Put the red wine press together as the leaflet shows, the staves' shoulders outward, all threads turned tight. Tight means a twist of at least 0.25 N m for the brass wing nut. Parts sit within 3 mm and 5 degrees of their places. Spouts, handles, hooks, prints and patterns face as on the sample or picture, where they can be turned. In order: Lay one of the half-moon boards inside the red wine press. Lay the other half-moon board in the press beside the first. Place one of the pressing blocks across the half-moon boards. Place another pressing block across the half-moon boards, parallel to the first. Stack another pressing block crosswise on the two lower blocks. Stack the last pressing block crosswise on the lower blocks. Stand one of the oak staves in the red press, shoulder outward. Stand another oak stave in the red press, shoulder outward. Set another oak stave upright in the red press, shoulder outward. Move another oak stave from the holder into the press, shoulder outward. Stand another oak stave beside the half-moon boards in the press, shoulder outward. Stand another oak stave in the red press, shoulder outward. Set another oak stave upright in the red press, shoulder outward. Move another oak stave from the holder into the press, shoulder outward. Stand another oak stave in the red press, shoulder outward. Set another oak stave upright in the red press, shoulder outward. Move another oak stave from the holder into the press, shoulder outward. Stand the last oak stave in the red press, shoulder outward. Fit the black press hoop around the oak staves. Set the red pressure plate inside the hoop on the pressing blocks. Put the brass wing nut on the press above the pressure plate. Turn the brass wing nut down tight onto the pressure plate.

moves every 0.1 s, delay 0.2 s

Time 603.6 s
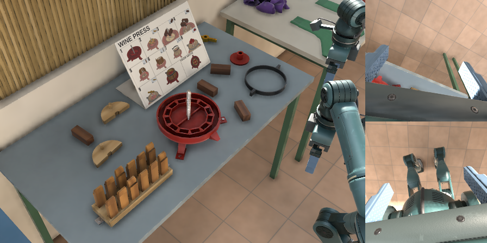C547 R604697473499600500548501588110e671671494 L585715417500600500453500412110e596684346

hold
R500497500 L500497500
R500490500e500491500 L500490500e500491500
R500482500e500482500 L500482500e500482500
R500478500e500478500 L501478500e500478500
R500480500e500479500 L500480500e500479500
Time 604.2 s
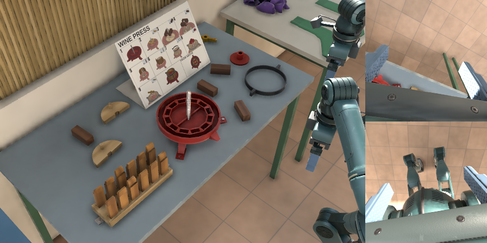C547 R604691473499600500548501588110e671667494 L585709417500600500453500412110e596680347

R500485500e501482501 L500485500e499482499
Re501490501 Le499491499
L500499500
hold
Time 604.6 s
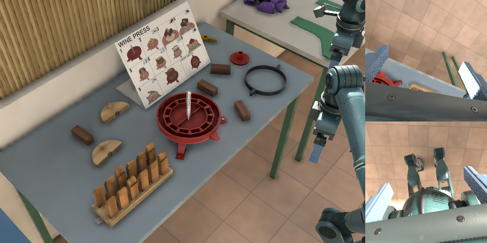C547 R604686473499600500548501588110e671660494 L586704417499600500453500412110e596673346

hold
hold
hold
B505500499
B512501496
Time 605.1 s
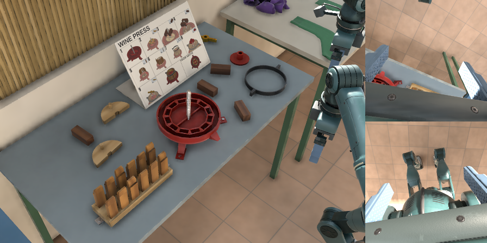C547 R604686473499600500548501588110e671660494 L585704417500600500453500412110e596673346

B522502493
B531503491
B539503488
B545503486
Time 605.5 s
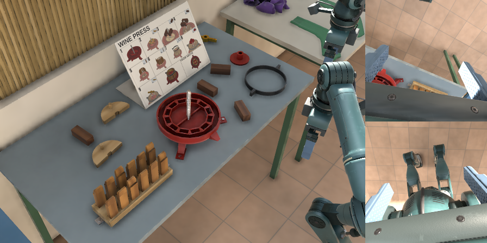C547 R598686478499600500549500587110e664660498 L578704422499600500452500412110e586673351

B552503484
B558504482
B562504481
B566505480
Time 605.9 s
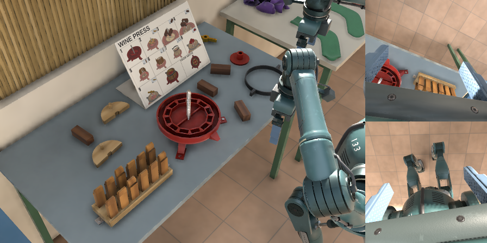C547 R578686493499600500554501584110e648660507 L555704438499600500447500415110e563673365

B568505479
B569505478
B569504479
B569504479
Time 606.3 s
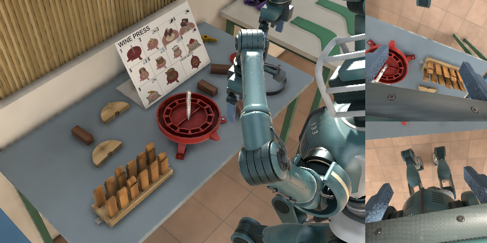C547 R558686509499600500559500581110e627660521 L532704456500600500442500418110e533673384

B566504480
B562504481
B558504482
B552504484
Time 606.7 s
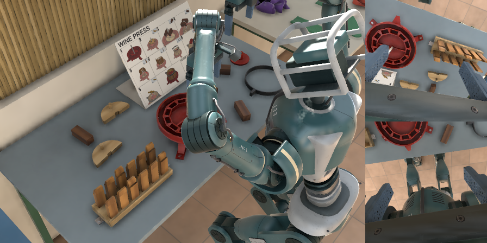C547 R537686528499600500563501577110e607660536 L508704477500600500437500422110e505673405

B546504486
B539503488
B531502490
B522501493
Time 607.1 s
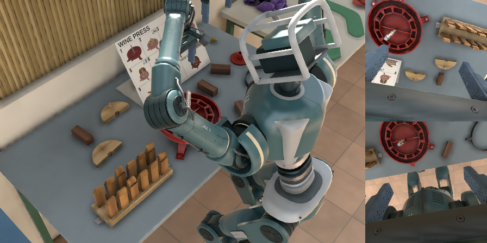C547 R523686543499600500567500574110e593660548 L492704493500600500434500425110e485673421

R501499499 B513501496
hold
hold
hold
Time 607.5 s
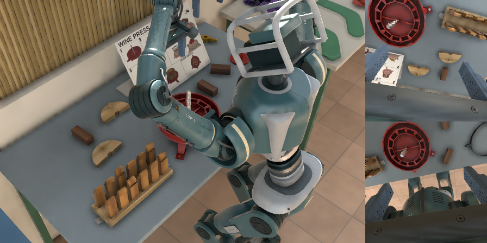C547 R519686548499600500568500574110e589660551 L487704498500600500433500426110e480673427

hold
hold
hold
hold
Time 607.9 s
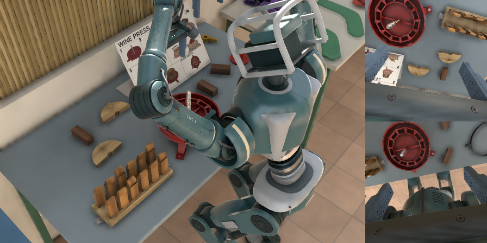C547 R519686547499600500568500574110e589660551 L487704498500600500433500426110e480673427

R503504504e503502508 L496505503500500500460
R506509510500501500500e506505519 L491512507500500500460
R510517520500504500500e512510530 L483523515500499500460
R514524528500507500500e519511532 L476532520500497500460
R518530535500513500500e524515534 L471539524500495500460
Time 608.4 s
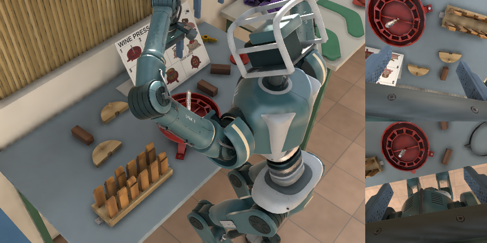C547 R522690552499600500570500572110e592662559 L483709501500600500433500426087e477674428

R520533538500519500500e527517532 L469542526500493500466
R521535539500523500500e527520532 L468544527500492500500
R522535539500526500500e526523532 L467544527501491500500
R522535540500528500500e525524529 L467544527501490500500
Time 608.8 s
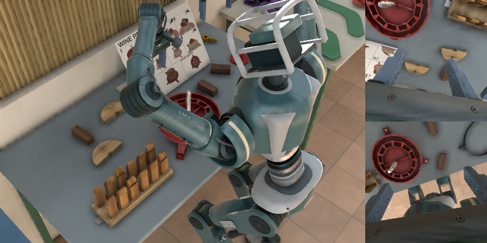C547 R529702565499600500583500555110e603670573 L472725510500600499439500421056e471679437

R521534540500528500500e524526526 L467544528500489501500
R521534539500528500500e523527523 L467543528500489501500e482524529
R522535539500528500500e522529522 L467543527501490500500
R521535539500527499500e521529519 L467544527501490500500
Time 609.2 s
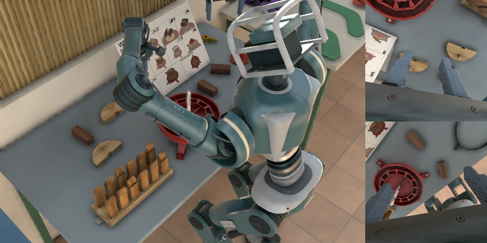C547 R540720585499600500599501512110e614681585 L456747523500600499453499412044e464686449

R521535540500526499500e520528515 L467544528501489501500
R521534540500523500500e519531515 L467544528501489501500e489535532
R520533537500519500500 L467544527501490500500
R517528532501513500500 L467544527500492500500
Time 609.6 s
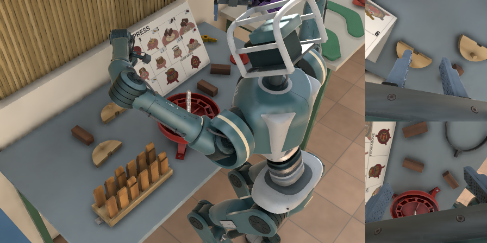C547 R550735602500600499596500473110e623694592 L442766535500600500468500405044e459699463

R514522526501507500500 L468542527500494500500
R510515517 L473536523501495500500
R506510510 L477530519
R502504504 L484520514
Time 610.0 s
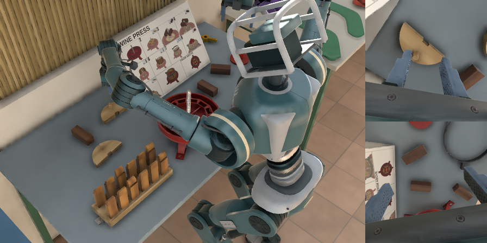C547 R556746613500600500592500461110e628702595 L429785545501600499477499403044e459716479

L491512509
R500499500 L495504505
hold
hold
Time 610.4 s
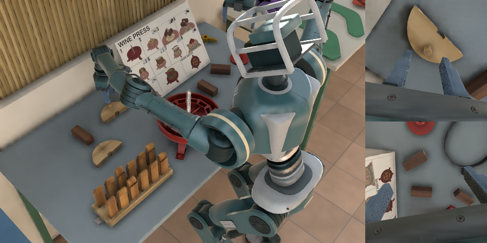C547 R557747614500600500592500461110e629703595 L424791549500600500478500403044e462724486

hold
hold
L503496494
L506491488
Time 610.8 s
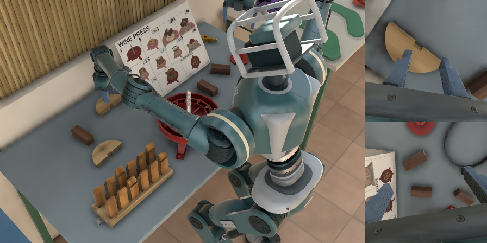C547 R557746614500600500592500461110e629703595 L424791550500600500478500403044e462724486

L511482477
L516475468
L519469461e491462451
L522467457e495465448
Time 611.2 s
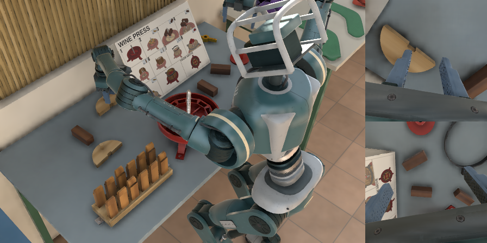C547 R557746614500600500592500461110e629703595 L429784541500600500478500403044e457713472

L523466455e495478445
L523466454e497486445
L522465455
L523465455499500500500
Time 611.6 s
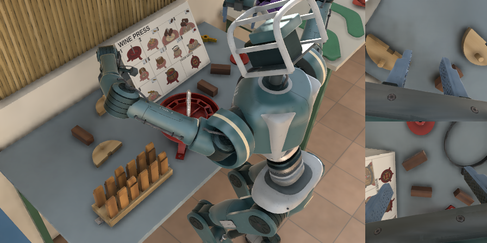C547 R557747614500600500592500461110e629703595 L437771524500600501478501403044e455702449

L523465455
L522467456
L519471462e511496462
L515476469
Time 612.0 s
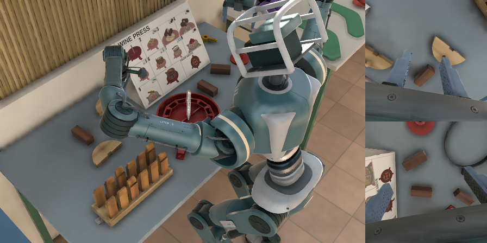C547 R557746614500600500592500461110e629703595 L447756505499600501478501402044e458699428

L510483479
L506490487
L503495494
hold
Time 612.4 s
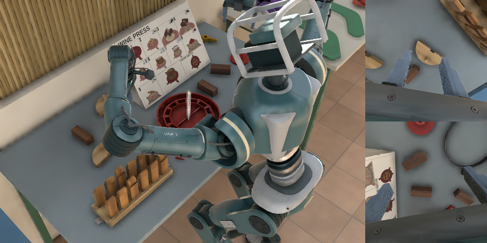C547 R557746614500600500592500461110e629703595 L453747493500600501478501402044e461699418

hold
hold
B499500496
B496499486
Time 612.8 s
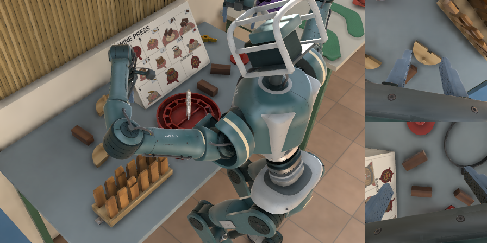C547 R557746614500600500592500461110e629703595 L453746492500600500478500402044e461699418

B493498471
B490498455
B487498443
B485498435
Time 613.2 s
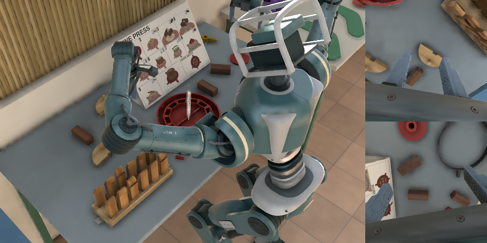C547 R574747614500600500588500452110e640703589 L458747503500600500468500405044e459699426

B483497431
B483497430
B485497433
B487498440
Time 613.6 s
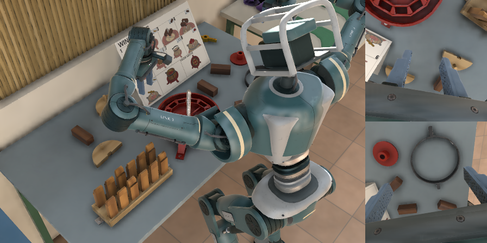C547 R608746606500600500576500435110e668703569 L472746522500600500449500414044e457699446

B489498451
B491499464
B495499479
hold
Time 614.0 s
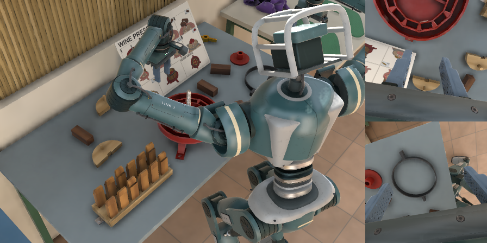C547 R628746599500600500567500426110e685703550 L482746533500600500439500421044e458698462

hold
hold
hold
hold
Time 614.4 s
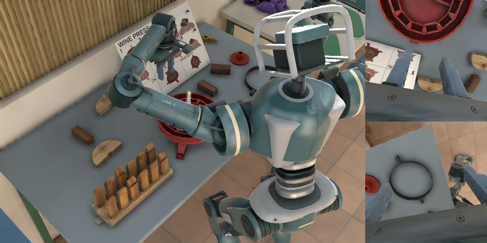C547 R630746598500600500566500425110e686703549 L483747534500600500438500422044e458699463

hold
L494504502
L487509504
L474518505500499500500
L463524504500498500500
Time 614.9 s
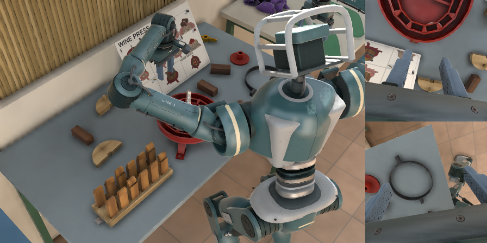C547 R630746598500600500566500425110e686703549 L482748534500600500438500422044e458700463

L454529501500497500500
L450531498500496500500
L448532495500495500500
L448531495501494500500
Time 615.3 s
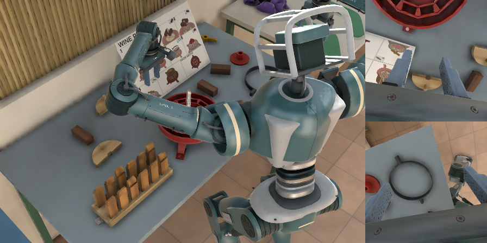C547 R630746598500600500566500425110e686703549 L465759535500600500440500420044e454708460

L448532499501495501500e494522499
L449533504500495501500
L452534513500494500500
L457532523500494500500
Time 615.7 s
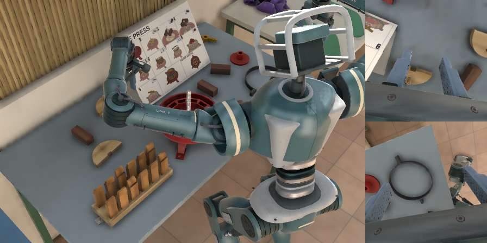C547 R630746598500600500566500425110e686703549 L442773534500600500447500415044e452717460

L464531535500495501500
L472528544501497501500
L482522544501498501500
L490516539
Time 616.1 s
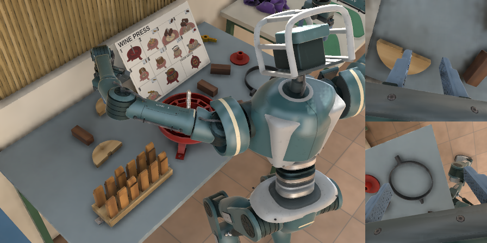C547 R630746598500600500566500425110e686703549 L423788547500600499454500411044e454721480

L496511530
L499507520501500500500
L501502511
hold
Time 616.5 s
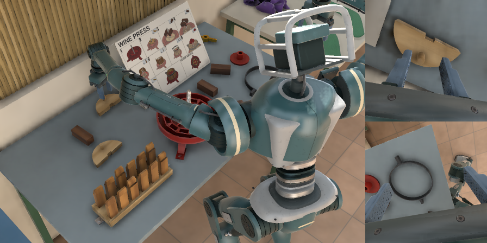C547 R630746598500600500566500425110e686703549 L420794559500600499455500411044e462728498

hold
hold
L498500498502496499500
L496501496504492498500
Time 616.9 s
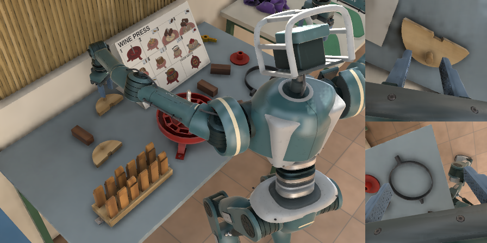C547 R630746598500600500566500425110e686703549 L420794560500600500455500411044e462729499

L495501495507485495500
L496501496510479493500
L496500496511474490500
L497499497512471488500
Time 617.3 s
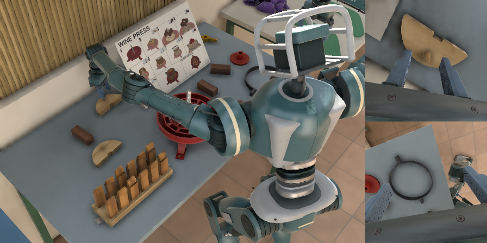C547 R630746598500600500566500425110e686703549 L418794558505599511475512404044e458729492

L497500498511471486500
L497500498511471484500
L497499498510472483500e494503480
L497498497509473481500
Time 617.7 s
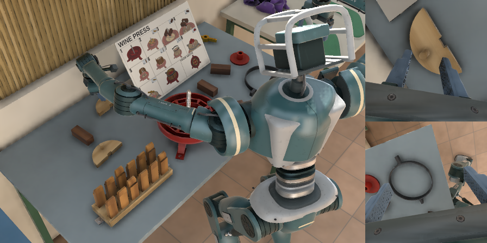C547 R630746598500600500566500425110e686703549 L417794557516593532522528407044e454731481

L497498497509474479500
L496499497508475478500
L496499497507476477500
L497498496506478477500
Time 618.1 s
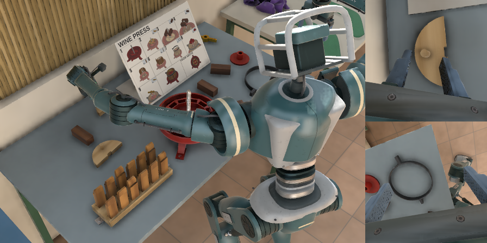C547 R630746598500600500566500425110e686703549 L416794556524583550560527425044e452734474

L496498495505482479500
L495499495504485482500
L496500495503490487500
L496500495502495492500
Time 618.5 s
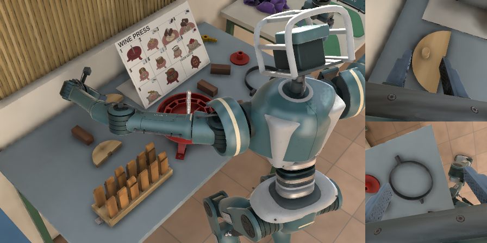C547 R630746598500600500566500425110e686703549 L414793554532568566588506452044e451738469

L498500497501498497500
hold
L500500500500500500500
hold
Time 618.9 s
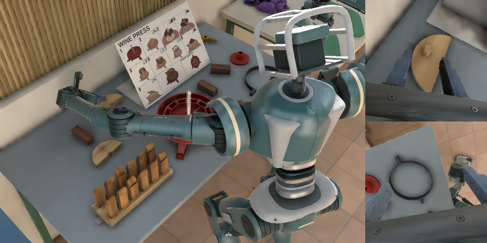C547 R630746598500600500566500425110e686703549 L413793553533564569590500457044e451739469

hold
L502504504
L505510509
L507516515500499500500
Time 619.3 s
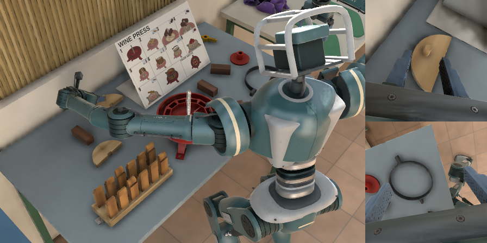C547 R630746598500600500566500425110e686703549 L413793553533564569590500457044e451740469

L509518517
L508515514
L505510509
hold
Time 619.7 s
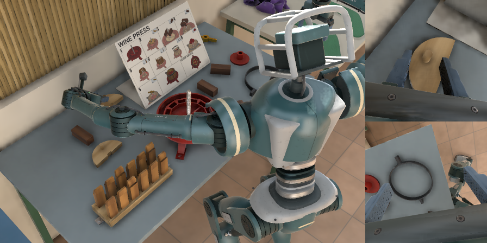C547 R630746598500600500566500425110e686703549 L417801560533564569590500457044e452743474

L501501502
hold
L500500500
L500500499500500500460
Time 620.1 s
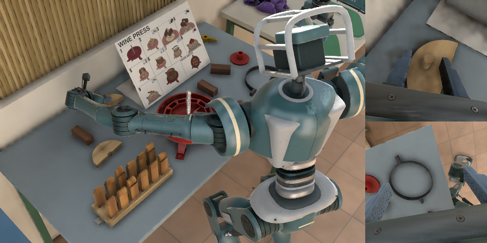C547 R630746598500600500566500425110e686703549 L417802561533564569591500457044e453744475

L500500499500500500460
L500500500500500500462
hold
hold
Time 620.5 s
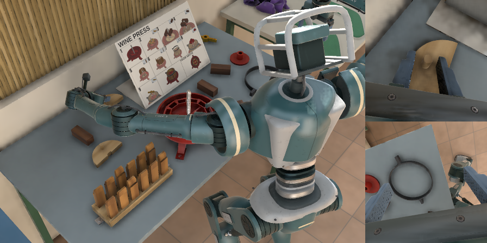C547 R630746598500600500566500425110e686703549 L417802561532564569591500458020e453744475

hold
L500499500
L500494500
L499488497
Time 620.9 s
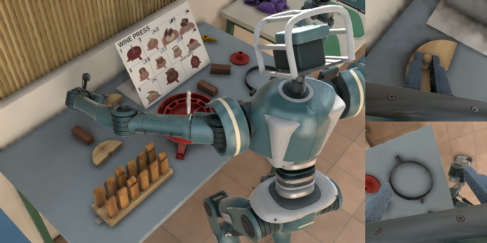C547 R630746598500600500566500425110e686703549 L417802561532564569591500458013e453743475

L498483485
L498478471
L506473461
L519470458
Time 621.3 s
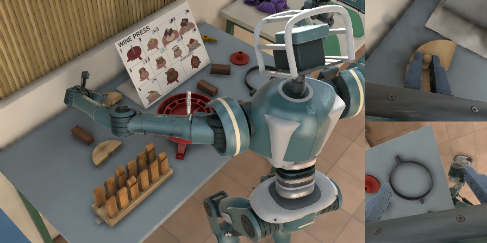C547 R630747598500600500566500425110e686703549 L416796556532565569591500458013e451739466

L535472462499501500500
L546475470499502499500
L554479479500502499500
L558483485500502499500
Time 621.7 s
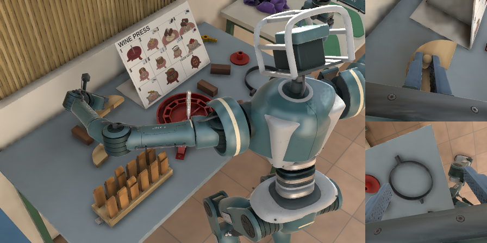C547 R630746598500600500566500425110e686703549 L427784540532565569591500458013e452734439

L560487490
L561489494499502500500
L562492497
Re500499500 L562494499500502499500e505503489
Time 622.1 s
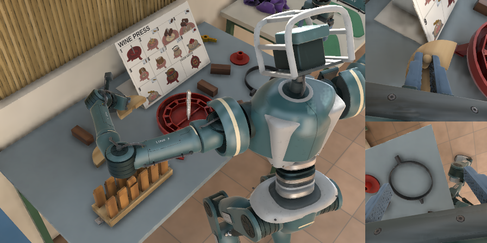C547 R630746598500600500566500425110e686703549 L455776534533565568590500456013e457734424

L561496501e502503496
L559497503500501500500e499500502
L552501503499501500500
L543503504
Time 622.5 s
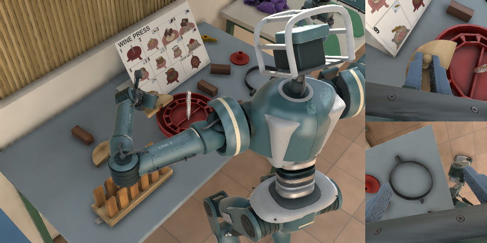C547 R630746598500600500566500425110e686703549 L481774534535565568589500454013e458734422

L528505503
L516505502
L506504500
hold
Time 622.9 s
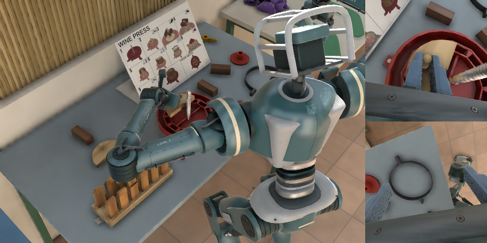C547 R630746598500600500566500425110e686703549 L495776535535565568589500454013e457734426

L500500500
hold
L500500500
L500502499
L501504499500501500500
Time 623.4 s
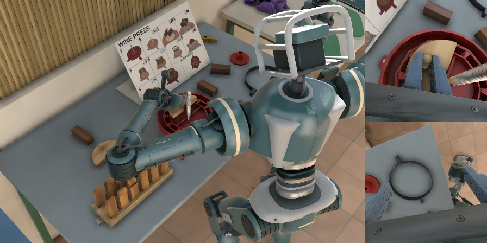C547 R630746598500600500566500425110e686703549 L495777535535565568589500454013e456734426

L502504498
L503504498500501500500
L503504498501501500500
L503503498
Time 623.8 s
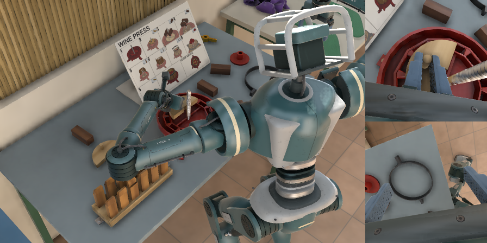C547 R630746598500600500566500425110e686703549 L496778535536565567588500453013e457734426

L503503497500501500500
L502504497
L501505498500501500500
L501505499
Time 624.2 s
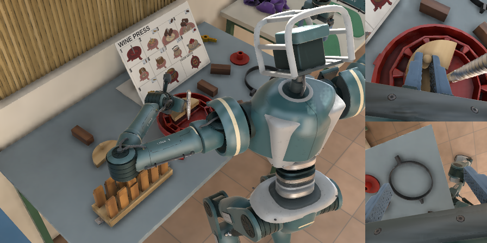C547 R630746598500600500566500425110e686703549 L497780533537564567587500451013e457734425

L501505500
L500505500
L499505500
L499504501
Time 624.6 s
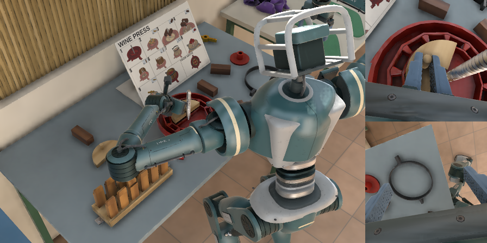C547 R630746598500600500566500425110e686703549 L497782533538564567587500451013e457734425

L500504501
L500505501
L500506500
L499505500
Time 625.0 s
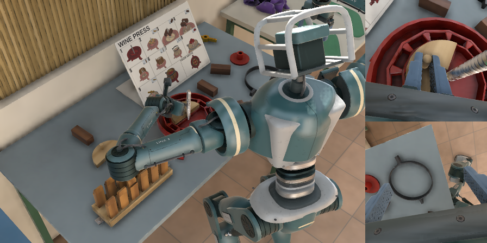C547 R630746598500600500566500425110e686703549 L497784533538564567587500451013e456734426

L500505501
L500504501
L500505501
hold
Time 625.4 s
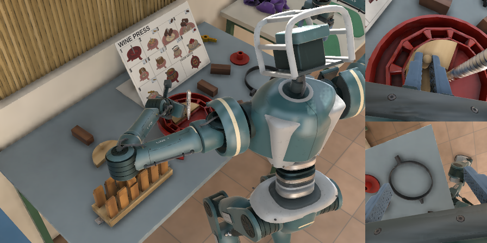C547 R630746598500600500566500425110e686703549 L497785533538564567587501451013e456734426

hold
L500500501500500500500
hold
hold
hold
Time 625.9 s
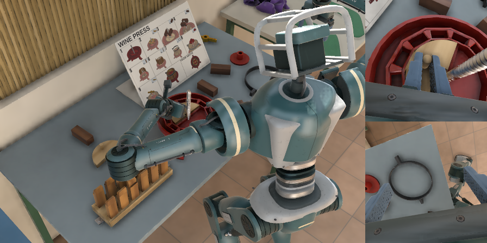C547 R630747598500600500566500425110e686703549 L497785533538563567587500451013e457734426

L500500500
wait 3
L500500500500500500513
hold
hold
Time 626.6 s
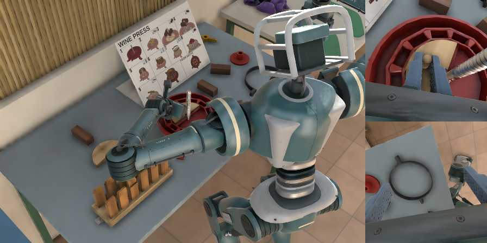C547 R630746598500600500566500425110e686703549 L497785533538563567587501451019e457734426

hold
L500499500
L500496500499500500500
L500491500
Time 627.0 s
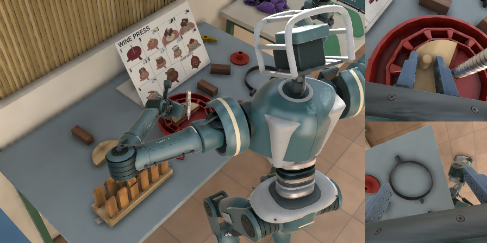C547 R630746598500600500566500425110e686703549 L497785533538563567587501451026e457734426

L498482500499499500500
L493476497497498498500
L480476491492494494500
L468481486487490490500
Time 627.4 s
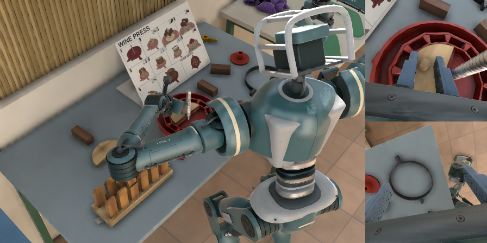C547 R630746598500600500566500425110e686703549 L496778533537565566588498452026e457733424

L464487482482486486500
L464493482479483485518
L464497483478481486500
L465499483478481487500
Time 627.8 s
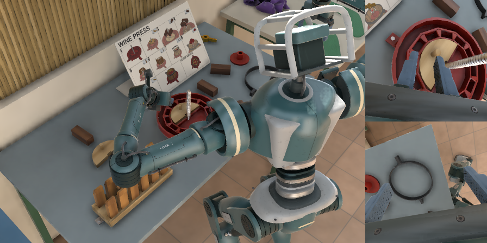C547 R630746598500600500566500425110e686703549 L479772525538575555593469479032e459733420

L465501483478480487500
L464502483478479488500
L463503482478479490500
L463504482478479491500
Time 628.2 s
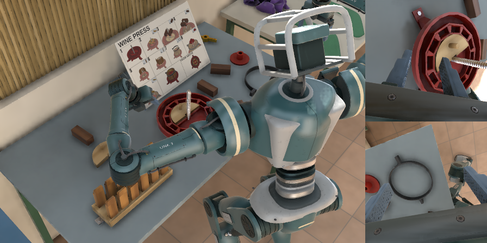C547 R630746598500600500566500425110e686703549 L463773517538584540585451521044e458732422

L463505482478478492500
L464506483478478494500
L464508483478477495500
L465509483478477496500
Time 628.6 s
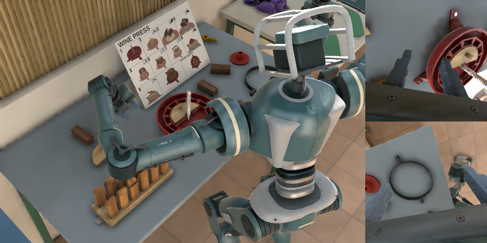C547 R630746598500600500566500425110e686703549 L449774510537589525568455558044e456732427

L465511483478476497500
L466513483479476498500
L465517483479476499500
L465521484480478500500
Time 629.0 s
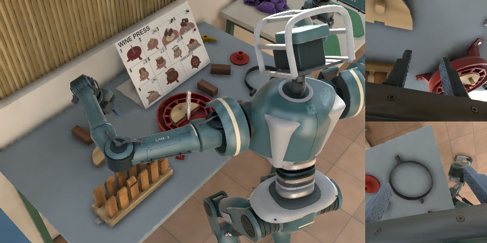C547 R630746598500600500566500425110e686703549 L432780502536593507535480591044e453733434

L471525487485483500500
L479526490490489501500e496502514
L488521494495495501500e497501508
L494514498498498501500e499501504
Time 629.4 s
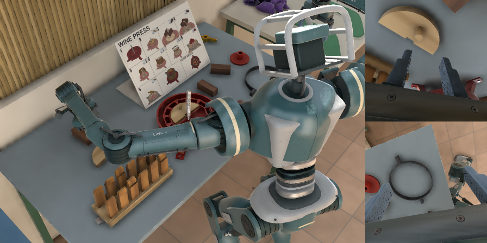C547 R630746598500600500566500425110e686702549 L421790496535593496513500599044e451734442

L498507500e499500500
hold
hold
hold
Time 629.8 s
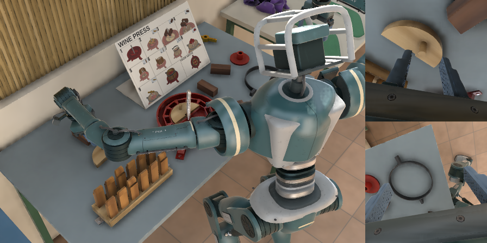C547 R630746598500600500566500425110e686703549 L420793496535594495512500599044e451734443

L502505498
L504511495
L506517495500499501500
L507520496
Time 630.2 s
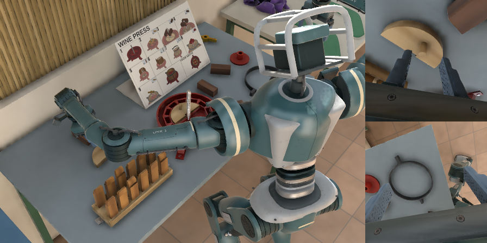C547 R630746598500600500566500425110e686703549 L421796495535594496512500599044e451735442

L506517498
L504512499
L503506500
L501502500
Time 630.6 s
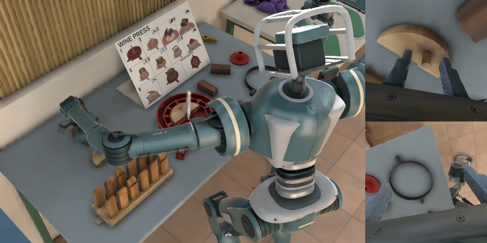C547 R630746598500600500566500425110e686703549 L423802494534594496511500599044e452735440

hold
hold
L500500500500500500460
L500500500500500500460
L500500500500500500460
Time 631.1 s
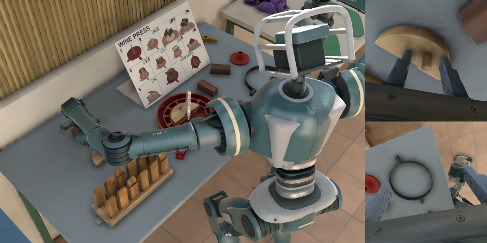C547 R630746598500600500566500425110e686703549 L423803494534594496511500599044e452735440

L500500500500500500466
hold
hold
hold
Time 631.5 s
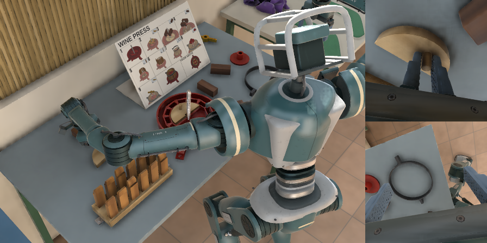C547 R630746598500600500566500425110e686703549 L423803494534594496511500599014e452735440

hold
L500498500
L500492500
L500483500
L502469501
L505456503
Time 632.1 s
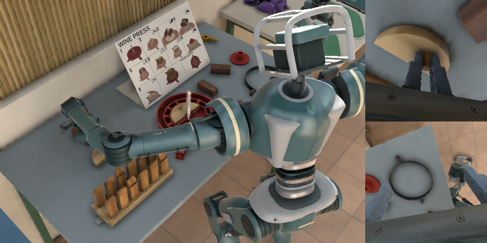C547 R630746598500600500566500425110e686703549 L423799494534594496511500599013e452735439

L510447506
L517444510500501499500
L526448516
L533454521
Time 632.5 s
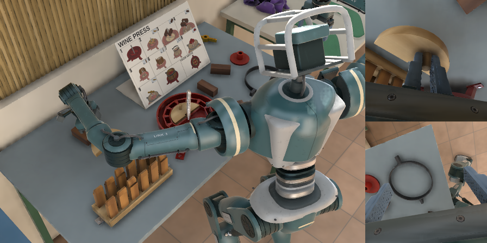C547 R630746598500600500566500425110e686703549 L427781496533594496511500599013e452733438

L540462524
L544468527
L546473529
L547476531e497493523
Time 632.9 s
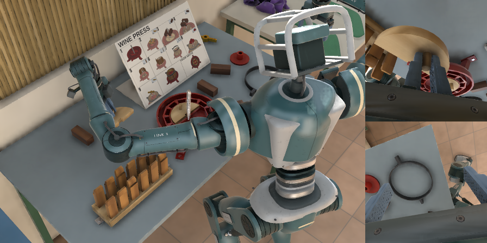C547 R630746598500600500566500425110e686703549 L444760507534594496511500599013e451731442

L548477530e497490527
L546476529499500500500e498490530
L539477525e499490529
L531479519e501490524
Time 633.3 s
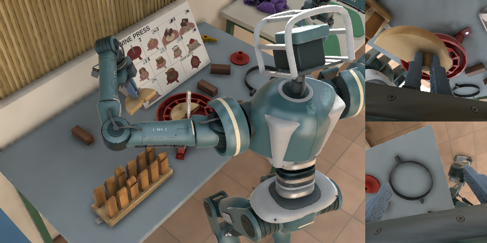C547 R630746598500600500566500425110e686703549 L465750520533594496511500599013e450727453

L520484512
L512488507
L505493504
hold
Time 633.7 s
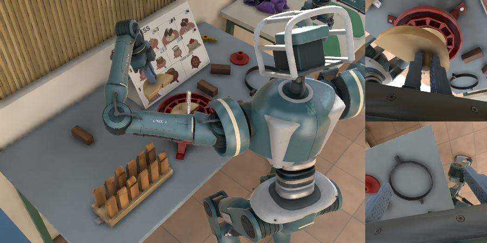C547 R630746598500600500566500425110e686703549 L475743526534594496511500599013e451724461

hold
L500501500
B500500501
B498501508
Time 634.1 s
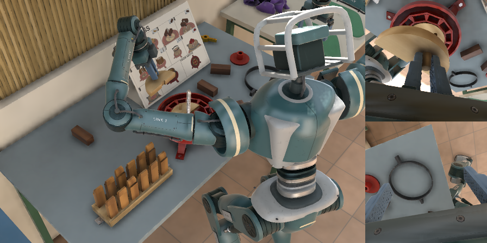C547 R630746598500600500566500425110e686703549 L475742527534594496511500599013e451724462

B493503522
B488505538
B484506552
B481507562
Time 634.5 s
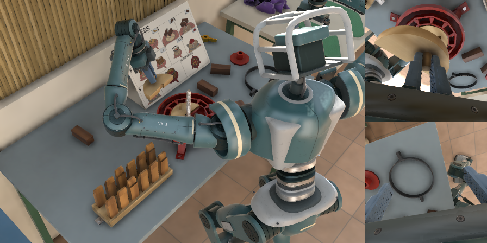C547 R622747598500600500570500429110e680703552 L471743517534594498505501600013e451724451

B480508568
B479508569
B479508567
B481507562
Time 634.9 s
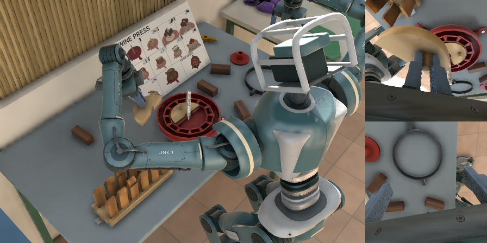C547 R592746592500600500585500447110e662703560 L464743480534594506483500598013e458724415

B485506552
B489505540
B493503525
hold
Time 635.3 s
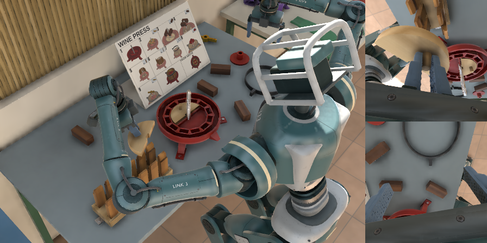C547 R574746585500600500591500459110e646703564 L463743455532594511469500595013e468724388

hold
hold
hold
hold
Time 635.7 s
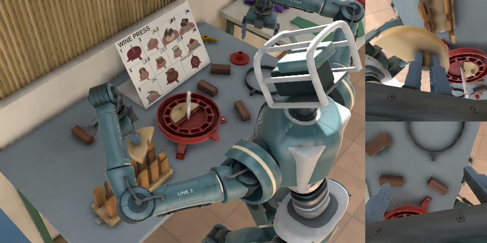C547 R573747585500600500592500460110e645703564 L463743454532594510468500595013e469724385

hold
L501499501
L506497502501503501500
L512495505502507502500
L521496511505515505500
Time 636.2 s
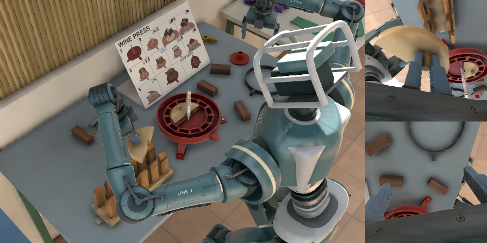C547 R573746584500600500592500460110e645703564 L464742455532594511470500595013e469724385

L527499515507523507500
L529501515508528508500
L527502514508531509500
L524503514508532509500
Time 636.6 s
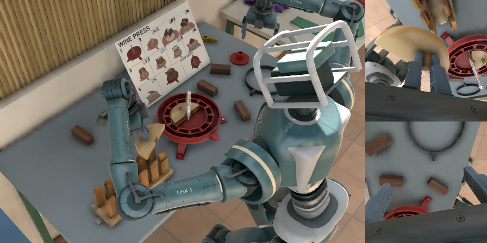C547 R573746584500600500592500460110e645703564 L473741459527596510495491599013e468723388

L522504513507532509500
L521505513506532509500
L521505514505533509500e496496516
L521505514505533509500
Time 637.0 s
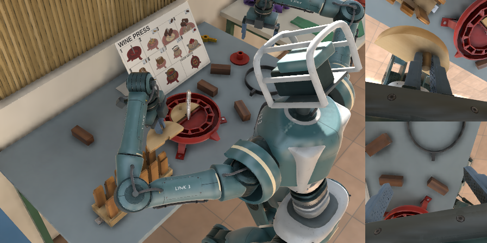C547 R573746584500600500592500460110e645703564 L485743466517598510549483585013e466723394

L522505514504533509500
L521506515503533509500
L521507515503533509500e499492524
L520508515502532509500e501487522
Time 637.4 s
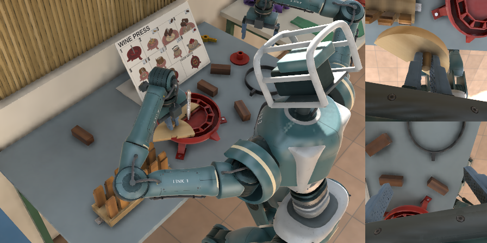C547 R573746584500600500592500460110e645703564 L493745471509599509583487554013e465721404

L520507516501532509500e500490525
L519508517500533509500e500495530
L519509517499533508500e502492529
L519510516498533508500e504489527
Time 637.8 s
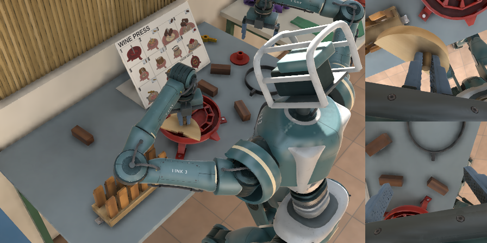C547 R573746584500600500592500460110e645703564 L503749479498600509600501501013e465717415

L517510517498533509500e505491529
L516511518498533509500e506494530
L516511518497533509500e509489529
L514512518495533509500e510489529
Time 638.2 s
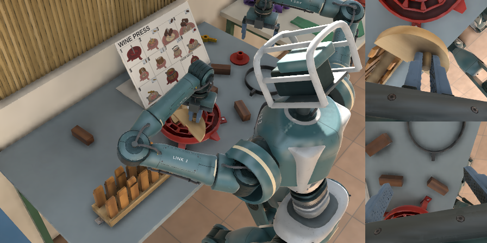C547 R573746584500600500592500460110e645703564 L510753486491599508590512458013e467713428

L512512519495533508500e510496529
L510514519494533508500
L509515519493532508500
L507516521492532509500
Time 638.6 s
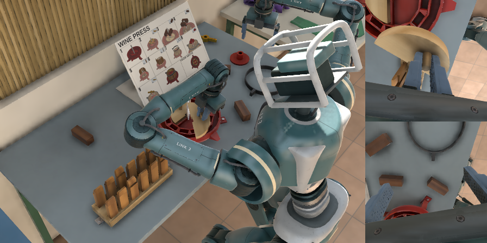C547 R573747584500600500592500460110e645703564 L517759495481598508551517416013e471711441

L505518523492532509500
L500523526491532508500
L495527529491530507500
L489529528493523506500
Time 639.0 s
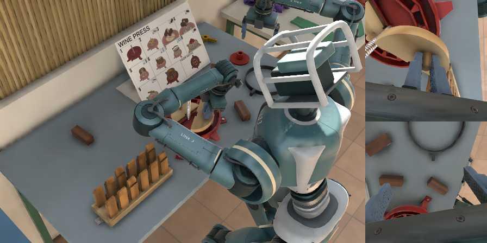C547 R573746584500600500592500460110e645703564 L518768505471596507504509400013e477715453

L486527525496515504500
L487520518498508502500
L490512510
L494505505
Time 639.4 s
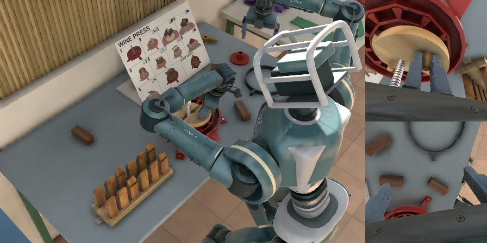C547 R573746585500600500592500460110e645703564 L514779515467594507479500402013e479720459

L498501501500500500500
hold
hold
hold
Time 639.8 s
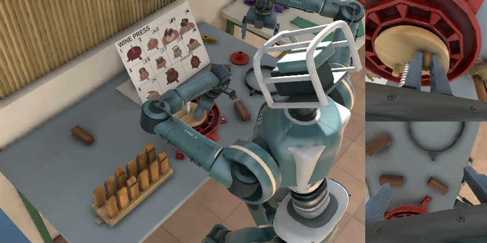C547 R573746584500600500592500460110e645703564 L512781517467594507478500402013e479721459

L500501501
L499503502501500501500
L498504502501499502500
L499504502
L500504501
L500505500
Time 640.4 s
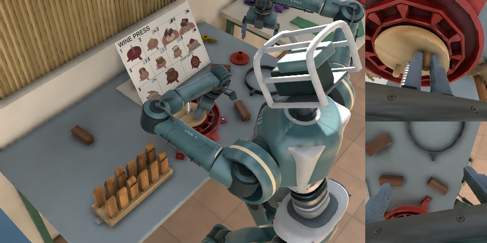C547 R573746584500600500592500460110e645703564 L512782517465593508479500402013e479722460

L500505500
L500504500
L500504500
L500505500
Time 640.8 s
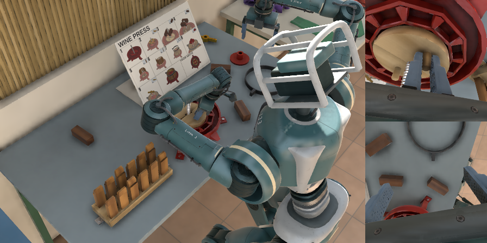C547 R573746584500600500592500460110e645703564 L512784517465593508479500402013e479723460

L500505500
L500505500
L500505500
L500504500
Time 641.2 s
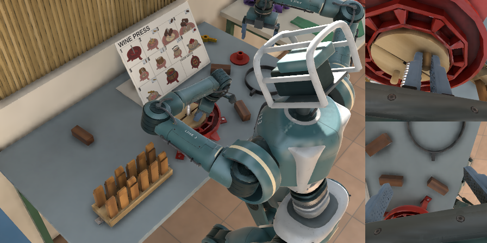C547 R573746584500600500592500460110e645703564 L511786517465593508479500402013e479724460

L500502500
hold
hold
L500500500
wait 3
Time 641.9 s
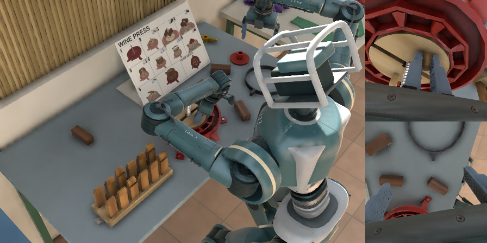C547 R573746584500600500592500460110e645703564 L511787517465593508479500402013e479724460

R496505501 L500500500500500500513
R490512502499501501500 L500499500
R481524502495503504500e490511508 L500494500
R473534502490504508500e488517511 L500486500
R466541502483507513500 L500473497
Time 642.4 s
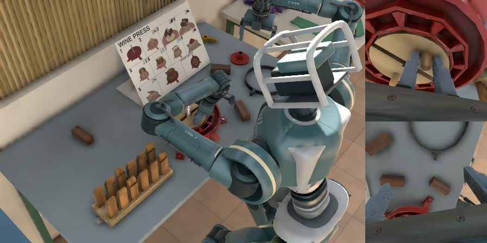C547 R569752585497600497591501458110e642705566 L511786517465593508479500402026e479724460

R461543500478510517500 L498462491500499499500
R459543500475511518500 L494458477501495497500
R459542501473511518500 L490461463502491495500e484475462
R460541501473510517500 L484469454503488493500e481476449
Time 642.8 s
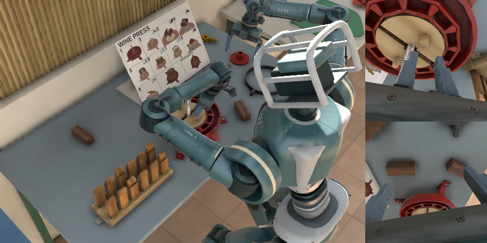C547 R553770586474592470584506446110e636715571 L510772513467594507482501402026e477717454

R462540502475509515500 L479476449503485492500e480486440
R466536503481506511500 L472482449502484492500e481498436
R473530503488504507500 L467486450501484492500e485505434
R482521502494502504500 L462489453501484491500
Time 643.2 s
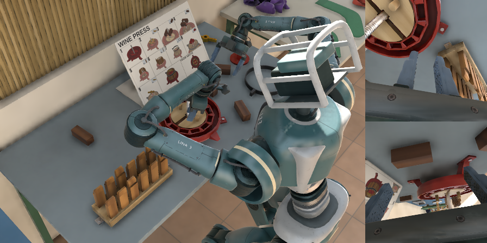C547 R536789587451567445575500434110e623729575 L499760489477597506506507400026e468710430

R489512501 L458491457501485492500
R494505500 L454492461500485492500
R498502500 L452493464500485492500
L451493467500485493500
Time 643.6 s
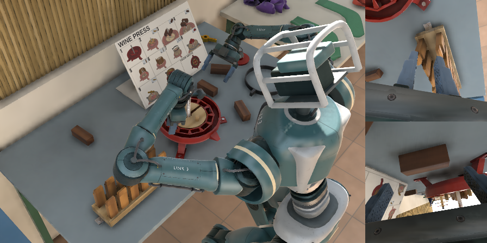C547 R532794587449564443574499433110e616734575 L483756473487599503526507404026e466716402

L449492468499486494500e508506468
L449491468499488495500
L452490469499490496500
L459490471499493497500
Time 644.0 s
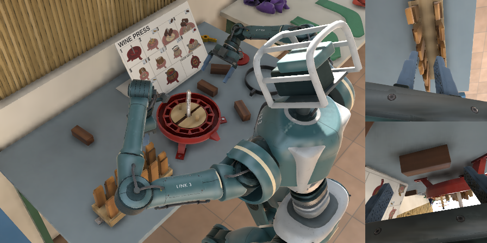C547 R532794587449564443574500433110e616735575 L459752457498600501548502412026e469720387

L467491475499496499500
L477493482500498500500
L487495490
L494497495
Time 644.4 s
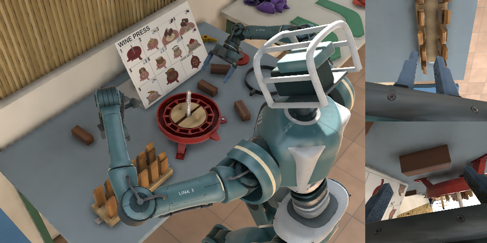C547 R532794587449564443574500433110e616734575 L447749448500600501553500415026e471722382

hold
hold
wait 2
R499504498
R496508495
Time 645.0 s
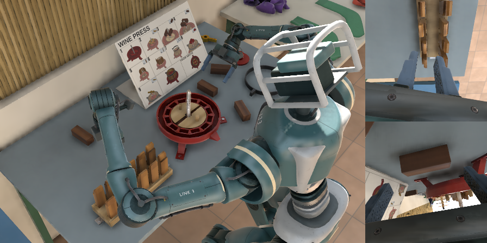C547 R532794587449564443574500433110e616734575 L445748447500600500553500415026e471722382

R492515491
R489519488500499501500
R488519486
R489516487
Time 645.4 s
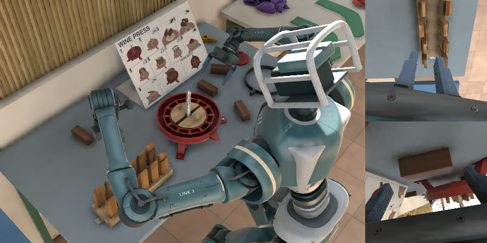C547 R529800583449564443575500433110e614737575 L445748447500600500553500415026e471722382

R491511490
R495507494
R497503497
hold
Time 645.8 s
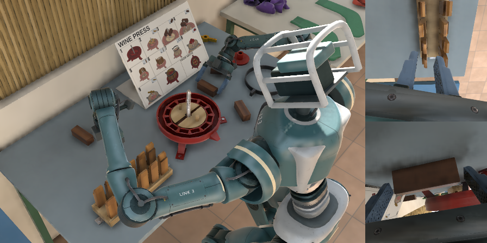C547 R525805579449564443575500434110e612740574 L445748447500600500553500415026e471722382

R500500500
hold
R501500500500500500460
R500500500500500500460
R500500500500500500460
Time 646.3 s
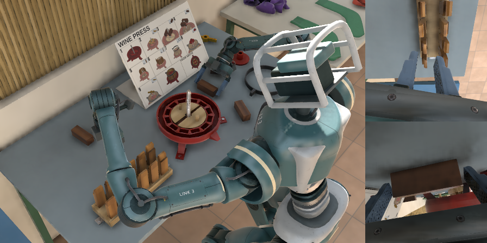C547 R525805579449564443575500434106e612740574 L445748447500600500553500415026e471722382

R500500500500500500460
R500500500500500500460
R500500500500500500490
R500499500500500500490
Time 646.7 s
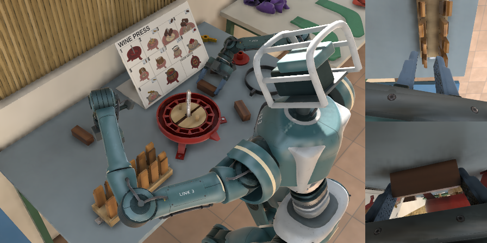C547 R525805579449564443575500434090e612740574 L445748447500600500553500415026e471722382

R500493500500500500490
R500483499
R498469493e508479502
R496458485
R492454472500501499500
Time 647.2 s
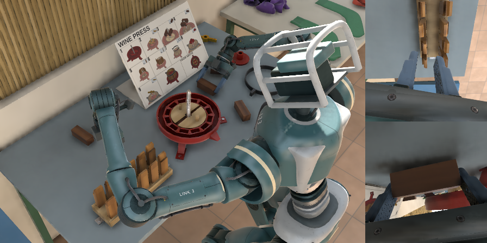C547 R525801578449564443575500433090e614736575 L445748447500600500553500415026e471722382

R489457461
R486465452
R484472447499501500500e499480498
R483478444e494480497
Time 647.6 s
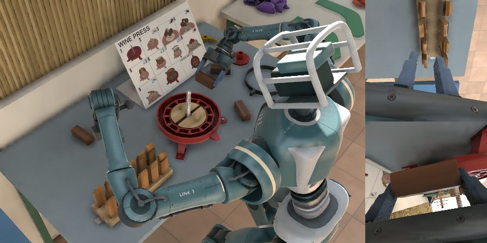C547 R520782565448565444574500433090e618725575 L445748447500600500553500415026e471722382

R484484444500501500500e488480496
R486492450
R488497459
R492502472
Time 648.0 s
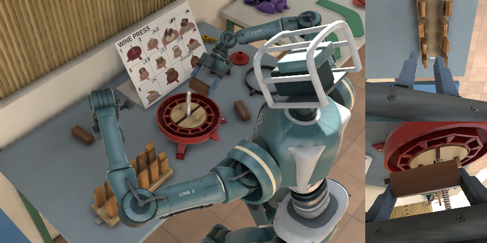C547 R513773541448564444573500431090e613717573 L445748447500600500553500415026e471722382

R495505485
R498504494
hold
hold
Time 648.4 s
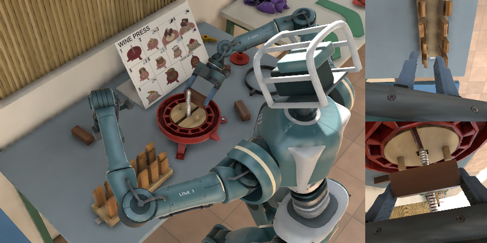C547 R510774530448564444573500431090e609716572 L445748447500600500553500415026e471722382

hold
R500502500
R499504500
R498505499
R498505499
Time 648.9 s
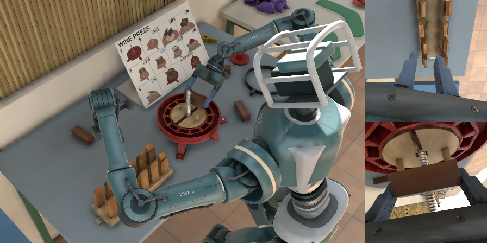C547 R510775530448564444573500431090e609716572 L445748447500600500553500415026e471722382

R498505499
R498505499
R499505499
R499505500
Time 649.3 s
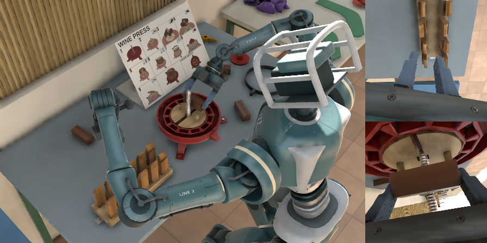C547 R509778530448564444573499431090e607717573 L445748447500600500553500415026e471722382

R500505500
R500504500
R500505500
R500505500
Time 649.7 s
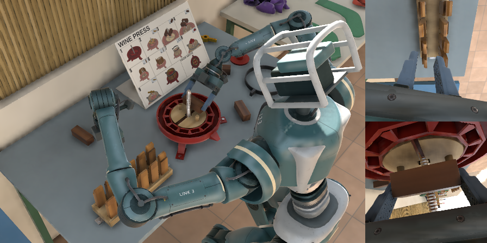C547 R509780530448564444573500431090e607719573 L445748447500600500553500415026e471722382

R500505500
R500505500
R500505501
R500505501
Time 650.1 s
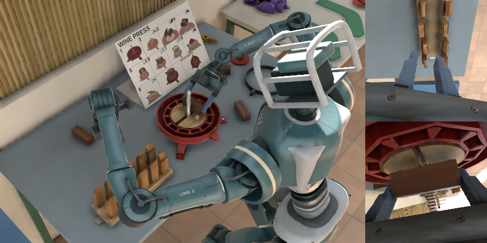C547 R509782530448564444573500431090e607720573 L445748447500600500553500415026e471722382

R500505500
R500505500
R500505500
R500505500
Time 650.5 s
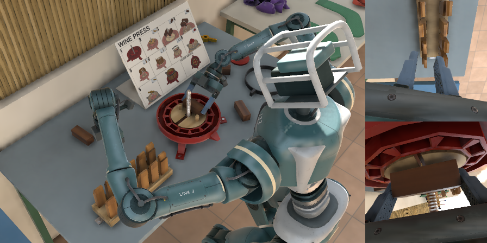C547 R509784530448564444573500431090e606721573 L445748447500600500553500415026e471722382

hold
R500502500500501500500
hold
hold
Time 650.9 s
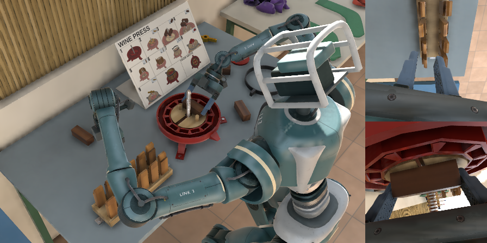C547 R508785530447564444573500431090e606722573 L445748447500600500553500415026e471722382

R500500500500500500500
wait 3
R500500500500500500513
hold
hold
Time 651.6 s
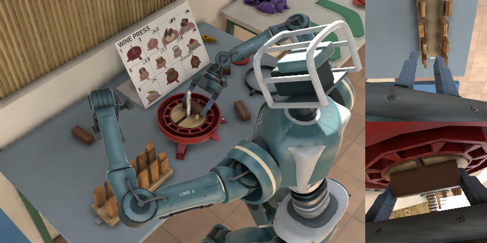C547 R508785530447564444572500431098e606722573 L445748447500600500553500415026e471722382

hold
hold
R500496500
R500491500
R501482501501500499500
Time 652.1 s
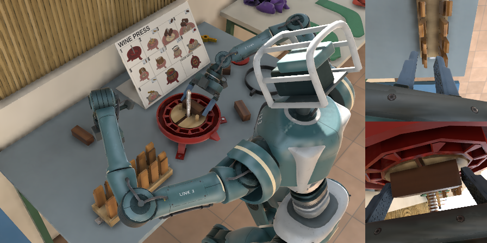C547 R508785530447564444572500431103e606722573 L445748447500600500553500415026e471722382

R502474504
R507474517506498498500
R513480533512496497500
R519488547519494495500e512475494
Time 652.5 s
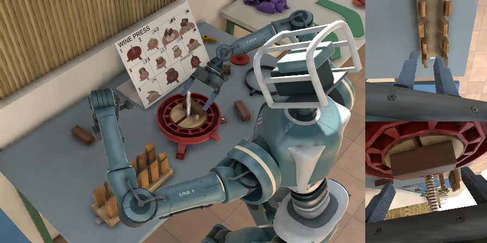C547 R510775533448567446573502432103e609716572 L445748447500600500553500415026e471722382

R523495556526492492508
R524500559529490490500
R524504561528489489500e501489496
R525508563528489488500e500500500
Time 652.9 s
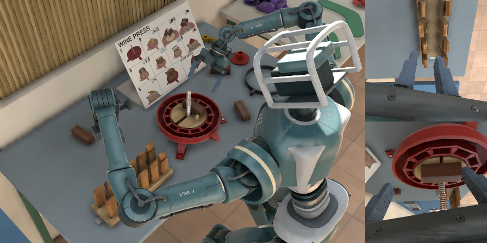C547 R521772559464589472583517446110e613706570 L445748447500600500553500415026e471722382

R525511563527489487500e498503501
R524514562526488486500e495507502
R524518560526488484500e492510503
R523523558525488484500e491513504
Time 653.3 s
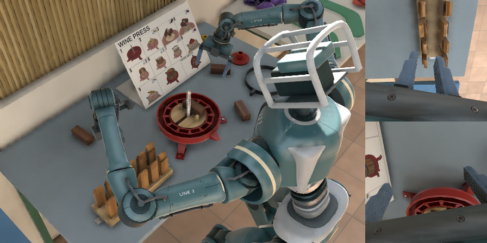C547 R530776582482598500592517466110e613707570 L445748447500600500553501415026e471722382

R521527554522489484500e491519505
R517531542517492487500e491521505
R511533528511495492500e492516503
R505527515505497496500
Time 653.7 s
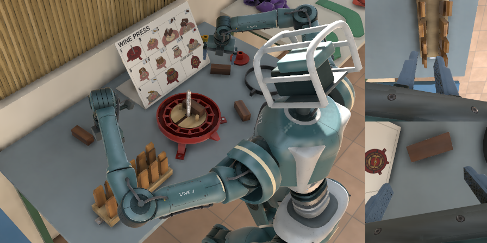C547 R540788606503595531599502485110e609714572 L445748447500600500553500415026e471722382

R502519506502498498500
R501510501
hold
R500501500
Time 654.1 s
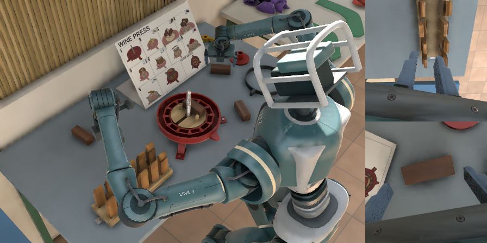C547 R541795609505594534599500487110e607717572 L445748447500600500553500415026e471722382

hold
hold
hold
R500505502e501508502
R501512505e502514503
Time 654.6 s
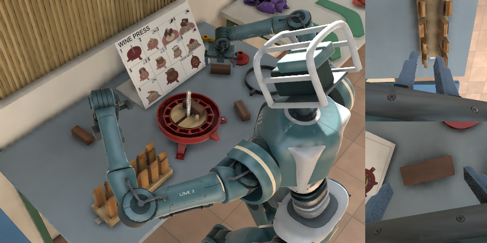C547 R541795609505594534599500487110e607718572 L445748447500600500553500415026e471722382

R503519508e500516503
R503522509500499500500e498514502
R502519508e498508500
R501512505e498505500
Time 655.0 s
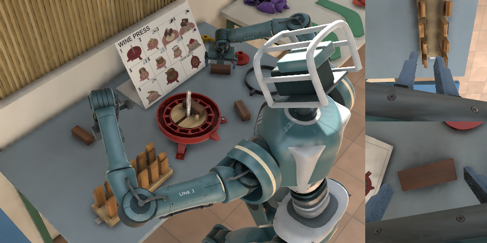C547 R542803612505594534599500488110e607724574 L445748447500600500553500415026e471722382

R500505502
hold
hold
hold
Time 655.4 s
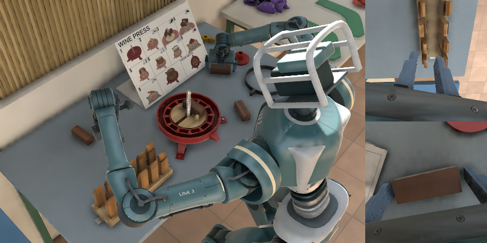C547 R542806613504594534599500488110e606725574 L445748447500600500553501415026e471722382

R500500500500500500460
R500500500500500500460
R500500500500500500460
R500500500500500500460
R500500500500500500460
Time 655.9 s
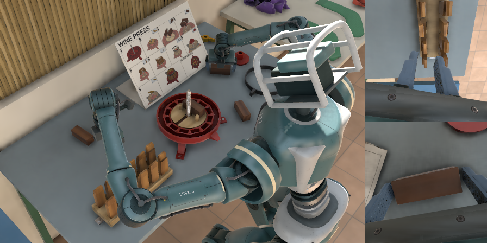C547 R542806613504594534599500488092e606725574 L445748447500600500553500415026e471722382

R500500500500500500490
R500496500500500500490
R500489500500500500490
R499477498
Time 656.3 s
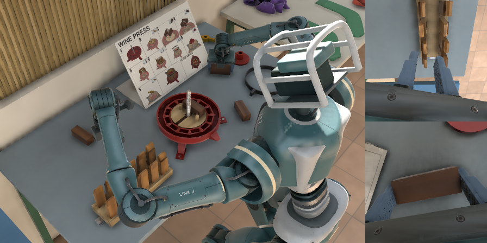C547 R542805613504594534599500488090e606725574 L445748447500600500553500415026e471722382

R498464495
R495453489500502500500
R492448481499504500500
R488449473499506500500
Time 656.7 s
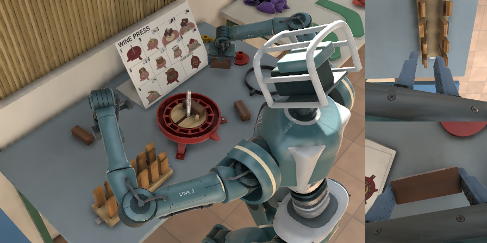C547 R541788609505594534599500486090e609719573 L445748447500600500553500415026e471722382

R485453467499508500500
R483458462499510500500e484475489
R481463458499510500500
R480467454500510500500
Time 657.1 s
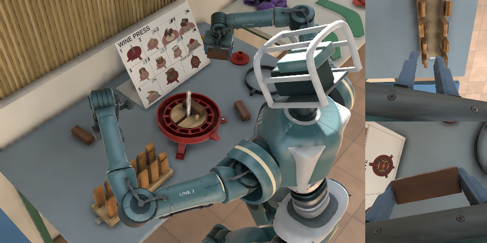C547 R534768595508594532596500474090e605708569 L445748447500600500553500415026e471722382

R479470452500510500500
R478474451499510500500
R477477450499510500500
R477480449500510499500
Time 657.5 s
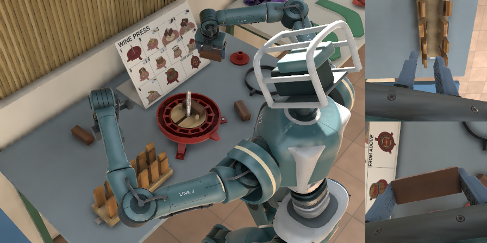C547 R526757576512595530592500461090e594701563 L445748447500600500553500415026e471722382

R476482448500510499500e467486474
R476485447500510500500
R476489447500511500500
R476492447501511500500
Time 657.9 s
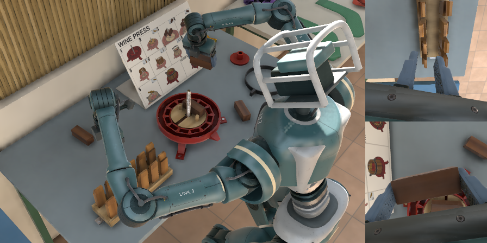C547 R515749553518594528585500447090e579695552 L445748447500600500553500415026e471722382

R475495446501510500500
R477500448500508500500
R479506454500507499500
R484514466500505500500
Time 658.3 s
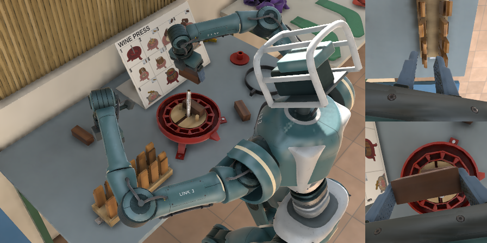C547 R504747530522594526576500435090e564695538 L445748447500600500553500415026e471722382

R491522480500502500500
R496533492
R498545498e494516504
R499548499
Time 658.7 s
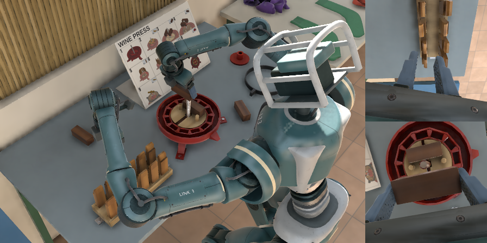C547 R500759520524594525573500431090e557700532 L445748447500600500553500415026e471722382

R500544500
R500534500
R500522500
R500512500
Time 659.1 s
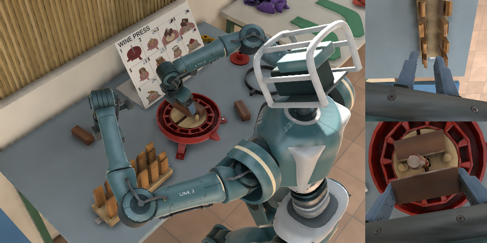C547 R500776520524594525573500432090e555708534 L445748447500600500553500415026e471722382

hold
hold
hold
hold
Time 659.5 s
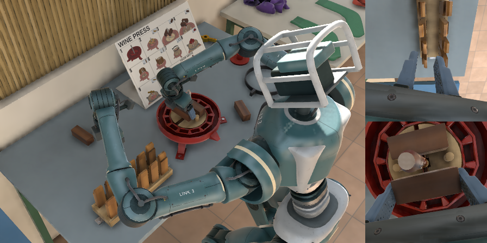C547 R500778520524594525573500432090e555710534 L445748447500600500553500415026e471722382

R500500500
R500502500
R500504500501500501500
R500505500
R500505500
R500505500
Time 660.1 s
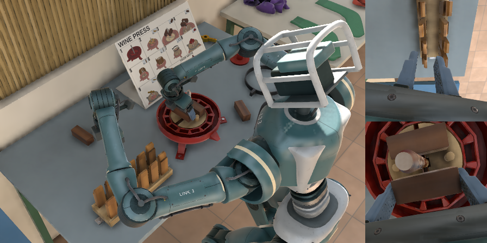C547 R500780520523594526573501432090e554710534 L445748447500600500553500415026e471722382

R500505500
R500505500
R500505500
R500505500
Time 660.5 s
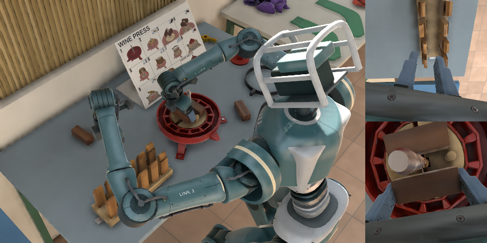C547 R500782520523594526573501432090e554711534 L445748447500600500553500415026e471722382

R500505500
R500505500
R500505500
R500504500
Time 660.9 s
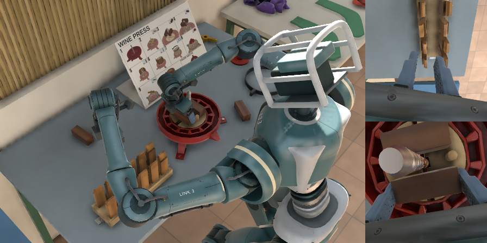C547 R500785520523594526573501432090e554712534 L445748447500600500553500415026e471722382

R500504500
hold
R500501500
hold
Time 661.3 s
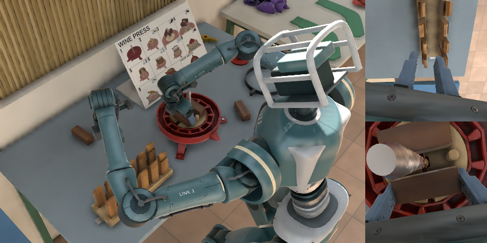C547 R500786520523594526573501432090e553713534 L445748447500600500553500415026e471722382

hold
R500501500500500500513 L497504505500499500536
R500500500 L493508511500498500500
R500495500 L488516520500492501500
R500487501 L483522529502485502500
R501475502 L481524532503477502500
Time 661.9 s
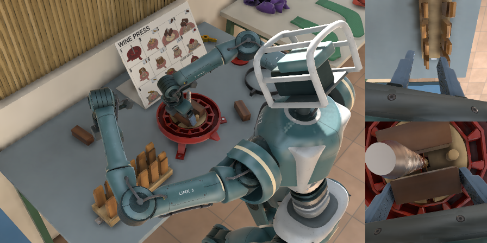C547 R500786520523594526573501432103e554713534 L443750450500600500555501417046e469722386

R504464504 L481524531504471503500
R514460511499500501500 L483523528505469503500
R524462520497500502500 L484521526506468503500
R532468529496500503500e541475533 L484519527507468503500
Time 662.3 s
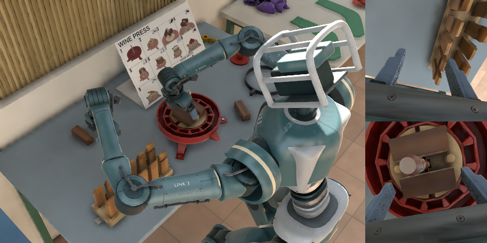C547 R501774521523594525573501432103e558705537 L435761463495600504581506442062e466724394

R537476534496500504500e548479536 L484519527507468502500
R540482536495500504500e552487537 L483520526508468501500
R541486537495500504500e555494535 L483520526508468501500
R541490538495500504500e556499531 L484520526508469501500
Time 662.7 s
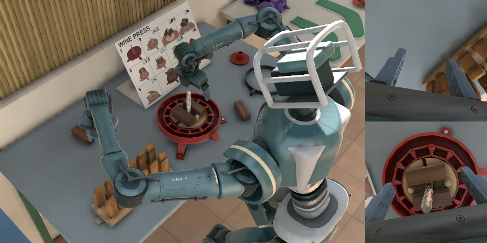C547 R518760536516597519573501432103e578697553 L427771476488599511599513493062e464726402

R542492538495500504500 L484519526509469501500
R543492538496500503500 L484519526510469500500
R542493538496500503500 L484520526510469499500
R542494539496500504500 L482522529510470499500e500508525
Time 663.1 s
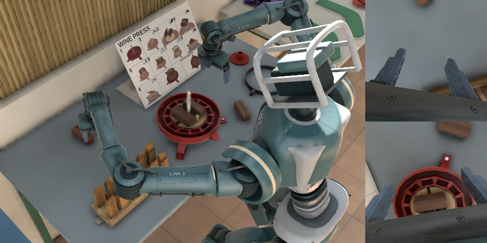C547 R536756552510599512573501432103e604698565 L421780487481597517591511540062e463730410

R543494539495500504500 L481523531510472499500e501508530
R543494538495500503500 L482522529508479499500
R542493538496500503500e546516500 L485521526506487499500
R541492537497500502500e542514497 L489515519503493500500
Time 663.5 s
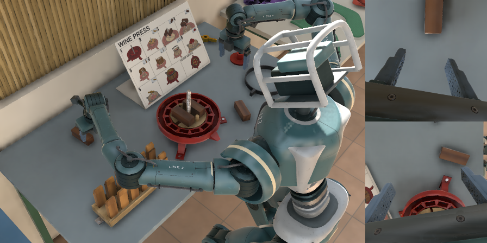C547 R555753569504600504573500432103e628705569 L413789500475595521568502573062e464734423

R540492536497501502500e535514496 L493509511
R535492531 L497504505
R529492525 L499501502
R519493517500500500500
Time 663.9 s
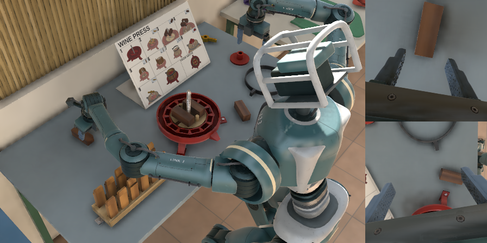C547 R570750583500600500573500432103e644711567 L410794506474594522563500577062e465737431

R511495510
R505498505
hold
R500500500
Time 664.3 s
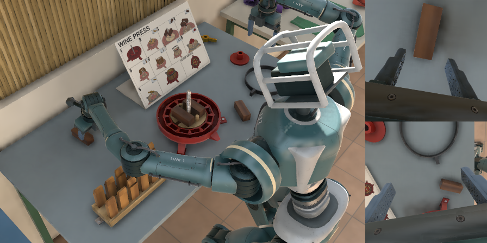C547 R578748589500600500573500432103e647713567 L409794506474594522564500577062e465737431

R500500500
L500501500
L498507499
L497514499500499500500
L496520501
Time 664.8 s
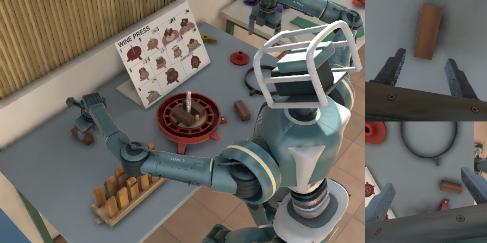C547 R578748590500600500573500432103e647713567 L409796506474594522564500577062e465737432

L495523503
L495520504
L496514502
L498506502
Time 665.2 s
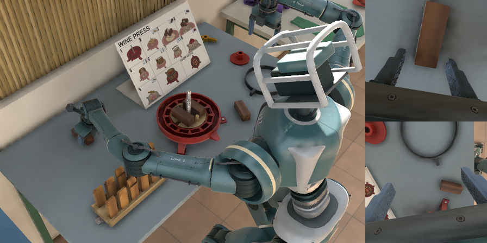C547 R578748590500600500573500432103e647713567 L407804506474594521563500578062e467742435

hold
hold
hold
L500500499500500500460
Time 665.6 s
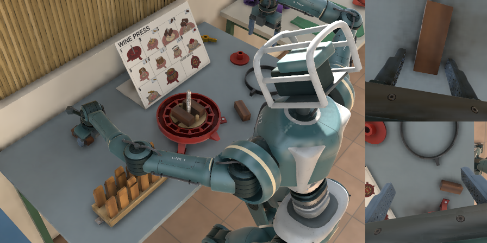C547 R578748590500600500573500432103e647713567 L407806507474594522563500578062e467742437

L500500499500500500460
L500500500500500500460
L500500500500500500460
L500500500500500500460
hold
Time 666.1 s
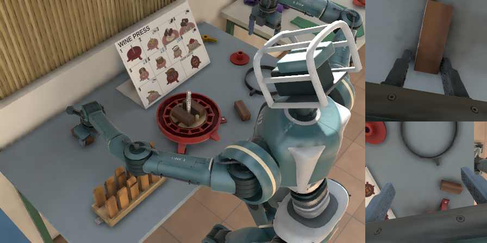C547 R578748590500600500573500432103e647713567 L407806507474594522563500578037e467742437

hold
hold
L500496501
L500489501
L504478501500502500500
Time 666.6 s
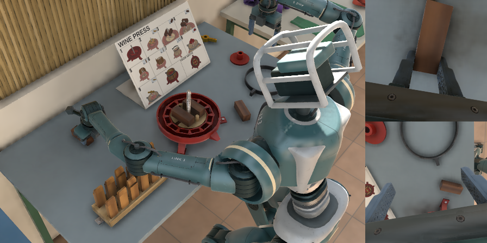C547 R578748590500600500573500432103e647713567 L407805507474594522563500578033e467742437

L512466502499505499500
L524460505497512499500
L539462508496521498500
L548468509495528498500
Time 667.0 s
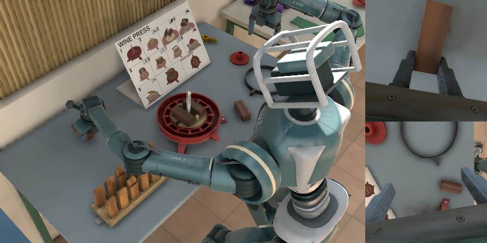C547 R578748589500600500573500432103e647713567 L412792508476595522570501572033e465736433

L551473510495532498500
L554478511496533497500
L556481512498534497500
L558484512499534497500
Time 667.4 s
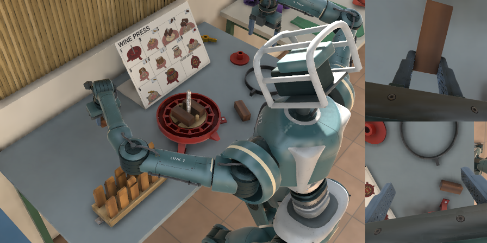C547 R578748590500600500573500432103e647713567 L430781512487597523592503540033e465730429

L559486512500534497500
L559488513501534497500
L559491513503534498500
L558493512504533498500e502500508
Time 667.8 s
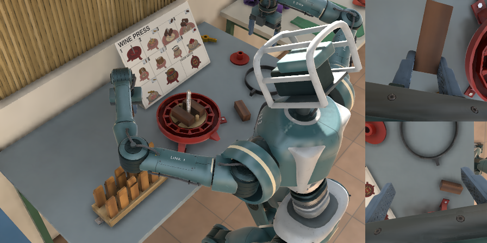C547 R578748590500600500573500432103e647713567 L455774517503597524600499491033e465729431

L557494512505532498500e503499512
L553496512505527498500
L545500509504520498500
L534502507503513498500
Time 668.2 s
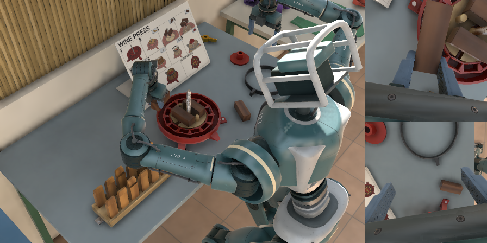C547 R578748590500600500573500432103e647713567 L483771523519595524581499441033e466729435

L521505504502506499500
L510505502501502500500
hold
L500500500
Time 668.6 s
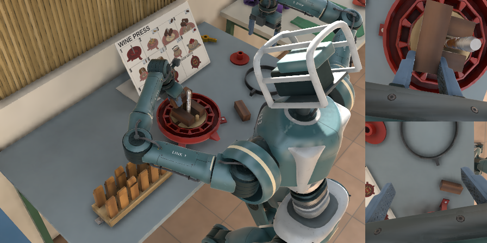C547 R578748590500600500573500432103e647713567 L494773525523594525573500432033e467731438

L500500500500500499500
hold
hold
L499501500
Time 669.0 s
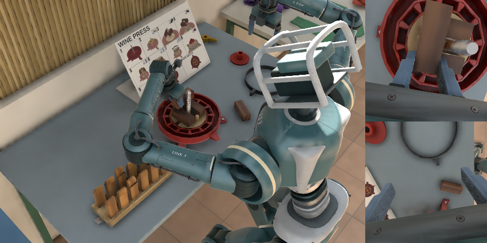C547 R578748590500600500573500432103e647713567 L494773525524594525573500431033e467731438

L499503500500500501500
L499505499
L499505499
L499505500501500500500
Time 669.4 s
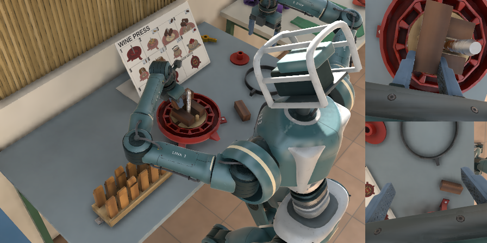C547 R578748590500600500573500432103e647713567 L493775525523594525573500431033e467732438

L500505500
L500505500
L500505500
L500504500
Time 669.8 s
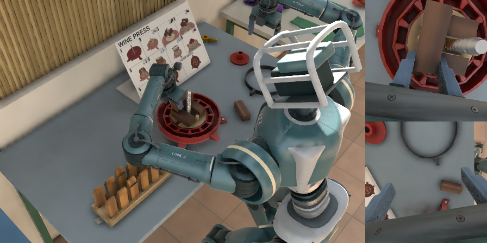C547 R578748590500600500573500432103e647713567 L493777525523594525573501431033e467733437

hold
hold
L500500500
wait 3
R498504496500500500508 L500500500500500500510
R495509491 L500499500500500500507
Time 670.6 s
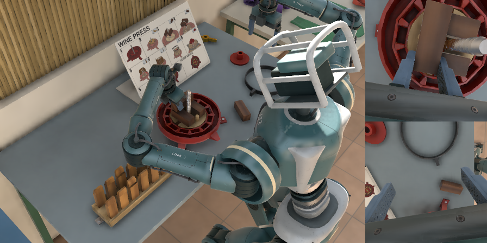C547 R578748590500600500573500432103e647713567 L493777525523594525573501431033e467733437

R492517484501502498500 L500495500
R489525477501505496500 L500488500
R485532470502509494500 L499476497
R484536466504512492500 L496466493499500501500
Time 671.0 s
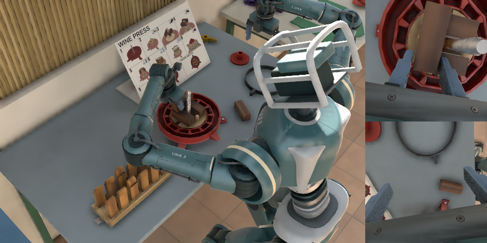C547 R575755583503600501570499429110e646714567 L493775525523594525573501431040e467732438

R484537465505514491500e472492506 L488464479498500502500
R483537465505515491500e464491506 L479469465496500503500
R483537464506515491500e458493506 L472476455495500504500
R483537464506515492500e452496504 L469483450494500505500
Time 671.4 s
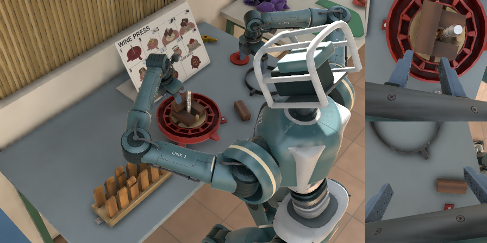C547 R568771568517598506555496416110e633711570 L488760516520595522573501432040e466725432

R484536465506514493500 L467489447493500506500
R484534467506512494500 L467492446493500506500
R486529472504508496500 L467495446494500505500
R488523477502505498500 L466496446494500505500
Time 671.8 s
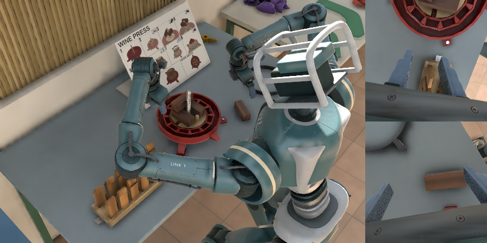C547 R560789551531594511535499406110e611711571 L472754491511599513573501432040e464722415

R492516484501502499500 L467495446494500505500e505498460
R495510490 L467495446494500505500
L467495446494499505500
R499501499 L468494449495499504500
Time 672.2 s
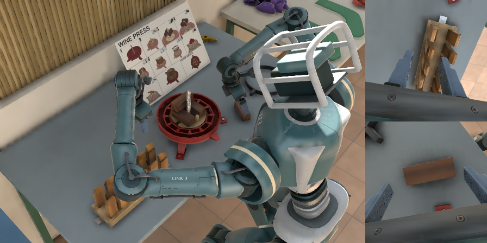C547 R557795545533594511532500405110e601713570 L458752467504600504573500432040e466722397

L472493455497500503500
L478494464498500502500
L485495475
L491497485
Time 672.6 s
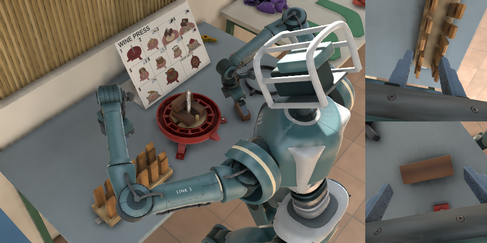C547 R557795545533594511532500405110e601714570 L447749449500600501574500432040e469724385

L496498493
hold
hold
hold
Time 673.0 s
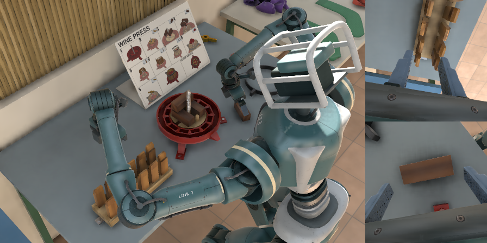C547 R557795545533594511532500405110e601714570 L445749446500600500574500432040e470725383

hold
R503506501
R505513501500501500500
R508520502
R510523503
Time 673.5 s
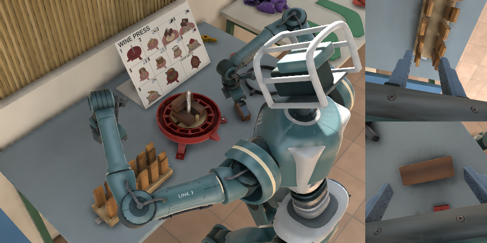C547 R558797545533594511532500405110e601715571 L445749446500600500574500432040e470725383

R508520502
R505513501
R502506501
hold
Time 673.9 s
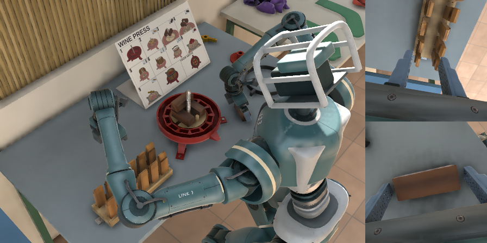C547 R561806546533594511532500405110e602719572 L445749446500600500574500432040e470725383

R500500500
hold
R500500500500500500460
R500500500500500500460
R500500500500500500460
R500500500500500500460
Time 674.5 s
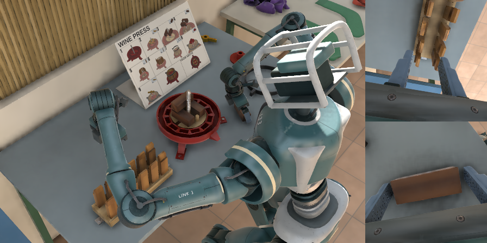C547 R561806546533594511532500405104e602720572 L445749446500600500574500432040e470725383

R500500500500500500460
R500500500500500500490
R500499500500500500490
R500493500500500500490e501493499
R499484499499499501500
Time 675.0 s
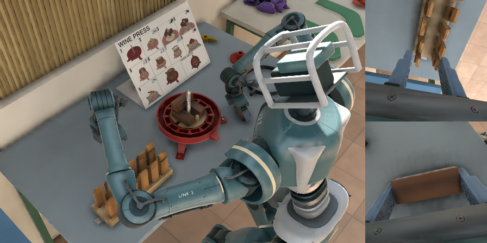C547 R561806546533594511532500405090e602720572 L445749446500600500574500432040e470725383

R496472494498494501500
R494463488497488502500
R490463482496479503500
R486469477494471504500
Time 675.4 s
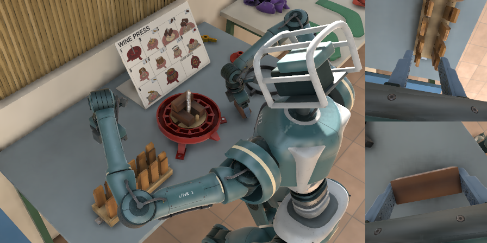C547 R560797544531595511537498407090e604714571 L445749446500600500574500432040e470724383

R483476476494467504500e491487494
R482480477495467505500e491488494
R481483477496467504500
R478484478497467504500
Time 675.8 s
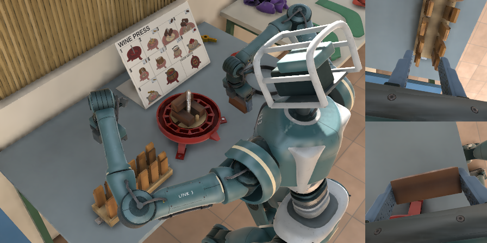C547 R553783534517597514577496437090e601708568 L445749446500600500574500432040e470724383

R475486480499467504500
R473487481500467504500
R471488484501466503500e481494490
R469489487502466503500e482495490
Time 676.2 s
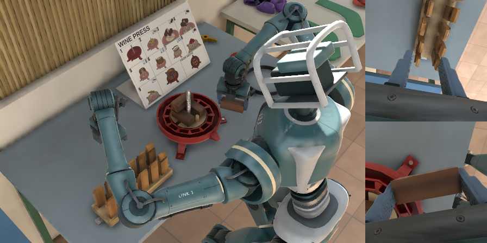C547 R542777525503598518598500482090e594706565 L445749446500600500574500432040e470724383

R468491490504467503500e483497491
R467493493505467503500e483499491
R466494496506467503500
R465495499507468502500
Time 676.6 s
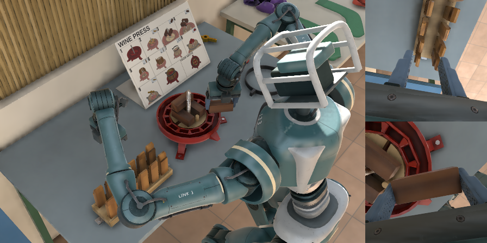C547 R530773520491597521596503526090e586704561 L445749446500600500574500432040e470725383

R465498501507472502500
R467501502506478502500
R476504502504486501500
R485505501502493500500
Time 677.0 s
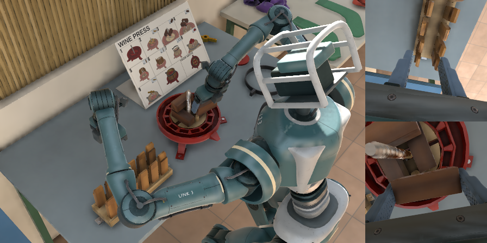C547 R515772520478595523575501566090e579706558 L445749446500600500574500432040e470724383

R494503500501497500500
R499501501
hold
R500500500
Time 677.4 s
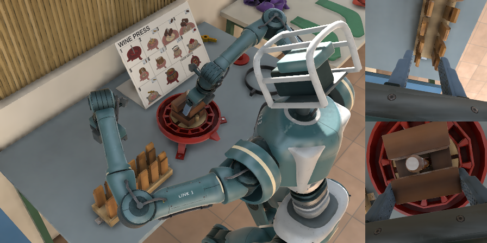C547 R509774521476594524568499573090e577707557 L445749446500600500574500432040e470724383

hold
R500502499500500501500
R500504499
R500505499
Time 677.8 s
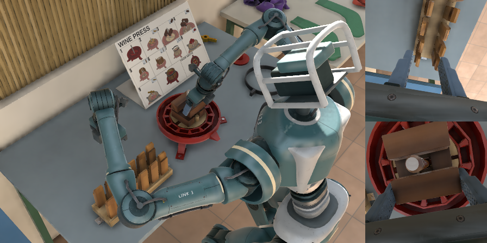C547 R509774520475594524568500573090e577707557 L445749446500600500574500432040e470724383

R500505499
R500505499500500501500
R500505500
R500505500
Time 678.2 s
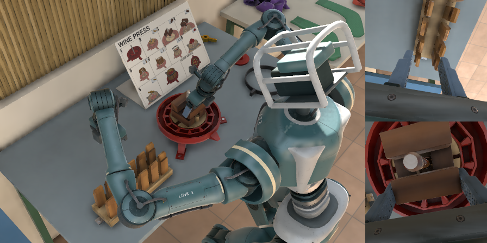C547 R509777520474594524568500573090e577708558 L445749446500600500574500433040e470724383

R500504500
R501503500
hold
hold
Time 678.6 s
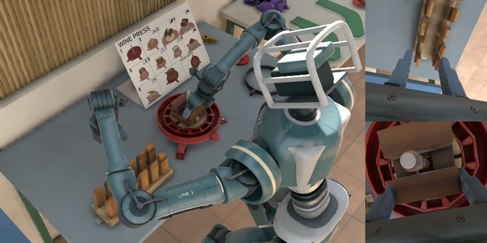C547 R509778520474594524568500573090e577709558 L445749446500600500574500432040e470724383

R500500500
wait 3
R500500500500500500513 L502504504500500500490
R500499500 L506510509
R500495500 L513519517
R501488500 L520527525
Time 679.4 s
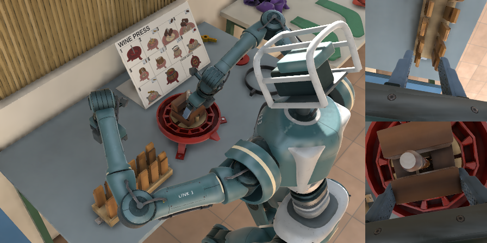C547 R509778520474594524568500573102e577709558 L446751448500600500574500433030e470725383

R503477501499500500500 L524533531499501500500
R507468503499502500500 L526535532
R521466507497507500500 L523531529
R536469512494513500500 L518526523
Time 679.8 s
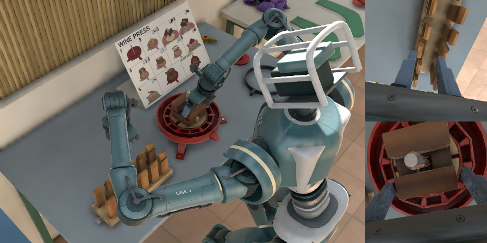C547 R511768521474594523569501572103e580705558 L456764460500600499573500432030e467728389

R547476519491520500500 L513518516
R552483525490525500500e555497519 L508510510
R552488531490526499500e559502517 L504504505
R549491536490527498500e560509515
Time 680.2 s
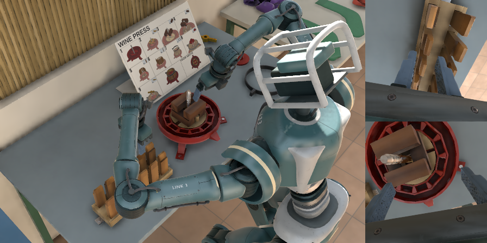C547 R526758527479596519583508555103e599701565 L462772467500600499573500432030e466730394

R545494541490527498500e558514511
R541495545491527498500e554516506
R538496548492526497500e548516502
R535496550493526496500
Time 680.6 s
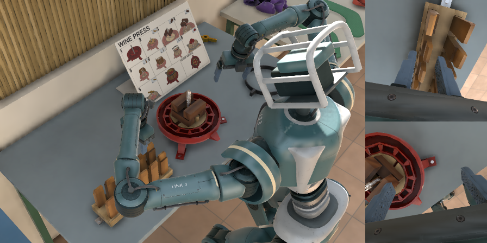C547 R549754545487599510599512512103e625707570 L462773468500600500573500432030e465730395

R532496552493526496500
R530496553494525496500
R530495552495522496500
R530494550496518496500e516507497
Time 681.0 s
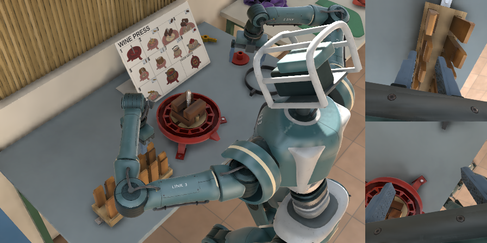C547 R562752564494600504597507477103e640714569 L462773468500600500573500432030e465730395

R527494543498512497500e512504497
R523494535500507498500e510502497
R517495524
R511496514500501499500
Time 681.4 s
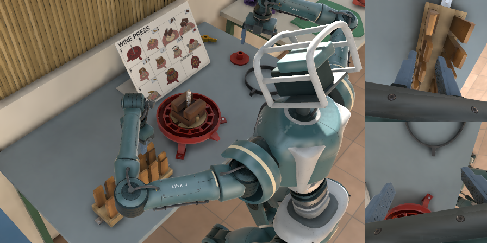C547 R575749586499600499589501454103e646716568 L462773468500600500573500432030e465730395

R505499506
R501500502
hold
hold
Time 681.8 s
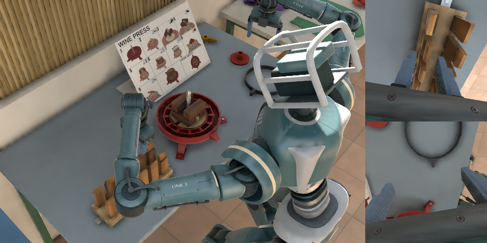C547 R578748589500600499589500454103e647716568 L462773468500600500573500432030e465730395

R500500500 L500505500
L500512499
L500518498
L500520498501500500500
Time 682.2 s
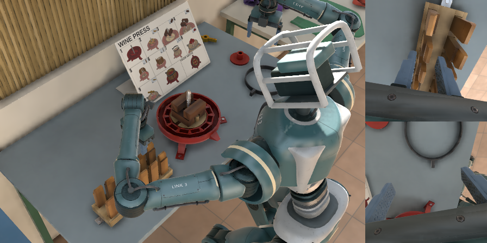C547 R578748589500600499589500454103e647716568 L462776468500600500573500432030e466731394

L500517499
L500511499
L500506500
hold
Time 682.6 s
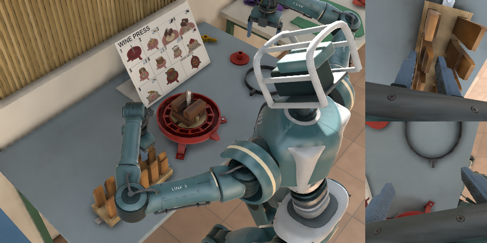C547 R578748589500600499589500454103e647716568 L463783467500600500573500432030e466733393

hold
hold
L500499500500500500470
hold
L500500500
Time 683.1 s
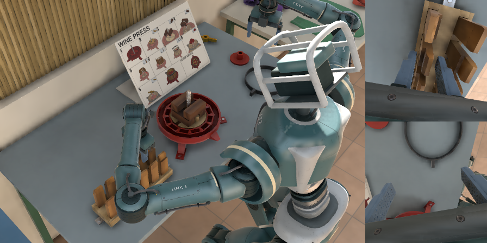C547 R578748589500600499589500454103e647716568 L462783467500600500573500432022e466734393

hold
hold
hold
L500497500e501495500
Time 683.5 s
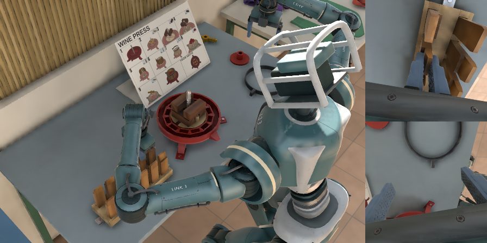C547 R578748589500600499589500454103e647716568 L462783467500600500573500432009e466734393

L500490500
L500478500
L501465500
L501453500
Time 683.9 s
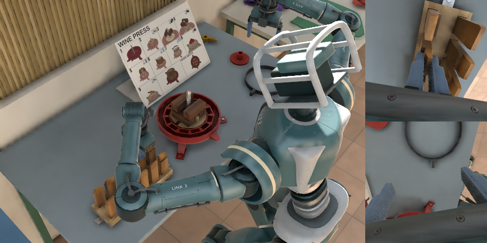C547 R578748589500600499589500454103e647717568 L462778467500600500573500432009e466731393

L500446500
L501442500500501500500e500476511
L502442501500502500500e503466510
L506443507500505500500e507456512
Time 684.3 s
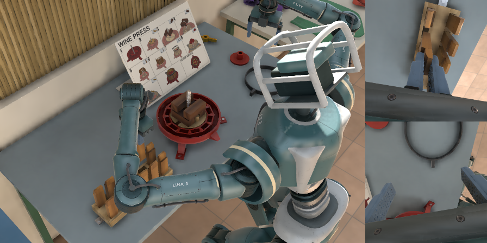C547 R578748589500600499589500454103e647716568 L463752468500600501572501431009e466723396

L513446516500509500500e510451518
L520452525500514501500e514450524
L525460532500520501500e518450529
L529469538500525500500e518459534
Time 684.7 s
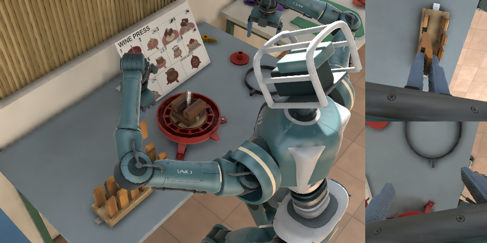C547 R578748589500600499589500454103e647716568 L468732474500600500563500422009e470703404

L532476542500527500500e515473540
L533484544500528500500e512485544
L535490546500528500500e513490546
L535496546500527500500e514494547
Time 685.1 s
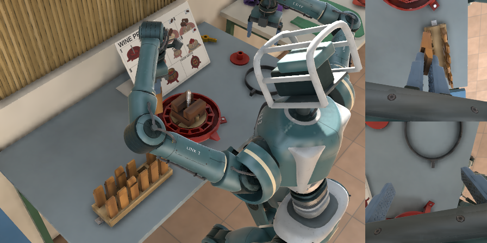C547 R578748589500600499589500454103e647716568 L481721492500600500528500404009e477690421

L536502546501527500500e515498546
L535508546501527500500e516502545
L534513545500527500500e518505545
L533519544500527500500e519509543
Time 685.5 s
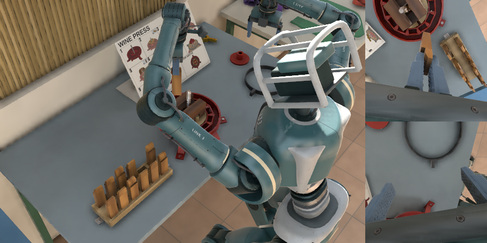C547 R578748589500600499589500454103e647716568 L497721512499600500487500401009e484688441

L532525542501528499500e518514540
L529532538501526499500e516518536
L525539534500523500500e514520531
L520546527500518500500
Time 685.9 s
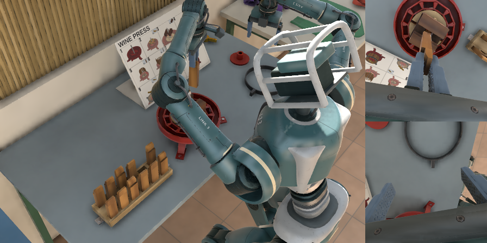C547 R578748589500600499589500454103e647717568 L512734532500600500445500416009e492694459

L514551519501512500500
L508549511501507500500
L504542505
L501532502
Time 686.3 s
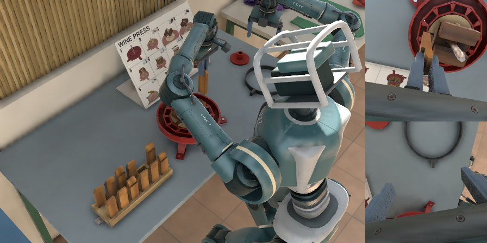C547 R578748589500600499589500454103e647716568 L518755539500600500432500427009e494704468

L499521500500500500500
L499511499
L500504500
hold
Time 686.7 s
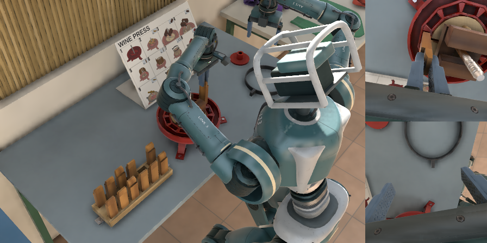C547 R578748589500600499589500454103e647716568 L518763539500600500431500427009e492709469

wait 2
L499500500
L499502501
L498504501
L499505501
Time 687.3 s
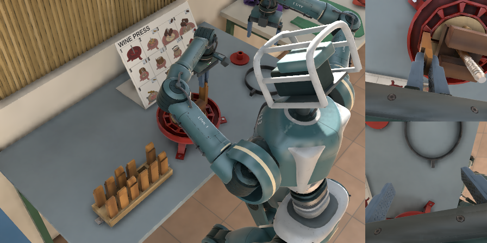C547 R578748589500600499589500454103e647716568 L517764539500600500432500427009e492709469

L500506500
L500506500
L500505500
L500505500
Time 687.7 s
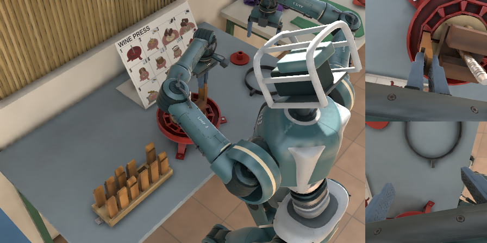C547 R578748589500600499589500454103e647716568 L517766540500600500431500427009e491711469

L500505500
L500505500
L500505500
L499505500
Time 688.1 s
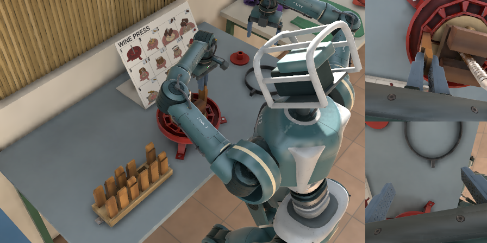C547 R578748589500600499589500454103e647716568 L517768540500600500431500427009e491712469

L499504500
L500502500
hold
hold
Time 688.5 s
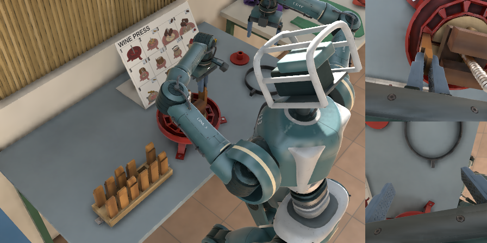C547 R578748589500600499589500454103e647716568 L517770539500600500431500427009e491712469

L500500500
hold
hold
hold
L500500500500500500511
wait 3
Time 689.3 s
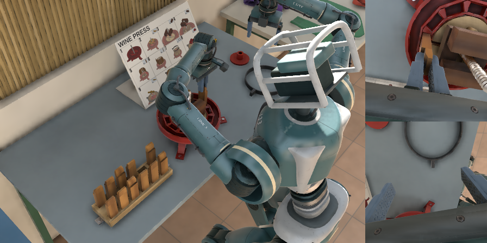C547 R578748589500600499589500454103e647716568 L517770539500600500431500427018e491712469

L500498500
L500493500
L500486499500499500500
L500478496
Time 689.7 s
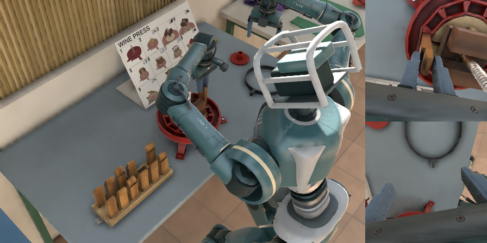C547 R578748589500600499589500454103e647716568 L517768540500600500432500427020e491712469

L499475487500496500500
L497477471499491500500
L494482456499484500500
L491488446500477500500
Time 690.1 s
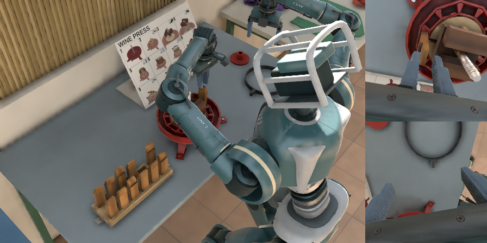C547 R578748590500600499589500454103e647716568 L517759533500600500437500422020e488706464

L488493442500472500510e474485449
L486496442499470500500
L482499442499469500500
L478502443499469500500
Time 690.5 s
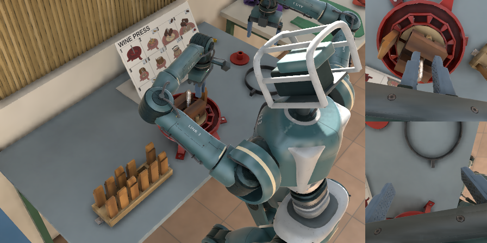C547 R578748589500600499589500454103e647717568 L512755509500600500471500404030e477700443

L473505445499469500500e486501440
L470508448499469500500e489506439
L467510451500469500500e493512440
L463512453500469500500e496518441
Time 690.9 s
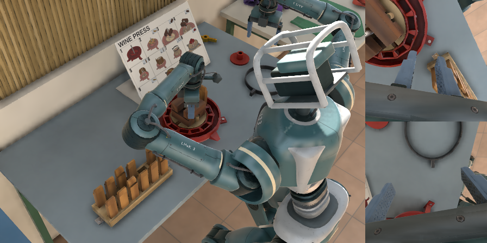C547 R578748589500600499589500454103e647716568 L501757486500600500517500401030e470701417

L461515456499470500500e499522445
L460520460499472500500e502525451
L462525465499475500500e504526458
L468531471500481500500e506522467
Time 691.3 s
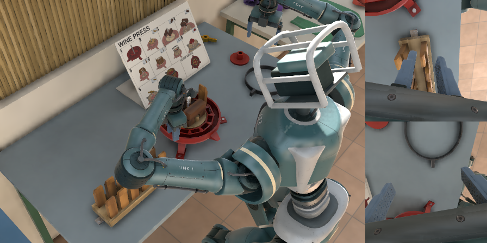C547 R578748589500600499589500454103e647716568 L486762468500600500554500416030e470710392

L476535480500488500500e504520478
L487534490e501515491
L496529497499499501500
L500519500
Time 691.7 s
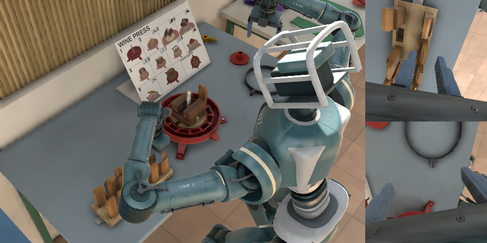C547 R578748589500600499589500454103e647717568 L474776457501600500573500432030e471719382

L500510501
L500504501
L500501500
hold
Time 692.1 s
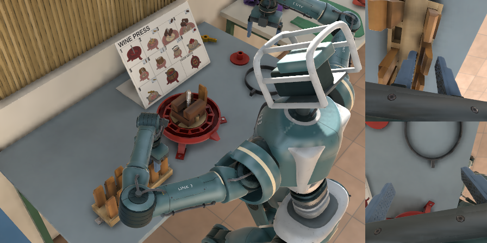C547 R578748589500600499589500454103e646717568 L474783457500600500573500432030e471721383

hold
L500499500
L500498500501500500470
L500498500
hold
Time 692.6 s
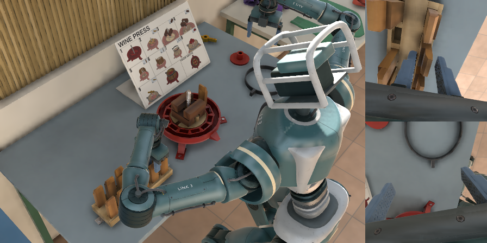C547 R578748589500600499589500454103e646717568 L474783457500600500573500432030e471721382

hold
hold
hold
L500498500
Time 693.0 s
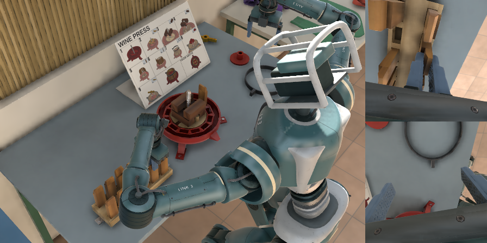C547 R578748589500600499589500454103e646717568 L474783457500600501573501432009e471721382

L500493500
L500484500
L500470500
L500458500
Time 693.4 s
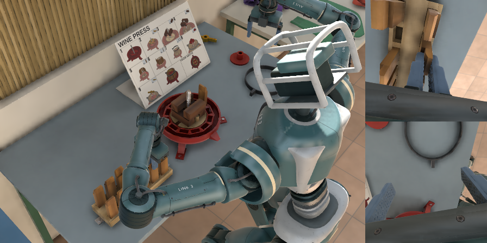C547 R578748589500600499589500454103e646717568 L474779457500600501573501432009e471720382

L500449500
L501445500e503481504
L501450501e503479506
L501459506500501500500e502480510
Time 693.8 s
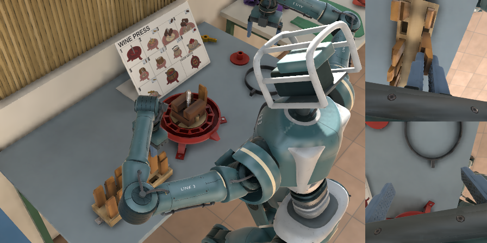C547 R578748589500600499589500454103e646716568 L474755457500600501573501432009e472714382

L500468520500505500500
L500473535500509500500
L501479548499513500500
L503484555500517500500
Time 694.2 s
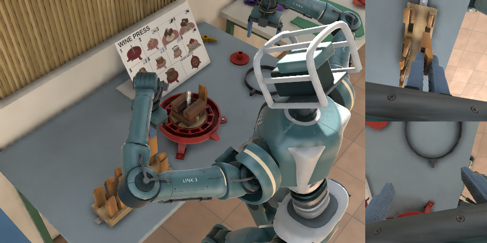C547 R578748589500600499589500454103e647716568 L474743465500600500568500427009e472705392

L506489558501519500500
L509492559501520500500e505486556
L513494559501520500500
L517497557501520500500
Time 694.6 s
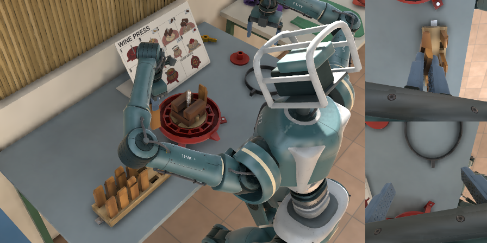C547 R578748589500600499589500454103e647716568 L476737490500600500546500411009e472697417

L520499556501520500500
L524500555501521501500
L529503553500521501500
L532505550500520500500e527502550
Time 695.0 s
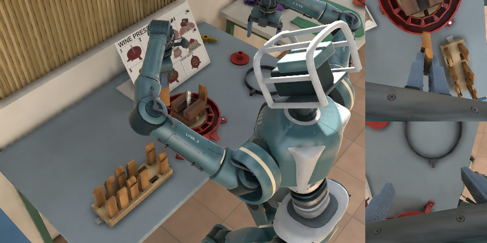C547 R578748589500600499589500454103e647716568 L485736515500600500517500401009e479696441

L534508547501519500500e530503547
L535511545501518500500
L532516539501515500500
L527520531501510500500
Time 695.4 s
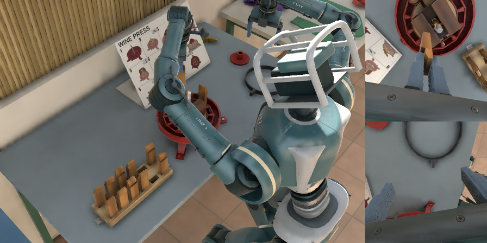C547 R578748589500600499589500454103e647716568 L502740538500600499485499401009e492698462

L516526518501505500500
L507532508
L501536502
L499535500500500500500
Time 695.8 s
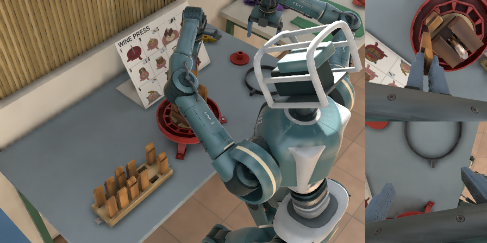C547 R578748589500600499589500454103e647716568 L508750544500600500478500402009e497705471

L500527500
L500517500
L500508500
hold
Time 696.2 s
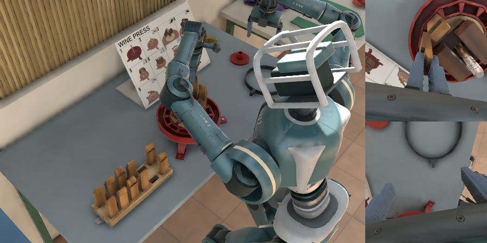C547 R578748589500600499589500454103e647716568 L508763544500600500478500403009e494710471

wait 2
L499502499
L499504499500500501500
L499505499
L500505500
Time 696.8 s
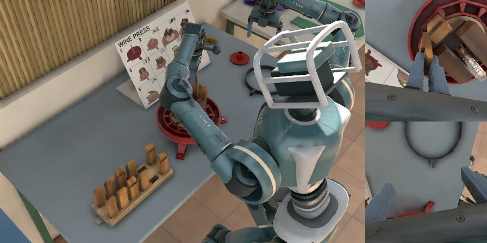C547 R578748589500600499589500454103e647716568 L508764544500600500478500403009e493710471

L500505500
L500505500
L500505500
L500505500
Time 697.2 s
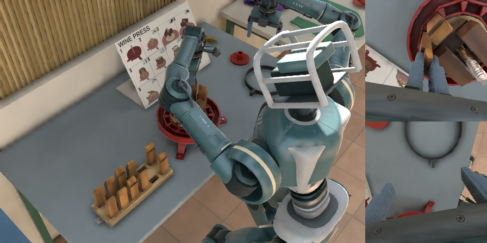C547 R578748589500600499589500454103e647716568 L508766544500600500478500403009e493711471

L500506500
L500506500
L500505500
L500505500
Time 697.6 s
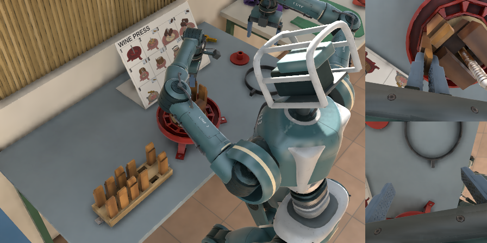C547 R578748589500600499589500454103e647716568 L508768544500600500478500403009e493712471

hold
hold
L500501500500500500511
hold
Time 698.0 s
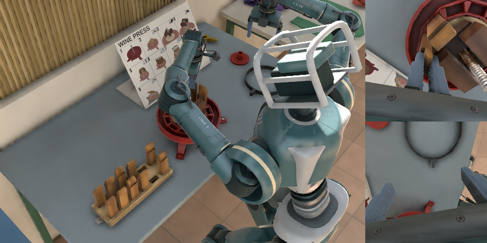C547 R578748589500600499589500454103e647716568 L508770544500600500478500403009e492713471

hold
hold
L500499500
L500494500
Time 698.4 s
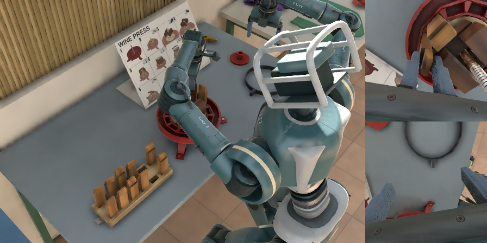C547 R578748589500600499589500454103e647716568 L508770544500600500478500403020e492713471

L499487500
L498480498
L495475495500499500500
L483476487500496500500
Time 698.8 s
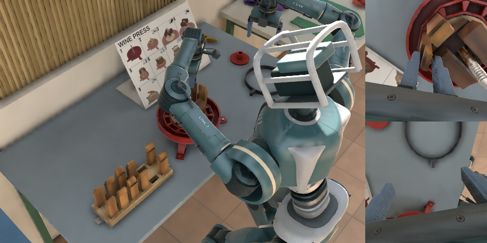C547 R578748589500600499589500454103e647716568 L507764544500600500478500403020e493711470

L471481478500493500500e483486477
L462486469500489500500
L458490464500485500510
L459494461499483500500
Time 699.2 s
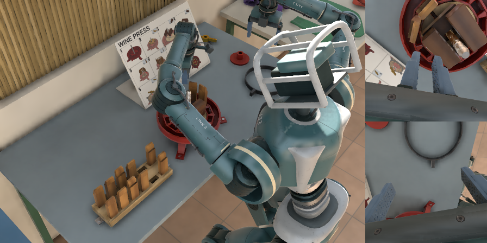C547 R578748589500600499589500454103e646717568 L494756533499600500491500400020e486705461

L460497459499482500500
L462499456500482500500
L464501454500481500500e481498453
L467503453499482500500e485499453
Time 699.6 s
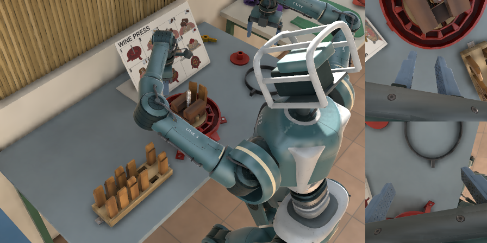C547 R578748589500600499589500454103e647717568 L477755514500600500518500402030e475704442

L471505452499482500500e488501452
L474507449500482500500
L476509448500482500500
L479512448499482500500
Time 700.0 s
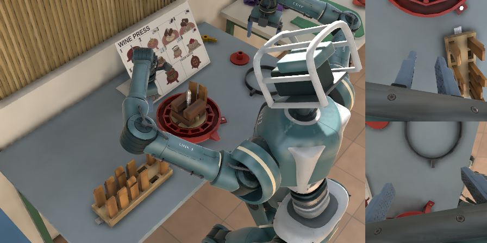C547 R578748590500600499589500454103e647716568 L466757496500600500541501409030e469705420

L482514448499482500500
L486518447499483500500
L488523449500485500500
L490529459500489500500e506517461
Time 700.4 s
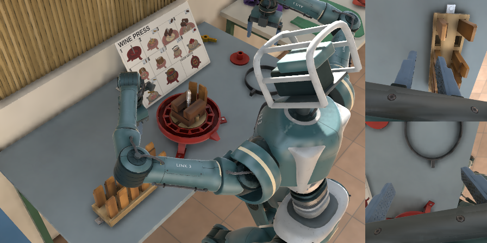C547 R578748589500600499589500454103e647716568 L457764470500600500566500425030e468711398

L493533470499493500500
L497531484
L499529494
L499521499500500500500
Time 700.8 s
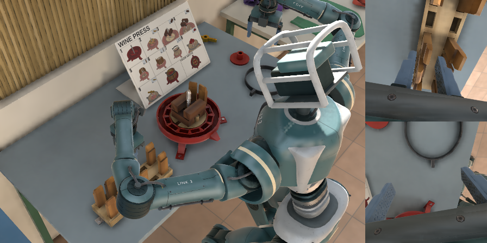C547 R578748589500600499589500454103e647716568 L455776459500600500572500431030e470718386

L500512500
L500505500
L500502500
hold
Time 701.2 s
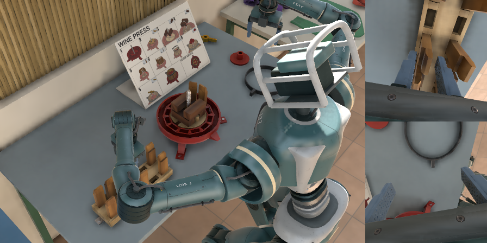C547 R578748589500600499589500454103e647716568 L455783459500600500572500431030e469721385

hold
L500499500500500500470
hold
hold
hold
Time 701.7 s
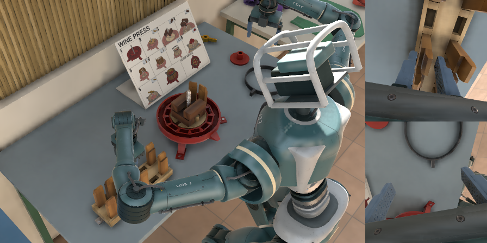C547 R578748589500600499589500454103e647716568 L455783459500600500572500431020e469721385

hold
hold
L500499500
L500494500
L500486501
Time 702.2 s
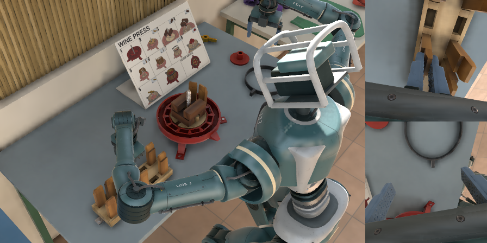C547 R578748589500600499589500454103e647716568 L455783459500600500572500431009e469721385

L501475504
L502467510500501500500
L503464524500503500500e497480523
L504466538500505500500e495476537
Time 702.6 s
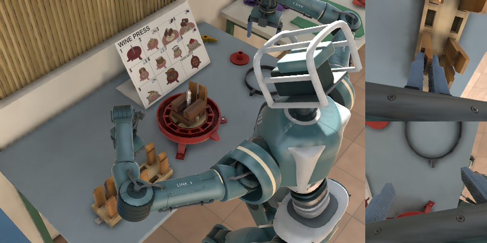C547 R578748589500600499589500454103e647716568 L455773461500600500572500431009e469718387

L506472548500506500500e495477547
L507479553500508500500
L509484554500509500500
L510487555500509500500
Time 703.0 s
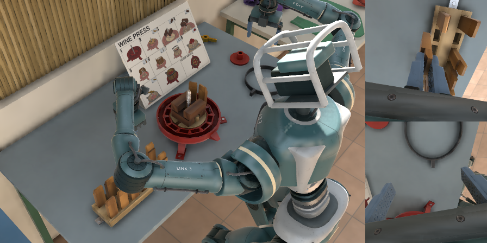C547 R578748589500600499589500454103e647716568 L457760480500600499565500424009e468708406

L511489556501509500500
L512492556501509500500
L514494556501509500500e515497555
L517496555501509500500e520497555
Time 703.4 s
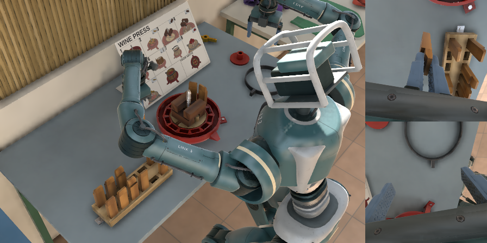C547 R578748589500600499589500454103e647716568 L463755507500600499553499415009e470705430

L519498554501509501500
L521500553500509501500
L526504551500509500500
L531507547501509500500
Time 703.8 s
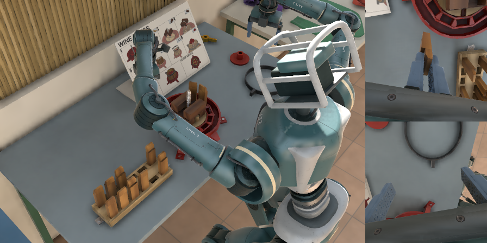C547 R578748589500600499589500454103e647716568 L472754531500600499541499409009e481706455

L537510537501508501500
L542513527500507500500
L539514513500504500500
L532513501500502500500
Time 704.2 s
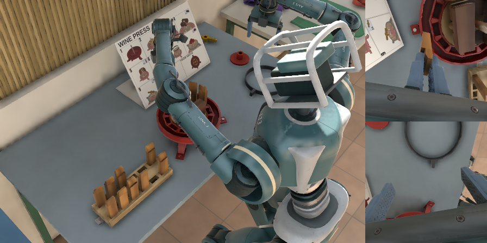C547 R578748589500600499589500454103e647716568 L486759545500600499531499405009e494710471

L522509495
L514505495
L507503497
hold
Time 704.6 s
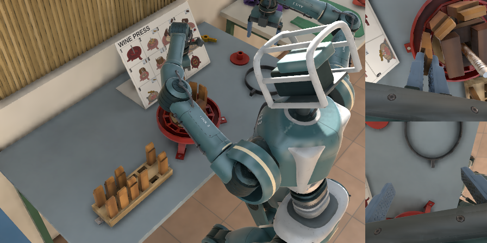C547 R578748589500600499589500454103e646716568 L497763544500600499529500404009e493710470

hold
hold
L500501500
L499503499
L499505499501501500500
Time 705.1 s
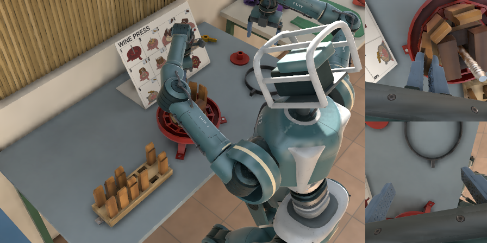C547 R578748589500600499589500454103e647716568 L498763544500600499529499404009e492710470

L499505499
L500505499
L500506500
L500506500
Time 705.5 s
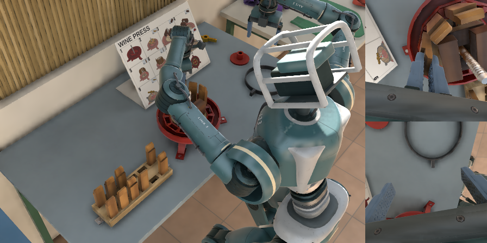C547 R578748589500600499589500454103e647716568 L497766544500600500528500404009e491711469

L500505500
L500505500
L500505500
L500505500
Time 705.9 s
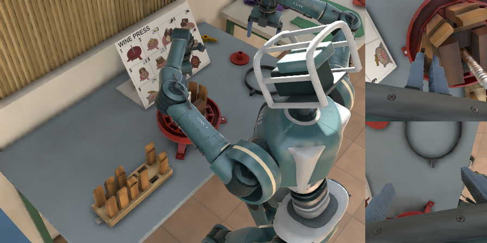C547 R578748589500600499589500454103e647716568 L498768544500600500528500404009e490712469

L500505500
L500505500
hold
hold
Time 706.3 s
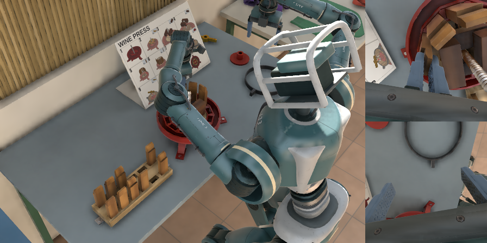C547 R578748589500600499589500454103e647716568 L498770544500600500528500404009e490713469

hold
L500500500
hold
hold
hold
L500500500500500500511
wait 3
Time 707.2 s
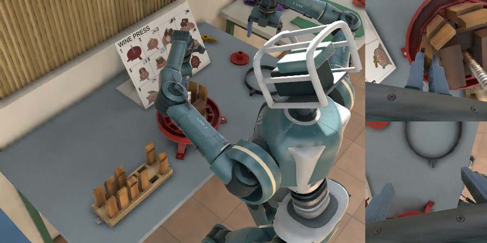C547 R578748589500600499589500454103e647716568 L497770544500600500528500404015e490713469

L500498500
L500493500
L499486499
L498478495
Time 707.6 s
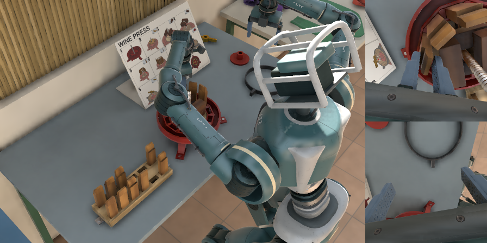C547 R578748589500600499589500454103e647716568 L497768544500600500529500404020e490712469

L495474486500498500500
L490477470500496500500
L485482455500494500500
L482488446499492500500
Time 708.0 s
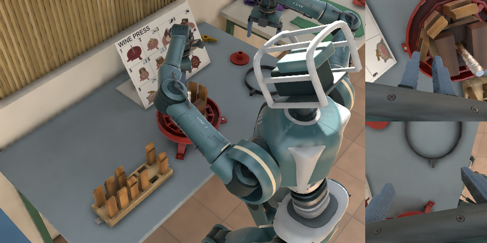C547 R578748590500600499589500454103e647716568 L495759537500600500531500405020e486707462

L481493442499491500510
L481497441499490500500e476493443
L480500441499490500500e481496442
L480503441499490500500e485501441
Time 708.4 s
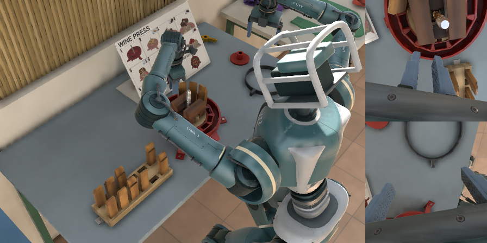C547 R578748589500600499589500454103e647716568 L488755516499600500542501409026e474702439

L480505441499490500500e488506441
L480507441500490500500e492510440
L480509441500490500500e496513440
L481512442499490500500e500517442
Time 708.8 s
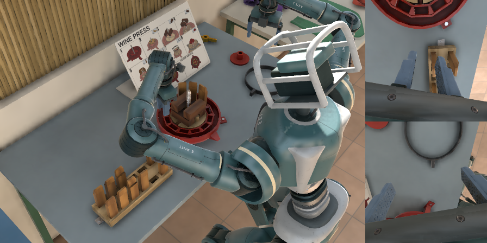C547 R578748589500600499589500454103e647716568 L480756491499600500555501416030e469704413

L481515443499490499500e504522445
L481520444499490500500e508527445
L482524448499491500500e511528451
L485531456499493500500e512528459
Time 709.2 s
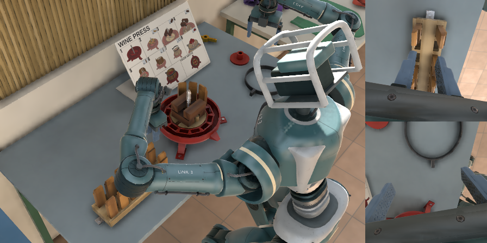C547 R578748589500600499589500454103e647716568 L470763463500600501568501427030e470714388

L489536468499496500500e511523470
L494535484
L498529495
L500521499500500500500
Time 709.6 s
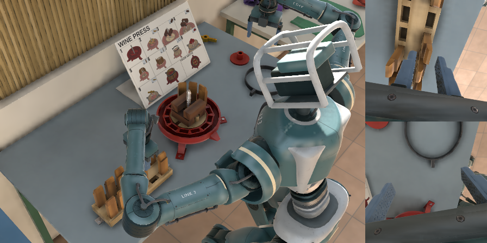C547 R578748589500600499589500454103e647717568 L466776449500600500573500431030e475724374

L500512500
hold
hold
hold
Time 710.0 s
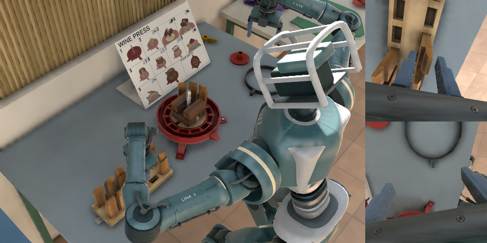C547 R578748589500600499589500454103e646717568 L466783448500600500573500431030e475725374

L500499501
L501498501500499500470
L501498501
hold
hold
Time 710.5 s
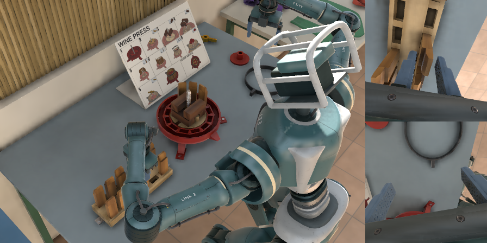C547 R578748589500600499589500454103e646717568 L466783449500600500573500432025e474725374

hold
hold
L500499500
L500493500
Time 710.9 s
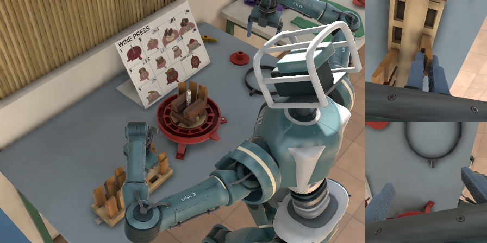C547 R578748589500600499589500454103e646717568 L466783449500600500573500432009e474725374

L500484500
L500470500
L500458501500501500500
L499452509e497480512
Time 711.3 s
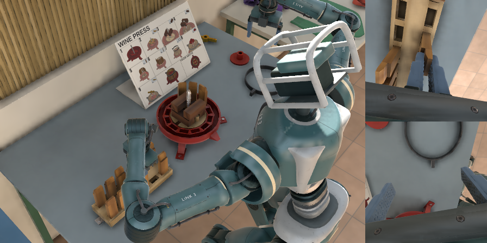C547 R578748589500600499589500454103e646717568 L466776449500600500573500432009e475724374

L498452520
L496458534
L495465545
L497473552
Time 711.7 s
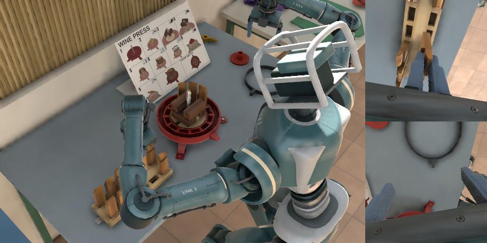C547 R578748589500600499589500454103e646717568 L464754460500600500573500432009e472714384

L499479556
L502485558
L505489558e503482555
L509494558e506486555
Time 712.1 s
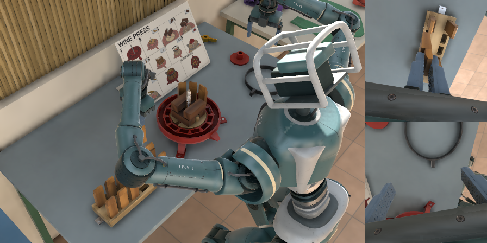C547 R578748589500600499589500454103e646717568 L464745484500600499573500432009e469704407

L512497557e509491555
L517501557e512496555
L521504556e516499553
L525509553e518503551
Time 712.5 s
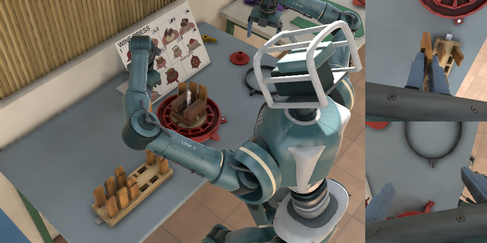C547 R578748589500600499589500454103e647716568 L469744506500600499573500432009e474699432

L527513550e520505548
L528519547
L527525542500500499500
L521529532
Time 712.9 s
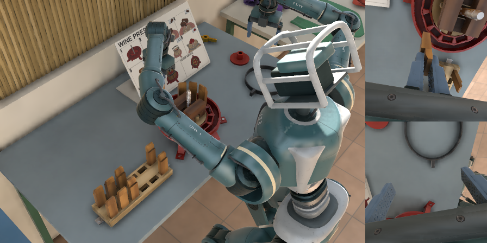C547 R578748589500600499589500454103e646716568 L481750528499600499573500432009e483701454

L515529521
L508523510
L502516504
L500508501
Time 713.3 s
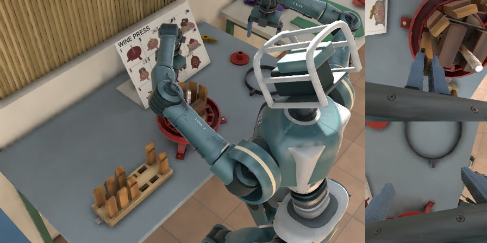C547 R578748589500600499589500454103e646716568 L488761538500600499573499432009e487708463

hold
hold
hold
L500501500500500501500
L501503499
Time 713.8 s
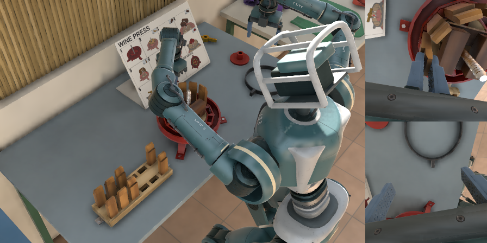C547 R578748589500600499589500454103e647716568 L488763538500600500573500432009e487709464

L501504499
L500505499
L500506500
L500505500
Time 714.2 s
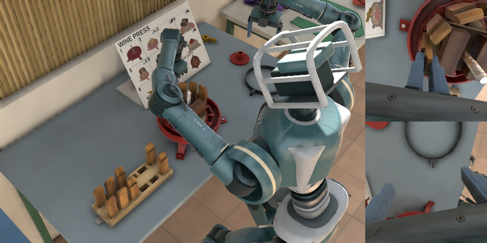C547 R578748589500600499589500454103e647716568 L489765538499600500573500432009e486709463

L500505500
L500505500
L500506500
L500506500
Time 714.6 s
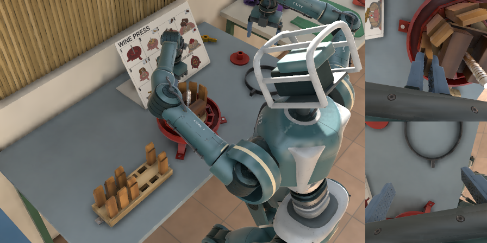C547 R578748589500600499589500454103e647716568 L489767538499600500573500431009e486710463

L500505500
L500505500
L500504500
hold
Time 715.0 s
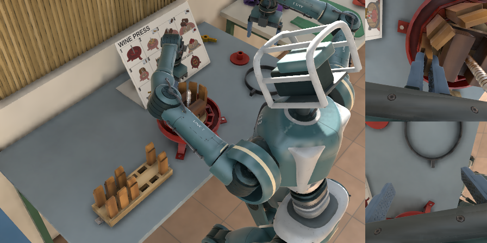C547 R578748589500600499589500454103e647716568 L489770538500600500573500431009e485711463

hold
L499501500500500501511
hold
L500501500
hold
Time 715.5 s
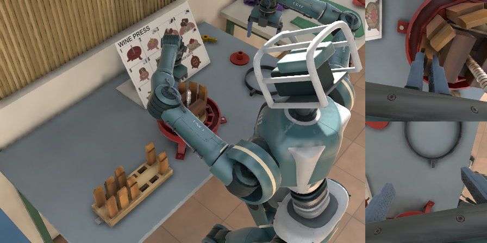C547 R578748589500600499589500454103e647716568 L489770538499600500573501431020e485711463

L500496500
L500490500
L500485499
L499482497
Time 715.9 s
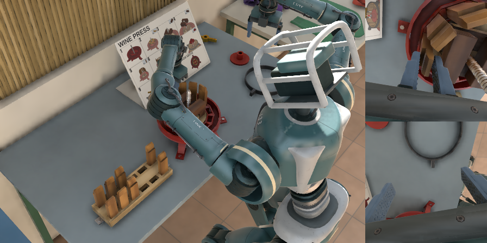C547 R578748589500600499589500454103e647716568 L489768538499600500573501431020e486711463

L494484489
L488488477
L481493464
L476496454e475491454
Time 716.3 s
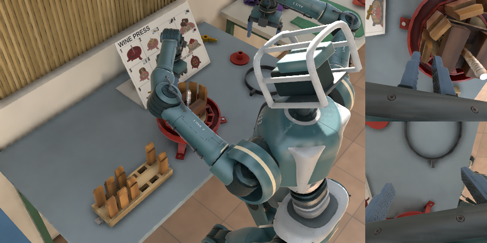C547 R578748590500600499589500454103e647716568 L487762535498600500573501431020e483707458

L473498448500500500510e476493448
L472499446e479497446
L472501446e483501447
L472502447
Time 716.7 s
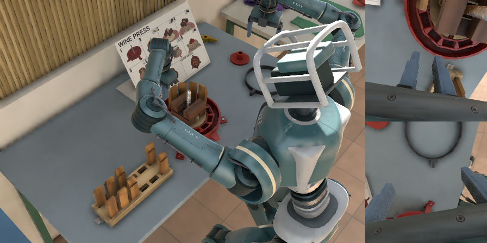C547 R578748589500600499589500454103e647717568 L475761511499600500573501432030e472704436

L473502447
L473503447
L472505447500500500500
L472505447e501511451
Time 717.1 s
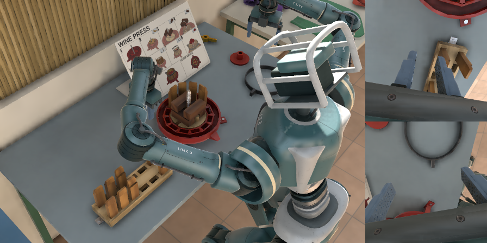C547 R578748589500600499589500454103e647716568 L463762488499600500573501431030e468707413

L472506447e504512453
L473507448e506515456
L473510449e508517459
L474512449e510518462
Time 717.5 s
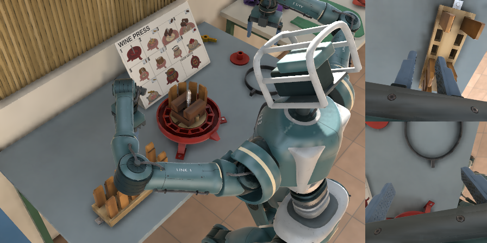C547 R578748589500600499589500454103e647716568 L451764465499600501573501431030e469713392

L476514454500500500500
L480515462
L486515474
L493513487
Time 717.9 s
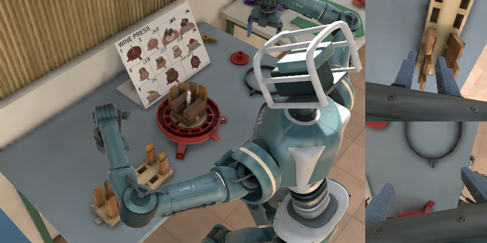C547 R578748589500600499589500454103e647717568 L442769447499600501573501431030e473721377

L497510495
hold
hold
hold
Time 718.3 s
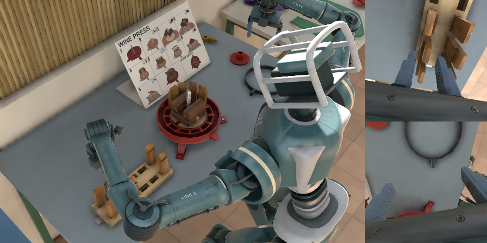C547 R578748589500600499589500454103e647717568 L439774442499600500573501431030e474724375

hold
L500504500
L500509500
L500515499
L500517499499500499500
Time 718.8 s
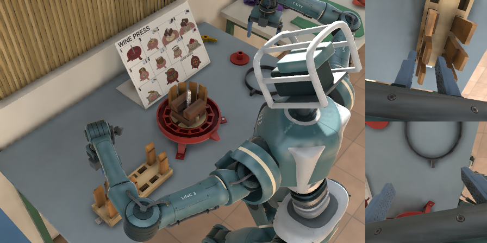C547 R578748589500600499589500454103e646716568 L439777442499600500573501431030e474724375

L500515500
L500510500500500500500
L500505500
hold
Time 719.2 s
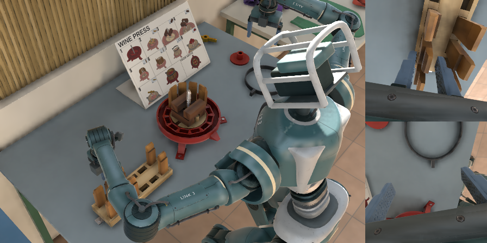C547 R578748589500600499589500454103e646716568 L439782441500600500573500431030e474725375

hold
hold
L500500500500500500470
hold
hold
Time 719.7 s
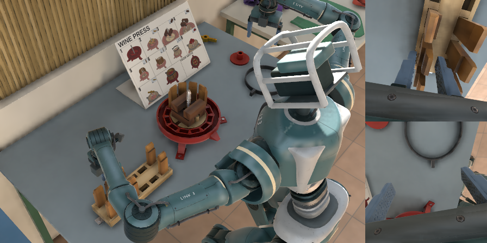C547 R578748589500600499589500454103e646716568 L439783441499600500573500431027e474725375

hold
hold
hold
L500496500
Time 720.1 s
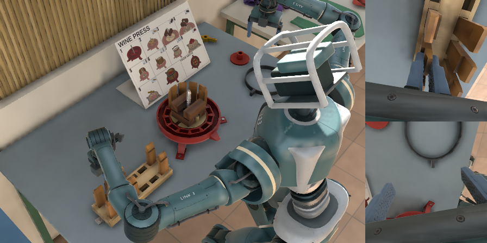C547 R578748589500600499589500454103e646716568 L439783441499600500573500431009e474725375

L500490500
L500478500
L501465500
L501454500e500486504
L500447500e500482506
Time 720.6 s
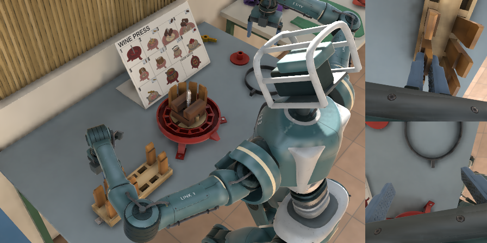C547 R578748589500600499589500454103e646716568 L439776441499600500573501431009e474724375

L500449500
L501457500
L504466507
L510473519500499500500
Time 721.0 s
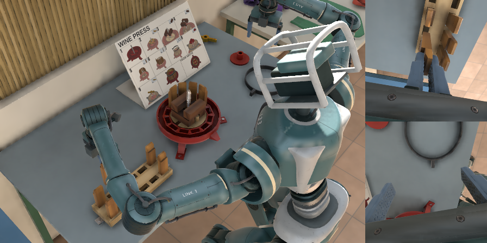C547 R578748589500600499589500454103e646717568 L439755441499600500573501432009e474717378

L516480532500496500500
L522485543500493500500e494479529
L526491549500492499500e495478534
L527494551500491499500
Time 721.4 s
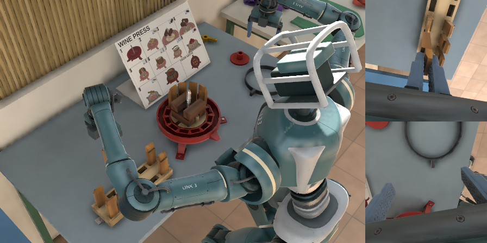C547 R578748589500600499589500454103e646716568 L444744451499600500576501435009e472710387

L526498552500490500500
L526500552500491500500
L527503551500491500500
L527504551501491500500e503488543
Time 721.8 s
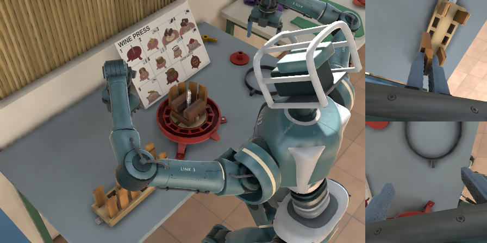C547 R578748589500600499589500454103e646716568 L457742477500600499585500447009e470702405

L526506551501491500500e506489544
L526508551500490499500e508493546
L526512551500490499500e510497547
L525514550501491500500
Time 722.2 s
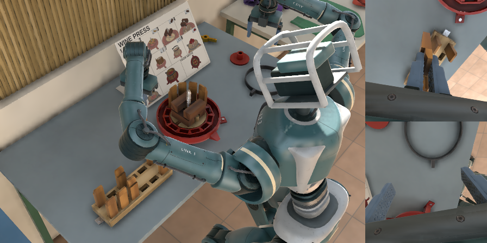C547 R578748589500600499589500454103e647716568 L468744499500600499592499460009e473698425

L524518548501491500500
L523521546500492500500
L520525539500494500500
L514527528501496501500
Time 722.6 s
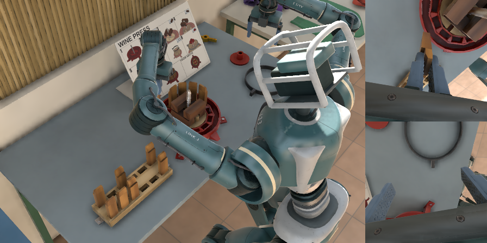C547 R578748589500600499589500454103e647716568 L478751518501600500596499471009e479700445

L508524517501497500500
L504518508
L501511502
hold
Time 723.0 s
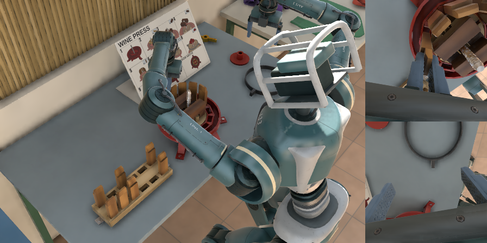C547 R578748589500600499589500454103e646716568 L484762529501600500597499477009e481705454

hold
hold
hold
L500501500500500501500
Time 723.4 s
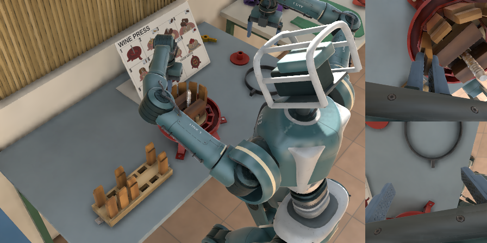C547 R578748589500600499589500454103e647716568 L484763529501600500597499477009e481705454

L501503500
L501505500500500501500
L501505500500500501500
L500505500
L500505500
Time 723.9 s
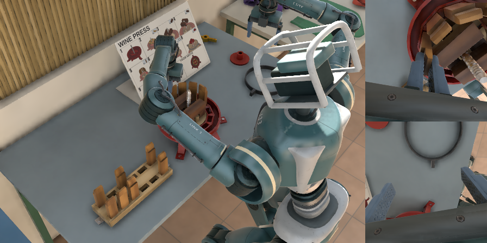C547 R578748589500600499589500454103e647716568 L484765529499600500597501477009e481705454

L500506500
L500506500
L500505500
L500505500
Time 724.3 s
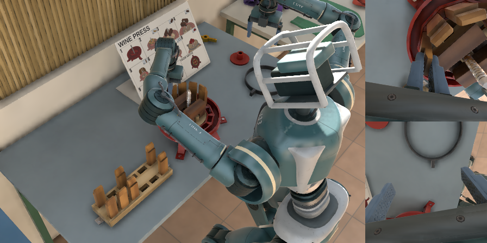C547 R578748589500600499589500454103e647716568 L484768529499600500597501477009e480706454

L500505500
L500505500
L500504500
hold
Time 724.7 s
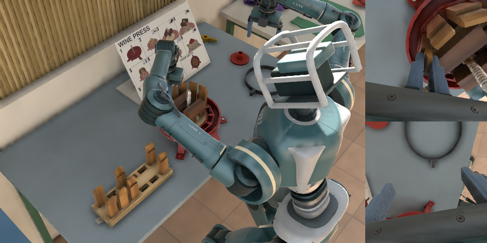C547 R578748589500600499589500454103e647716568 L484769529499600500597501477009e480707454

hold
L500502500499500500511
hold
hold
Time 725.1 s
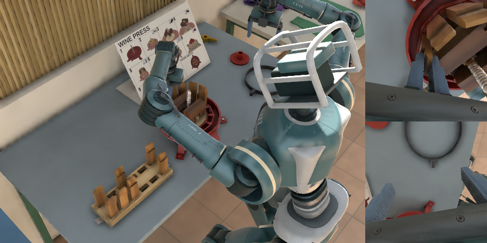C547 R578748589500600499589500454103e647716568 L484770529499600500597501477014e480708454

hold
L500498500
L500493500
L500487500
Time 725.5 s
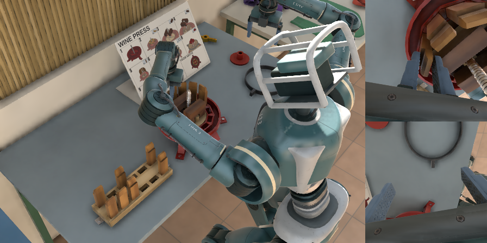C547 R578748589500600499589500454103e647716568 L484770529499600499597501477020e480708454

L499480498
L498476493500501500500e501487492
L493477479500502500500e494485477
L488481465500504500500e487487465
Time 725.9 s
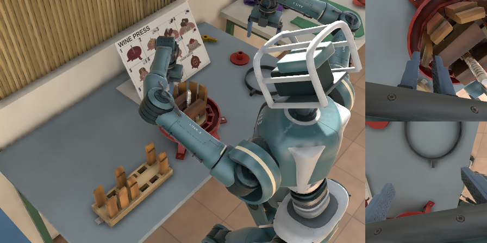C547 R578748590500600499589500454103e647716568 L484762528499600500597501476020e481704453

L483486454500506500500e483491454
L482490448500508500510e483495449
L481494446499509500500e485500446
L480497445499509500500e488504447
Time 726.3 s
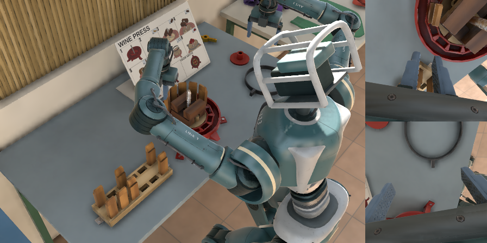C547 R578748589500600499589500454103e647716568 L476755506499600500594501467025e474700434

L480500445499509500500e491507446
L481502445500509500500e494510446
L481504446499509500500
L481505446499508499500
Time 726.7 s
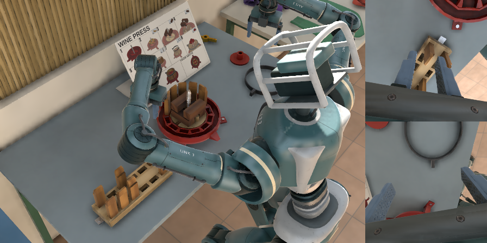C547 R578748589500600499589500454103e647716568 L468755482498600500589502454030e470703410

L480507446499508499500
L480509446500509500500
L481512447500509500500
L482514448499509500500
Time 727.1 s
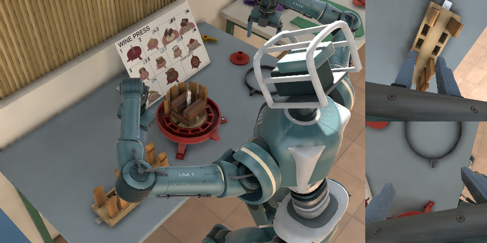C547 R578748589500600499589500454103e647716568 L459759459499600500582501443030e471712387

L482518449499509500500
L482523451499508500500
L485529460499505500500
L489533471500503500500
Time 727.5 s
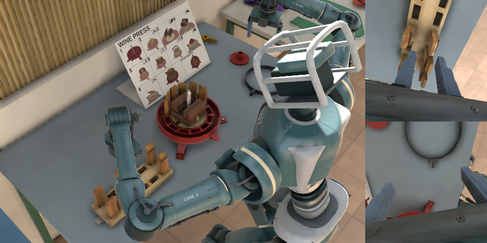C547 R578748589500600499589500454103e647716568 L452768437500600500574500433030e477725370

L494533484500502500500
L498529494
L500521500
L500512501
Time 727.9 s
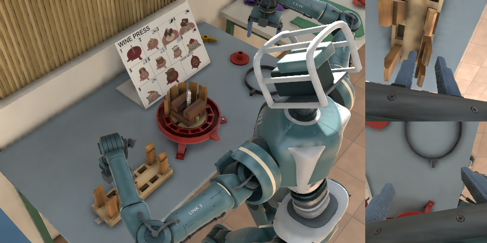C547 R578748589500600499589500454103e647716568 L450781431500600500573500431030e481731363

L500506500
hold
hold
hold
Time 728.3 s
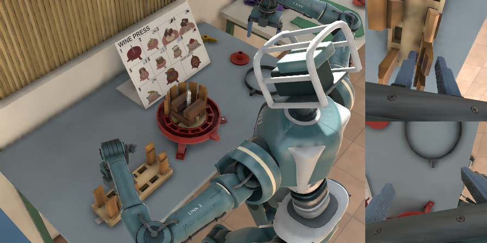C547 R578748589500600499589500454103e647716568 L450783431500600499573500431030e482731363

L501498501
L501497502500500501470
hold
L500499500
hold
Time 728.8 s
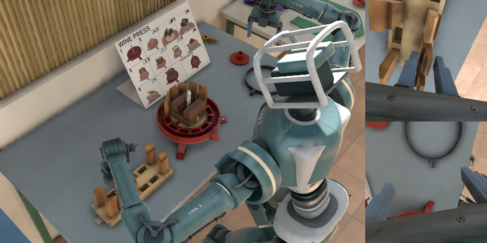C547 R578748589500600499589500454103e647716568 L450783431499600500573501431016e481731363

hold
hold
L500499500
L500493500
L500483500
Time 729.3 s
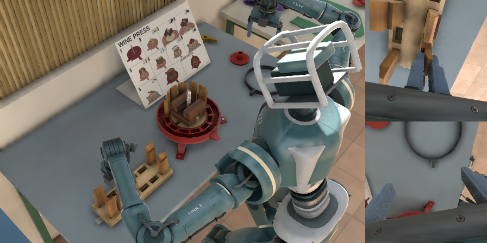C547 R578748589500600499589500454103e647716568 L450782431499600500573501431009e482731363

L500469500
L501456500
L501448500e496485508
L501446500e495481509
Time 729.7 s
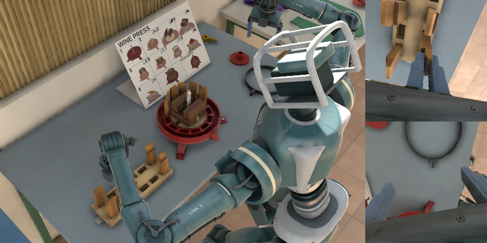C547 R578748589500600499589500454103e647716568 L450770431499600500573501431009e481729364

L501452501
L503462505500499499500
L507471519500496499500
L513478534500492500500
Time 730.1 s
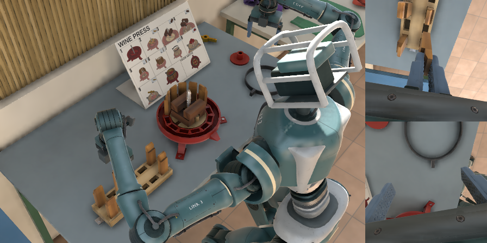C547 R578748589500600499589500454103e647716568 L450749432499600500573500432009e479722368

L518485547499486500500
L521490554500482500500e490469537
L522495557500480500500
L523498556501479500500
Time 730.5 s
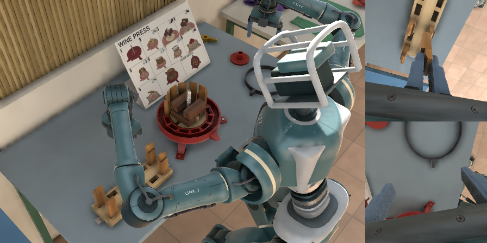C547 R578748589500600499589500454103e647716568 L459742454499600499587500450009e474710382

L522502557501478500500
L522504557501479500500e498479548
L522507557501479500500e501481550
L522509556500479500500e504486551
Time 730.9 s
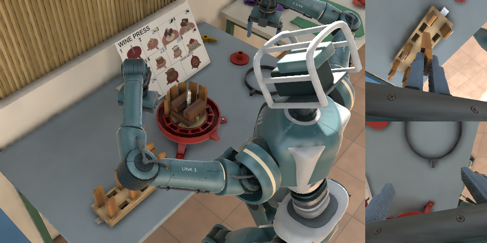C547 R578748589500600499589500454103e647716568 L469742479499600499598500480009e472700402

L521512556500479500500e506490553
L521515555501479500500e508494552
L520521553501480500500e510499550
L518526549501482500500
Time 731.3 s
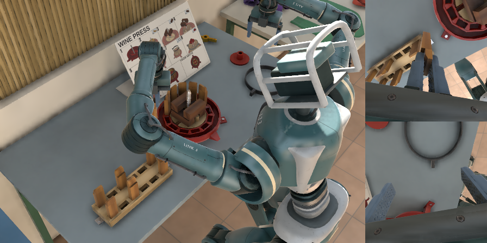C547 R578748589500600499589500454103e647716568 L477747500500600499600500508009e474695426

L514529539501487500500
L510528527501492500500
L504523515501496500500
L501516506
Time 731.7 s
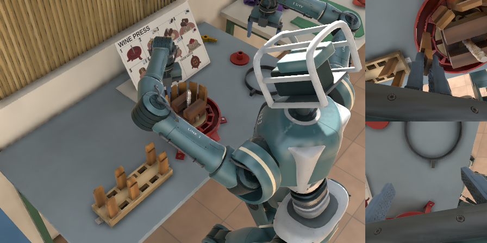C547 R578748590500600499589500454103e647716568 L484759517500600499596500527009e478698443

L500508501500499500500
hold
hold
L500500500
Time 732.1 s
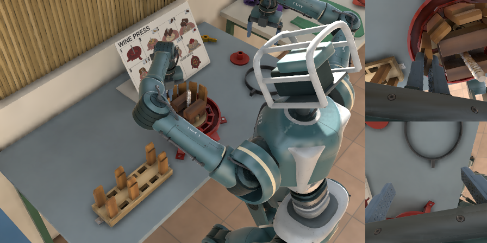C547 R578748589500600499589500454103e647716568 L484763518500600499596500529009e478700444

L500502500
L500505500500501501500
L500506500
L500505500
L500505500
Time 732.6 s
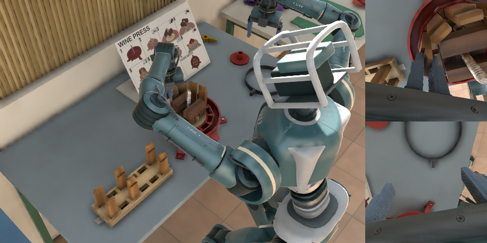C547 R578748589500600499589500454103e647716568 L484765518499600499596501528009e478701445

L500505500
L500505500
L500505500
L500505500
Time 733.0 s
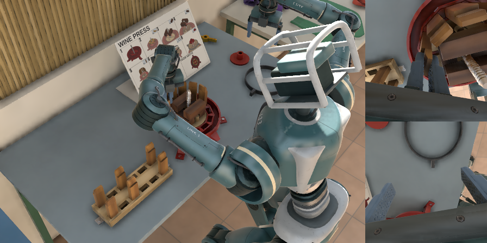C547 R578748589500600499589500454103e647716568 L485767518499600499596501528009e477702445

L500506500
L500506500
L500505500
hold
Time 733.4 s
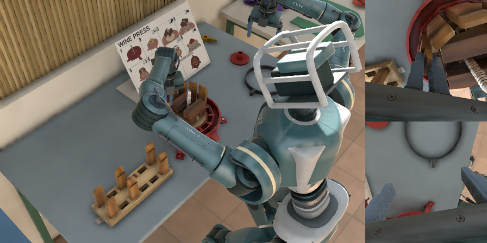C547 R578748589500600499589500454103e647716568 L485770518499600499596501528009e477703445

hold
hold
L500500500
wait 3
L500500500500500500511
hold
hold
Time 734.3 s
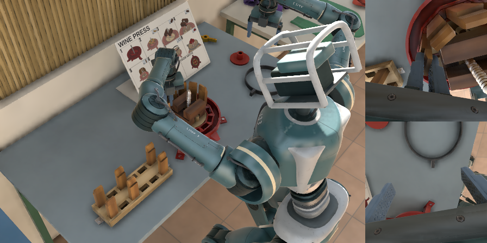C547 R578748589500600499589500454103e647716568 L485770518499600499596501528017e477703445

hold
L500498500
L500492500
L499485499
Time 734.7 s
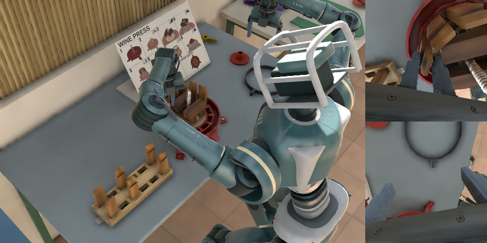C547 R578748589500600499589500454103e647716568 L485769518499600499596501528020e477703445

L497478495
L492474487500503500500
L483477473500507500500
L475483460500511500500
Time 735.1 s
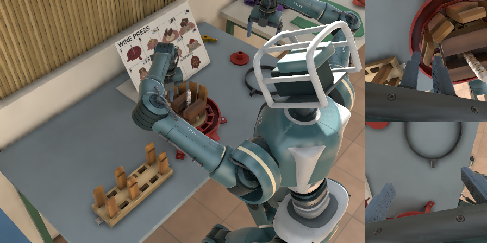C547 R578748590500600499589500454103e647716568 L482759515499600500597501525020e477699441

L470488452500516499500
L468493449500519499510e488505449
L467497448499520500500e492507449
L467499447499520501500e494511450
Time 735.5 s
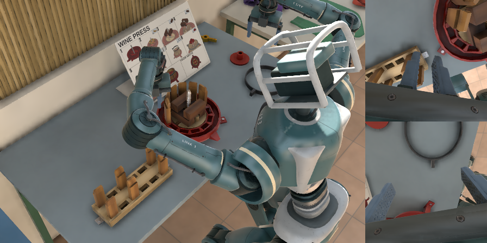C547 R578748589500600499589500454103e647716568 L469755494500600500600500501029e471700421

L468502447500519500500e496515452
L467504448500519500500e499517454
L467507448499520500500e502518457
L468509449499520500500
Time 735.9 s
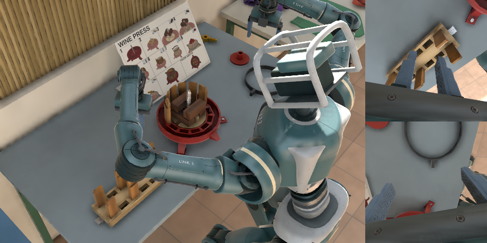C547 R578748589500600499589500454103e647716568 L454756471499600500596501472030e469706400

L468511449500520500500
L468514450500520500500
L469518451500519500500
L471524454500517500500
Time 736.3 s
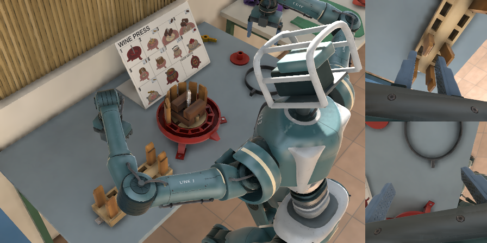C547 R578748589500600499589500454103e647716568 L442761451500600500586500448030e472716383

L475531461500513501500
L482535472499508501500
L491535485499504500500
L496530495
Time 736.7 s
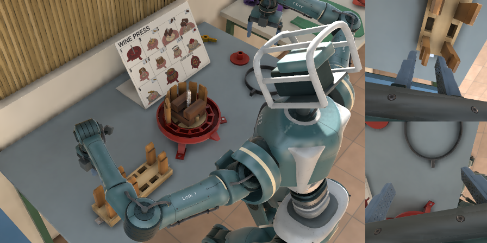C547 R578748589500600499589500454103e647716568 L431775433500600499573500432030e475724373

L499520500e500501500
L500511501e501498499
hold
L500501500
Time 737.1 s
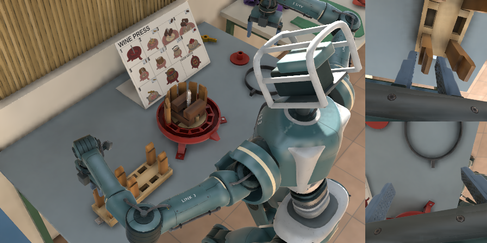C547 R578748589500600499589500454103e647716568 L431783433500600499573500432030e475726373

hold
hold
L500500500500500500470
hold
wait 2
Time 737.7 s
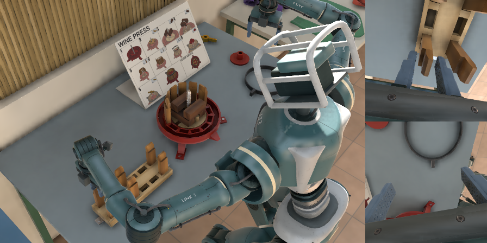C547 R578748589500600499589500454103e647716568 L431783433500600499573500432017e475726373

hold
hold
L500497500
L500490500
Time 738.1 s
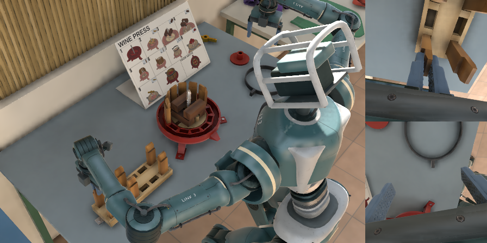C547 R578748589500600499589500454103e647716568 L431783433500600499573500432009e475726373

L500479500
L501464500
L503452503500502500500
L510446510500505500500
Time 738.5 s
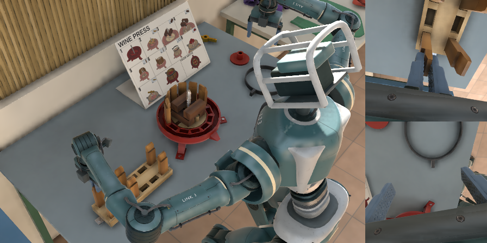C547 R578748589500600499589500454103e647716568 L431771433500600499573500432009e475724373

L517447518500510500500
L525453526500515500500e497477515
L532460532500520500500
L536466537500525500500
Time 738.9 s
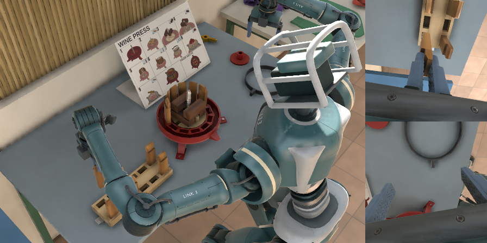C547 R578748589500600499589500454103e647716568 L438752440499600500563500422009e474716378

L538473540500528500500
L540478542500529500500
L541481543500529499500e498477531
L541484543500529499500e499477534
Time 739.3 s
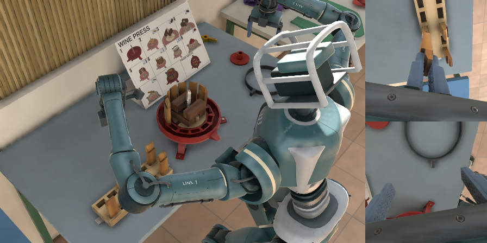C547 R578748589500600499589500454103e646716568 L456738460499600500522500402009e472707388

L541486544500528500500e500480536
L542490544500528500500e501483539
L542492544500528499500e503485542
L542494545501529499500e505486544
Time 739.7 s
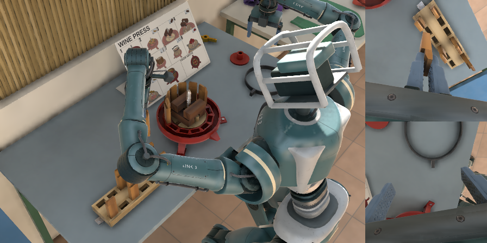C547 R578748589500600499589500454103e646717568 L472733476499600499484499401009e472698404

L542496545501529500500
L542498545501528500500
L542501545500529500500
L542503545500530500500e516496549
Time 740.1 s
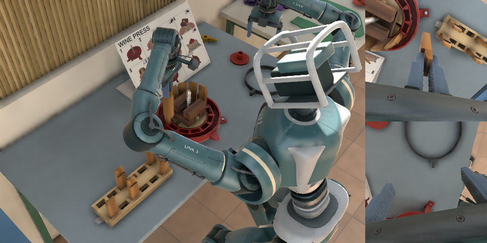C547 R578748589500600499589500454103e646716568 L491731496499600500444500417009e475693425

L542506544501529499500e519498548
L542510544501527499500e521502548
L540516542501525500500
L537523539501520500500
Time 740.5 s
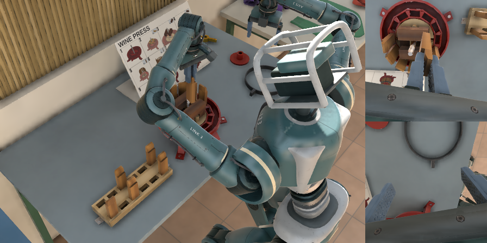C547 R578748589500600499589500454103e646716568 L511734518500600500412500453009e484693446

L530530532500515500500
L518537521500508500500
L508542510501503500500
L502543502e493516503
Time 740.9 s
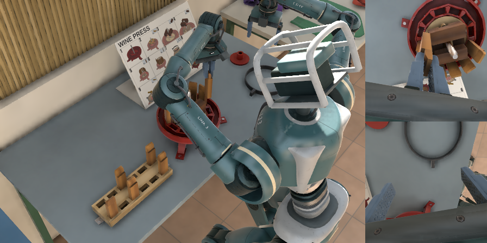C547 R578748590500600499589500454103e647716568 L522746529500600500404500471009e491699462

L499537500e493513501
L499526500
L500515500
L500506499
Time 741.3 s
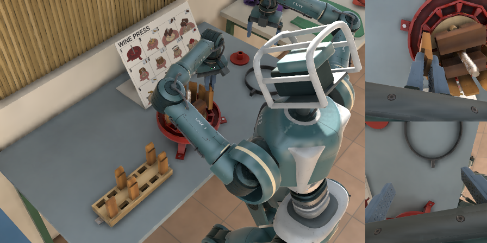C547 R578748589500600499589500454103e647716568 L523763530500600500404500471009e488705463

hold
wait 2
L500500501
L500502503499500500500
L500504503
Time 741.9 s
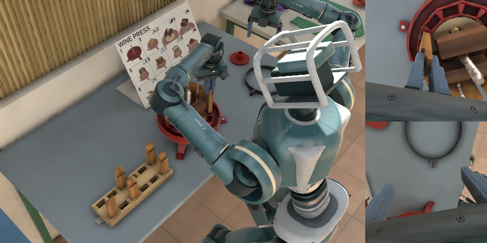C547 R578748589500600499589500454103e647716568 L523764530500600501404500471009e488706463

L500505502
L499505501
L499505500
L500505500
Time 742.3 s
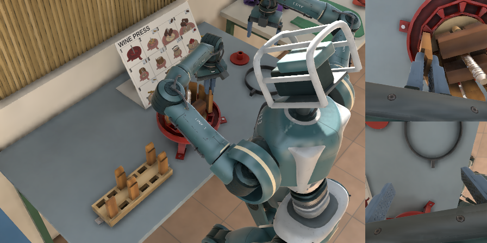C547 R578748589500600499589500454103e647716568 L523765531500600500404500471009e488707464

L500505500
L500506500
L500506500
L500505500
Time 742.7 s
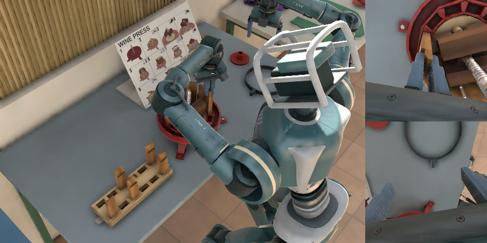C547 R578748589500600499589500454103e647716568 L523768531500600500404500471009e488708465

L500505500
L500504500
L500502500
L500501500
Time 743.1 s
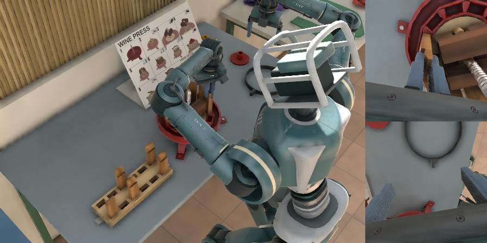C547 R578748589500600499589500454103e647716568 L523770531500600500404500471009e488709465

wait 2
L500501500500500501511
hold
L500501500500500500500
hold
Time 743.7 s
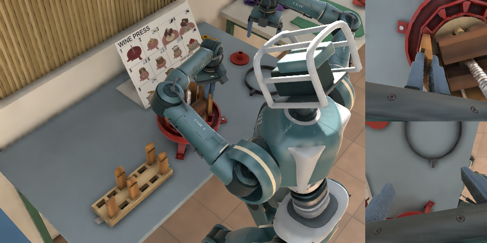C547 R578748589500600499589500454103e647716568 L523770531499600500404499471020e488709465

L500497500
L500491500
L499484499
L498477497500498500500
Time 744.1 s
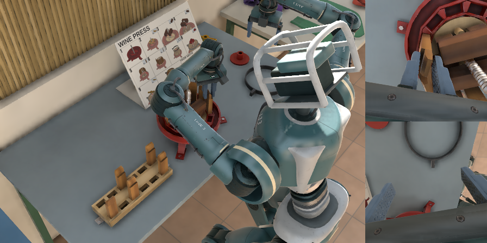C547 R578748589500600499589500454103e647716568 L523769531500600500404499471020e488709465

L492474492500494500500
L483477482500485500500
L475482474500477500500e484485470
L472488471499471500500e484486467
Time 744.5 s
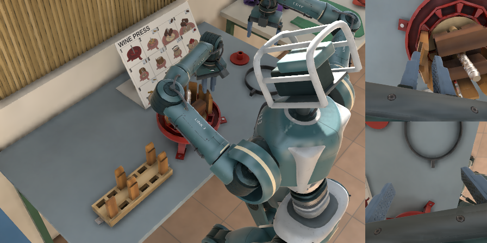C547 R578748590500600499589500454103e647716568 L520760528500600500406500465020e486704460

L472493472499468500510
L473497472499467500500
L473499472500467501500
L472501472500467501500
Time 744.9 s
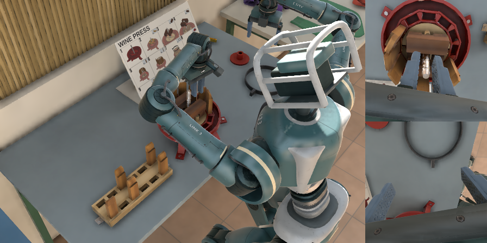C547 R578748589500600499589500454103e647716568 L508755516500600500431499428027e479699445

L472502472500467500500e490496466
L472504471499467500500
L472505471499467500500
L472508472500467500500
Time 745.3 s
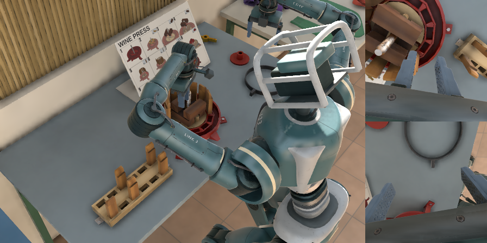C547 R578748589500600499589500454103e647716568 L495756502500600499480499402030e474698430

L473509472500467500500
L474511473499467500500e496503470
L474513474499467501500
L474517474500467501500
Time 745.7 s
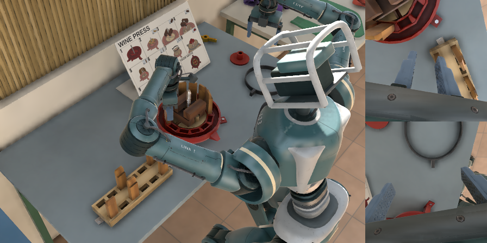C547 R578748589500600499589500454103e647716568 L483760490500600499530499404030e471700416

L475523475500470500500
L477531477500476500500
L483536483500483500500
L491534491500491500500e497511495
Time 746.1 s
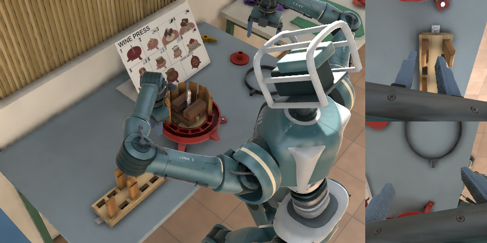C547 R578748589500600499589500454103e647716568 L472770479500600500568500426030e469706405

L497528498
L500519500
L500511500
hold
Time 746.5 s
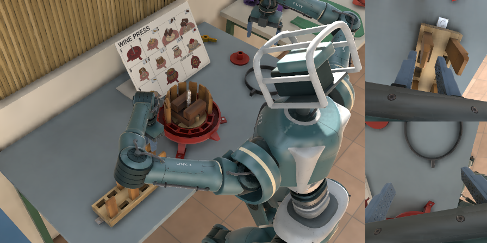C547 R578748589500600499589500454103e647716568 L470781476500600500573499432030e468710404

hold
hold
L500499501500500501500
L500498502500501501470
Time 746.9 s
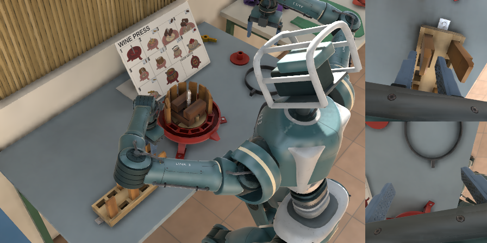C547 R578748589500600499589500454103e647716568 L470783476500600500573500432030e467710404

hold
L499499501
hold
L500500500
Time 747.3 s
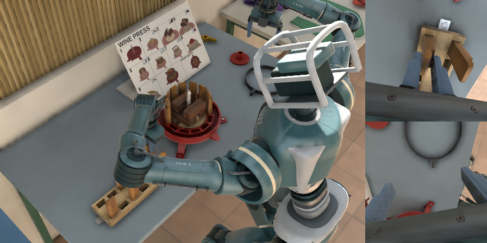C547 R578748589500600499589500454103e647716568 L470783477499600500573500431010e467710404

hold
L500499500
L500493500
L501485500
L504473501500499501500
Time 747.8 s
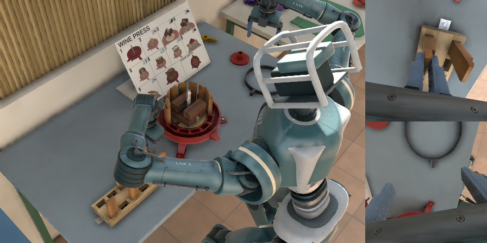C547 R578748589500600499589500454103e647716568 L470782477499600500572500431009e468710404

L510464502500498500500
L524461504500496500500e508479504
L538464507499493500500
L548470511499491500500
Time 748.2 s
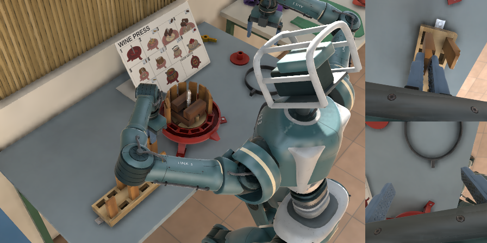C547 R578748589500600499589500454103e647716568 L477766478499600500576501435009e470704404

L552477514500489499500
L554483517500488499500e513475528
L554487520500488500500e516474533
L554492523500488500500e519476538
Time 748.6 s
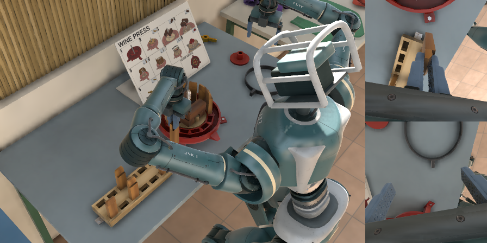C547 R578748589500600499589500454103e647716568 L500756485499600499586500448009e475693413

L553495526500488499500e521480541
L549500532500487499500e524484546
L543504538501487499500e526489549
L529510543501489499500e523498548
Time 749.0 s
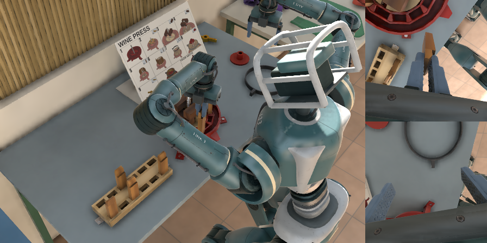C547 R578748589500600499589500454103e646716568 L522755497499600499594500465009e484684432

L515514545501491499500
L500516542500494500500
L490514535500497500500
L487510523501499500500
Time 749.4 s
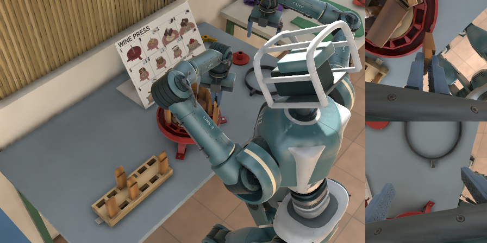C547 R578748590500600499589500454103e647716568 L527760515500600498597500476009e493685451

L489506514
L494503507
hold
hold
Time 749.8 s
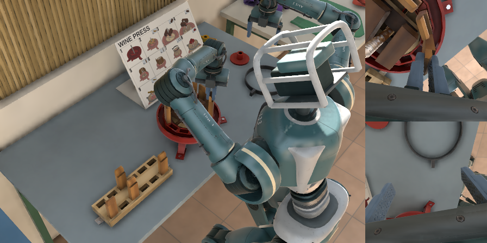C547 R578748589500600499589500454103e647716568 L524763520500600499597500477009e493689455

hold
L499501499
L499503499
L499505499500499499500
L499505499
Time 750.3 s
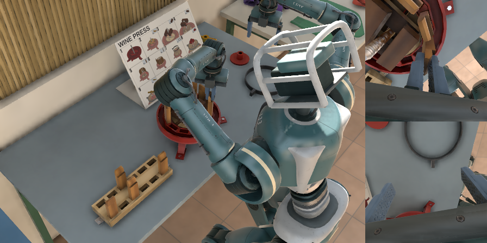C547 R578748589500600499589500454103e647716568 L523764520500600499597500477009e492689455

L499505499500500500500
L500505500
L500506500
L500506500
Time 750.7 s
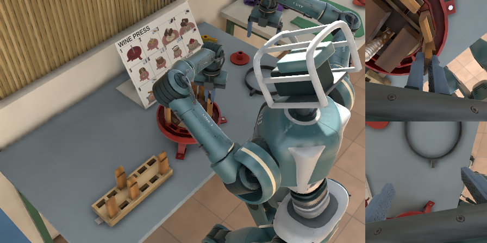C547 R578748589500600499589500454103e647716568 L523766520500600499597499477009e492690455

L500505500
L500505500
L500506500
L500506500
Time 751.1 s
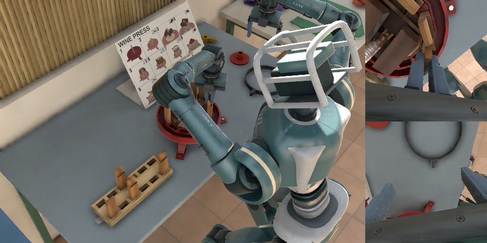C547 R578748589500600499589500454103e647716568 L523769520500600499597499477009e491691456

L500504500
hold
hold
L500502500500500500511
hold
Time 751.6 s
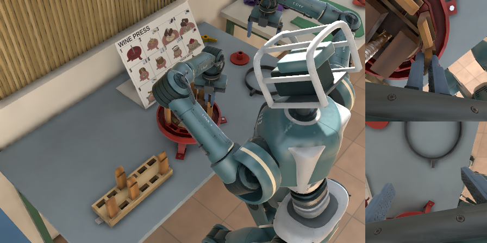C547 R578748589500600499589500454103e647716568 L523770520500600499597500477009e491692456

hold
hold
L500496500
L500490500
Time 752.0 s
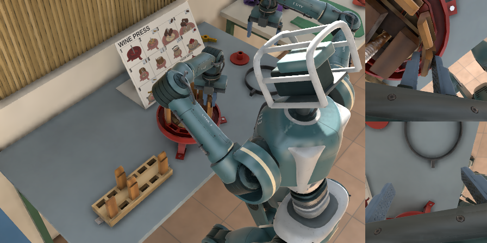C547 R578748589500600499589500454103e647716568 L523770520500600499597500477020e491692456

L499482499
L497475497
L490472488500503500500e497487481
L480476475500506500500
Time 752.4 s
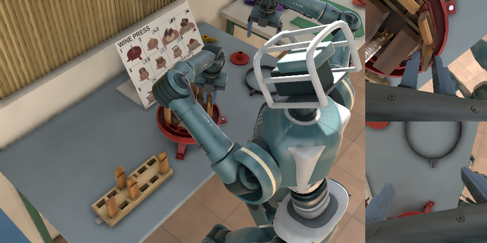C547 R578748589500600499589500454103e647716568 L523763520500600500597500477020e491689454

L472483463500509500500
L466490457500512500500
L463496454500513500510
L463502453500513500500e478510447
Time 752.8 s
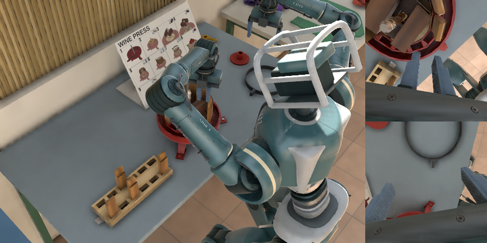C547 R578748589500600499589500454103e647716568 L513755508500600500594500467020e483687437

L463507453500514501500e482513447
L463511454500514501500e485519448
L464517456499513500500e487524450
L465523457499513500500e490527453
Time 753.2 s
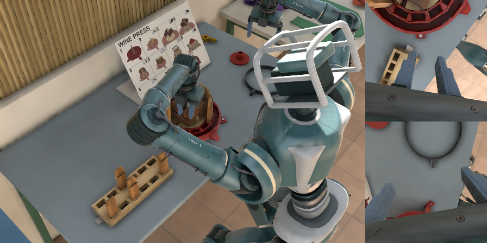C547 R578748589500600499589500454103e647716568 L495757485500600501584501446030e474693413

L470530463500511500500
L476537470500508501500
L484539481499505501500
L493535492
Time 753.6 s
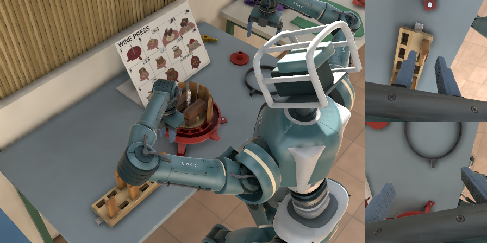C547 R578748589500600499589500454103e647716568 L483768470500600501575500434030e471706395

L498527498
L500518500500500500500
L500509500
L500503500
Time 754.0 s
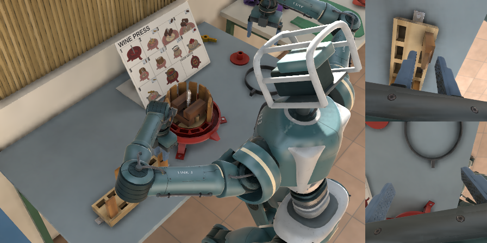C547 R578748589500600499589500454103e647716568 L480782466500600500573500432030e469711394

hold
hold
L500499501
L500498502500501501470
L500498502e501495502
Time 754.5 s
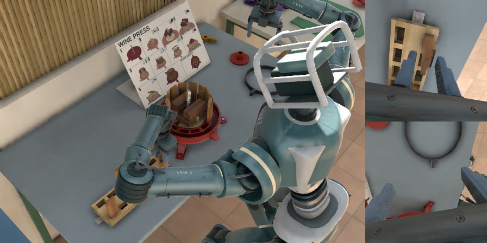C547 R578748589500600499589500454103e647716568 L481783467500600500573500432030e469711394

hold
hold
hold
L500500500
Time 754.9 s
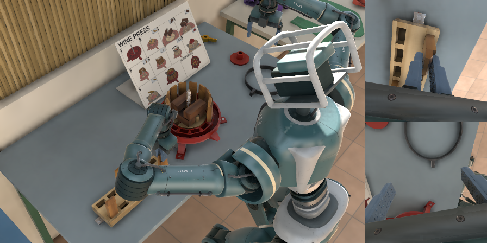C547 R578748589500600499589500454103e646717568 L481783467499600500572501431010e469710395

L500499500
L500493500
L501484500
L503471503
L507460508
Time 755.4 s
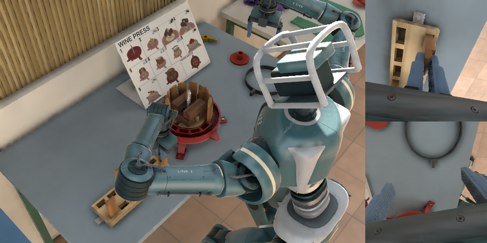C547 R578748589500600499589500454103e646717568 L481781467499600500572501431009e470709394

L516457518e506475518
L526460529e507469532
L532468537e507471542
L535477542500500499500e509475548
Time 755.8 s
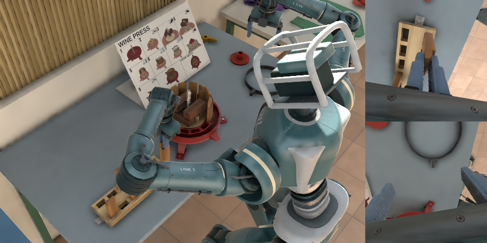C547 R578748589500600499589500454103e646716568 L485764473499600500572501431009e472699402

L538486544e512479552
L539492545e515484553
L538498546e517489554
L537505544e518495552
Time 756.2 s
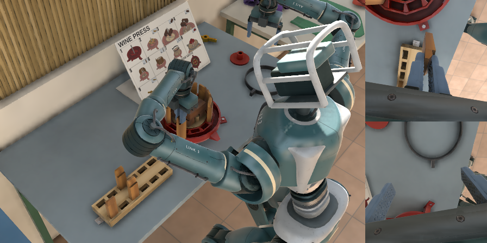C547 R578748589500600499589500454103e646716568 L501755491499600499572500431009e477690424

L531513536e516500544
L523518527e512504533
L512517516
L504514507
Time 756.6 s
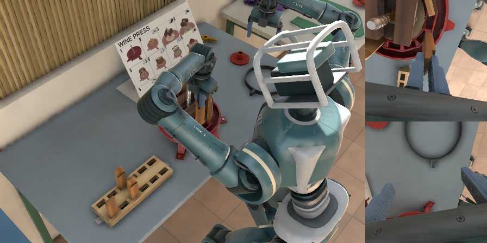C547 R578748590500600499589500454103e647716568 L516758508499600499572500431009e485689443

L500508502
hold
hold
hold
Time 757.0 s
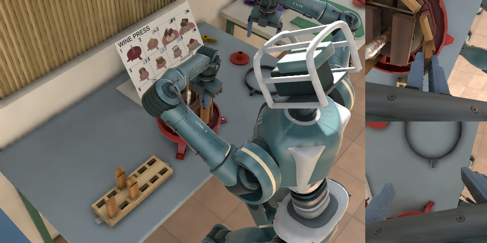C547 R578748589500600499589500454103e646716568 L518763511500600500572500431009e485691446

L500500499
L501503499499500500500
L501505499
L500505499
L500505500
L500506500
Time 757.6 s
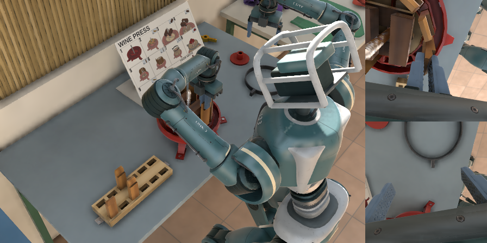C547 R578748589500600499589500454103e647716568 L518764511500600499572500431009e485691447

L500506500
L500506500
L500505500
L500505500
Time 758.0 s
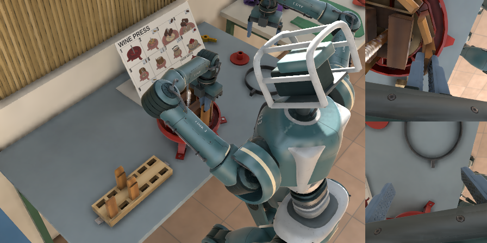C547 R578748589500600499589500454103e647716568 L518767511500600500572500431009e484692447

L500505499
L500506499
L499504500
hold
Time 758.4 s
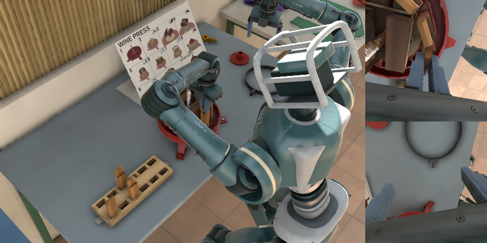C547 R578748589500600499589500454103e647716568 L519770511500600500572500431009e484693448

hold
hold
L500500500500500500500
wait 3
L500500500500500500511
hold
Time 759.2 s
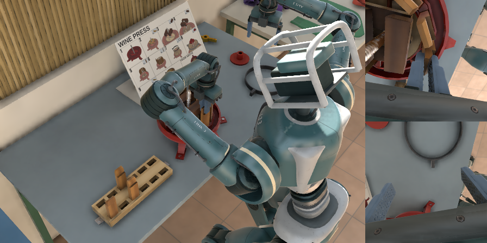C547 R578748589500600499589500454103e647716568 L518770511500600499572499431009e484693448

hold
hold
L500498500
L500493500
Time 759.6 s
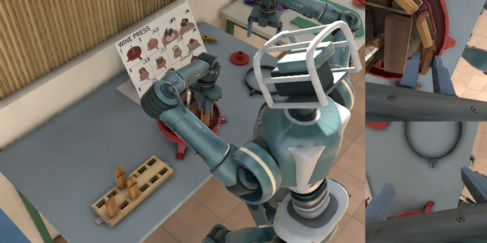C547 R578748589500600499589500454103e647716568 L518770511500600499572499431020e484693448

L499486499
L497478498
L490474492
L478477482
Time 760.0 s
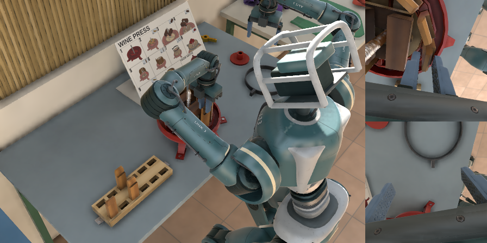C547 R578748589500600499589500454103e647716568 L518764510500600500573500431020e484692446

L467482473
L459488466e484501455
L456493464500500501510e485504452
L455496463e486510452
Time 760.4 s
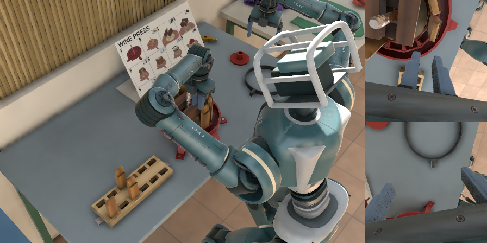C547 R578748589500600499589500454103e647716568 L507756502500600500573500431020e478691430

L454499463e488514453
L454502463e491515455
L454504463e493518457
L455507463500500500500e495520459
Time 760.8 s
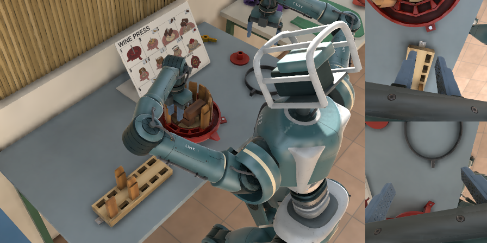C547 R578748589500600499589500454103e647717568 L485755484500600500573500431030e473696410

L455509463e498520461
L455511464
L455515465
L457520465
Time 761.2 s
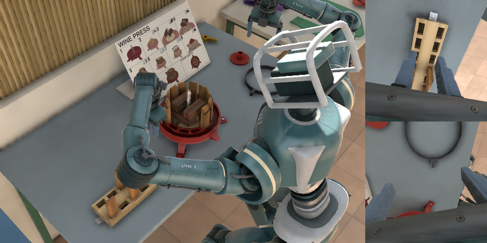C547 R578748589500600499589500454103e647716568 L468758469500600500572500431030e472705393

L461525468
L468532474500500501500
L477535482e501513490
L488534491e500511494
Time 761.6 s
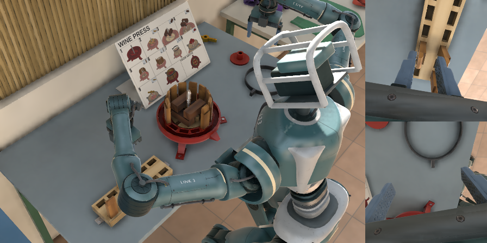C547 R578748589500600499589500454103e647716568 L448770454500600500572500431030e472715382

L496527498e498513498
L500519501
L501510501
L501504500
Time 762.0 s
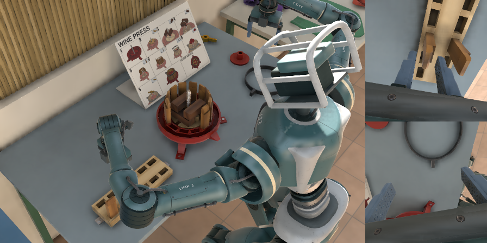C547 R578748589500600499589500454103e647717568 L445782451499600500572500431030e471720381

L500501500
hold
hold
L500499500500500500470
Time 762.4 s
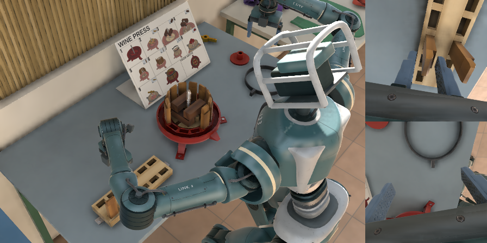C547 R578748589500600499589500454103e646717568 L445783451499600500572500431030e471720381

hold
L500500500
hold
hold
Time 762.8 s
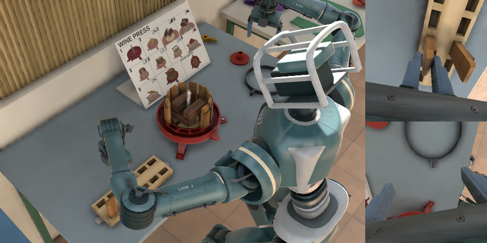C547 R578748589500600499589500454103e646716568 L445783451499600500572500431010e471720381

hold
L500498500
L500492500
L501484501
L504476504
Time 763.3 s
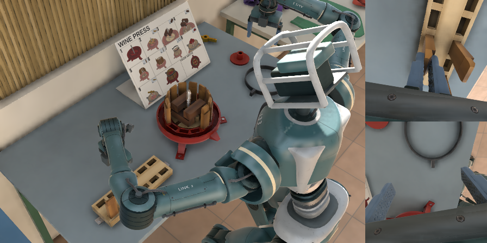C547 R578748589500600499589500454103e646717568 L446781451500600500572500431009e471720381

L510472509500502500500
L523472519500505500500
L533476528500507500500
L539481533500509500500e496480525
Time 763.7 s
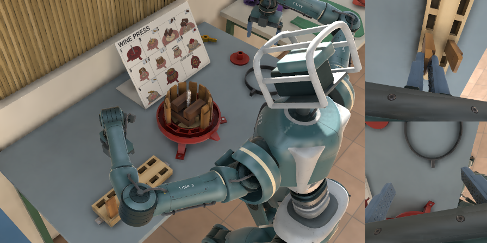C547 R578748589500600499589500454103e646717568 L453769457499600500569501428009e471716383

L542485535500511499500e496480529
L544489536500511499500e497480533
L544491537500511500500
L544492538500511500500
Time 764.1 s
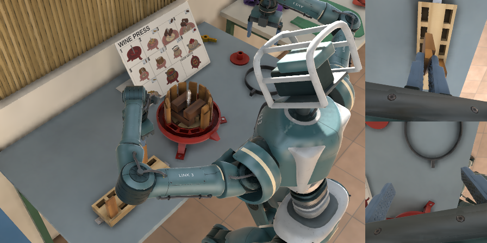C547 R578748589500600499589500454103e647716568 L471763473499600500557500418009e470708396

L544495537500511499500
L544496537500512499500e504485544
L543497537500511499500e508485546
L543499537501511500500e510489546
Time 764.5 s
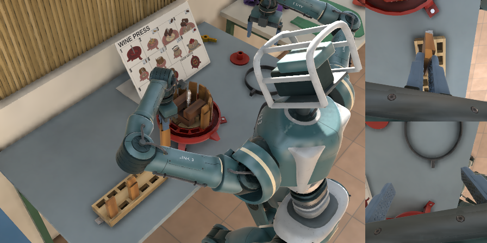C547 R578748589500600499589500454103e647716568 L490760489500600499542499409009e470701415

L540502534501510500500e511493544
L534503529500507500500
L526505522500504499500
L516506513
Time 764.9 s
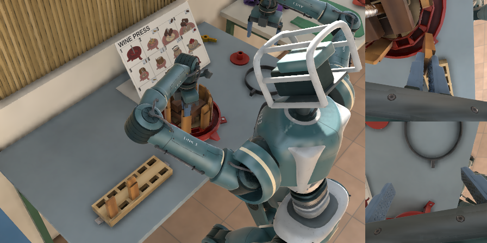C547 R578748589500600499589500454103e647716568 L506761503499600499530499405009e475697434

L508505506501501500500
L503503502
L500501501
hold
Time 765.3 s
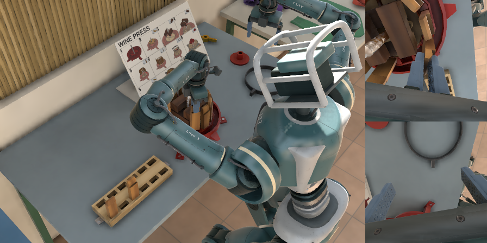C547 R578748589500600499589500454103e647716568 L510763506500600500528500404009e477698439

hold
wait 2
L500501499
L500504499
L500505499
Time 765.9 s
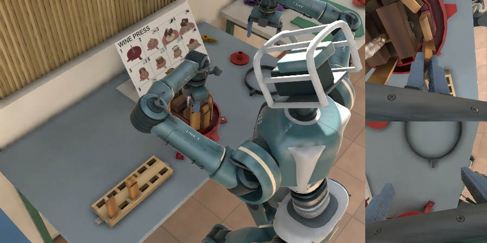C547 R578748589500600499589500454103e647716568 L510764505500600500528500404009e477698439

L500505500
L500505500
L500506500
L500506500
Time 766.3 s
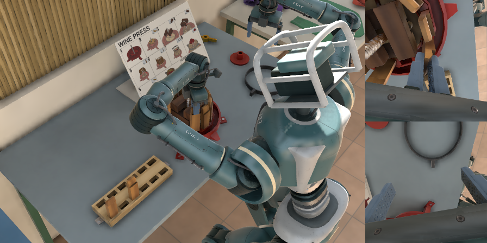C547 R578748589500600499589500454103e647716568 L510766505500600500528500404009e476699439

L499506500
L499506500
L499506500
L499505500
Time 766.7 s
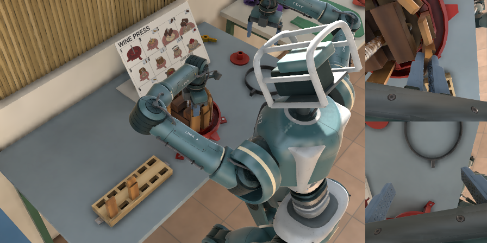C547 R578748589500600499589500454103e647716568 L510768505500600500528500404009e476700440

L500505499
L500504499
hold
hold
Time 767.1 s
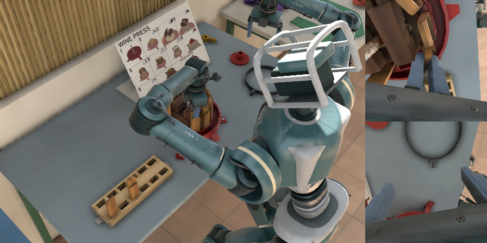C547 R578748589500600499589500454103e647716568 L510770505500600500528500404009e475701440

L500500500500500500500
hold
hold
hold
L500500500500500500511
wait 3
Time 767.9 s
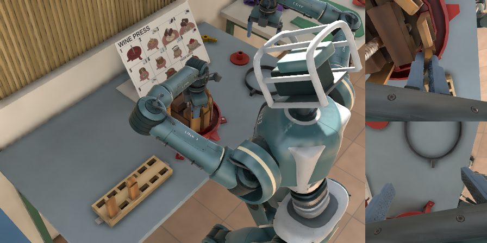C547 R578748589500600499589500454103e647716568 L510770505500600500528500404019e475701440

L500499500
L500494500499500500500
L499487499
L498479497
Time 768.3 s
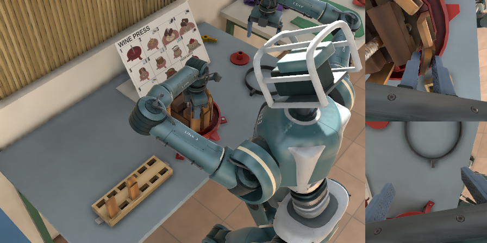C547 R578748589500600499589500454103e647716568 L510769505500600500528500404020e476700440

L493474492500499500500
L483476479500497500500
L473481467500494500500
L466487459500491500500e490500449
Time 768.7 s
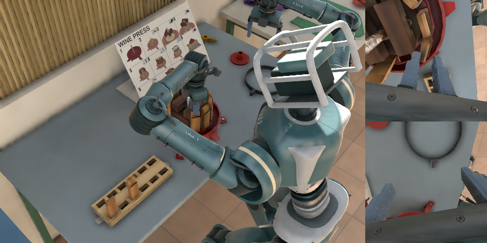C547 R578748590500600499589500454103e647716568 L507760503500600500530500404020e475697433

L463492455500489500510e492504445
L462497453499489500500e494511444
L462501454499489500500e496516446
L462505454499488500500e499520448
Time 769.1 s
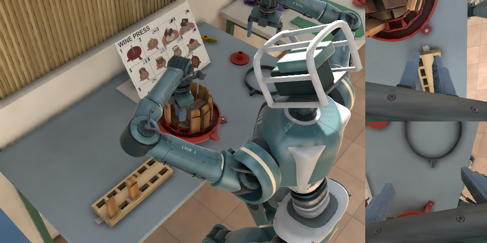C547 R578748589500600499589500454103e647716568 L490755482500600500545500410030e471700409

L462507454500488501500e502524450
L462511454500489501500e506525453
L462515455499489500500
L463519456499489500500
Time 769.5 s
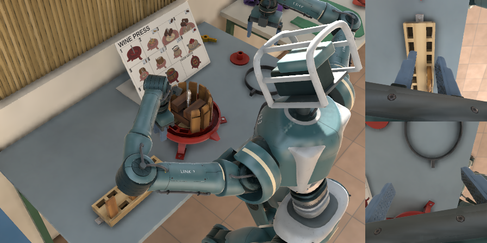C547 R578748589500600499589500454103e647716568 L476757464500600500558500418030e472710387

L465525459499489500500
L471532465499491501500
L478537474499494501500
L488536486
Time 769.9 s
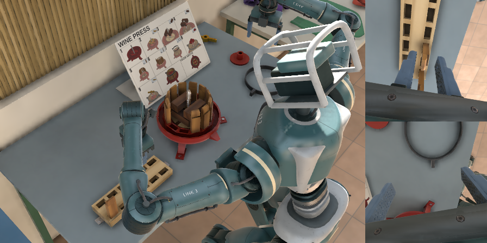C547 R578748589500600499589500454103e647716568 L461767446501600500570499429030e476722372

L495532495
L499522500
L500513501
hold
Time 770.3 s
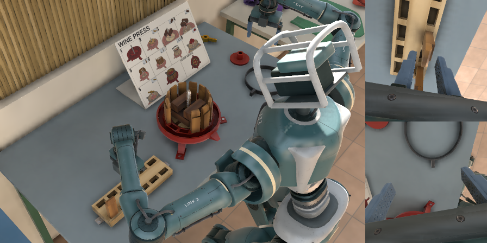C547 R578748589500600499589500454103e647716568 L456782440500600499573499431030e477727369

L500501500
hold
hold
L501498501501500500500
L501497501501500500470
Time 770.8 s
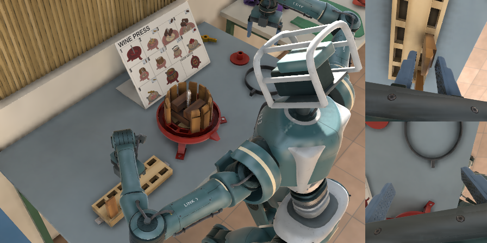C547 R578748589500600499589500454103e647716568 L456783441500600499573500431030e477727369

hold
hold
hold
hold
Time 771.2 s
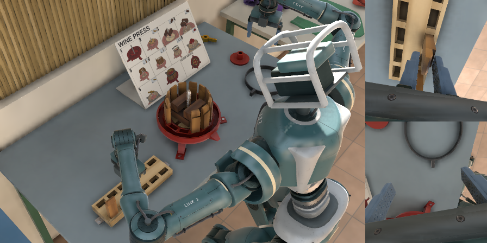C547 R578748589500600499589500454103e647716568 L457783441500600500573500431013e478727369

hold
L500499500
L500493500
L501485501
L503476504500501500500e499490503
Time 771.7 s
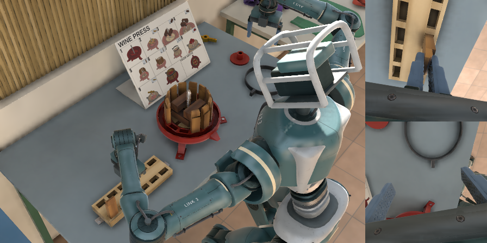C547 R578748589500600499589500454103e647716568 L457782441500600500573500431009e478727369

L507471510500504500500
L516470524500510500500
L525474537500516500500
L530479545500522500500
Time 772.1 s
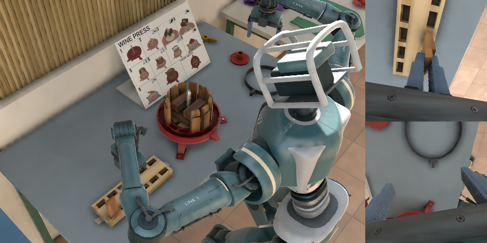C547 R578748589500600499589500454103e647716568 L460770446499600500567500426009e476721373

L532484549500525500500e487471544
L533488550500526499500e490472549
L533491551500526499500e493476551
L533494551501525499500e496481554
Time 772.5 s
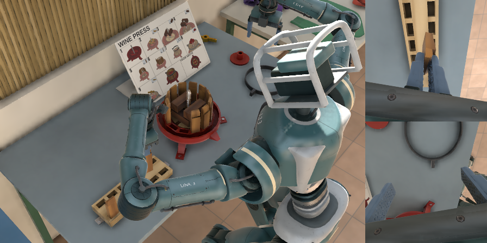C547 R578748589500600499589500454103e647716568 L472763464499600499542500409009e470709392

L533495551501525500500
L533497550501526500500
L533499549500525499500
L528502543500519499500e508495548
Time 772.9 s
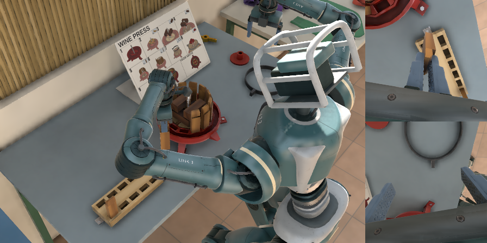C547 R578748589500600499589500454103e647716568 L488760489500600500499500400009e470702416

L523504535501513500500
L515506523501508500500
L508506513
L502504505501501500500
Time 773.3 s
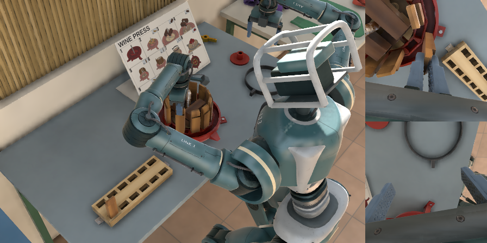C547 R578748589500600499589500454103e647716568 L498761503500600499478499402009e473702434

hold
hold
L500500500
hold
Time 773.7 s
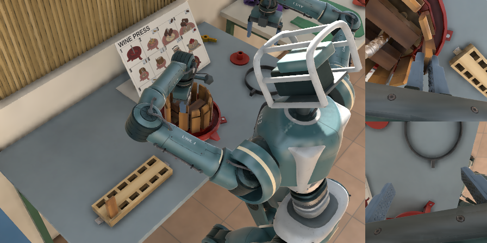C547 R578748589500600499589500454103e647716568 L499763505500600500476500403009e473702435

L500502500499499500500
L500504500
L500505500
L500505499
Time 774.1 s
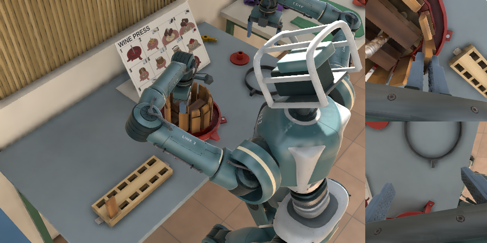C547 R578748589500600499589500454103e647716568 L499764505500600499477499403009e473702436

L500505499
L499506500
L499506501
L500506500
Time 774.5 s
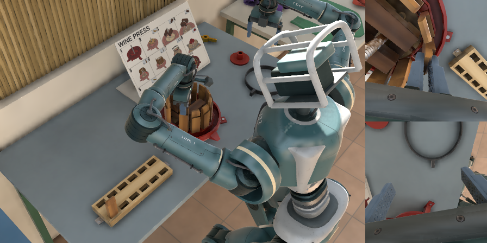C547 R578748589500600499589500454103e647716568 L499767505500600499477499403009e473703436

L500505500
L500505500
L500505500
L500505500
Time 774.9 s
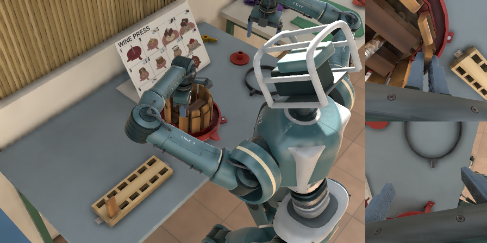C547 R578748589500600499589500454103e647716568 L499769505500600499477499403009e472705436

L500503500
hold
hold
L500501500500500500511
hold
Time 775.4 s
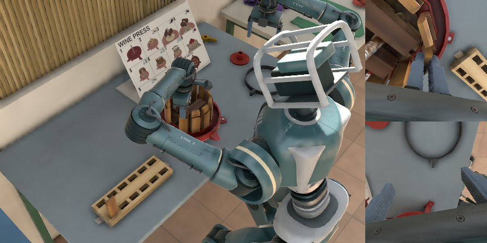C547 R578748589500600499589500454103e647716568 L499770505500600499477499403009e472705436

hold
hold
L500496500
L500490500
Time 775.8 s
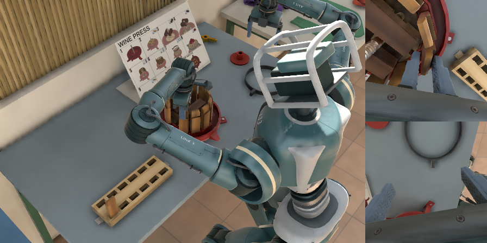C547 R578748589500600499589500454103e647716568 L499770505500600499477499403020e472705436

L499482498
L497475495500499500500
L490474486500496500500e500488481
L480478471500492500500e497490467
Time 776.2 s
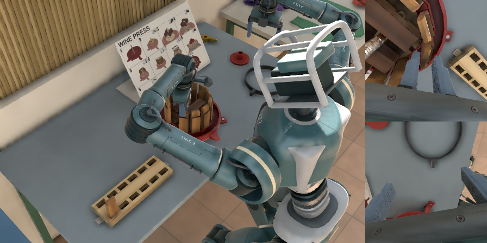C547 R578748589500600499589500454103e647716568 L499763504500600500478500403020e472703434

L471484458500488500500e493497452
L467490452500484500500e493504446
L465494450499481500510e496508445
L465498450499480500500e499512445
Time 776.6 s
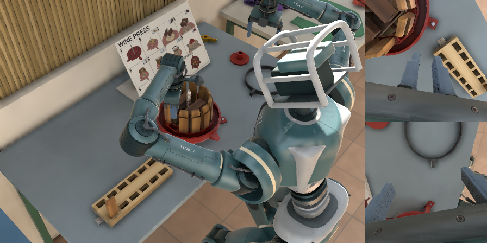C547 R578748589500600499589500454103e647716568 L485755485500600500499500400020e470701415

L465500450500480501500
L465502449500481501500
L465505449499481500500
L465507450499480500500
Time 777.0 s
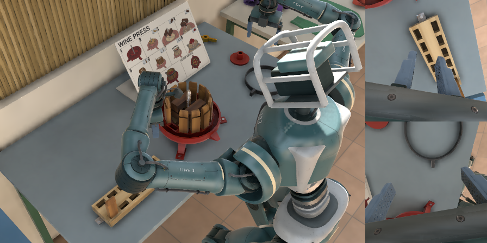C547 R578748589500600499589500454103e647716568 L472755466500600500524500403030e471708391

L464509450500480500500
L464512450500480501500
L465516451499481501500
L466520453499481500500
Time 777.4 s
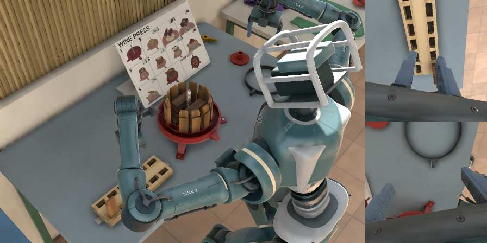C547 R578748589500600499589500454103e647716568 L455760442500600501555501417030e476720373

L469526457500484500500
L474532464500488501500
L482535475499492501500
L491534488
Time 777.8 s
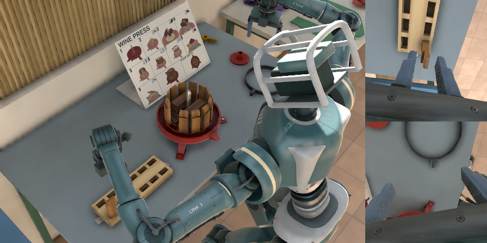C547 R578748589500600499589500454103e647716568 L443772424500600500572500430030e482730363

L497528497
L500519500
L500510500
hold
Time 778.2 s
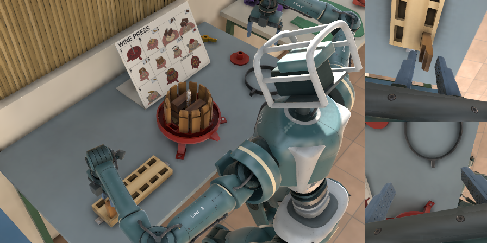C547 R578748589500600499589500454103e647716568 L442783422499600499573500431030e484733361

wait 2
L500500501500500500470
hold
L500500500
hold
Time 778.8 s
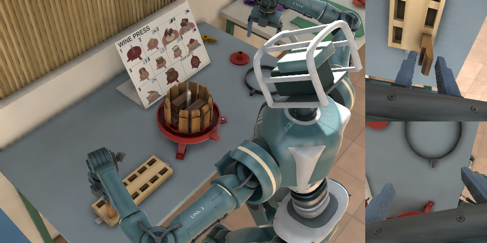C547 R578748589500600499589500454103e647716568 L442783423499600500573500431021e484733361

hold
hold
L500496500
L500490500
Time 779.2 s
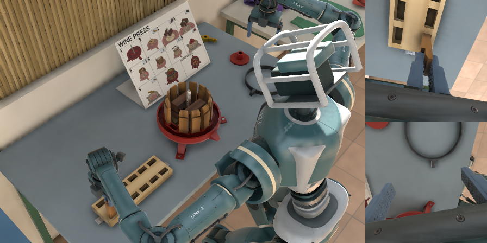C547 R578748589500600499589500454103e647716568 L442783423499600500573500431009e484733361

L501482502500499500500
L504474506500498500500
L509472516500494500500
L517475530500488500500
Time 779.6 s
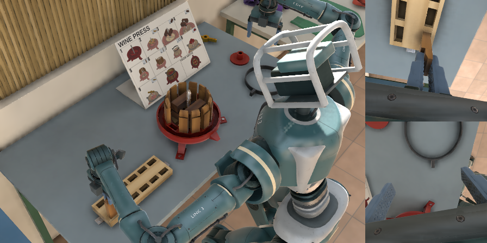C547 R578748589500600499589500454103e647716568 L442776424499600500574500432009e483732362

L523479542500482500500
L527483548500475499500
L528486550500471499500e482476533
L528489551500470499500e484474535
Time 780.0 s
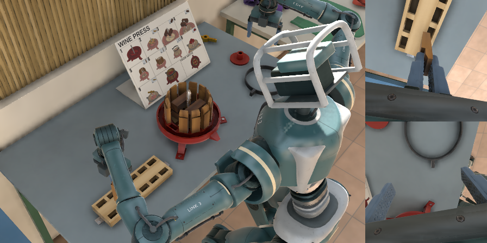C547 R578748589500600499589500454103e647716568 L451766440499600499589500454009e476725371

L529491552501470500500
L529493551500470500500
L528494551500470500500
L528495552501470500500
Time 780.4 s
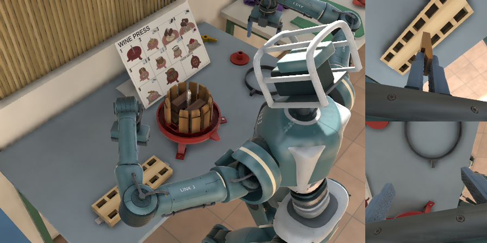C547 R578748589500600499589500454103e647716568 L462762460500600499600500491009e470714388

L529496552501470500500e497479550
L529497552500470499500e502478553
L529498552500471499500
L528500551500472500500
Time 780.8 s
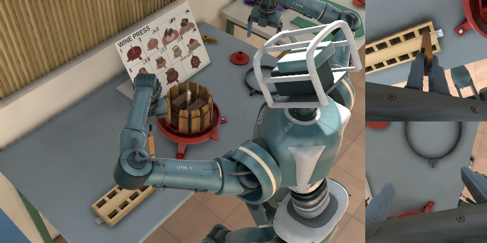C547 R578748589500600499589500454103e647716568 L475760482500600499594500535009e468705411

L526502546500476500500
L522504539501482500500
L516505529501489500500
L509505518501495500500
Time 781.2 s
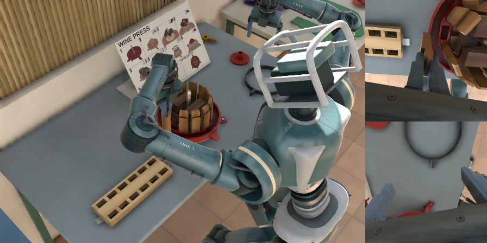C547 R578748590500600499589500454103e647716568 L487761503500600499574500567009e473701432

L504504509500498500500
hold
L500501500
hold
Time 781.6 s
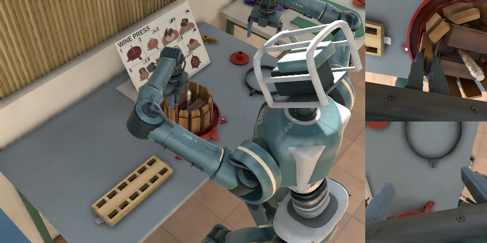C547 R578748589500600499589500454103e647716568 L490763510500600499568500573009e474702438

hold
L500501499
L500503498501500501500
L499504498
L499504499
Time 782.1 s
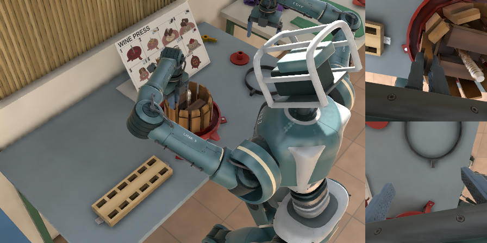C547 R578748589500600499589500454103e647716568 L490764510500600500568500573009e474702437

L500505500
L500505500
L500505500
L500504499
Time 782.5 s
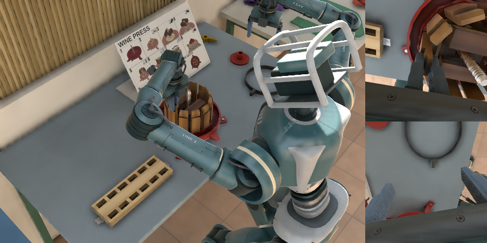C547 R578748589500600499589500454103e647716568 L490766510500600500568500573009e473703437

L499504500
L499505500
L500505500
L500505500500500501500
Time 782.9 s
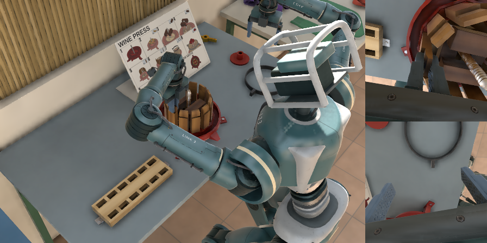C547 R578748589500600499589500454103e647716568 L490768510500600500568500573009e473703437

L500505500
L500505500
L499504500
hold
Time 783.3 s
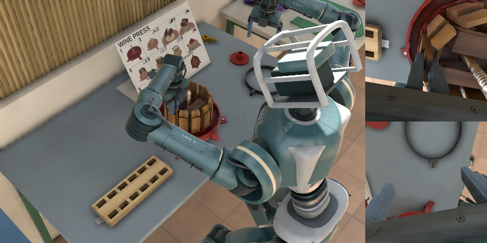C547 R578748589500600499589500454103e647716568 L490770509499600500568500573009e473704437

hold
L500500500
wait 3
R499507498500500500460 L500500500500500500511
R498516496500501500460 L500499500
R498529492500503500463 L500494500
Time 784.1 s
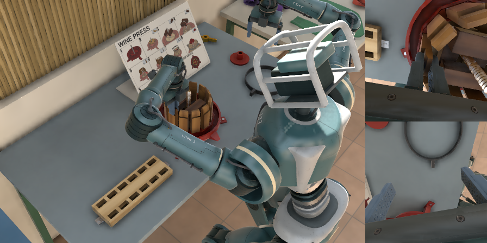C547 R578749589500600499589500454102e647717568 L490770509499600500568500573011e473704437

R497542488500504500500 L499486500
R496551486501506500500 L498477497
R495556484501508500500 L494470492
R494557483500509500500 L485470479
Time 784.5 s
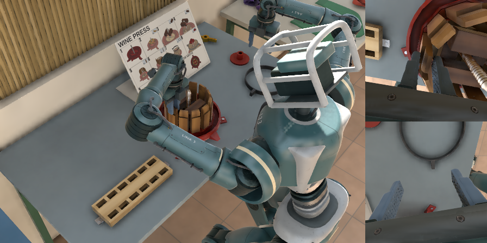C547 R577766584500600500586500448062e649722568 L490764509499600500568500573020e473702436

R495556484500509501500e500509501 L474476465
R496548486500507501500 L468484455
R496539488500504500500 L466489451
R497528492500502500500 L464493450e496508449
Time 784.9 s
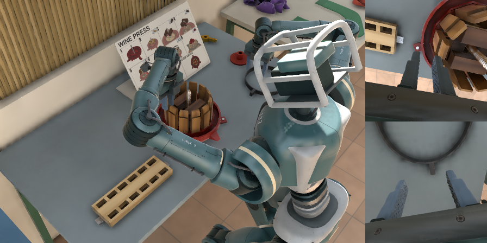C547 R575790578500600500579501438061e649727568 L480754496499600501568500573020e471700421

R498516495 L464496450e499510451
R500507497 L464497450e501513454
R500502499 L464497450e503515457
L464497451500500500500e505516461
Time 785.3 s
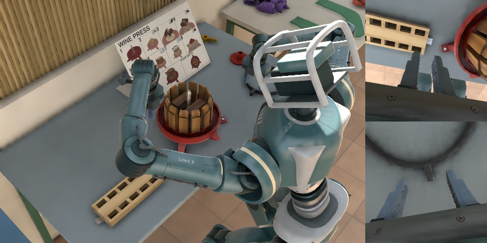C547 R574798575500600500577501437061e648728569 L464751474499600501568500573020e470705399

L466496452e506516466
L470496458e506513474
L475496466e506509480
L482496476
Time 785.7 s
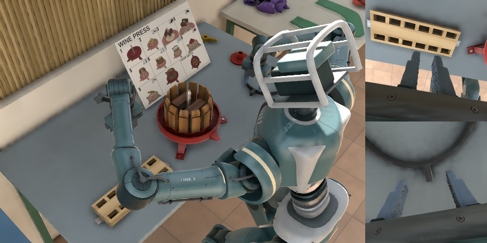C547 R574798575499600500577501437061e648728569 L450750453500600501568500573020e472712384

L489497486
L495498494
hold
hold
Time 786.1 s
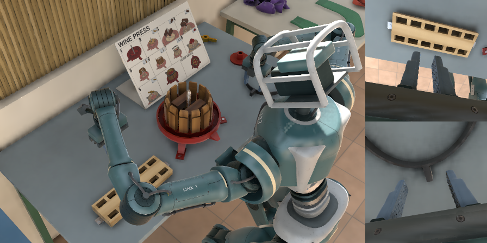C547 R574798575499600500577501437061e648728569 L444749446500600500568500573020e474714380

hold
hold
R500505500
R501512500
R502518500
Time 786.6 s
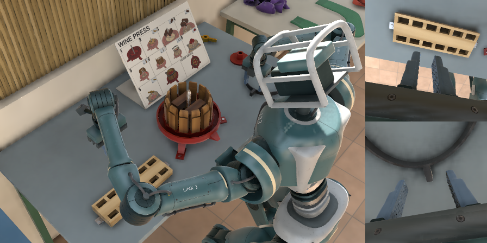C547 R574799575500600500577501437061e648728569 L444748446499600500568500573020e474714380

R502521500499500499500
R501518500
R500512500500500500500
R500505500
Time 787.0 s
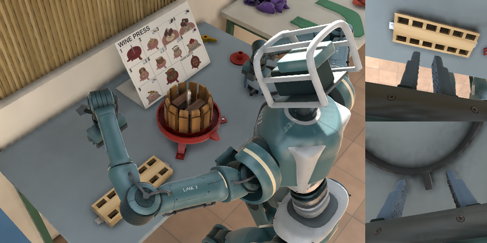C547 R575807575501600499578499437061e646730570 L444748446499600500568500573020e474714380

hold
hold
R502500501
R503501503500500500460
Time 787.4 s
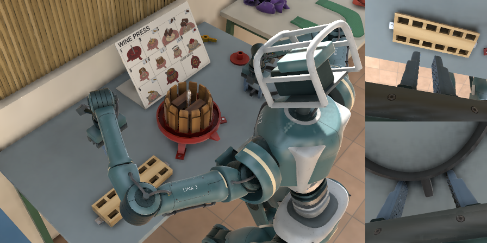C547 R575809575500600500577500437061e646731570 L444748446499600500568500573020e474714380

R503501502500500500460
R501500501500500500460
R500500500500500500460
R500500500500500500460
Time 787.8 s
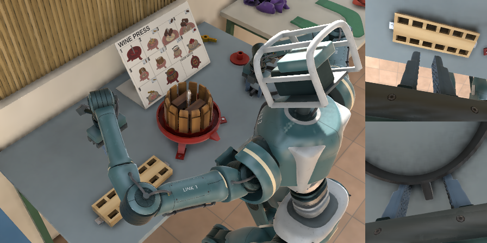C547 R576809576500600500577500437037e647731570 L444748446499600500568500573020e474714380

hold
hold
hold
hold
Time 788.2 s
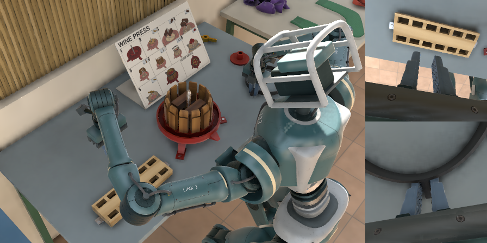C547 R576809575500600500578500437012e647731570 L444748446499600500568500573020e474714380

hold
R500499500
R500495500
R500488500
R499477499
R496469497
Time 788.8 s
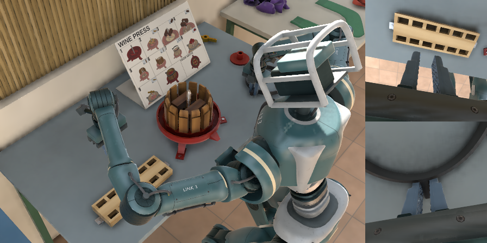C547 R576806575500600499577499437012e648731569 L444748446499600500568500573020e474714380

R490468493
R484473488e487487504
R481481484
R481487484
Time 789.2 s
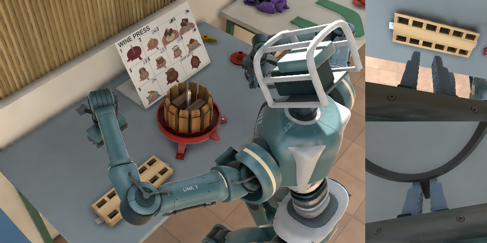C547 R572794572499600499577500437012e646727570 L444749446499600500568500573020e474714380

R486491489
R492493494
R496496498
R499498499
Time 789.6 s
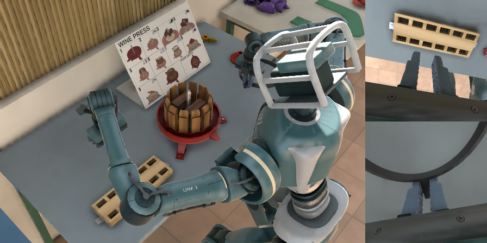C547 R565790567500600499577500437012e640724571 L444748446499600500568500573020e474714380

R500499500502500499500
hold
hold
R500492500
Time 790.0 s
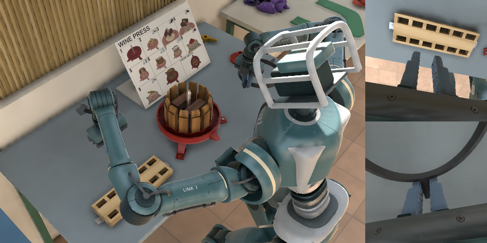C547 R565790567500600500577500437012e639724572 L444748446499600500568500573020e474714380

R499484499
R496470496
R491459493
R484453487
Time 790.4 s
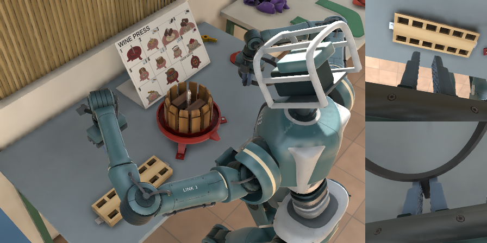C547 R564781566500600500577500436012e639722571 L444748446499600500568500573020e474714380

R477452481501500498500e473474501
R470456476502500498500e464472500
R465461472e458472497
R462468469501500499500e455474493
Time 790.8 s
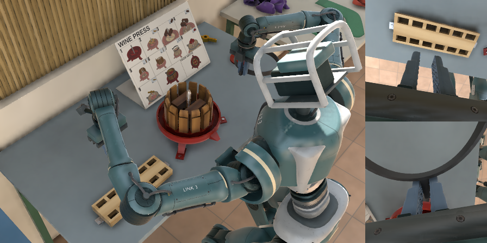C547 R554763559501600501577500436012e628712572 L444748446499600500568500573020e474714380

R460472468501501499500e452475489
R458477466502501499500e450478486
R456480465e449481482
R455484465502500499500e449484478
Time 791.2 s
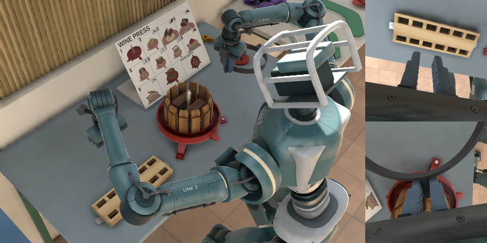C547 R534750543502600502576500435012e607702567 L444748446499600500568500573020e474714380

R455488464501501499500e450488475
R455492464501501499500e451491471
R455496464502501499500e452495468
R454501464e453500465
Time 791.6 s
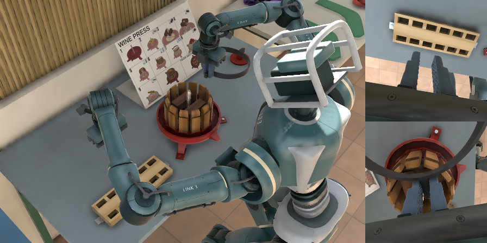C547 R515746528503600503575499434012e585697557 L444749446499600500568500573020e474714380

R454506464502501499500e454504461
R456513466e457510460
R460519469e462514462
R469525476501501499500e472517470
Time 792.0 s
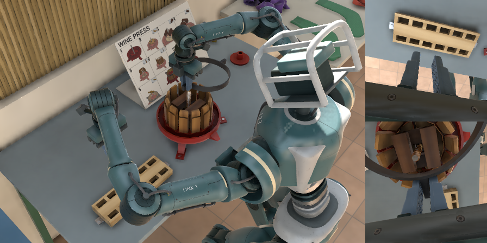C547 R497748514504600504574499433012e564698540 L444749446499600500568500573020e474714380

R479528485e481517480
R489523494e491512491
R496515499e498506498 L501500500
R500507500
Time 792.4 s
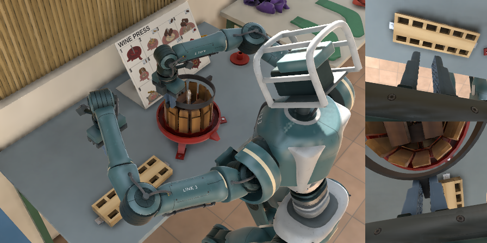C547 R487759506505600504574499433012e555705531 L444749446499600500568500573020e474714380

hold
hold
hold
hold
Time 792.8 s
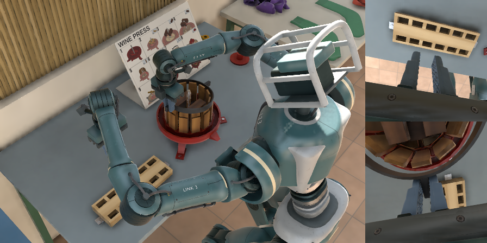C547 R487761506505600504574500433012e554706531 L444749446499600500568500573020e474714380

hold
R501498501
hold
hold
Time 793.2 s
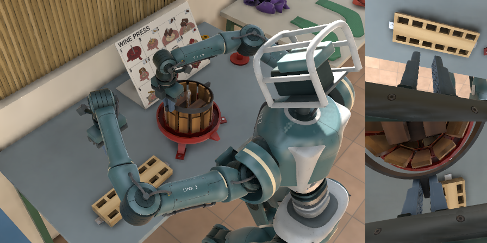C547 R487761506505600504574500433012e555706531 L444749446499600500568500573020e474714380

hold
R500501500501500499500
R500503501502500498500
R500504501503500498500
R500504501503500498500
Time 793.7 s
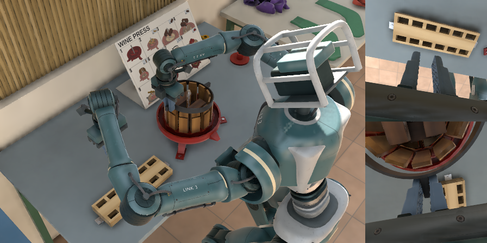C547 R487762506506600505574499433012e554706531 L445749446499600500568500573020e474714380

R499505501503500497500
R499505500503500497500
R500505499503500498500
R500504500503500498500
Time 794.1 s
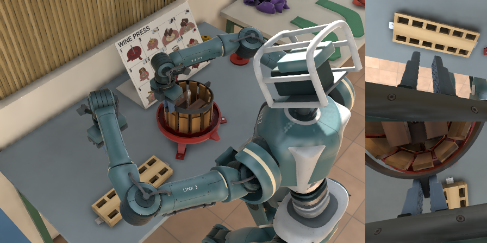C547 R487764506509599509574499433012e552708528 L444749446499600500568500573020e474714380

R500505500503500498500
R500505500503500498500
R500504500502501498500
R500504500502501498500
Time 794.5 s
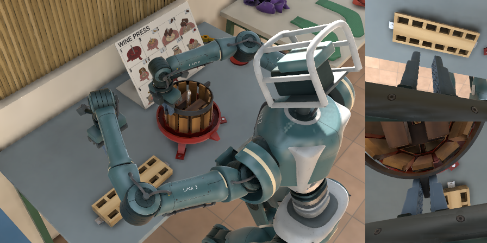C547 R487766506512598513574500432012e551709525 L444749446499600500568500573020e474714380

R500505500503500497500
R500506500
R500505500502500498500
R500505499
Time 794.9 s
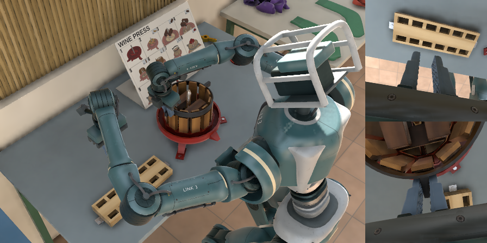C547 R487769507515597517573500432012e549710523 L444749446499600500568500573020e474714380

R500504499
R500502499500500500500
hold
hold
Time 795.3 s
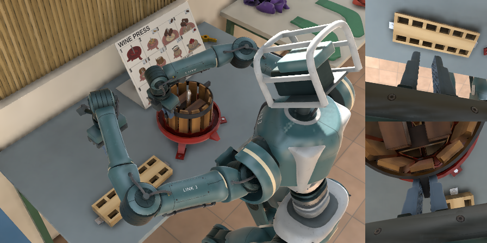C547 R487770506516597518573501432012e548711522 L445749446499600500568500573020e474714380

R500502500
R500500500
hold
hold
hold
R500500500500500500512
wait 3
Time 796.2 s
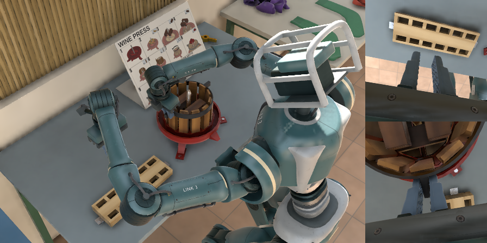C547 R487770506516597518573501432023e548711521 L445749446499600500568500573020e474714380

hold
R500496500
R500490500
R502479502
R504469506
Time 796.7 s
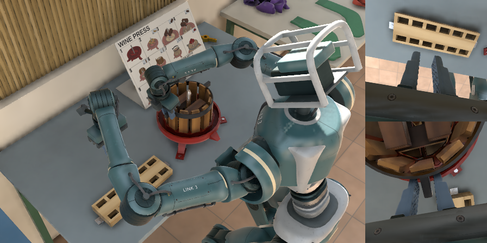C547 R487768506516597518573501432024e548710521 L444749446499600500568500573020e474714380

R511466519
R520470534
R526477544
R529483548499500500536
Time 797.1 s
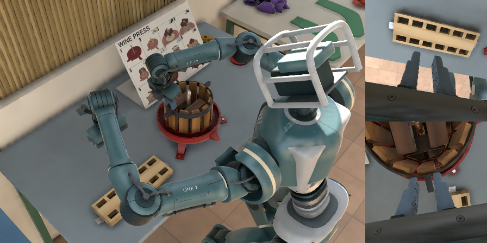C547 R490756512516597518573501432024e554703528 L444749446499600500568500573020e474714380

R531489550
R531493551
R531496551500500500500e536494533
R531498551
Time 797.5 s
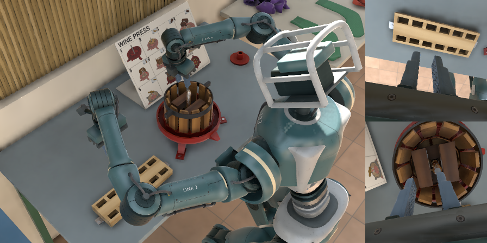C547 R505749536516597517573500432047e569698545 L445749446499600500568500573020e474714380

R531500551
R531503552
R530505551500500500500
R530506550499500500500
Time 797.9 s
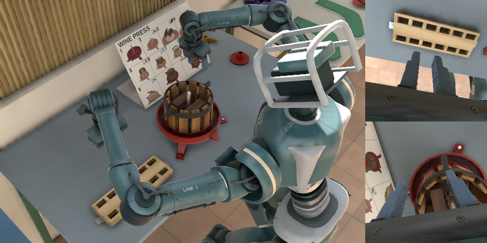C547 R518749558516597517573500432060e585699558 L445749446499600500568500573020e474714380

R530508551e532507516
R531510551
R530511550
R530514550500500501500
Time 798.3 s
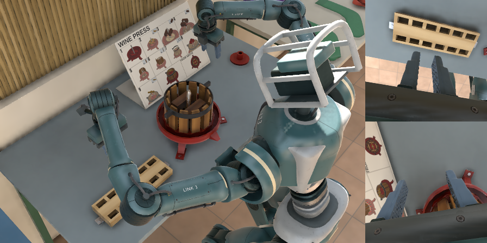C547 R530752578515598516573500432060e598702565 L445749446499600500568500573020e474714380

R530516549
R529518548
R528521548500501500500
R528524547e512514506
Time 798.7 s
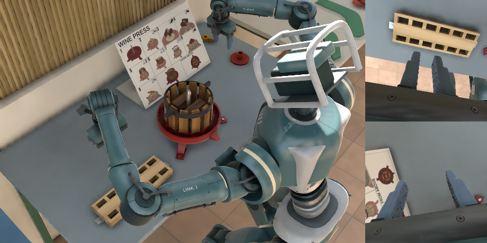C547 R544758599514598516574500432060e609708570 L445749446499600500568500573020e474714380

R527528545500500500500e509514505
R526532543e505516505
R523538538
R519542533500500501500
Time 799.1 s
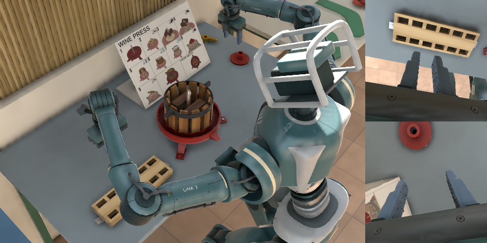C547 R556770619515598515573499432060e612715573 L445748446499600500568500573020e474714380

R514542524
R508537515
R503528507
R501519503
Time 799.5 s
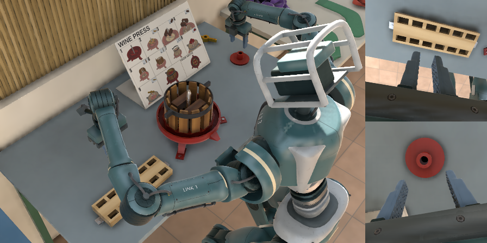C547 R564789633514598515573500432060e611724574 L445749446499600500568500573020e474714380

R500510501
hold
hold
hold
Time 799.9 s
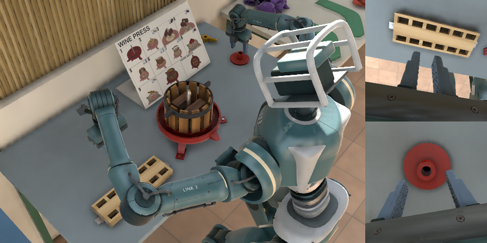C547 R564794633514598515573500432060e611727574 L445749446499600500568500573020e474714380

hold
hold
R502506501
R503512502
R505519504
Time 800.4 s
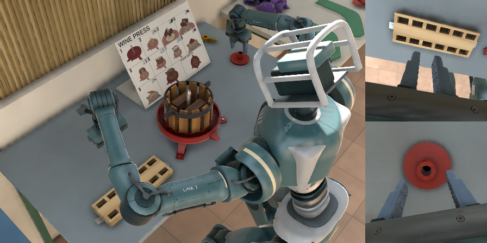C547 R564794633514598515573500432060e611727574 L445749446499600500568500573020e474714380

R506522505500500499500
R505518504
R502512502
R501506501
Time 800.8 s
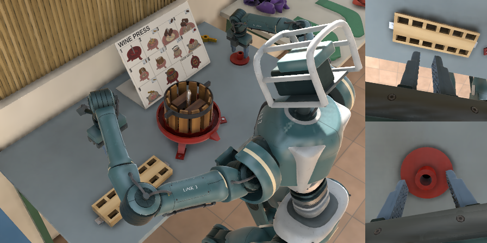C547 R567803635515598515573499432060e610731575 L445749446499600500568500573020e474714380

hold
hold
hold
R500500500500500500460
R500500500500500500460
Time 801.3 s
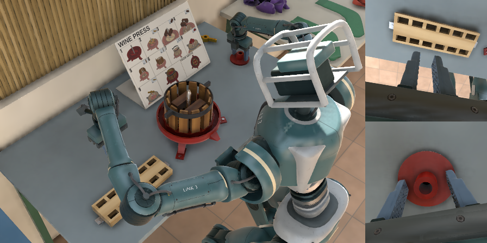C547 R567805635515598515573500432060e610732575 L445749446499600500568500573020e474714380

R500500500500500500460
R500500500500500500460
R500500500500500500462
hold
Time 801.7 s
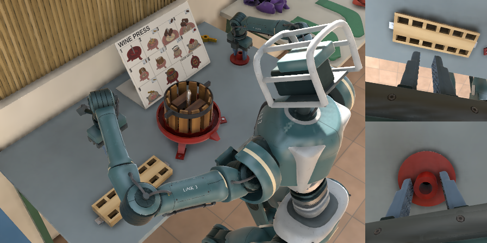C547 R567805635515598515573500432031e610732575 L445749446499600500568500573020e474714380

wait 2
R500496500
R500490500
R499477500
R499462499
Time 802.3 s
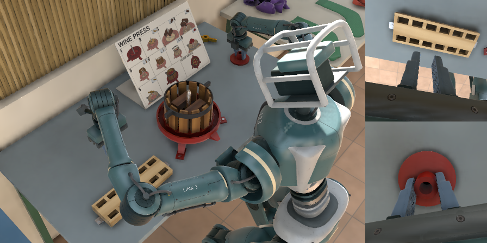C547 R567804635515598515573499432031e610732575 L445749446499600500568500573020e474714380

R496451493
R491448483500498500500
R484451473500496500500e508473497
R480457465500495500500e507475496
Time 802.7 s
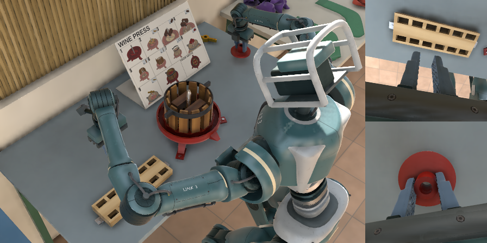C547 R566788633515598515574500432031e613723574 L445749446499600500568500573020e474714380

R477464459500494500500e504479496
R475469455500494500500e501483496
R474473453499493500500e498484495
R473476452499492500500e493485495
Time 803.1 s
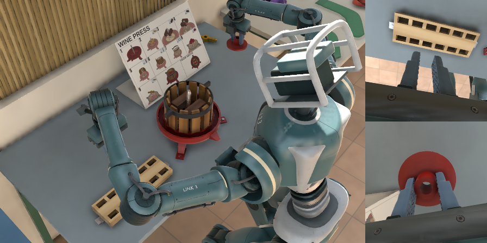C547 R555770615513598517579500439031e616714572 L445749446499600500568500573020e474714380

R472479451500493500500e489486495
R472481450500493500500e486487494
R472482451500493501500e483486493
R472483450500493501500
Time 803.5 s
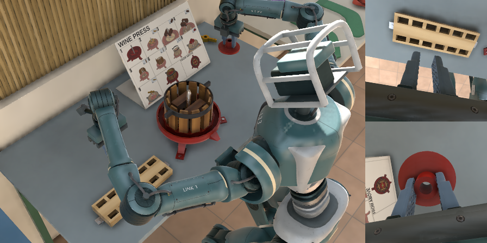C547 R543761594511598518586500448031e611708570 L445749446499600500568500573020e474714380

R471485450500493500500
R471487450499492500500
R471488450499492500500
R472488449500493500500
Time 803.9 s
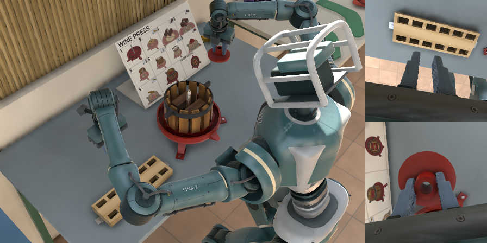C547 R532755575509598518590500457031e601702566 L445749446499600500568500573020e474714380

R472490449501493500500e469488482
R472491449500493500500e468488479
R472493449500493500500e467491477
R472494450500493500500e466494476
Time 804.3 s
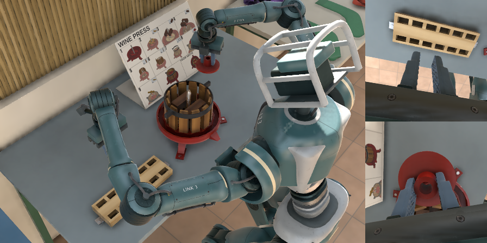C547 R520751553507598519594500467031e587698559 L444749446499600500568500573020e474714380

R474496455500495500500e469496476
R478498462500497500500e474498478
R484501472500498500500e481500483
R491503482e489501489
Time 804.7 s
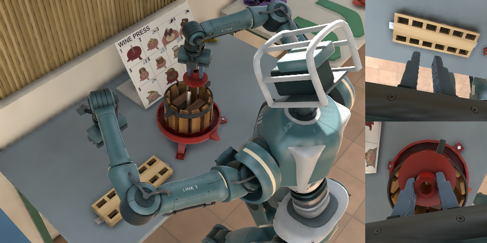C547 R508749533506598520597499475031e574696549 L444749446499600500568500573020e474714380

R496502491500499501500
R498500497
hold
hold
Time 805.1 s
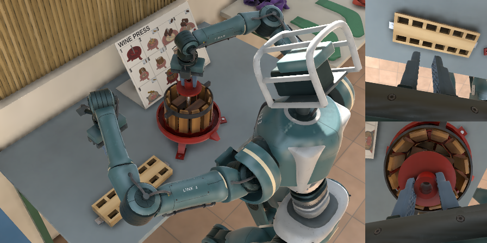C547 R504751526505598520597500477031e570697546 L444749446499600500568500573020e474714380

hold
R501500500
R501502500
R500503499500500499500
R500503499
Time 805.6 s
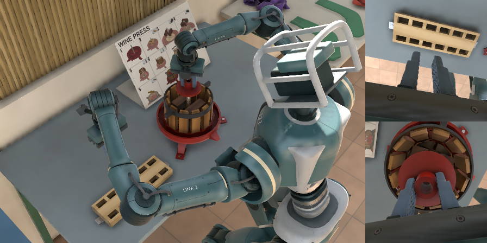C547 R504751526504598520597500477031e570697546 L444749446499600500568500573020e474714380

R500504499
R501504500
R501504500
R500503500
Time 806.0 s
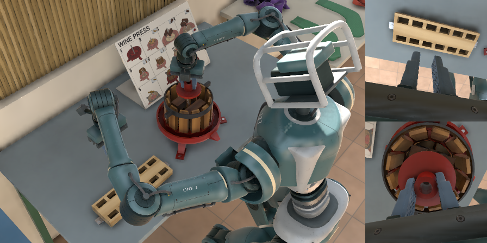C547 R504754526505598520597499477031e570698546 L444749446499600500568500573020e474714380

R500503500
R500504500
R500504500
R500504499
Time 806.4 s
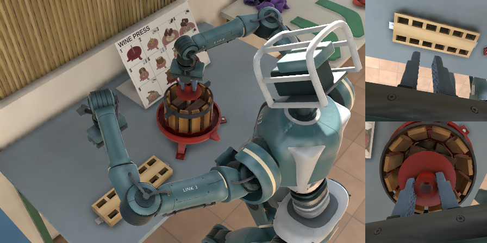C547 R504755526505598520597499477031e570699546 L444749446499600500568500573020e474714380

R500503499
R500503500
R500504500
R500504500
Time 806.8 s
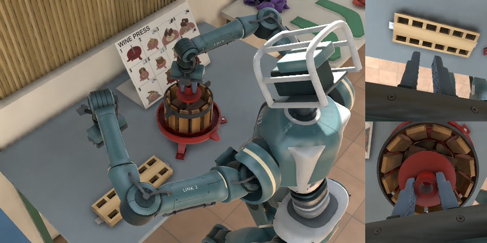C547 R504758526505598520597499477031e569700547 L444749446499600500568500573020e474714380

R500503500
R500503500
R501504500
R501504499
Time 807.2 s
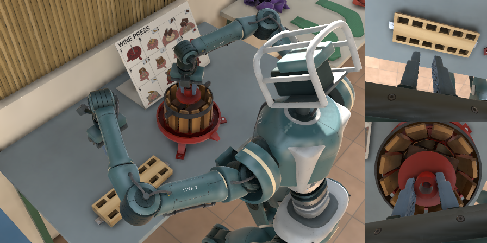C547 R504760526505598520597499477031e569701547 L444749446499600500568500573020e474714380

R500504499
R500504500
R500504500
R500503500
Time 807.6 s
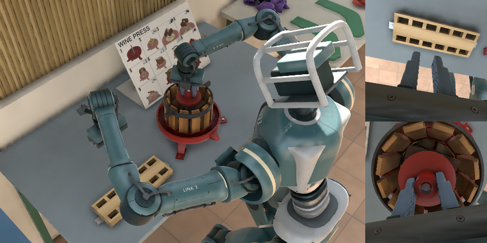C547 R504763526505598520597499477031e569702548 L444749446499600500568500573020e474714380

R500503499
R500504499
R500504500
R500503500
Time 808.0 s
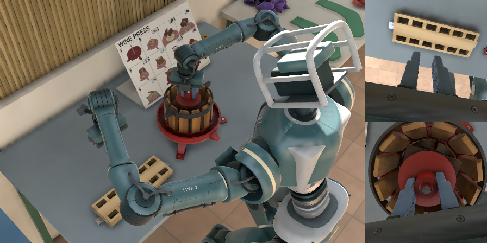C547 R504765526505598520597499477031e568703548 L444749446499600500568500573020e474714380

R500503500
R500504500
R500504500
R500504500
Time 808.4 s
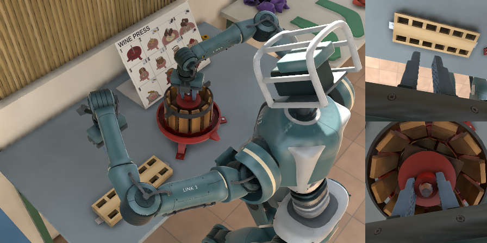C547 R504767526505598520597499477031e568704548 L444749446499600500568500573020e474714380

R500502500
hold
hold
R500499500500500500500
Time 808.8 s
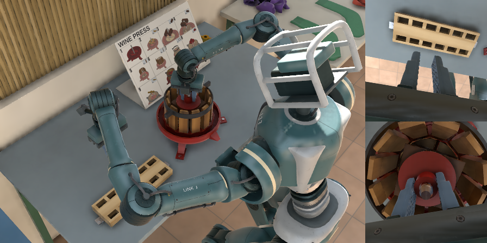C547 R504768526505598520597500477031e568704548 L444749446499600500568500573020e474714380

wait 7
R500500500500500500513
hold
hold
hold
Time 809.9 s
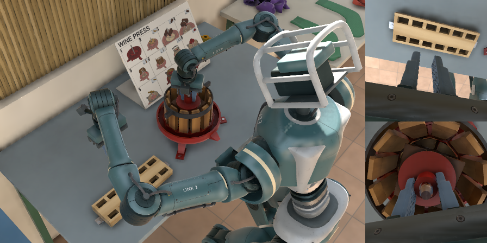C547 R504768526505598520597500477040e568704549 L445749446499600500568500573020e474714380

R500499500
R500495500
R501488500
R501478499
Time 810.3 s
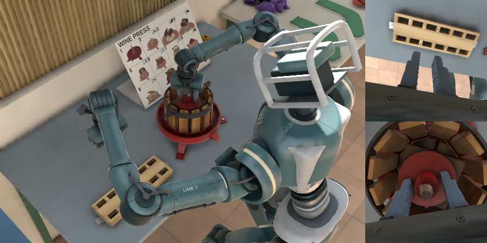C547 R504767526505598520597500477044e568704548 L445749446499600500568500573020e474714380

R501470500
R505470503
R512475508499500500500
R524482517498500500500
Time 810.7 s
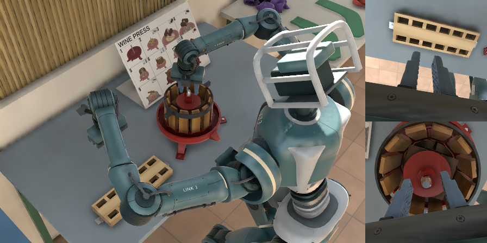C547 R506755527505598520597500477044e570699548 L444749446499600500568500573020e474714380

R535487525496500501500
R542492530495500501500
R545496532495500501500e552503529
R546498532495500501500e554505525
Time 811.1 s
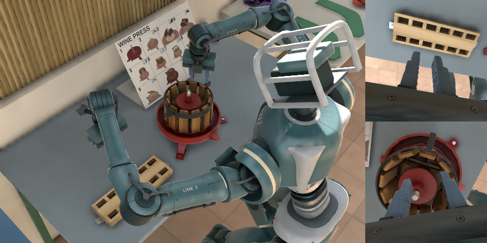C547 R519750536503599515597500477044e586698558 L445749446499600500568500573020e474714380

R546499531494500501500e555510522
R546500532494500500500e554514518
R546500532495500500500e553515513
R545500531496500500500e552517509
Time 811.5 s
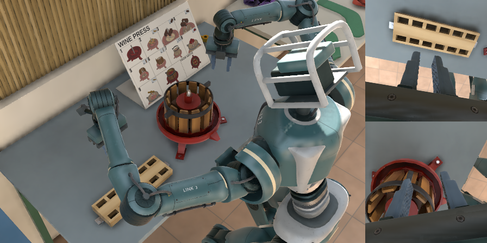C547 R539749550501600506597500477044e610702568 L445749446499600500568500573020e474714380

R543499530496500500500e548516504
R537498526
R529498520499500500500
R519498514
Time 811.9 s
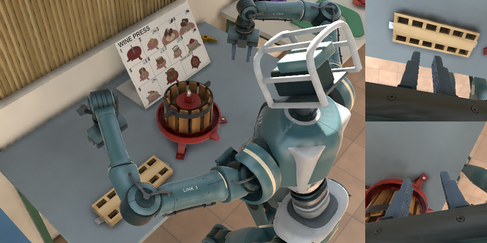C547 R558749562500600500597500477044e631709570 L445749446499600500568500573020e474714380

R512499509
hold
hold
hold
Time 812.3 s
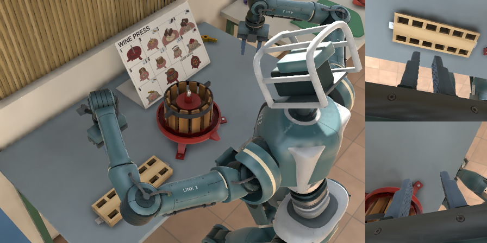C547 R564748566500600500597500478044e637711570 L445749446499600500568500573020e474714380

R500500500
hold
B500497503
B500493507
B501488512
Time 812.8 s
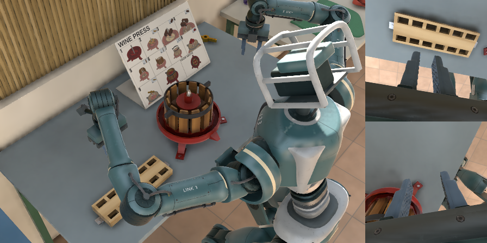C547 R563748566500600500598500478044e636711570 L445749446499600500568500573020e474714380

B501484516
B501480520
B501476524
B502472528
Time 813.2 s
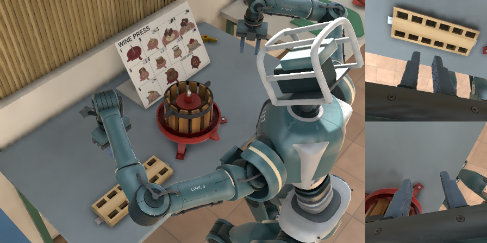C547 R562748570500600500598500482044e635711577 L449749444499600500565500576020e481714380

B502469531
B502467533
B503465535
B503464536
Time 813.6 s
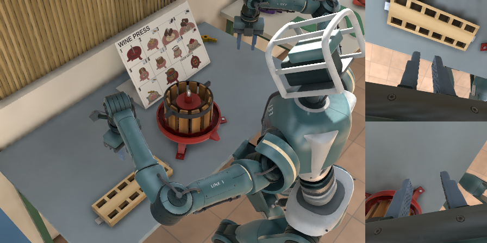C547 R559748579500600500600500493044e631711591 L459749442499600500556500583020e496714380

B503463537
B503463537
B503463537
B502464536
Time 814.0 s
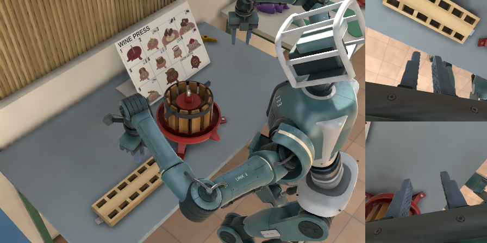C547 R554748588500600500600500504044e624711608 L471749440499600500547500589020e514714383

B502466535
B502468533
L499500500500500499500 B502470530
B502473527
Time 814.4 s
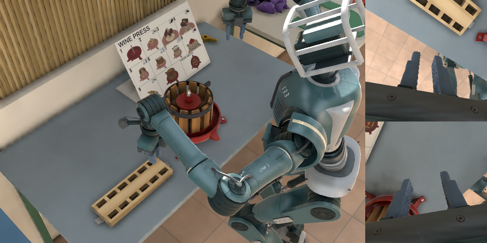C547 R549748594500600500599500513044e616711622 L480749439499600500538500592020e531714388

L500500500 B502477523
B501481519
B501485515
B500489511
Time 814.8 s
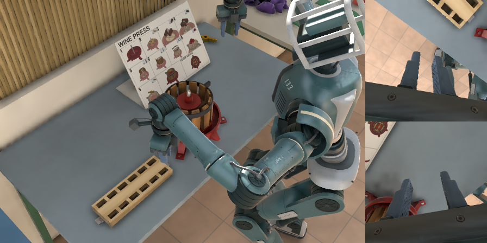C547 R545749599500600500598500521044e610711632 L488749440500600500531500595020e541714392

B500494506
hold
hold
hold
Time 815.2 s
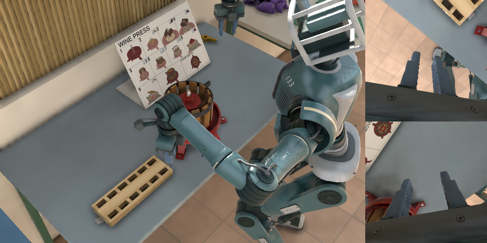C547 R544748600500600500597500522044e608711635 L489749440500600500529500596020e544714393

hold
R502498505500502500516
R503496513500505500500
R505497526500511500500
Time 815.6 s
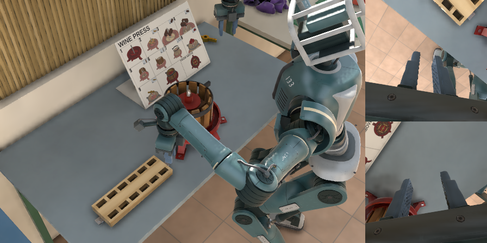C547 R544748602500600500598500520051e608711635 L489749440500600500529500596020e544714393

R508501537500519500500
R508505542500526500500
R506508542500530500500
R502510541500532500500
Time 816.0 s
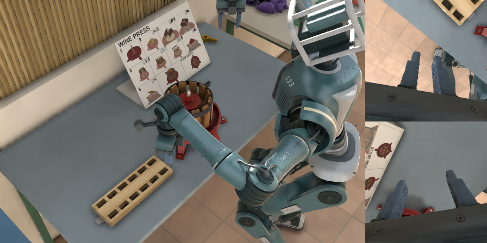C547 R547749617500600500599500489060e615715637 L489749440500600500529500596020e544714393

R500511540500532500500
R497513540501532500500e506503501
R494515539501532500500
R491517538500532500500
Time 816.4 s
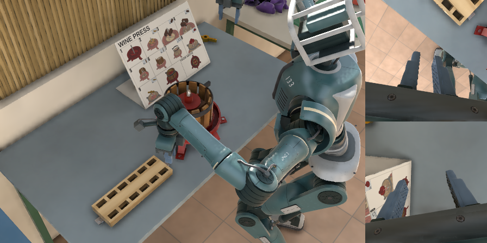C547 R547753633500600500586499449060e619719638 L489749440500600500529500596020e544714393

R488519537500532500500
R486520535501532500500
R484522534501532500500
R482525531500532501500
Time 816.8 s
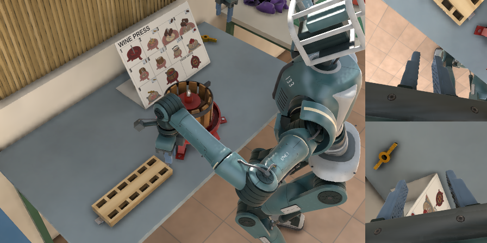C547 R543761649501600500552499414060e616720638 L489749440500600500529500596020e544714393

R480527529500532501500
R480529527500531500500
R480532525500531500500e471505493
R480539523501529500500
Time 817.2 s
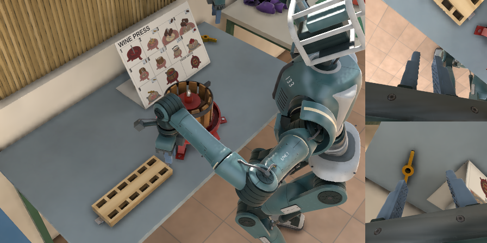C547 R535773663501600499506499400060e605722637 L489749440500600500529500596020e544714393

R481544520501525501500
R486543513500517501500
R491537508500510501500
R495526503
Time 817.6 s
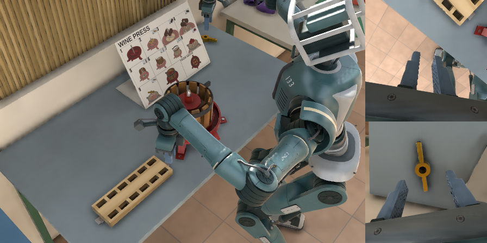C547 R528792672500600500468500405060e592728633 L489749440500600500529500596020e544714393

R497516501500501500500
R499507500
hold
hold
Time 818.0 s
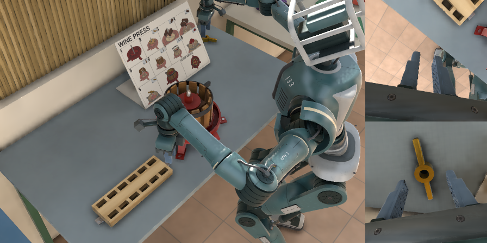C547 R527798672500600500465500406060e589732632 L489749440500600500529500596020e544714393

R500500500
hold
hold
R500500499
R500501499
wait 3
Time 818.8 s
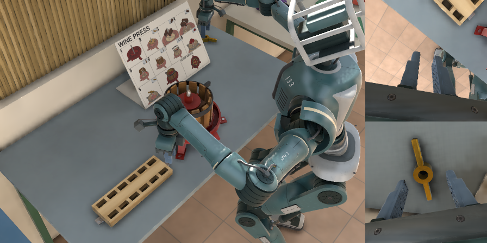C547 R527799672500600500466500406060e589732632 L489749440500600500529500596020e544714393

R500505500
R500511501
R501517502500501500500
R501519503
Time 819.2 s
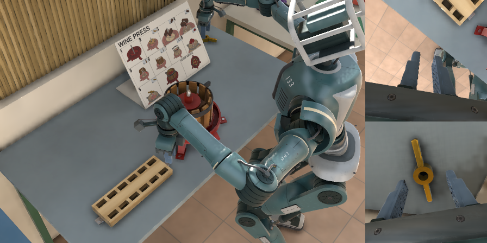C547 R527802673500600500466500406060e589733632 L489749440500600500529500596020e544714393

R501517503
R500512501
hold
R500501500
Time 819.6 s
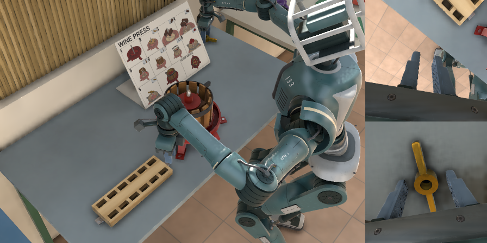C547 R528808673500600500465500406060e587737631 L489749440500600500529500596020e544714393

hold
hold
R500500500500501500460
R500500500500501500460
R500500500500500500460
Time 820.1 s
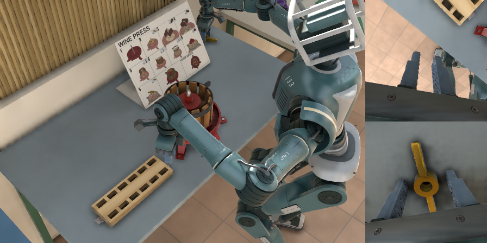C547 R527808673500600500464500407052e587737631 L489749440500600500529500596020e544714393

R500500500500500500460
R500500500500500500461
hold
R500499500
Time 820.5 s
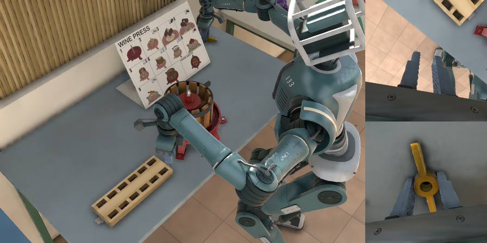C547 R527808673500600500464500407034e587737631 L489749440500600500529500596020e544714393

R501493499
R504485498
R513473495500499500500
R521463490500498500500
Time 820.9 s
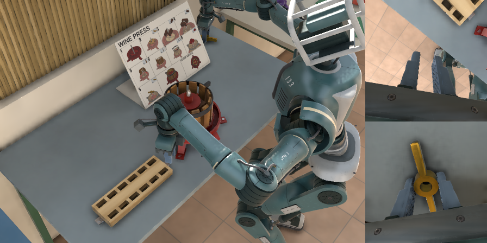C547 R528805673500600500464500407034e589735632 L489749440500600500529500596020e544714393

R524457480500495500500
R522455471500493500500
R516456463500490500500
R511459457500488500500e524487503
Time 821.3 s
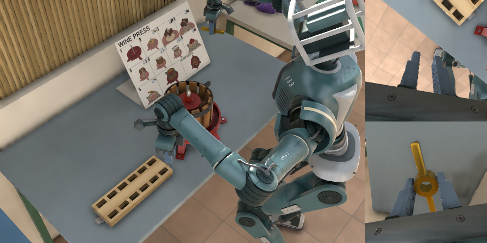C547 R537789665500600500470500404034e607727638 L489749440500600500529500596020e544714393

R506463453500486499500e516486500
R501466449500484499500
R497470447500483500500
R494473445499482500500
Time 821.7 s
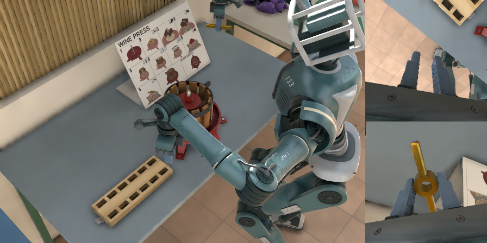C547 R540773645500600501490501400034e615722639 L489749440500600500529500596020e544714393

R491476444499482499500
R489477444500483499500
R488480444500483500500
R487482443499483500500e474482489
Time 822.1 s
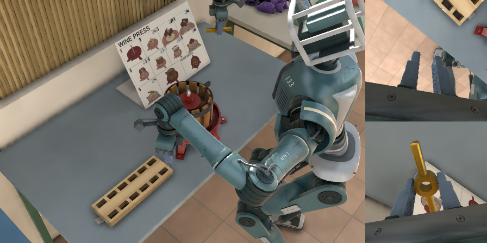C547 R537762621500600501516501401034e609717637 L489749440500600500529500596020e544714393

R485484443499483500500
R484485444500484500500
R483487444500484500500
R483488444499484500500
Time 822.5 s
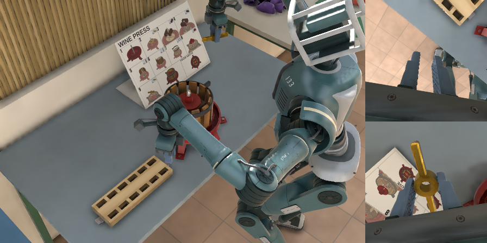C547 R529754594500600501543501410034e596710631 L489749440500600500529500596020e544714393

R482489443499483500500e464485473
R481490444500483500500e464485469
R481492444500483501500e464489466
R480494444499483500500e465493463
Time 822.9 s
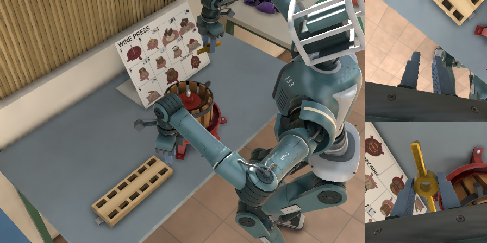C547 R521750569500600501565500424034e580703619 L489749440500600500529500596020e544714393

R480495444499483500500e466495459
R479497444500484500500e468497456
R479500445500486501500e471499454
R479503447500488501500
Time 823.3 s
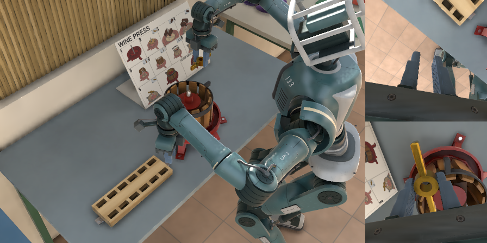C547 R513749548501600500580500440034e565701601 L489749440500600500529500596020e544714393

R482506455500491500500
R486509465499494500500
R491510479499497501500
R495509490
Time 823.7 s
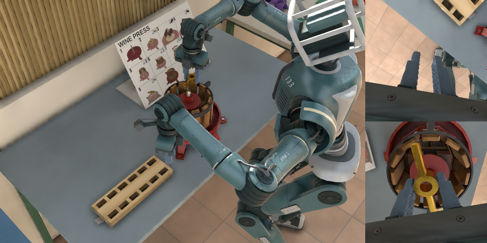C547 R505751528501600500588500452034e555703583 L489749440500600500529500596020e544714393

R498505497
R499501499500500500500
hold
hold
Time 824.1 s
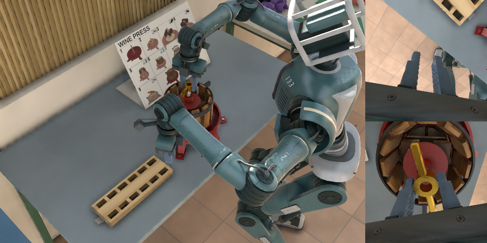C547 R504754525500600500588500453034e554705581 L489749440500600500529500596020e544714393

hold
R500501501
R500504500
R500505500
R500505500
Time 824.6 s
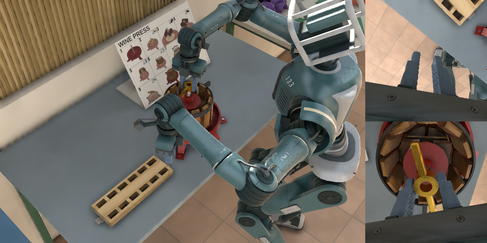C547 R504755525500600500588500453034e554705581 L489749440500600500529500596020e544714393

R500505500
R500505500
R500504500
R499506501
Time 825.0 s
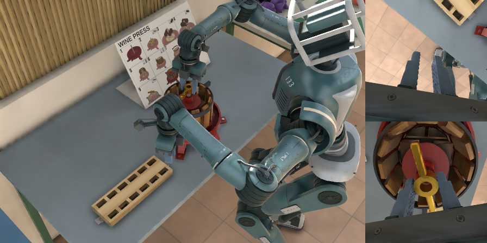C547 R504757525500600500588500453034e554706581 L489748440500600500529500596020e544714393

R500499500
hold
hold
hold
hold
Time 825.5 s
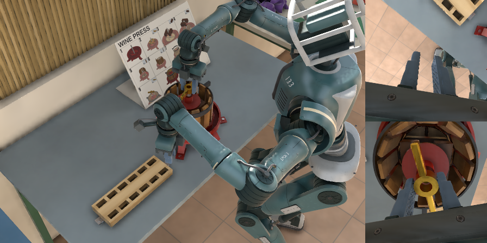C547 R504757525500600500588500453034e554706581 L489749440500600500529500596020e544714393

hold
R499501501
R499502501500502500500
R499502501500512500500
R499502501500524500500
R499502501500537499500
R499502501500547499500
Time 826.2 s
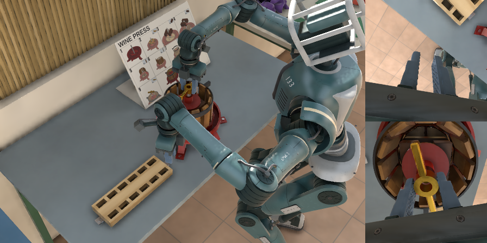C547 R504757525500600500582500443034e554705581 L489748440500600500529500596020e544714393

R499502501500553500500
R499502501500555500500
R499502501500556499500
R499502501500557499500e504489495
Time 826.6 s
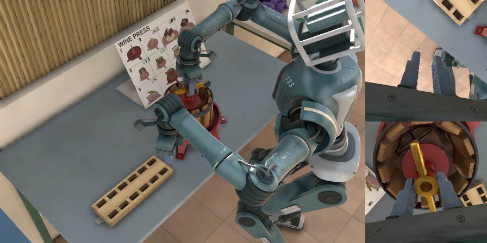C547 R504757525500600500526500403034e555703580 L489749440500600500529500596020e544714393

R499502501501556500500
R499502501501555500500
R500502501501547500500
R500502501501536500500
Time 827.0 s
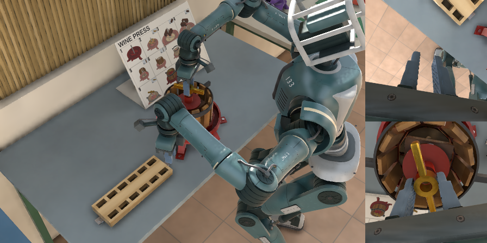C547 R504757525500600500438500422034e557698578 L489749440500600500529500596020e544714393

R500500501500520500500
R500498501500507500500
R500497501
hold
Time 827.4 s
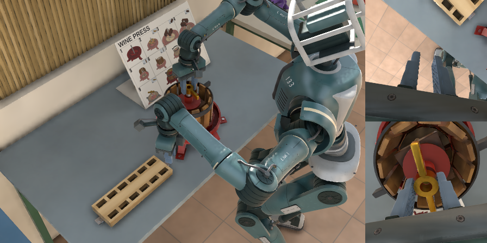C547 R504757525500600500415500447034e558696578 L489749440500600500529500596020e544714393

hold
R500499500
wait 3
R500500500500500500520
hold
hold
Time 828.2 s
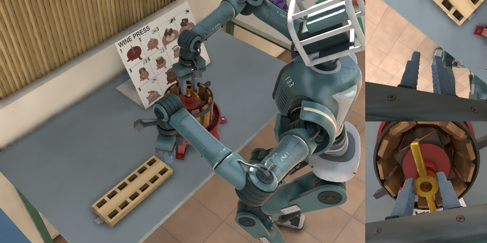C547 R504757525500600500415499447039e558696578 L489749440500600500529500596020e544714393

hold
R501497500
R500491501
R499485501
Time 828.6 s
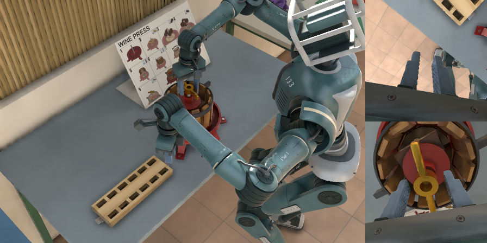C547 R504757525500600500415500447054e558696578 L489749440500600500529500596020e544714393

R500485500
R501489500500500500460
R503495502501500500460
R506498506501500500460
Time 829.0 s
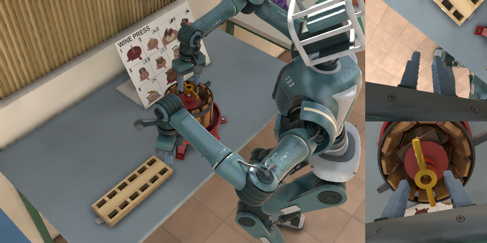C547 R504751525500600500415499447053e559694577 L489749440500600500529500596020e544714393

R510500509500500499460
R513500512
R513500512
R511500510
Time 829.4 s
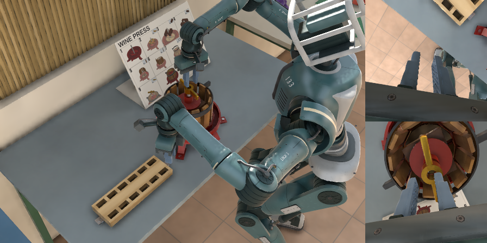C547 R507751528500600500415500447017e561693582 L489749440500600500529500596020e544714393

R508500506
R505502502
R505506497
R506509492
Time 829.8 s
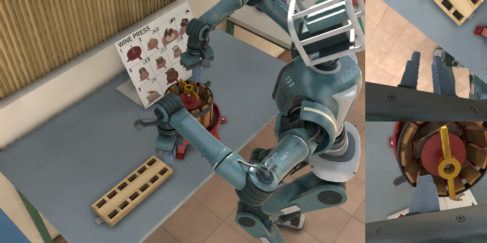C547 R512751532500600500415500447000e563691586 L489749440500600500529500596020e544714393

R506511487
R505511483
R502508480
R497504479
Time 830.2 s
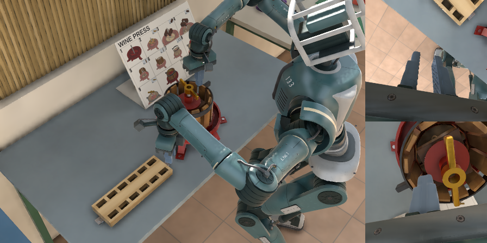C547 R514755527501600500415501447000e562692584 L489749440500600500529500596020e544714393

R492502479
R486501480
R479500484
R473500489
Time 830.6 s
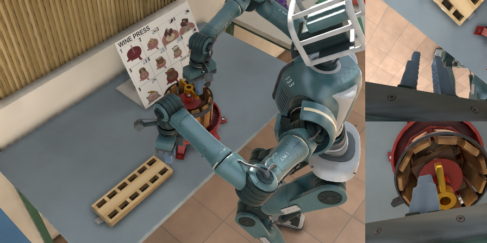C547 R511757518501600500415501447000e558694575 L489749440500600500529500596020e544714393

R467501500
R467502512
R474501524
R485500532
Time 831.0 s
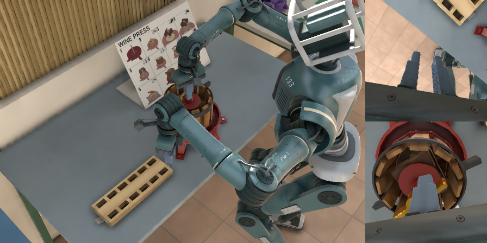C547 R499757516501600500415501447000e554700567 L489749440500600500529500596020e544714393

R498500536
R512501533
R524500526
R532500514
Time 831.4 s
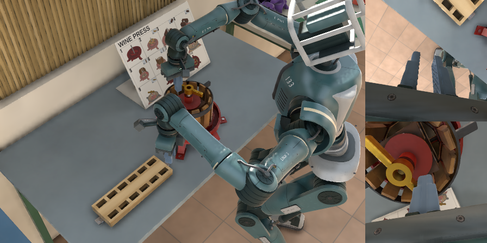C547 R496757531500600500415500447000e556700577 L489749440500600500529500596020e544714393

R536500500
R533501486e511486505
R524501474e504489490
R513501466e496495479
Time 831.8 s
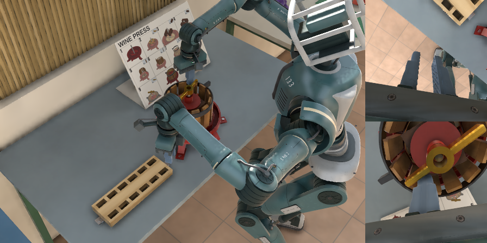C547 R510757532500600500415500447000e562694587 L489749440500600500529500596020e544714393

R499500464e490502471
R485500468
R473501477
R466501488
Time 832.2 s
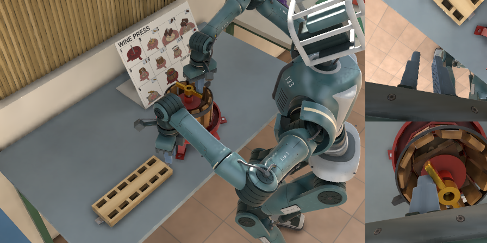C547 R512757520500600500415501447000e559694575 L489749440500600500529500596020e544714393

R465501504
R469501518
R478501528
R490501534
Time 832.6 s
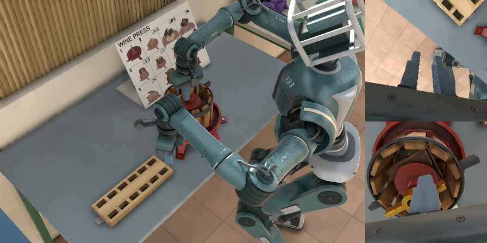C547 R497758519501600500415501447000e554701567 L489749440500600500529500596020e544714393

R504501536
R518500531
R529500521
R534500508
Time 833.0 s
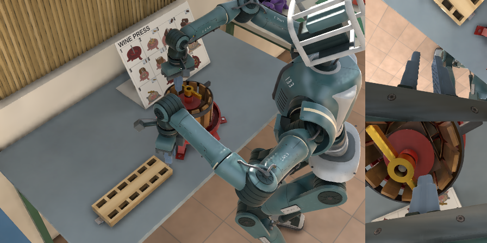C547 R496758531500600500415500447000e556699579 L489749440500600500529500596020e544714393

R535500493
R530500480
R520501470
R507501464
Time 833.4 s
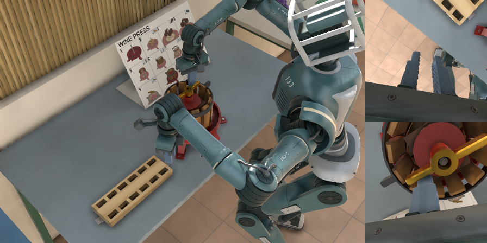C547 R511758531500600500415500447000e562694586 L489749440500600500529500596020e544714393

R492501465
R479501472
R469501482500500500500
R465501495
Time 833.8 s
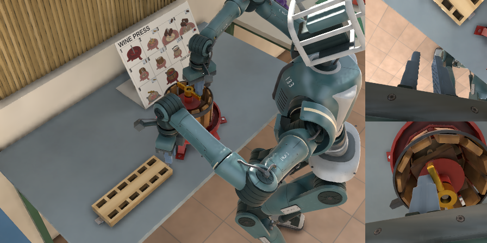C547 R511759518501600501415501447000e557696574 L489749440500600500529500596020e544714393

R466501510
R472501522
R483501532
R496501536
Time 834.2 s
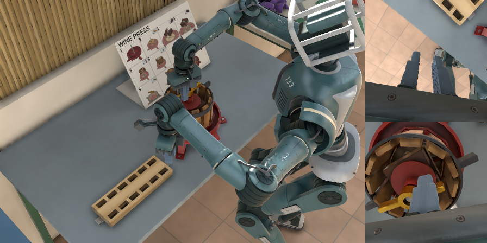C547 R497759518501600501415501447000e553702567 L489749440500600500529500596020e544714393

R511500534
R523500527
R532500515e517483530
R535500502
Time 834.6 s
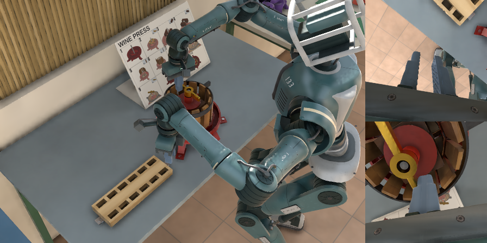C547 R497759532500600500415500447000e557699581 L489749440500600500529500596020e544714393

R533500487
R526501475
R514501467
R501501464
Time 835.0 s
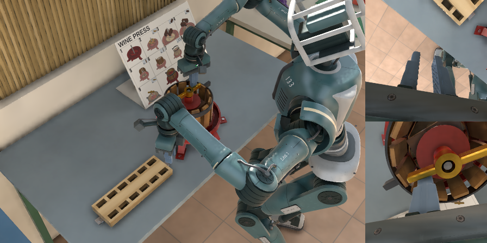C547 R511760531500600500415500447000e561694585 L489749440500600500529500596020e544714393

R486501467
R475501476
R467501487
R465501501
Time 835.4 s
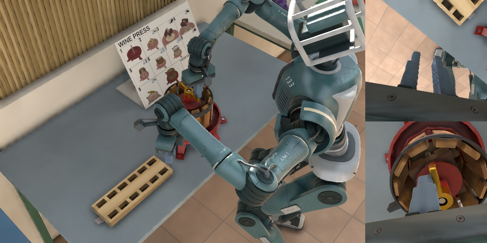C547 R509760517501600501415501447000e557696572 L489749440500600500529500596020e544714393

R468501516
R476501527
R489501535
R500500535
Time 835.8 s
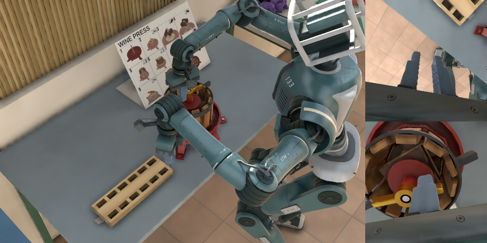C547 R495760521501600501415501447000e553702568 L489749440500600500529500596020e544714393

R510500528
R514500519
R514500512
R511500506
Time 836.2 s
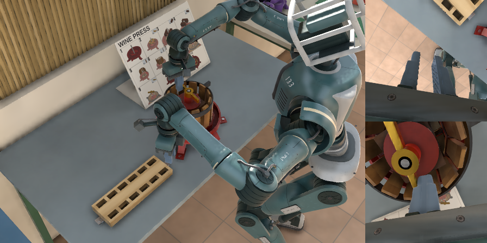C547 R497761533500600500415500447000e556700580 L489749440500600500529500596020e544714393

R505500502
hold
R500500500
hold
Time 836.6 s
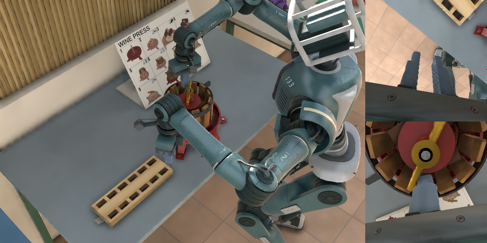C547 R500761535500600501415501447000e558699583 L489749440500600500529500596020e544714393

R501501500
R502502500
R504503500499500500500
R505502500
R506501501
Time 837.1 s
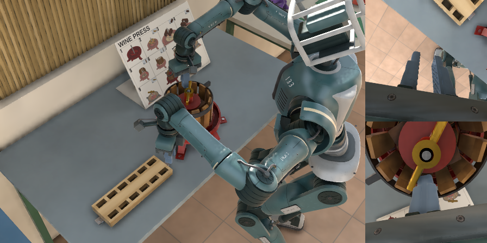C547 R501761535500600500415500447000e558699584 L489749440500600500529500596020e544714393

R506500501
R506500501
R506500500
R506500500
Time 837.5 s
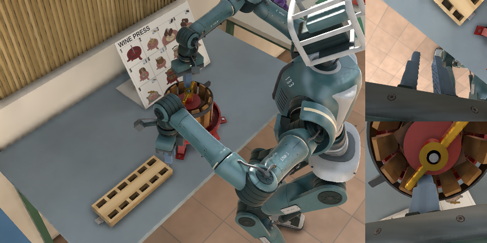C547 R503762535500600500415500447000e559698586 L489749440500600500529500596020e544714393

R506500500
R506500499
R506500498
R506500498
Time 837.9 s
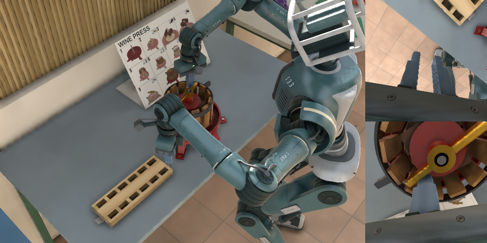C547 R506762535500600500415500447000e560697587 L489749440500600500529500596020e544714393

R507500498
R508500498
R510500497
R501499500500500500500
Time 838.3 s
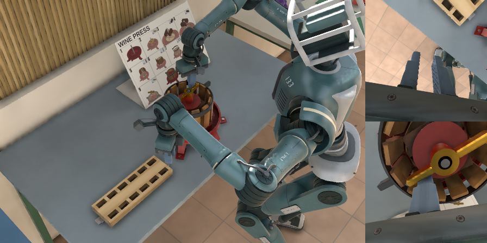C547 R507762535499600500415499448000e561696588 L489749440500600500529500596020e544714393

R500500501
hold
hold
hold
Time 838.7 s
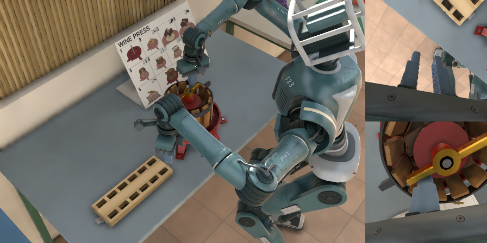C547 R507762535499600500415499448000e561696588 L489749440500600500529500596020e544714393

hold
R499495501501499498500
R497488501
R498480501500499499500
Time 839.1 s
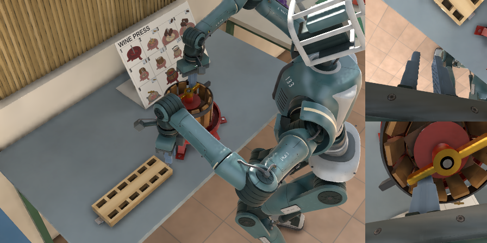C547 R507761535500600500415500447000e560697587 L489749440500600500529500596020e544714393

R501476503
R508478513
R516483524500500500540
R525489536501500500540
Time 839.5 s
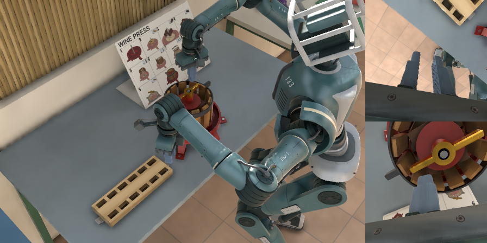C547 R509751539501600500416501446000e563693588 L489749440500600500529500596020e544714393

R531493544501500500540
R533497548500500500540
R533499548500500500540
R534500548500500500532e541504540
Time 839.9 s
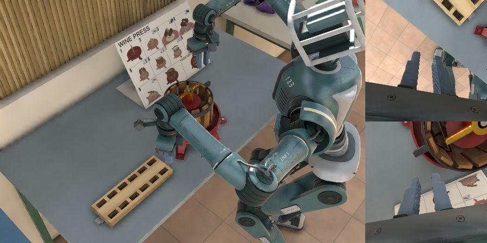C547 R522748558501600500416501446033e576691606 L489749440500600500529500596020e544714393

R534501549e543507537
R534501548
R532500546
R528499540501500499500
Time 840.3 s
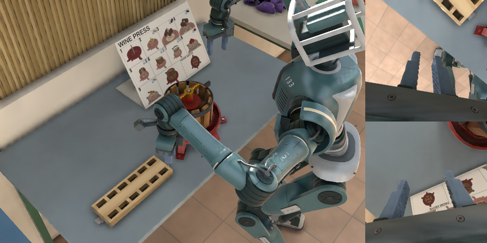C547 R537748578500600500416500446060e594695622 L489749440500600500529500596020e544714393

R523499533
R515499523
R509500514
R504500506
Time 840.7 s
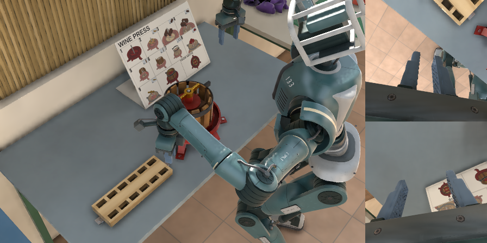C547 R546748590501600500416501446060e608701631 L489749440500600500529500596020e544714393

hold
hold
hold
hold
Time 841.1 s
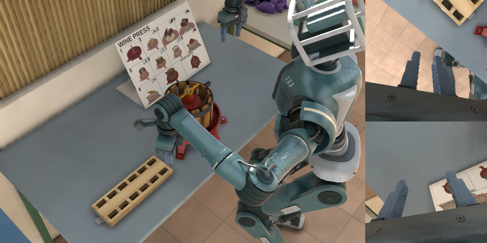C547 R547748592501600500416501446060e609702631 L489749440500600500529500596020e544714393

hold
hold
hold
hold
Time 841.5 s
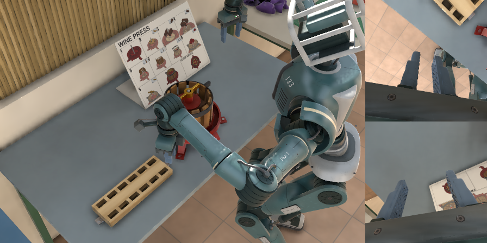C547 R547748592501600500416501446060e609702631 L489749440500600500529500596020e544714393

hold
hold
hold
hold
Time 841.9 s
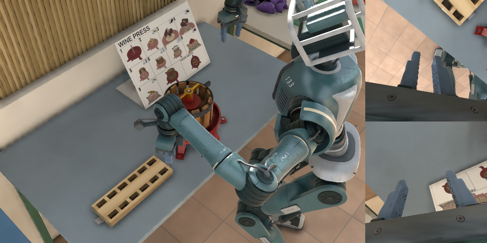C547 R547748592501600500416501446060e609702631 L489749440500600500529500596020e544714393

done
